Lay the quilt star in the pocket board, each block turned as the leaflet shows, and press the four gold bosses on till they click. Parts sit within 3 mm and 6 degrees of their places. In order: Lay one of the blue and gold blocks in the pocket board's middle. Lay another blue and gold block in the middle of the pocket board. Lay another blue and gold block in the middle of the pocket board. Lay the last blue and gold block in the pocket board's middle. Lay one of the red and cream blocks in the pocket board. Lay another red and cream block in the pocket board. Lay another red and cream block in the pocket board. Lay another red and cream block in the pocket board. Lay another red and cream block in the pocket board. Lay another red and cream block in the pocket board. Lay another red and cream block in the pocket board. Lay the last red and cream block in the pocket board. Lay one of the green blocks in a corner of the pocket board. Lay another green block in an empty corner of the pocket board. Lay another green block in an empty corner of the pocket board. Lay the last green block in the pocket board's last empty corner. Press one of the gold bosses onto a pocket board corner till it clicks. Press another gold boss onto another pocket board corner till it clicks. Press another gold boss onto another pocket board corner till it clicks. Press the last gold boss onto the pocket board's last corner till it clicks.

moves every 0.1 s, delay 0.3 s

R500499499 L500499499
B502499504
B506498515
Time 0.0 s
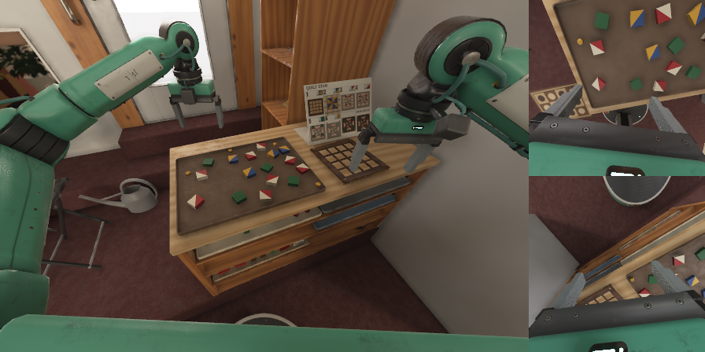C545 R565567321500600499400500502110e643552292 L450569375501600501600500498110e385546316 E502544

B512496531
B518494546
B522492557
B526491566
R499499498 L499499498 B528491571
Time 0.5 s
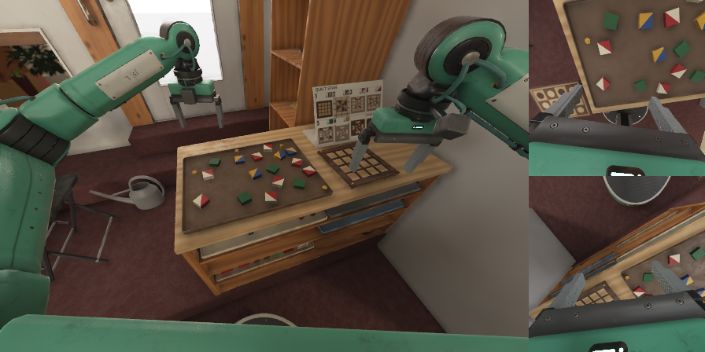C544 R565567322500600499400500502110e644552289 L450569376500600501600500498110e387546318 E502544

B529490575
B528491573
B525492566
B522493557
B517493544
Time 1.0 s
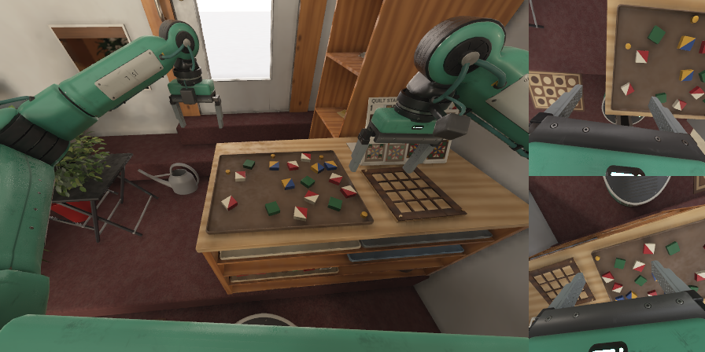C545 R565567321500600499400500502110e644552286 L450569375500600501600500498110e387546317 E502544

B512495531
B506498515
hold
hold
hold
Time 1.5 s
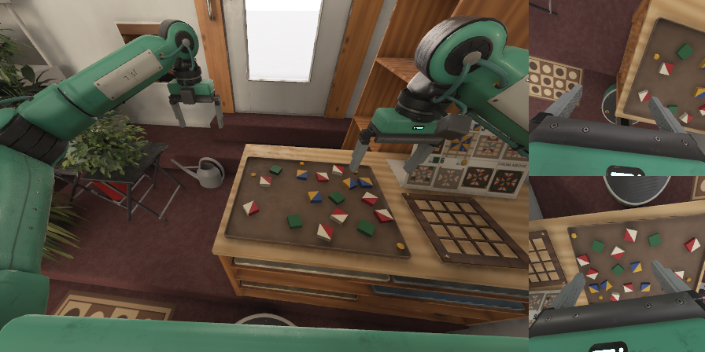C545 R565567321500600499400500502110e643551290 L450569375501600501600499498110e386546315 E502544

hold
hold
E486501
E459504
E425507
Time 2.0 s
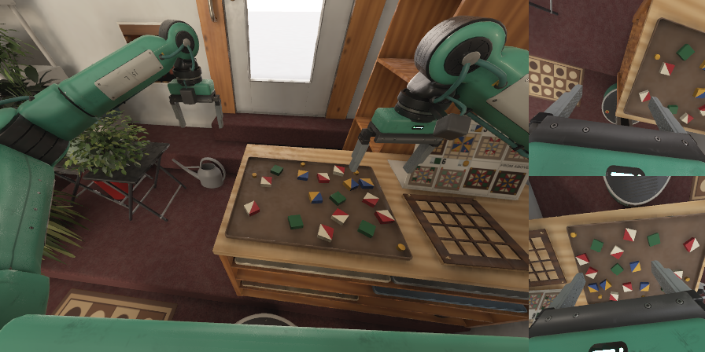C545 R565567321500600499400500502110e643552292 L450569375500600501600500498110e385546316 E502544

E396509
E382511
E386510
E409508
E444505
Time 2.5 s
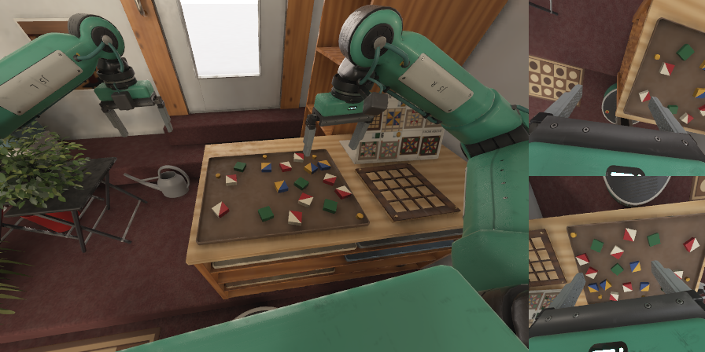C546 R533566336501600499404500472110e616551332 L408568353500600501596500529110e364545276 E484546

hold
hold
hold
hold
hold
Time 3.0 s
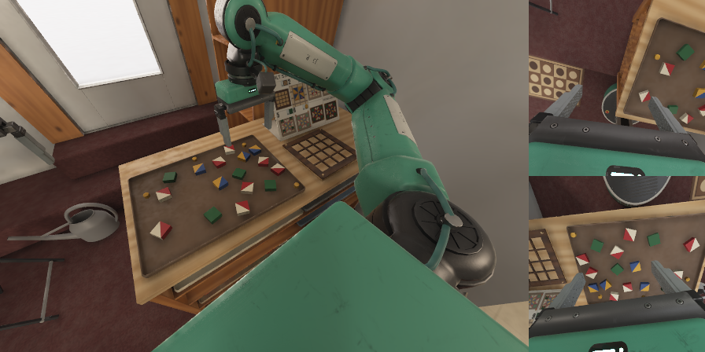C548 R491565341501600500422500438110e569550368 L368567309500600501578500562110e356545222 E462548

hold
R496507501e500499500 L494493498e501491499
R490517504500499500500e501496500 L488486497e502482497
R483528508e500493499 L483481496e502478495
R479534511500498500460e498492500 L481481496e503478496
R476539513501498501460e491500501 L483484497e503480495
R475543513501498501460e485512504 L488487497e504481497
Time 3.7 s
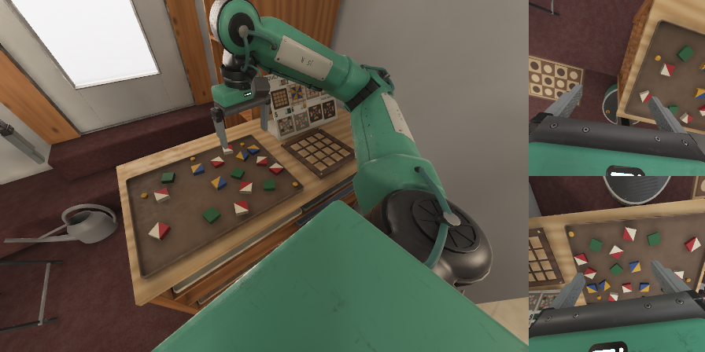C548 R488569342501600499422500437110e569549368 L365565308500600501578500563110e356541220 E462548

R474544513500499501477e481519505 L494493498e503488499
R474544513500499501500e480520504 L498497499e501497501
R474544514501498501500
R474544513
R474543512500498501500
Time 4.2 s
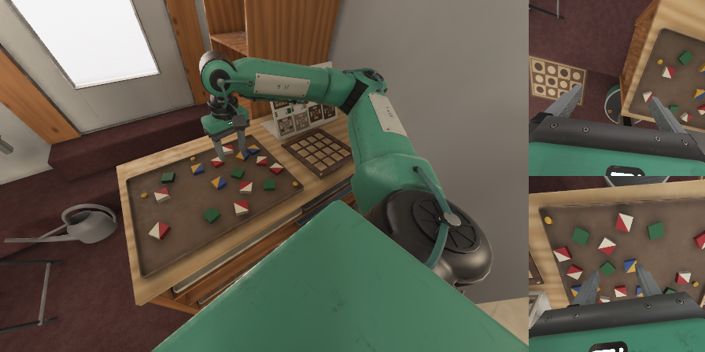C548 R476590348501600499424500435059e564551369 L358558307500600501578499563110e357531217 E462548

R476542512
R480538510501498500500
R484531508
R489523505500499501500
R494516502500499501500
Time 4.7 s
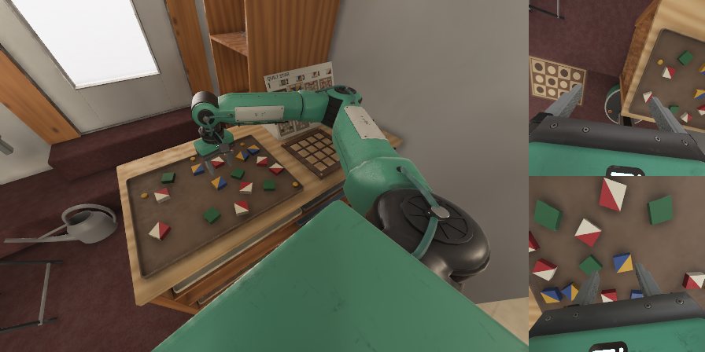C548 R462613356501600499426500433059e554562370 L358558307500600501578500563110e358531217 E462548

R498508500
hold
R500499500
hold
L501499499
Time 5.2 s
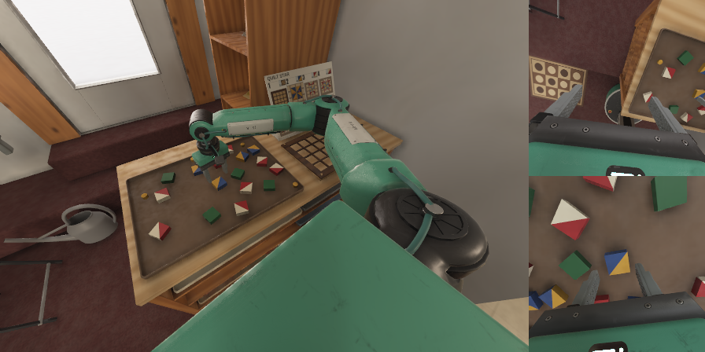C548 R457625358501600500428500431059e549567369 L358558307500600501578500563110e358531217 E462548

hold
R501499498 L501498498
R501498498
L502498498
hold
L501499499
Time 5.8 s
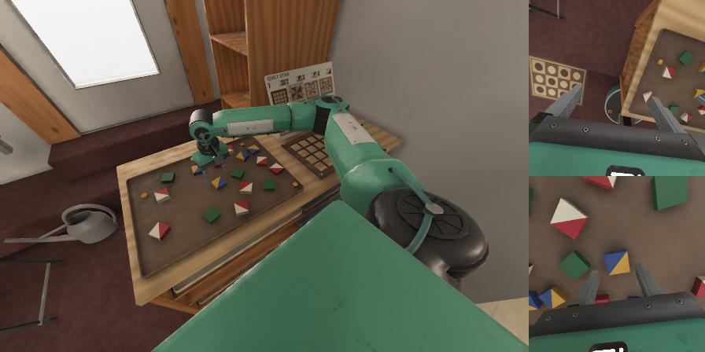C548 R457625358500600500428500431059e549567369 L358558306500600501578500563110e358531217 E462548

hold
R500505499
R500515499
R500521498500499501500
R500520499
R501515499
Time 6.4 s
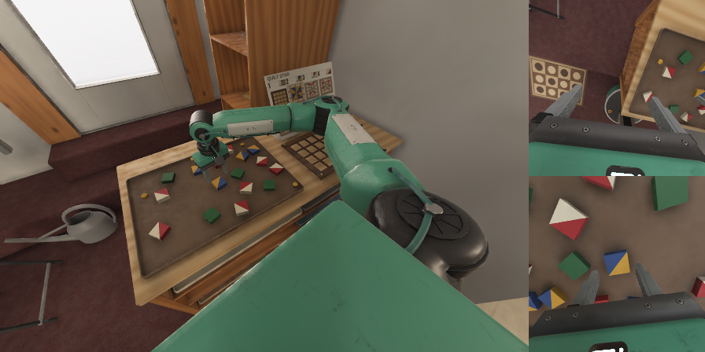C548 R457626358500600500428500431059e549568370 L358558306500600501578500563110e357531217 E462548

R501508499
hold
hold
R500499499500500500460
R500499499500500500460
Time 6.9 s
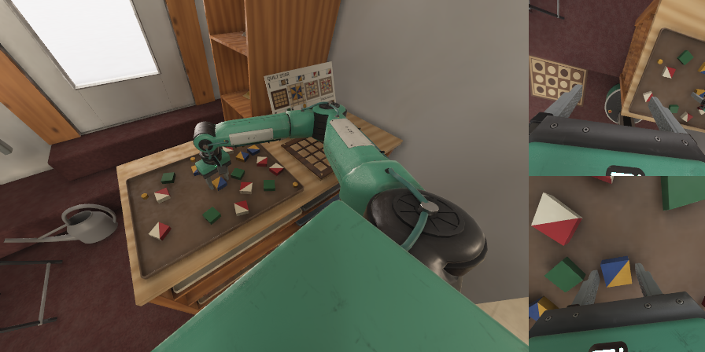C548 R457634358500600500428500430059e549572369 L358558306500600501578500563110e357531217 E462548

R501499499500500500460
R501499499500500500490
R501498500500500500490
R501489500501500500490
R504478501501501500500
R517473506500505500500
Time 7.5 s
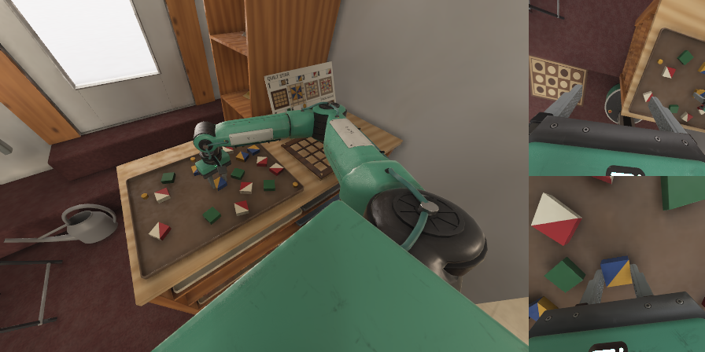C548 R457634358500600500428500430043e549572369 L358558306500600501578500563110e357531217 E462548

R531475512499510500500e529485500
R543482517500514500500
R547488519500517500500
R549494520500519500500
R549496520500519500500
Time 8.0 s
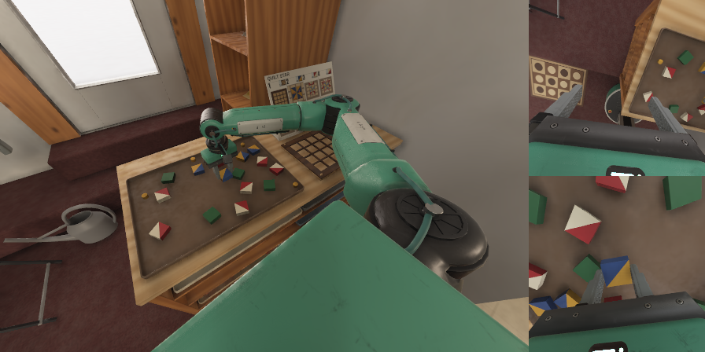C548 R465624362499600500422500438043e556567369 L358558306500600501578499563110e358531217 E462548

R549498520500519499500
R549499519500519499500
R549500520500519500500
R549499520500519500500
R548499520500519500500
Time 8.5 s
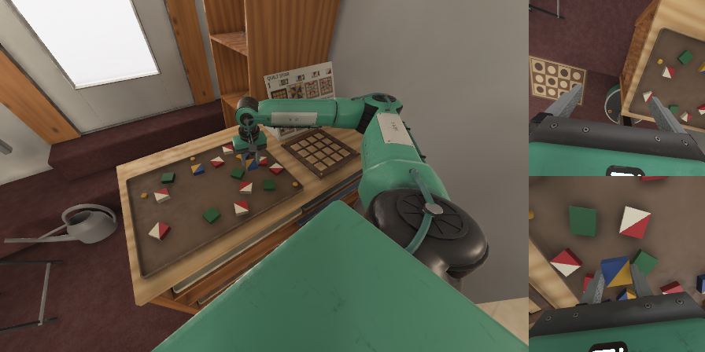C548 R490622373500600500405500467043e581564364 L358558306500600501578500563110e357531217 E462548

R548499520500519500500
R549499520500519499500
R549499519500519499500
R549499519500519500500
R549498520500519500500
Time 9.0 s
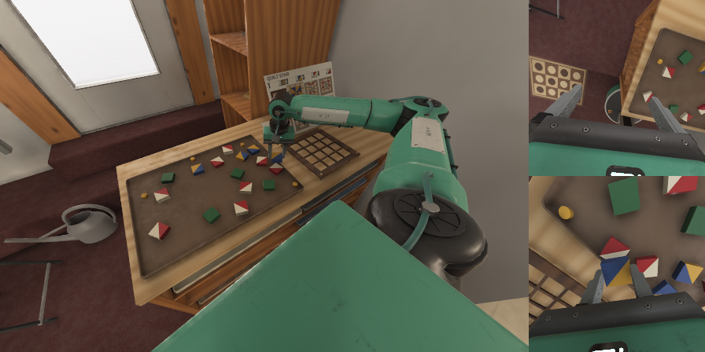C548 R516622384499600500400499502043e602562354 L358558306500600501578500563110e357531217 E462548

R548498519500518500500 L500499498
R548499519500519500500
R549499520501519500500
R548499519501519499500
R548500519500519499500
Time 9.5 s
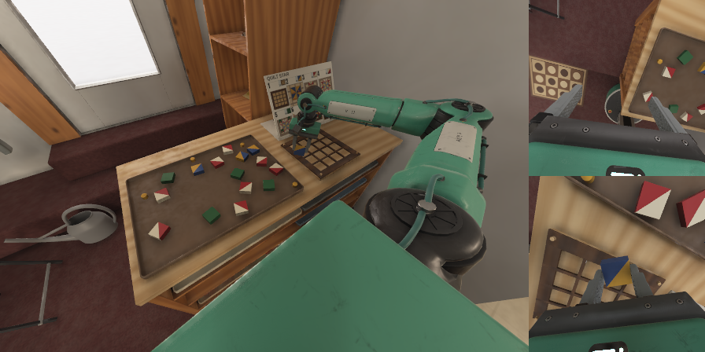C548 R541622395500600500407500536043e616559343 L358557306500600501578500563110e357531217 E462548

R546501518500519500500
R541503516500519500500
R534504513501518500500
R522506509501515500500
R513507505500512499500
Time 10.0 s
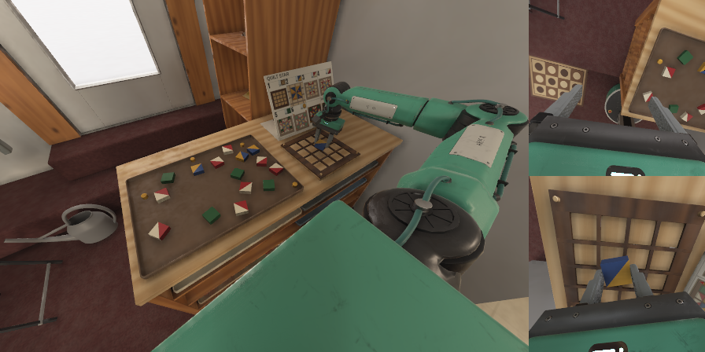C548 R566623406500600500425500566043e624556335 L357557306500600501578500563110e357531217 E462548

R506506501500507499500
R502503499
R500501498
hold
hold
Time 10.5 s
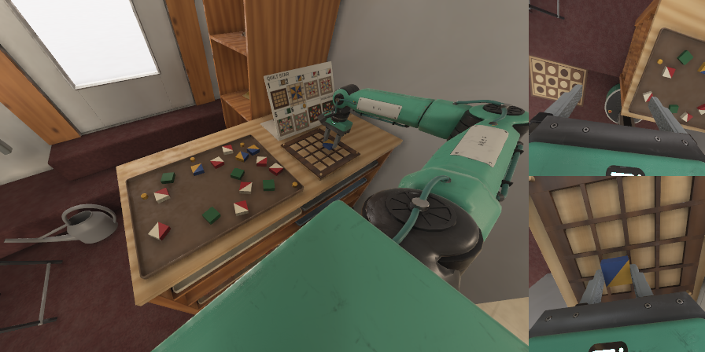C548 R575626410501600500441500581043e625556333 L357558306500600501578500563110e357531217 E462548

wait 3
R499498499
hold
R499498499
hold
hold
R500503497500501500500
R500507496500502500500
R500509497
R500508498
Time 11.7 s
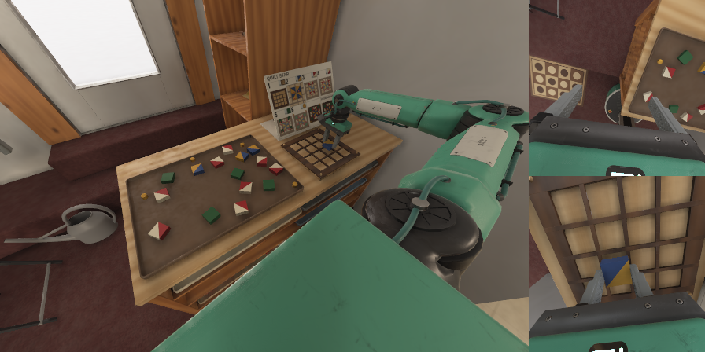C548 R574627410501600500441500580043e625556334 L357557306500600501578500563110e357531217 E462548

R500508498
R500507499
hold
R499500499
hold
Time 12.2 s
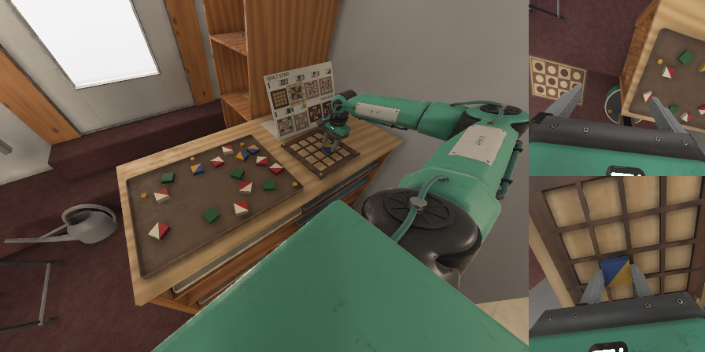C548 R574631409501600500442500581043e625556334 L357557306500600501578500563110e357531217 E462548

hold
R500499498500500500510
R500499498500500500507
hold
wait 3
R499493499
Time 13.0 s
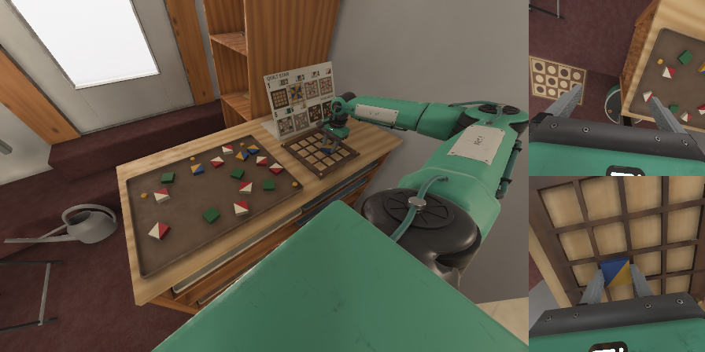C548 R574633409501600500442500582049e625556334 L357558306500600501578500563110e357531217 E462548

R497484499
R487478499
R471480499
R456485499500499500510
R449490499500498500500
R446494500
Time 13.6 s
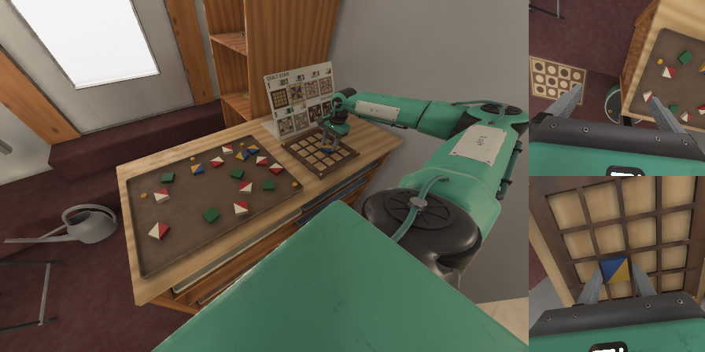C548 R572628409501600500442500582050e625556334 L357557306500600501578500563110e357531217 E462548

R448497499500499500500
R447498499
R447498499500498500500
R446498499
R447498499501498501500e464505524
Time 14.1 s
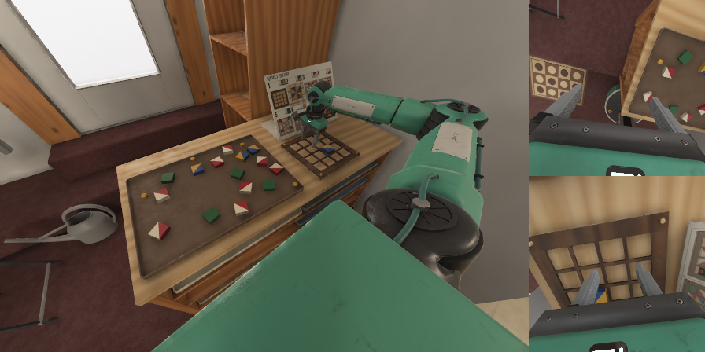C548 R547623409501600500440500580060e614561345 L357558306500600501578500563110e357531217 E462548

R447499499e463505522
R446499499500498500500
R447500499
R448500499500499501500
R453500499501499501500
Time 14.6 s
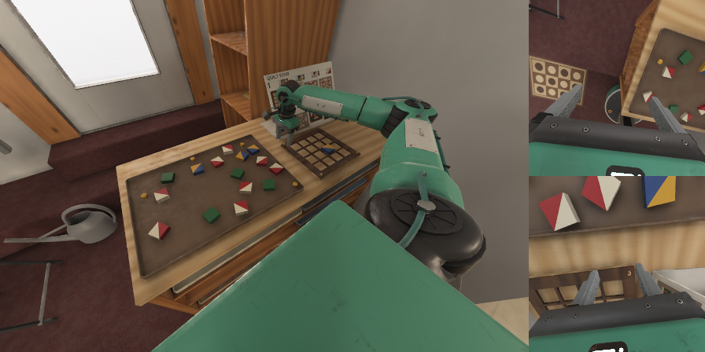C548 R519623409500600500438500578060e596565357 L358557306500600501578500563110e357531217 E462548

R460501499501498500500
R470503499
R480506498500499501500
R490505499500499501500
R496502499
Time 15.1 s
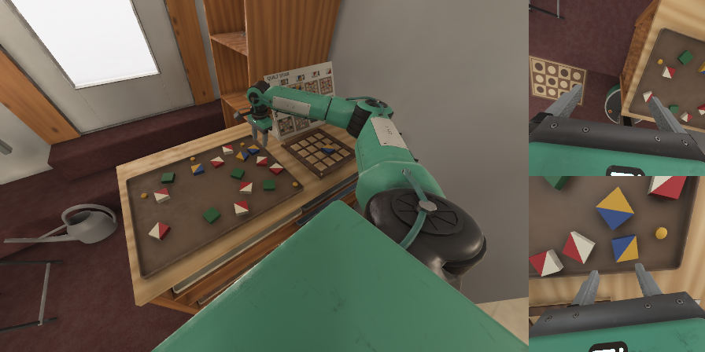C548 R493624409500600500436500577060e576568365 L358558306500600501578500563110e357531217 E462548

hold
hold
hold
R501499499
hold
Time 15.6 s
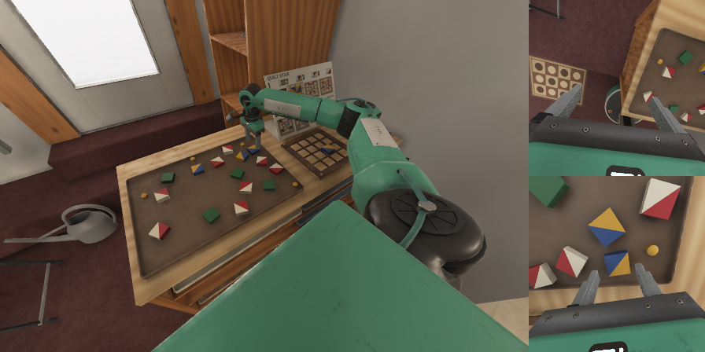C548 R487626409500600500435500576060e570570367 L358557306500600501578500563110e357531217 E462548

R502499499
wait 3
R499507499
R498515500500501500500
R499517500
R500513499
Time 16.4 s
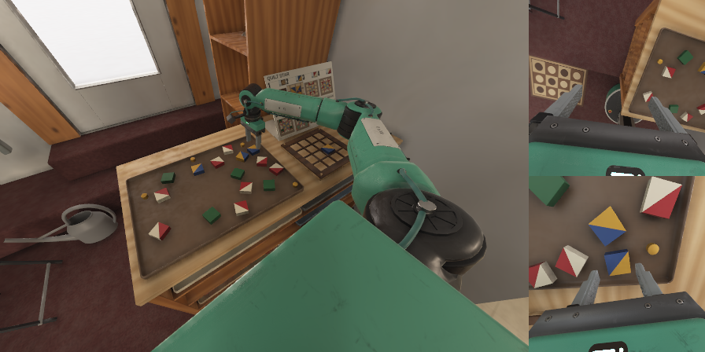C548 R488626409500600500435500576060e571570366 L358558306500600501578500563110e357531217 E462548

R500507498
hold
R500500499
R500499499501500500460
R500499499500500500460
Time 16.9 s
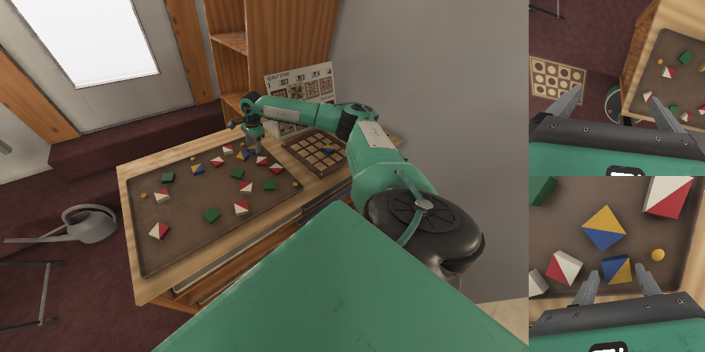C548 R487633409500600500436500576060e570572366 L358558306500600501578500563110e357531217 E462548

R500498499500500500460
R500499499500500500460
R501497499500500500490
R501488499500500500490
R503479499500501500490
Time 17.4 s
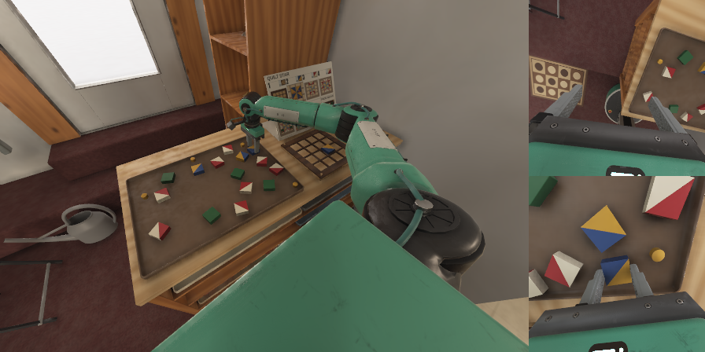C548 R487633409500600500435500576043e570572366 L358558306500600501578500563110e357531217 E462548

R511477497500504500500
R520481496500509500500
R526486496500514500500
R529489497500517500500
R529493496500518500500
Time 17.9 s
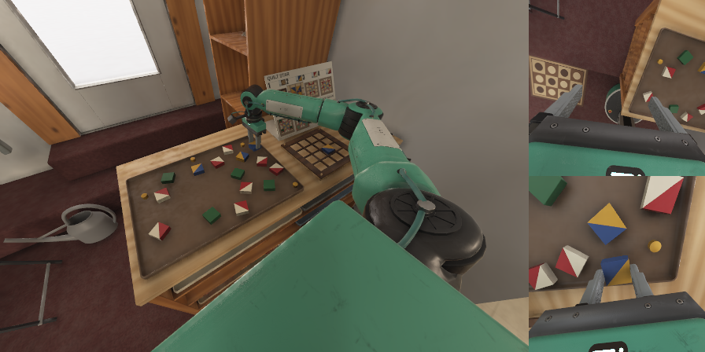C548 R490626409500600500439500579043e572570366 L358558306500600501578500563110e358531217 E462548

R530495496500519500500
R530497495500518500500
R530497495500518500500
R530497496500518500500
R530497496500519500500
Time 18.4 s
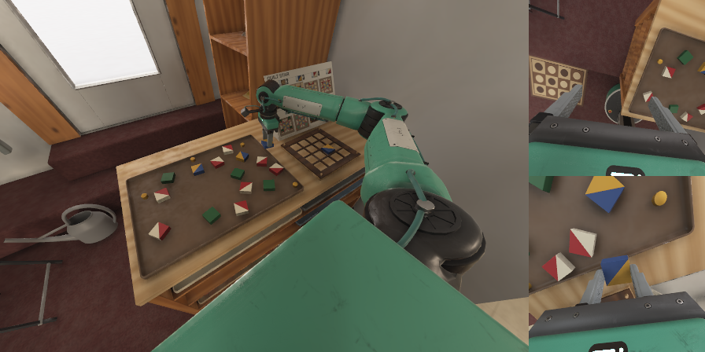C548 R505622408500600500466500594043e585568362 L358557306500600501578500563110e357531217 E462548

R530498495500519500500
R530499495500518500500
R530499496499518500500
R530499496499518500500
R529499495500518499500
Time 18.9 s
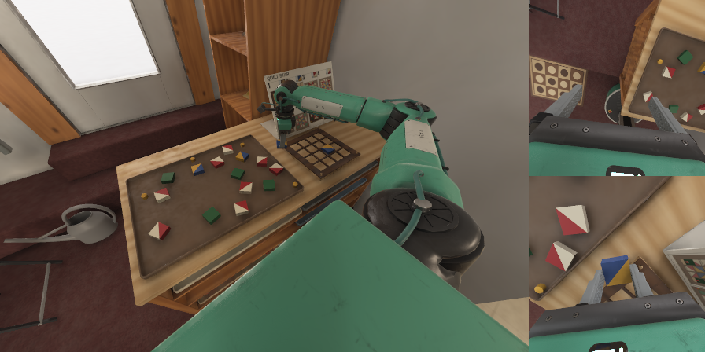C548 R521622406500600501500499600043e598565356 L358557306500600501578500563110e357531217 E462548

R529499495500518499500
R530498496500518500500
R530498496500518500500
R530499495500518500500
R529500495500518500500
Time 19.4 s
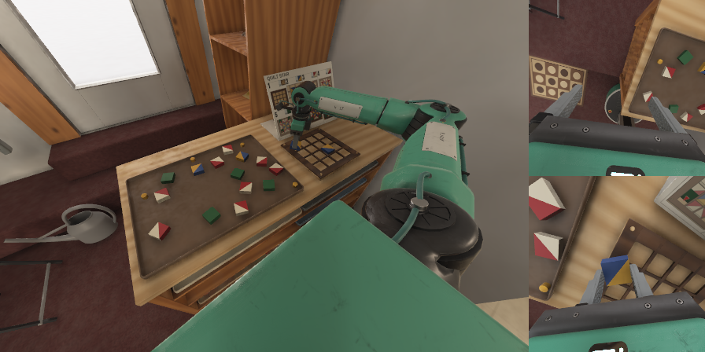C548 R537622405500600500533500594043e609563349 L358557306500600501578500563110e357531217 E462548

R530500495500518500500
R529500496500519500500
R529501496500518500500
R528502495500518500500
R522504496500515500500
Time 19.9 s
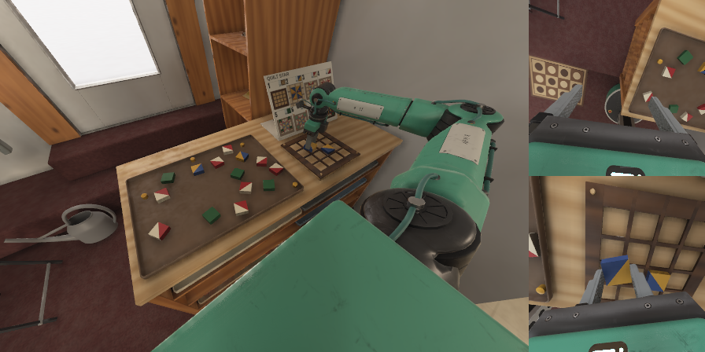C548 R552622403500600500562500578043e619559340 L358557306500600501578500563110e357531217 E462548

R515506497501512500500
R507506498500507499500
R502504498
R500501499500500500500
hold
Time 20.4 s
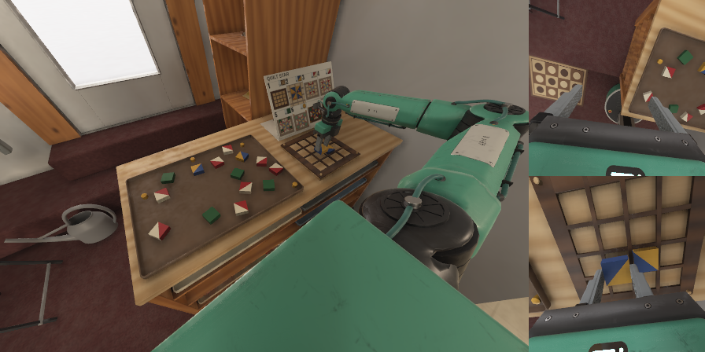C548 R564625402500600500581500558043e625555334 L357557306500600501578500563110e357531217 E462548

hold
hold
hold
hold
hold
R499498498
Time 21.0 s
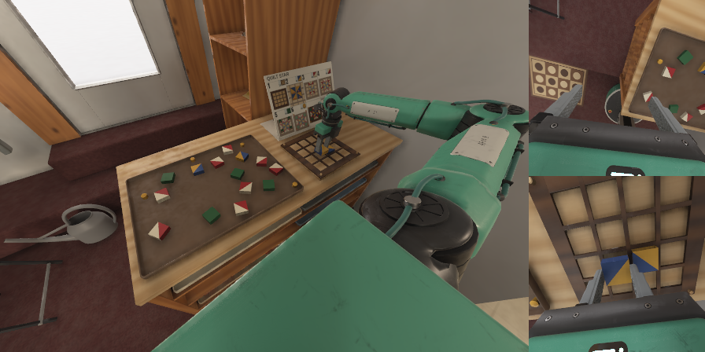C548 R564626402500600500581500558043e625555334 L357558306500600501578500563110e357531217 E462548

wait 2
R499499499
hold
R500501499
R500505500
R500507500
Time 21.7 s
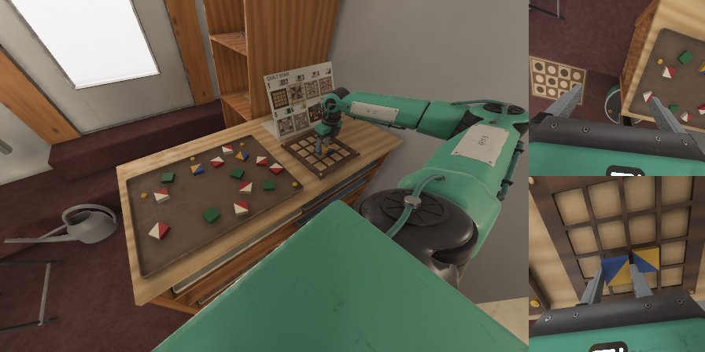C548 R564626402500600500581500558043e625555334 L357557306500600501578500563110e357531217 E462548

R500508499
R500507499
R500505499
R500502499
hold
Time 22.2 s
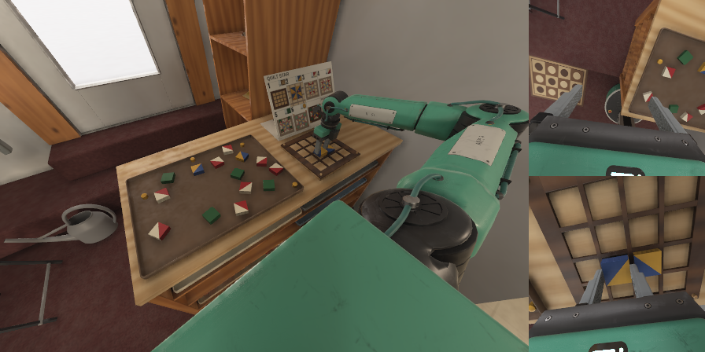C548 R564630402500600500581500558043e625556334 L357558306500600501578500563110e357531217 E462548

hold
hold
R500498498500500500510
R500498498500500500507
hold
hold
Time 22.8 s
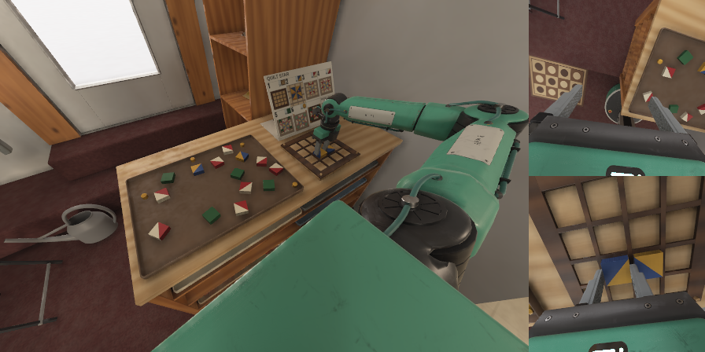C548 R564631402500600500581500558043e624556335 L357558306500600501578500563110e357531217 E462548

R498494499
R495485498
R484480496
R468483493
R455489490500501500510
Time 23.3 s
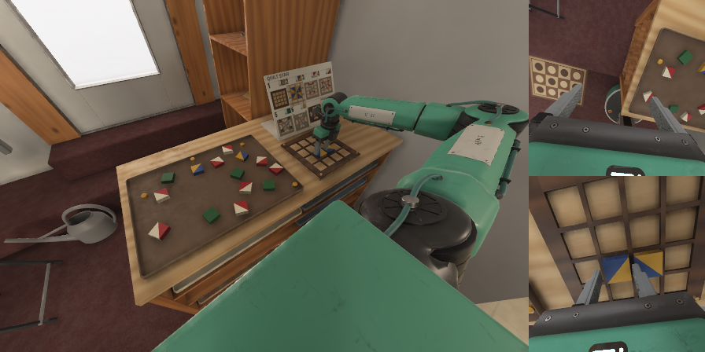C548 R563629402500600500581500558050e624556334 L357557306500600501578500563110e357531217 E462548

R449493490
R446496489500502500500e474510527
R447497489
R447497489500501500500
R446499488500501500500
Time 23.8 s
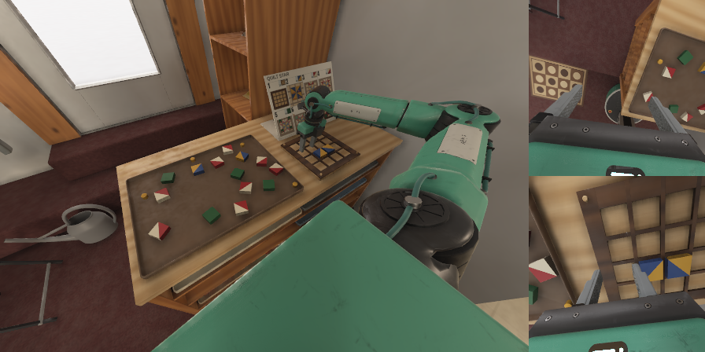C548 R543623398500600500582500557050e619559341 L357558306500600501578500563110e357531217 E462548

R446499489500502500500
R447499489500502500500
R447499489
R446499489500501501500e456506522
R446498489501502501500e454506520
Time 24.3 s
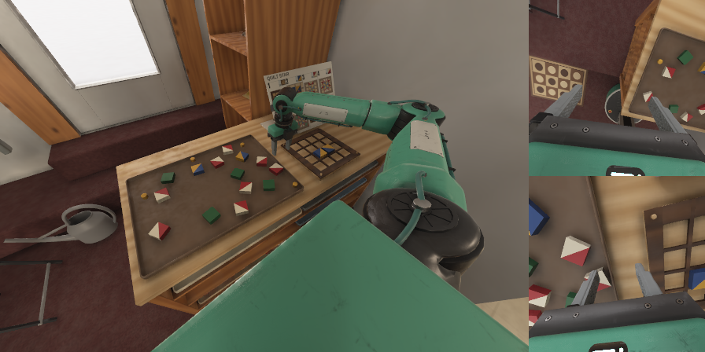C548 R515623393501600500584499554060e602565354 L358557306500600501578500563110e357531217 E462548

R447498489e454508517
R447499488500501500500e452509515
R447499489500502500500e450507513
R446499489e448504511
R447499489500501501500
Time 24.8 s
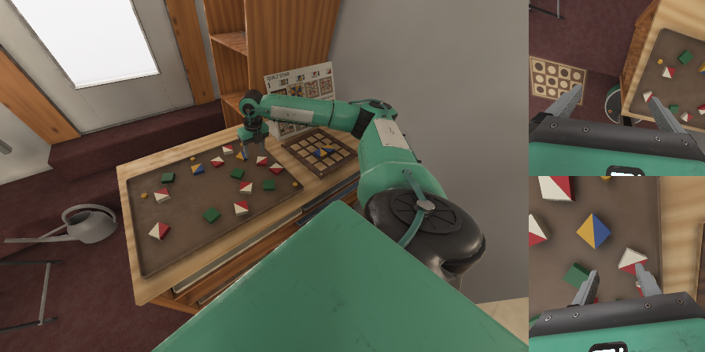C548 R487623387500600500585500552060e580569364 L358558306500600501578500563110e357531217 E462548

R447499489500501501500
R448499489500502500500
R447499489
R447499489500501500500
R453499490501502501500
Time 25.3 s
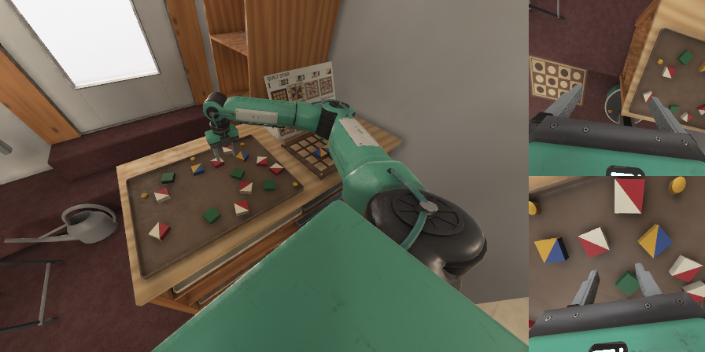C548 R459623382500600500587500550060e554571369 L358558306500600501578500563110e357531217 E462548

R461499492
R472501494501501501500
R481502496500501501500
R489502497
hold
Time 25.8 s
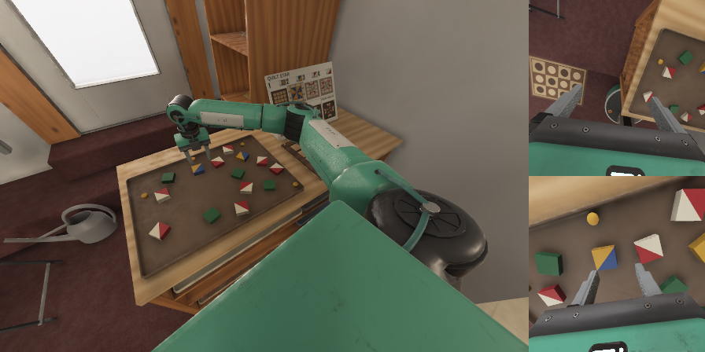C548 R435623377501600500588499547060e529572367 L358558306500600501578500563110e358531217 E462548

hold
hold
hold
hold
R502500500
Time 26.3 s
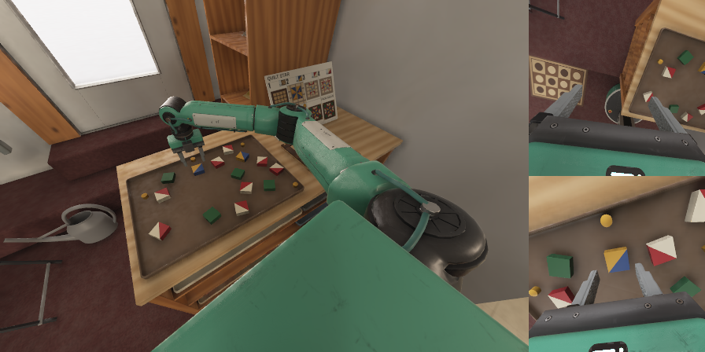C548 R430624376500600500588500547060e523572365 L358558306500600501578500563110e358531217 E462548

hold
hold
hold
R500510501
R500520502500501500500
R500523502
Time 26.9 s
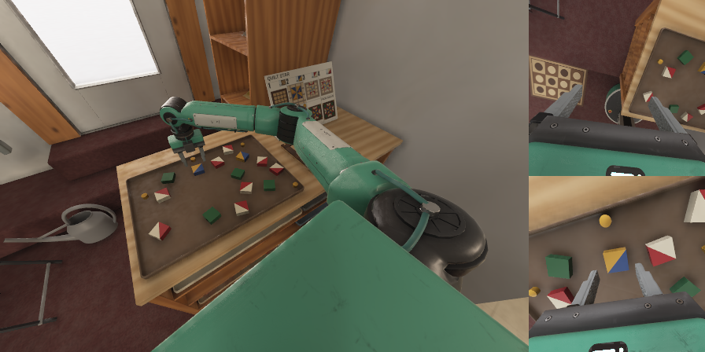C548 R431624376500600500588500547060e523572365 L358558306500600501578500563110e358531217 E462548

R500518501
R501512499
R501505499
hold
hold
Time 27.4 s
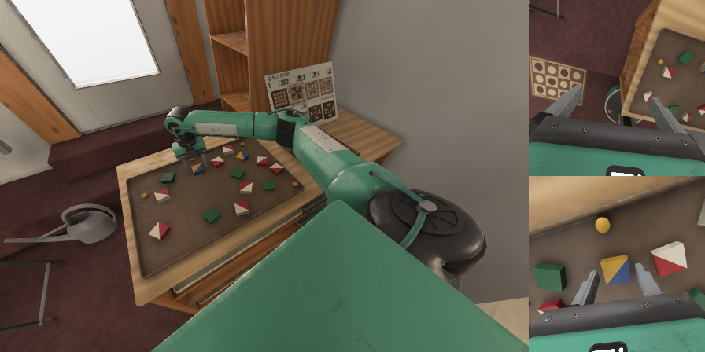C548 R430634377500600500589500546060e523576364 L358558306500600501578500563110e358531217 E462548

R501499499500500500460
R501499499500500500460
R501499499500500500460
R501499499500500500490
R501497500500500500490
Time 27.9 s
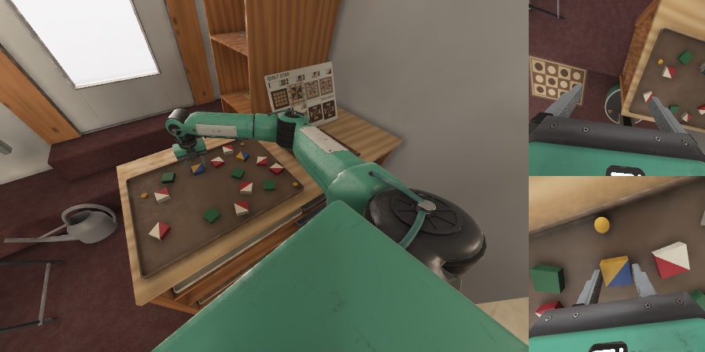C548 R430634377500600500589500546043e523577364 L358558306500600501578500563110e358531217 E462548

R502488500500500500490
R505478500
R518474504
R533476509500499500500
R545482513
R550488515500498500500
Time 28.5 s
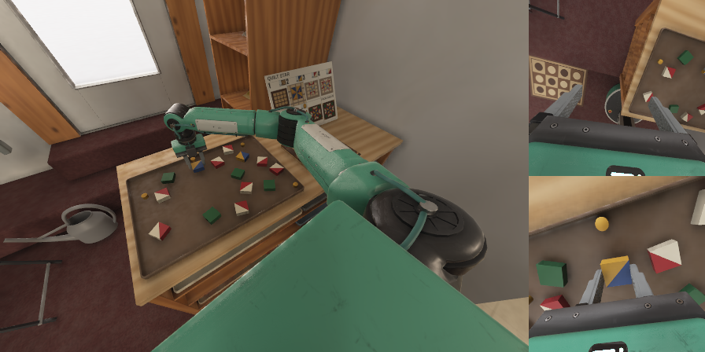C548 R432629377500600500589500546043e524575365 L358558306500600501578499563110e358531217 E462548

R552494515
R552496515
R552498515500499499500
R553499515500498499500
R553499515500498500500
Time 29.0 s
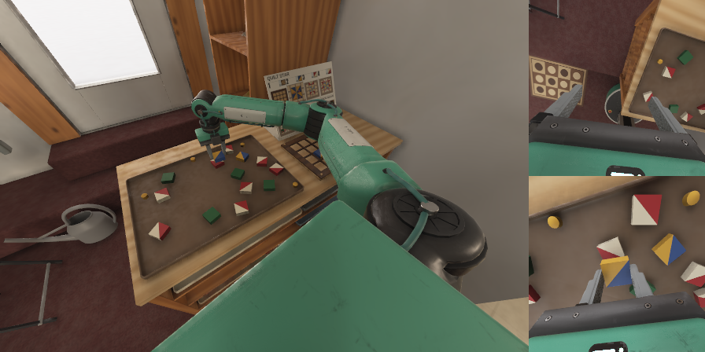C548 R455622385500600500588500548043e545571369 L358558306500600501578500563110e357531217 E462548

R552499515
R553499515500499500500
R552499515500498500500
R552499515
R553499515500499499500
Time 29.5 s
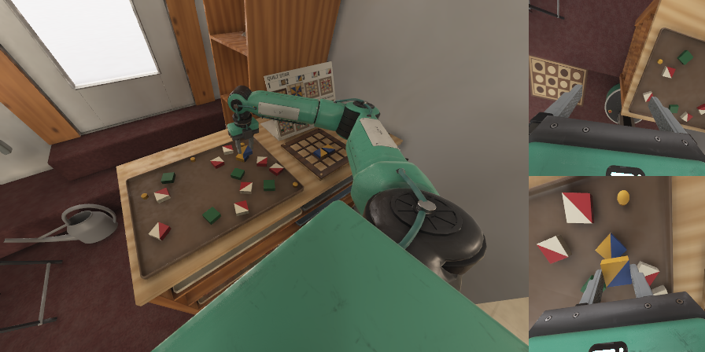C548 R483622394500600500587500550043e570570367 L358558306500600501578500563110e357531217 E462548

R553499515500499499500
R552499515500498500500
R551499514e530489485
R553499514500499499500e527490485
R552498514500499499500
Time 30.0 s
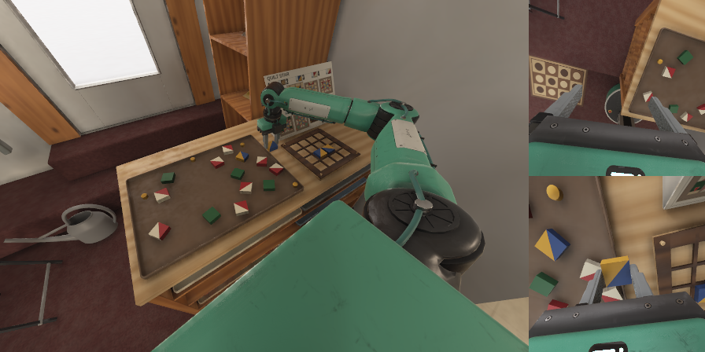C548 R510622403500600500585500553043e591567360 L358558306500600501578500563110e357531217 E462548

R552499515500498500500
R551499515
R552499514501499500500
R552500514501499499500
R549501513500498499500
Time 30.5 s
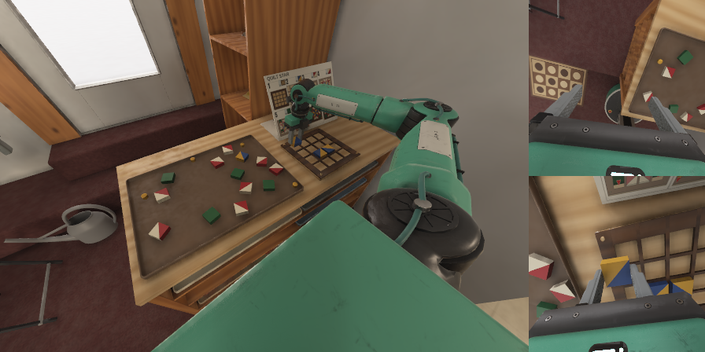C548 R537622411500600500583500555043e606563351 L358558306500600501578500563110e357531217 E462548

R542502512
R533504509501499500500
R523506505501499500500
R514507503
R506506501
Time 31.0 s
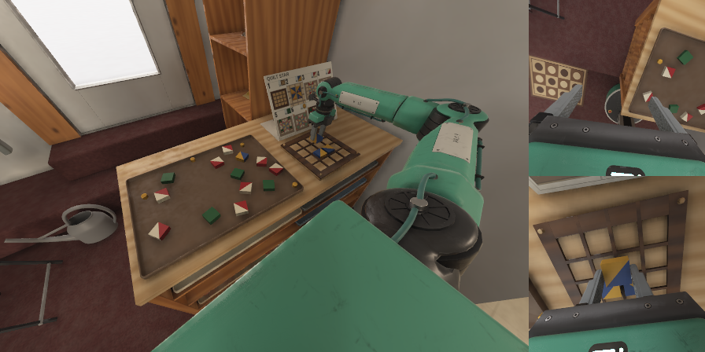C548 R562623419500600500582500557043e615560344 L357558306500600501578500563110e357531217 E462548

R501504500
hold
R500499498
hold
hold
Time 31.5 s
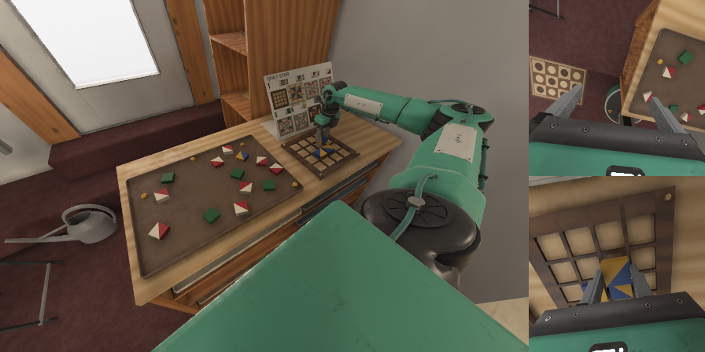C548 R567627421500600500582500558043e617560342 L357558306500600501578500563110e357531217 E462548

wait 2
R499498499
R498498498500499500500
hold
R499498499500500500500
R500498499
hold
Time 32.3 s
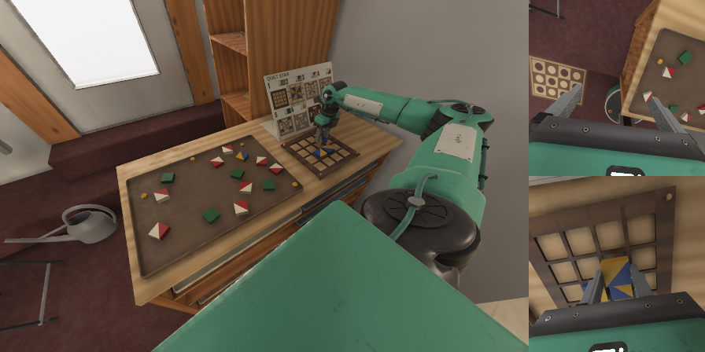C548 R567627421500600500581500558043e617560342 L357558306500600501578500563110e357531217 E462548

R500501499
R500505499
R499508499
R499508499
R500507499
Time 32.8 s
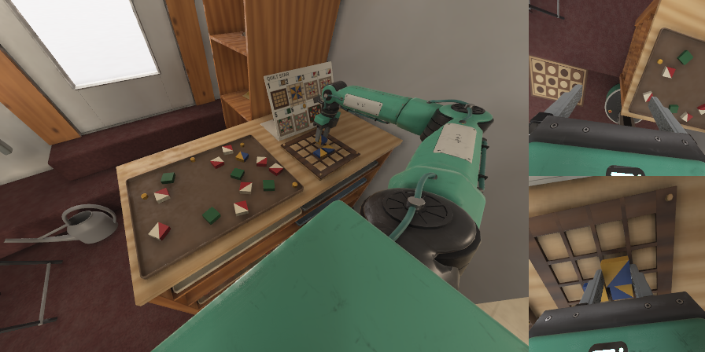C548 R567627421500600500581500558043e617560343 L357558306500600501578500563110e357531217 E462548

R500507499
R500505498
R500502498
hold
hold
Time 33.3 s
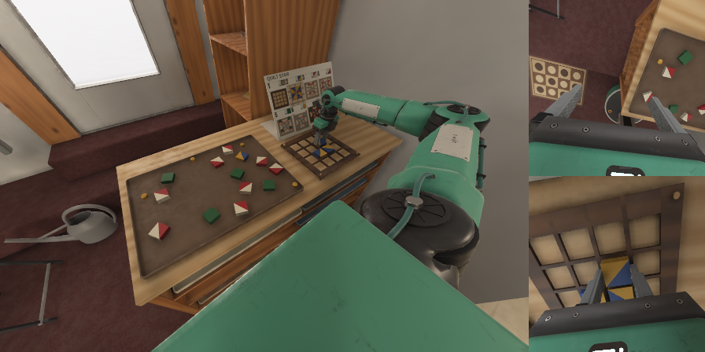C548 R567632421500600500581500558043e616561343 L357558306500600501578500563110e357531217 E462548

R500499499500500500510
R500499499500500500507
hold
hold
R498492498
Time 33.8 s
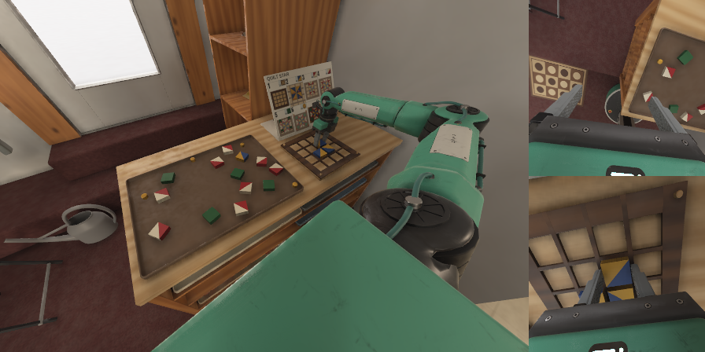C548 R567633421500600500581500558053e616561343 L357558306500600501578500563110e357531217 E462548

R496482497
R485477495500502500500
R467480491500506500500
R452486488500511500510
R446491486500515500500
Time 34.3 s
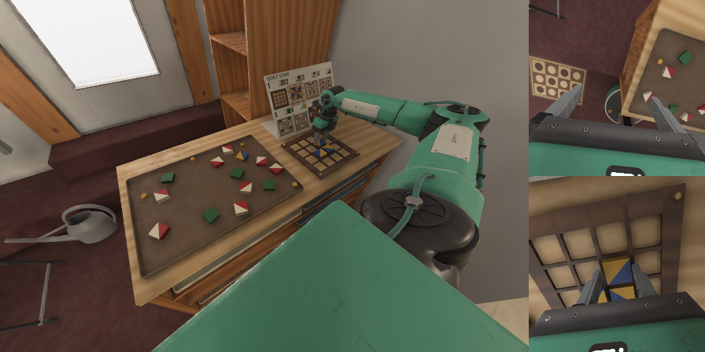C548 R566630420500600500581500558050e616561343 L357558306500600501578500563110e357531217 E462548

R445494486500516500500e477504519
R444497485500517500500
R445497486500517500500
R445499485500517500500
R444499485500518501500
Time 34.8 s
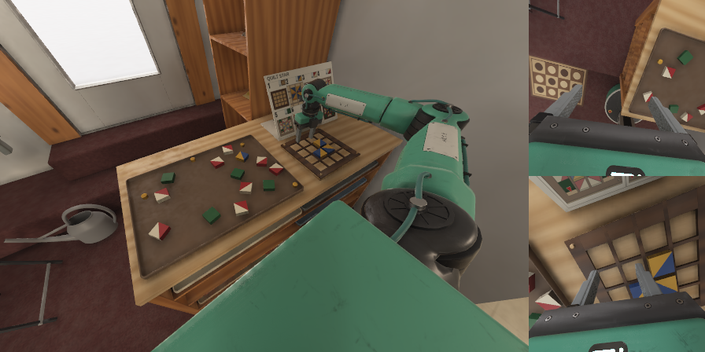C548 R543624415500600500592500540060e609563349 L357558306500600501578500563110e357531217 E462548

R444499485500518501500
R445499485500517500500
R444499485500517500500
R444499486500517500500
R445499486500517500500e455505515
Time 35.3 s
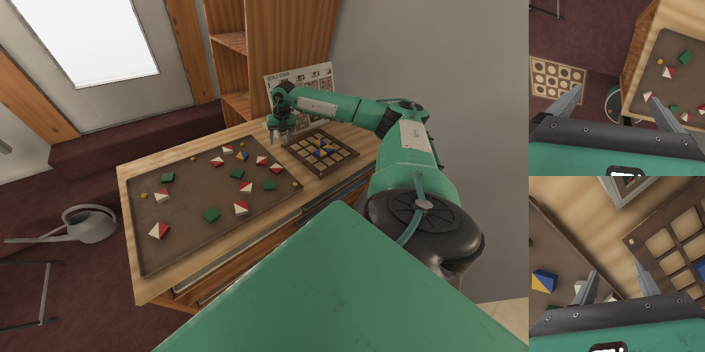C548 R514623407500600500600500509060e593566359 L358557306500600501578500563110e357531217 E462548

R450500486500517501500e458504512
R456502488500518501500e462505509
R468504491500516500500
R479506494500513500500
R489505497500509501500
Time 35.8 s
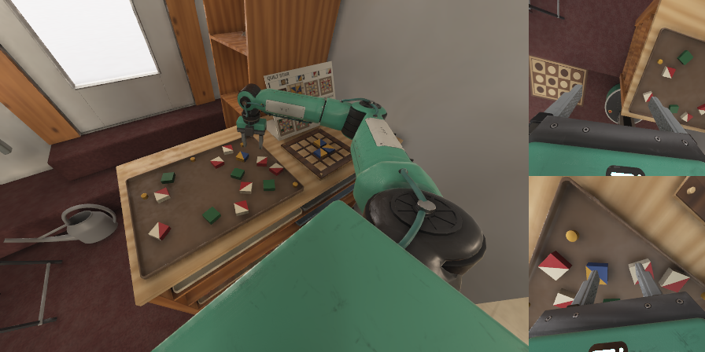C548 R485624400501600500598499478060e572570366 L358558306500600501578500563110e357531217 E462548

hold
R500500498
hold
R501499499
hold
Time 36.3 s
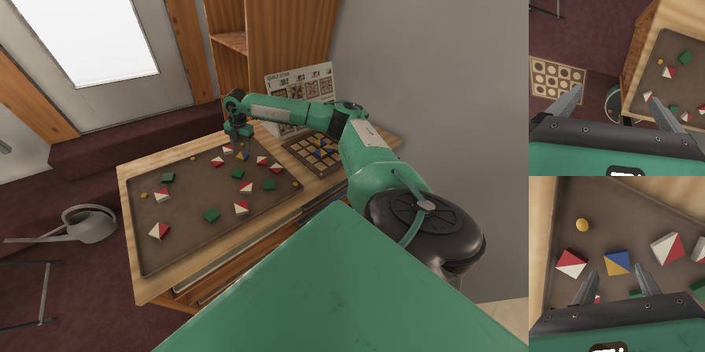C548 R475626398500600499591500459060e563572368 L358557306500600501578500563110e357531217 E462548

hold
R501499499
R502499499
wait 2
R500499499
R500500499
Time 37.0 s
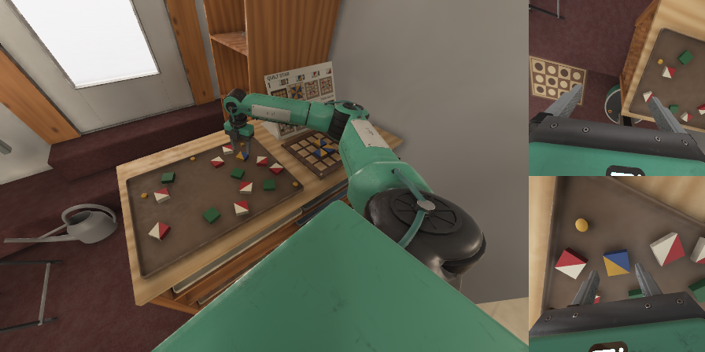C548 R475626398500600499591500459060e564572368 L358557306500600501578500563110e357531217 E462548

R501507499
R502514500
R501515500
R500511500
R500507499
R501503499
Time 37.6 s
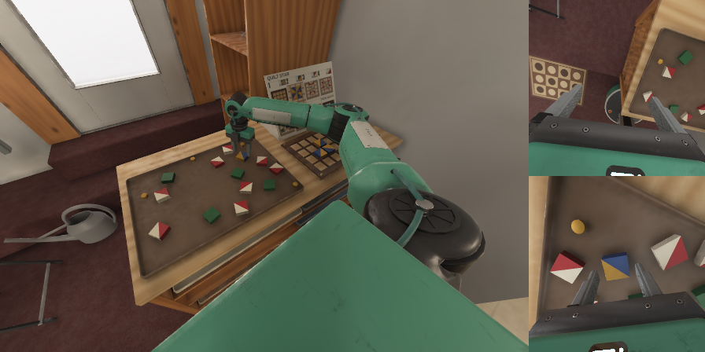C548 R476630398500600499591500459060e564573367 L358557306500600501578500563110e357531217 E462548

hold
hold
R500499499501500500460
R500499499501500500460
R500499499500500500460
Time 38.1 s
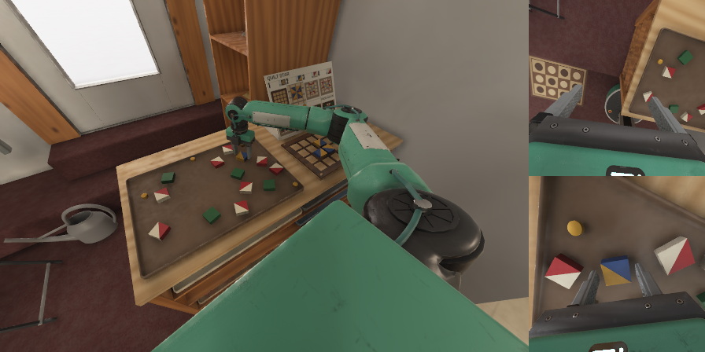C548 R476633398500600499591500459060e564575367 L358557306500600501578500563110e357531217 E462548

R501499499500500500490
R501497499500500500490
R502487499500500500490
R505477500
R521474502500496500500
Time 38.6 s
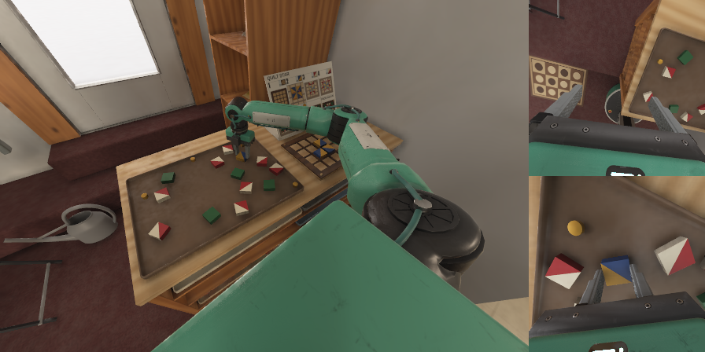C548 R476633398500600500591500459043e564575367 L358557306500600501578500563110e357531217 E462548

R538477505500490500500
R551484508500485500500
R556491509500482499500
R557496509500481499500
R556497509500480500500
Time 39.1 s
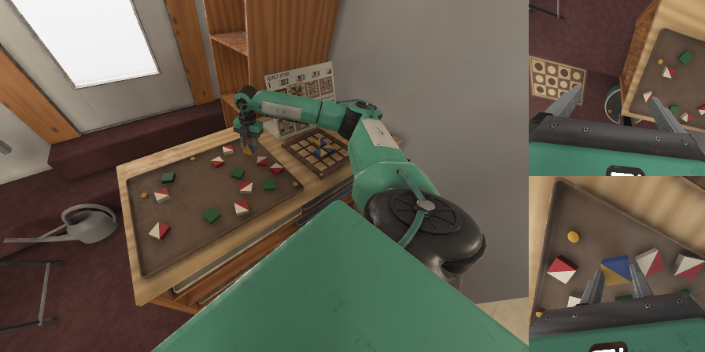C548 R487623400500600500595500468043e572570366 L358557306500600501578500563110e358531217 E462548

R556498509500480500500
R557498509500480500500
R557499508500481499500
R557499509500480499500
R556500509501480500500
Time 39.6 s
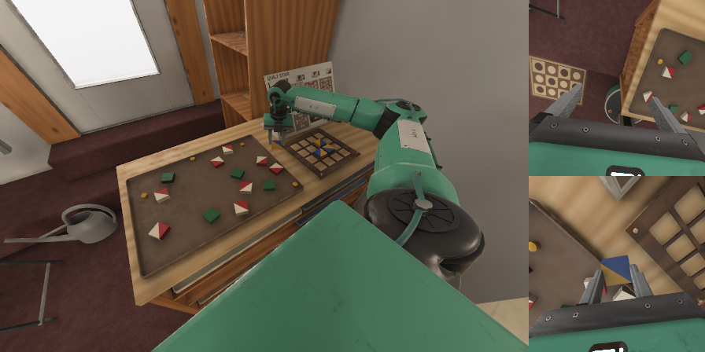C548 R516622406500600500600500503043e594566358 L358557306500600501578500563110e357531217 E462548

R555500508501480500500
R549501507500481499500
R541502506500481499500
R528504504500483500500
R517505502500487500500
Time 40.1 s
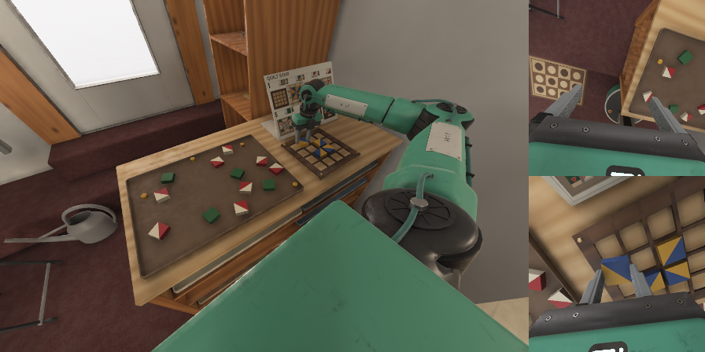C548 R545622411500600500593500538043e611562347 L358557306500600501578500563110e357531217 E462548

R508505500500493500500
R503504499
hold
hold
hold
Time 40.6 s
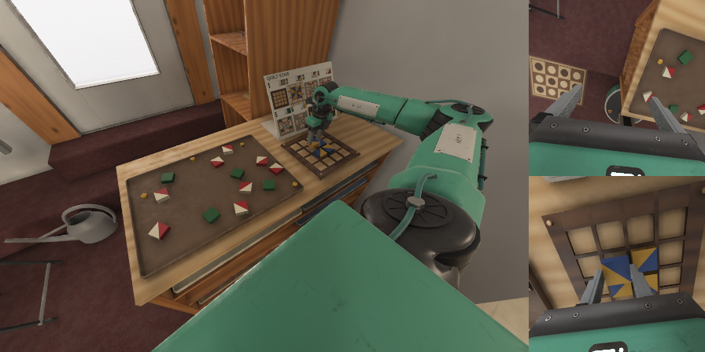C548 R556625413500600500582500558043e617560343 L357557306500600501578500563110e357531217 E462548

hold
hold
R498499498
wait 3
R499502499
R499507499500499500500
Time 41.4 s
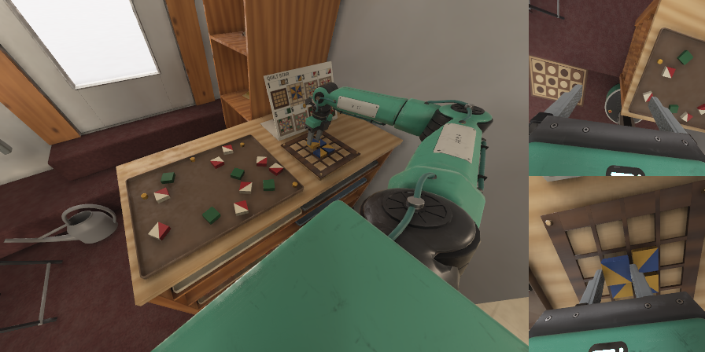C548 R556626413500600500582500558043e617560343 L358557306500600501578500563110e357531217 E462548

R499509499
R500508499
R500506498
R500503498
R500501499
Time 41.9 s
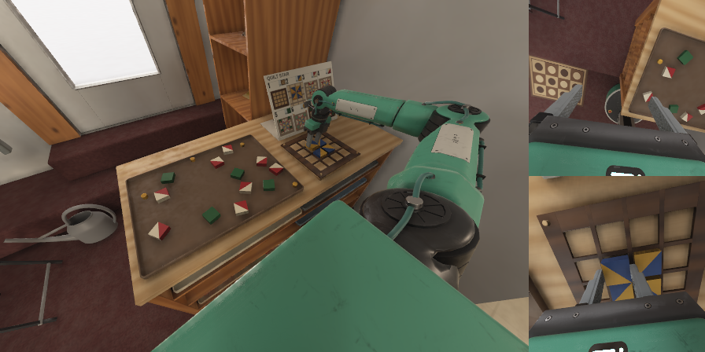C548 R556629413500600499581500559043e616561343 L357557306500600501578500563110e357531217 E462548

hold
hold
hold
R500498498500500500510
R500498498500500500507
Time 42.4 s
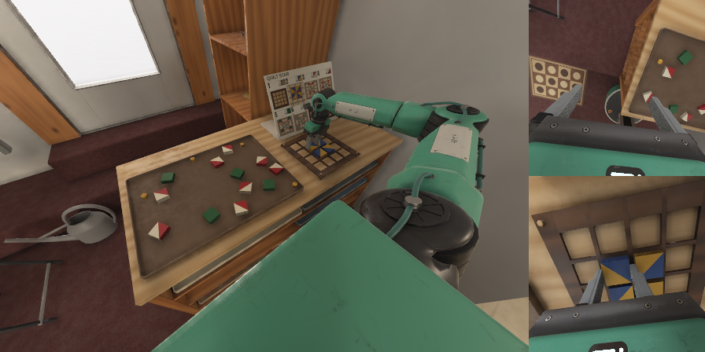C548 R556631413500600499581500558043e616561343 L357557306500600501578500563110e357531217 E462548

hold
hold
R499497499
R497489497
R493481493501501500500
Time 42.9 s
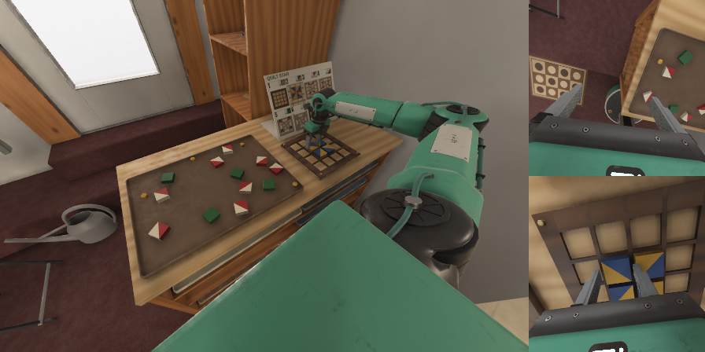C548 R556631413500600499581500558053e616561343 L358557306500600501578500563110e357531217 E462548

R480481482501503500500
R467486472500505500510
R459492466500508500500e492499509
R456495464500510500500e489501510
R456497464500511500500
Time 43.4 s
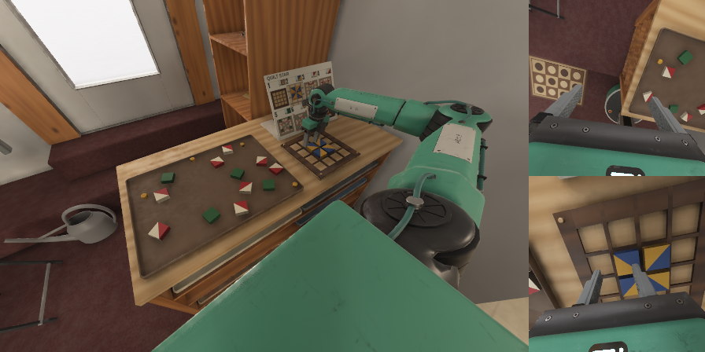C548 R550625408500600500583500556051e616560343 L357557306500600501578500563110e357531217 E462548

R455499462499511500500
R456498463499511500500
R456498463500511501500
R456499463500512501500
R456500463500512500500
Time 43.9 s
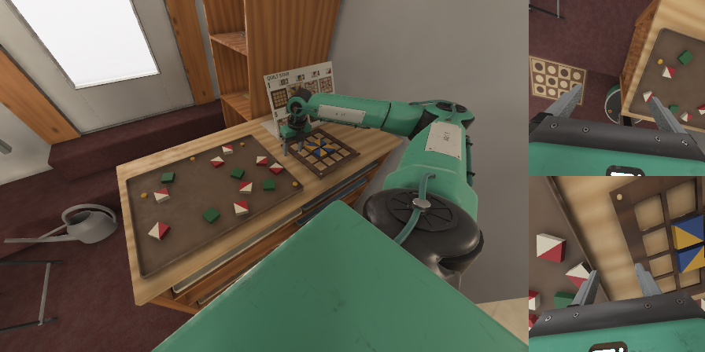C548 R528623389501600500592499540060e611562347 L358557306500600501578500563110e357531217 E462548

R456499464500511500500
R456499464500511500500e464509520
R456500463499511500500e460509520
R457501464499511501500e459510518
R463501469500511501500e460509515
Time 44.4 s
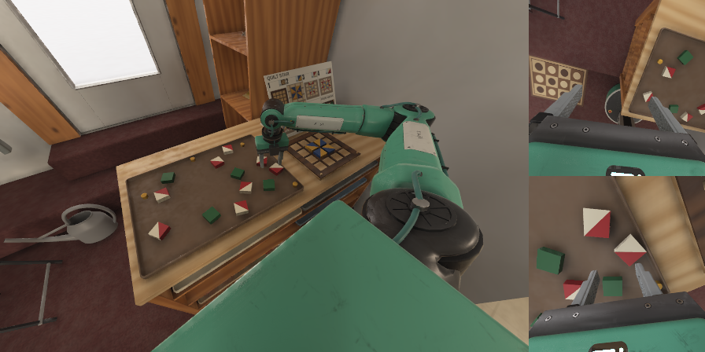C548 R505623371500600501598499520060e598567356 L358557306500600501578500563110e357531217 E462548

R469502474500511500500
R479504482500509500500
R487506488500507501500
R495504494500504501500
hold
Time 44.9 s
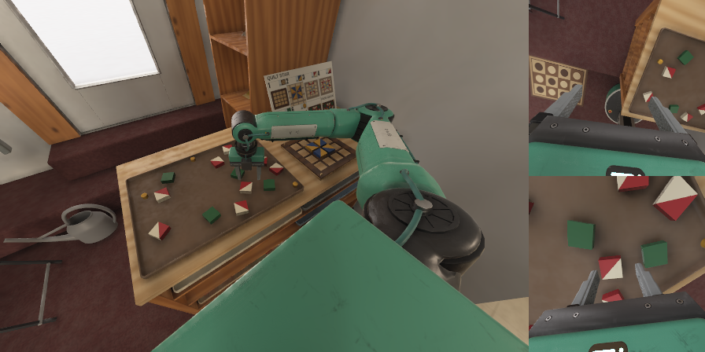C548 R486624355501600500600499500060e579571364 L358557306500600501578500563110e357531217 E462548

hold
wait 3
R501500500
hold
hold
hold
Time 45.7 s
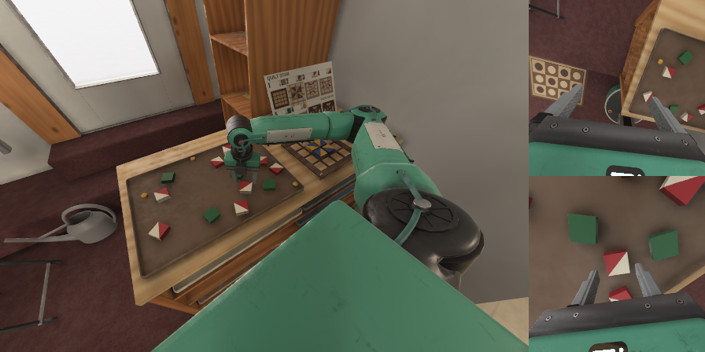C548 R483626353500600500600500495060e575573365 L358557306500600501578500563110e357531217 E462548

R501507499
R501515499
R501518499
R500515500
R500509499
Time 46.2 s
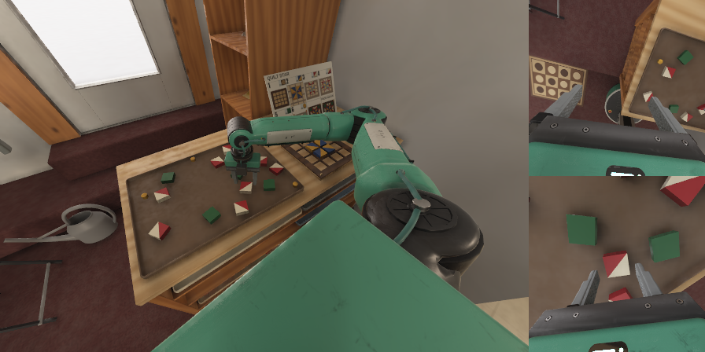C548 R484628353500600500600500495060e576573365 L358557306500600501578500563110e357531217 E462548

R500505498
R500501499500500500500
hold
hold
R501499499500500500460
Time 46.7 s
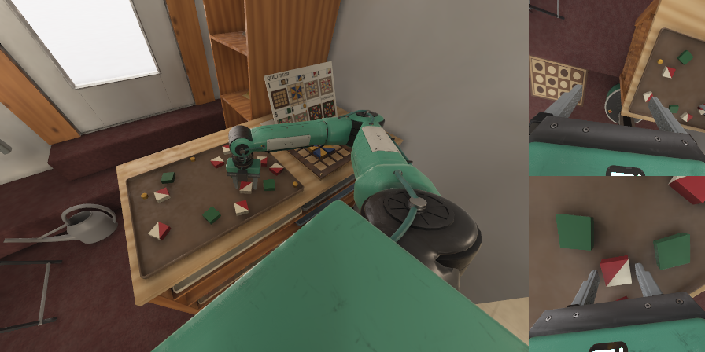C548 R483634353500600500600500495060e576576364 L358557306500600501578500563110e357531217 E462548

R501499499500500500460
R500499499500500500460
R500499499500500500490
R500497499500500500490
R501489499500500500490
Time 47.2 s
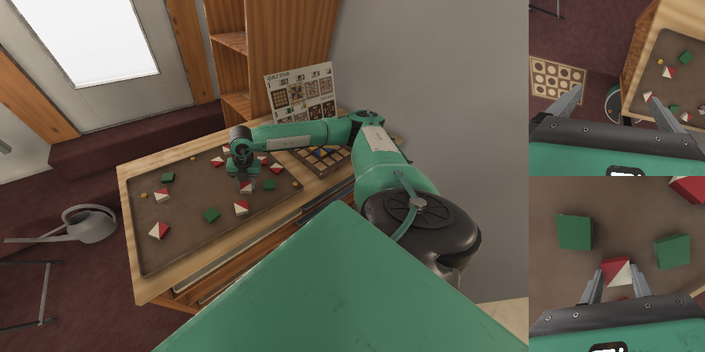C548 R484634353500600500600500495043e576576364 L358557306500600501578500563110e357531217 E462548

R504479500
R516475505500498500500
R530475512500495500500
R542481517500493500500
R548488519500491500500
R549494519500490500500
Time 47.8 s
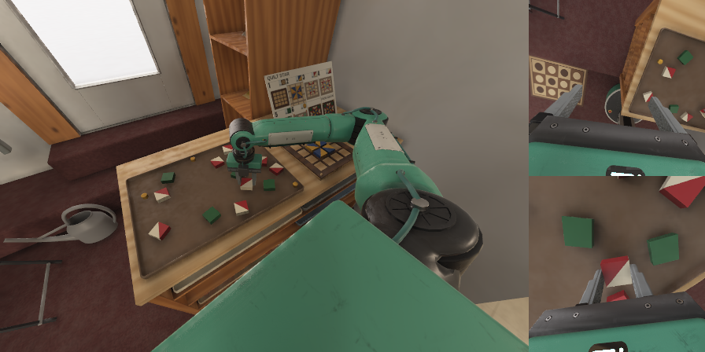C548 R486627354500600500600500496043e579573364 L358557306500600501578500563110e358531217 E462548

R550497520500490499500
R549498520501490499500
R550499520501490499500
R549499519500490500500
R549499520500490500500
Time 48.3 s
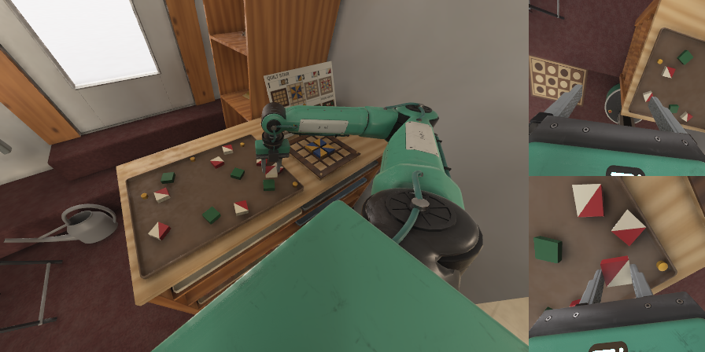C548 R509622364500600499599500512043e602566354 L358557306500600501578500563110e357531217 E462548

R549499520501490500500
R549499519501490499500
R550499519500490499500
R549499520500491500500
R549500520500490500500
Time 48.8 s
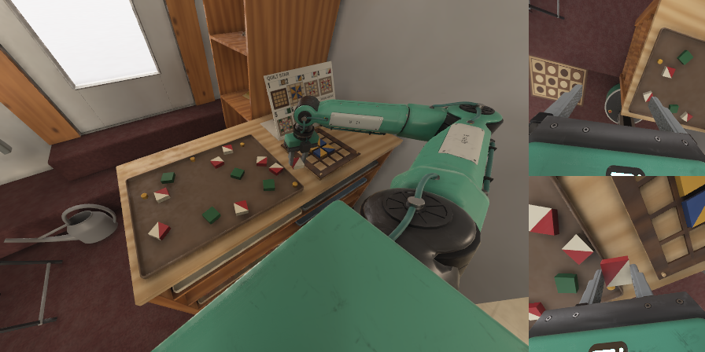C548 R535622376500600500595500530043e620558339 L358557306500600501578500563110e357531217 E462548

R548501519501490499500e513495483
R540502516501490499500e509496486
R532503512501490500500e506498491
R522506507500492500500e503498495
R513507505500494500500
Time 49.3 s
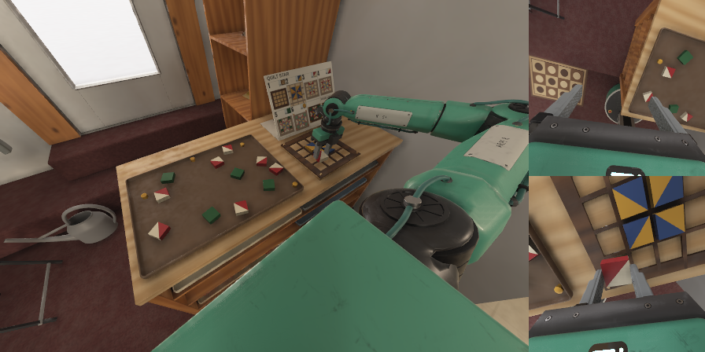C548 R561622387500600500588500547043e630552327 L357557307500600501578500563110e357531217 E462548

R506506501500496499500
R501504500
hold
hold
hold
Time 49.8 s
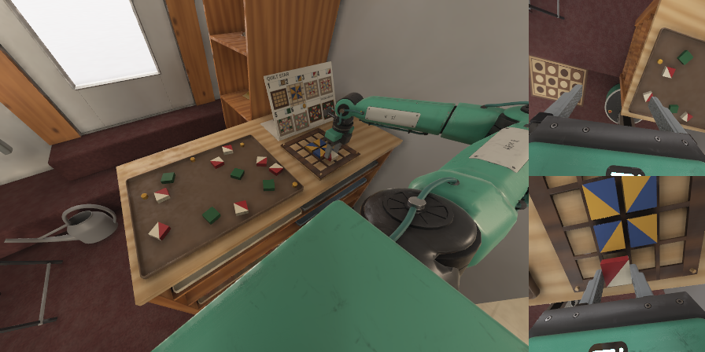C548 R572626392500600500581500558043e632551324 L357558307500600501578500563110e357531217 E462548

hold
hold
R500498498
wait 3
R499503498
R499507498
R499509498
R499509498
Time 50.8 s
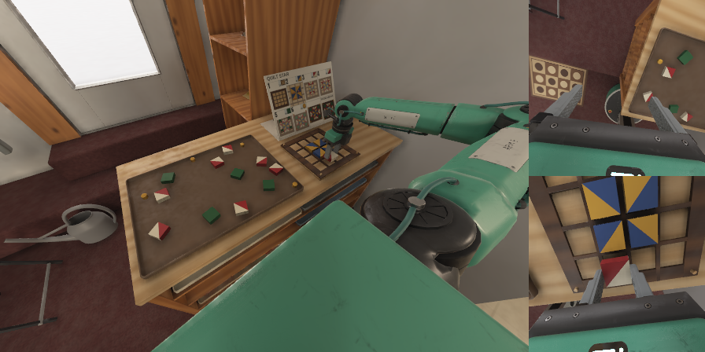C548 R572627392501600500581499558043e632551324 L357558307500600501578500563110e357531217 E462548

R500508499
R500506499
R500503499
hold
hold
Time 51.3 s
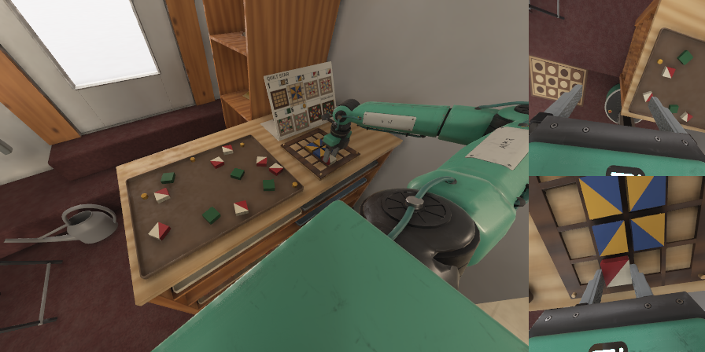C548 R571631391501600500581499558043e632551325 L357558307500600501578500563110e357531217 E462548

R499499498500500500510
R499499498500500500507
R499497499
R499489498
R495481495
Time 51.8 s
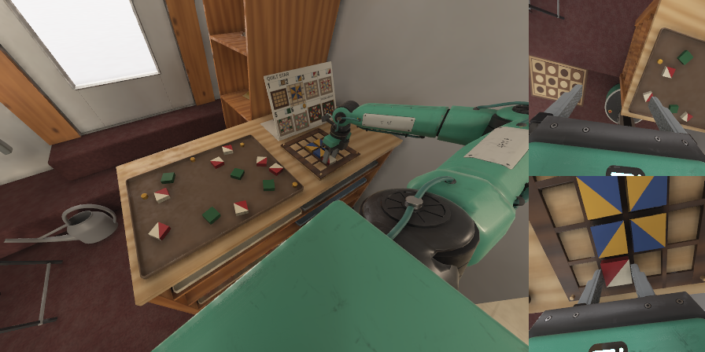C548 R571633391501600500581500558053e631552325 L357558307500600501578500563110e357531217 E462548

R482479487500501500500
R469482479500502500510
R460488473500503500500
R457493470500504500500
R456496469500505500500
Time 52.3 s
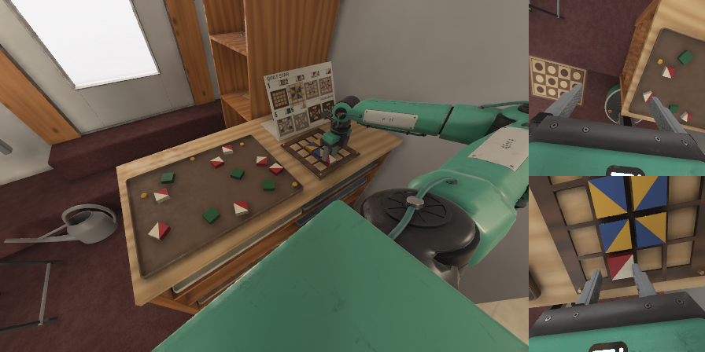C548 R568627389500600500582500558050e632551324 L357557306500600501578500563110e357531217 E462548

R455497469500505500500
R455498470500504500500
R455499470500504501500
R455499469500505501500
R455499469500505501500
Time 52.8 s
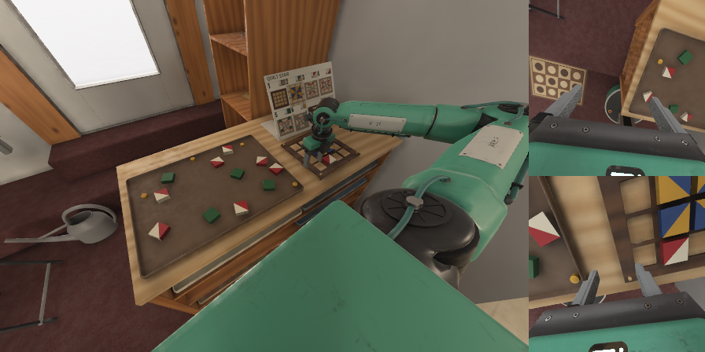C548 R546623374501600501586499552060e627554331 L357558307500600501578500563110e357531217 E462548

R456500469499504500500e468515531
R456499470499504500500e462514532
R455499470500504500500e459514532
R455499470500504501500
R456499470500505501500
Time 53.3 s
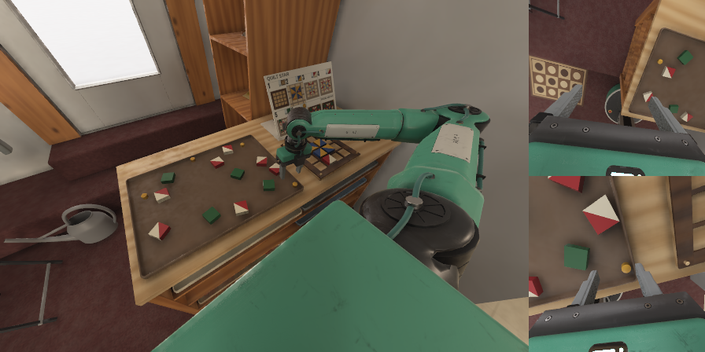C548 R523623358500600500590499545060e614561345 L358558307500600501578500563110e357531217 E462548

R456500469500505500500
R456500469500504500500
R457501470499504501500e444512520
R463501475499505501500e450510514
R471502480500504500500
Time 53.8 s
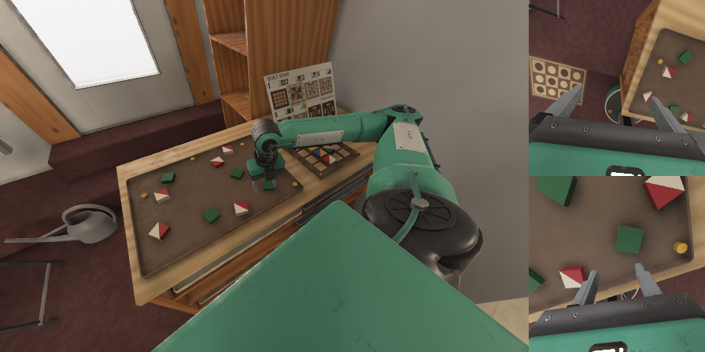C548 R500623343501600501593499537060e591570360 L358558306500600501578500563110e357531217 E462548

R481505486500503500500
R489507491500503501500
R495504495
hold
hold
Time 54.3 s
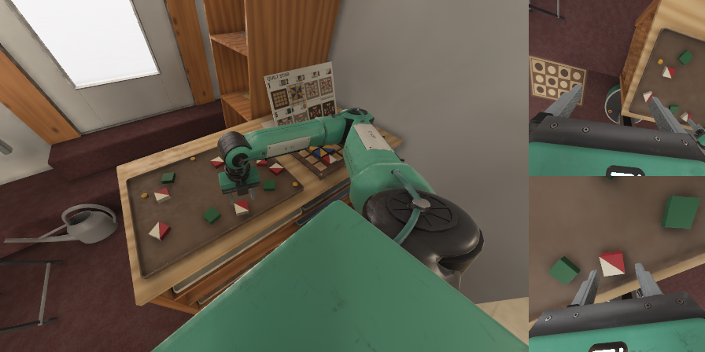C548 R483625331501600500595499530060e568575366 L358558306500600501578500563110e358531217 E462548

hold
hold
hold
R501500500
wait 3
R501508500
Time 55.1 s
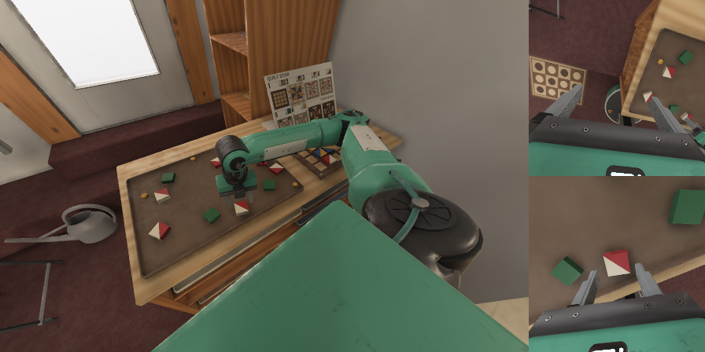C548 R481626330500600500596500529060e566577366 L358558306500600501578500563110e357531217 E462548

R501515500
R501516500
R501512499
R500507499
hold
hold
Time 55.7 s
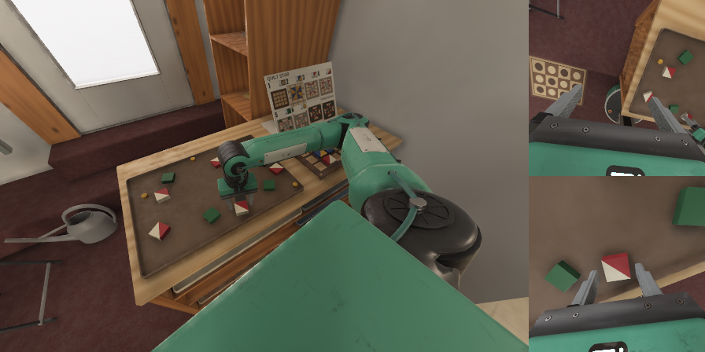C548 R481631331500600500596500529060e567579366 L358558306500600501578500563110e357531217 E462548

R501500499500500500460
R501500499500500500460
R501499499500500500460
R501499499500500500490
R501497499500500500490
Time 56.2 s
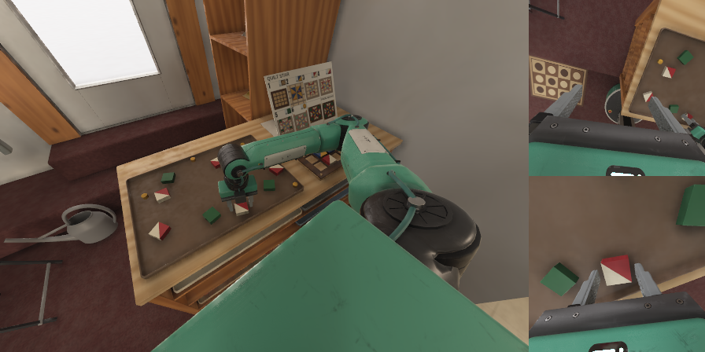C548 R481633330500600500596500529047e567580366 L358558306500600501578500563110e357531217 E462548

R501489500500500500490
R503479502
R516475510500499500500
R530478518500498500500
R541485525500497500500
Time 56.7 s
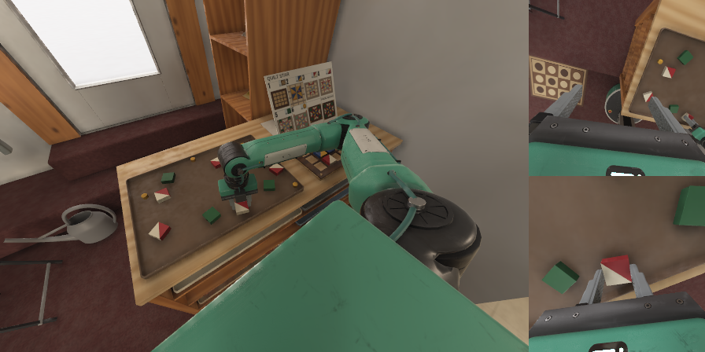C548 R481631331500600500596500529043e567579366 L358558306500600501578500563110e357531217 E462548

R545490528500496499500e552482483
R546495529501496499500e553482479
R546497529501496500500e552482475
R546499529500496500500
R546498530500496500500
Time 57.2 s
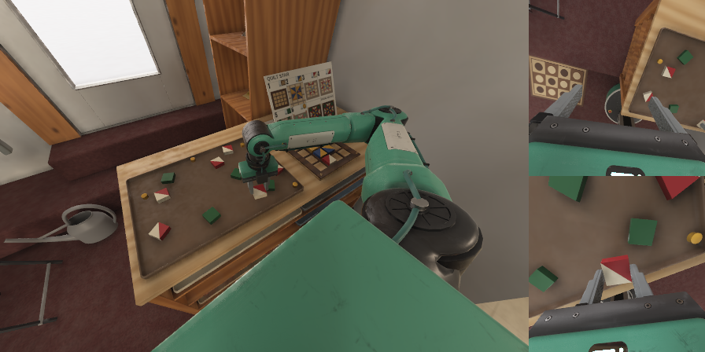C548 R499622342500600500594500533043e587571361 L358558306500600501578500563110e357531217 E462548

R546499529500496499500
R545499529501496499500
R545499529501496500500
R546499529500496500500
R546499528500496500500
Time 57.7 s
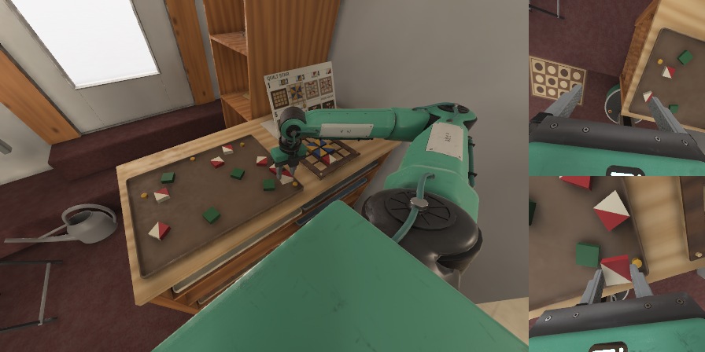C548 R523622359500600500592500540043e612562347 L358557306500600501578500563110e357531217 E462548

R545499528501496499500
R546499529501496499500
R545498529500496500500
R545498529500496500500
R545499529501496500500
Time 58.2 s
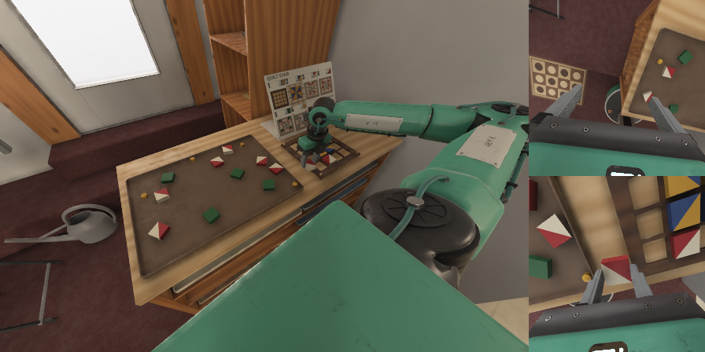C548 R546622375500600500588500547043e627554332 L357557307500600501578500563110e357531217 E462548

R546500528501496499500e506499491
R543501527501497499500
R537502523501497500500
R530503518500496500500
R521504512500496499500
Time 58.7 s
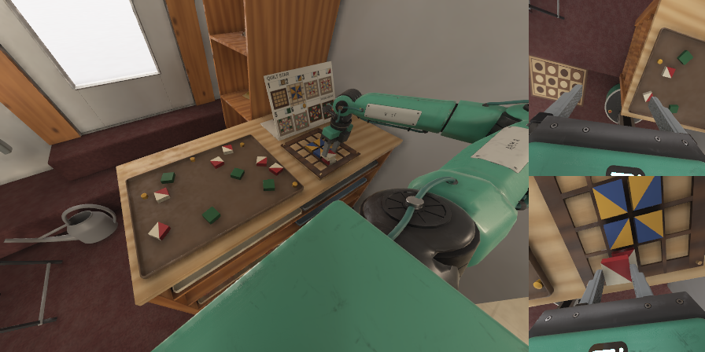C548 R570622391500600500585500553043e632551324 L357557307500600501578500563110e357531217 E462548

R512506507
R506505503501499500500
R502503500
R500501499
hold
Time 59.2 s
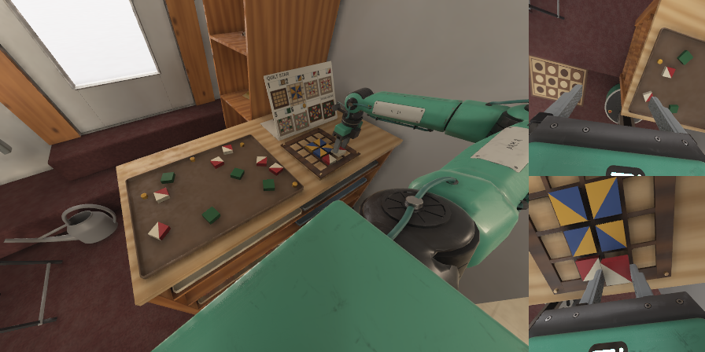C548 R582625399500600500582500558043e633550323 L357557306500600501578500563110e357531217 E462548

hold
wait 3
R499498498
hold
hold
hold
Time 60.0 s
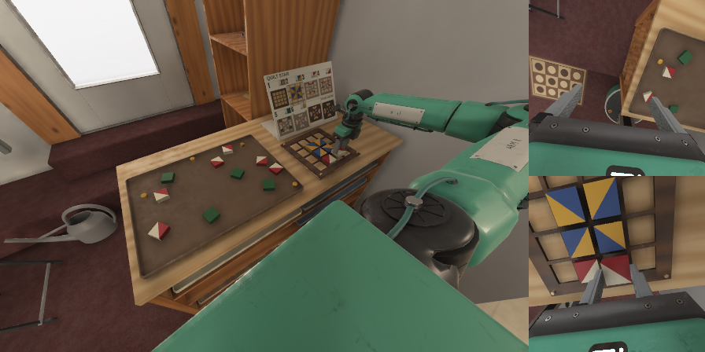C548 R582626399500600500582500558043e633550323 L357557306500600501578500563110e357531217 E462548

R500503498
R500507498
R500508499
R500507499
R500505499
R500503499
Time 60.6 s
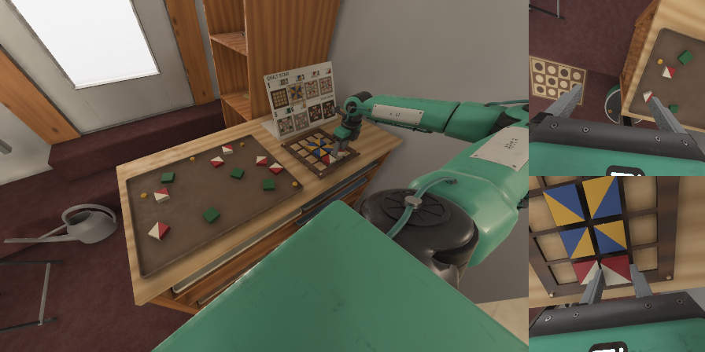C548 R582628399500600500582500558043e632550323 L357557307500600501578500563110e357531217 E462548

hold
hold
hold
R500498498500500500510
R500499498500500500507
hold
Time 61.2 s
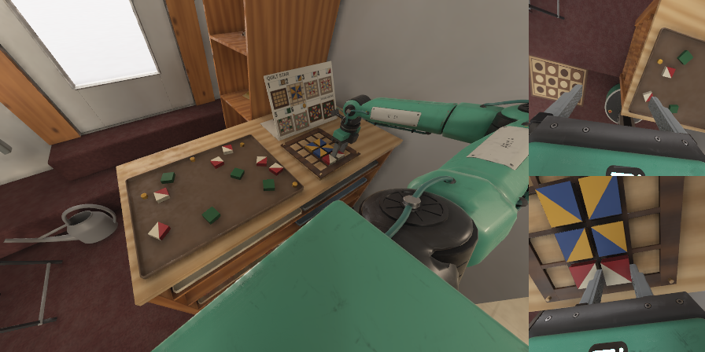C548 R582630399500600500582500558043e632551324 L357557306500600501578500563110e357531217 E462548

R500499499
R498493499
R494484498
R481480497
R463484496500499500500
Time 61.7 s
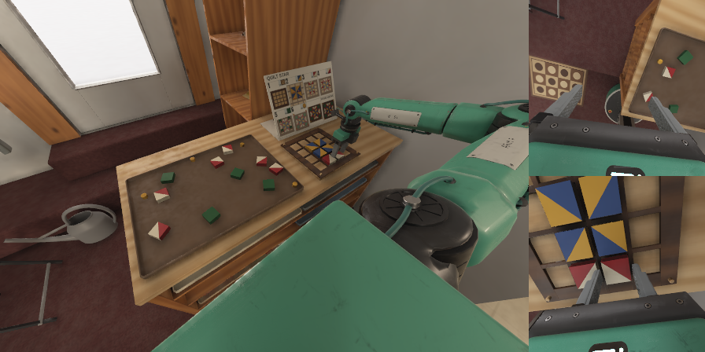C548 R582631399500600500582500558050e632550324 L357557306500600501578500563110e357531217 E462548

R449490496500499500510
R443494496500499500500
R442497495500499500500
R442498494
R443498494500499500500
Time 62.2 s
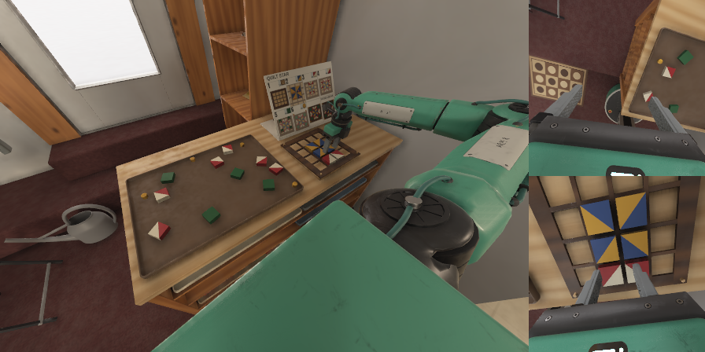C548 R568624398500600500581500559060e629553329 L357557307500600501578500563110e357531217 E462548

R443498494e469512532
R442499494500499500500
R441498495
R442499495500499500500
R442499495
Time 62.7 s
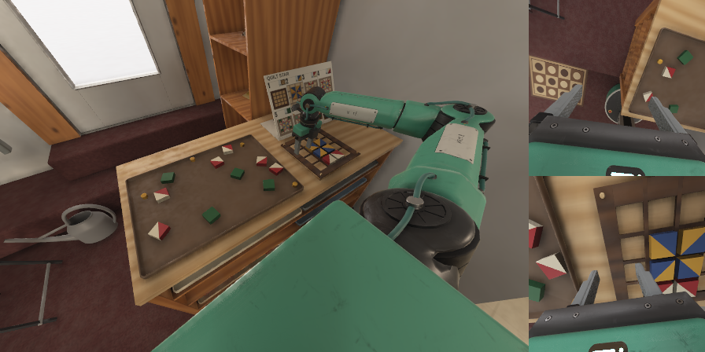C548 R538623395500600500580500560060e615560344 L358557306500600501578500563110e357531217 E462548

R442499494500498501500
R442499494
R442498495
R442499495500499500500
R442499495e445505517
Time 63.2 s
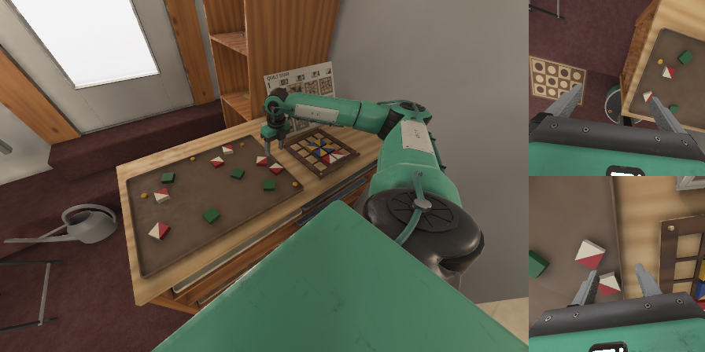C548 R508623393500600500579500562060e594567358 L358558306500600501578500563110e357531217 E462548

R442499495501499500500e444503514
R443499494501499500500
R443500494
R447500495500499501500
R455501496
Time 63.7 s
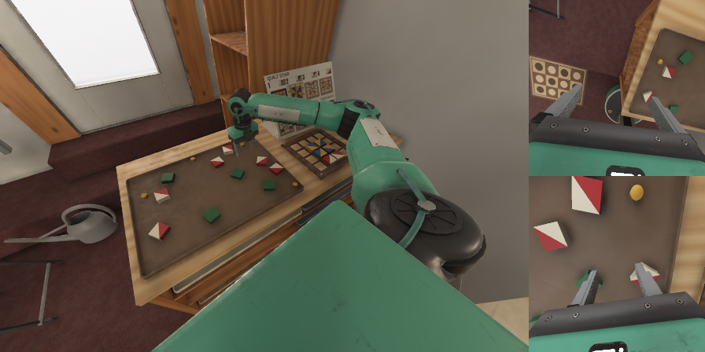C548 R477623391500600500578500563060e567570367 L358558306500600501578500563110e357531217 E462548

R467504496500499500500
R479506497
R489505499501499501500
hold
R500500499
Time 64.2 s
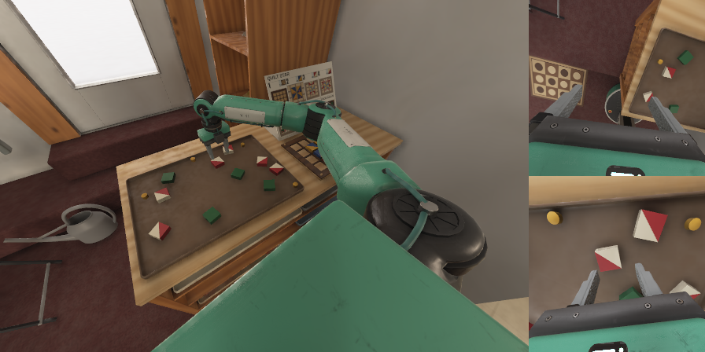C548 R452624388501600500577500564060e543572369 L358558306500600501578500563110e358531217 E462548

R501499499500500500500
hold
R500503499
R500512498
R500517498
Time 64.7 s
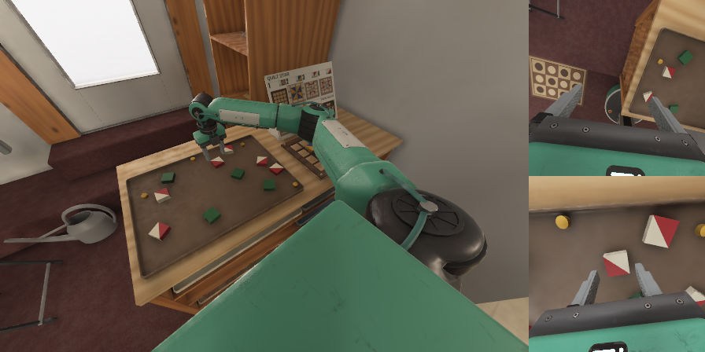C548 R449626388500600500576500565060e540573368 L358557306500600501578500563110e357531217 E462548

R501516499
R501511500
R501507499
hold
hold
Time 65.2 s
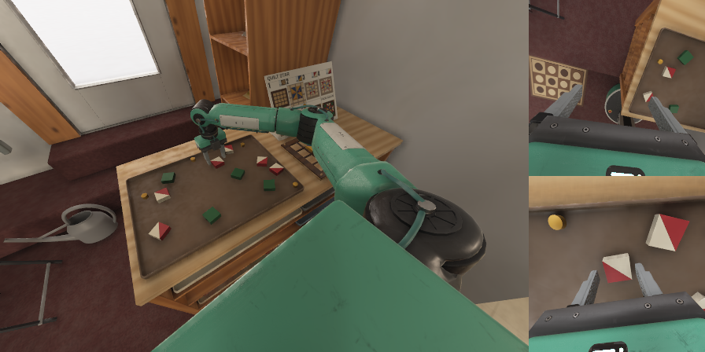C548 R449632388500600500576500565060e540576368 L358558306500600501578500563110e358531217 E462548

R501499500500500500460
R501499500500500500460
R500499499500500500460
R500499499500500500490
R501497499500500500490
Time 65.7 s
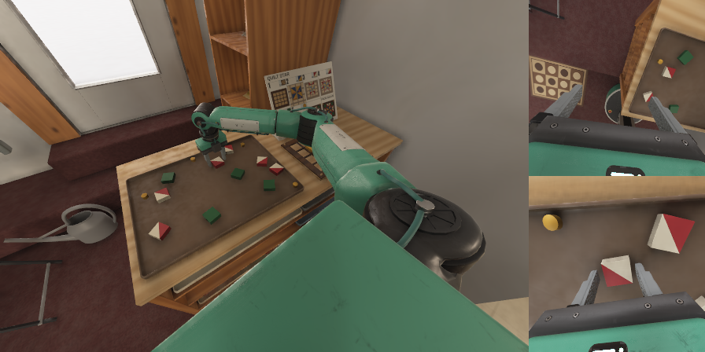C548 R449634388500600500576500565054e540576368 L358558306500600501578500563110e358531217 E462548

R502487500500500500490
R506477501
R520473506500501500500
R536475511
R549482516
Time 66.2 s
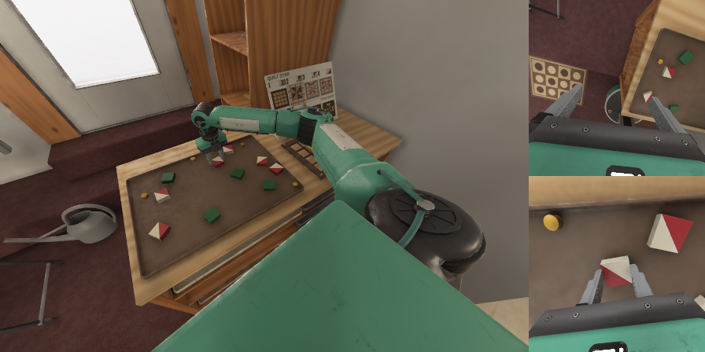C548 R449632388500600500576500565043e540576368 L358558306500600501578500563110e358531217 E462548

R554490517500501500500
R556495518
R555497518500501500500
R555498518500502500500
R555499518
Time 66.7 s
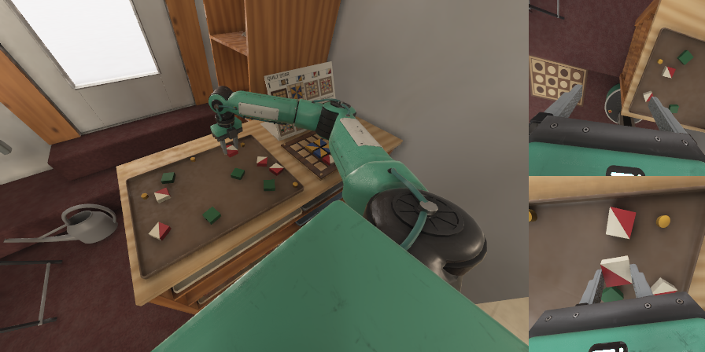C548 R467622395500600500577500564043e557571369 L358557306500600501578500563110e357531217 E462548

R554499517
R555499518500501499500e534492489
R555499518500502499500
R555498518
R554499517500501500500
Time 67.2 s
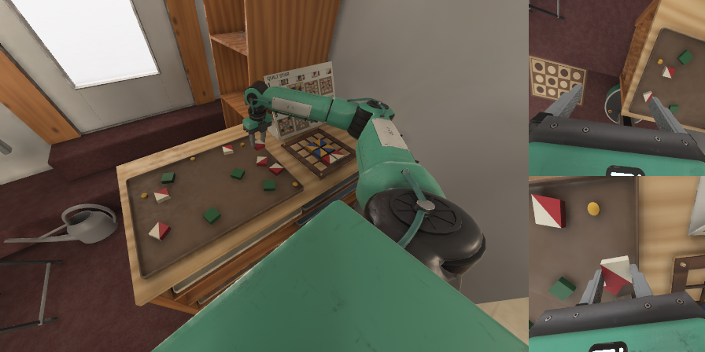C548 R496622405500600500578500562043e580569364 L358557306500600501578500563110e357531217 E462548

R554499517500501500500
R554500517500501500500
R553501517
R547503515501502500500
R538504512
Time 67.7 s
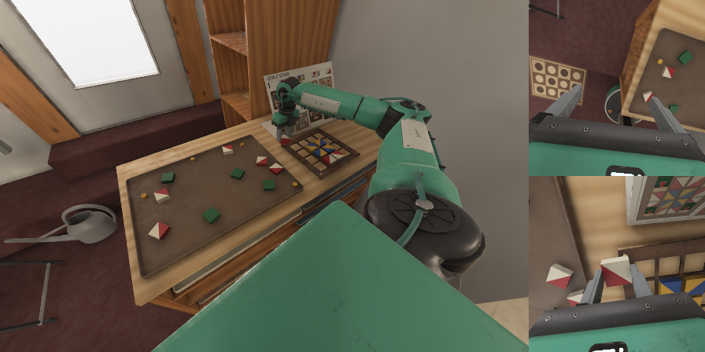C548 R525622415500600500580500560043e597565357 L358557306500600501578500563110e357531217 E462548

R527506507
R516507504500501499500
R507506501
R501504500
hold
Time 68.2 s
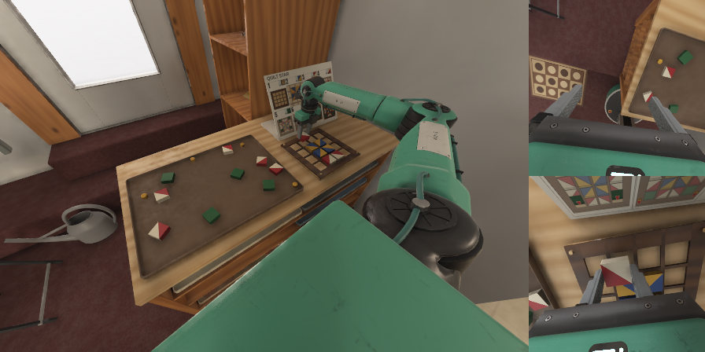C548 R547624423500600500581500559043e606564351 L358557306500600501578500563110e357531217 E462548

R500499498
hold
hold
R499503499
R499507500
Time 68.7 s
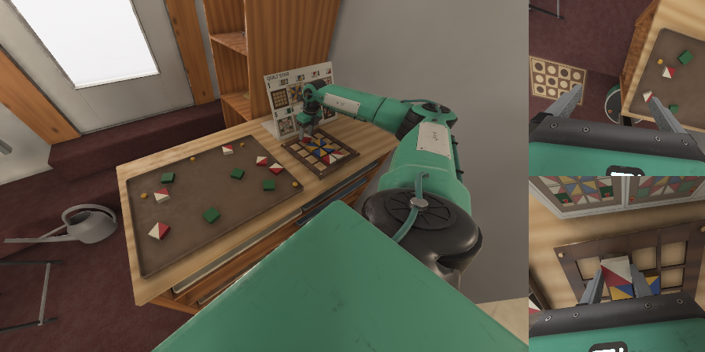C548 R549627424500600500582500558043e607564351 L358558306500600501578500563110e357531217 E462548

R499508500
R500507499
R500507498
R500506498
R500503499
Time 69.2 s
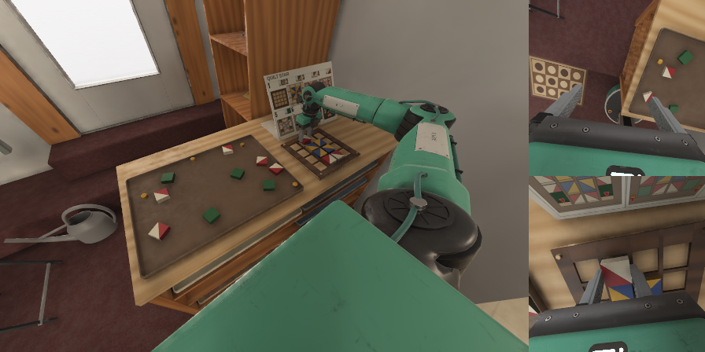C548 R548629424501600500582500558043e606565351 L358557306500600501578500563110e357531217 E462548

hold
hold
R500499498500499500510
R500499498500499500507
R499497499
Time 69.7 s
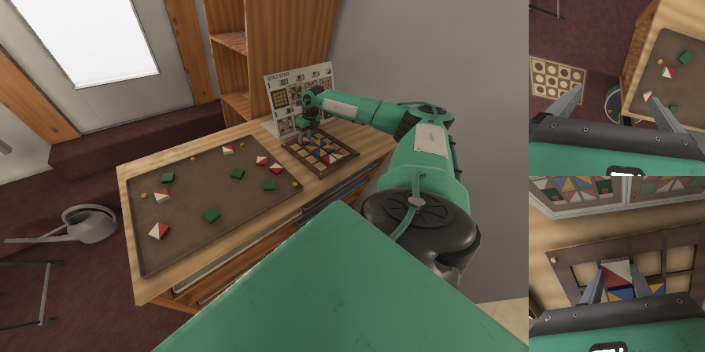C548 R549632424500600500582500558043e606565351 L358557306500600501578500563110e357531217 E462548

R497488499
R492479498
R477478495500502500500
R460483493500503500510e480498514
R448489492500504500500e472501518
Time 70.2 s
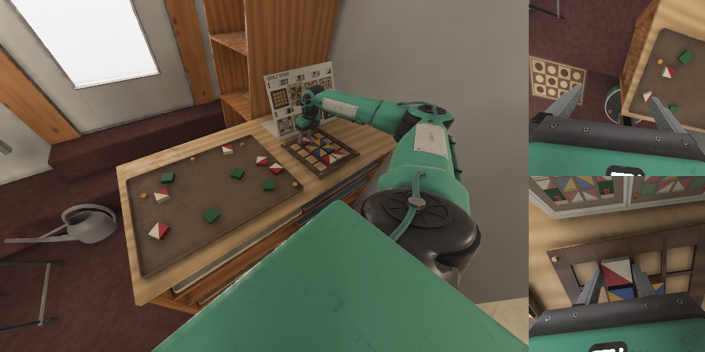C548 R548631424500600500581500559050e606565351 L358557306500600501578500563110e357531217 E462548

R444492492500504500500
R445497490500505500500
R444498490500505500500
R444498491500505500500
R444498491500505500500
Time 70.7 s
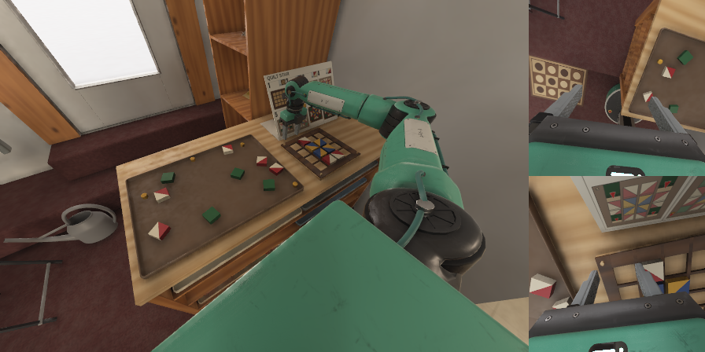C548 R528623421500600500584500554060e596565357 L358557306500600501578500563110e357531217 E462548

R444499491500505500500
R445499491500505500500
R445498491501505501500
R445499491501505501500
R446500491500505500500
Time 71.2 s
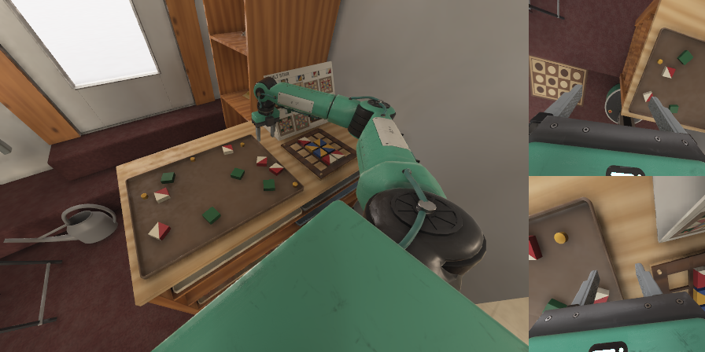C548 R498623416501600500589500546060e576568365 L358557306500600501578500563110e357531217 E462548

R446501491500504500500
R453501492500504500500
R462502493501505501500
R474504495501505501500
R484506496
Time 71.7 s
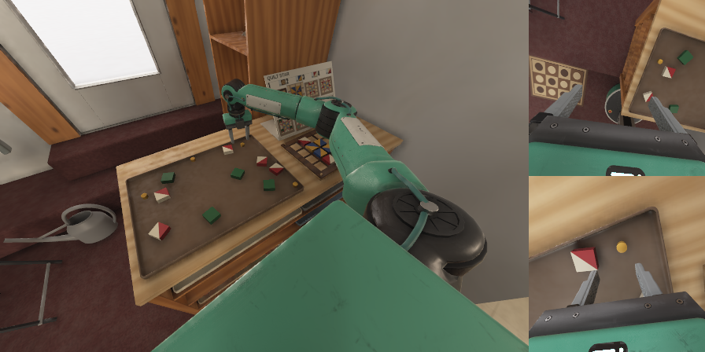C548 R470624412501600500593500538060e552570369 L358557306500600501578500563110e357531217 E462548

R493504498500501500500
R499501499500501500500
hold
hold
hold
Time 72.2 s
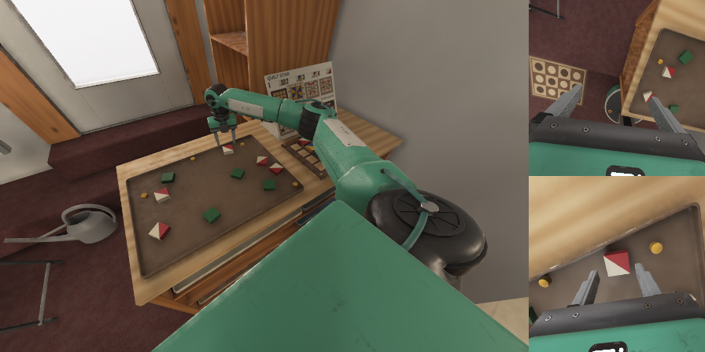C548 R457626410500600500595500532060e540572368 L358557306500600501578500563110e358531217 E462548

hold
hold
R502499499
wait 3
R500507499
R500514499
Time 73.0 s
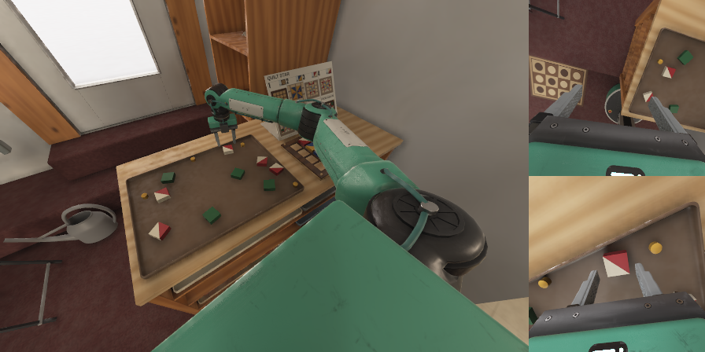C548 R457626410500600500595500532060e541572368 L358557306500600501578500563110e358531217 E462548

R501516499
R501512499
R501507499
hold
R500500499
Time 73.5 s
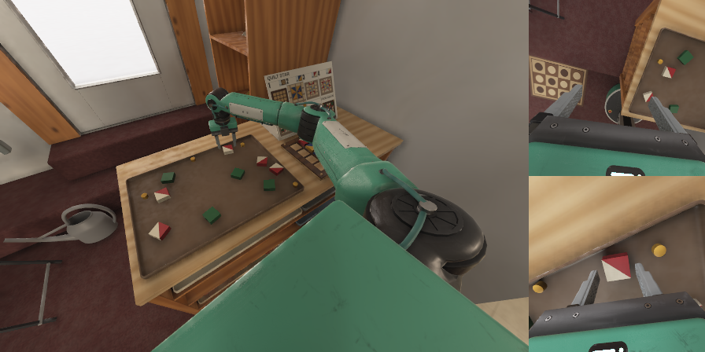C548 R457631410500600500595500532060e541574368 L358557306500600501578500563110e358531217 E462548

R500499499500500500460
R501499499500500500460
R501499499500500500460
R501499499500500500490
R500497499500500500490
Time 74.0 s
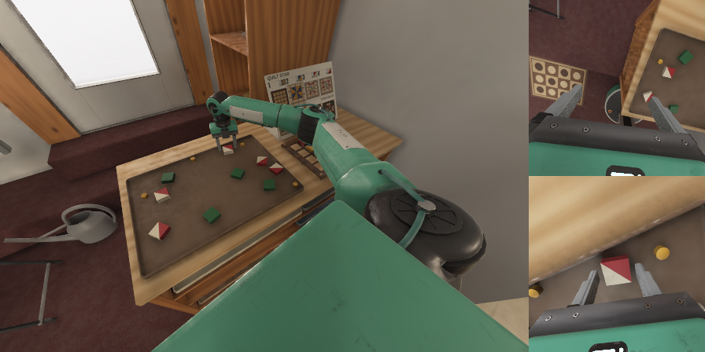C548 R457633410500600500595500532052e540575368 L358557306500600501578500563110e358531217 E462548

R501488499500500500490
R505478500500501500500
R521474503500505500500
R538477506500509500500
R551484509500514501500
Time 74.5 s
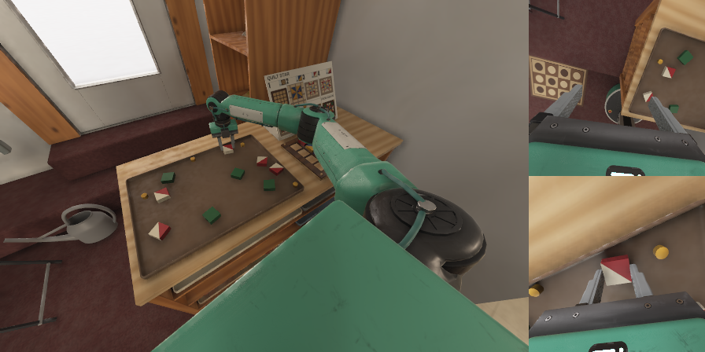C548 R457632410500600500595500532043e541574368 L358557306500600501578500563110e358531216 E462548

R555490510500517501500
R556495510500518500500e541496496
R555497510499519499500e540495493
R556499510499519499500e538496492
R556499510500519500500
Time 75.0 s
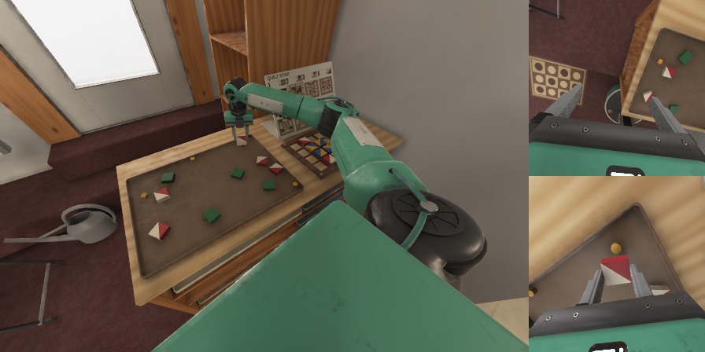C548 R477622414499600500599501513043e559570368 L358557306500600501578500563110e357531217 E462548

R557499510500519500500
R556498510500518500500
R556499510500518499500
R555499509500519499500
R555499509500519500500
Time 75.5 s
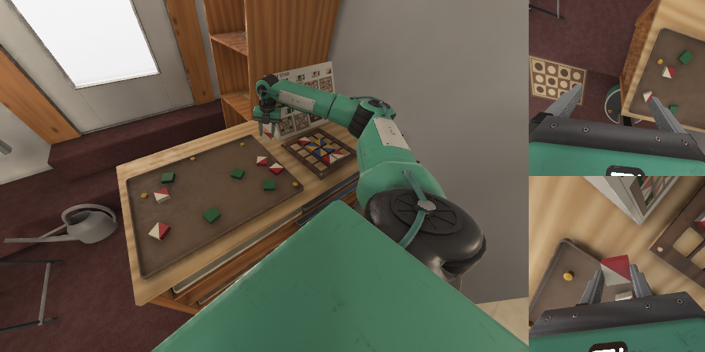C548 R506622420500600500598500478043e580568364 L358557306500600501578500563110e357531217 E462548

R556499510500519500500
R556499510500518500500
R555500509500519500500
R548501508500519500500
R538502506500518499500
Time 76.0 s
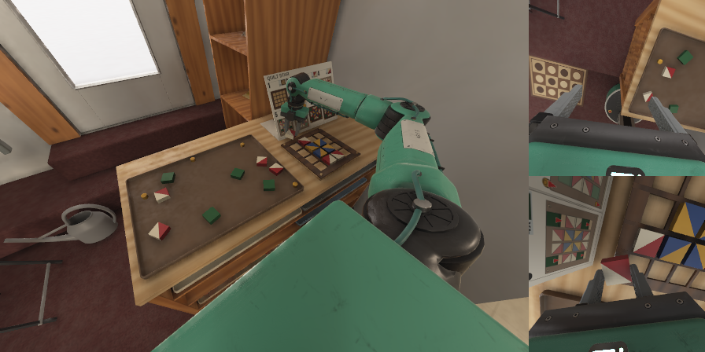C548 R535622426500600500585500447043e597566357 L358557306500600501578500563110e357531217 E462548

R526503504501515499500
R516505502501512500500
R509505500500507500500
R503503499
R499501499
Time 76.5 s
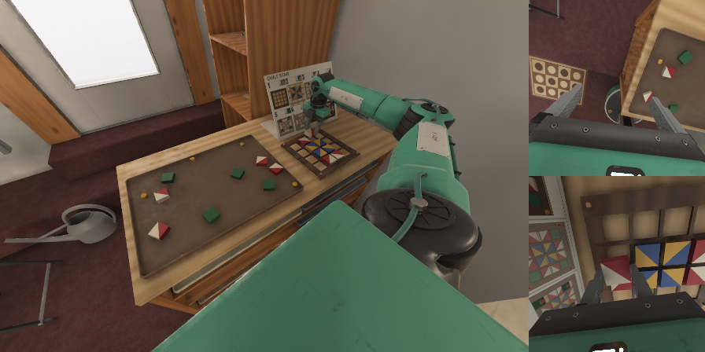C548 R557623431500600500563500422043e606564351 L357557306500600501578500563110e357531217 E462548

hold
hold
hold
hold
hold
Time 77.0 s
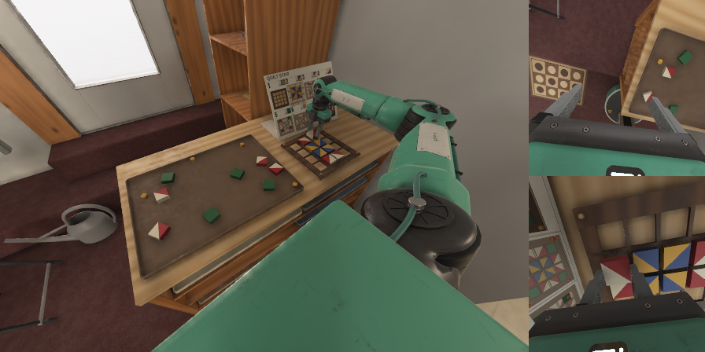C548 R560626431500600500558500419043e606565351 L358557306500600501578500563110e357531217 E462548

R499498498
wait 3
R500503499
R500507499
R500509498
R500508498
R500506498
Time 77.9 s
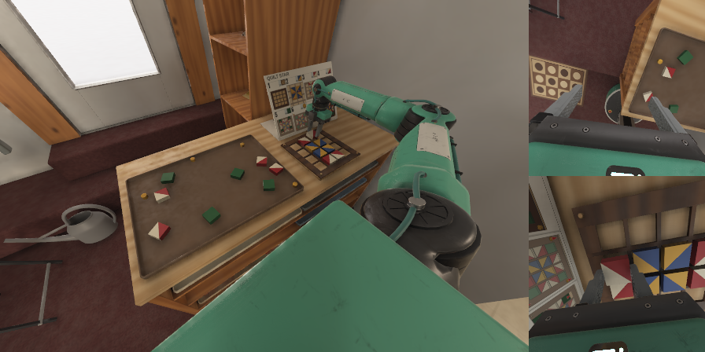C548 R559627431500600500558500419043e606565351 L358557306500600501578500563110e357531217 E462548

R499503499
hold
hold
hold
R500499498500500500510
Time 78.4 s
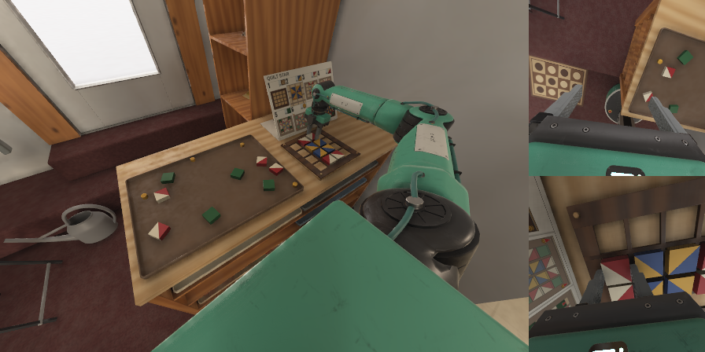C548 R559631431500600500558500419043e606566351 L358557306500600501578500563110e357531217 E462548

R500499498500500500507
hold
R500498499
R499493498
R495484496
R484480490
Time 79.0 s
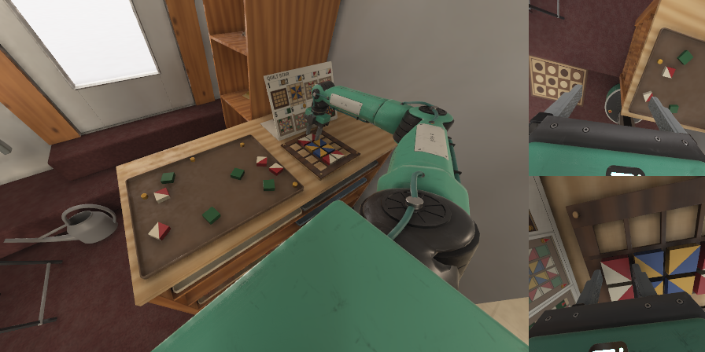C548 R559631431500600500558500419050e606566351 L358557306500600501578500563110e357531217 E462548

R469483481e496494504
R458490475500500500510e493498505
R452493473e490501507
R450497471
R450497471
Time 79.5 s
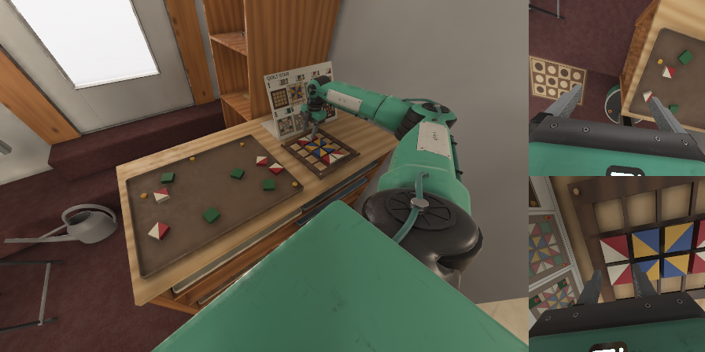C548 R550624426500600500558500419050e606564351 L357557306500600501578500563110e357531217 E462548

R451498471
R451499471
R451499471
R450499471
R450499472
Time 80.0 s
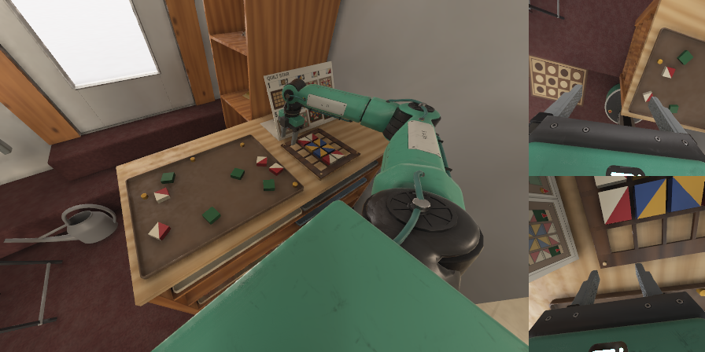C548 R525623411500600500558500419060e600565355 L358557306500600501578500563110e357531217 E462548

R450498471
R450498471
R450499471e464505513
R451499472
R451498472
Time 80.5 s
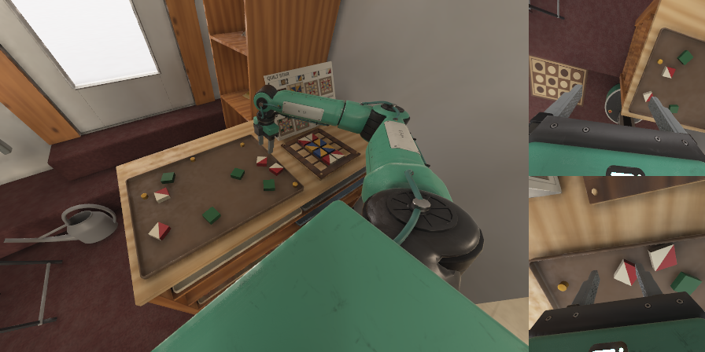C548 R499623397500600500558500419060e587569361 L358557306500600501578500563110e357531217 E462548

R451499471
R451499471
R451499471
R451499471
R451499472
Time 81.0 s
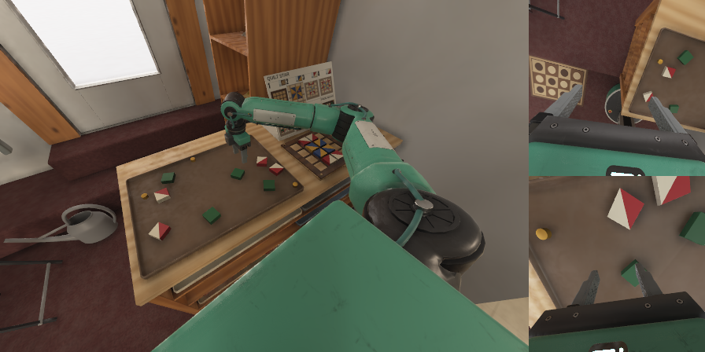C548 R473623382501600500558500419060e567573367 L358558306500600501578500563110e357531217 E462548

R451499472e450500500
R452499472e450500497
R452499471
R451499471500501501500
R451499472
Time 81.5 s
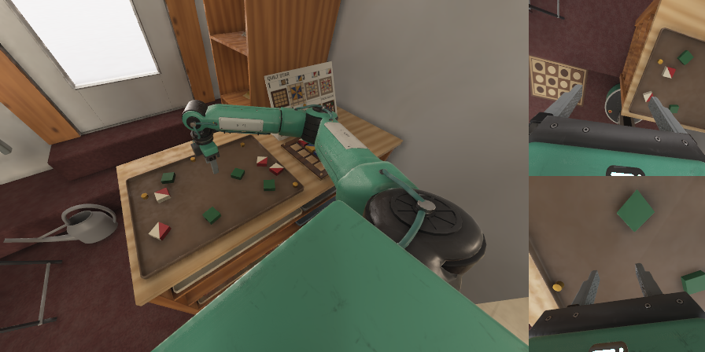C548 R447623367501600500558500419060e543575368 L358557306500600501578500563110e358531217 E462548

R452499472
R453500472
R457502474
R464503478
R474504484
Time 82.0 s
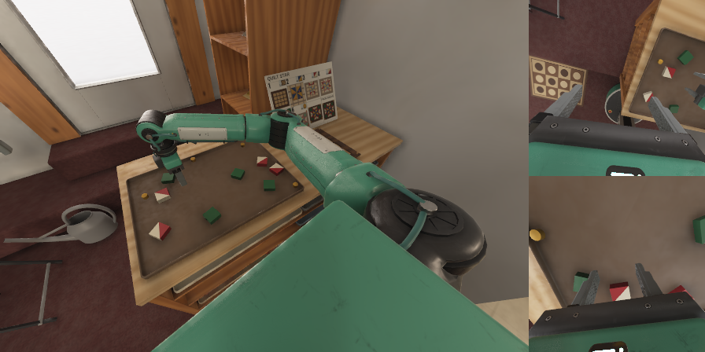C548 R422623352500600500558500418060e516576363 L358558306500600501578500563110e358531217 E462548

R483505490
R492505495
R498503498
hold
hold
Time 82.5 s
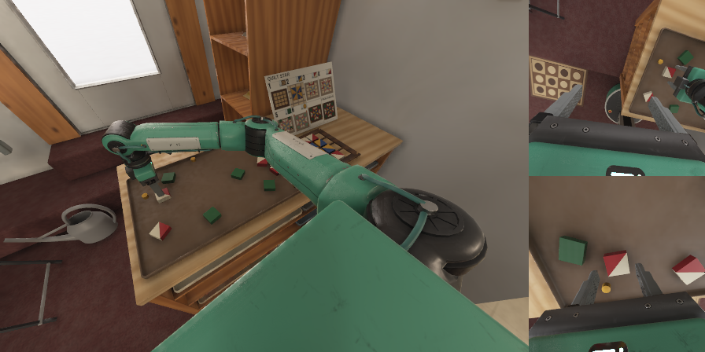C548 R406626344500600500557500418060e499576355 L358558306500600501578499563110e358531217 E462548

hold
hold
hold
R503499500
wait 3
R502507500
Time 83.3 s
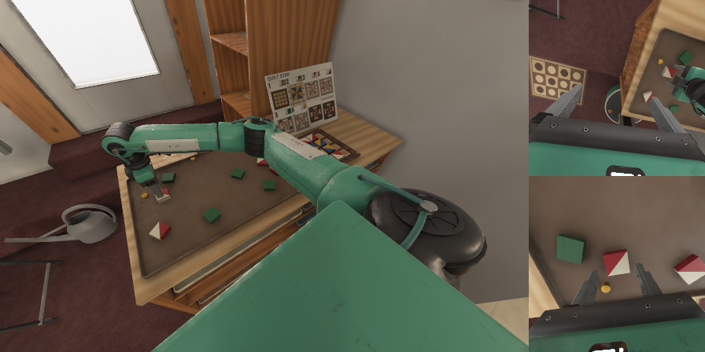C548 R406627343500600500558500418060e499577354 L358558306500600501578499563110e358531217 E462548

R502515500
R502518500500499500500
R502513500
R501508500500500500500
R501504500
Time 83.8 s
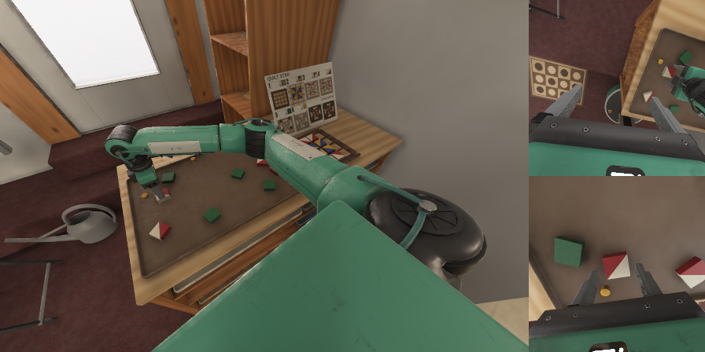C548 R406630343500600500558500418060e499578354 L358558306500600501578499563110e358531217 E462548

hold
hold
R502499500500500500460
R502499500500500500460
R501499499500500500460
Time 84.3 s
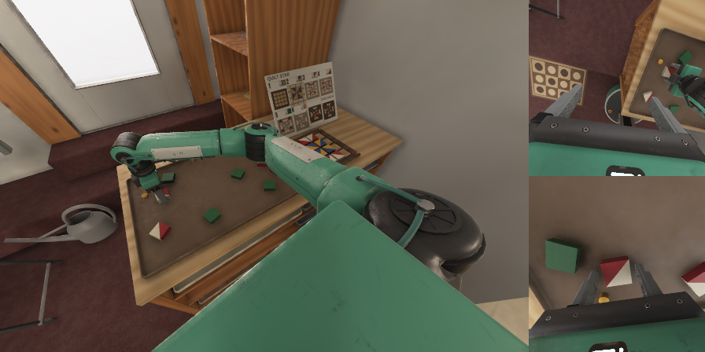C548 R406634343500600500558500419060e499580354 L358558306500600501578499563110e358531217 E462548

R501499499500500500490
R501497500500500500490
R502488500500500500490
R506477502
R520473508
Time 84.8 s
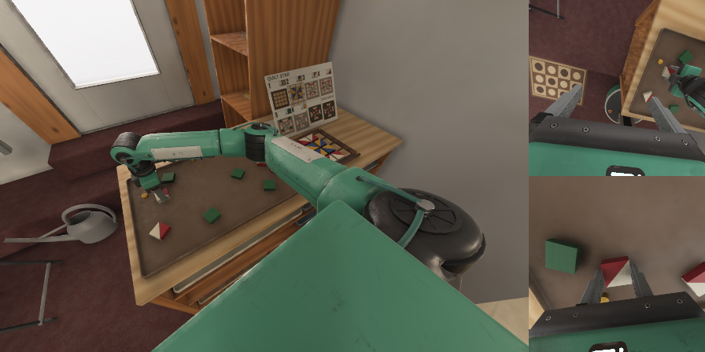C548 R406634343500600500558500419043e499580353 L358558306500600501578499563110e358531217 E462548

R536475514
R548482520
R553490522
R554495522
R554498522500500500500
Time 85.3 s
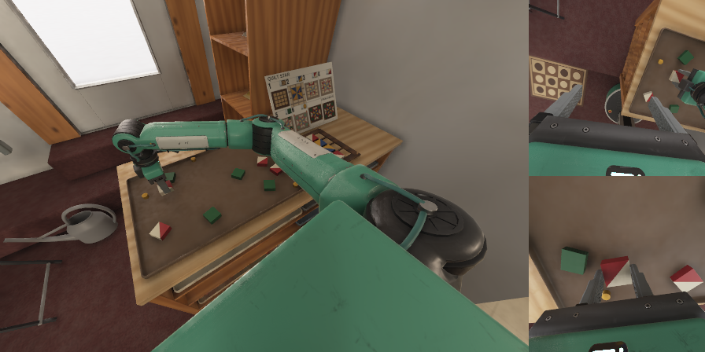C548 R414625347500600500558500419043e506576359 L358558306500600501578499563110e358531217 E462548

R554499522
R554499522
R554499522
R553500522
R553500522
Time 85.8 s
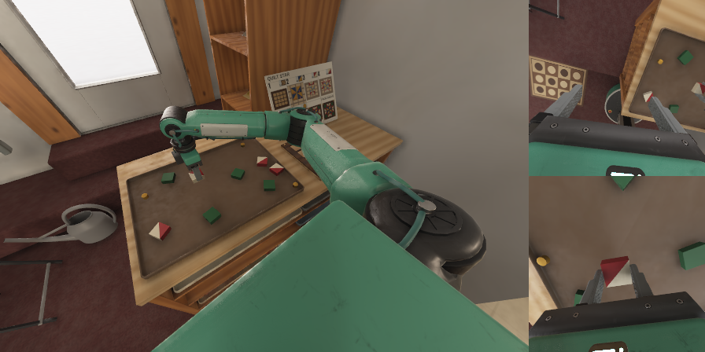C548 R441622359500600500558501419043e533576367 L358558306500600501578499563110e358531217 E462548

R553499522
R553499522e549492494
R553499522e547490492
R553499522
R553499521
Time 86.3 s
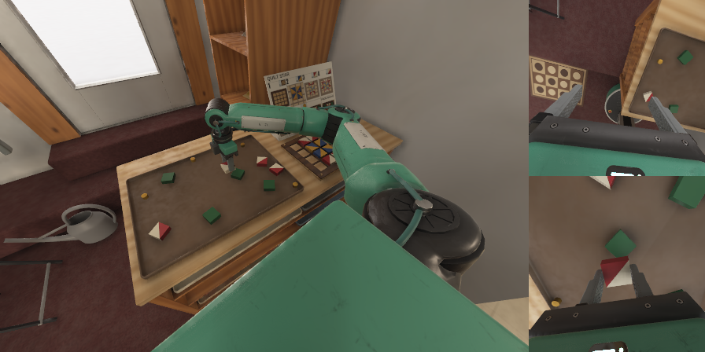C548 R468622371499600500558500419043e561574368 L358558306500600501578500563110e357531217 E462548

R553499521
R553499522
R553499522
R553499521
R553499521501500499500
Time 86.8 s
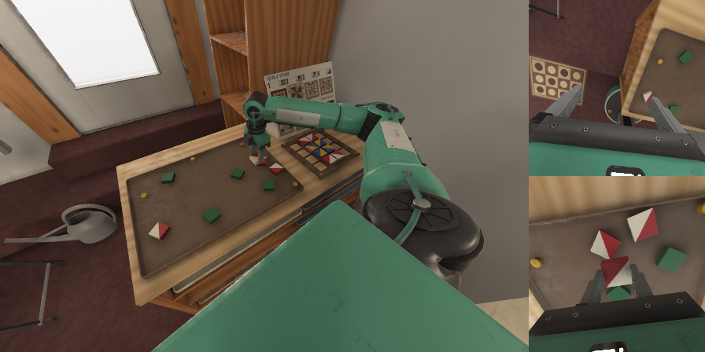C548 R496622383500600500558500419043e587570361 L358557306500600501578500563110e357531217 E462548

R553499521
R552500521
R551500521
R544502518
R536503514
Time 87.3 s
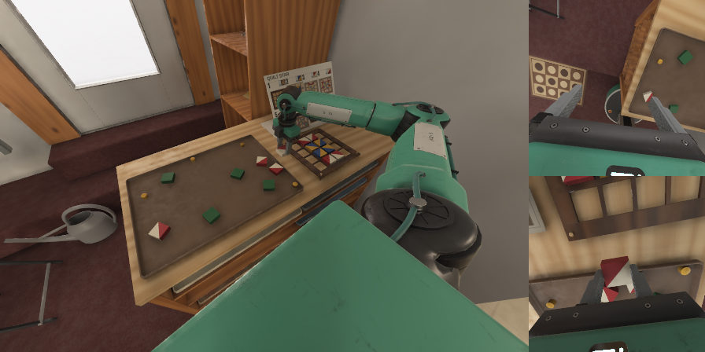C548 R524622395500600500558500419043e606565351 L358557306500600501578500563110e357531217 E462548

R524505509
R515507505
R507507502
R502504500
hold
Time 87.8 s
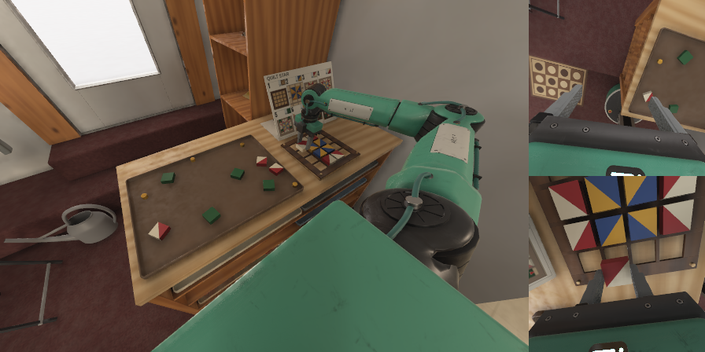C548 R544624405500600500558500419043e615561344 L358557306500600501578500563110e357531217 E462548

hold
hold
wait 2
R498498498
hold
hold
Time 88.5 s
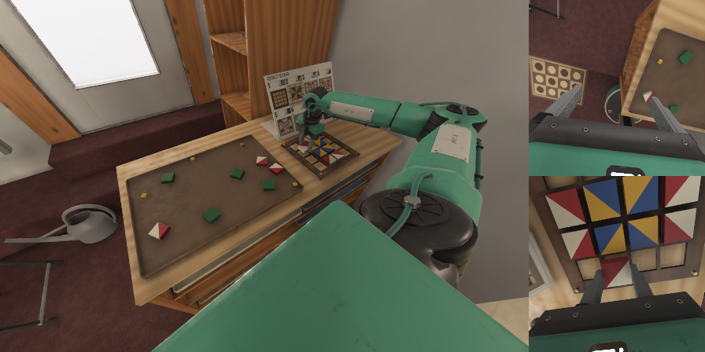C548 R546626405500600500558500419043e616561344 L358557306500600501578500563110e357531217 E462548

hold
R500503499
R500507499500499500500
R500510499
R500509499
R500508499
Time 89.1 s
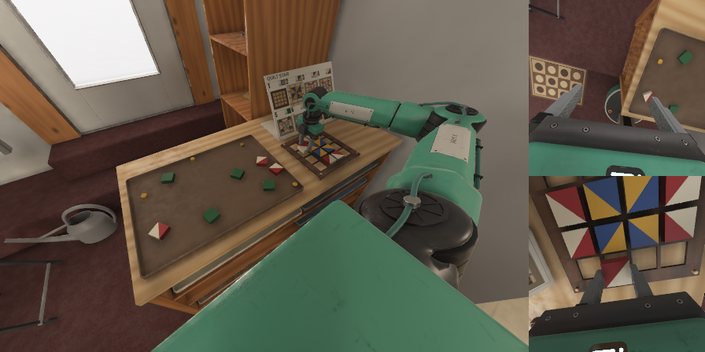C548 R546627405500600500558500419043e615562344 L358557306500600501578500563110e357531217 E462548

R500507499
hold
hold
R499499498
hold
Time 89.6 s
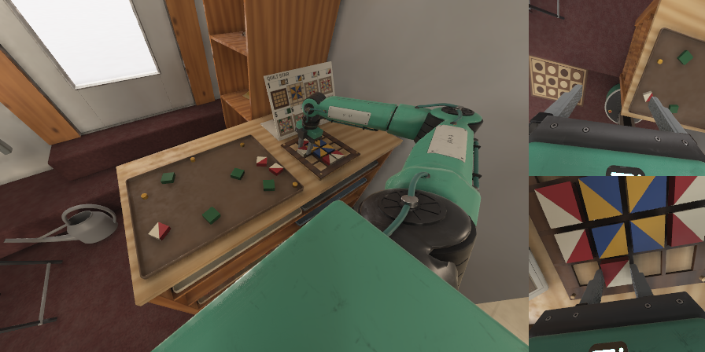C548 R546632405500600500559500419043e615563344 L358557306500600501578500563110e357531217 E462548

R500499498500500500510
R500499499500500500507
hold
hold
R500497498
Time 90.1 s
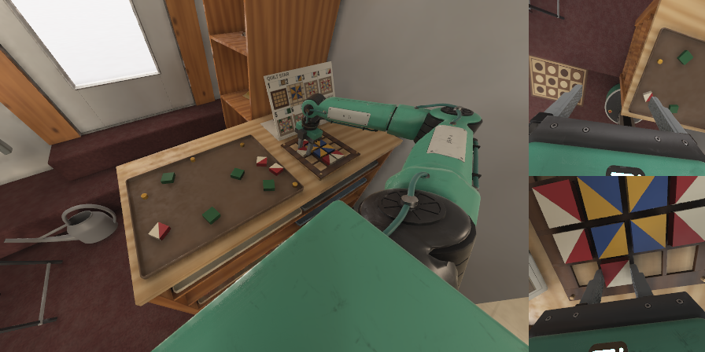C548 R546632405500600500559500419049e615563344 L358557306500600501578500563110e357531217 E462548

R498488497
R494480494
R481478485500499500500
R468482475500497500510
R459488469500495500500e485502513
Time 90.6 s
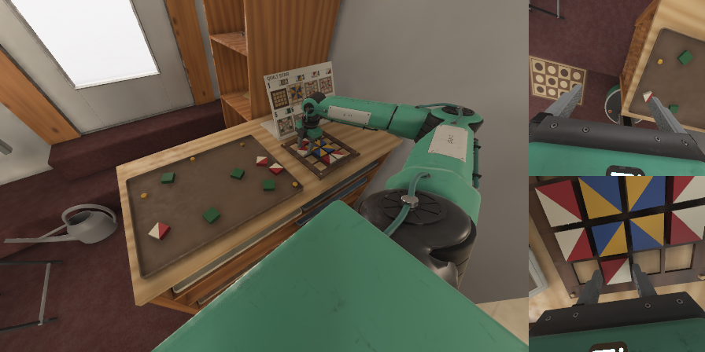C548 R545630405500600500559500419050e615562344 L358557306500600501578500563110e357531217 E462548

R456493467500495500500
R455496467500495500500
R456498466500494500500
R455498466500494500500
R456498466500494500500
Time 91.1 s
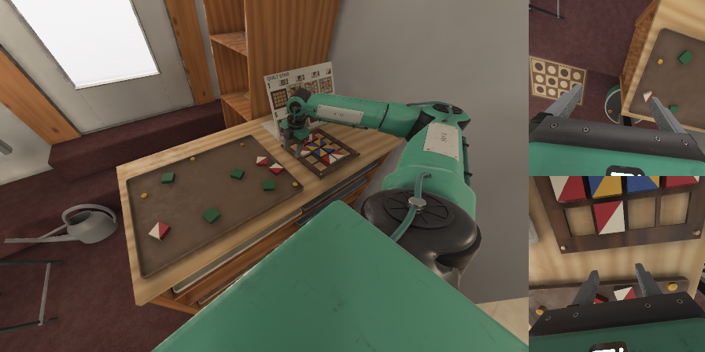C548 R527624391500600500564500423060e611563348 L358558306500600501578500563110e357531217 E462548

R456499466499494501500e467508519
R456499466499494501500
R455499466500494500500
R456499466500494500500
R455499466500494500500
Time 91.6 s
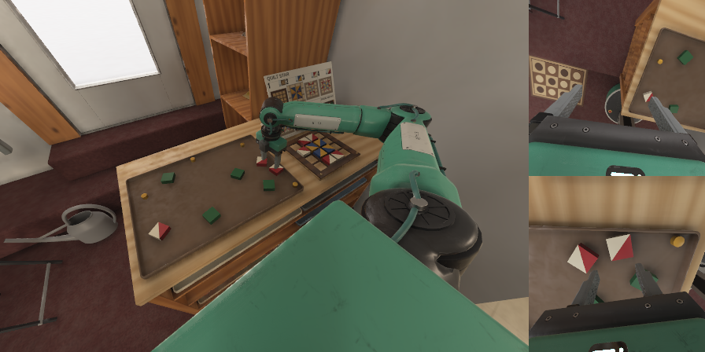C548 R504623374500600500572500431060e597568356 L358558306500600501578500563110e357531217 E462548

R456499466500495501500
R456499466500495501500
R456499466500494500500e449506511
R456499466500494500500
R456499466500494500500
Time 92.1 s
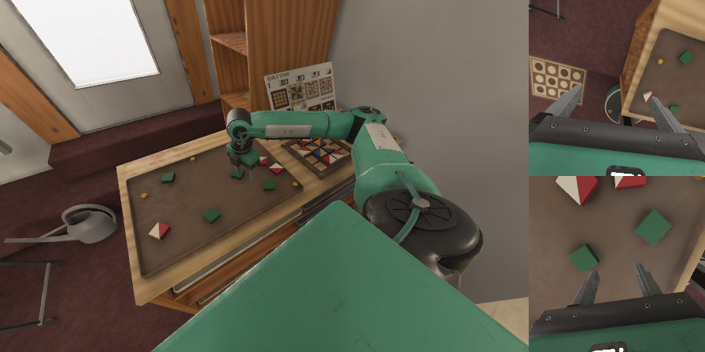C548 R481623356500600500579500438060e575573365 L358558306500600501578500563110e357531217 E462548

R456499466500494500500
R456499466500494501500
R456499466499494501500
R457499467499494500500
R456499466500494500500
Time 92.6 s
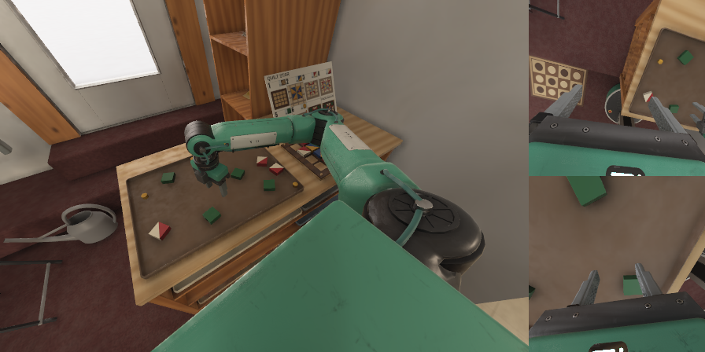C548 R458623338501600500585500447060e548577368 L358558306500600501578500563110e357531217 E462548

R456500466500495501500
R457500467500495501500
R459500468500494501500
R465501472500494501500
R472503478500494501500
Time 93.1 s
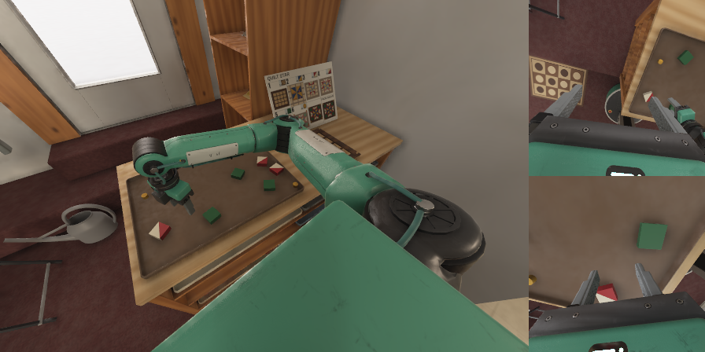C548 R434623321501600500590499456060e519579363 L358558306500600501578500563110e358531217 E462548

R481505485500495501500
R490505491500496501500
R497504496
R500501499
R501499500500500500500
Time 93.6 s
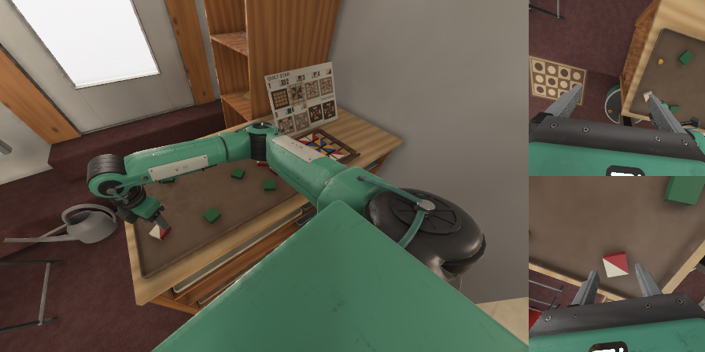C548 R419625309500600500594500466060e500580354 L358558306500600501578499563110e358531217 E462548

hold
R501501500
R501508500
R502515500
R502517500
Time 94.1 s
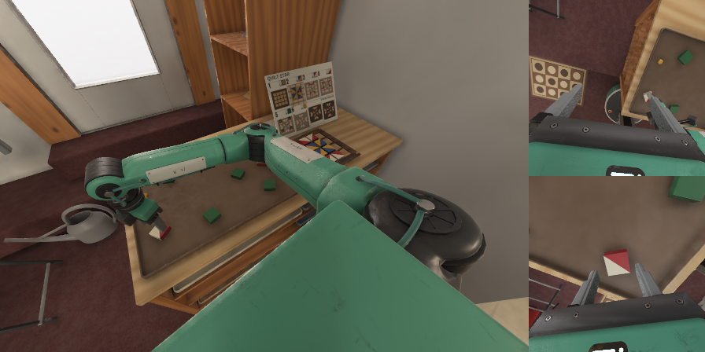C548 R418626308500600500594500467060e499580353 L358558306500600501578499563110e358531217 E462548

R501514500
R501509499
R501504499
hold
hold
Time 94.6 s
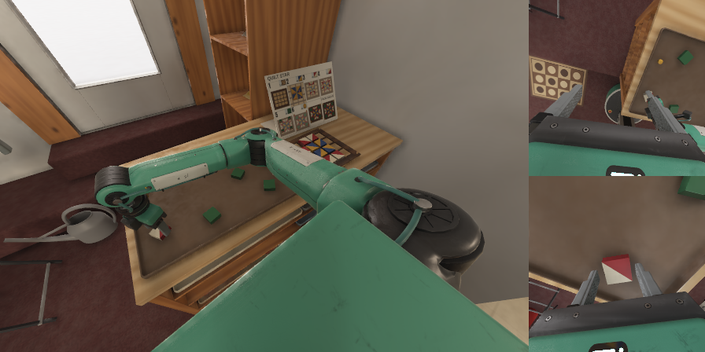C548 R418633308500600500594500467060e499584353 L358558306500600501578499563110e358531217 E462548

R502499500500501500460
R502499500500501500460
R501499500500500500460
R501500500500500500490
R501498500500500500490
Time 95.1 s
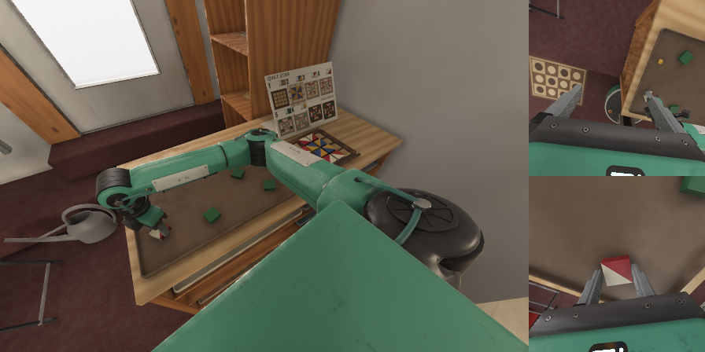C548 R418634308500600500594500466043e499584353 L358558306500600501578499563110e358531217 E462548

R502488500500500500490
R505478502500499501500
R517474511500495501500
R530476521500491500500
R540482528500486500500
R544489531500482500500
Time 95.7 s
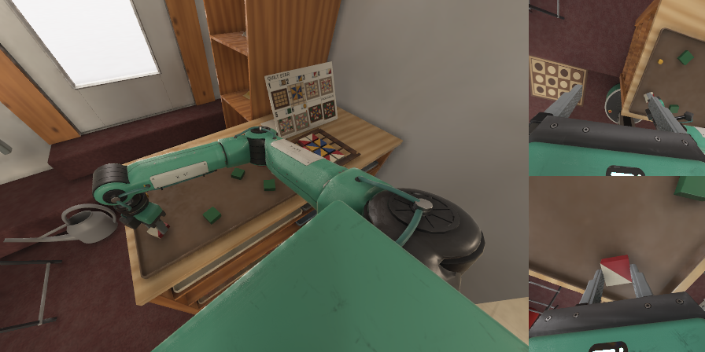C548 R419630309500600500594500467043e500582353 L358558306500600501578499563110e358531217 E462548

R544494531500481499500e546490518
R544497531501481499500
R544498531501481500500
R544499531500481500500
R544499531500482500500
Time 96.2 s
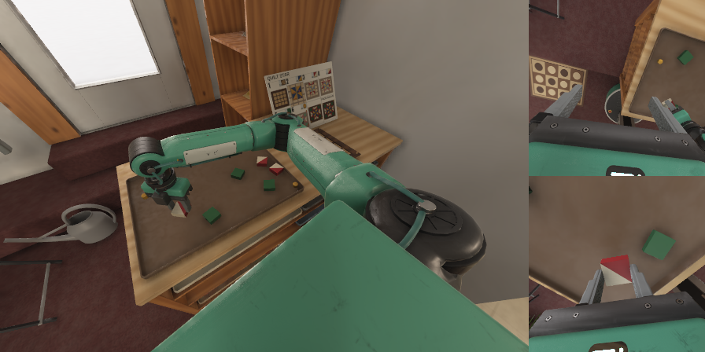C548 R437622323500600500600500492043e520577364 L358557306500600501578499563110e358531217 E462548

R545500531500482499500
R545500531500481499500
R544499532501481500500
R544499531501481500500
R544499531500481500500
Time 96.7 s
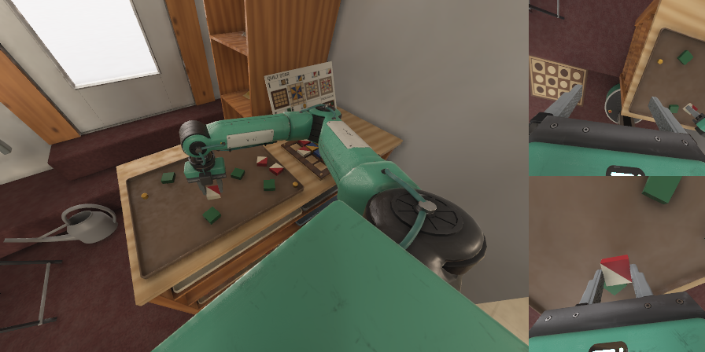C548 R460622340500600500597500526043e548573369 L358557306500600501578499563110e357531217 E462548

R544499531500481499500e547490490
R544499531501481499500e545490488
R543499530501481500500e543491486
R544500531500481500500e539490485
R544499531500481499500e537491484
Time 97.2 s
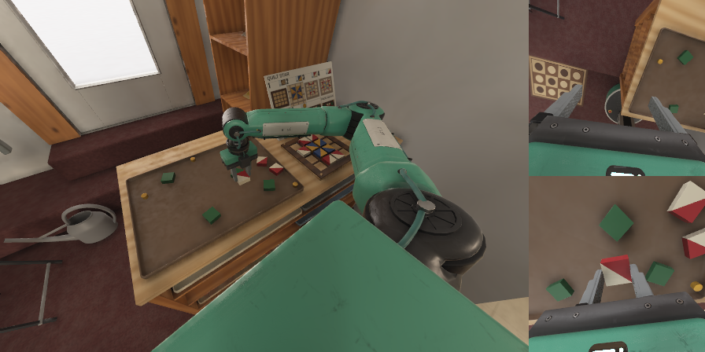C548 R483622357500600500582500558043e575570365 L358558306500600501578500563110e357531217 E462548

R544499531501481499500
R544499531501481500500
R543499530500481500500
R543499530500481500500
R543499530501481499500
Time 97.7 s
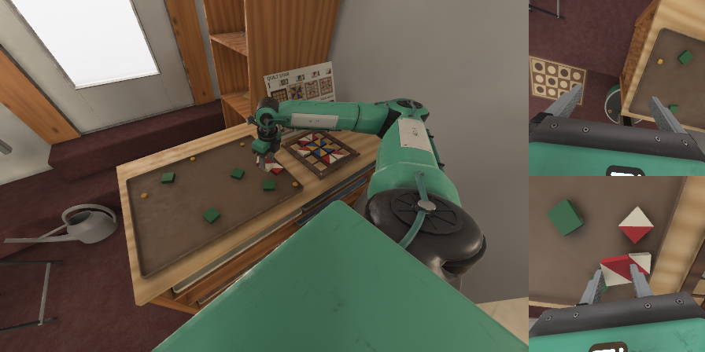C548 R505622374500600500557500582043e597565357 L358558306500600501578500563110e357531217 E462548

R543498530501481499500
R543498531500481500500
R543499530500481500500
R544499530501481500500
R544498530501481499500
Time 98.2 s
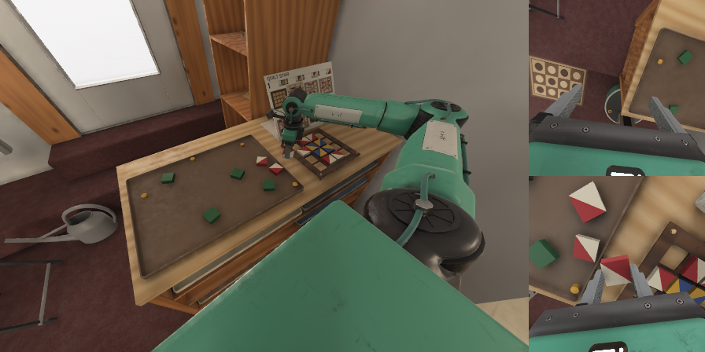C548 R528622391500600500526500597043e610561348 L358558306500600501578500563110e357531217 E462548

R543498530501481499500
R542499530500481500500
R543500530500481500500
R544500530501481499500
R542501529501481499500
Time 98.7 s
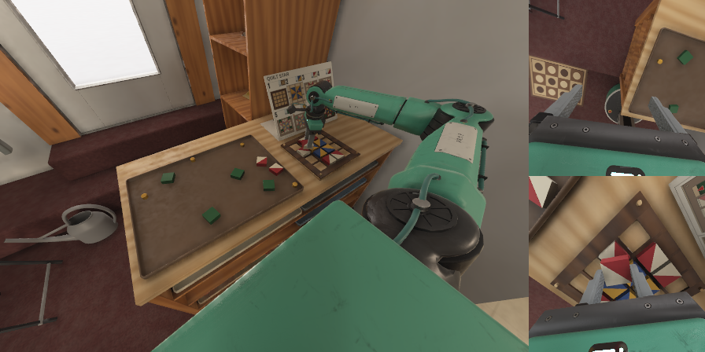C548 R550622408500600500491500600043e617559343 L358558306500600501578500563110e357531217 E462548

R536502525501481500500
R529504520501481500500
R519506513501484499500
R511507508500487499500
R505506503
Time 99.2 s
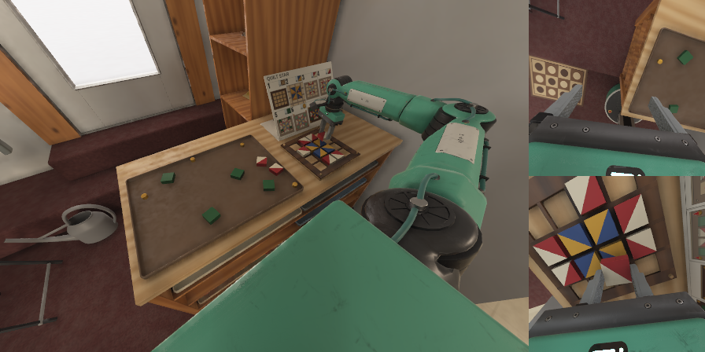C548 R572623424500600500458500591043e617559342 L357558306500600501578500563110e357531217 E462548

R501503500
hold
R500499498
hold
hold
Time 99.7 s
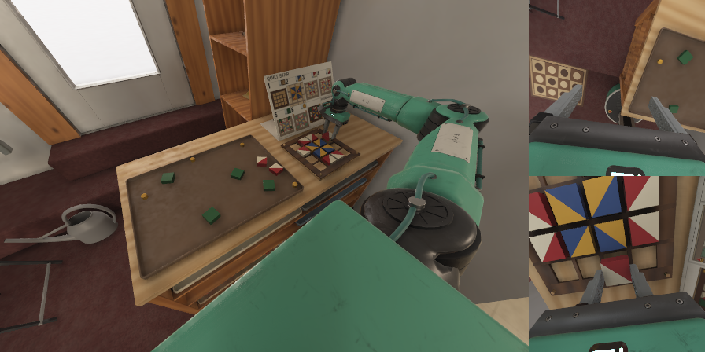C548 R578627428500600500442500582043e616561343 L357558306500600501578500563110e357531217 E462548

R499502499500499500500
R499506499
R499508499
R499507498
R499506498
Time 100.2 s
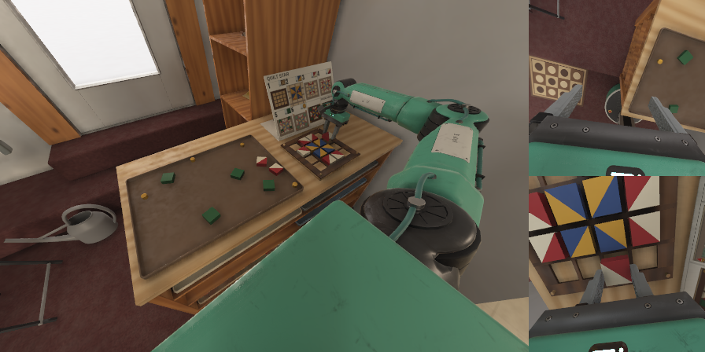C548 R578627428500600500442500581043e616561344 L357558306500600501578500563110e357531217 E462548

R500506498
R500504499
hold
hold
R500499499500500500510
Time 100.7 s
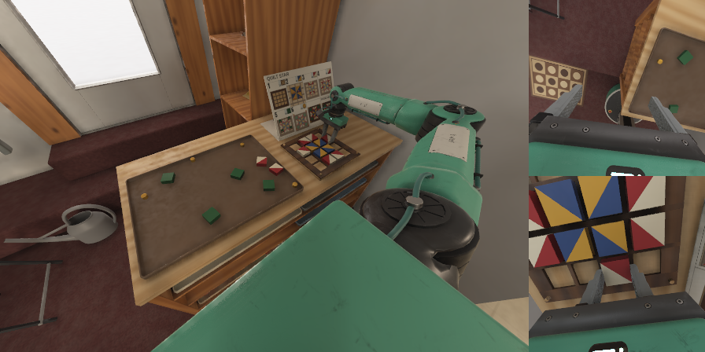C548 R578632428500600500442500581043e615562344 L357558306500600501578500563110e357531217 E462548

R500499498500500500507
hold
hold
R499496499
R498488498
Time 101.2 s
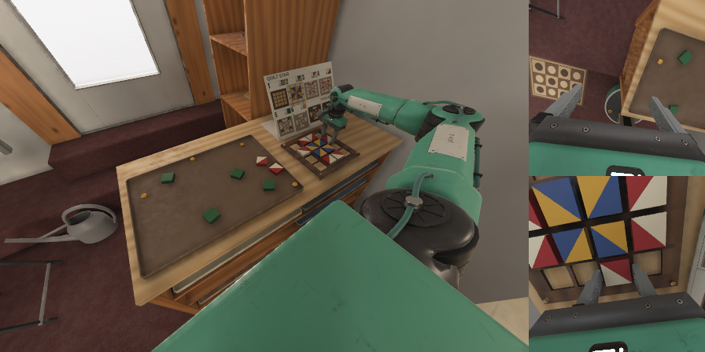C548 R578632428500600500442500581050e615562344 L357558306500600501578500563110e357531217 E462548

R494481496
R480479490500503500500
R465483483500506500510e498496503
R455488478500508500500
R452492477500510500500
R451496476500511500500
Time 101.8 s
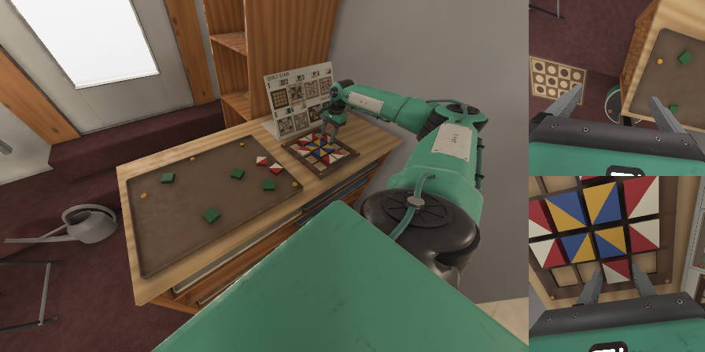C548 R574627426500600500443500582050e615561344 L357558306500600501578500563110e357531217 E462548

R451498477500511500500
R450498477500511501500
R451498477500511501500
R451499476500511500500e481503515
R451499476500511500500
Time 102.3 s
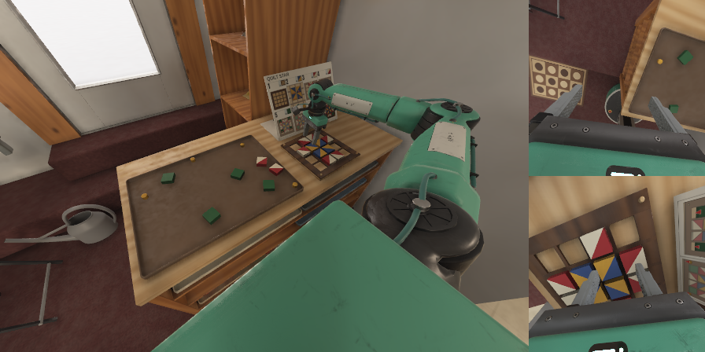C548 R549624415501600500458500591060e612561347 L357558306500600501578500563110e357531217 E462548

R451498477500511501500
R451499476500511501500
R452500476500511500500
R453500477500511500500
R458501480500511501500
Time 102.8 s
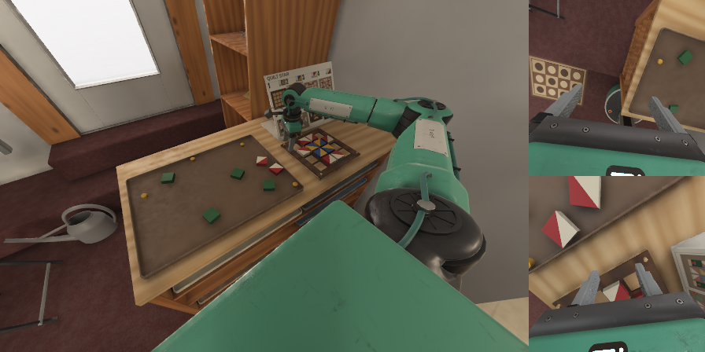C548 R524623403500600500478500597060e603563354 L358558306500600501578500563110e357531217 E462548

R467502484500511501500
R478504488500509500500e483501508
R487505492500507500500e486502506
R493503496e493502503
hold
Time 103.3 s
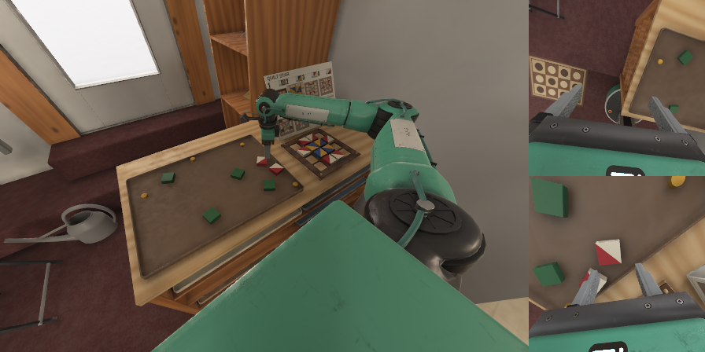C548 R502624392500600500498500600060e589567361 L358558306500600501578500563110e357531217 E462548

hold
hold
hold
R500507498
R499515498
R499517498
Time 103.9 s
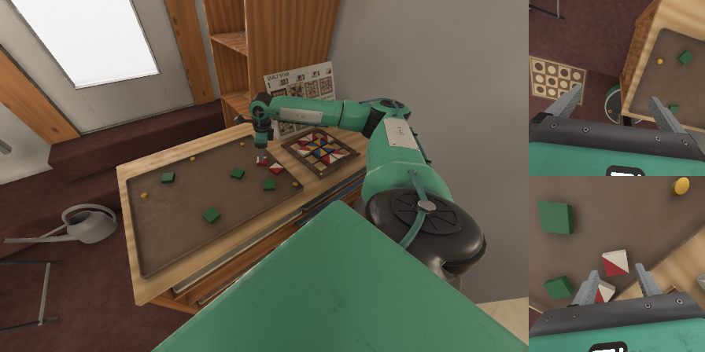C548 R498626390500600500504500600060e586567362 L358557306500600501578500563110e357531217 E462548

R499512499
R500506499
R501503499
hold
hold
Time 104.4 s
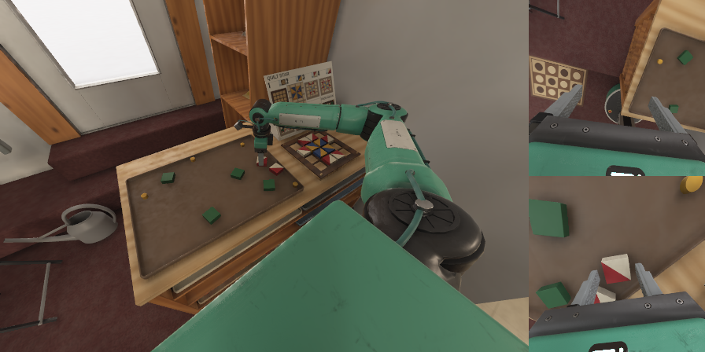C548 R497632390500600500504500600060e586569362 L358557306500600501578500563110e357531217 E462548

R500499499500501500460
R500499499500501500460
R500498499500500500460
R500498499500500500490
R500497499500500500490
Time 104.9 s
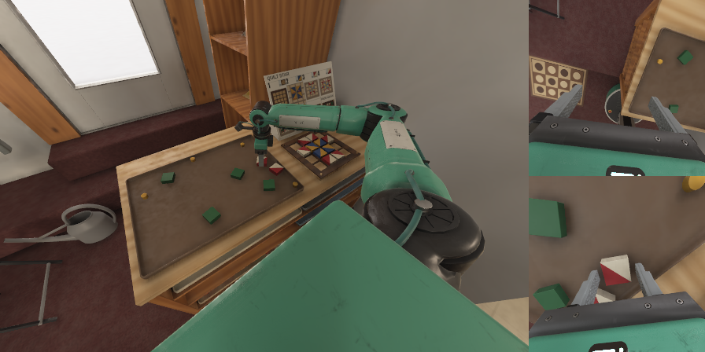C548 R498633390500600500505500600052e586569362 L358557306500600501578500563110e357531217 E462548

R501489498500500500490
R504479499500499500500
R519474500500496500500
R536475501500491500500
R550483501500487500500
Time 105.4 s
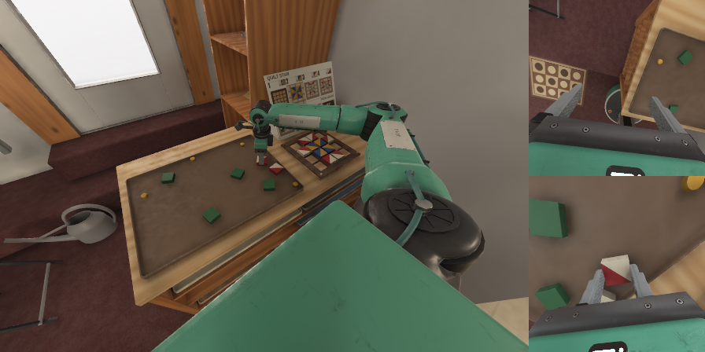C548 R498631390500600500505500600043e586569362 L358557306500600501578500563110e357531217 E462548

R555491502500484500500
R555496503500483500500
R555498503500483499500
R556499502500483499500
R554500502500482500500
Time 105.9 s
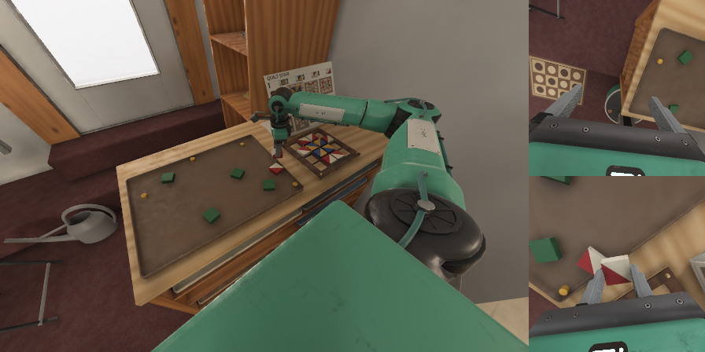C548 R516622391500600500487500599043e602563354 L358557306500600501578500563110e357531217 E462548

R548501501500482500500
R540502501500483499500
R528505501500486499500
R517507500500489500500
R507505499500494500500
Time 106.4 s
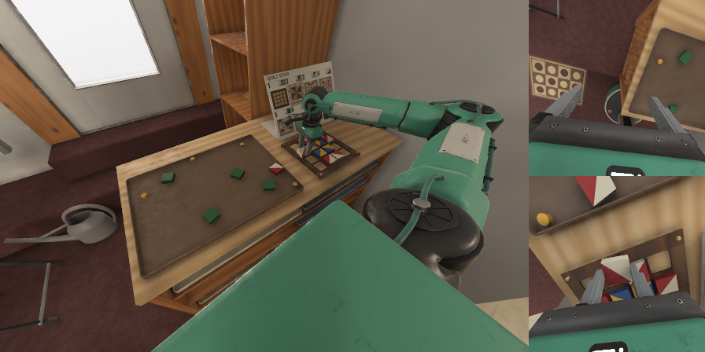C548 R544622394499600500456500590043e620558340 L358557306500600501578500563110e357531217 E462548

R502503499
R500501499
R500500499501500500500
hold
hold
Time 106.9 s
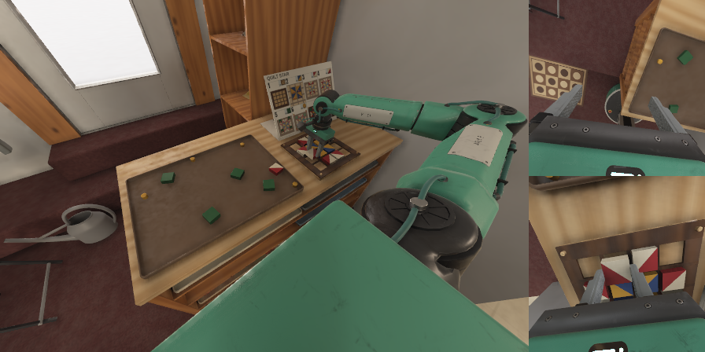C548 R553625394500600499442500581043e624556335 L357557306500600501578500563110e357531217 E462548

R500502498
R500507498
R500509498
R500508499
R500505499
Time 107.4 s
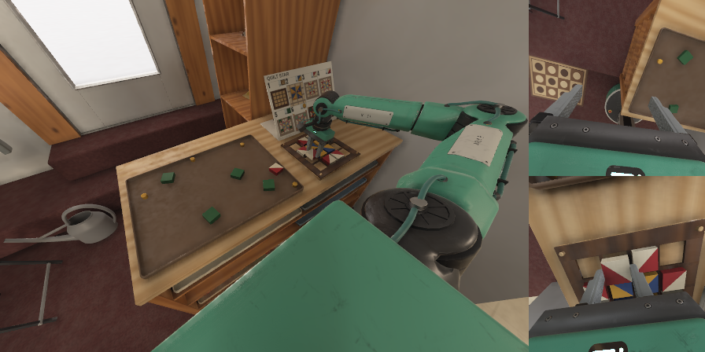C548 R553626394500600500442500581043e624556335 L357557306500600501578500563110e357531217 E462548

R500503499
R500501499
hold
hold
R500499498500500500510
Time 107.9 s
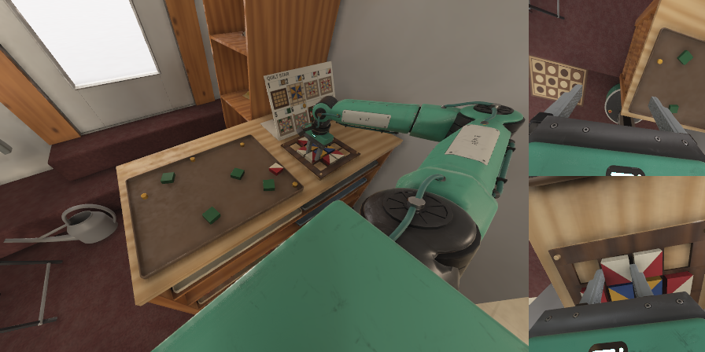C548 R553630394500600500442500581043e624557336 L357557306500600501578500563110e357531217 E462548

R500499498500500500507
hold
hold
R499497499
R498489498
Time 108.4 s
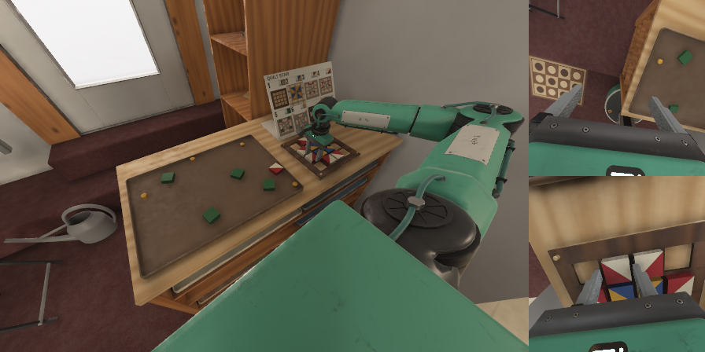C548 R553631394500600500442500581050e623557336 L357557306500600501578500563110e357531217 E462548

R493482496500499500500
R480481491500498500500
R464485486500497500510
R454492482500495500500
R451496481500494500500e477509524
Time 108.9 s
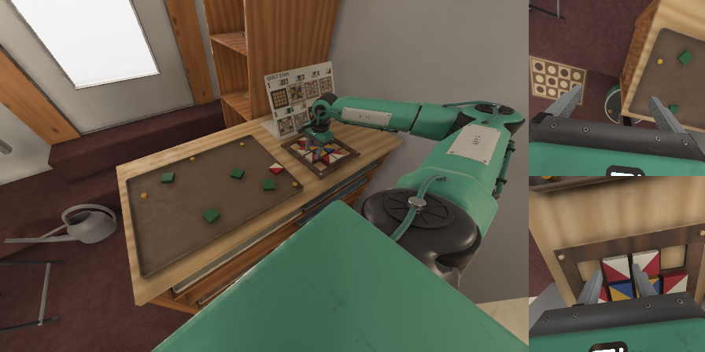C548 R551626393500600500441500581050e623557336 L357557306500600501578500563110e357531217 E462548

R451498480500494500500e472507526
R451499480500494500500
R458500483500494500500
R466502486500494500500
R477504490500495501500
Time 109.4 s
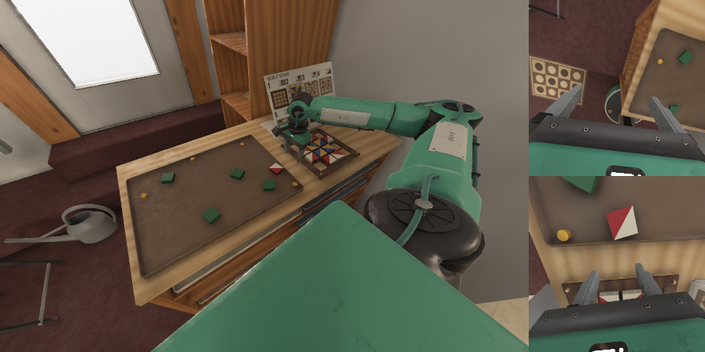C548 R527623384500600500434500575060e614560345 L358558306500600501578500563110e357531217 E462548

R486506493500496501500
R494504496500497500500
R498501498
hold
hold
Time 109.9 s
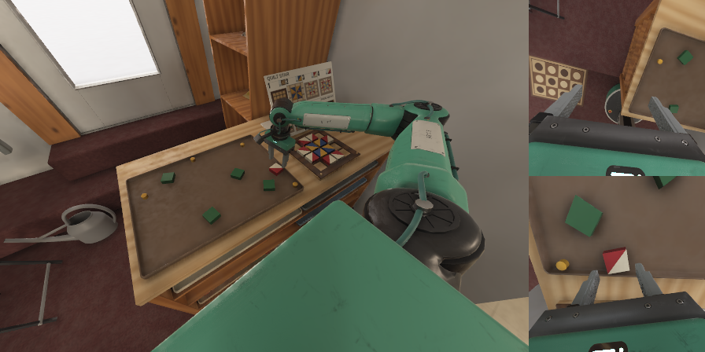C548 R514626379500600500427500569060e603564353 L358558306500600501578500563110e357531217 E462548

R499507498
R499515497
R499517497
R499512498
R500507499
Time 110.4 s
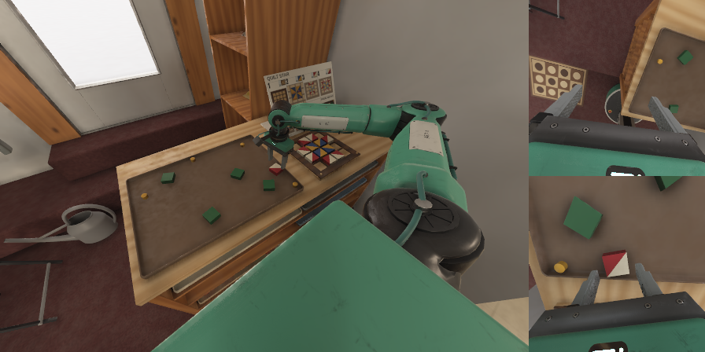C548 R513628378500600500427500568060e602564354 L358558306500600501578500563110e357531217 E462548

hold
R500500499
R500499499500500501460
R500499499500500501460
R500499499500500500460
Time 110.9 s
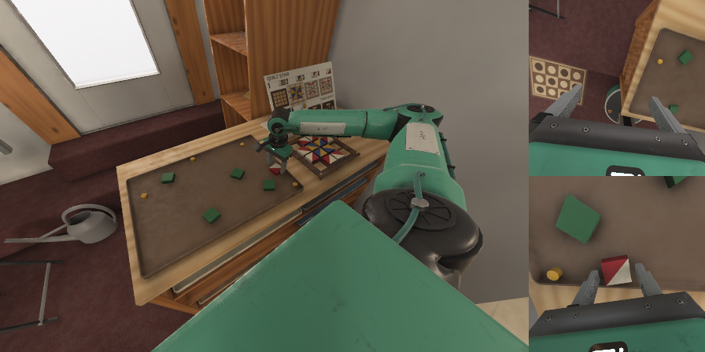C548 R513633378500600500427500568060e602566354 L358558306500600501578500563110e357531217 E462548

R500499499501500500460
R500497499501500500490
R501488499500500500490
R505478501500500500490
R519474509500501500500
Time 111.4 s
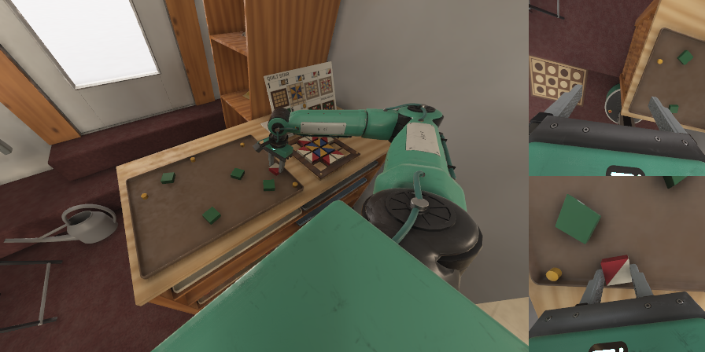C548 R513633378500600500427500568043e602566354 L358558306500600501578500563110e357531217 E462548

R535477516500502500500
R546484522500503500500
R550491525500503500500
R551495526500504499500
R551497525500504499500
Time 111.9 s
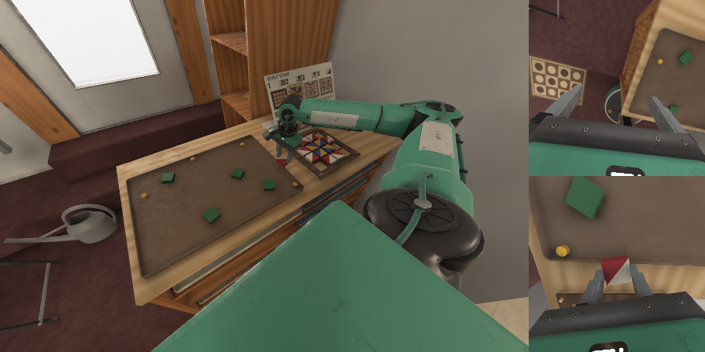C548 R523623383499600500428500570043e608563350 L358558306500600501578500563110e357531217 E462548

R551498525500504499500
R551499525501504500500
R550499525501504500500
R551499525500503500500
R551500525500503499500
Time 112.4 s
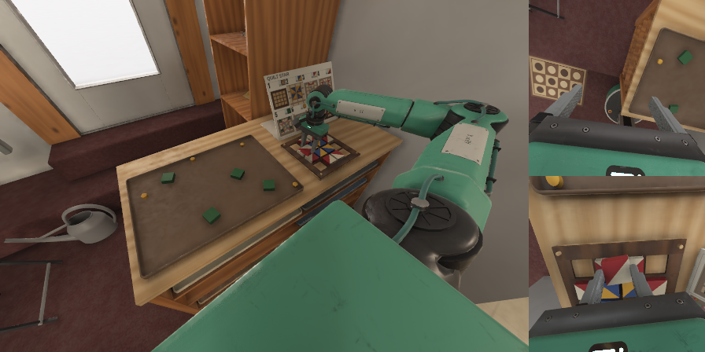C548 R549622398500600499433500574043e620558340 L358558306500600501578500563110e357531217 E462548

R549500525501504499500
R543501522501504500500
R536503517501504500500
R526505512500503499500
R515506507500502499500
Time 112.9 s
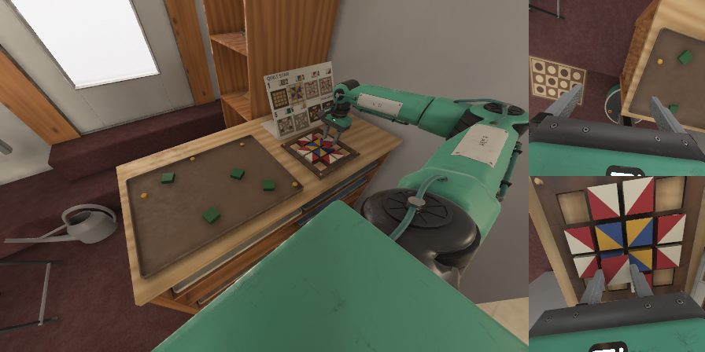C548 R575622412500600500438500579043e625556334 L357558306500600501578500563110e357531217 E462548

R506505503
R502503500501501500500
hold
hold
hold
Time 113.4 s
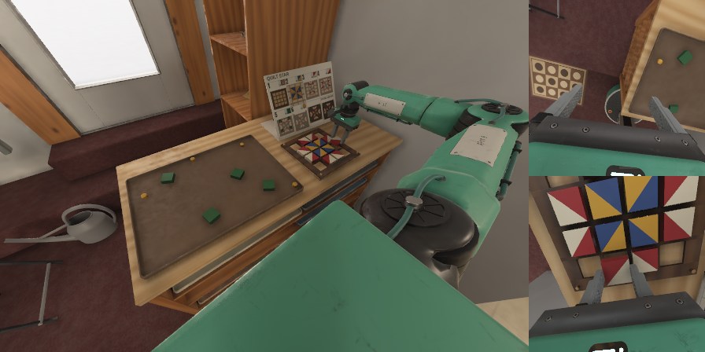C548 R585625417500600500441500581043e625556334 L357558306500600501578500563110e357531217 E462548

hold
R499503498
R499507498
R499508498
R499507499
R500505499
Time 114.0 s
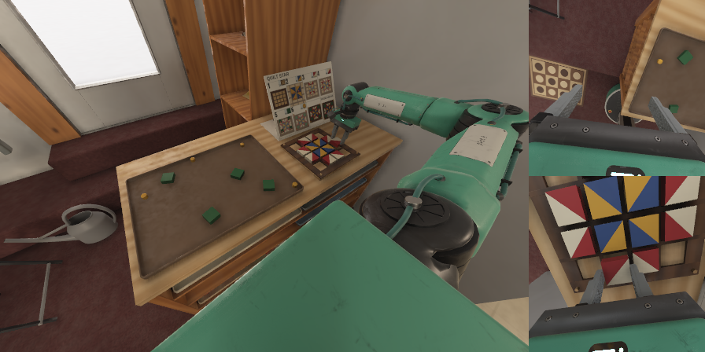C548 R585627417500600500442500581043e625556334 L357558306500600501578500563110e357531217 E462548

R500504499
hold
hold
hold
R500498499500500500510
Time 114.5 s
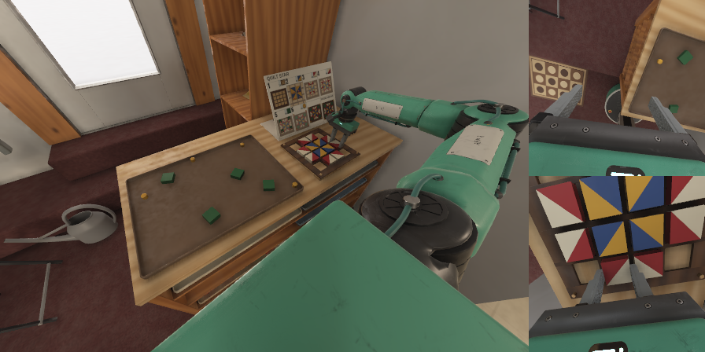C548 R585631417500600500442500581043e624556335 L357558306500600501578500563110e357531217 E462548

R500498499500500500507
hold
hold
R498494498
R494484497
R483480494
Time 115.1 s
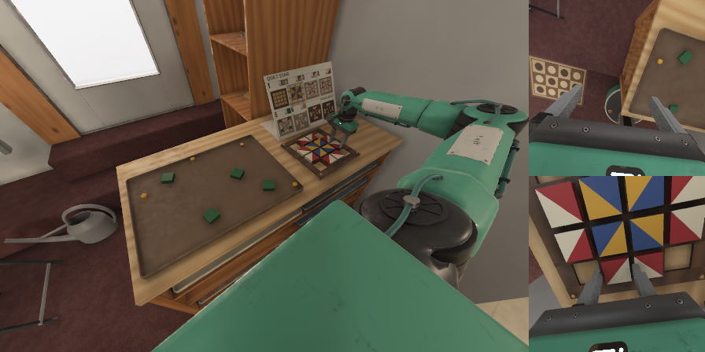C548 R585631417500600500442500581050e624556335 L357558306500600501578500563110e357531217 E462548

R466484489500501500500
R452490485500502500510
R446494484500504500500
R445496484500504500500
R446497484500504500500
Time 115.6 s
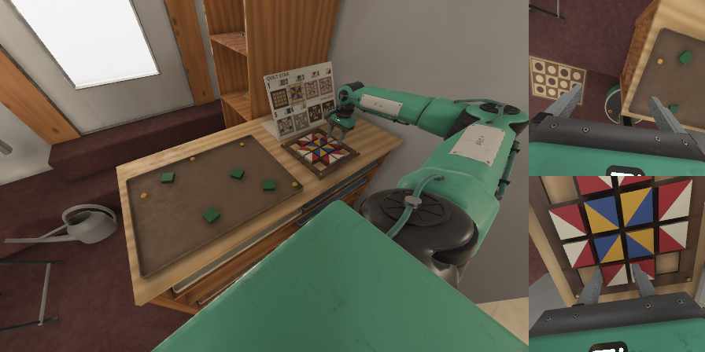C548 R578625415500600500442500582050e624556335 L357557306500600501578500563110e357531217 E462548

R446498484500504500500
R445498484500504501500
R445499484500503501500
R446499483500503500500e473509522
R446499484500504500500
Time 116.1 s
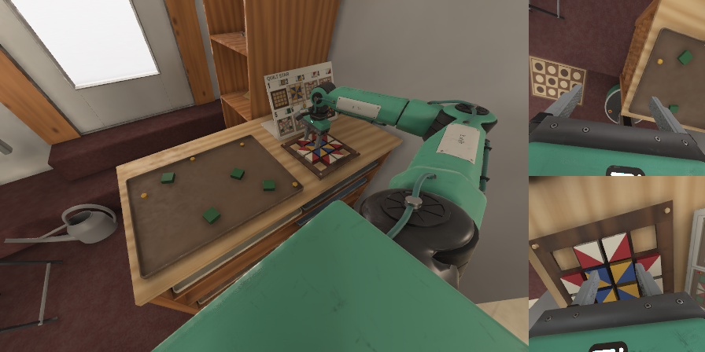C548 R550623407501600500448500586060e617560343 L357558306500600501578500563110e357531217 E462548

R445498484500504500500
R446499483500504500500
R445499483500504501500
R445499484500504501500
R446499484500503500500
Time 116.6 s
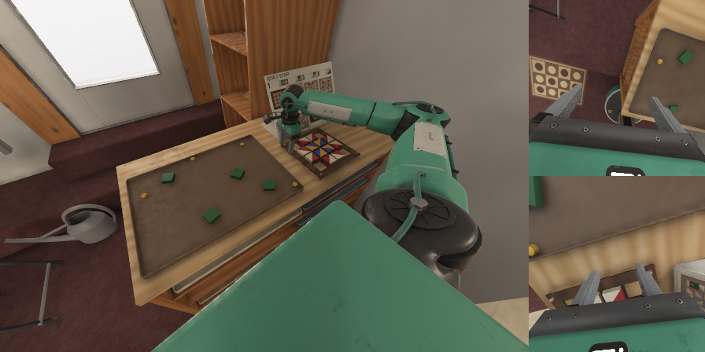C548 R521623399500600500454500589060e602566354 L358558306500600501578500563110e357531217 E462548

R446498484500503500500
R446498484500504501500
R445499483500504501500e451504514
R446499484500504500500e448503512
R446498484500504500500
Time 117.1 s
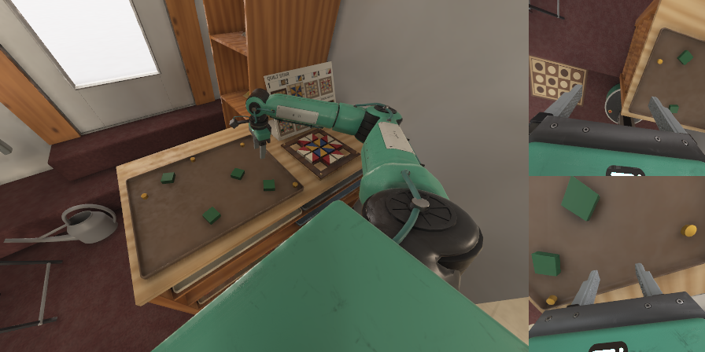C548 R492623391500600500460500592060e581572363 L358558306500600501578500563110e357531217 E462548

R446499484500504500500
R447499484501503501500
R446499484500503501500
R446499484500504500500
R447499484500504500500
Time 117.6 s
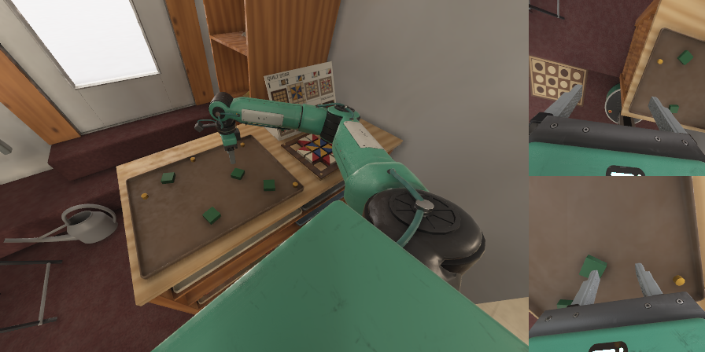C548 R464623382501600500468501595060e555574368 L358558306500600501578500563110e357531217 E462548

R446499484501504501500
R447499485501504501500
R447500484500504500500
R447501484500503500500
R451501485500503501500
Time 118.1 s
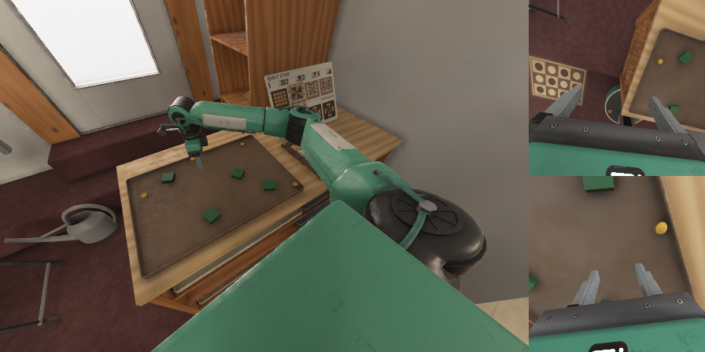C548 R435623374500600500474500597060e528575366 L358558306500600501578500563110e358531217 E462548

R460501488501504501500
R471503491501504501500
R483506495500503501500
R492506497
R498503499
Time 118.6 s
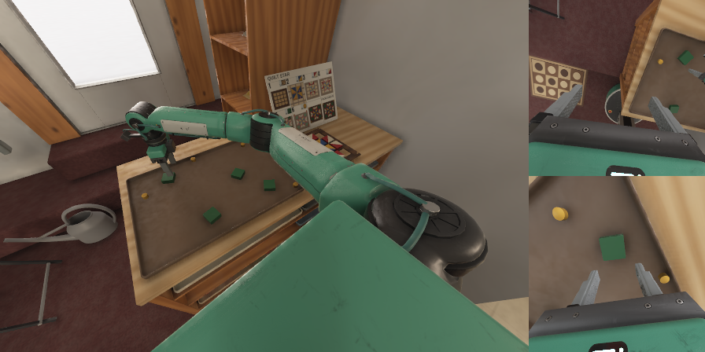C548 R409624366501600500481500598060e502573357 L358558306500600501578499563110e358531217 E462548

hold
hold
hold
hold
hold
R503500500
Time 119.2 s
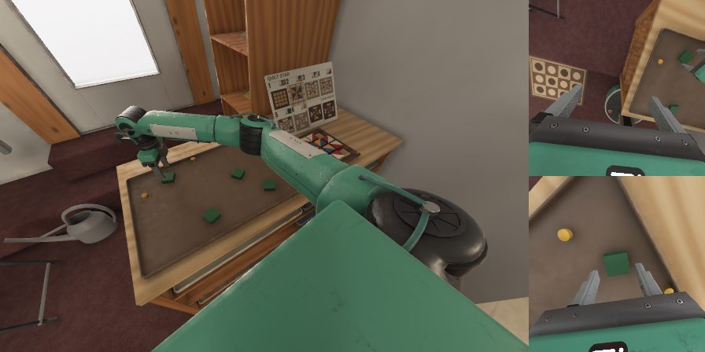C548 R403626365500600500483500599060e496574353 L358558306500600501578499563110e358531217 E462548

hold
hold
hold
R500507500
R500514500
R500515499
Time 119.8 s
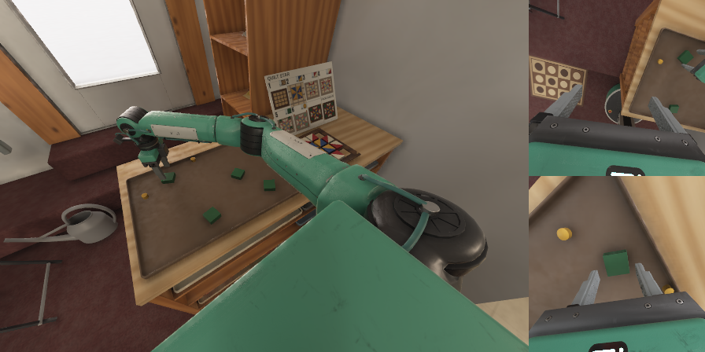C548 R404627365500600500483500599060e497574354 L358558306500600501578499563110e358531217 E462548

R501511499
R502506499
R502503500
R501500500
hold
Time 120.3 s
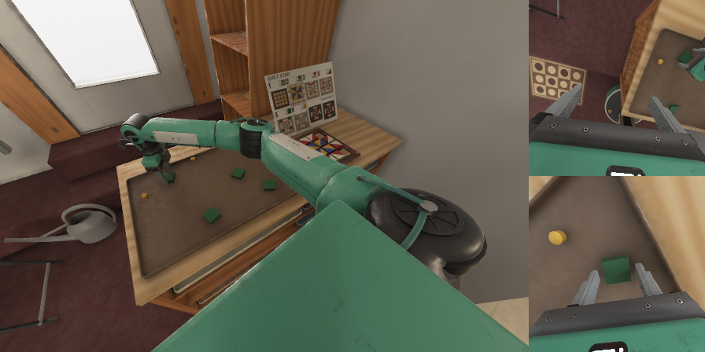C548 R403633365500600500483500599060e496577353 L358558306500600501578499563110e358531217 E462548

hold
R501498500500500500460
R501498500500500500460
R502499499500500500460
R502499499500500500490
R502494500500500500490
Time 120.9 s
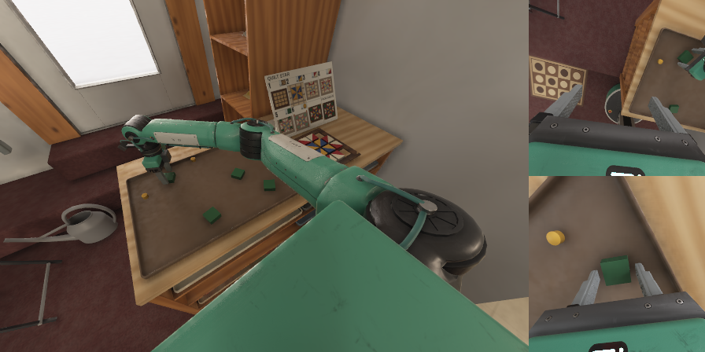C548 R403633365500600500483500599052e496577352 L358558306500600501578499563110e358531217 E462548

R502483500500500500490
R511476503
R527475509500499500500
R541480515500497500500
R550487517500496500500
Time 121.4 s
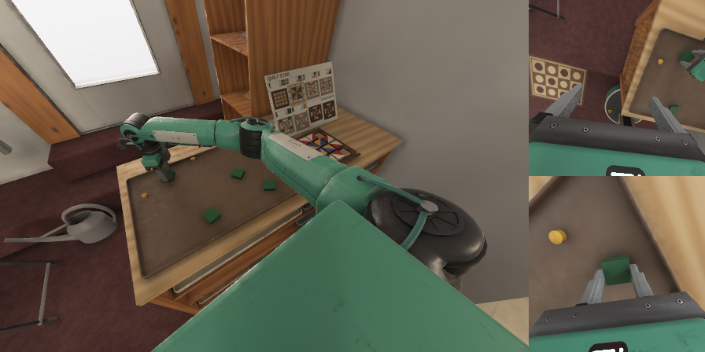C548 R403631365500600500483500599043e496576353 L358558306500600501578499563110e358531217 E462548

R552493518500495500500
R553496518500495500500
R553498518499495500500
R552499518499496500500
R552499519500496499500
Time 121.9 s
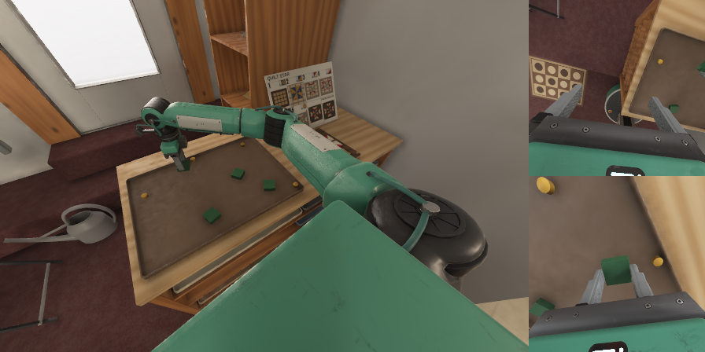C548 R423622372500600501478499598043e516573363 L358558306500600501578499563110e358531217 E462548

R552499518500495499500
R552500518500495499500
R552500518500496500500
R551499517500496500500
R551498518500495500500
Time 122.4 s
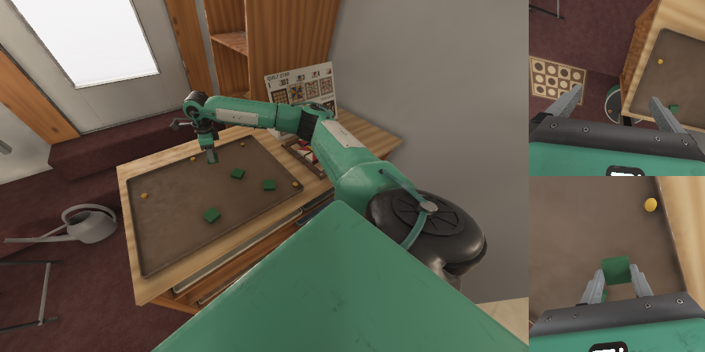C548 R450622382500600500470500595043e542573368 L358558306500600501578499563110e358531217 E462548

R551499518500495500500
R552499518500495500500
R552499517500495499500
R551499517500496499500
R550499518500496500500
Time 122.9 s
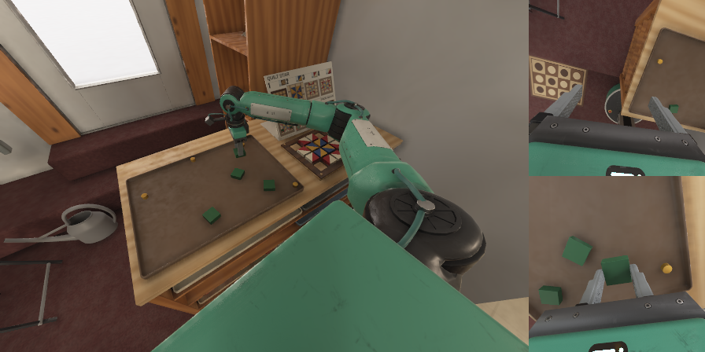C548 R476622393499600500462500592043e566572367 L358558306500600501578500563110e357531217 E462548

R551499518500495500500
R551499517500495499500
R551499517500496499500
R551499517500496500500
R550500517500495500500
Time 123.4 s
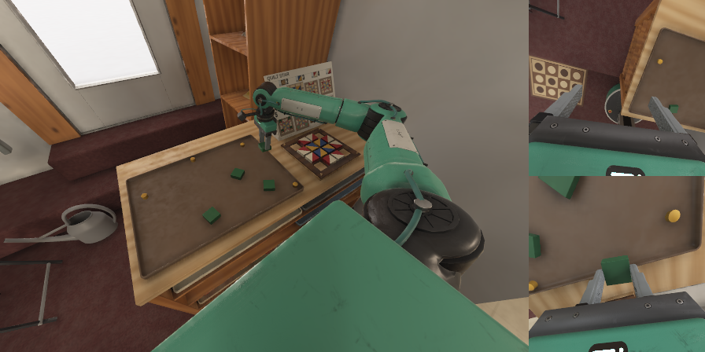C548 R503622403500600500454500589043e587569361 L358558306500600501578500563110e357531217 E462548

R546502516501495500500
R538502513501496500500
R528503509500496499500
R518505505500496499500
R509506502
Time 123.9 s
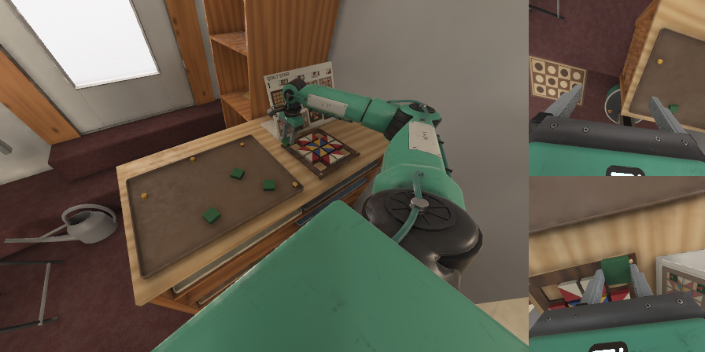C548 R529623413500600500446500584043e602566354 L358557306500600501578500563110e357531217 E462548

R504504500
R501502499
hold
hold
hold
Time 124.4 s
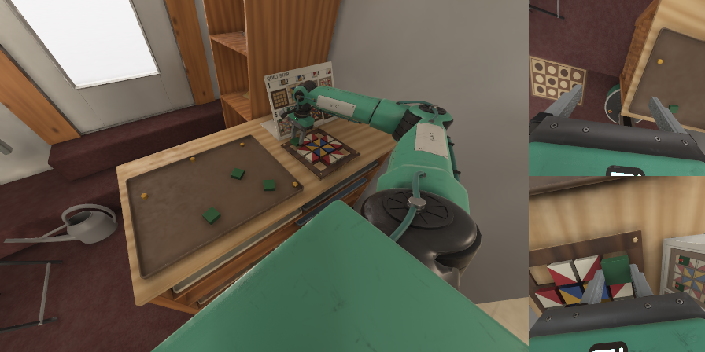C548 R538626416500600500442500582043e605565352 L358558306500600501578500563110e357531217 E462548

hold
hold
R498498498
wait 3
R500503498500499501500
R500507498
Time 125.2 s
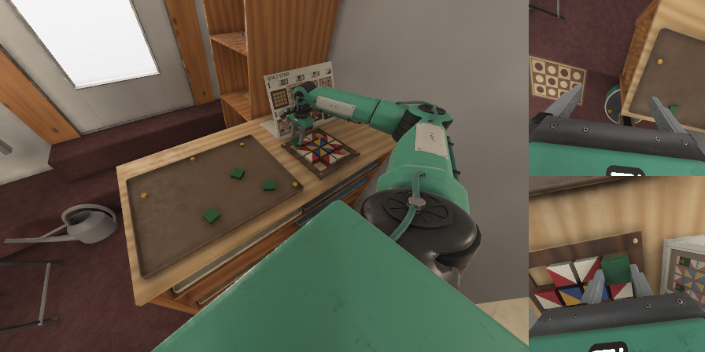C548 R538626416500600500442500582043e605565352 L358557306500600501578500563110e357531217 E462548

R500508498
R500507499
R500506499
R500504499
hold
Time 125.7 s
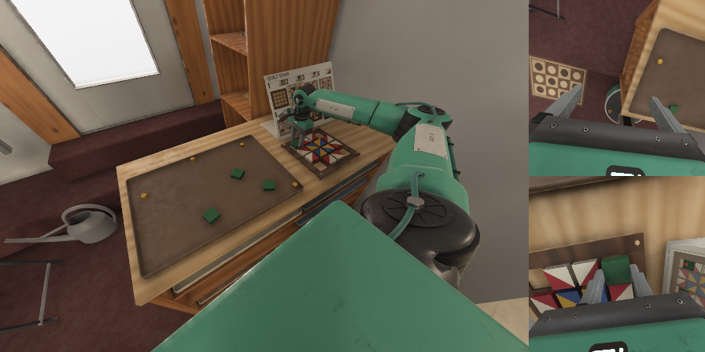C548 R538629416499600500441500581043e605566351 L358557306500600501578500563110e357531217 E462548

hold
hold
R499499498499500500510
R499499498499500500507
R500498499500500500500
hold
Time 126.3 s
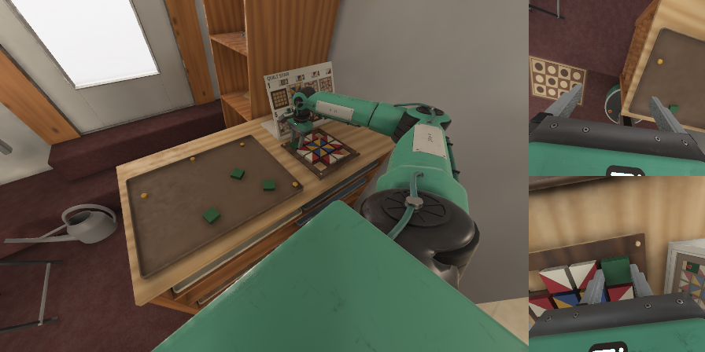C548 R538631416499600500442500581043e605566352 L358557306500600501578500563110e357531217 E462548

R499493498
R496485496
R487481490500502500500
R473484481500507500500
R461489473500511500510
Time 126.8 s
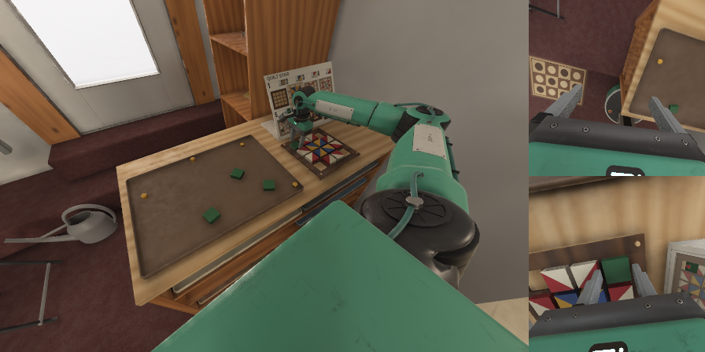C548 R537629415499600499442500581050e605566352 L358557306500600501578500563110e357531217 E462548

R457493470500515500500e483502511
R455496469500517500500
R455497469500518500500
R455498468500518500500
R455498468500518500500
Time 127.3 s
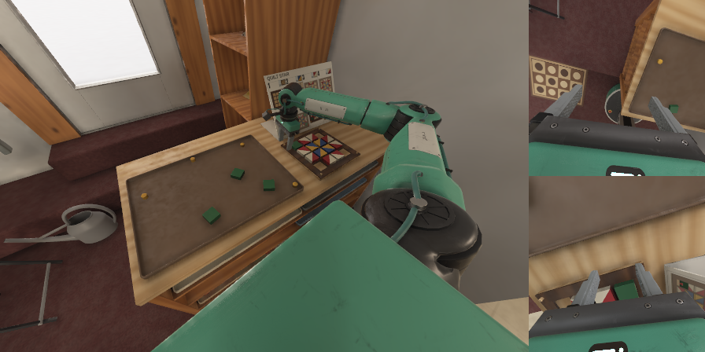C548 R521623404499600499457500590060e601566354 L358558306500600501578500563110e357531217 E462548

R454499468500518500500
R455499469500518500500
R455500469500518500500
R455500469500518501500e462507512
R460501471500518500500
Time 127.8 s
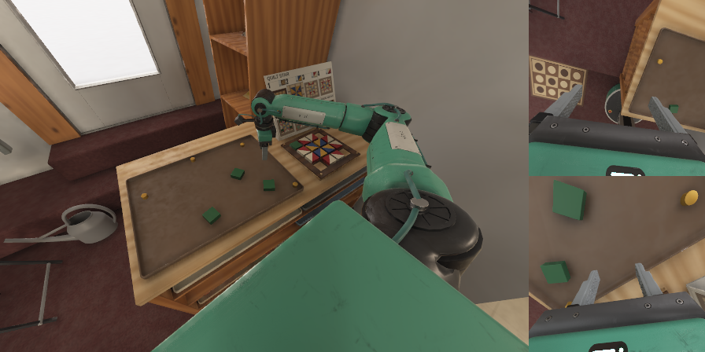C548 R497623388500600500489500599060e588570361 L358557306500600501578500563110e357531217 E462548

R466502475500518500500
R475504481500517500500
R483506488500514501500
R491506493500509501500
hold
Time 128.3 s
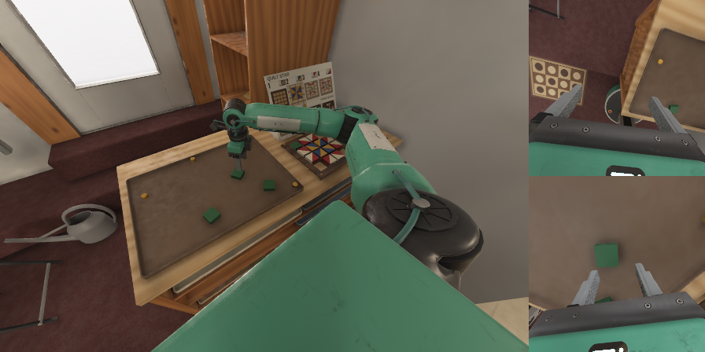C548 R477624374500600500521500598060e570574366 L358558306500600501578500563110e357531217 E462548

hold
R501499499500500500500
hold
R500504499
R499511500
R499515500
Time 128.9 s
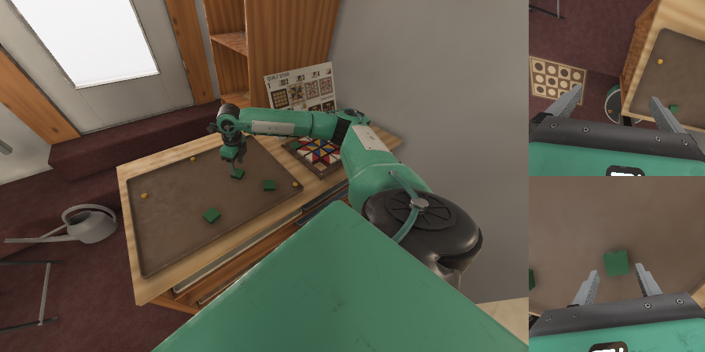C548 R473626371500600500532500595060e566577366 L358558306500600501578500563110e357531217 E462548

R500514499
R501509499
R501504499
hold
hold
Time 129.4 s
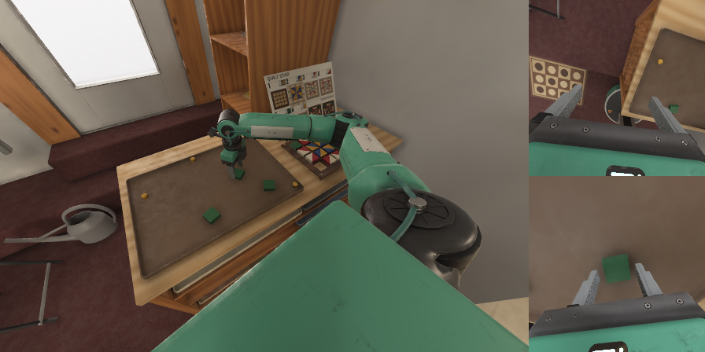C548 R473632371500600500532500595060e566579366 L358558306500600501578500563110e357531217 E462548

R500499499500500500460
R500499499500500500460
R500499499500500500460
R501499500500500500490
R501497500500500500490
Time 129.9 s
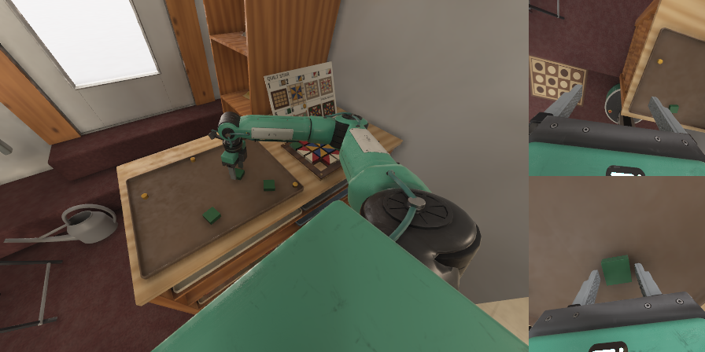C548 R473633371500600500532500595047e566579366 L358558306500600501578500563110e357531217 E462548

R501488499500500500490
R504479500
R519475504500502500500
R536478509500504500500
R548483512500506500500
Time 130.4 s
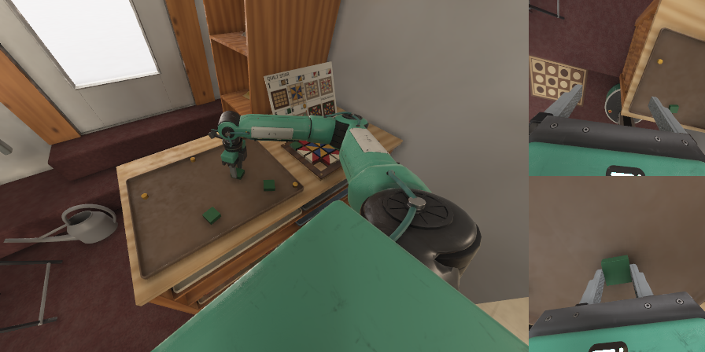C548 R473632371500600500532500595043e566579366 L358558306500600501578500563110e357531217 E462548

R553490513500507500500
R554495514500507500500
R554497514500507500500
R554498515500508499500
R553499514500508499500
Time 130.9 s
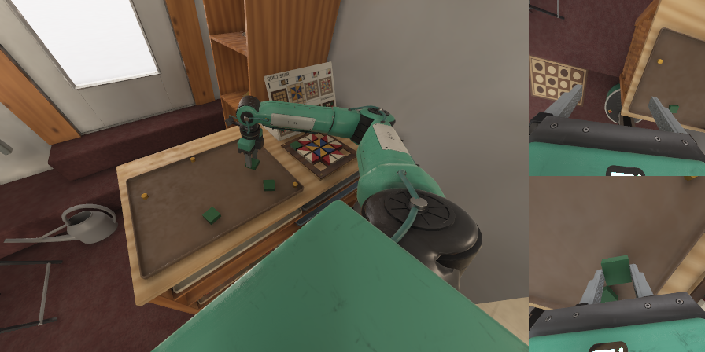C548 R491622377500600500539500592043e583573362 L358558306500600501578500563110e357531217 E462548

R553499514500507500500
R554499514500507500500
R554499514500508500500
R554499514500508500500
R553499514500507499500
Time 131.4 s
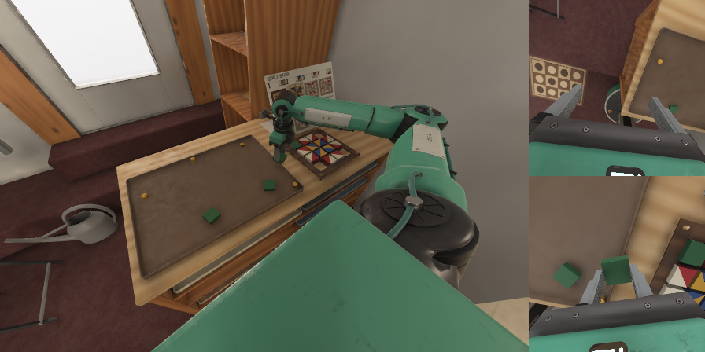C548 R519622385500600500552500586043e606566351 L358558306500600501578500563110e357531217 E462548

R553498514501507499500
R553498513501508499500
R553499513500508500500
R553499514500507500500
R554499514500507500500e514493483
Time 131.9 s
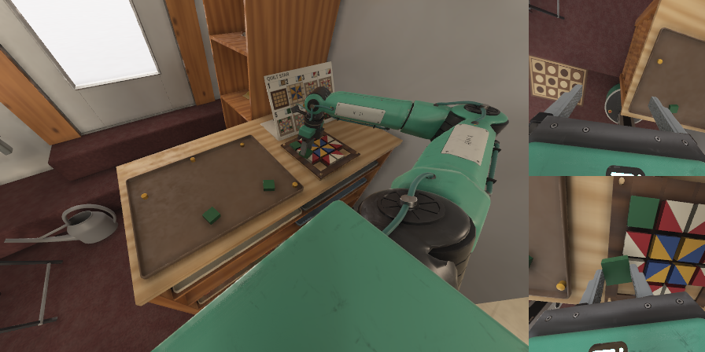C548 R547622393500600500563500578043e622558338 L358558306500600501578500563110e357531217 E462548

R553500513500508500500
R552500513501508500500
R546501511500507499500
R536502509500507499500
R524504506500506499500
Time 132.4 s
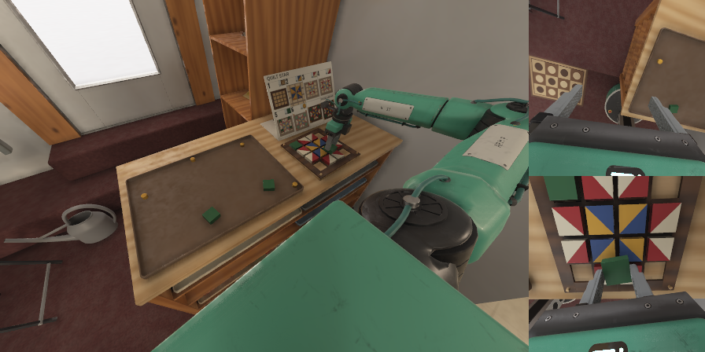C548 R575622402500600500573501568043e630552327 L357558306500600501578500563110e357531217 E462548

R515506503501505500500
R508505501501503500500
R503503499
hold
hold
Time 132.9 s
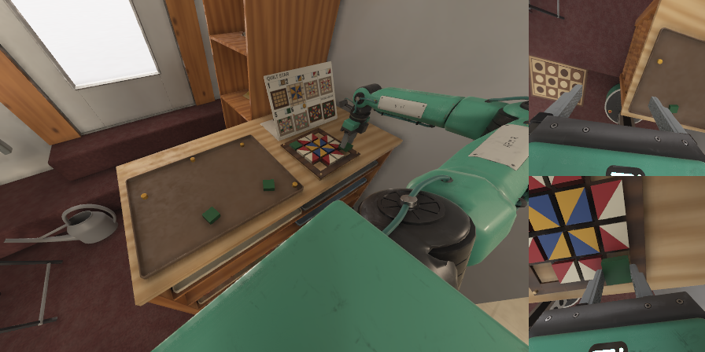C548 R592624406500600500581500559043e632550324 L357557306500600501578500563110e357531217 E462548

hold
R499503499
R499507500
R499509500
R500508499
R500506498
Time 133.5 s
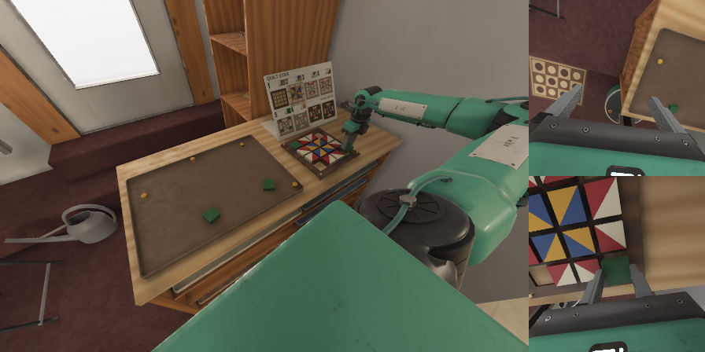C548 R593626407500600500581500558043e632550324 L357557306500600501578500563110e357531217 E462548

R500503499
R499501499
hold
hold
hold
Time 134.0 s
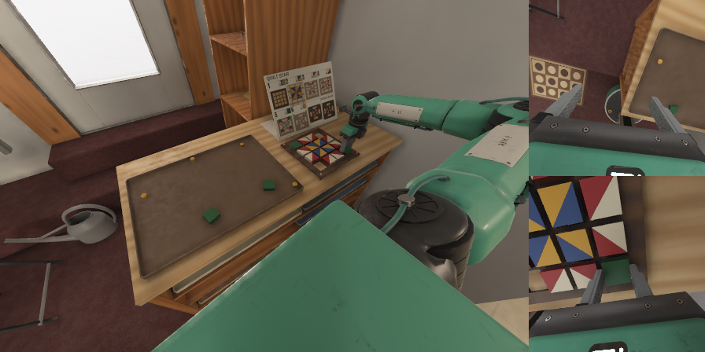C548 R593630407500600500581500558043e631550325 L357557306500600501578500563110e357531217 E462548

R500498499500500500510
R500498499500500500507
hold
hold
R499494498
R496485496
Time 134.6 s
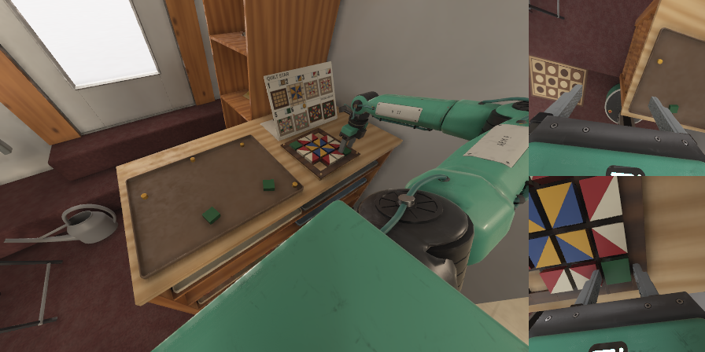C548 R593631407500600500581500558050e631550326 L357557306500600501578500563110e357531217 E462548

R486481491500501500500
R472484483500503500500
R460489476500505500510
R455493473500507500500
R454496473500508500500
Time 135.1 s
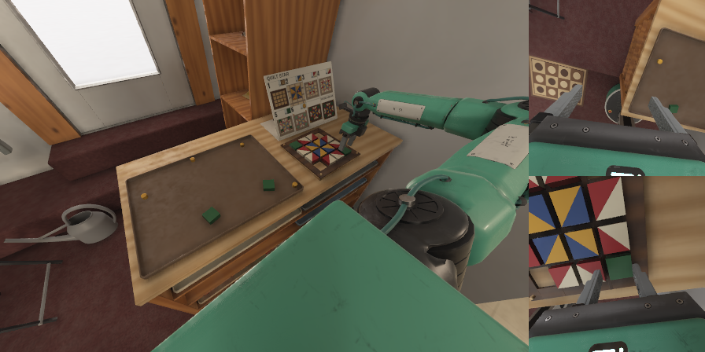C548 R590626406500600500582500558050e631549325 L357557306500600501578500563110e357531217 E462548

R453498473500508500500
R452499472500508501500
R452499472500508501500
R452499472499508500500
R453498473500508500500
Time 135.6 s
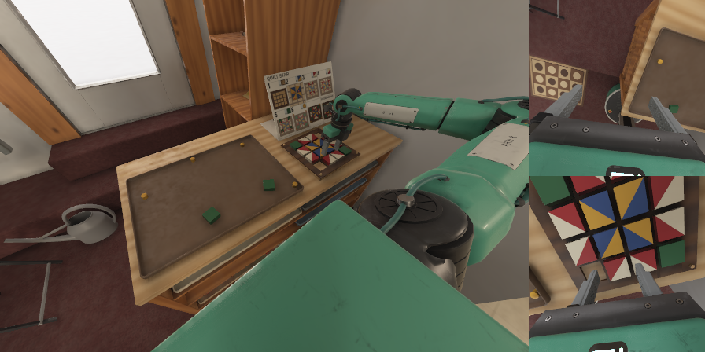C548 R568623393501600500588499547060e631550326 L357557307500600501578500563110e357531217 E462548

R453499473500508501500
R453499473500508501500
R452499472499508500500
R452499472500508500500e472517529
R453500472500508501500e468516528
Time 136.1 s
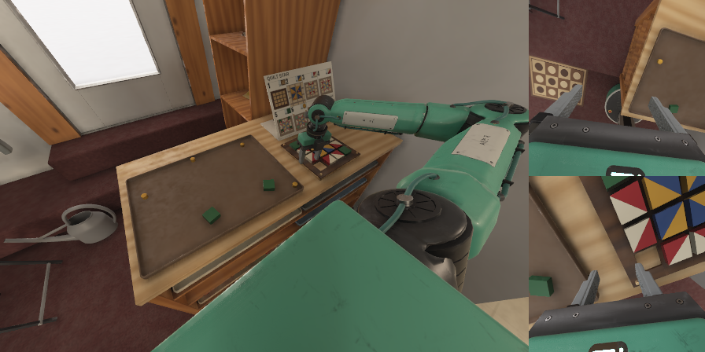C548 R543623378500600501594499534060e624556335 L357558307500600501578500563110e357531217 E462548

R454500473500508501500e465515528
R458501475499508500500
R464501479500508500500
R473504484500508501500
R483506489500506501500
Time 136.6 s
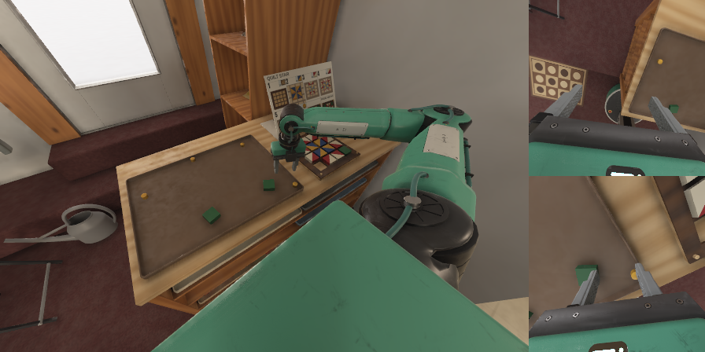C548 R518624364500600500598500519060e610564349 L358558306500600501578500563110e357531217 E462548

R491505493500504500500
hold
hold
hold
hold
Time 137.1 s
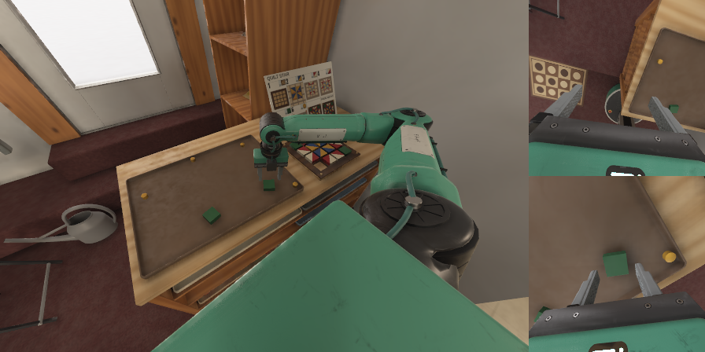C548 R506626357500600500600500507060e598570356 L358558306500600501578500563110e357531217 E462548

hold
R501500500
hold
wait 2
R500507498
R500515498500501500500
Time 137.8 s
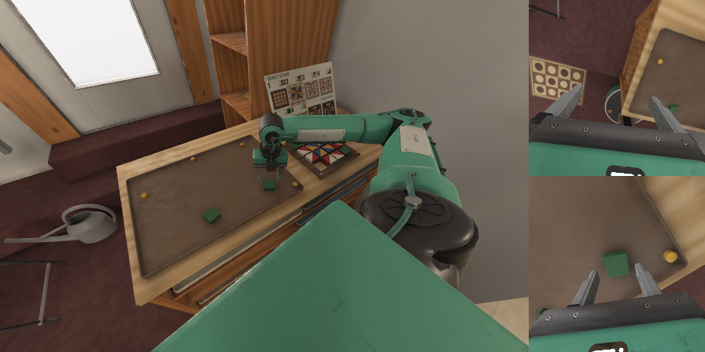C548 R506626357500600500600500507060e598570356 L358558306500600501578500563110e357531217 E462548

R500517498
R500513499
R500507499
R500503499
hold
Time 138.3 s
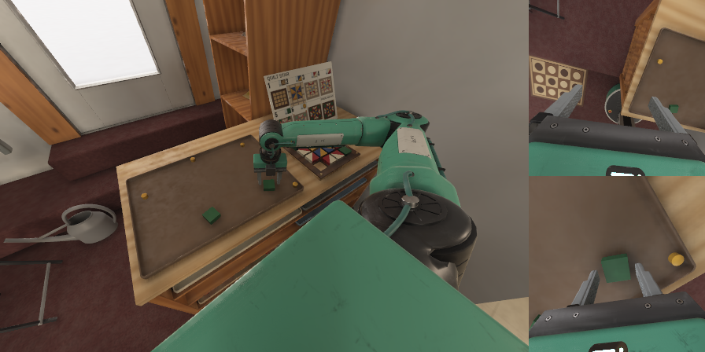C548 R506632357500600500600500506060e598572355 L358558306500600501578500563110e357531217 E462548

hold
R500499499500500500460
R500499499500500500460
R500499499500500500460
R501499499500500500490
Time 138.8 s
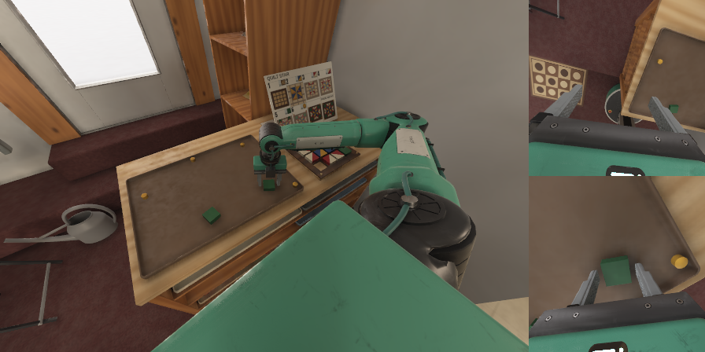C548 R506634357500600500600500506060e598572355 L358558306500600501578500563110e357531217 E462548

R501497499500500500490
R501489499500500500490
R503480500
R515475506500497500500
R528476512500494500500
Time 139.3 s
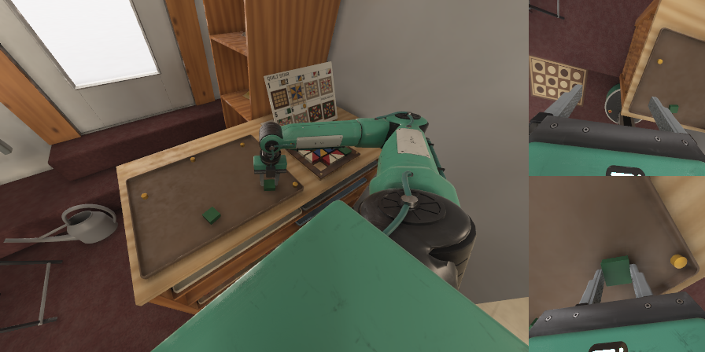C548 R506633357500600500600500506043e598572355 L358558306500600501578500563110e357531217 E462548

R540482517500491500500
R546489520500489500500
R548494522500488500500
R548497522501488500500
R548498522501487500500
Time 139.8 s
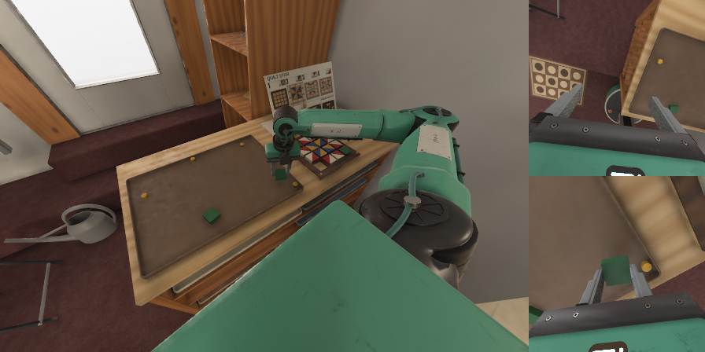C548 R518623363500600500599500516043e608566350 L358557306500600501578500563110e357531217 E462548

R548499522501488499500
R547500521500488499500
R546501521500488500500
R539501518500488500500
R531502513501488499500
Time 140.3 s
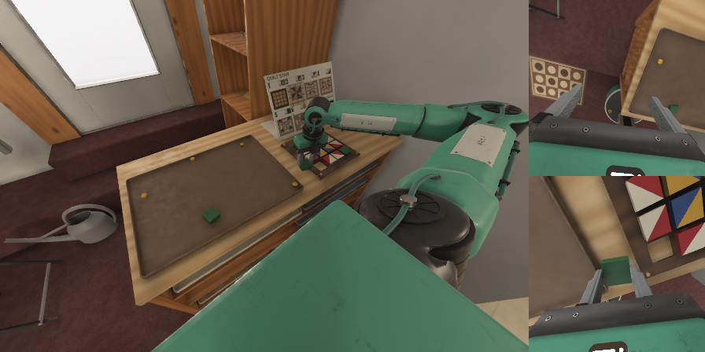C548 R543622375500600500593500538043e624556335 L358557306500600501578500563110e357531217 E462548

R522505509501489499500
R514506505500492500500e503503497
R506505502500496500500e500504500
R501503500
hold
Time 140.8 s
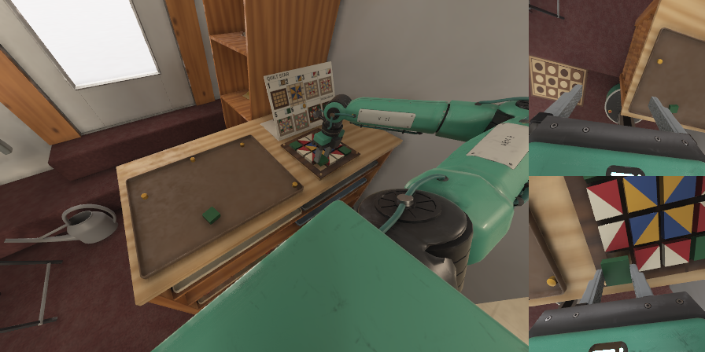C548 R560624383500600500583500556043e631550326 L357558307500600501578500563110e357531217 E462548

hold
R500499499
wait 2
R499503499
R499507499
R499509499
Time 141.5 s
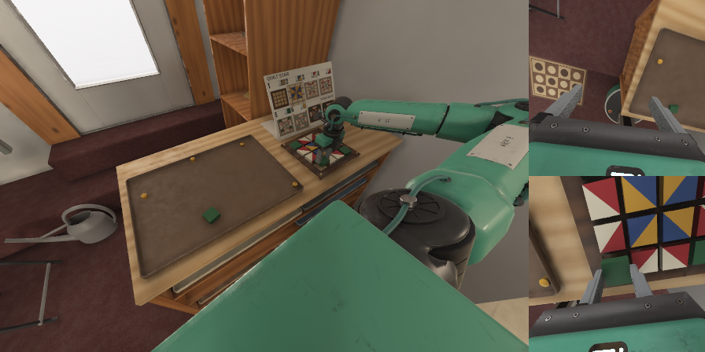C548 R561626384500600500582500558043e631550326 L357557307500600501578500563110e357531217 E462548

R500508499
R500506498
hold
R500500498
R500499499
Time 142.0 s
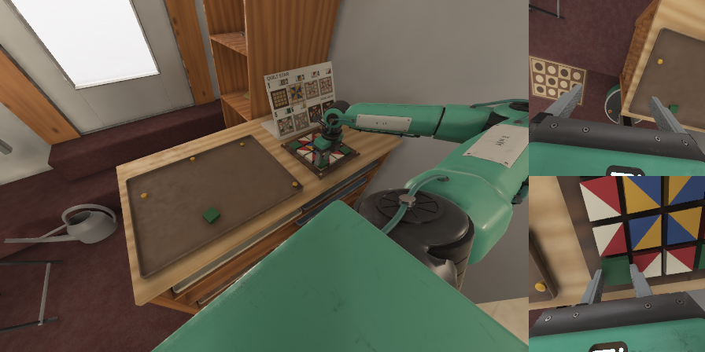C548 R561630384500600500582500558043e630551327 L357557307500600501578500563110e357531217 E462548

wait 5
R499498498
hold
hold
R500499499
R500499499500500500510
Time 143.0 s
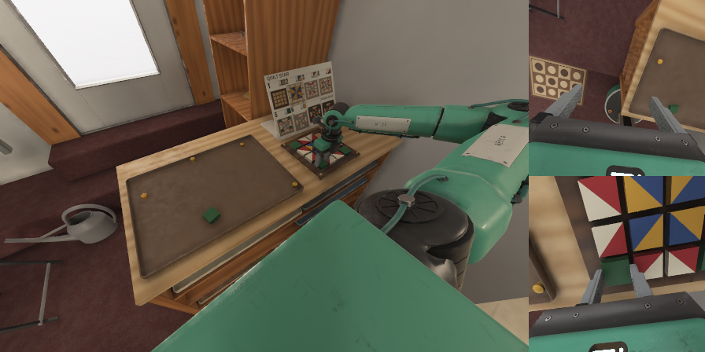C548 R561631384500600500582500558043e630551327 L357557307500600501578500563110e357531217 E462548

R500499499500500500507
hold
hold
R500497498
R497489496
R491481493
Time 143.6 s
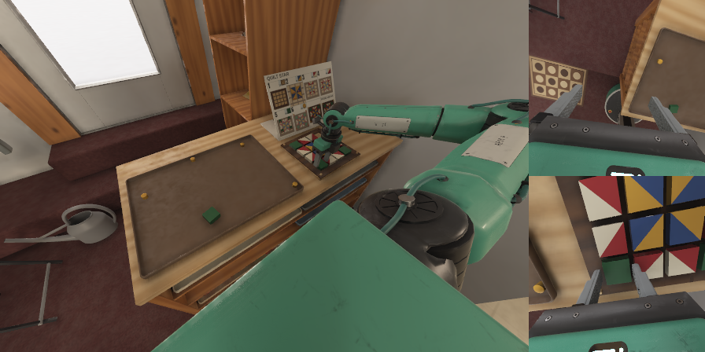C548 R560631384500600500582500558050e630551327 L357557307500600501578500563110e357531217 E462548

R476482486500499500500
R461487477500498500510
R452492473500497500500
R450495471500497500500
R450498470500497500500
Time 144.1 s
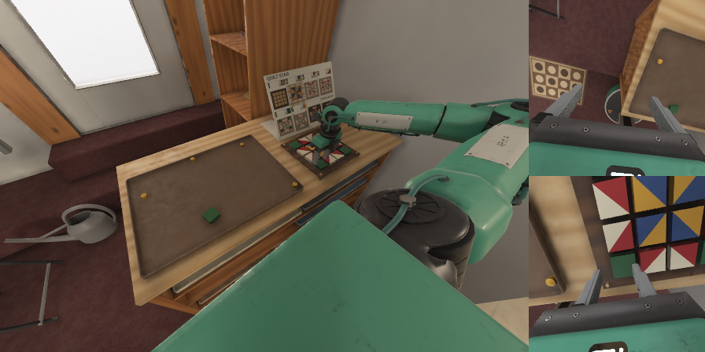C548 R556625381500600500581500558050e630551328 L357557307500600501578500563110e357531217 E462548

R450499470500497500500
R450499471500497500500
R449499470500497501500e462519533
R450499470500497501500
R450498470500496500500
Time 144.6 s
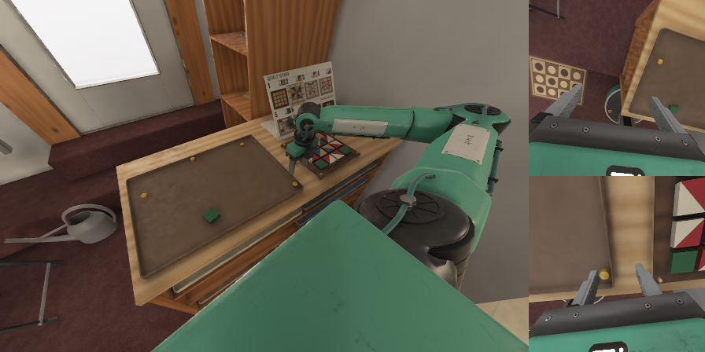C548 R531623366501600500578499562060e619560340 L357557307500600501578500563110e357531217 E462548

R451499470499496500500
R450499471499497500500
R450499471500497501500
R450499470500497501500e439515521
R451499470500497500500
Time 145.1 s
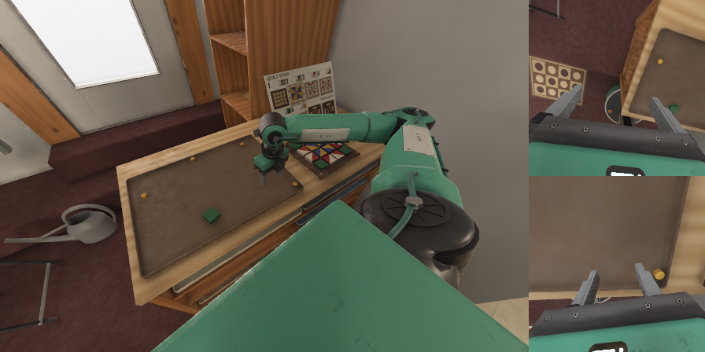C548 R504623351500600500574500567060e597570357 L358557306500600501578500563110e357531217 E462548

R451500471500497500500
R450500470500497501500
R452501471500497501500
R457502474500497500500
R466503479500497500500
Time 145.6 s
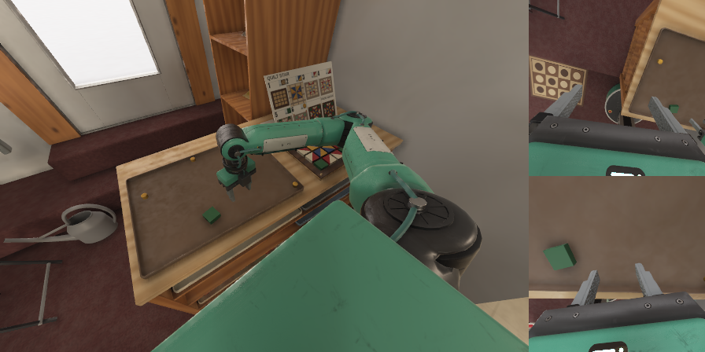C548 R478623336501600500570500571060e565578366 L358557306500600501578500563110e357531217 E462548

R477505486500497501500
R487506491500497501500
R495504496
hold
hold
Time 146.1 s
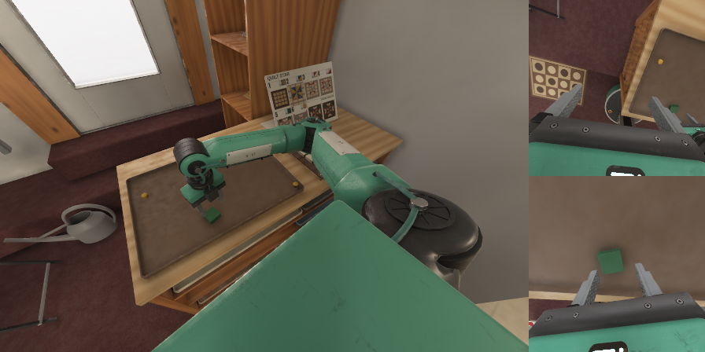C548 R458625324501600500566499575060e539583366 L358557306500600501578499563110e358531217 E462548

hold
hold
hold
R501500500
R502500500
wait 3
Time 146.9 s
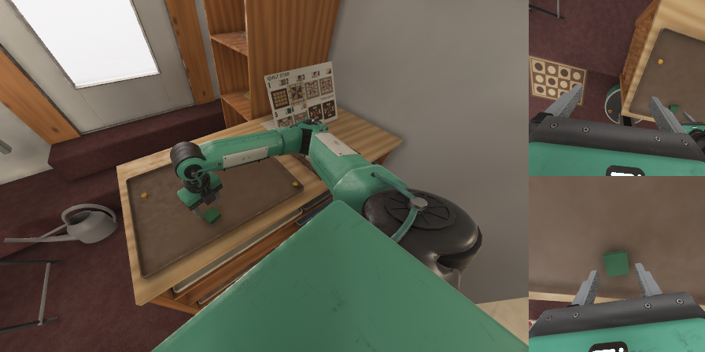C548 R457626323500600500565500576060e538584366 L358557306500600501578500563110e358531217 E462548

R500508499
R500515499
R501516499
R501512500
R501507500
R500503499
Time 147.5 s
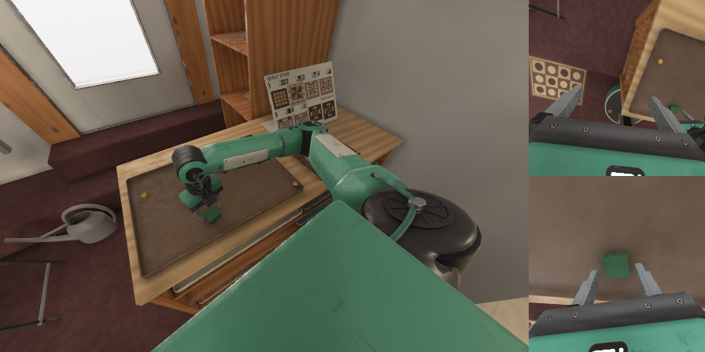C548 R457630323500600500565500576060e538586365 L358557306500600501578500563110e358531217 E462548

hold
hold
R501499500500500500460
R501499500500500500460
R501499500500500500460
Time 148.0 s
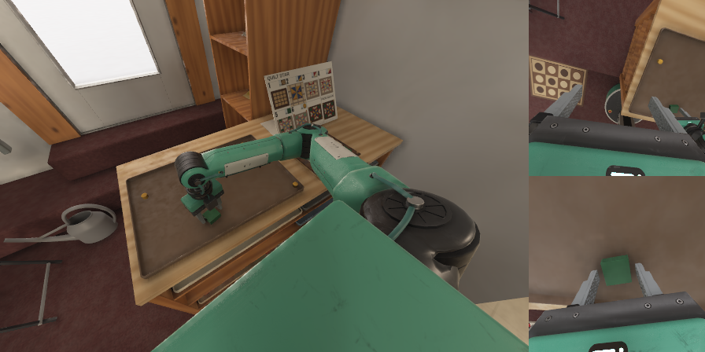C548 R457634323500600500565500576060e539588365 L358557306500600501578500563110e358531217 E462548

R501499500500500500490
R501497500500500500490
R502488500500500500490
R504478502
R515475513
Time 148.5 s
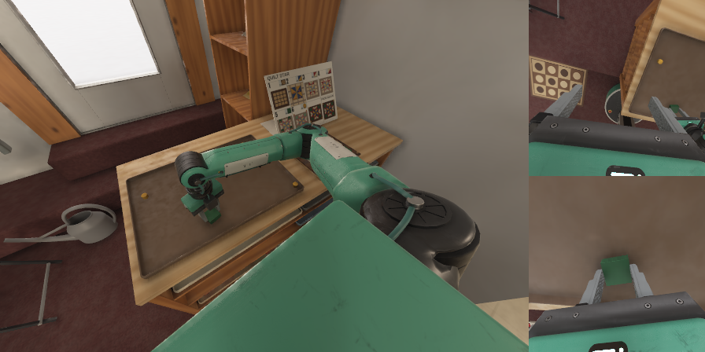C548 R457633323500600500565500576043e539587365 L358557306500600501578500563110e358531217 E462548

R528478526500501500500e534481506
R537484535500502500500
R540490538500502500500
R541495539500502500500
R541497539500503500500
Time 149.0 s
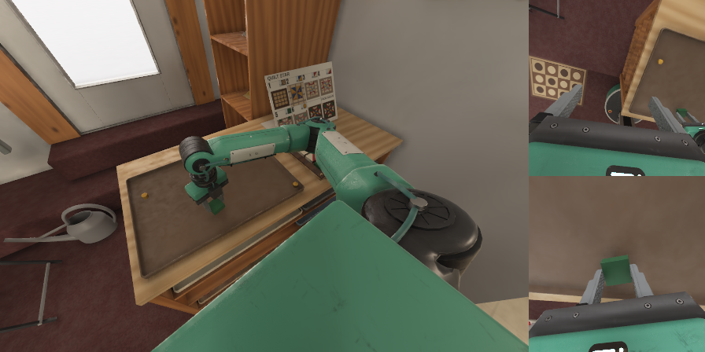C548 R462624329500600500565500576043e546582367 L358558306500600501578499563110e358531217 E462548

R541499539
R541499540501502500500
R540499539501503500500
R540499538
R540499538500502499500
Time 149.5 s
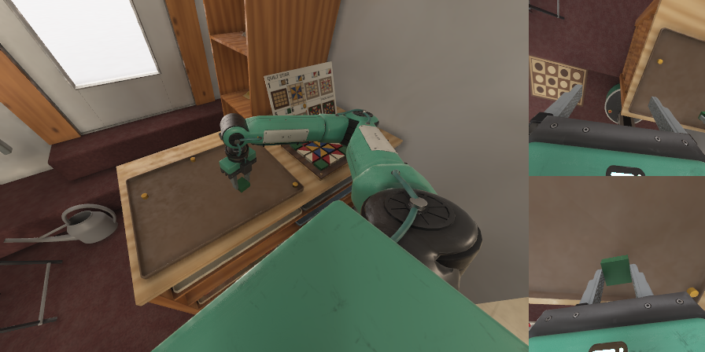C548 R483622350500600500569501573043e574576365 L358558306500600501578500563110e357531217 E462548

R541500539500503499500
R540499539
R540499539501502500500e524487487
R539499538501502500500
R540498539500503500500
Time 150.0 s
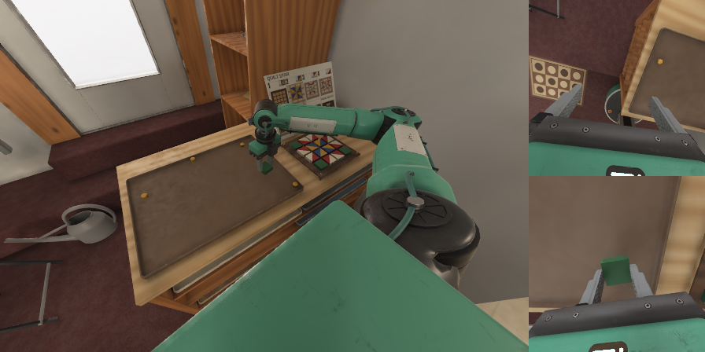C548 R504622371500600499572500570043e595570357 L358558306500600501578500563110e357531217 E462548

R540498538500503500500
R540499538
R540499538501502500500
R540499538501503500500
R539499538
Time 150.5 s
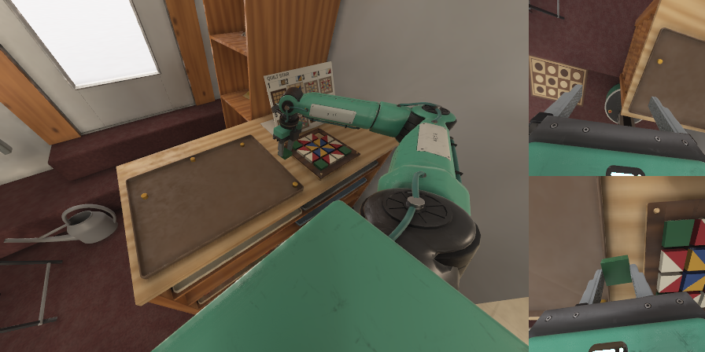C548 R524622392500600499575501566043e607565350 L358557306500600501578500563110e357531217 E462548

R540499538501502499500
R540498538500503499500
R539499538
R539500538501502500500
R538501537501502500500
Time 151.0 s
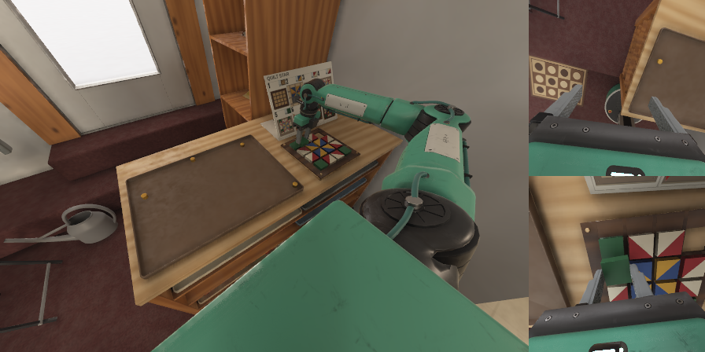C548 R545622413500600500577501564043e611563347 L358557306500600501578500563110e357531217 E462548

R533501531501503500500
R527502525501503499500e487501510
R518504517501502499500
R510505511
R505505504
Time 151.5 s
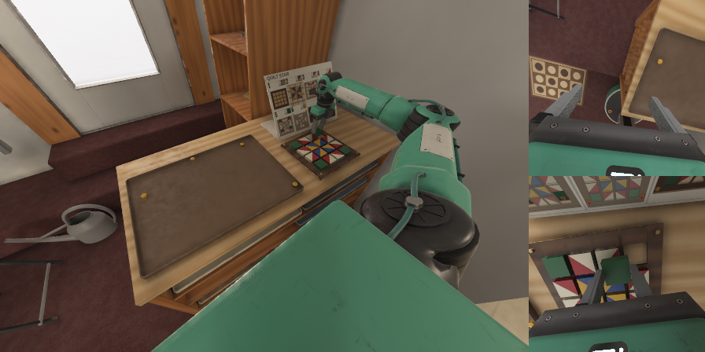C548 R565623433499600499580501560043e607565350 L358557306500600501578500563110e357531217 E462548

R501503500
R500501499
hold
hold
hold
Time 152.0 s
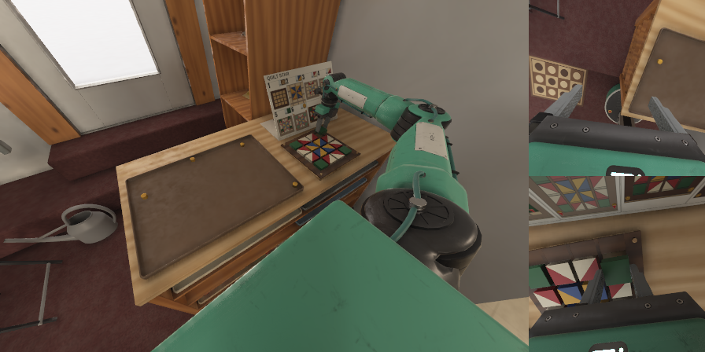C548 R571626439500600500581500558043e604565352 L357557306500600501578500563110e357531217 E462548

hold
R499498498
R498497498
R498497498
hold
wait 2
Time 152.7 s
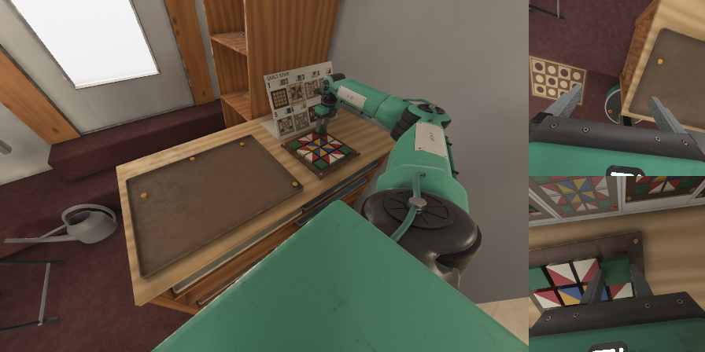C548 R570626439500600500581500558043e604565352 L358557306500600501578500563110e357531217 E462548

R500503499
R500507499
R500509499
R500507499
R500505498
R500503498
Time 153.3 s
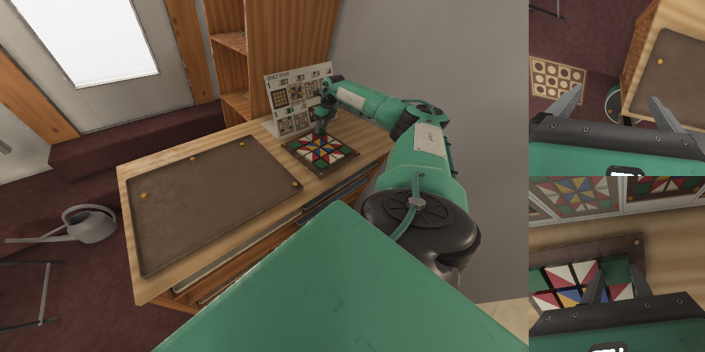C548 R570628439500600500581500558043e604566352 L358557306500600501578500563110e357531217 E462548

hold
hold
hold
R500498499500500500510
R500498499500500500507
hold
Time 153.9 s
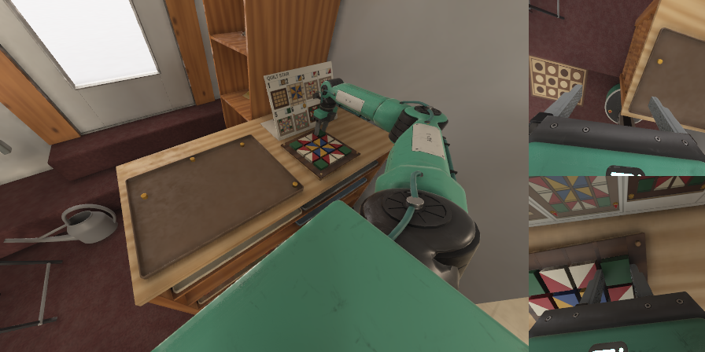C548 R570630439500600500581500558043e604566352 L358557306500600501578500563110e357531217 E462548

hold
R498494497
R496485496500501500500
R486481492
R470484485
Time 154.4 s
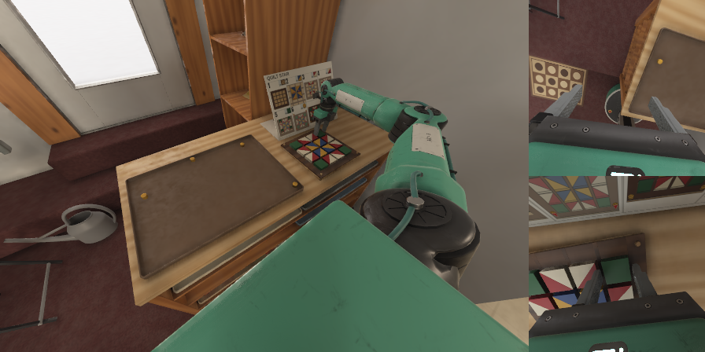C548 R570630439500600500581500558050e604566352 L358557306500600501578500563110e357531217 E462548

R458489480500500500484
R452493479
R450496480500501500500
R448497481
R447498482
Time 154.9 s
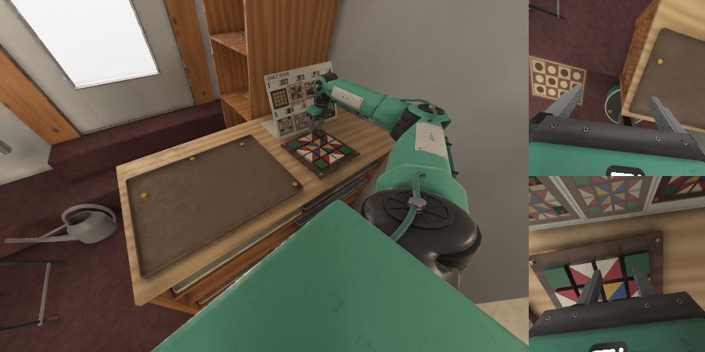C548 R559624434500600500582500558050e604565352 L357557306500600501578500563110e357531217 E462548

R448498484
R447499486
R447499488e469505515
R446499489500501500500e465503516
R446498491e462506515
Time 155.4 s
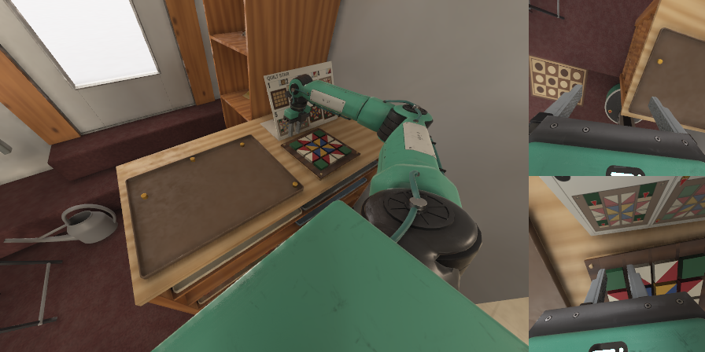C548 R532623425500600500582500557034e596568357 L358557306500600501578500563110e357531217 E462548

R447499494e459507514
R446499496
R446500498
R447502499500501501500
R452503500
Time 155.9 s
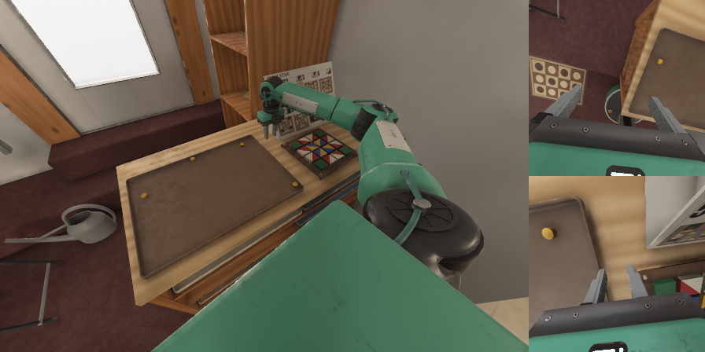C548 R504623420501600500583500556034e579571364 L358558306500600501578500563110e357531217 E462548

R460505501
R471507501501500500500
R483510500
R492508500
R498504499
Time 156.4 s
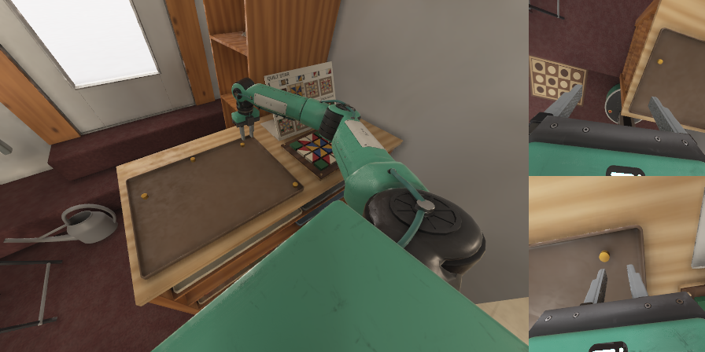C548 R478625420500600499583501555034e556573368 L358558306500600501578500563110e358531216 E462548

hold
hold
hold
hold
hold
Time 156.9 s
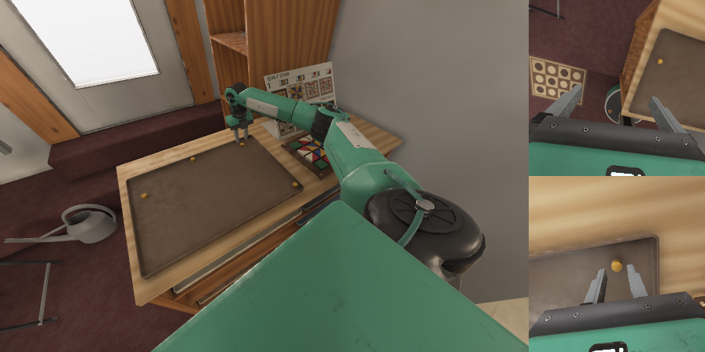C548 R473629420500600500583500555034e551574368 L358558306500600501578500563110e357531216 E462548

R501499499
hold
R501499499
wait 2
R500507499
R500515499
R500516498
R501511499
R501507499
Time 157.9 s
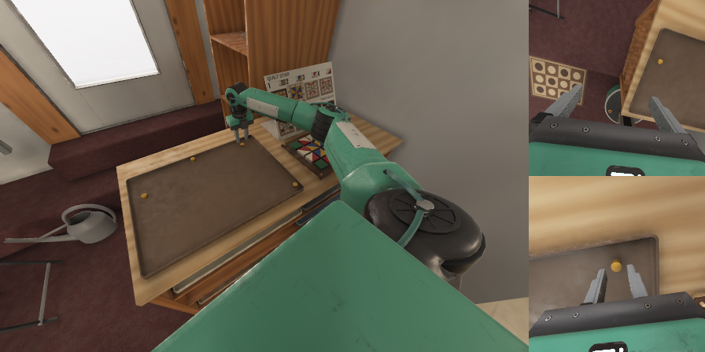C548 R473630420500600500583500555034e551575368 L358558306500600501578500563110e357531217 E462548

hold
R500500499
R500499499500501500466
hold
R500498499500500500500
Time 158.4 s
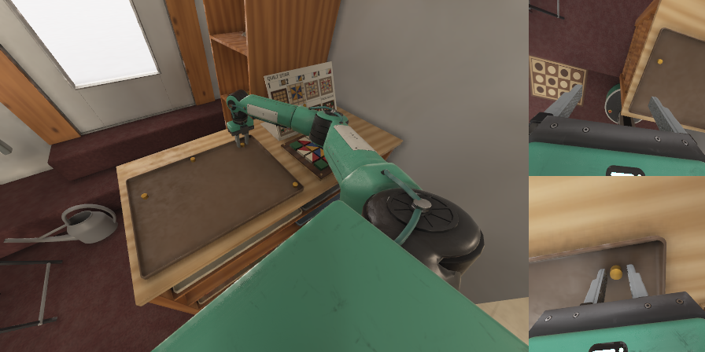C548 R473636420500600500583500555034e551577368 L358558306500600501578500563110e357531216 E462548

hold
R500497499
R501489499
R504478498
R516471497500499500500
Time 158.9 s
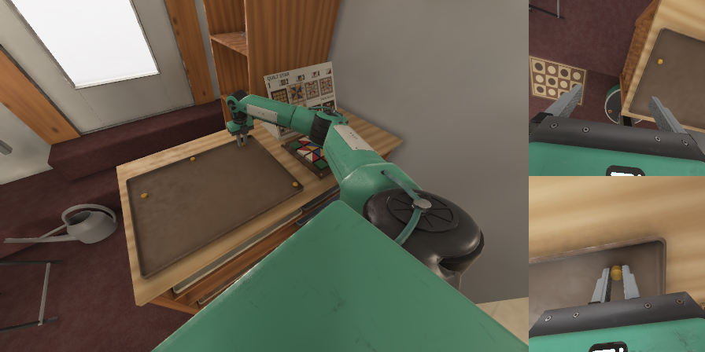C548 R473636420500600500584500555019e551577368 L358558306500600501578500563110e357531216 E462548

R530471497
R543477496500499500500
R551486495
R554494495
R554496495499499500500
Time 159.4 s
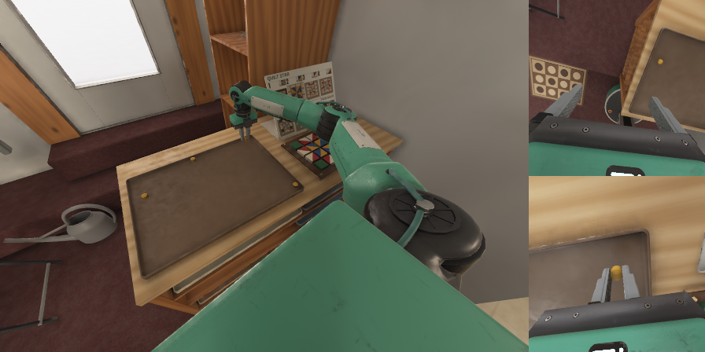C548 R480626420500600500583500556019e558573368 L358558306500600501578500563110e358531216 E462548

R554498495
R553500495500499500500
R546500495
R538501496500499500500
R526502497
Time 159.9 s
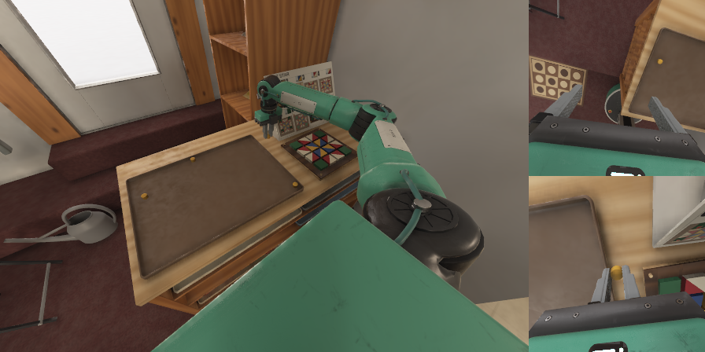C548 R507622418500600500582500557019e582570363 L358558306500600501578500563110e357531217 E462548

R517504498
R508504498
R503503498
R500501498
hold
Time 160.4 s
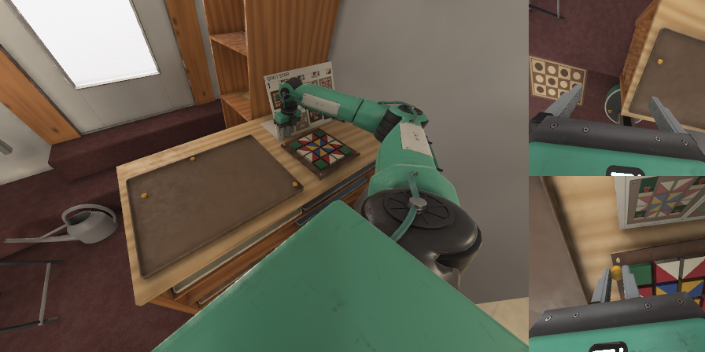C548 R525624417500600500581500558019e596568357 L358558306500600501578500563110e357531217 E462548

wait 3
R499499499
hold
hold
R500498498
hold
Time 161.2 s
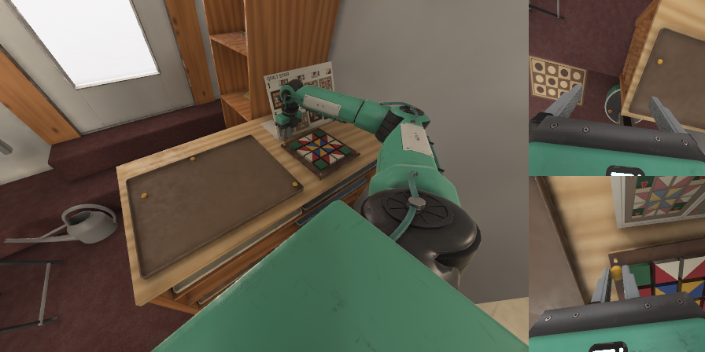C548 R525625417500600500582500558019e597569357 L358558306500600501578500563110e357531217 E462548

R500499499
R498506502
R496512503
R496513502
R498511501
R500508499
R500506498
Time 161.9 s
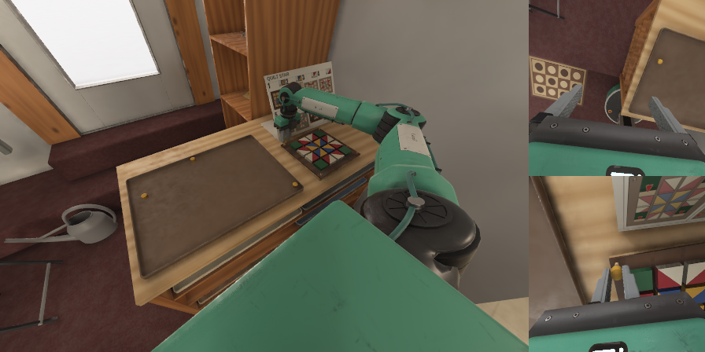C548 R524628418500600500582500558019e595570357 L358558306500600501578500563110e357531217 E462548

R500503498
R500501499
hold
hold
R500502498
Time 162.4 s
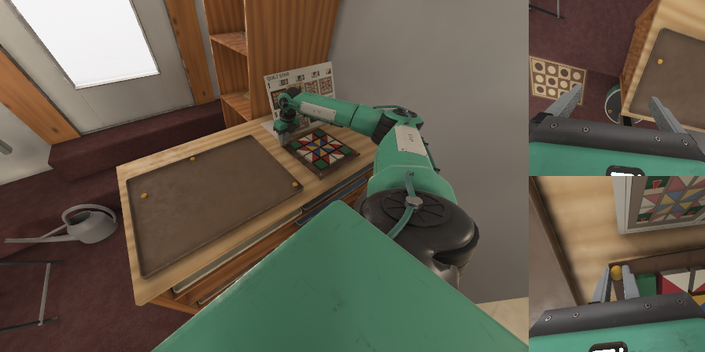C548 R524632418500600500582500558019e595571357 L358558306500600501578500563110e357531217 E462548

R500505498
R500507499
R500509499
R500510499
hold
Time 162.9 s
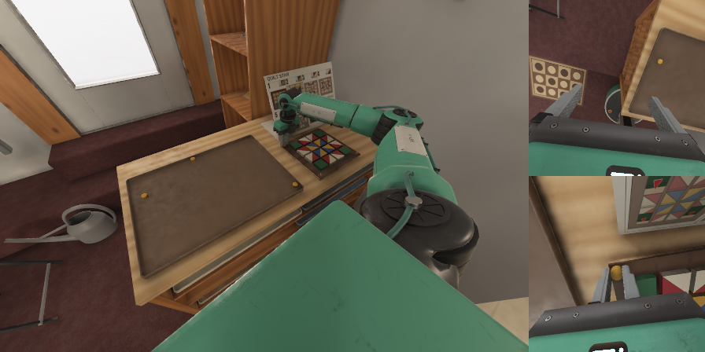C548 R524633419499600500582500558019e595571358 L358558306500600501578500563110e357531217 E462548

hold
hold
R500504498
R500500498
R500498498
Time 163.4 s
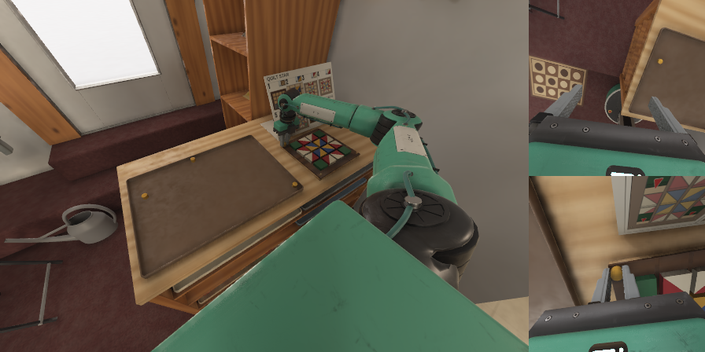C548 R524633419500600500582500558019e594572358 L357558307500600501578500563110e357531218 E462548

R500497498
hold
hold
hold
R499497499500500500510
hold
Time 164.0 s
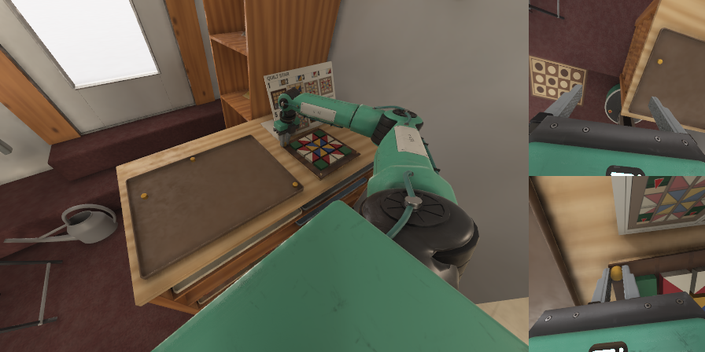C548 R524633418500600500582500558019e595571357 L358558306500600501578500563110e357531217 E462548

R500497498
hold
R500497499
R498488498
R493479495
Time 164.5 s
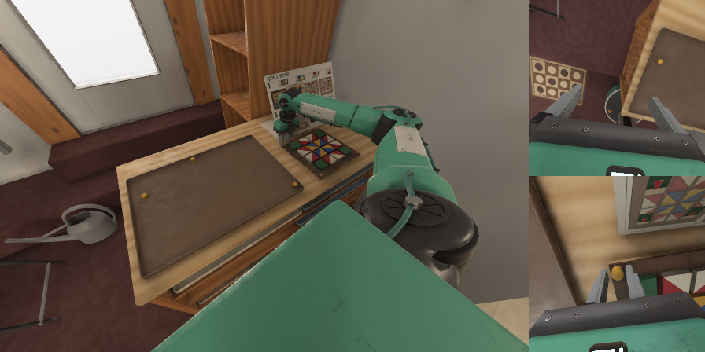C548 R524633418500600500582500558029e595571357 L358558306500600501578500563110e357531217 E462548

R478478487500504500500
R463483478500508500505e480498511
R453489473500512500500
R450493472500515500500
R449496471500517500500
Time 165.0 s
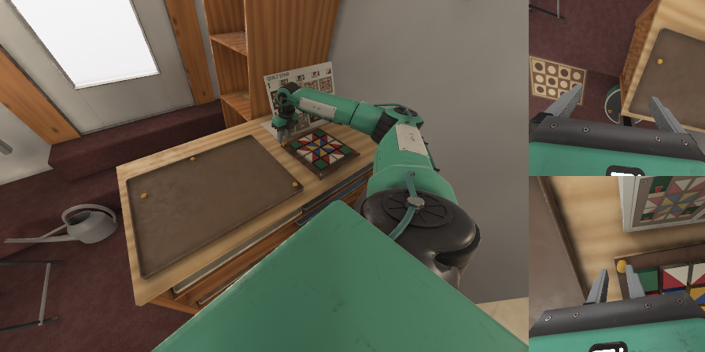C548 R520626416499600500583501556029e593570358 L358558306500600501578500563110e357531217 E462548

R450498471500517500500
R450499471499516500500
R450499472499516500500
R450498472500517500500
R450499471500517500500
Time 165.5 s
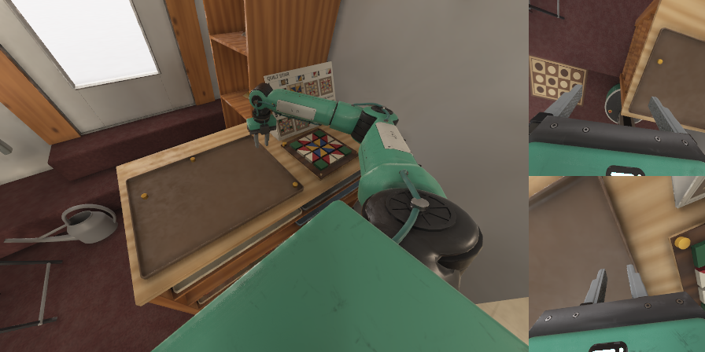C548 R494623402500600500595500532034e580572364 L358558306500600501578500563110e357531217 E462548

R450499471500516500500
R450499471500516500500
R451499471500516501500e454504502
R450499471500517501500
R450499472500517500500
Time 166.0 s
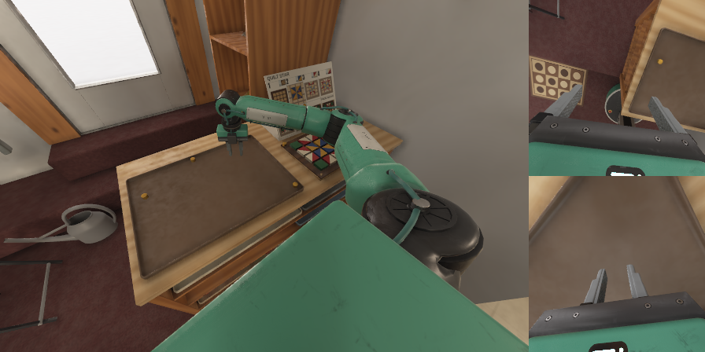C548 R468623387500600500600500502034e559577367 L358558306500600501578500563110e357531217 E462548

R451499472500516500500
R451499471500516500500
R450499471500517500500
R451499472500517501500
R451499472500516501500
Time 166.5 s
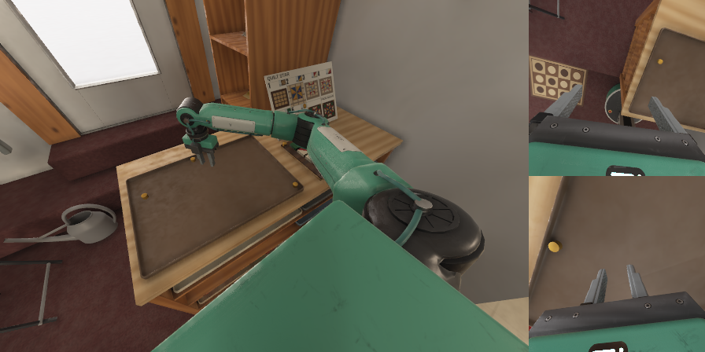C548 R442623372500600500596500472034e534579366 L358558306500600501578500563110e358531217 E462548

R451499472500516500500
R451500472500516500500
R450501471500516501500
R452503472500516501500
R459505476500517500500
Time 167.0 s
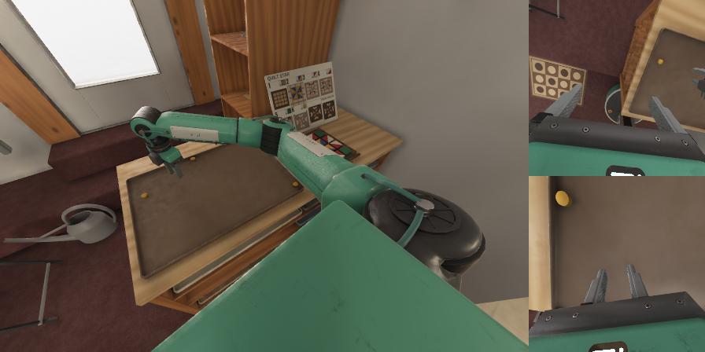C548 R416623357501600500583499445034e508579358 L358558306500600501578500563110e358531217 E462548

R468507481501516500500
R480509488501514501500
R490510494500511501500
R497507498500506501500
hold
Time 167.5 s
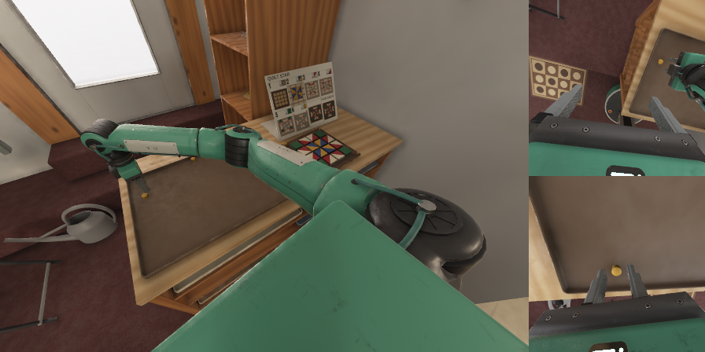C548 R392626344501600500563499422034e485578344 L358558306500600501578499563110e358531217 E462548

hold
hold
hold
R502499500
R504499501
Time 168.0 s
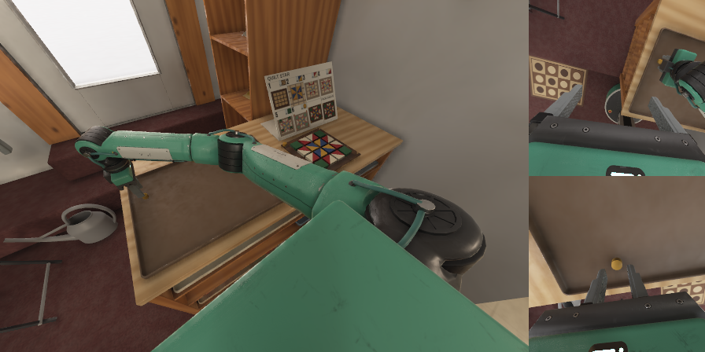C548 R389629342500600500555500416034e482579341 L358558306500600501578499563110e358531217 E462548

hold
hold
hold
R502507500
R503514500
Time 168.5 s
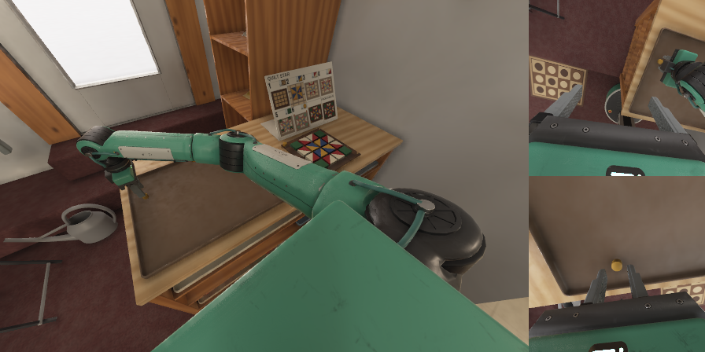C548 R390629343500600500555500417034e483579342 L358558306500600501578499563110e358531217 E462548

R503515500
R502511500
R501506499
R501502499
hold
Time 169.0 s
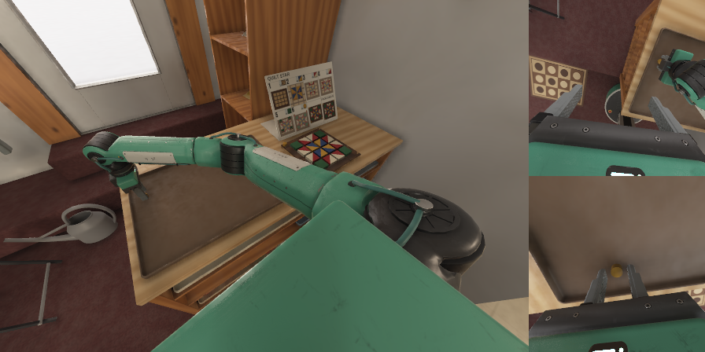C548 R390634343500600500555500417034e483582341 L358558306500600501578499563110e358531217 E462548

R502500500500500500466
hold
hold
hold
R502497500
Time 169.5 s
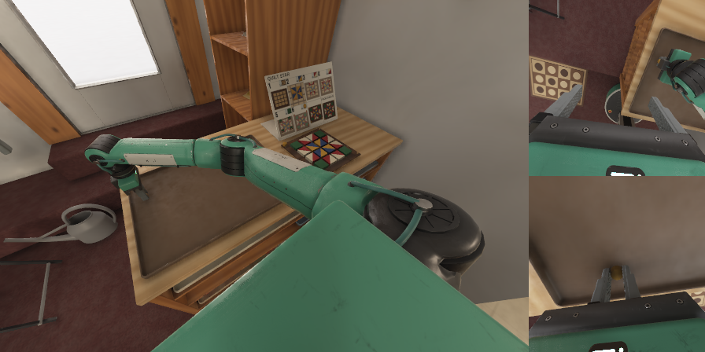C548 R390636343500600500555500417019e483583341 L358558306500600501578499563110e358531217 E462548

R502487500
R505476502
R518470510500503500500
R533472519500506500500
R544480526500509500500
R549488528499510500500
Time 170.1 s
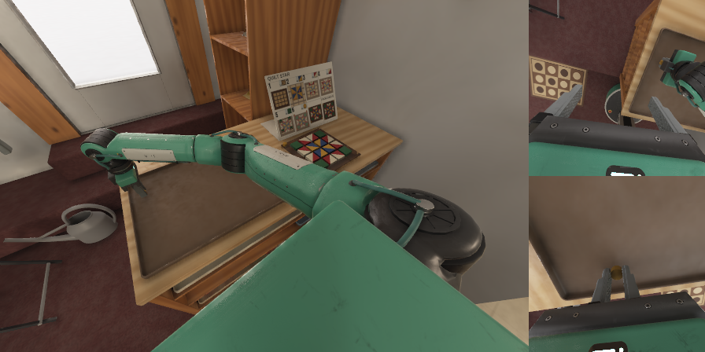C548 R391630343500600500555500416019e484581342 L358558306500600501578499563110e358531217 E462548

R550494529499511500500
R551496529500512500500
R551498529500512500500
R551499529499511499500
R551500529499511499500
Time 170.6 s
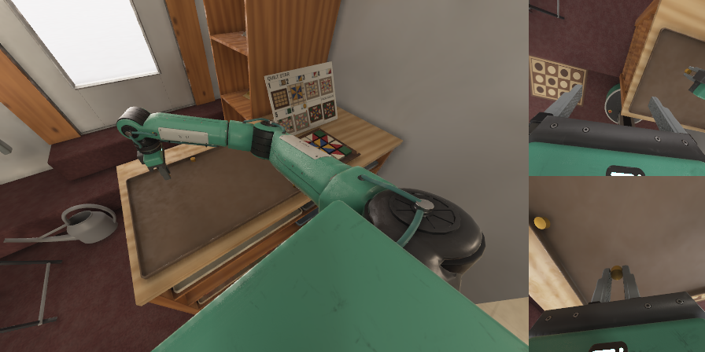C548 R414622357500600500539500408019e504580356 L358558306500600501578499563110e358531217 E462548

R550500529500511500500
R550499529500512500500
R550499529500512500500
R551499529500511499500
R550499528500511499500
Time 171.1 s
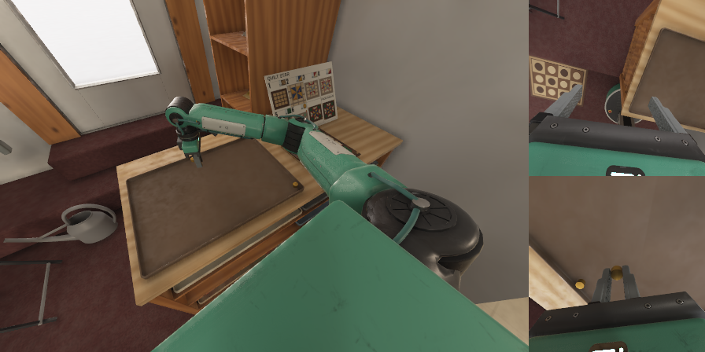C548 R440622373499600500519500402019e529582365 L358558306500600501578499563110e358531217 E462548

R550499529500512500500
R550500529500512500500
R550499529500511500500
R550499528500511500500
R550499529500512500500
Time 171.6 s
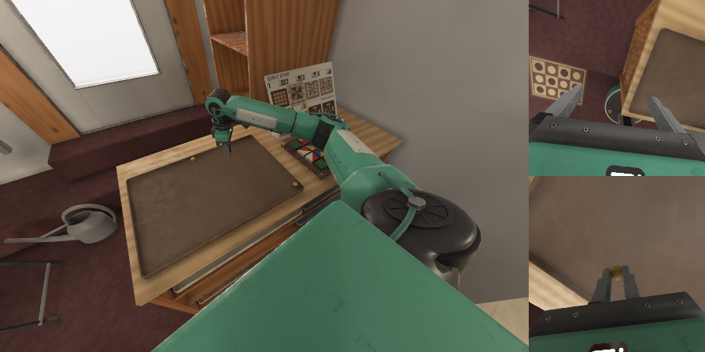C548 R465622389500600500498500400019e553582367 L358558306500600501578500563110e357531217 E462548

R549499529500512499500
R549499528500511499500
R549499528501511500500
R550499528501511500500
R550499528500511500500
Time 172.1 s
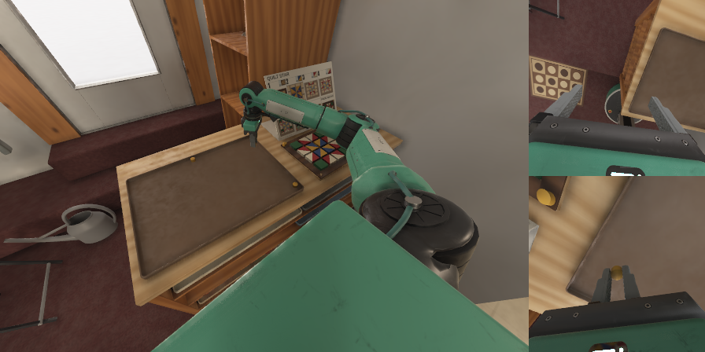C548 R491622405500600500477500403019e572579364 L358558306500600501578500563110e357531217 E462548

R549499528500512500500
R549499528500512499500
R549499528500511499500
R549498528501511500500
R549498527501511500500
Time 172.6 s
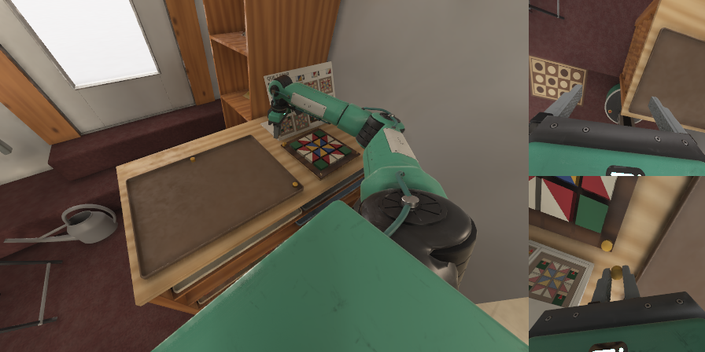C548 R517622421500600500457499410019e586576360 L358558306500600501578500563110e357531217 E462548

R549499527501511500500
R549499528500512500500
R549499528500512499500
R547499527501511499500
R547500527501511499500
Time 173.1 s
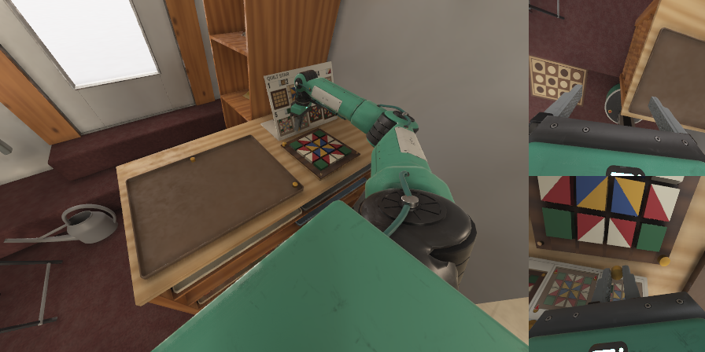C548 R543622437500600500440499420019e593573358 L358558306500600501578500563110e357531217 E462548

R541500523501511500500
R533501518501511499500
R522502512501510499500
R514503507500508499500
R506503503
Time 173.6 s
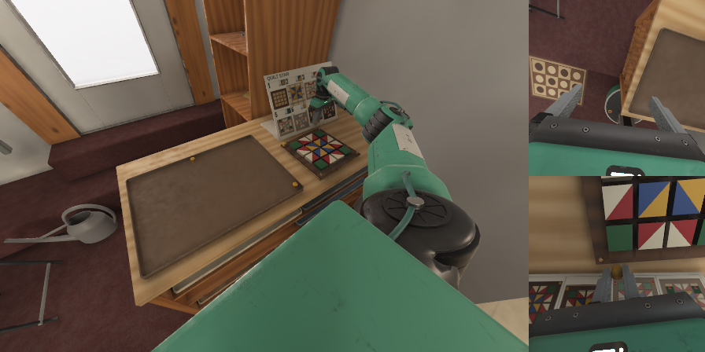C548 R567623451499600500424499435019e589571360 L358558306500600501578500563110e357531216 E462548

R501503500
hold
hold
hold
hold
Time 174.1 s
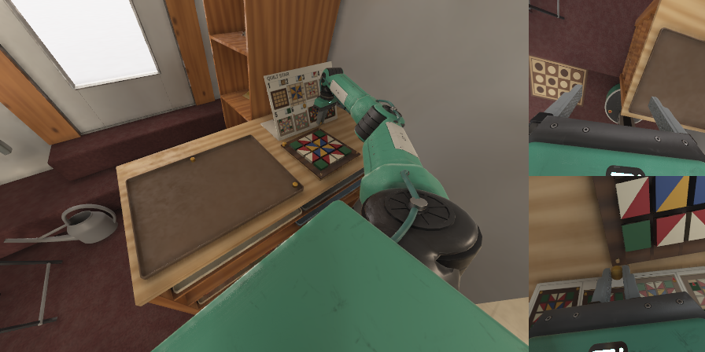C548 R572625455500600500419500442019e584571362 L358558306500600501578500563110e357531216 E462548

hold
R499498498
R498498497
R498498497
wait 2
R502504495
R503510493
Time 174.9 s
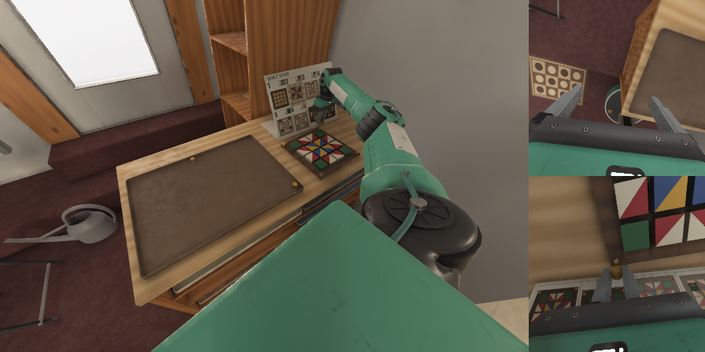C548 R571625454500600500419500442019e585571362 L358558306500600501578500563110e357531216 E462548

R503512494
R501510497
R499507498
R499506498
R500503498
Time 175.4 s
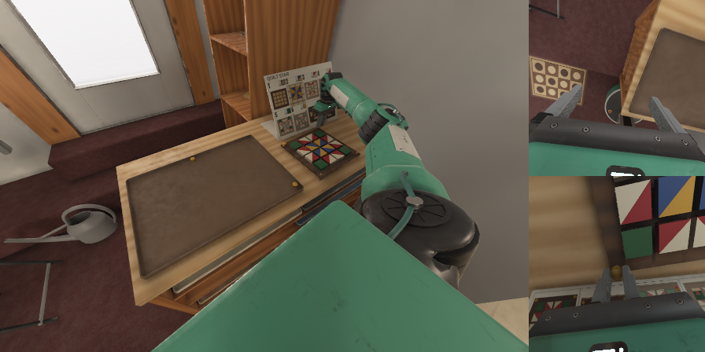C548 R573629453500600500419500442019e587573361 L358557306500600501578500563110e357531217 E462548

hold
hold
R500501498
R500505498
R500507498
R500509498
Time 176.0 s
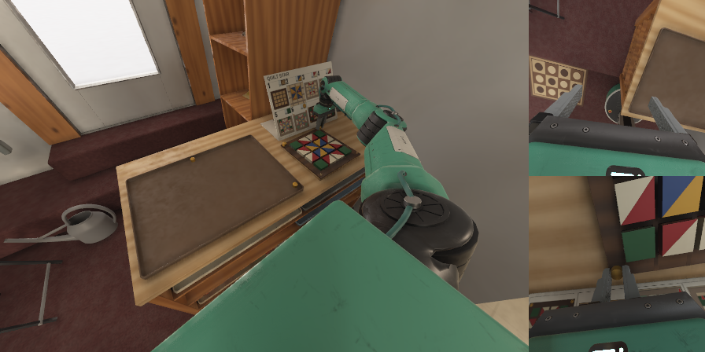C548 R573632453500600500419500442019e587574360 L358558306500600501578500563110e357531217 E462548

R500510498
hold
hold
hold
R500503498
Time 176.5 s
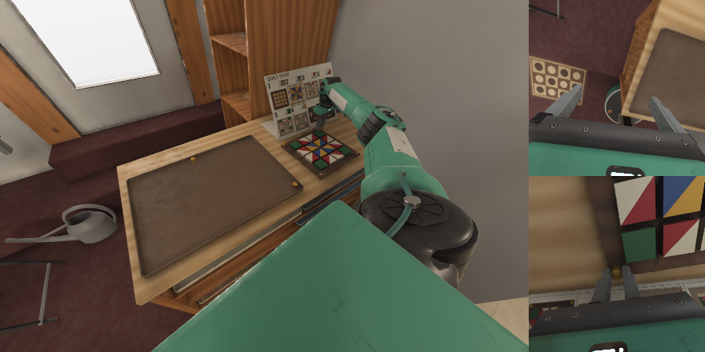C548 R573633454500600501419500442019e587574361 L358558307500600501578499563110e357531217 E462548

R500500498
R500498498
R500497498
hold
hold
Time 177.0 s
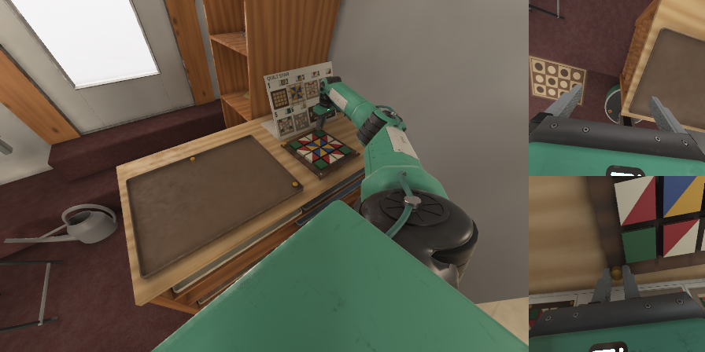C548 R573633453500600500419500442019e587574361 L358558306500600501578500563110e357531217 E462548

hold
R499496498500500500510
hold
hold
R500499499
R500498498
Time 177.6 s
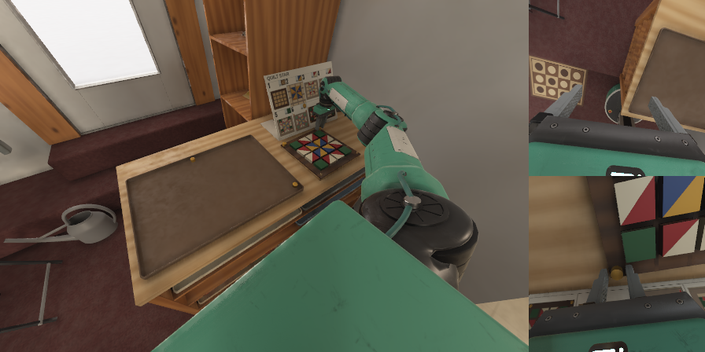C548 R572632453500600500419500442029e587574360 L358557306500600501578500563110e357531216 E462548

R499489496
R498480493500499500500
R492478481500495500500
R486483468500491500505
R483489459500486500500
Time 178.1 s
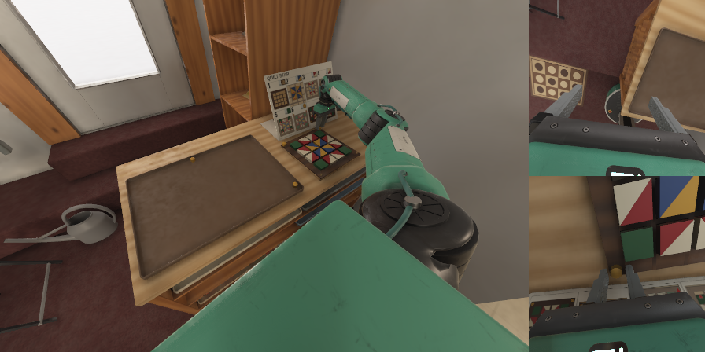C548 R572629452500600500419500442029e588573360 L358558306500600501578500563110e357531216 E462548

R482493457500483501500
R481496457500482501500
R481498458500481500500
R481499458499481500500
R481499457499481501500
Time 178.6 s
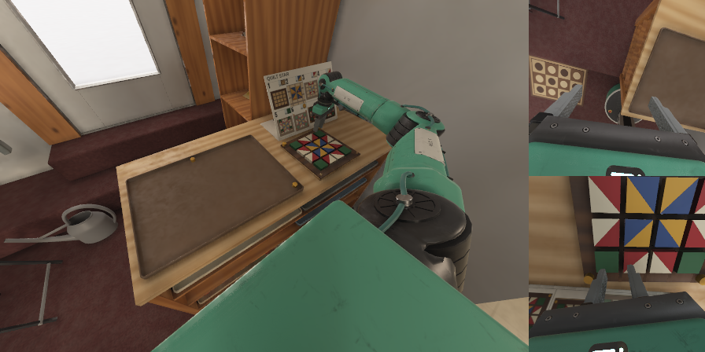C548 R565623435500600500433501425034e604570352 L358557306500600501578500563110e357531217 E462548

R482499457499481501500
R482499457500481500500
R481499458500481500500
R481499458499481500500
R481499458499481501500
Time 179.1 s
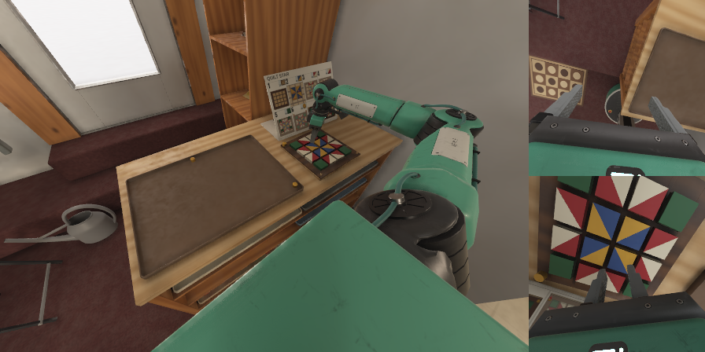C548 R555623413500600500462500407034e616564343 L358558306500600501578500563110e357531217 E462548

R481499457499481501500
R482499458500481500500
R481499458500481500500
R481500458500482500500
R482500458499482500500
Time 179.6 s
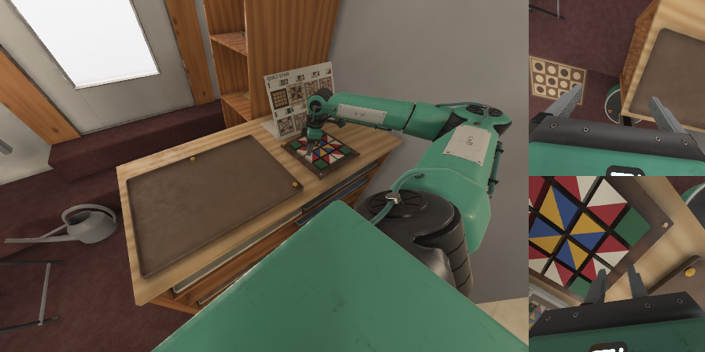C548 R546623391500600500496500400034e621559338 L358558306500600501578500563110e357531217 E462548

R482501458499481500500
R482502459500481500500
R483504462500482501500
R485506468500483501500
R490509477500485500500
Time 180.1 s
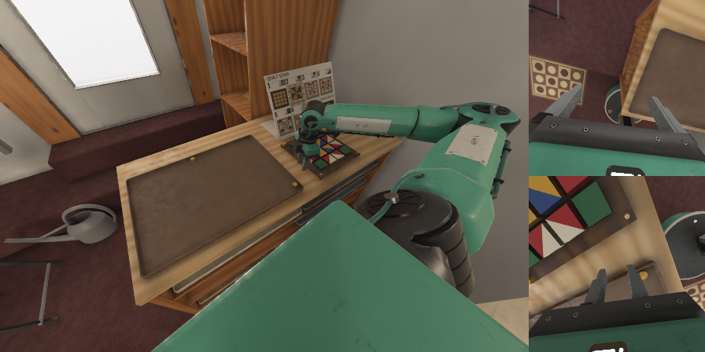C548 R537624370501600500530500405034e623557337 L358558307500600501578500563110e357531217 E462548

R495510486500488500500
R498506494499493500500
hold
R500499499
hold
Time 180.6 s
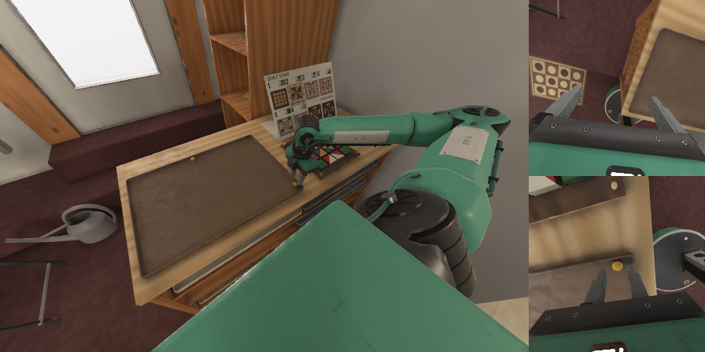C548 R531628358500600500554500416034e621559338 L358558307500600501578500563110e357531217 E462548

hold
hold
hold
R501500500
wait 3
R500507498
R500515498
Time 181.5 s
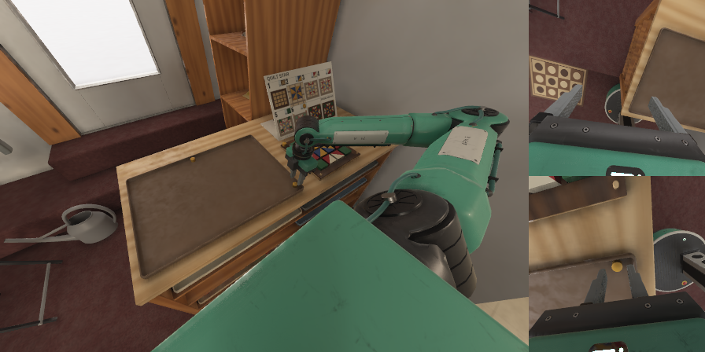C548 R531629358500600499555500416034e621560338 L357558306500600501578500563110e357531217 E462548

R499516498
R500512499
R500507498
R500502499501500500500
hold
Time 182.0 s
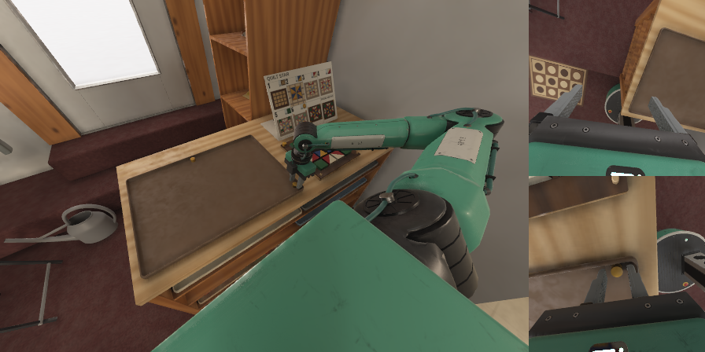C548 R531634358500600499555499416034e621561339 L357558306500600501578500563110e357531217 E462548

R500499499
R500499499500500500466
hold
hold
hold
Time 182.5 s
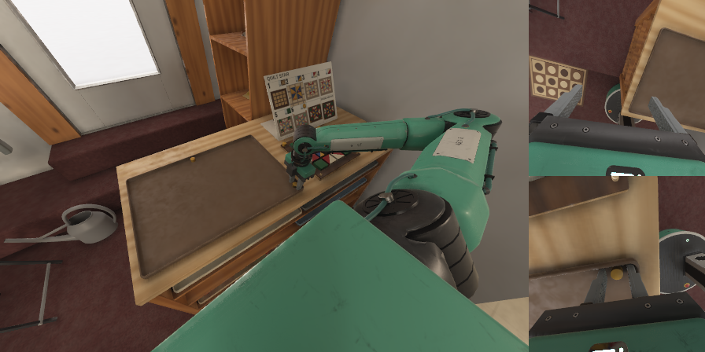C548 R531636358500600500555500416030e620562339 L358558307500600501578500563110e357531217 E462548

R501497499
R501489498500499500500
R503479499
R513473504500499500500
R525472509500499500500
R537480515500499500500e521474475
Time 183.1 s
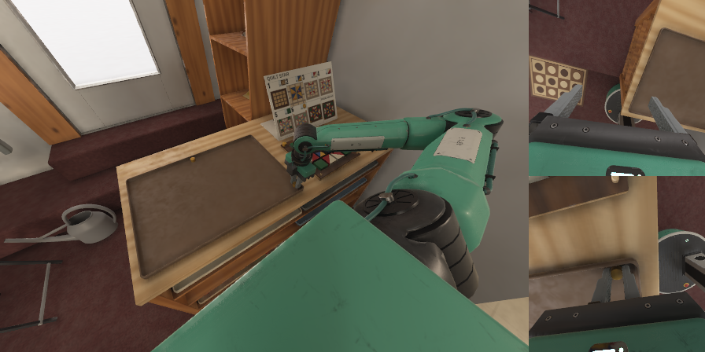C548 R531634358500600500555500417019e621561339 L358558306500600501578500563110e357531217 E462548

R544490517e519475472
R541496517500499500500
R534498513
R524500509501499499500
R517501506501499499500
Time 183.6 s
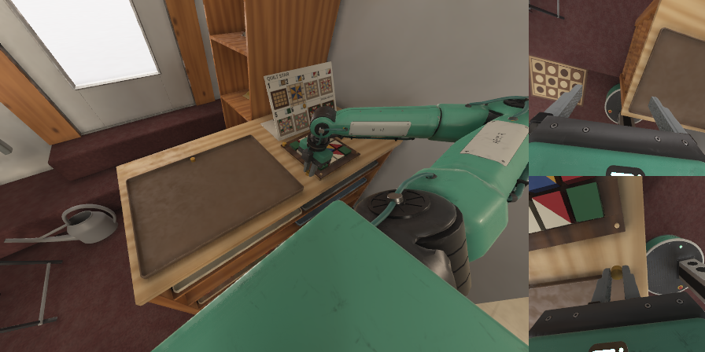C548 R545624364500600500557500418019e629549328 L358558306500600501578500563110e357531217 E462548

R509502503
R503502500
hold
R499500498
hold
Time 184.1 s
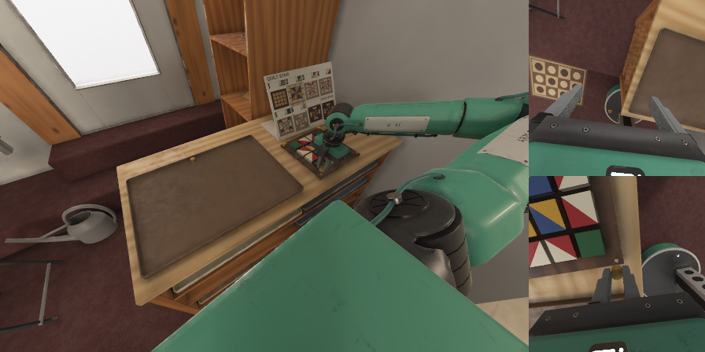C548 R557624369500600500558500419019e633543321 L357558307500600501578500563110e357531217 E462548

hold
R503505501
R506511502
R504512501
R501509500
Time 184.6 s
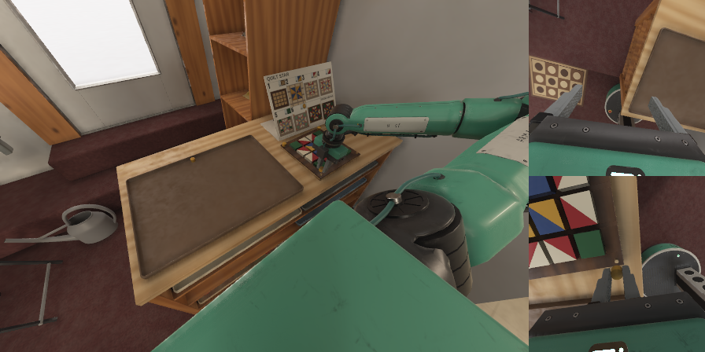C548 R557625369500600500558500419019e633543322 L357558307500600501578500563110e357531217 E462548

R500508499
R500507498
R500504498
hold
hold
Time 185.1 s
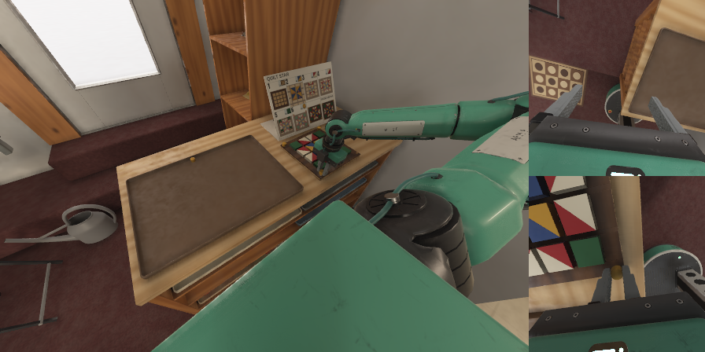C548 R559631370500600500558500418019e632543323 L357558307500600501578500563110e357531217 E462548

hold
R500502499
R500505499
R500506499
R500508499
R500509499
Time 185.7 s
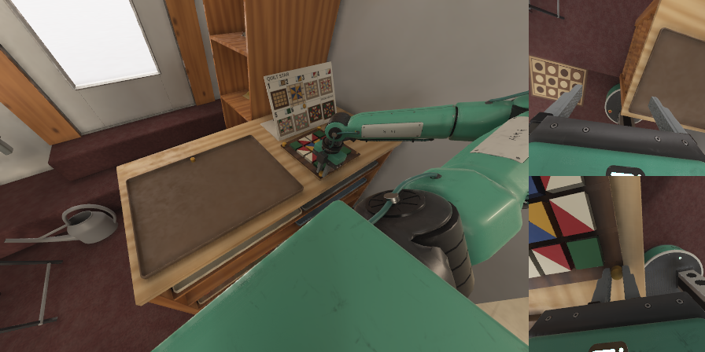C548 R559632370500600500558500418019e632544323 L357558307500600501578500563110e357531217 E462548

hold
hold
hold
R500503499
R500500499
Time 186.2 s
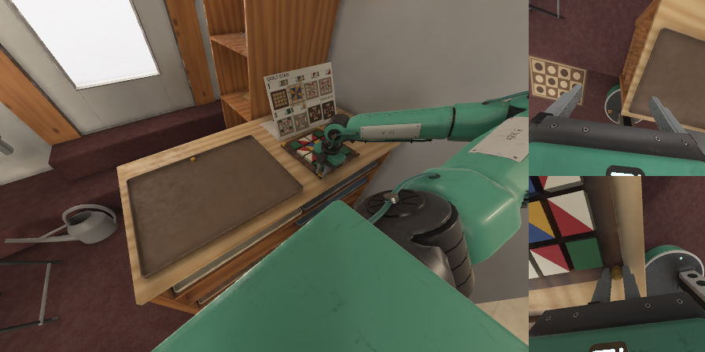C548 R559633370500600501558500418019e632544324 L357558307500600501578499563110e357531218 E462548

R500499499
R500498499
R500497499
hold
hold
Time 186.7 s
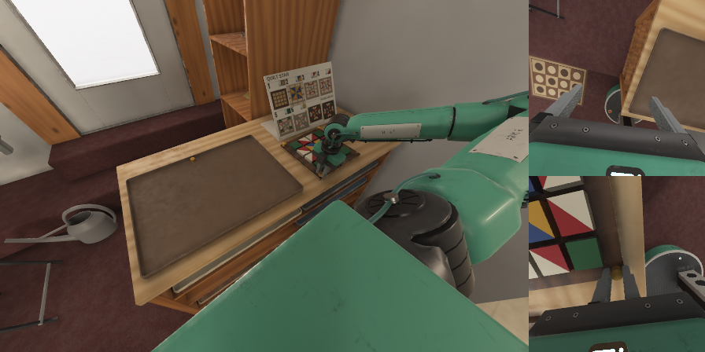C548 R559633370500600500558500418019e632544324 L357558307500600501578500563110e357531217 E462548

R500497499500500500510
hold
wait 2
R499494499
R497484499
R486479501500498500500
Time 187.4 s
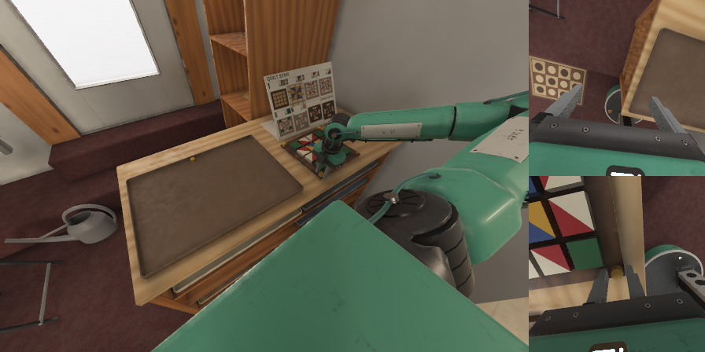C548 R559633370500600500558500418029e632544323 L357558307500600501578500563110e357531217 E462548

R468481505500494500500
R454487508500489500505
R447492510500485500500
R445495510500484500500
R446497509500484500500
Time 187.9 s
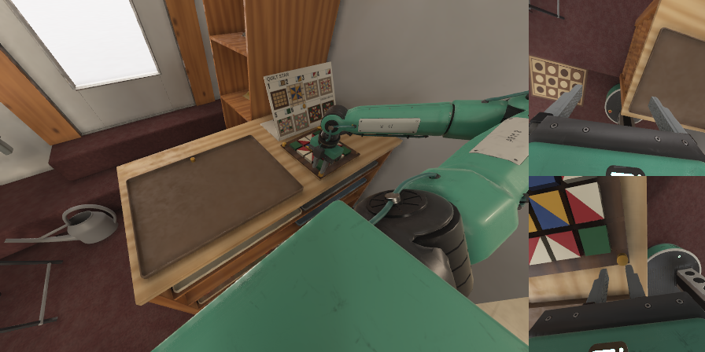C548 R552626371500600500561500421029e630547327 L357558307500600501578500563110e357531218 E462548

R446498509501483500500
R445498509501483500500
R445499509500483500500e450529532
R445500509500483500500e448523529
R445499509500483500500
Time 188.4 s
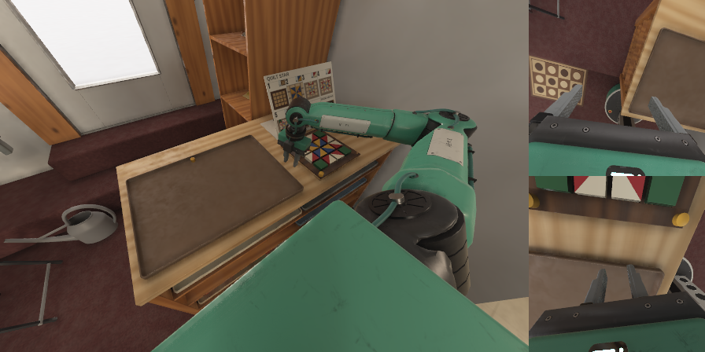C548 R524624377500600500581500442034e612568346 L358558306500600501578500563110e357531217 E462548

R446499509501483500500
R446499509501483501500
R445499510501483501500
R446498510500484500500
R445499510500483500500
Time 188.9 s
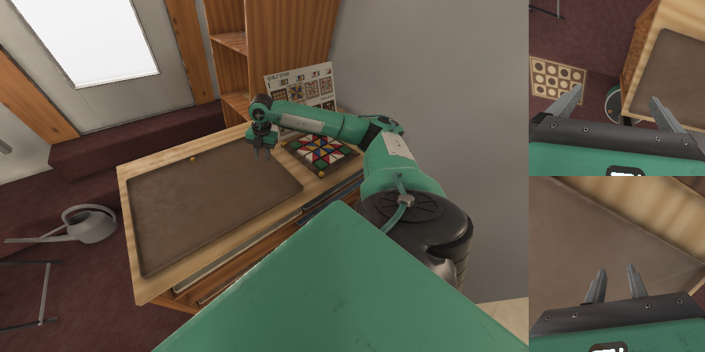C548 R495623382501600499595499470034e585579360 L358558306500600501578500563110e357531217 E462548

R445499509501483501500
R446499510501483501500
R447499510501483501500
R446500510501483501500
R445501510501483500500
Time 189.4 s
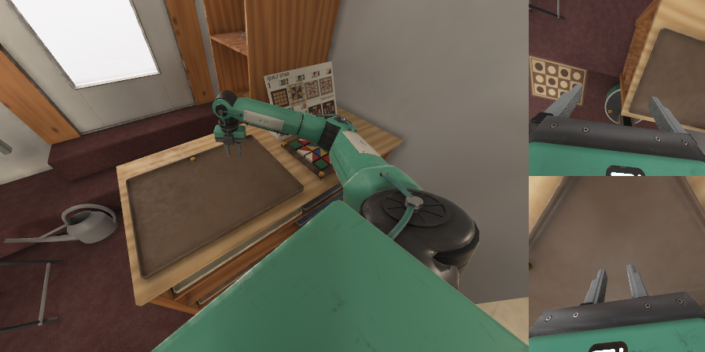C548 R466623387500600499600500501034e555583366 L358558306500600501578500563110e357531217 E462548

R446502510501483500500
R452504509500483501500
R460506508500483501500
R471508506501485501500
R483510504501488501500
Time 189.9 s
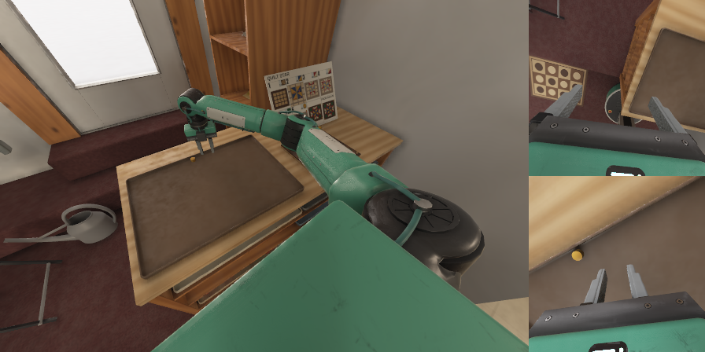C548 R437624392501600499595499531034e525579364 L358558306500600501578500563110e358531217 E462548

R493509502501492501500
R499504501
hold
hold
hold
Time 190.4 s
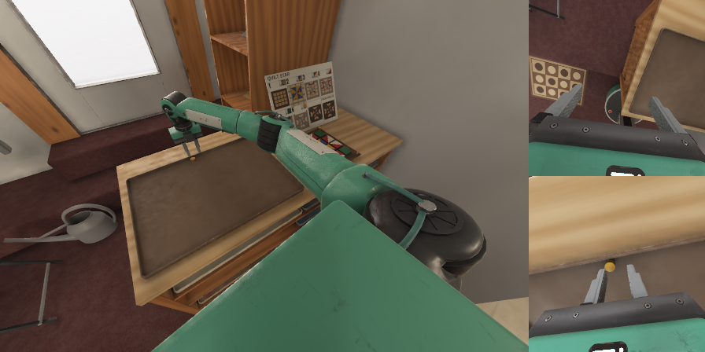C548 R423628395501600499584500554034e509577359 L358558306500600501578500563110e358531217 E462548

hold
hold
R502499499
hold
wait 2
R498504497
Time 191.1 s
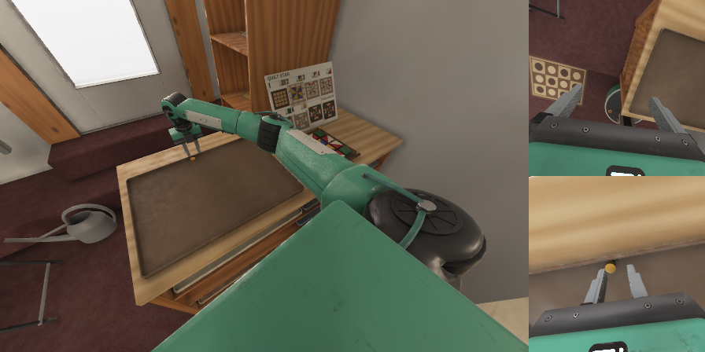C548 R423629395500600500584500554034e509577359 L358558306500600501578499563110e358531217 E462548

R495508495
R495510494
R496509495
R498509497
R500509499
R501506499
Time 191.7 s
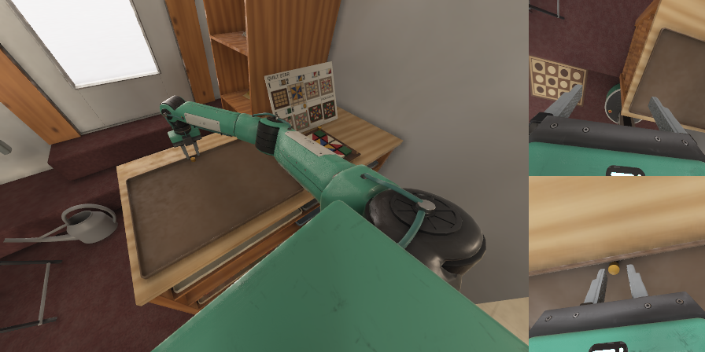C548 R421631394500600500584500554034e508578359 L358558306500600501578500563110e358531217 E462548

R502503499
hold
hold
R501498499500499501466
hold
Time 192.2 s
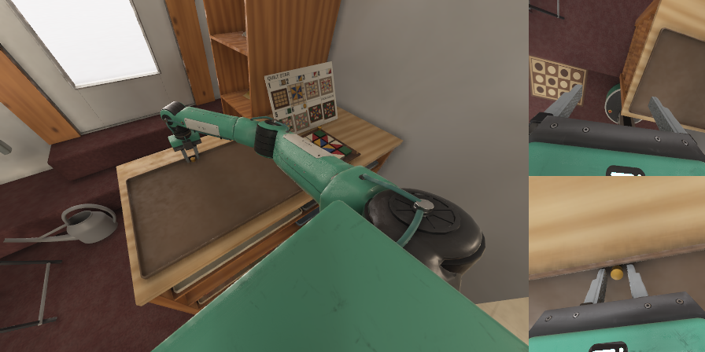C548 R420636393500600500584500554034e507580358 L358558306500600501578500563110e358531217 E462548

R501499500500500500500
hold
hold
hold
R501497499
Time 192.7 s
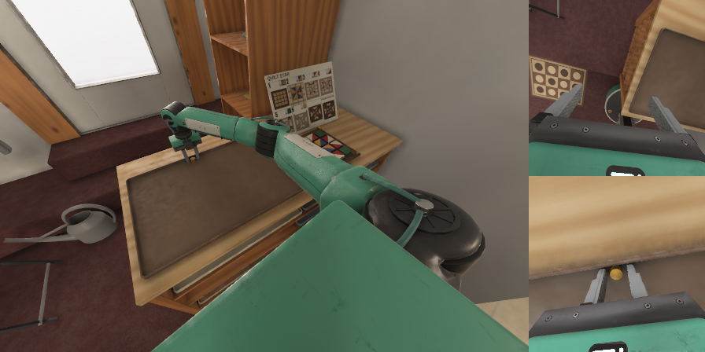C548 R420636393500600500584500555034e507580358 L358558306500600501578500563110e358531217 E462548

R502487499
R506476499
R520471500
R537473501500499500500
R551479502
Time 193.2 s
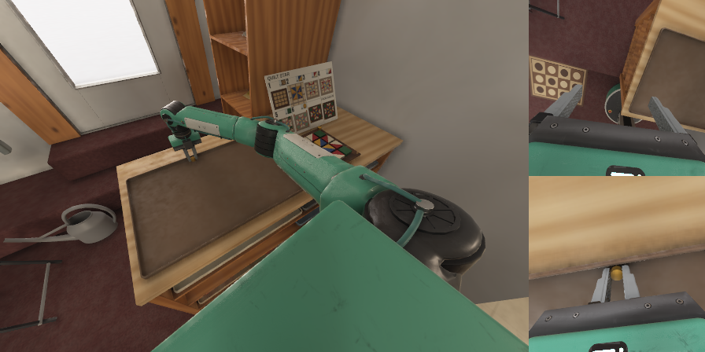C548 R420634393500600500584500554019e507579358 L358558306500600501578500563110e358531216 E462548

R557487502
R558494502
R559497502
R559499502
R559500501
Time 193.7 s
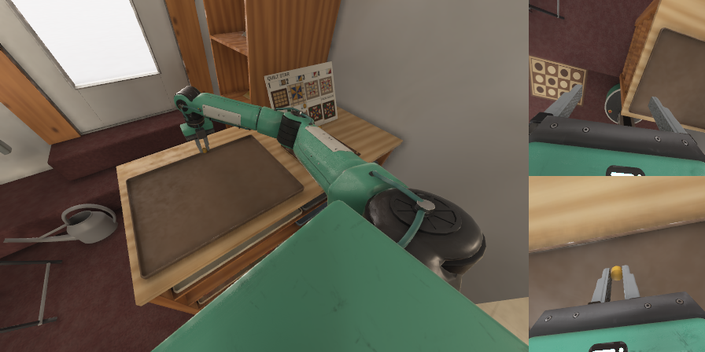C548 R439622394500600501583500555019e528577366 L358557306500600501578499563110e357531216 E462548

R558500501
R558500502500499500500
R558499502
R559499502
R558499501
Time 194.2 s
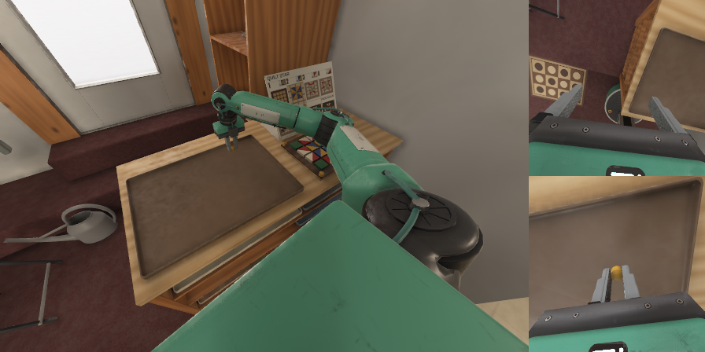C548 R469622396500600500583500555019e558578367 L358557306500600501578500563110e357531217 E462548

R558500501
R557499501
R557499501
R557499501
R557499501500499499500
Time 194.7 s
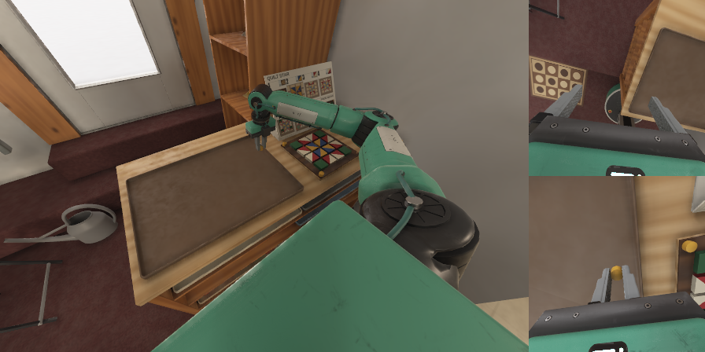C548 R500622397499600500583500556019e586574361 L358557306500600501578500563110e357531217 E462548

R557499502
R557499501
R558498501
R557498501
R557499501
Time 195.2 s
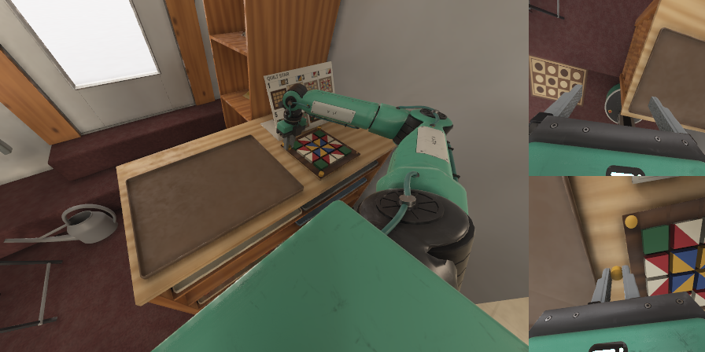C548 R529622399500600500582500557019e608567349 L358557306500600501578500563110e357531217 E462548

R556499501500499500500
R556499501
R556498501
R557499501
R557499501e513487479
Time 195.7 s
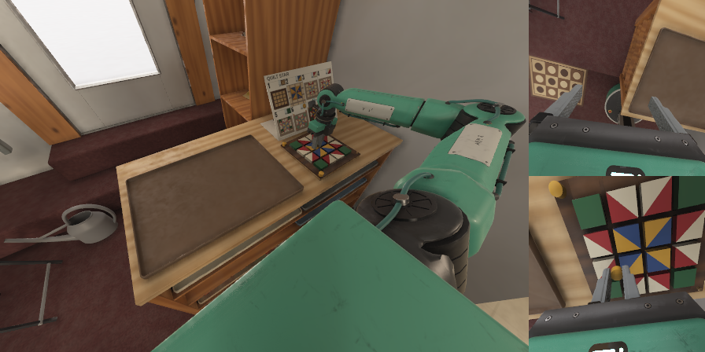C548 R560622400500600500582500557019e625555334 L357557306500600501578500563110e357531217 E462548

R558500500
R556499501
R548500500500499499500
R538501500
R526503500
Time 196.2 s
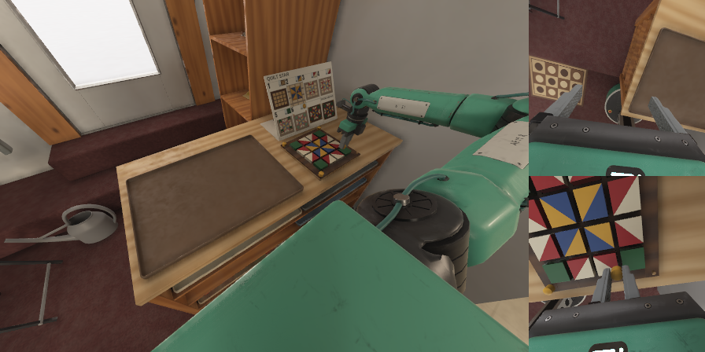C548 R590622402499600500582501557019e633546322 L357558306500600501578500563110e357531217 E462548

R517505500
R509504499
R503503499
hold
hold
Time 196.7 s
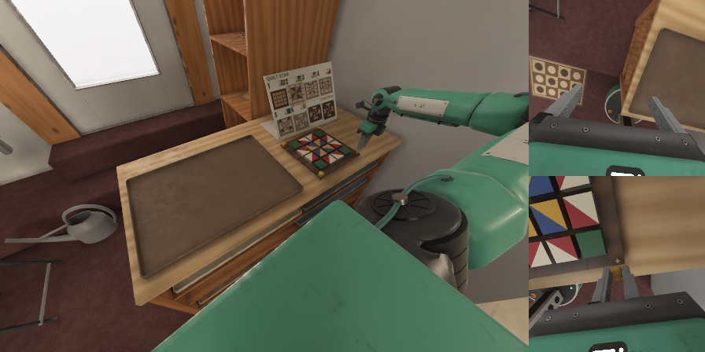C548 R608624403500600500581500558019e635543318 L357558307500600501578500563110e357531217 E462548

hold
hold
hold
R498498498
hold
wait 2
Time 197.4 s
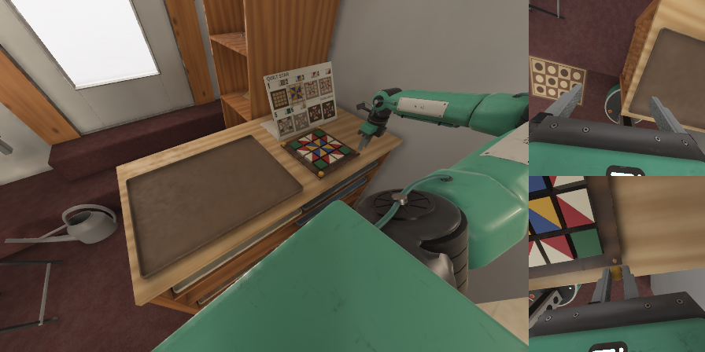C548 R608625403500600500581500558019e635543318 L357558307500600501578500563110e357531217 E462548

R497505502
R495511505
R496513504
R498510501
R500508499
R500506498
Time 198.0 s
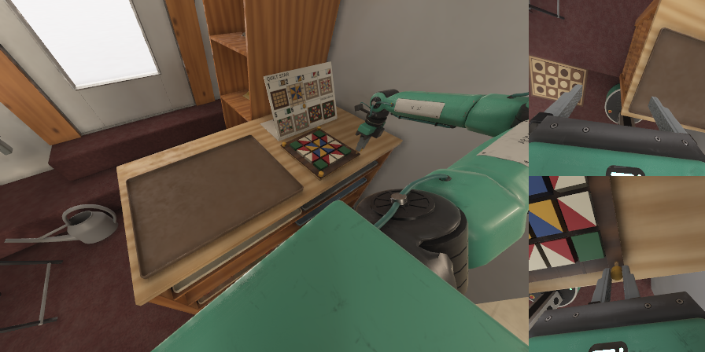C548 R607628404500600500581500558019e634544320 L357558307500600501578500563110e357531217 E462548

hold
hold
hold
R500499499
hold
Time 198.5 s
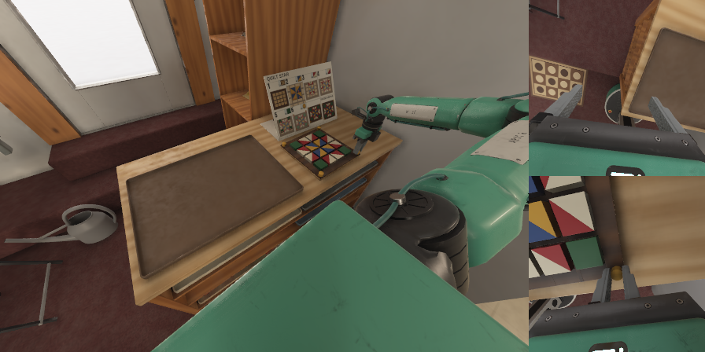C548 R607632405500600500581500558019e633545321 L357558306500600501578500563110e357531217 E462548

R500502499
R499505499
R499507498
R499509498
R499510498
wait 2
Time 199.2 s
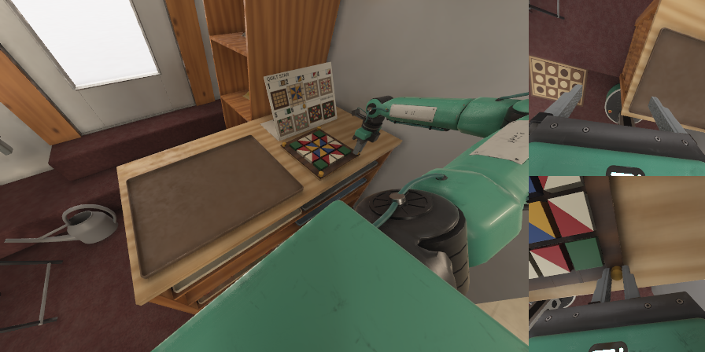C548 R607633405500600500582499558019e633545322 L357558307500600501578500563110e357531218 E462548

hold
R500504499
R500500499
R500498499
R500497499
hold
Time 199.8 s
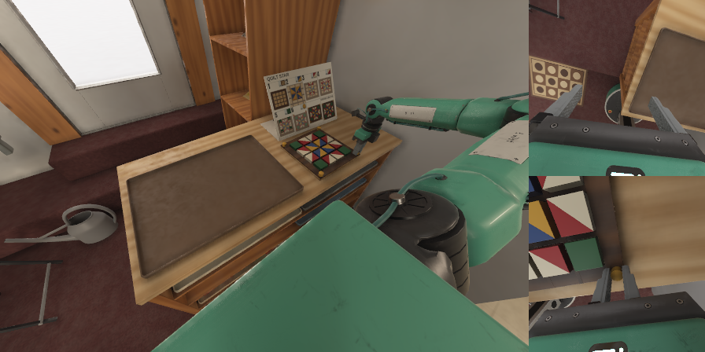C548 R607633405500600500581500558019e633545322 L357558307500600501578500563110e357531218 E462548

hold
hold
hold
R499497499500500500510
hold
hold
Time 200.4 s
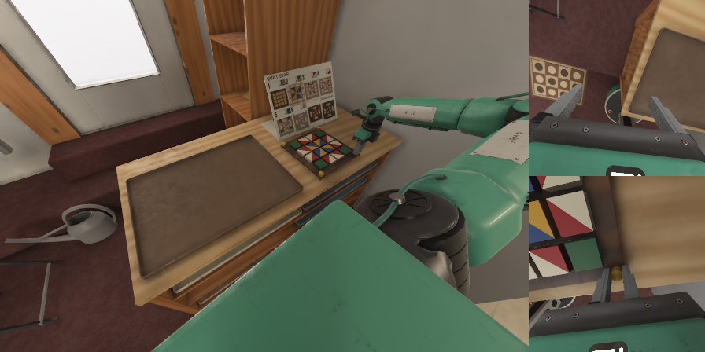C548 R607633405500600500581500558019e633545321 L357558306500600501578500563110e357531217 E462548

R500499498
R500493498
R500483498
R500470498
R500459497e504498492
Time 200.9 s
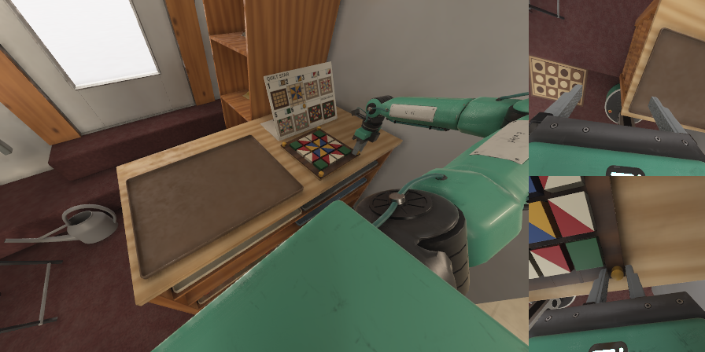C548 R607633405500600500581500558029e633545322 L357558306500600501578500563110e357531217 E462548

R498451495500500500531
R497447492
R495455486
R491470479
R490484476
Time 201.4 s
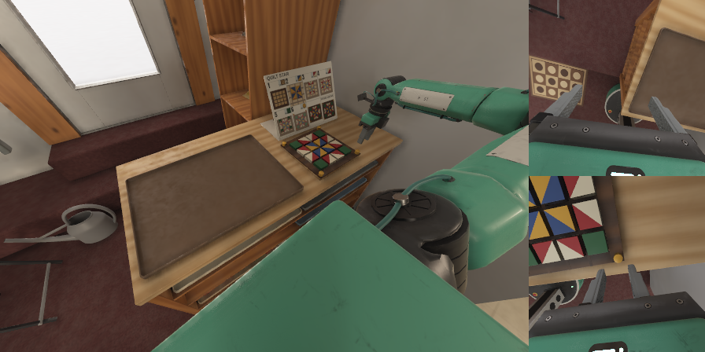C548 R606613404500600500581500558047e635542317 L357557306500600501578500563110e357531217 E462548

R491493479
R493498485
hold
hold
hold
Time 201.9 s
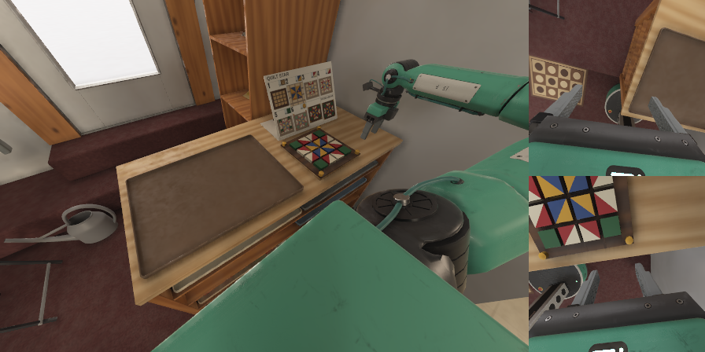C548 R602602394501600500581500558060e638537309 L357557307500600501578500563110e357531217 E462548

R500499498
hold
hold
R500499498
hold
hold
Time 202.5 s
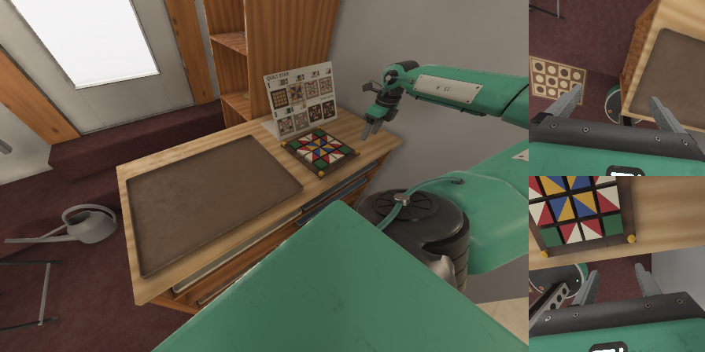C548 R602602393500600500581500558060e638536308 L357557307500600501578500563110e357531217 E462548

hold
hold
hold
hold
hold
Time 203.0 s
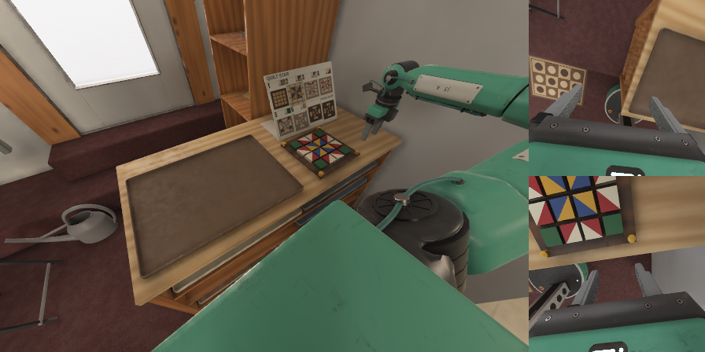C548 R602603393500600500581500558060e638536308 L357557307500600501578500563110e357531217 E462548

hold
hold
hold
hold
hold
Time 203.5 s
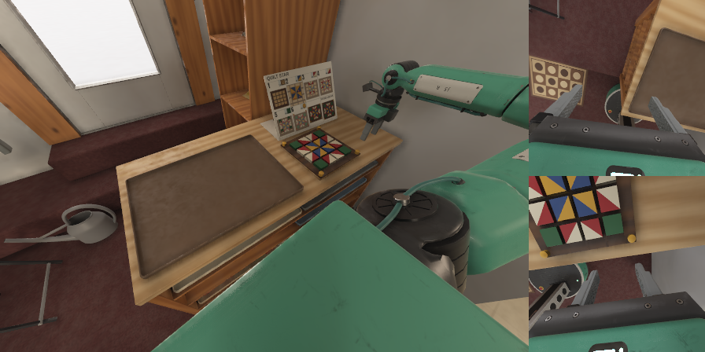C548 R602603393500600500581500558060e638536308 L357557307500600501578500563110e357531217 E462548

done
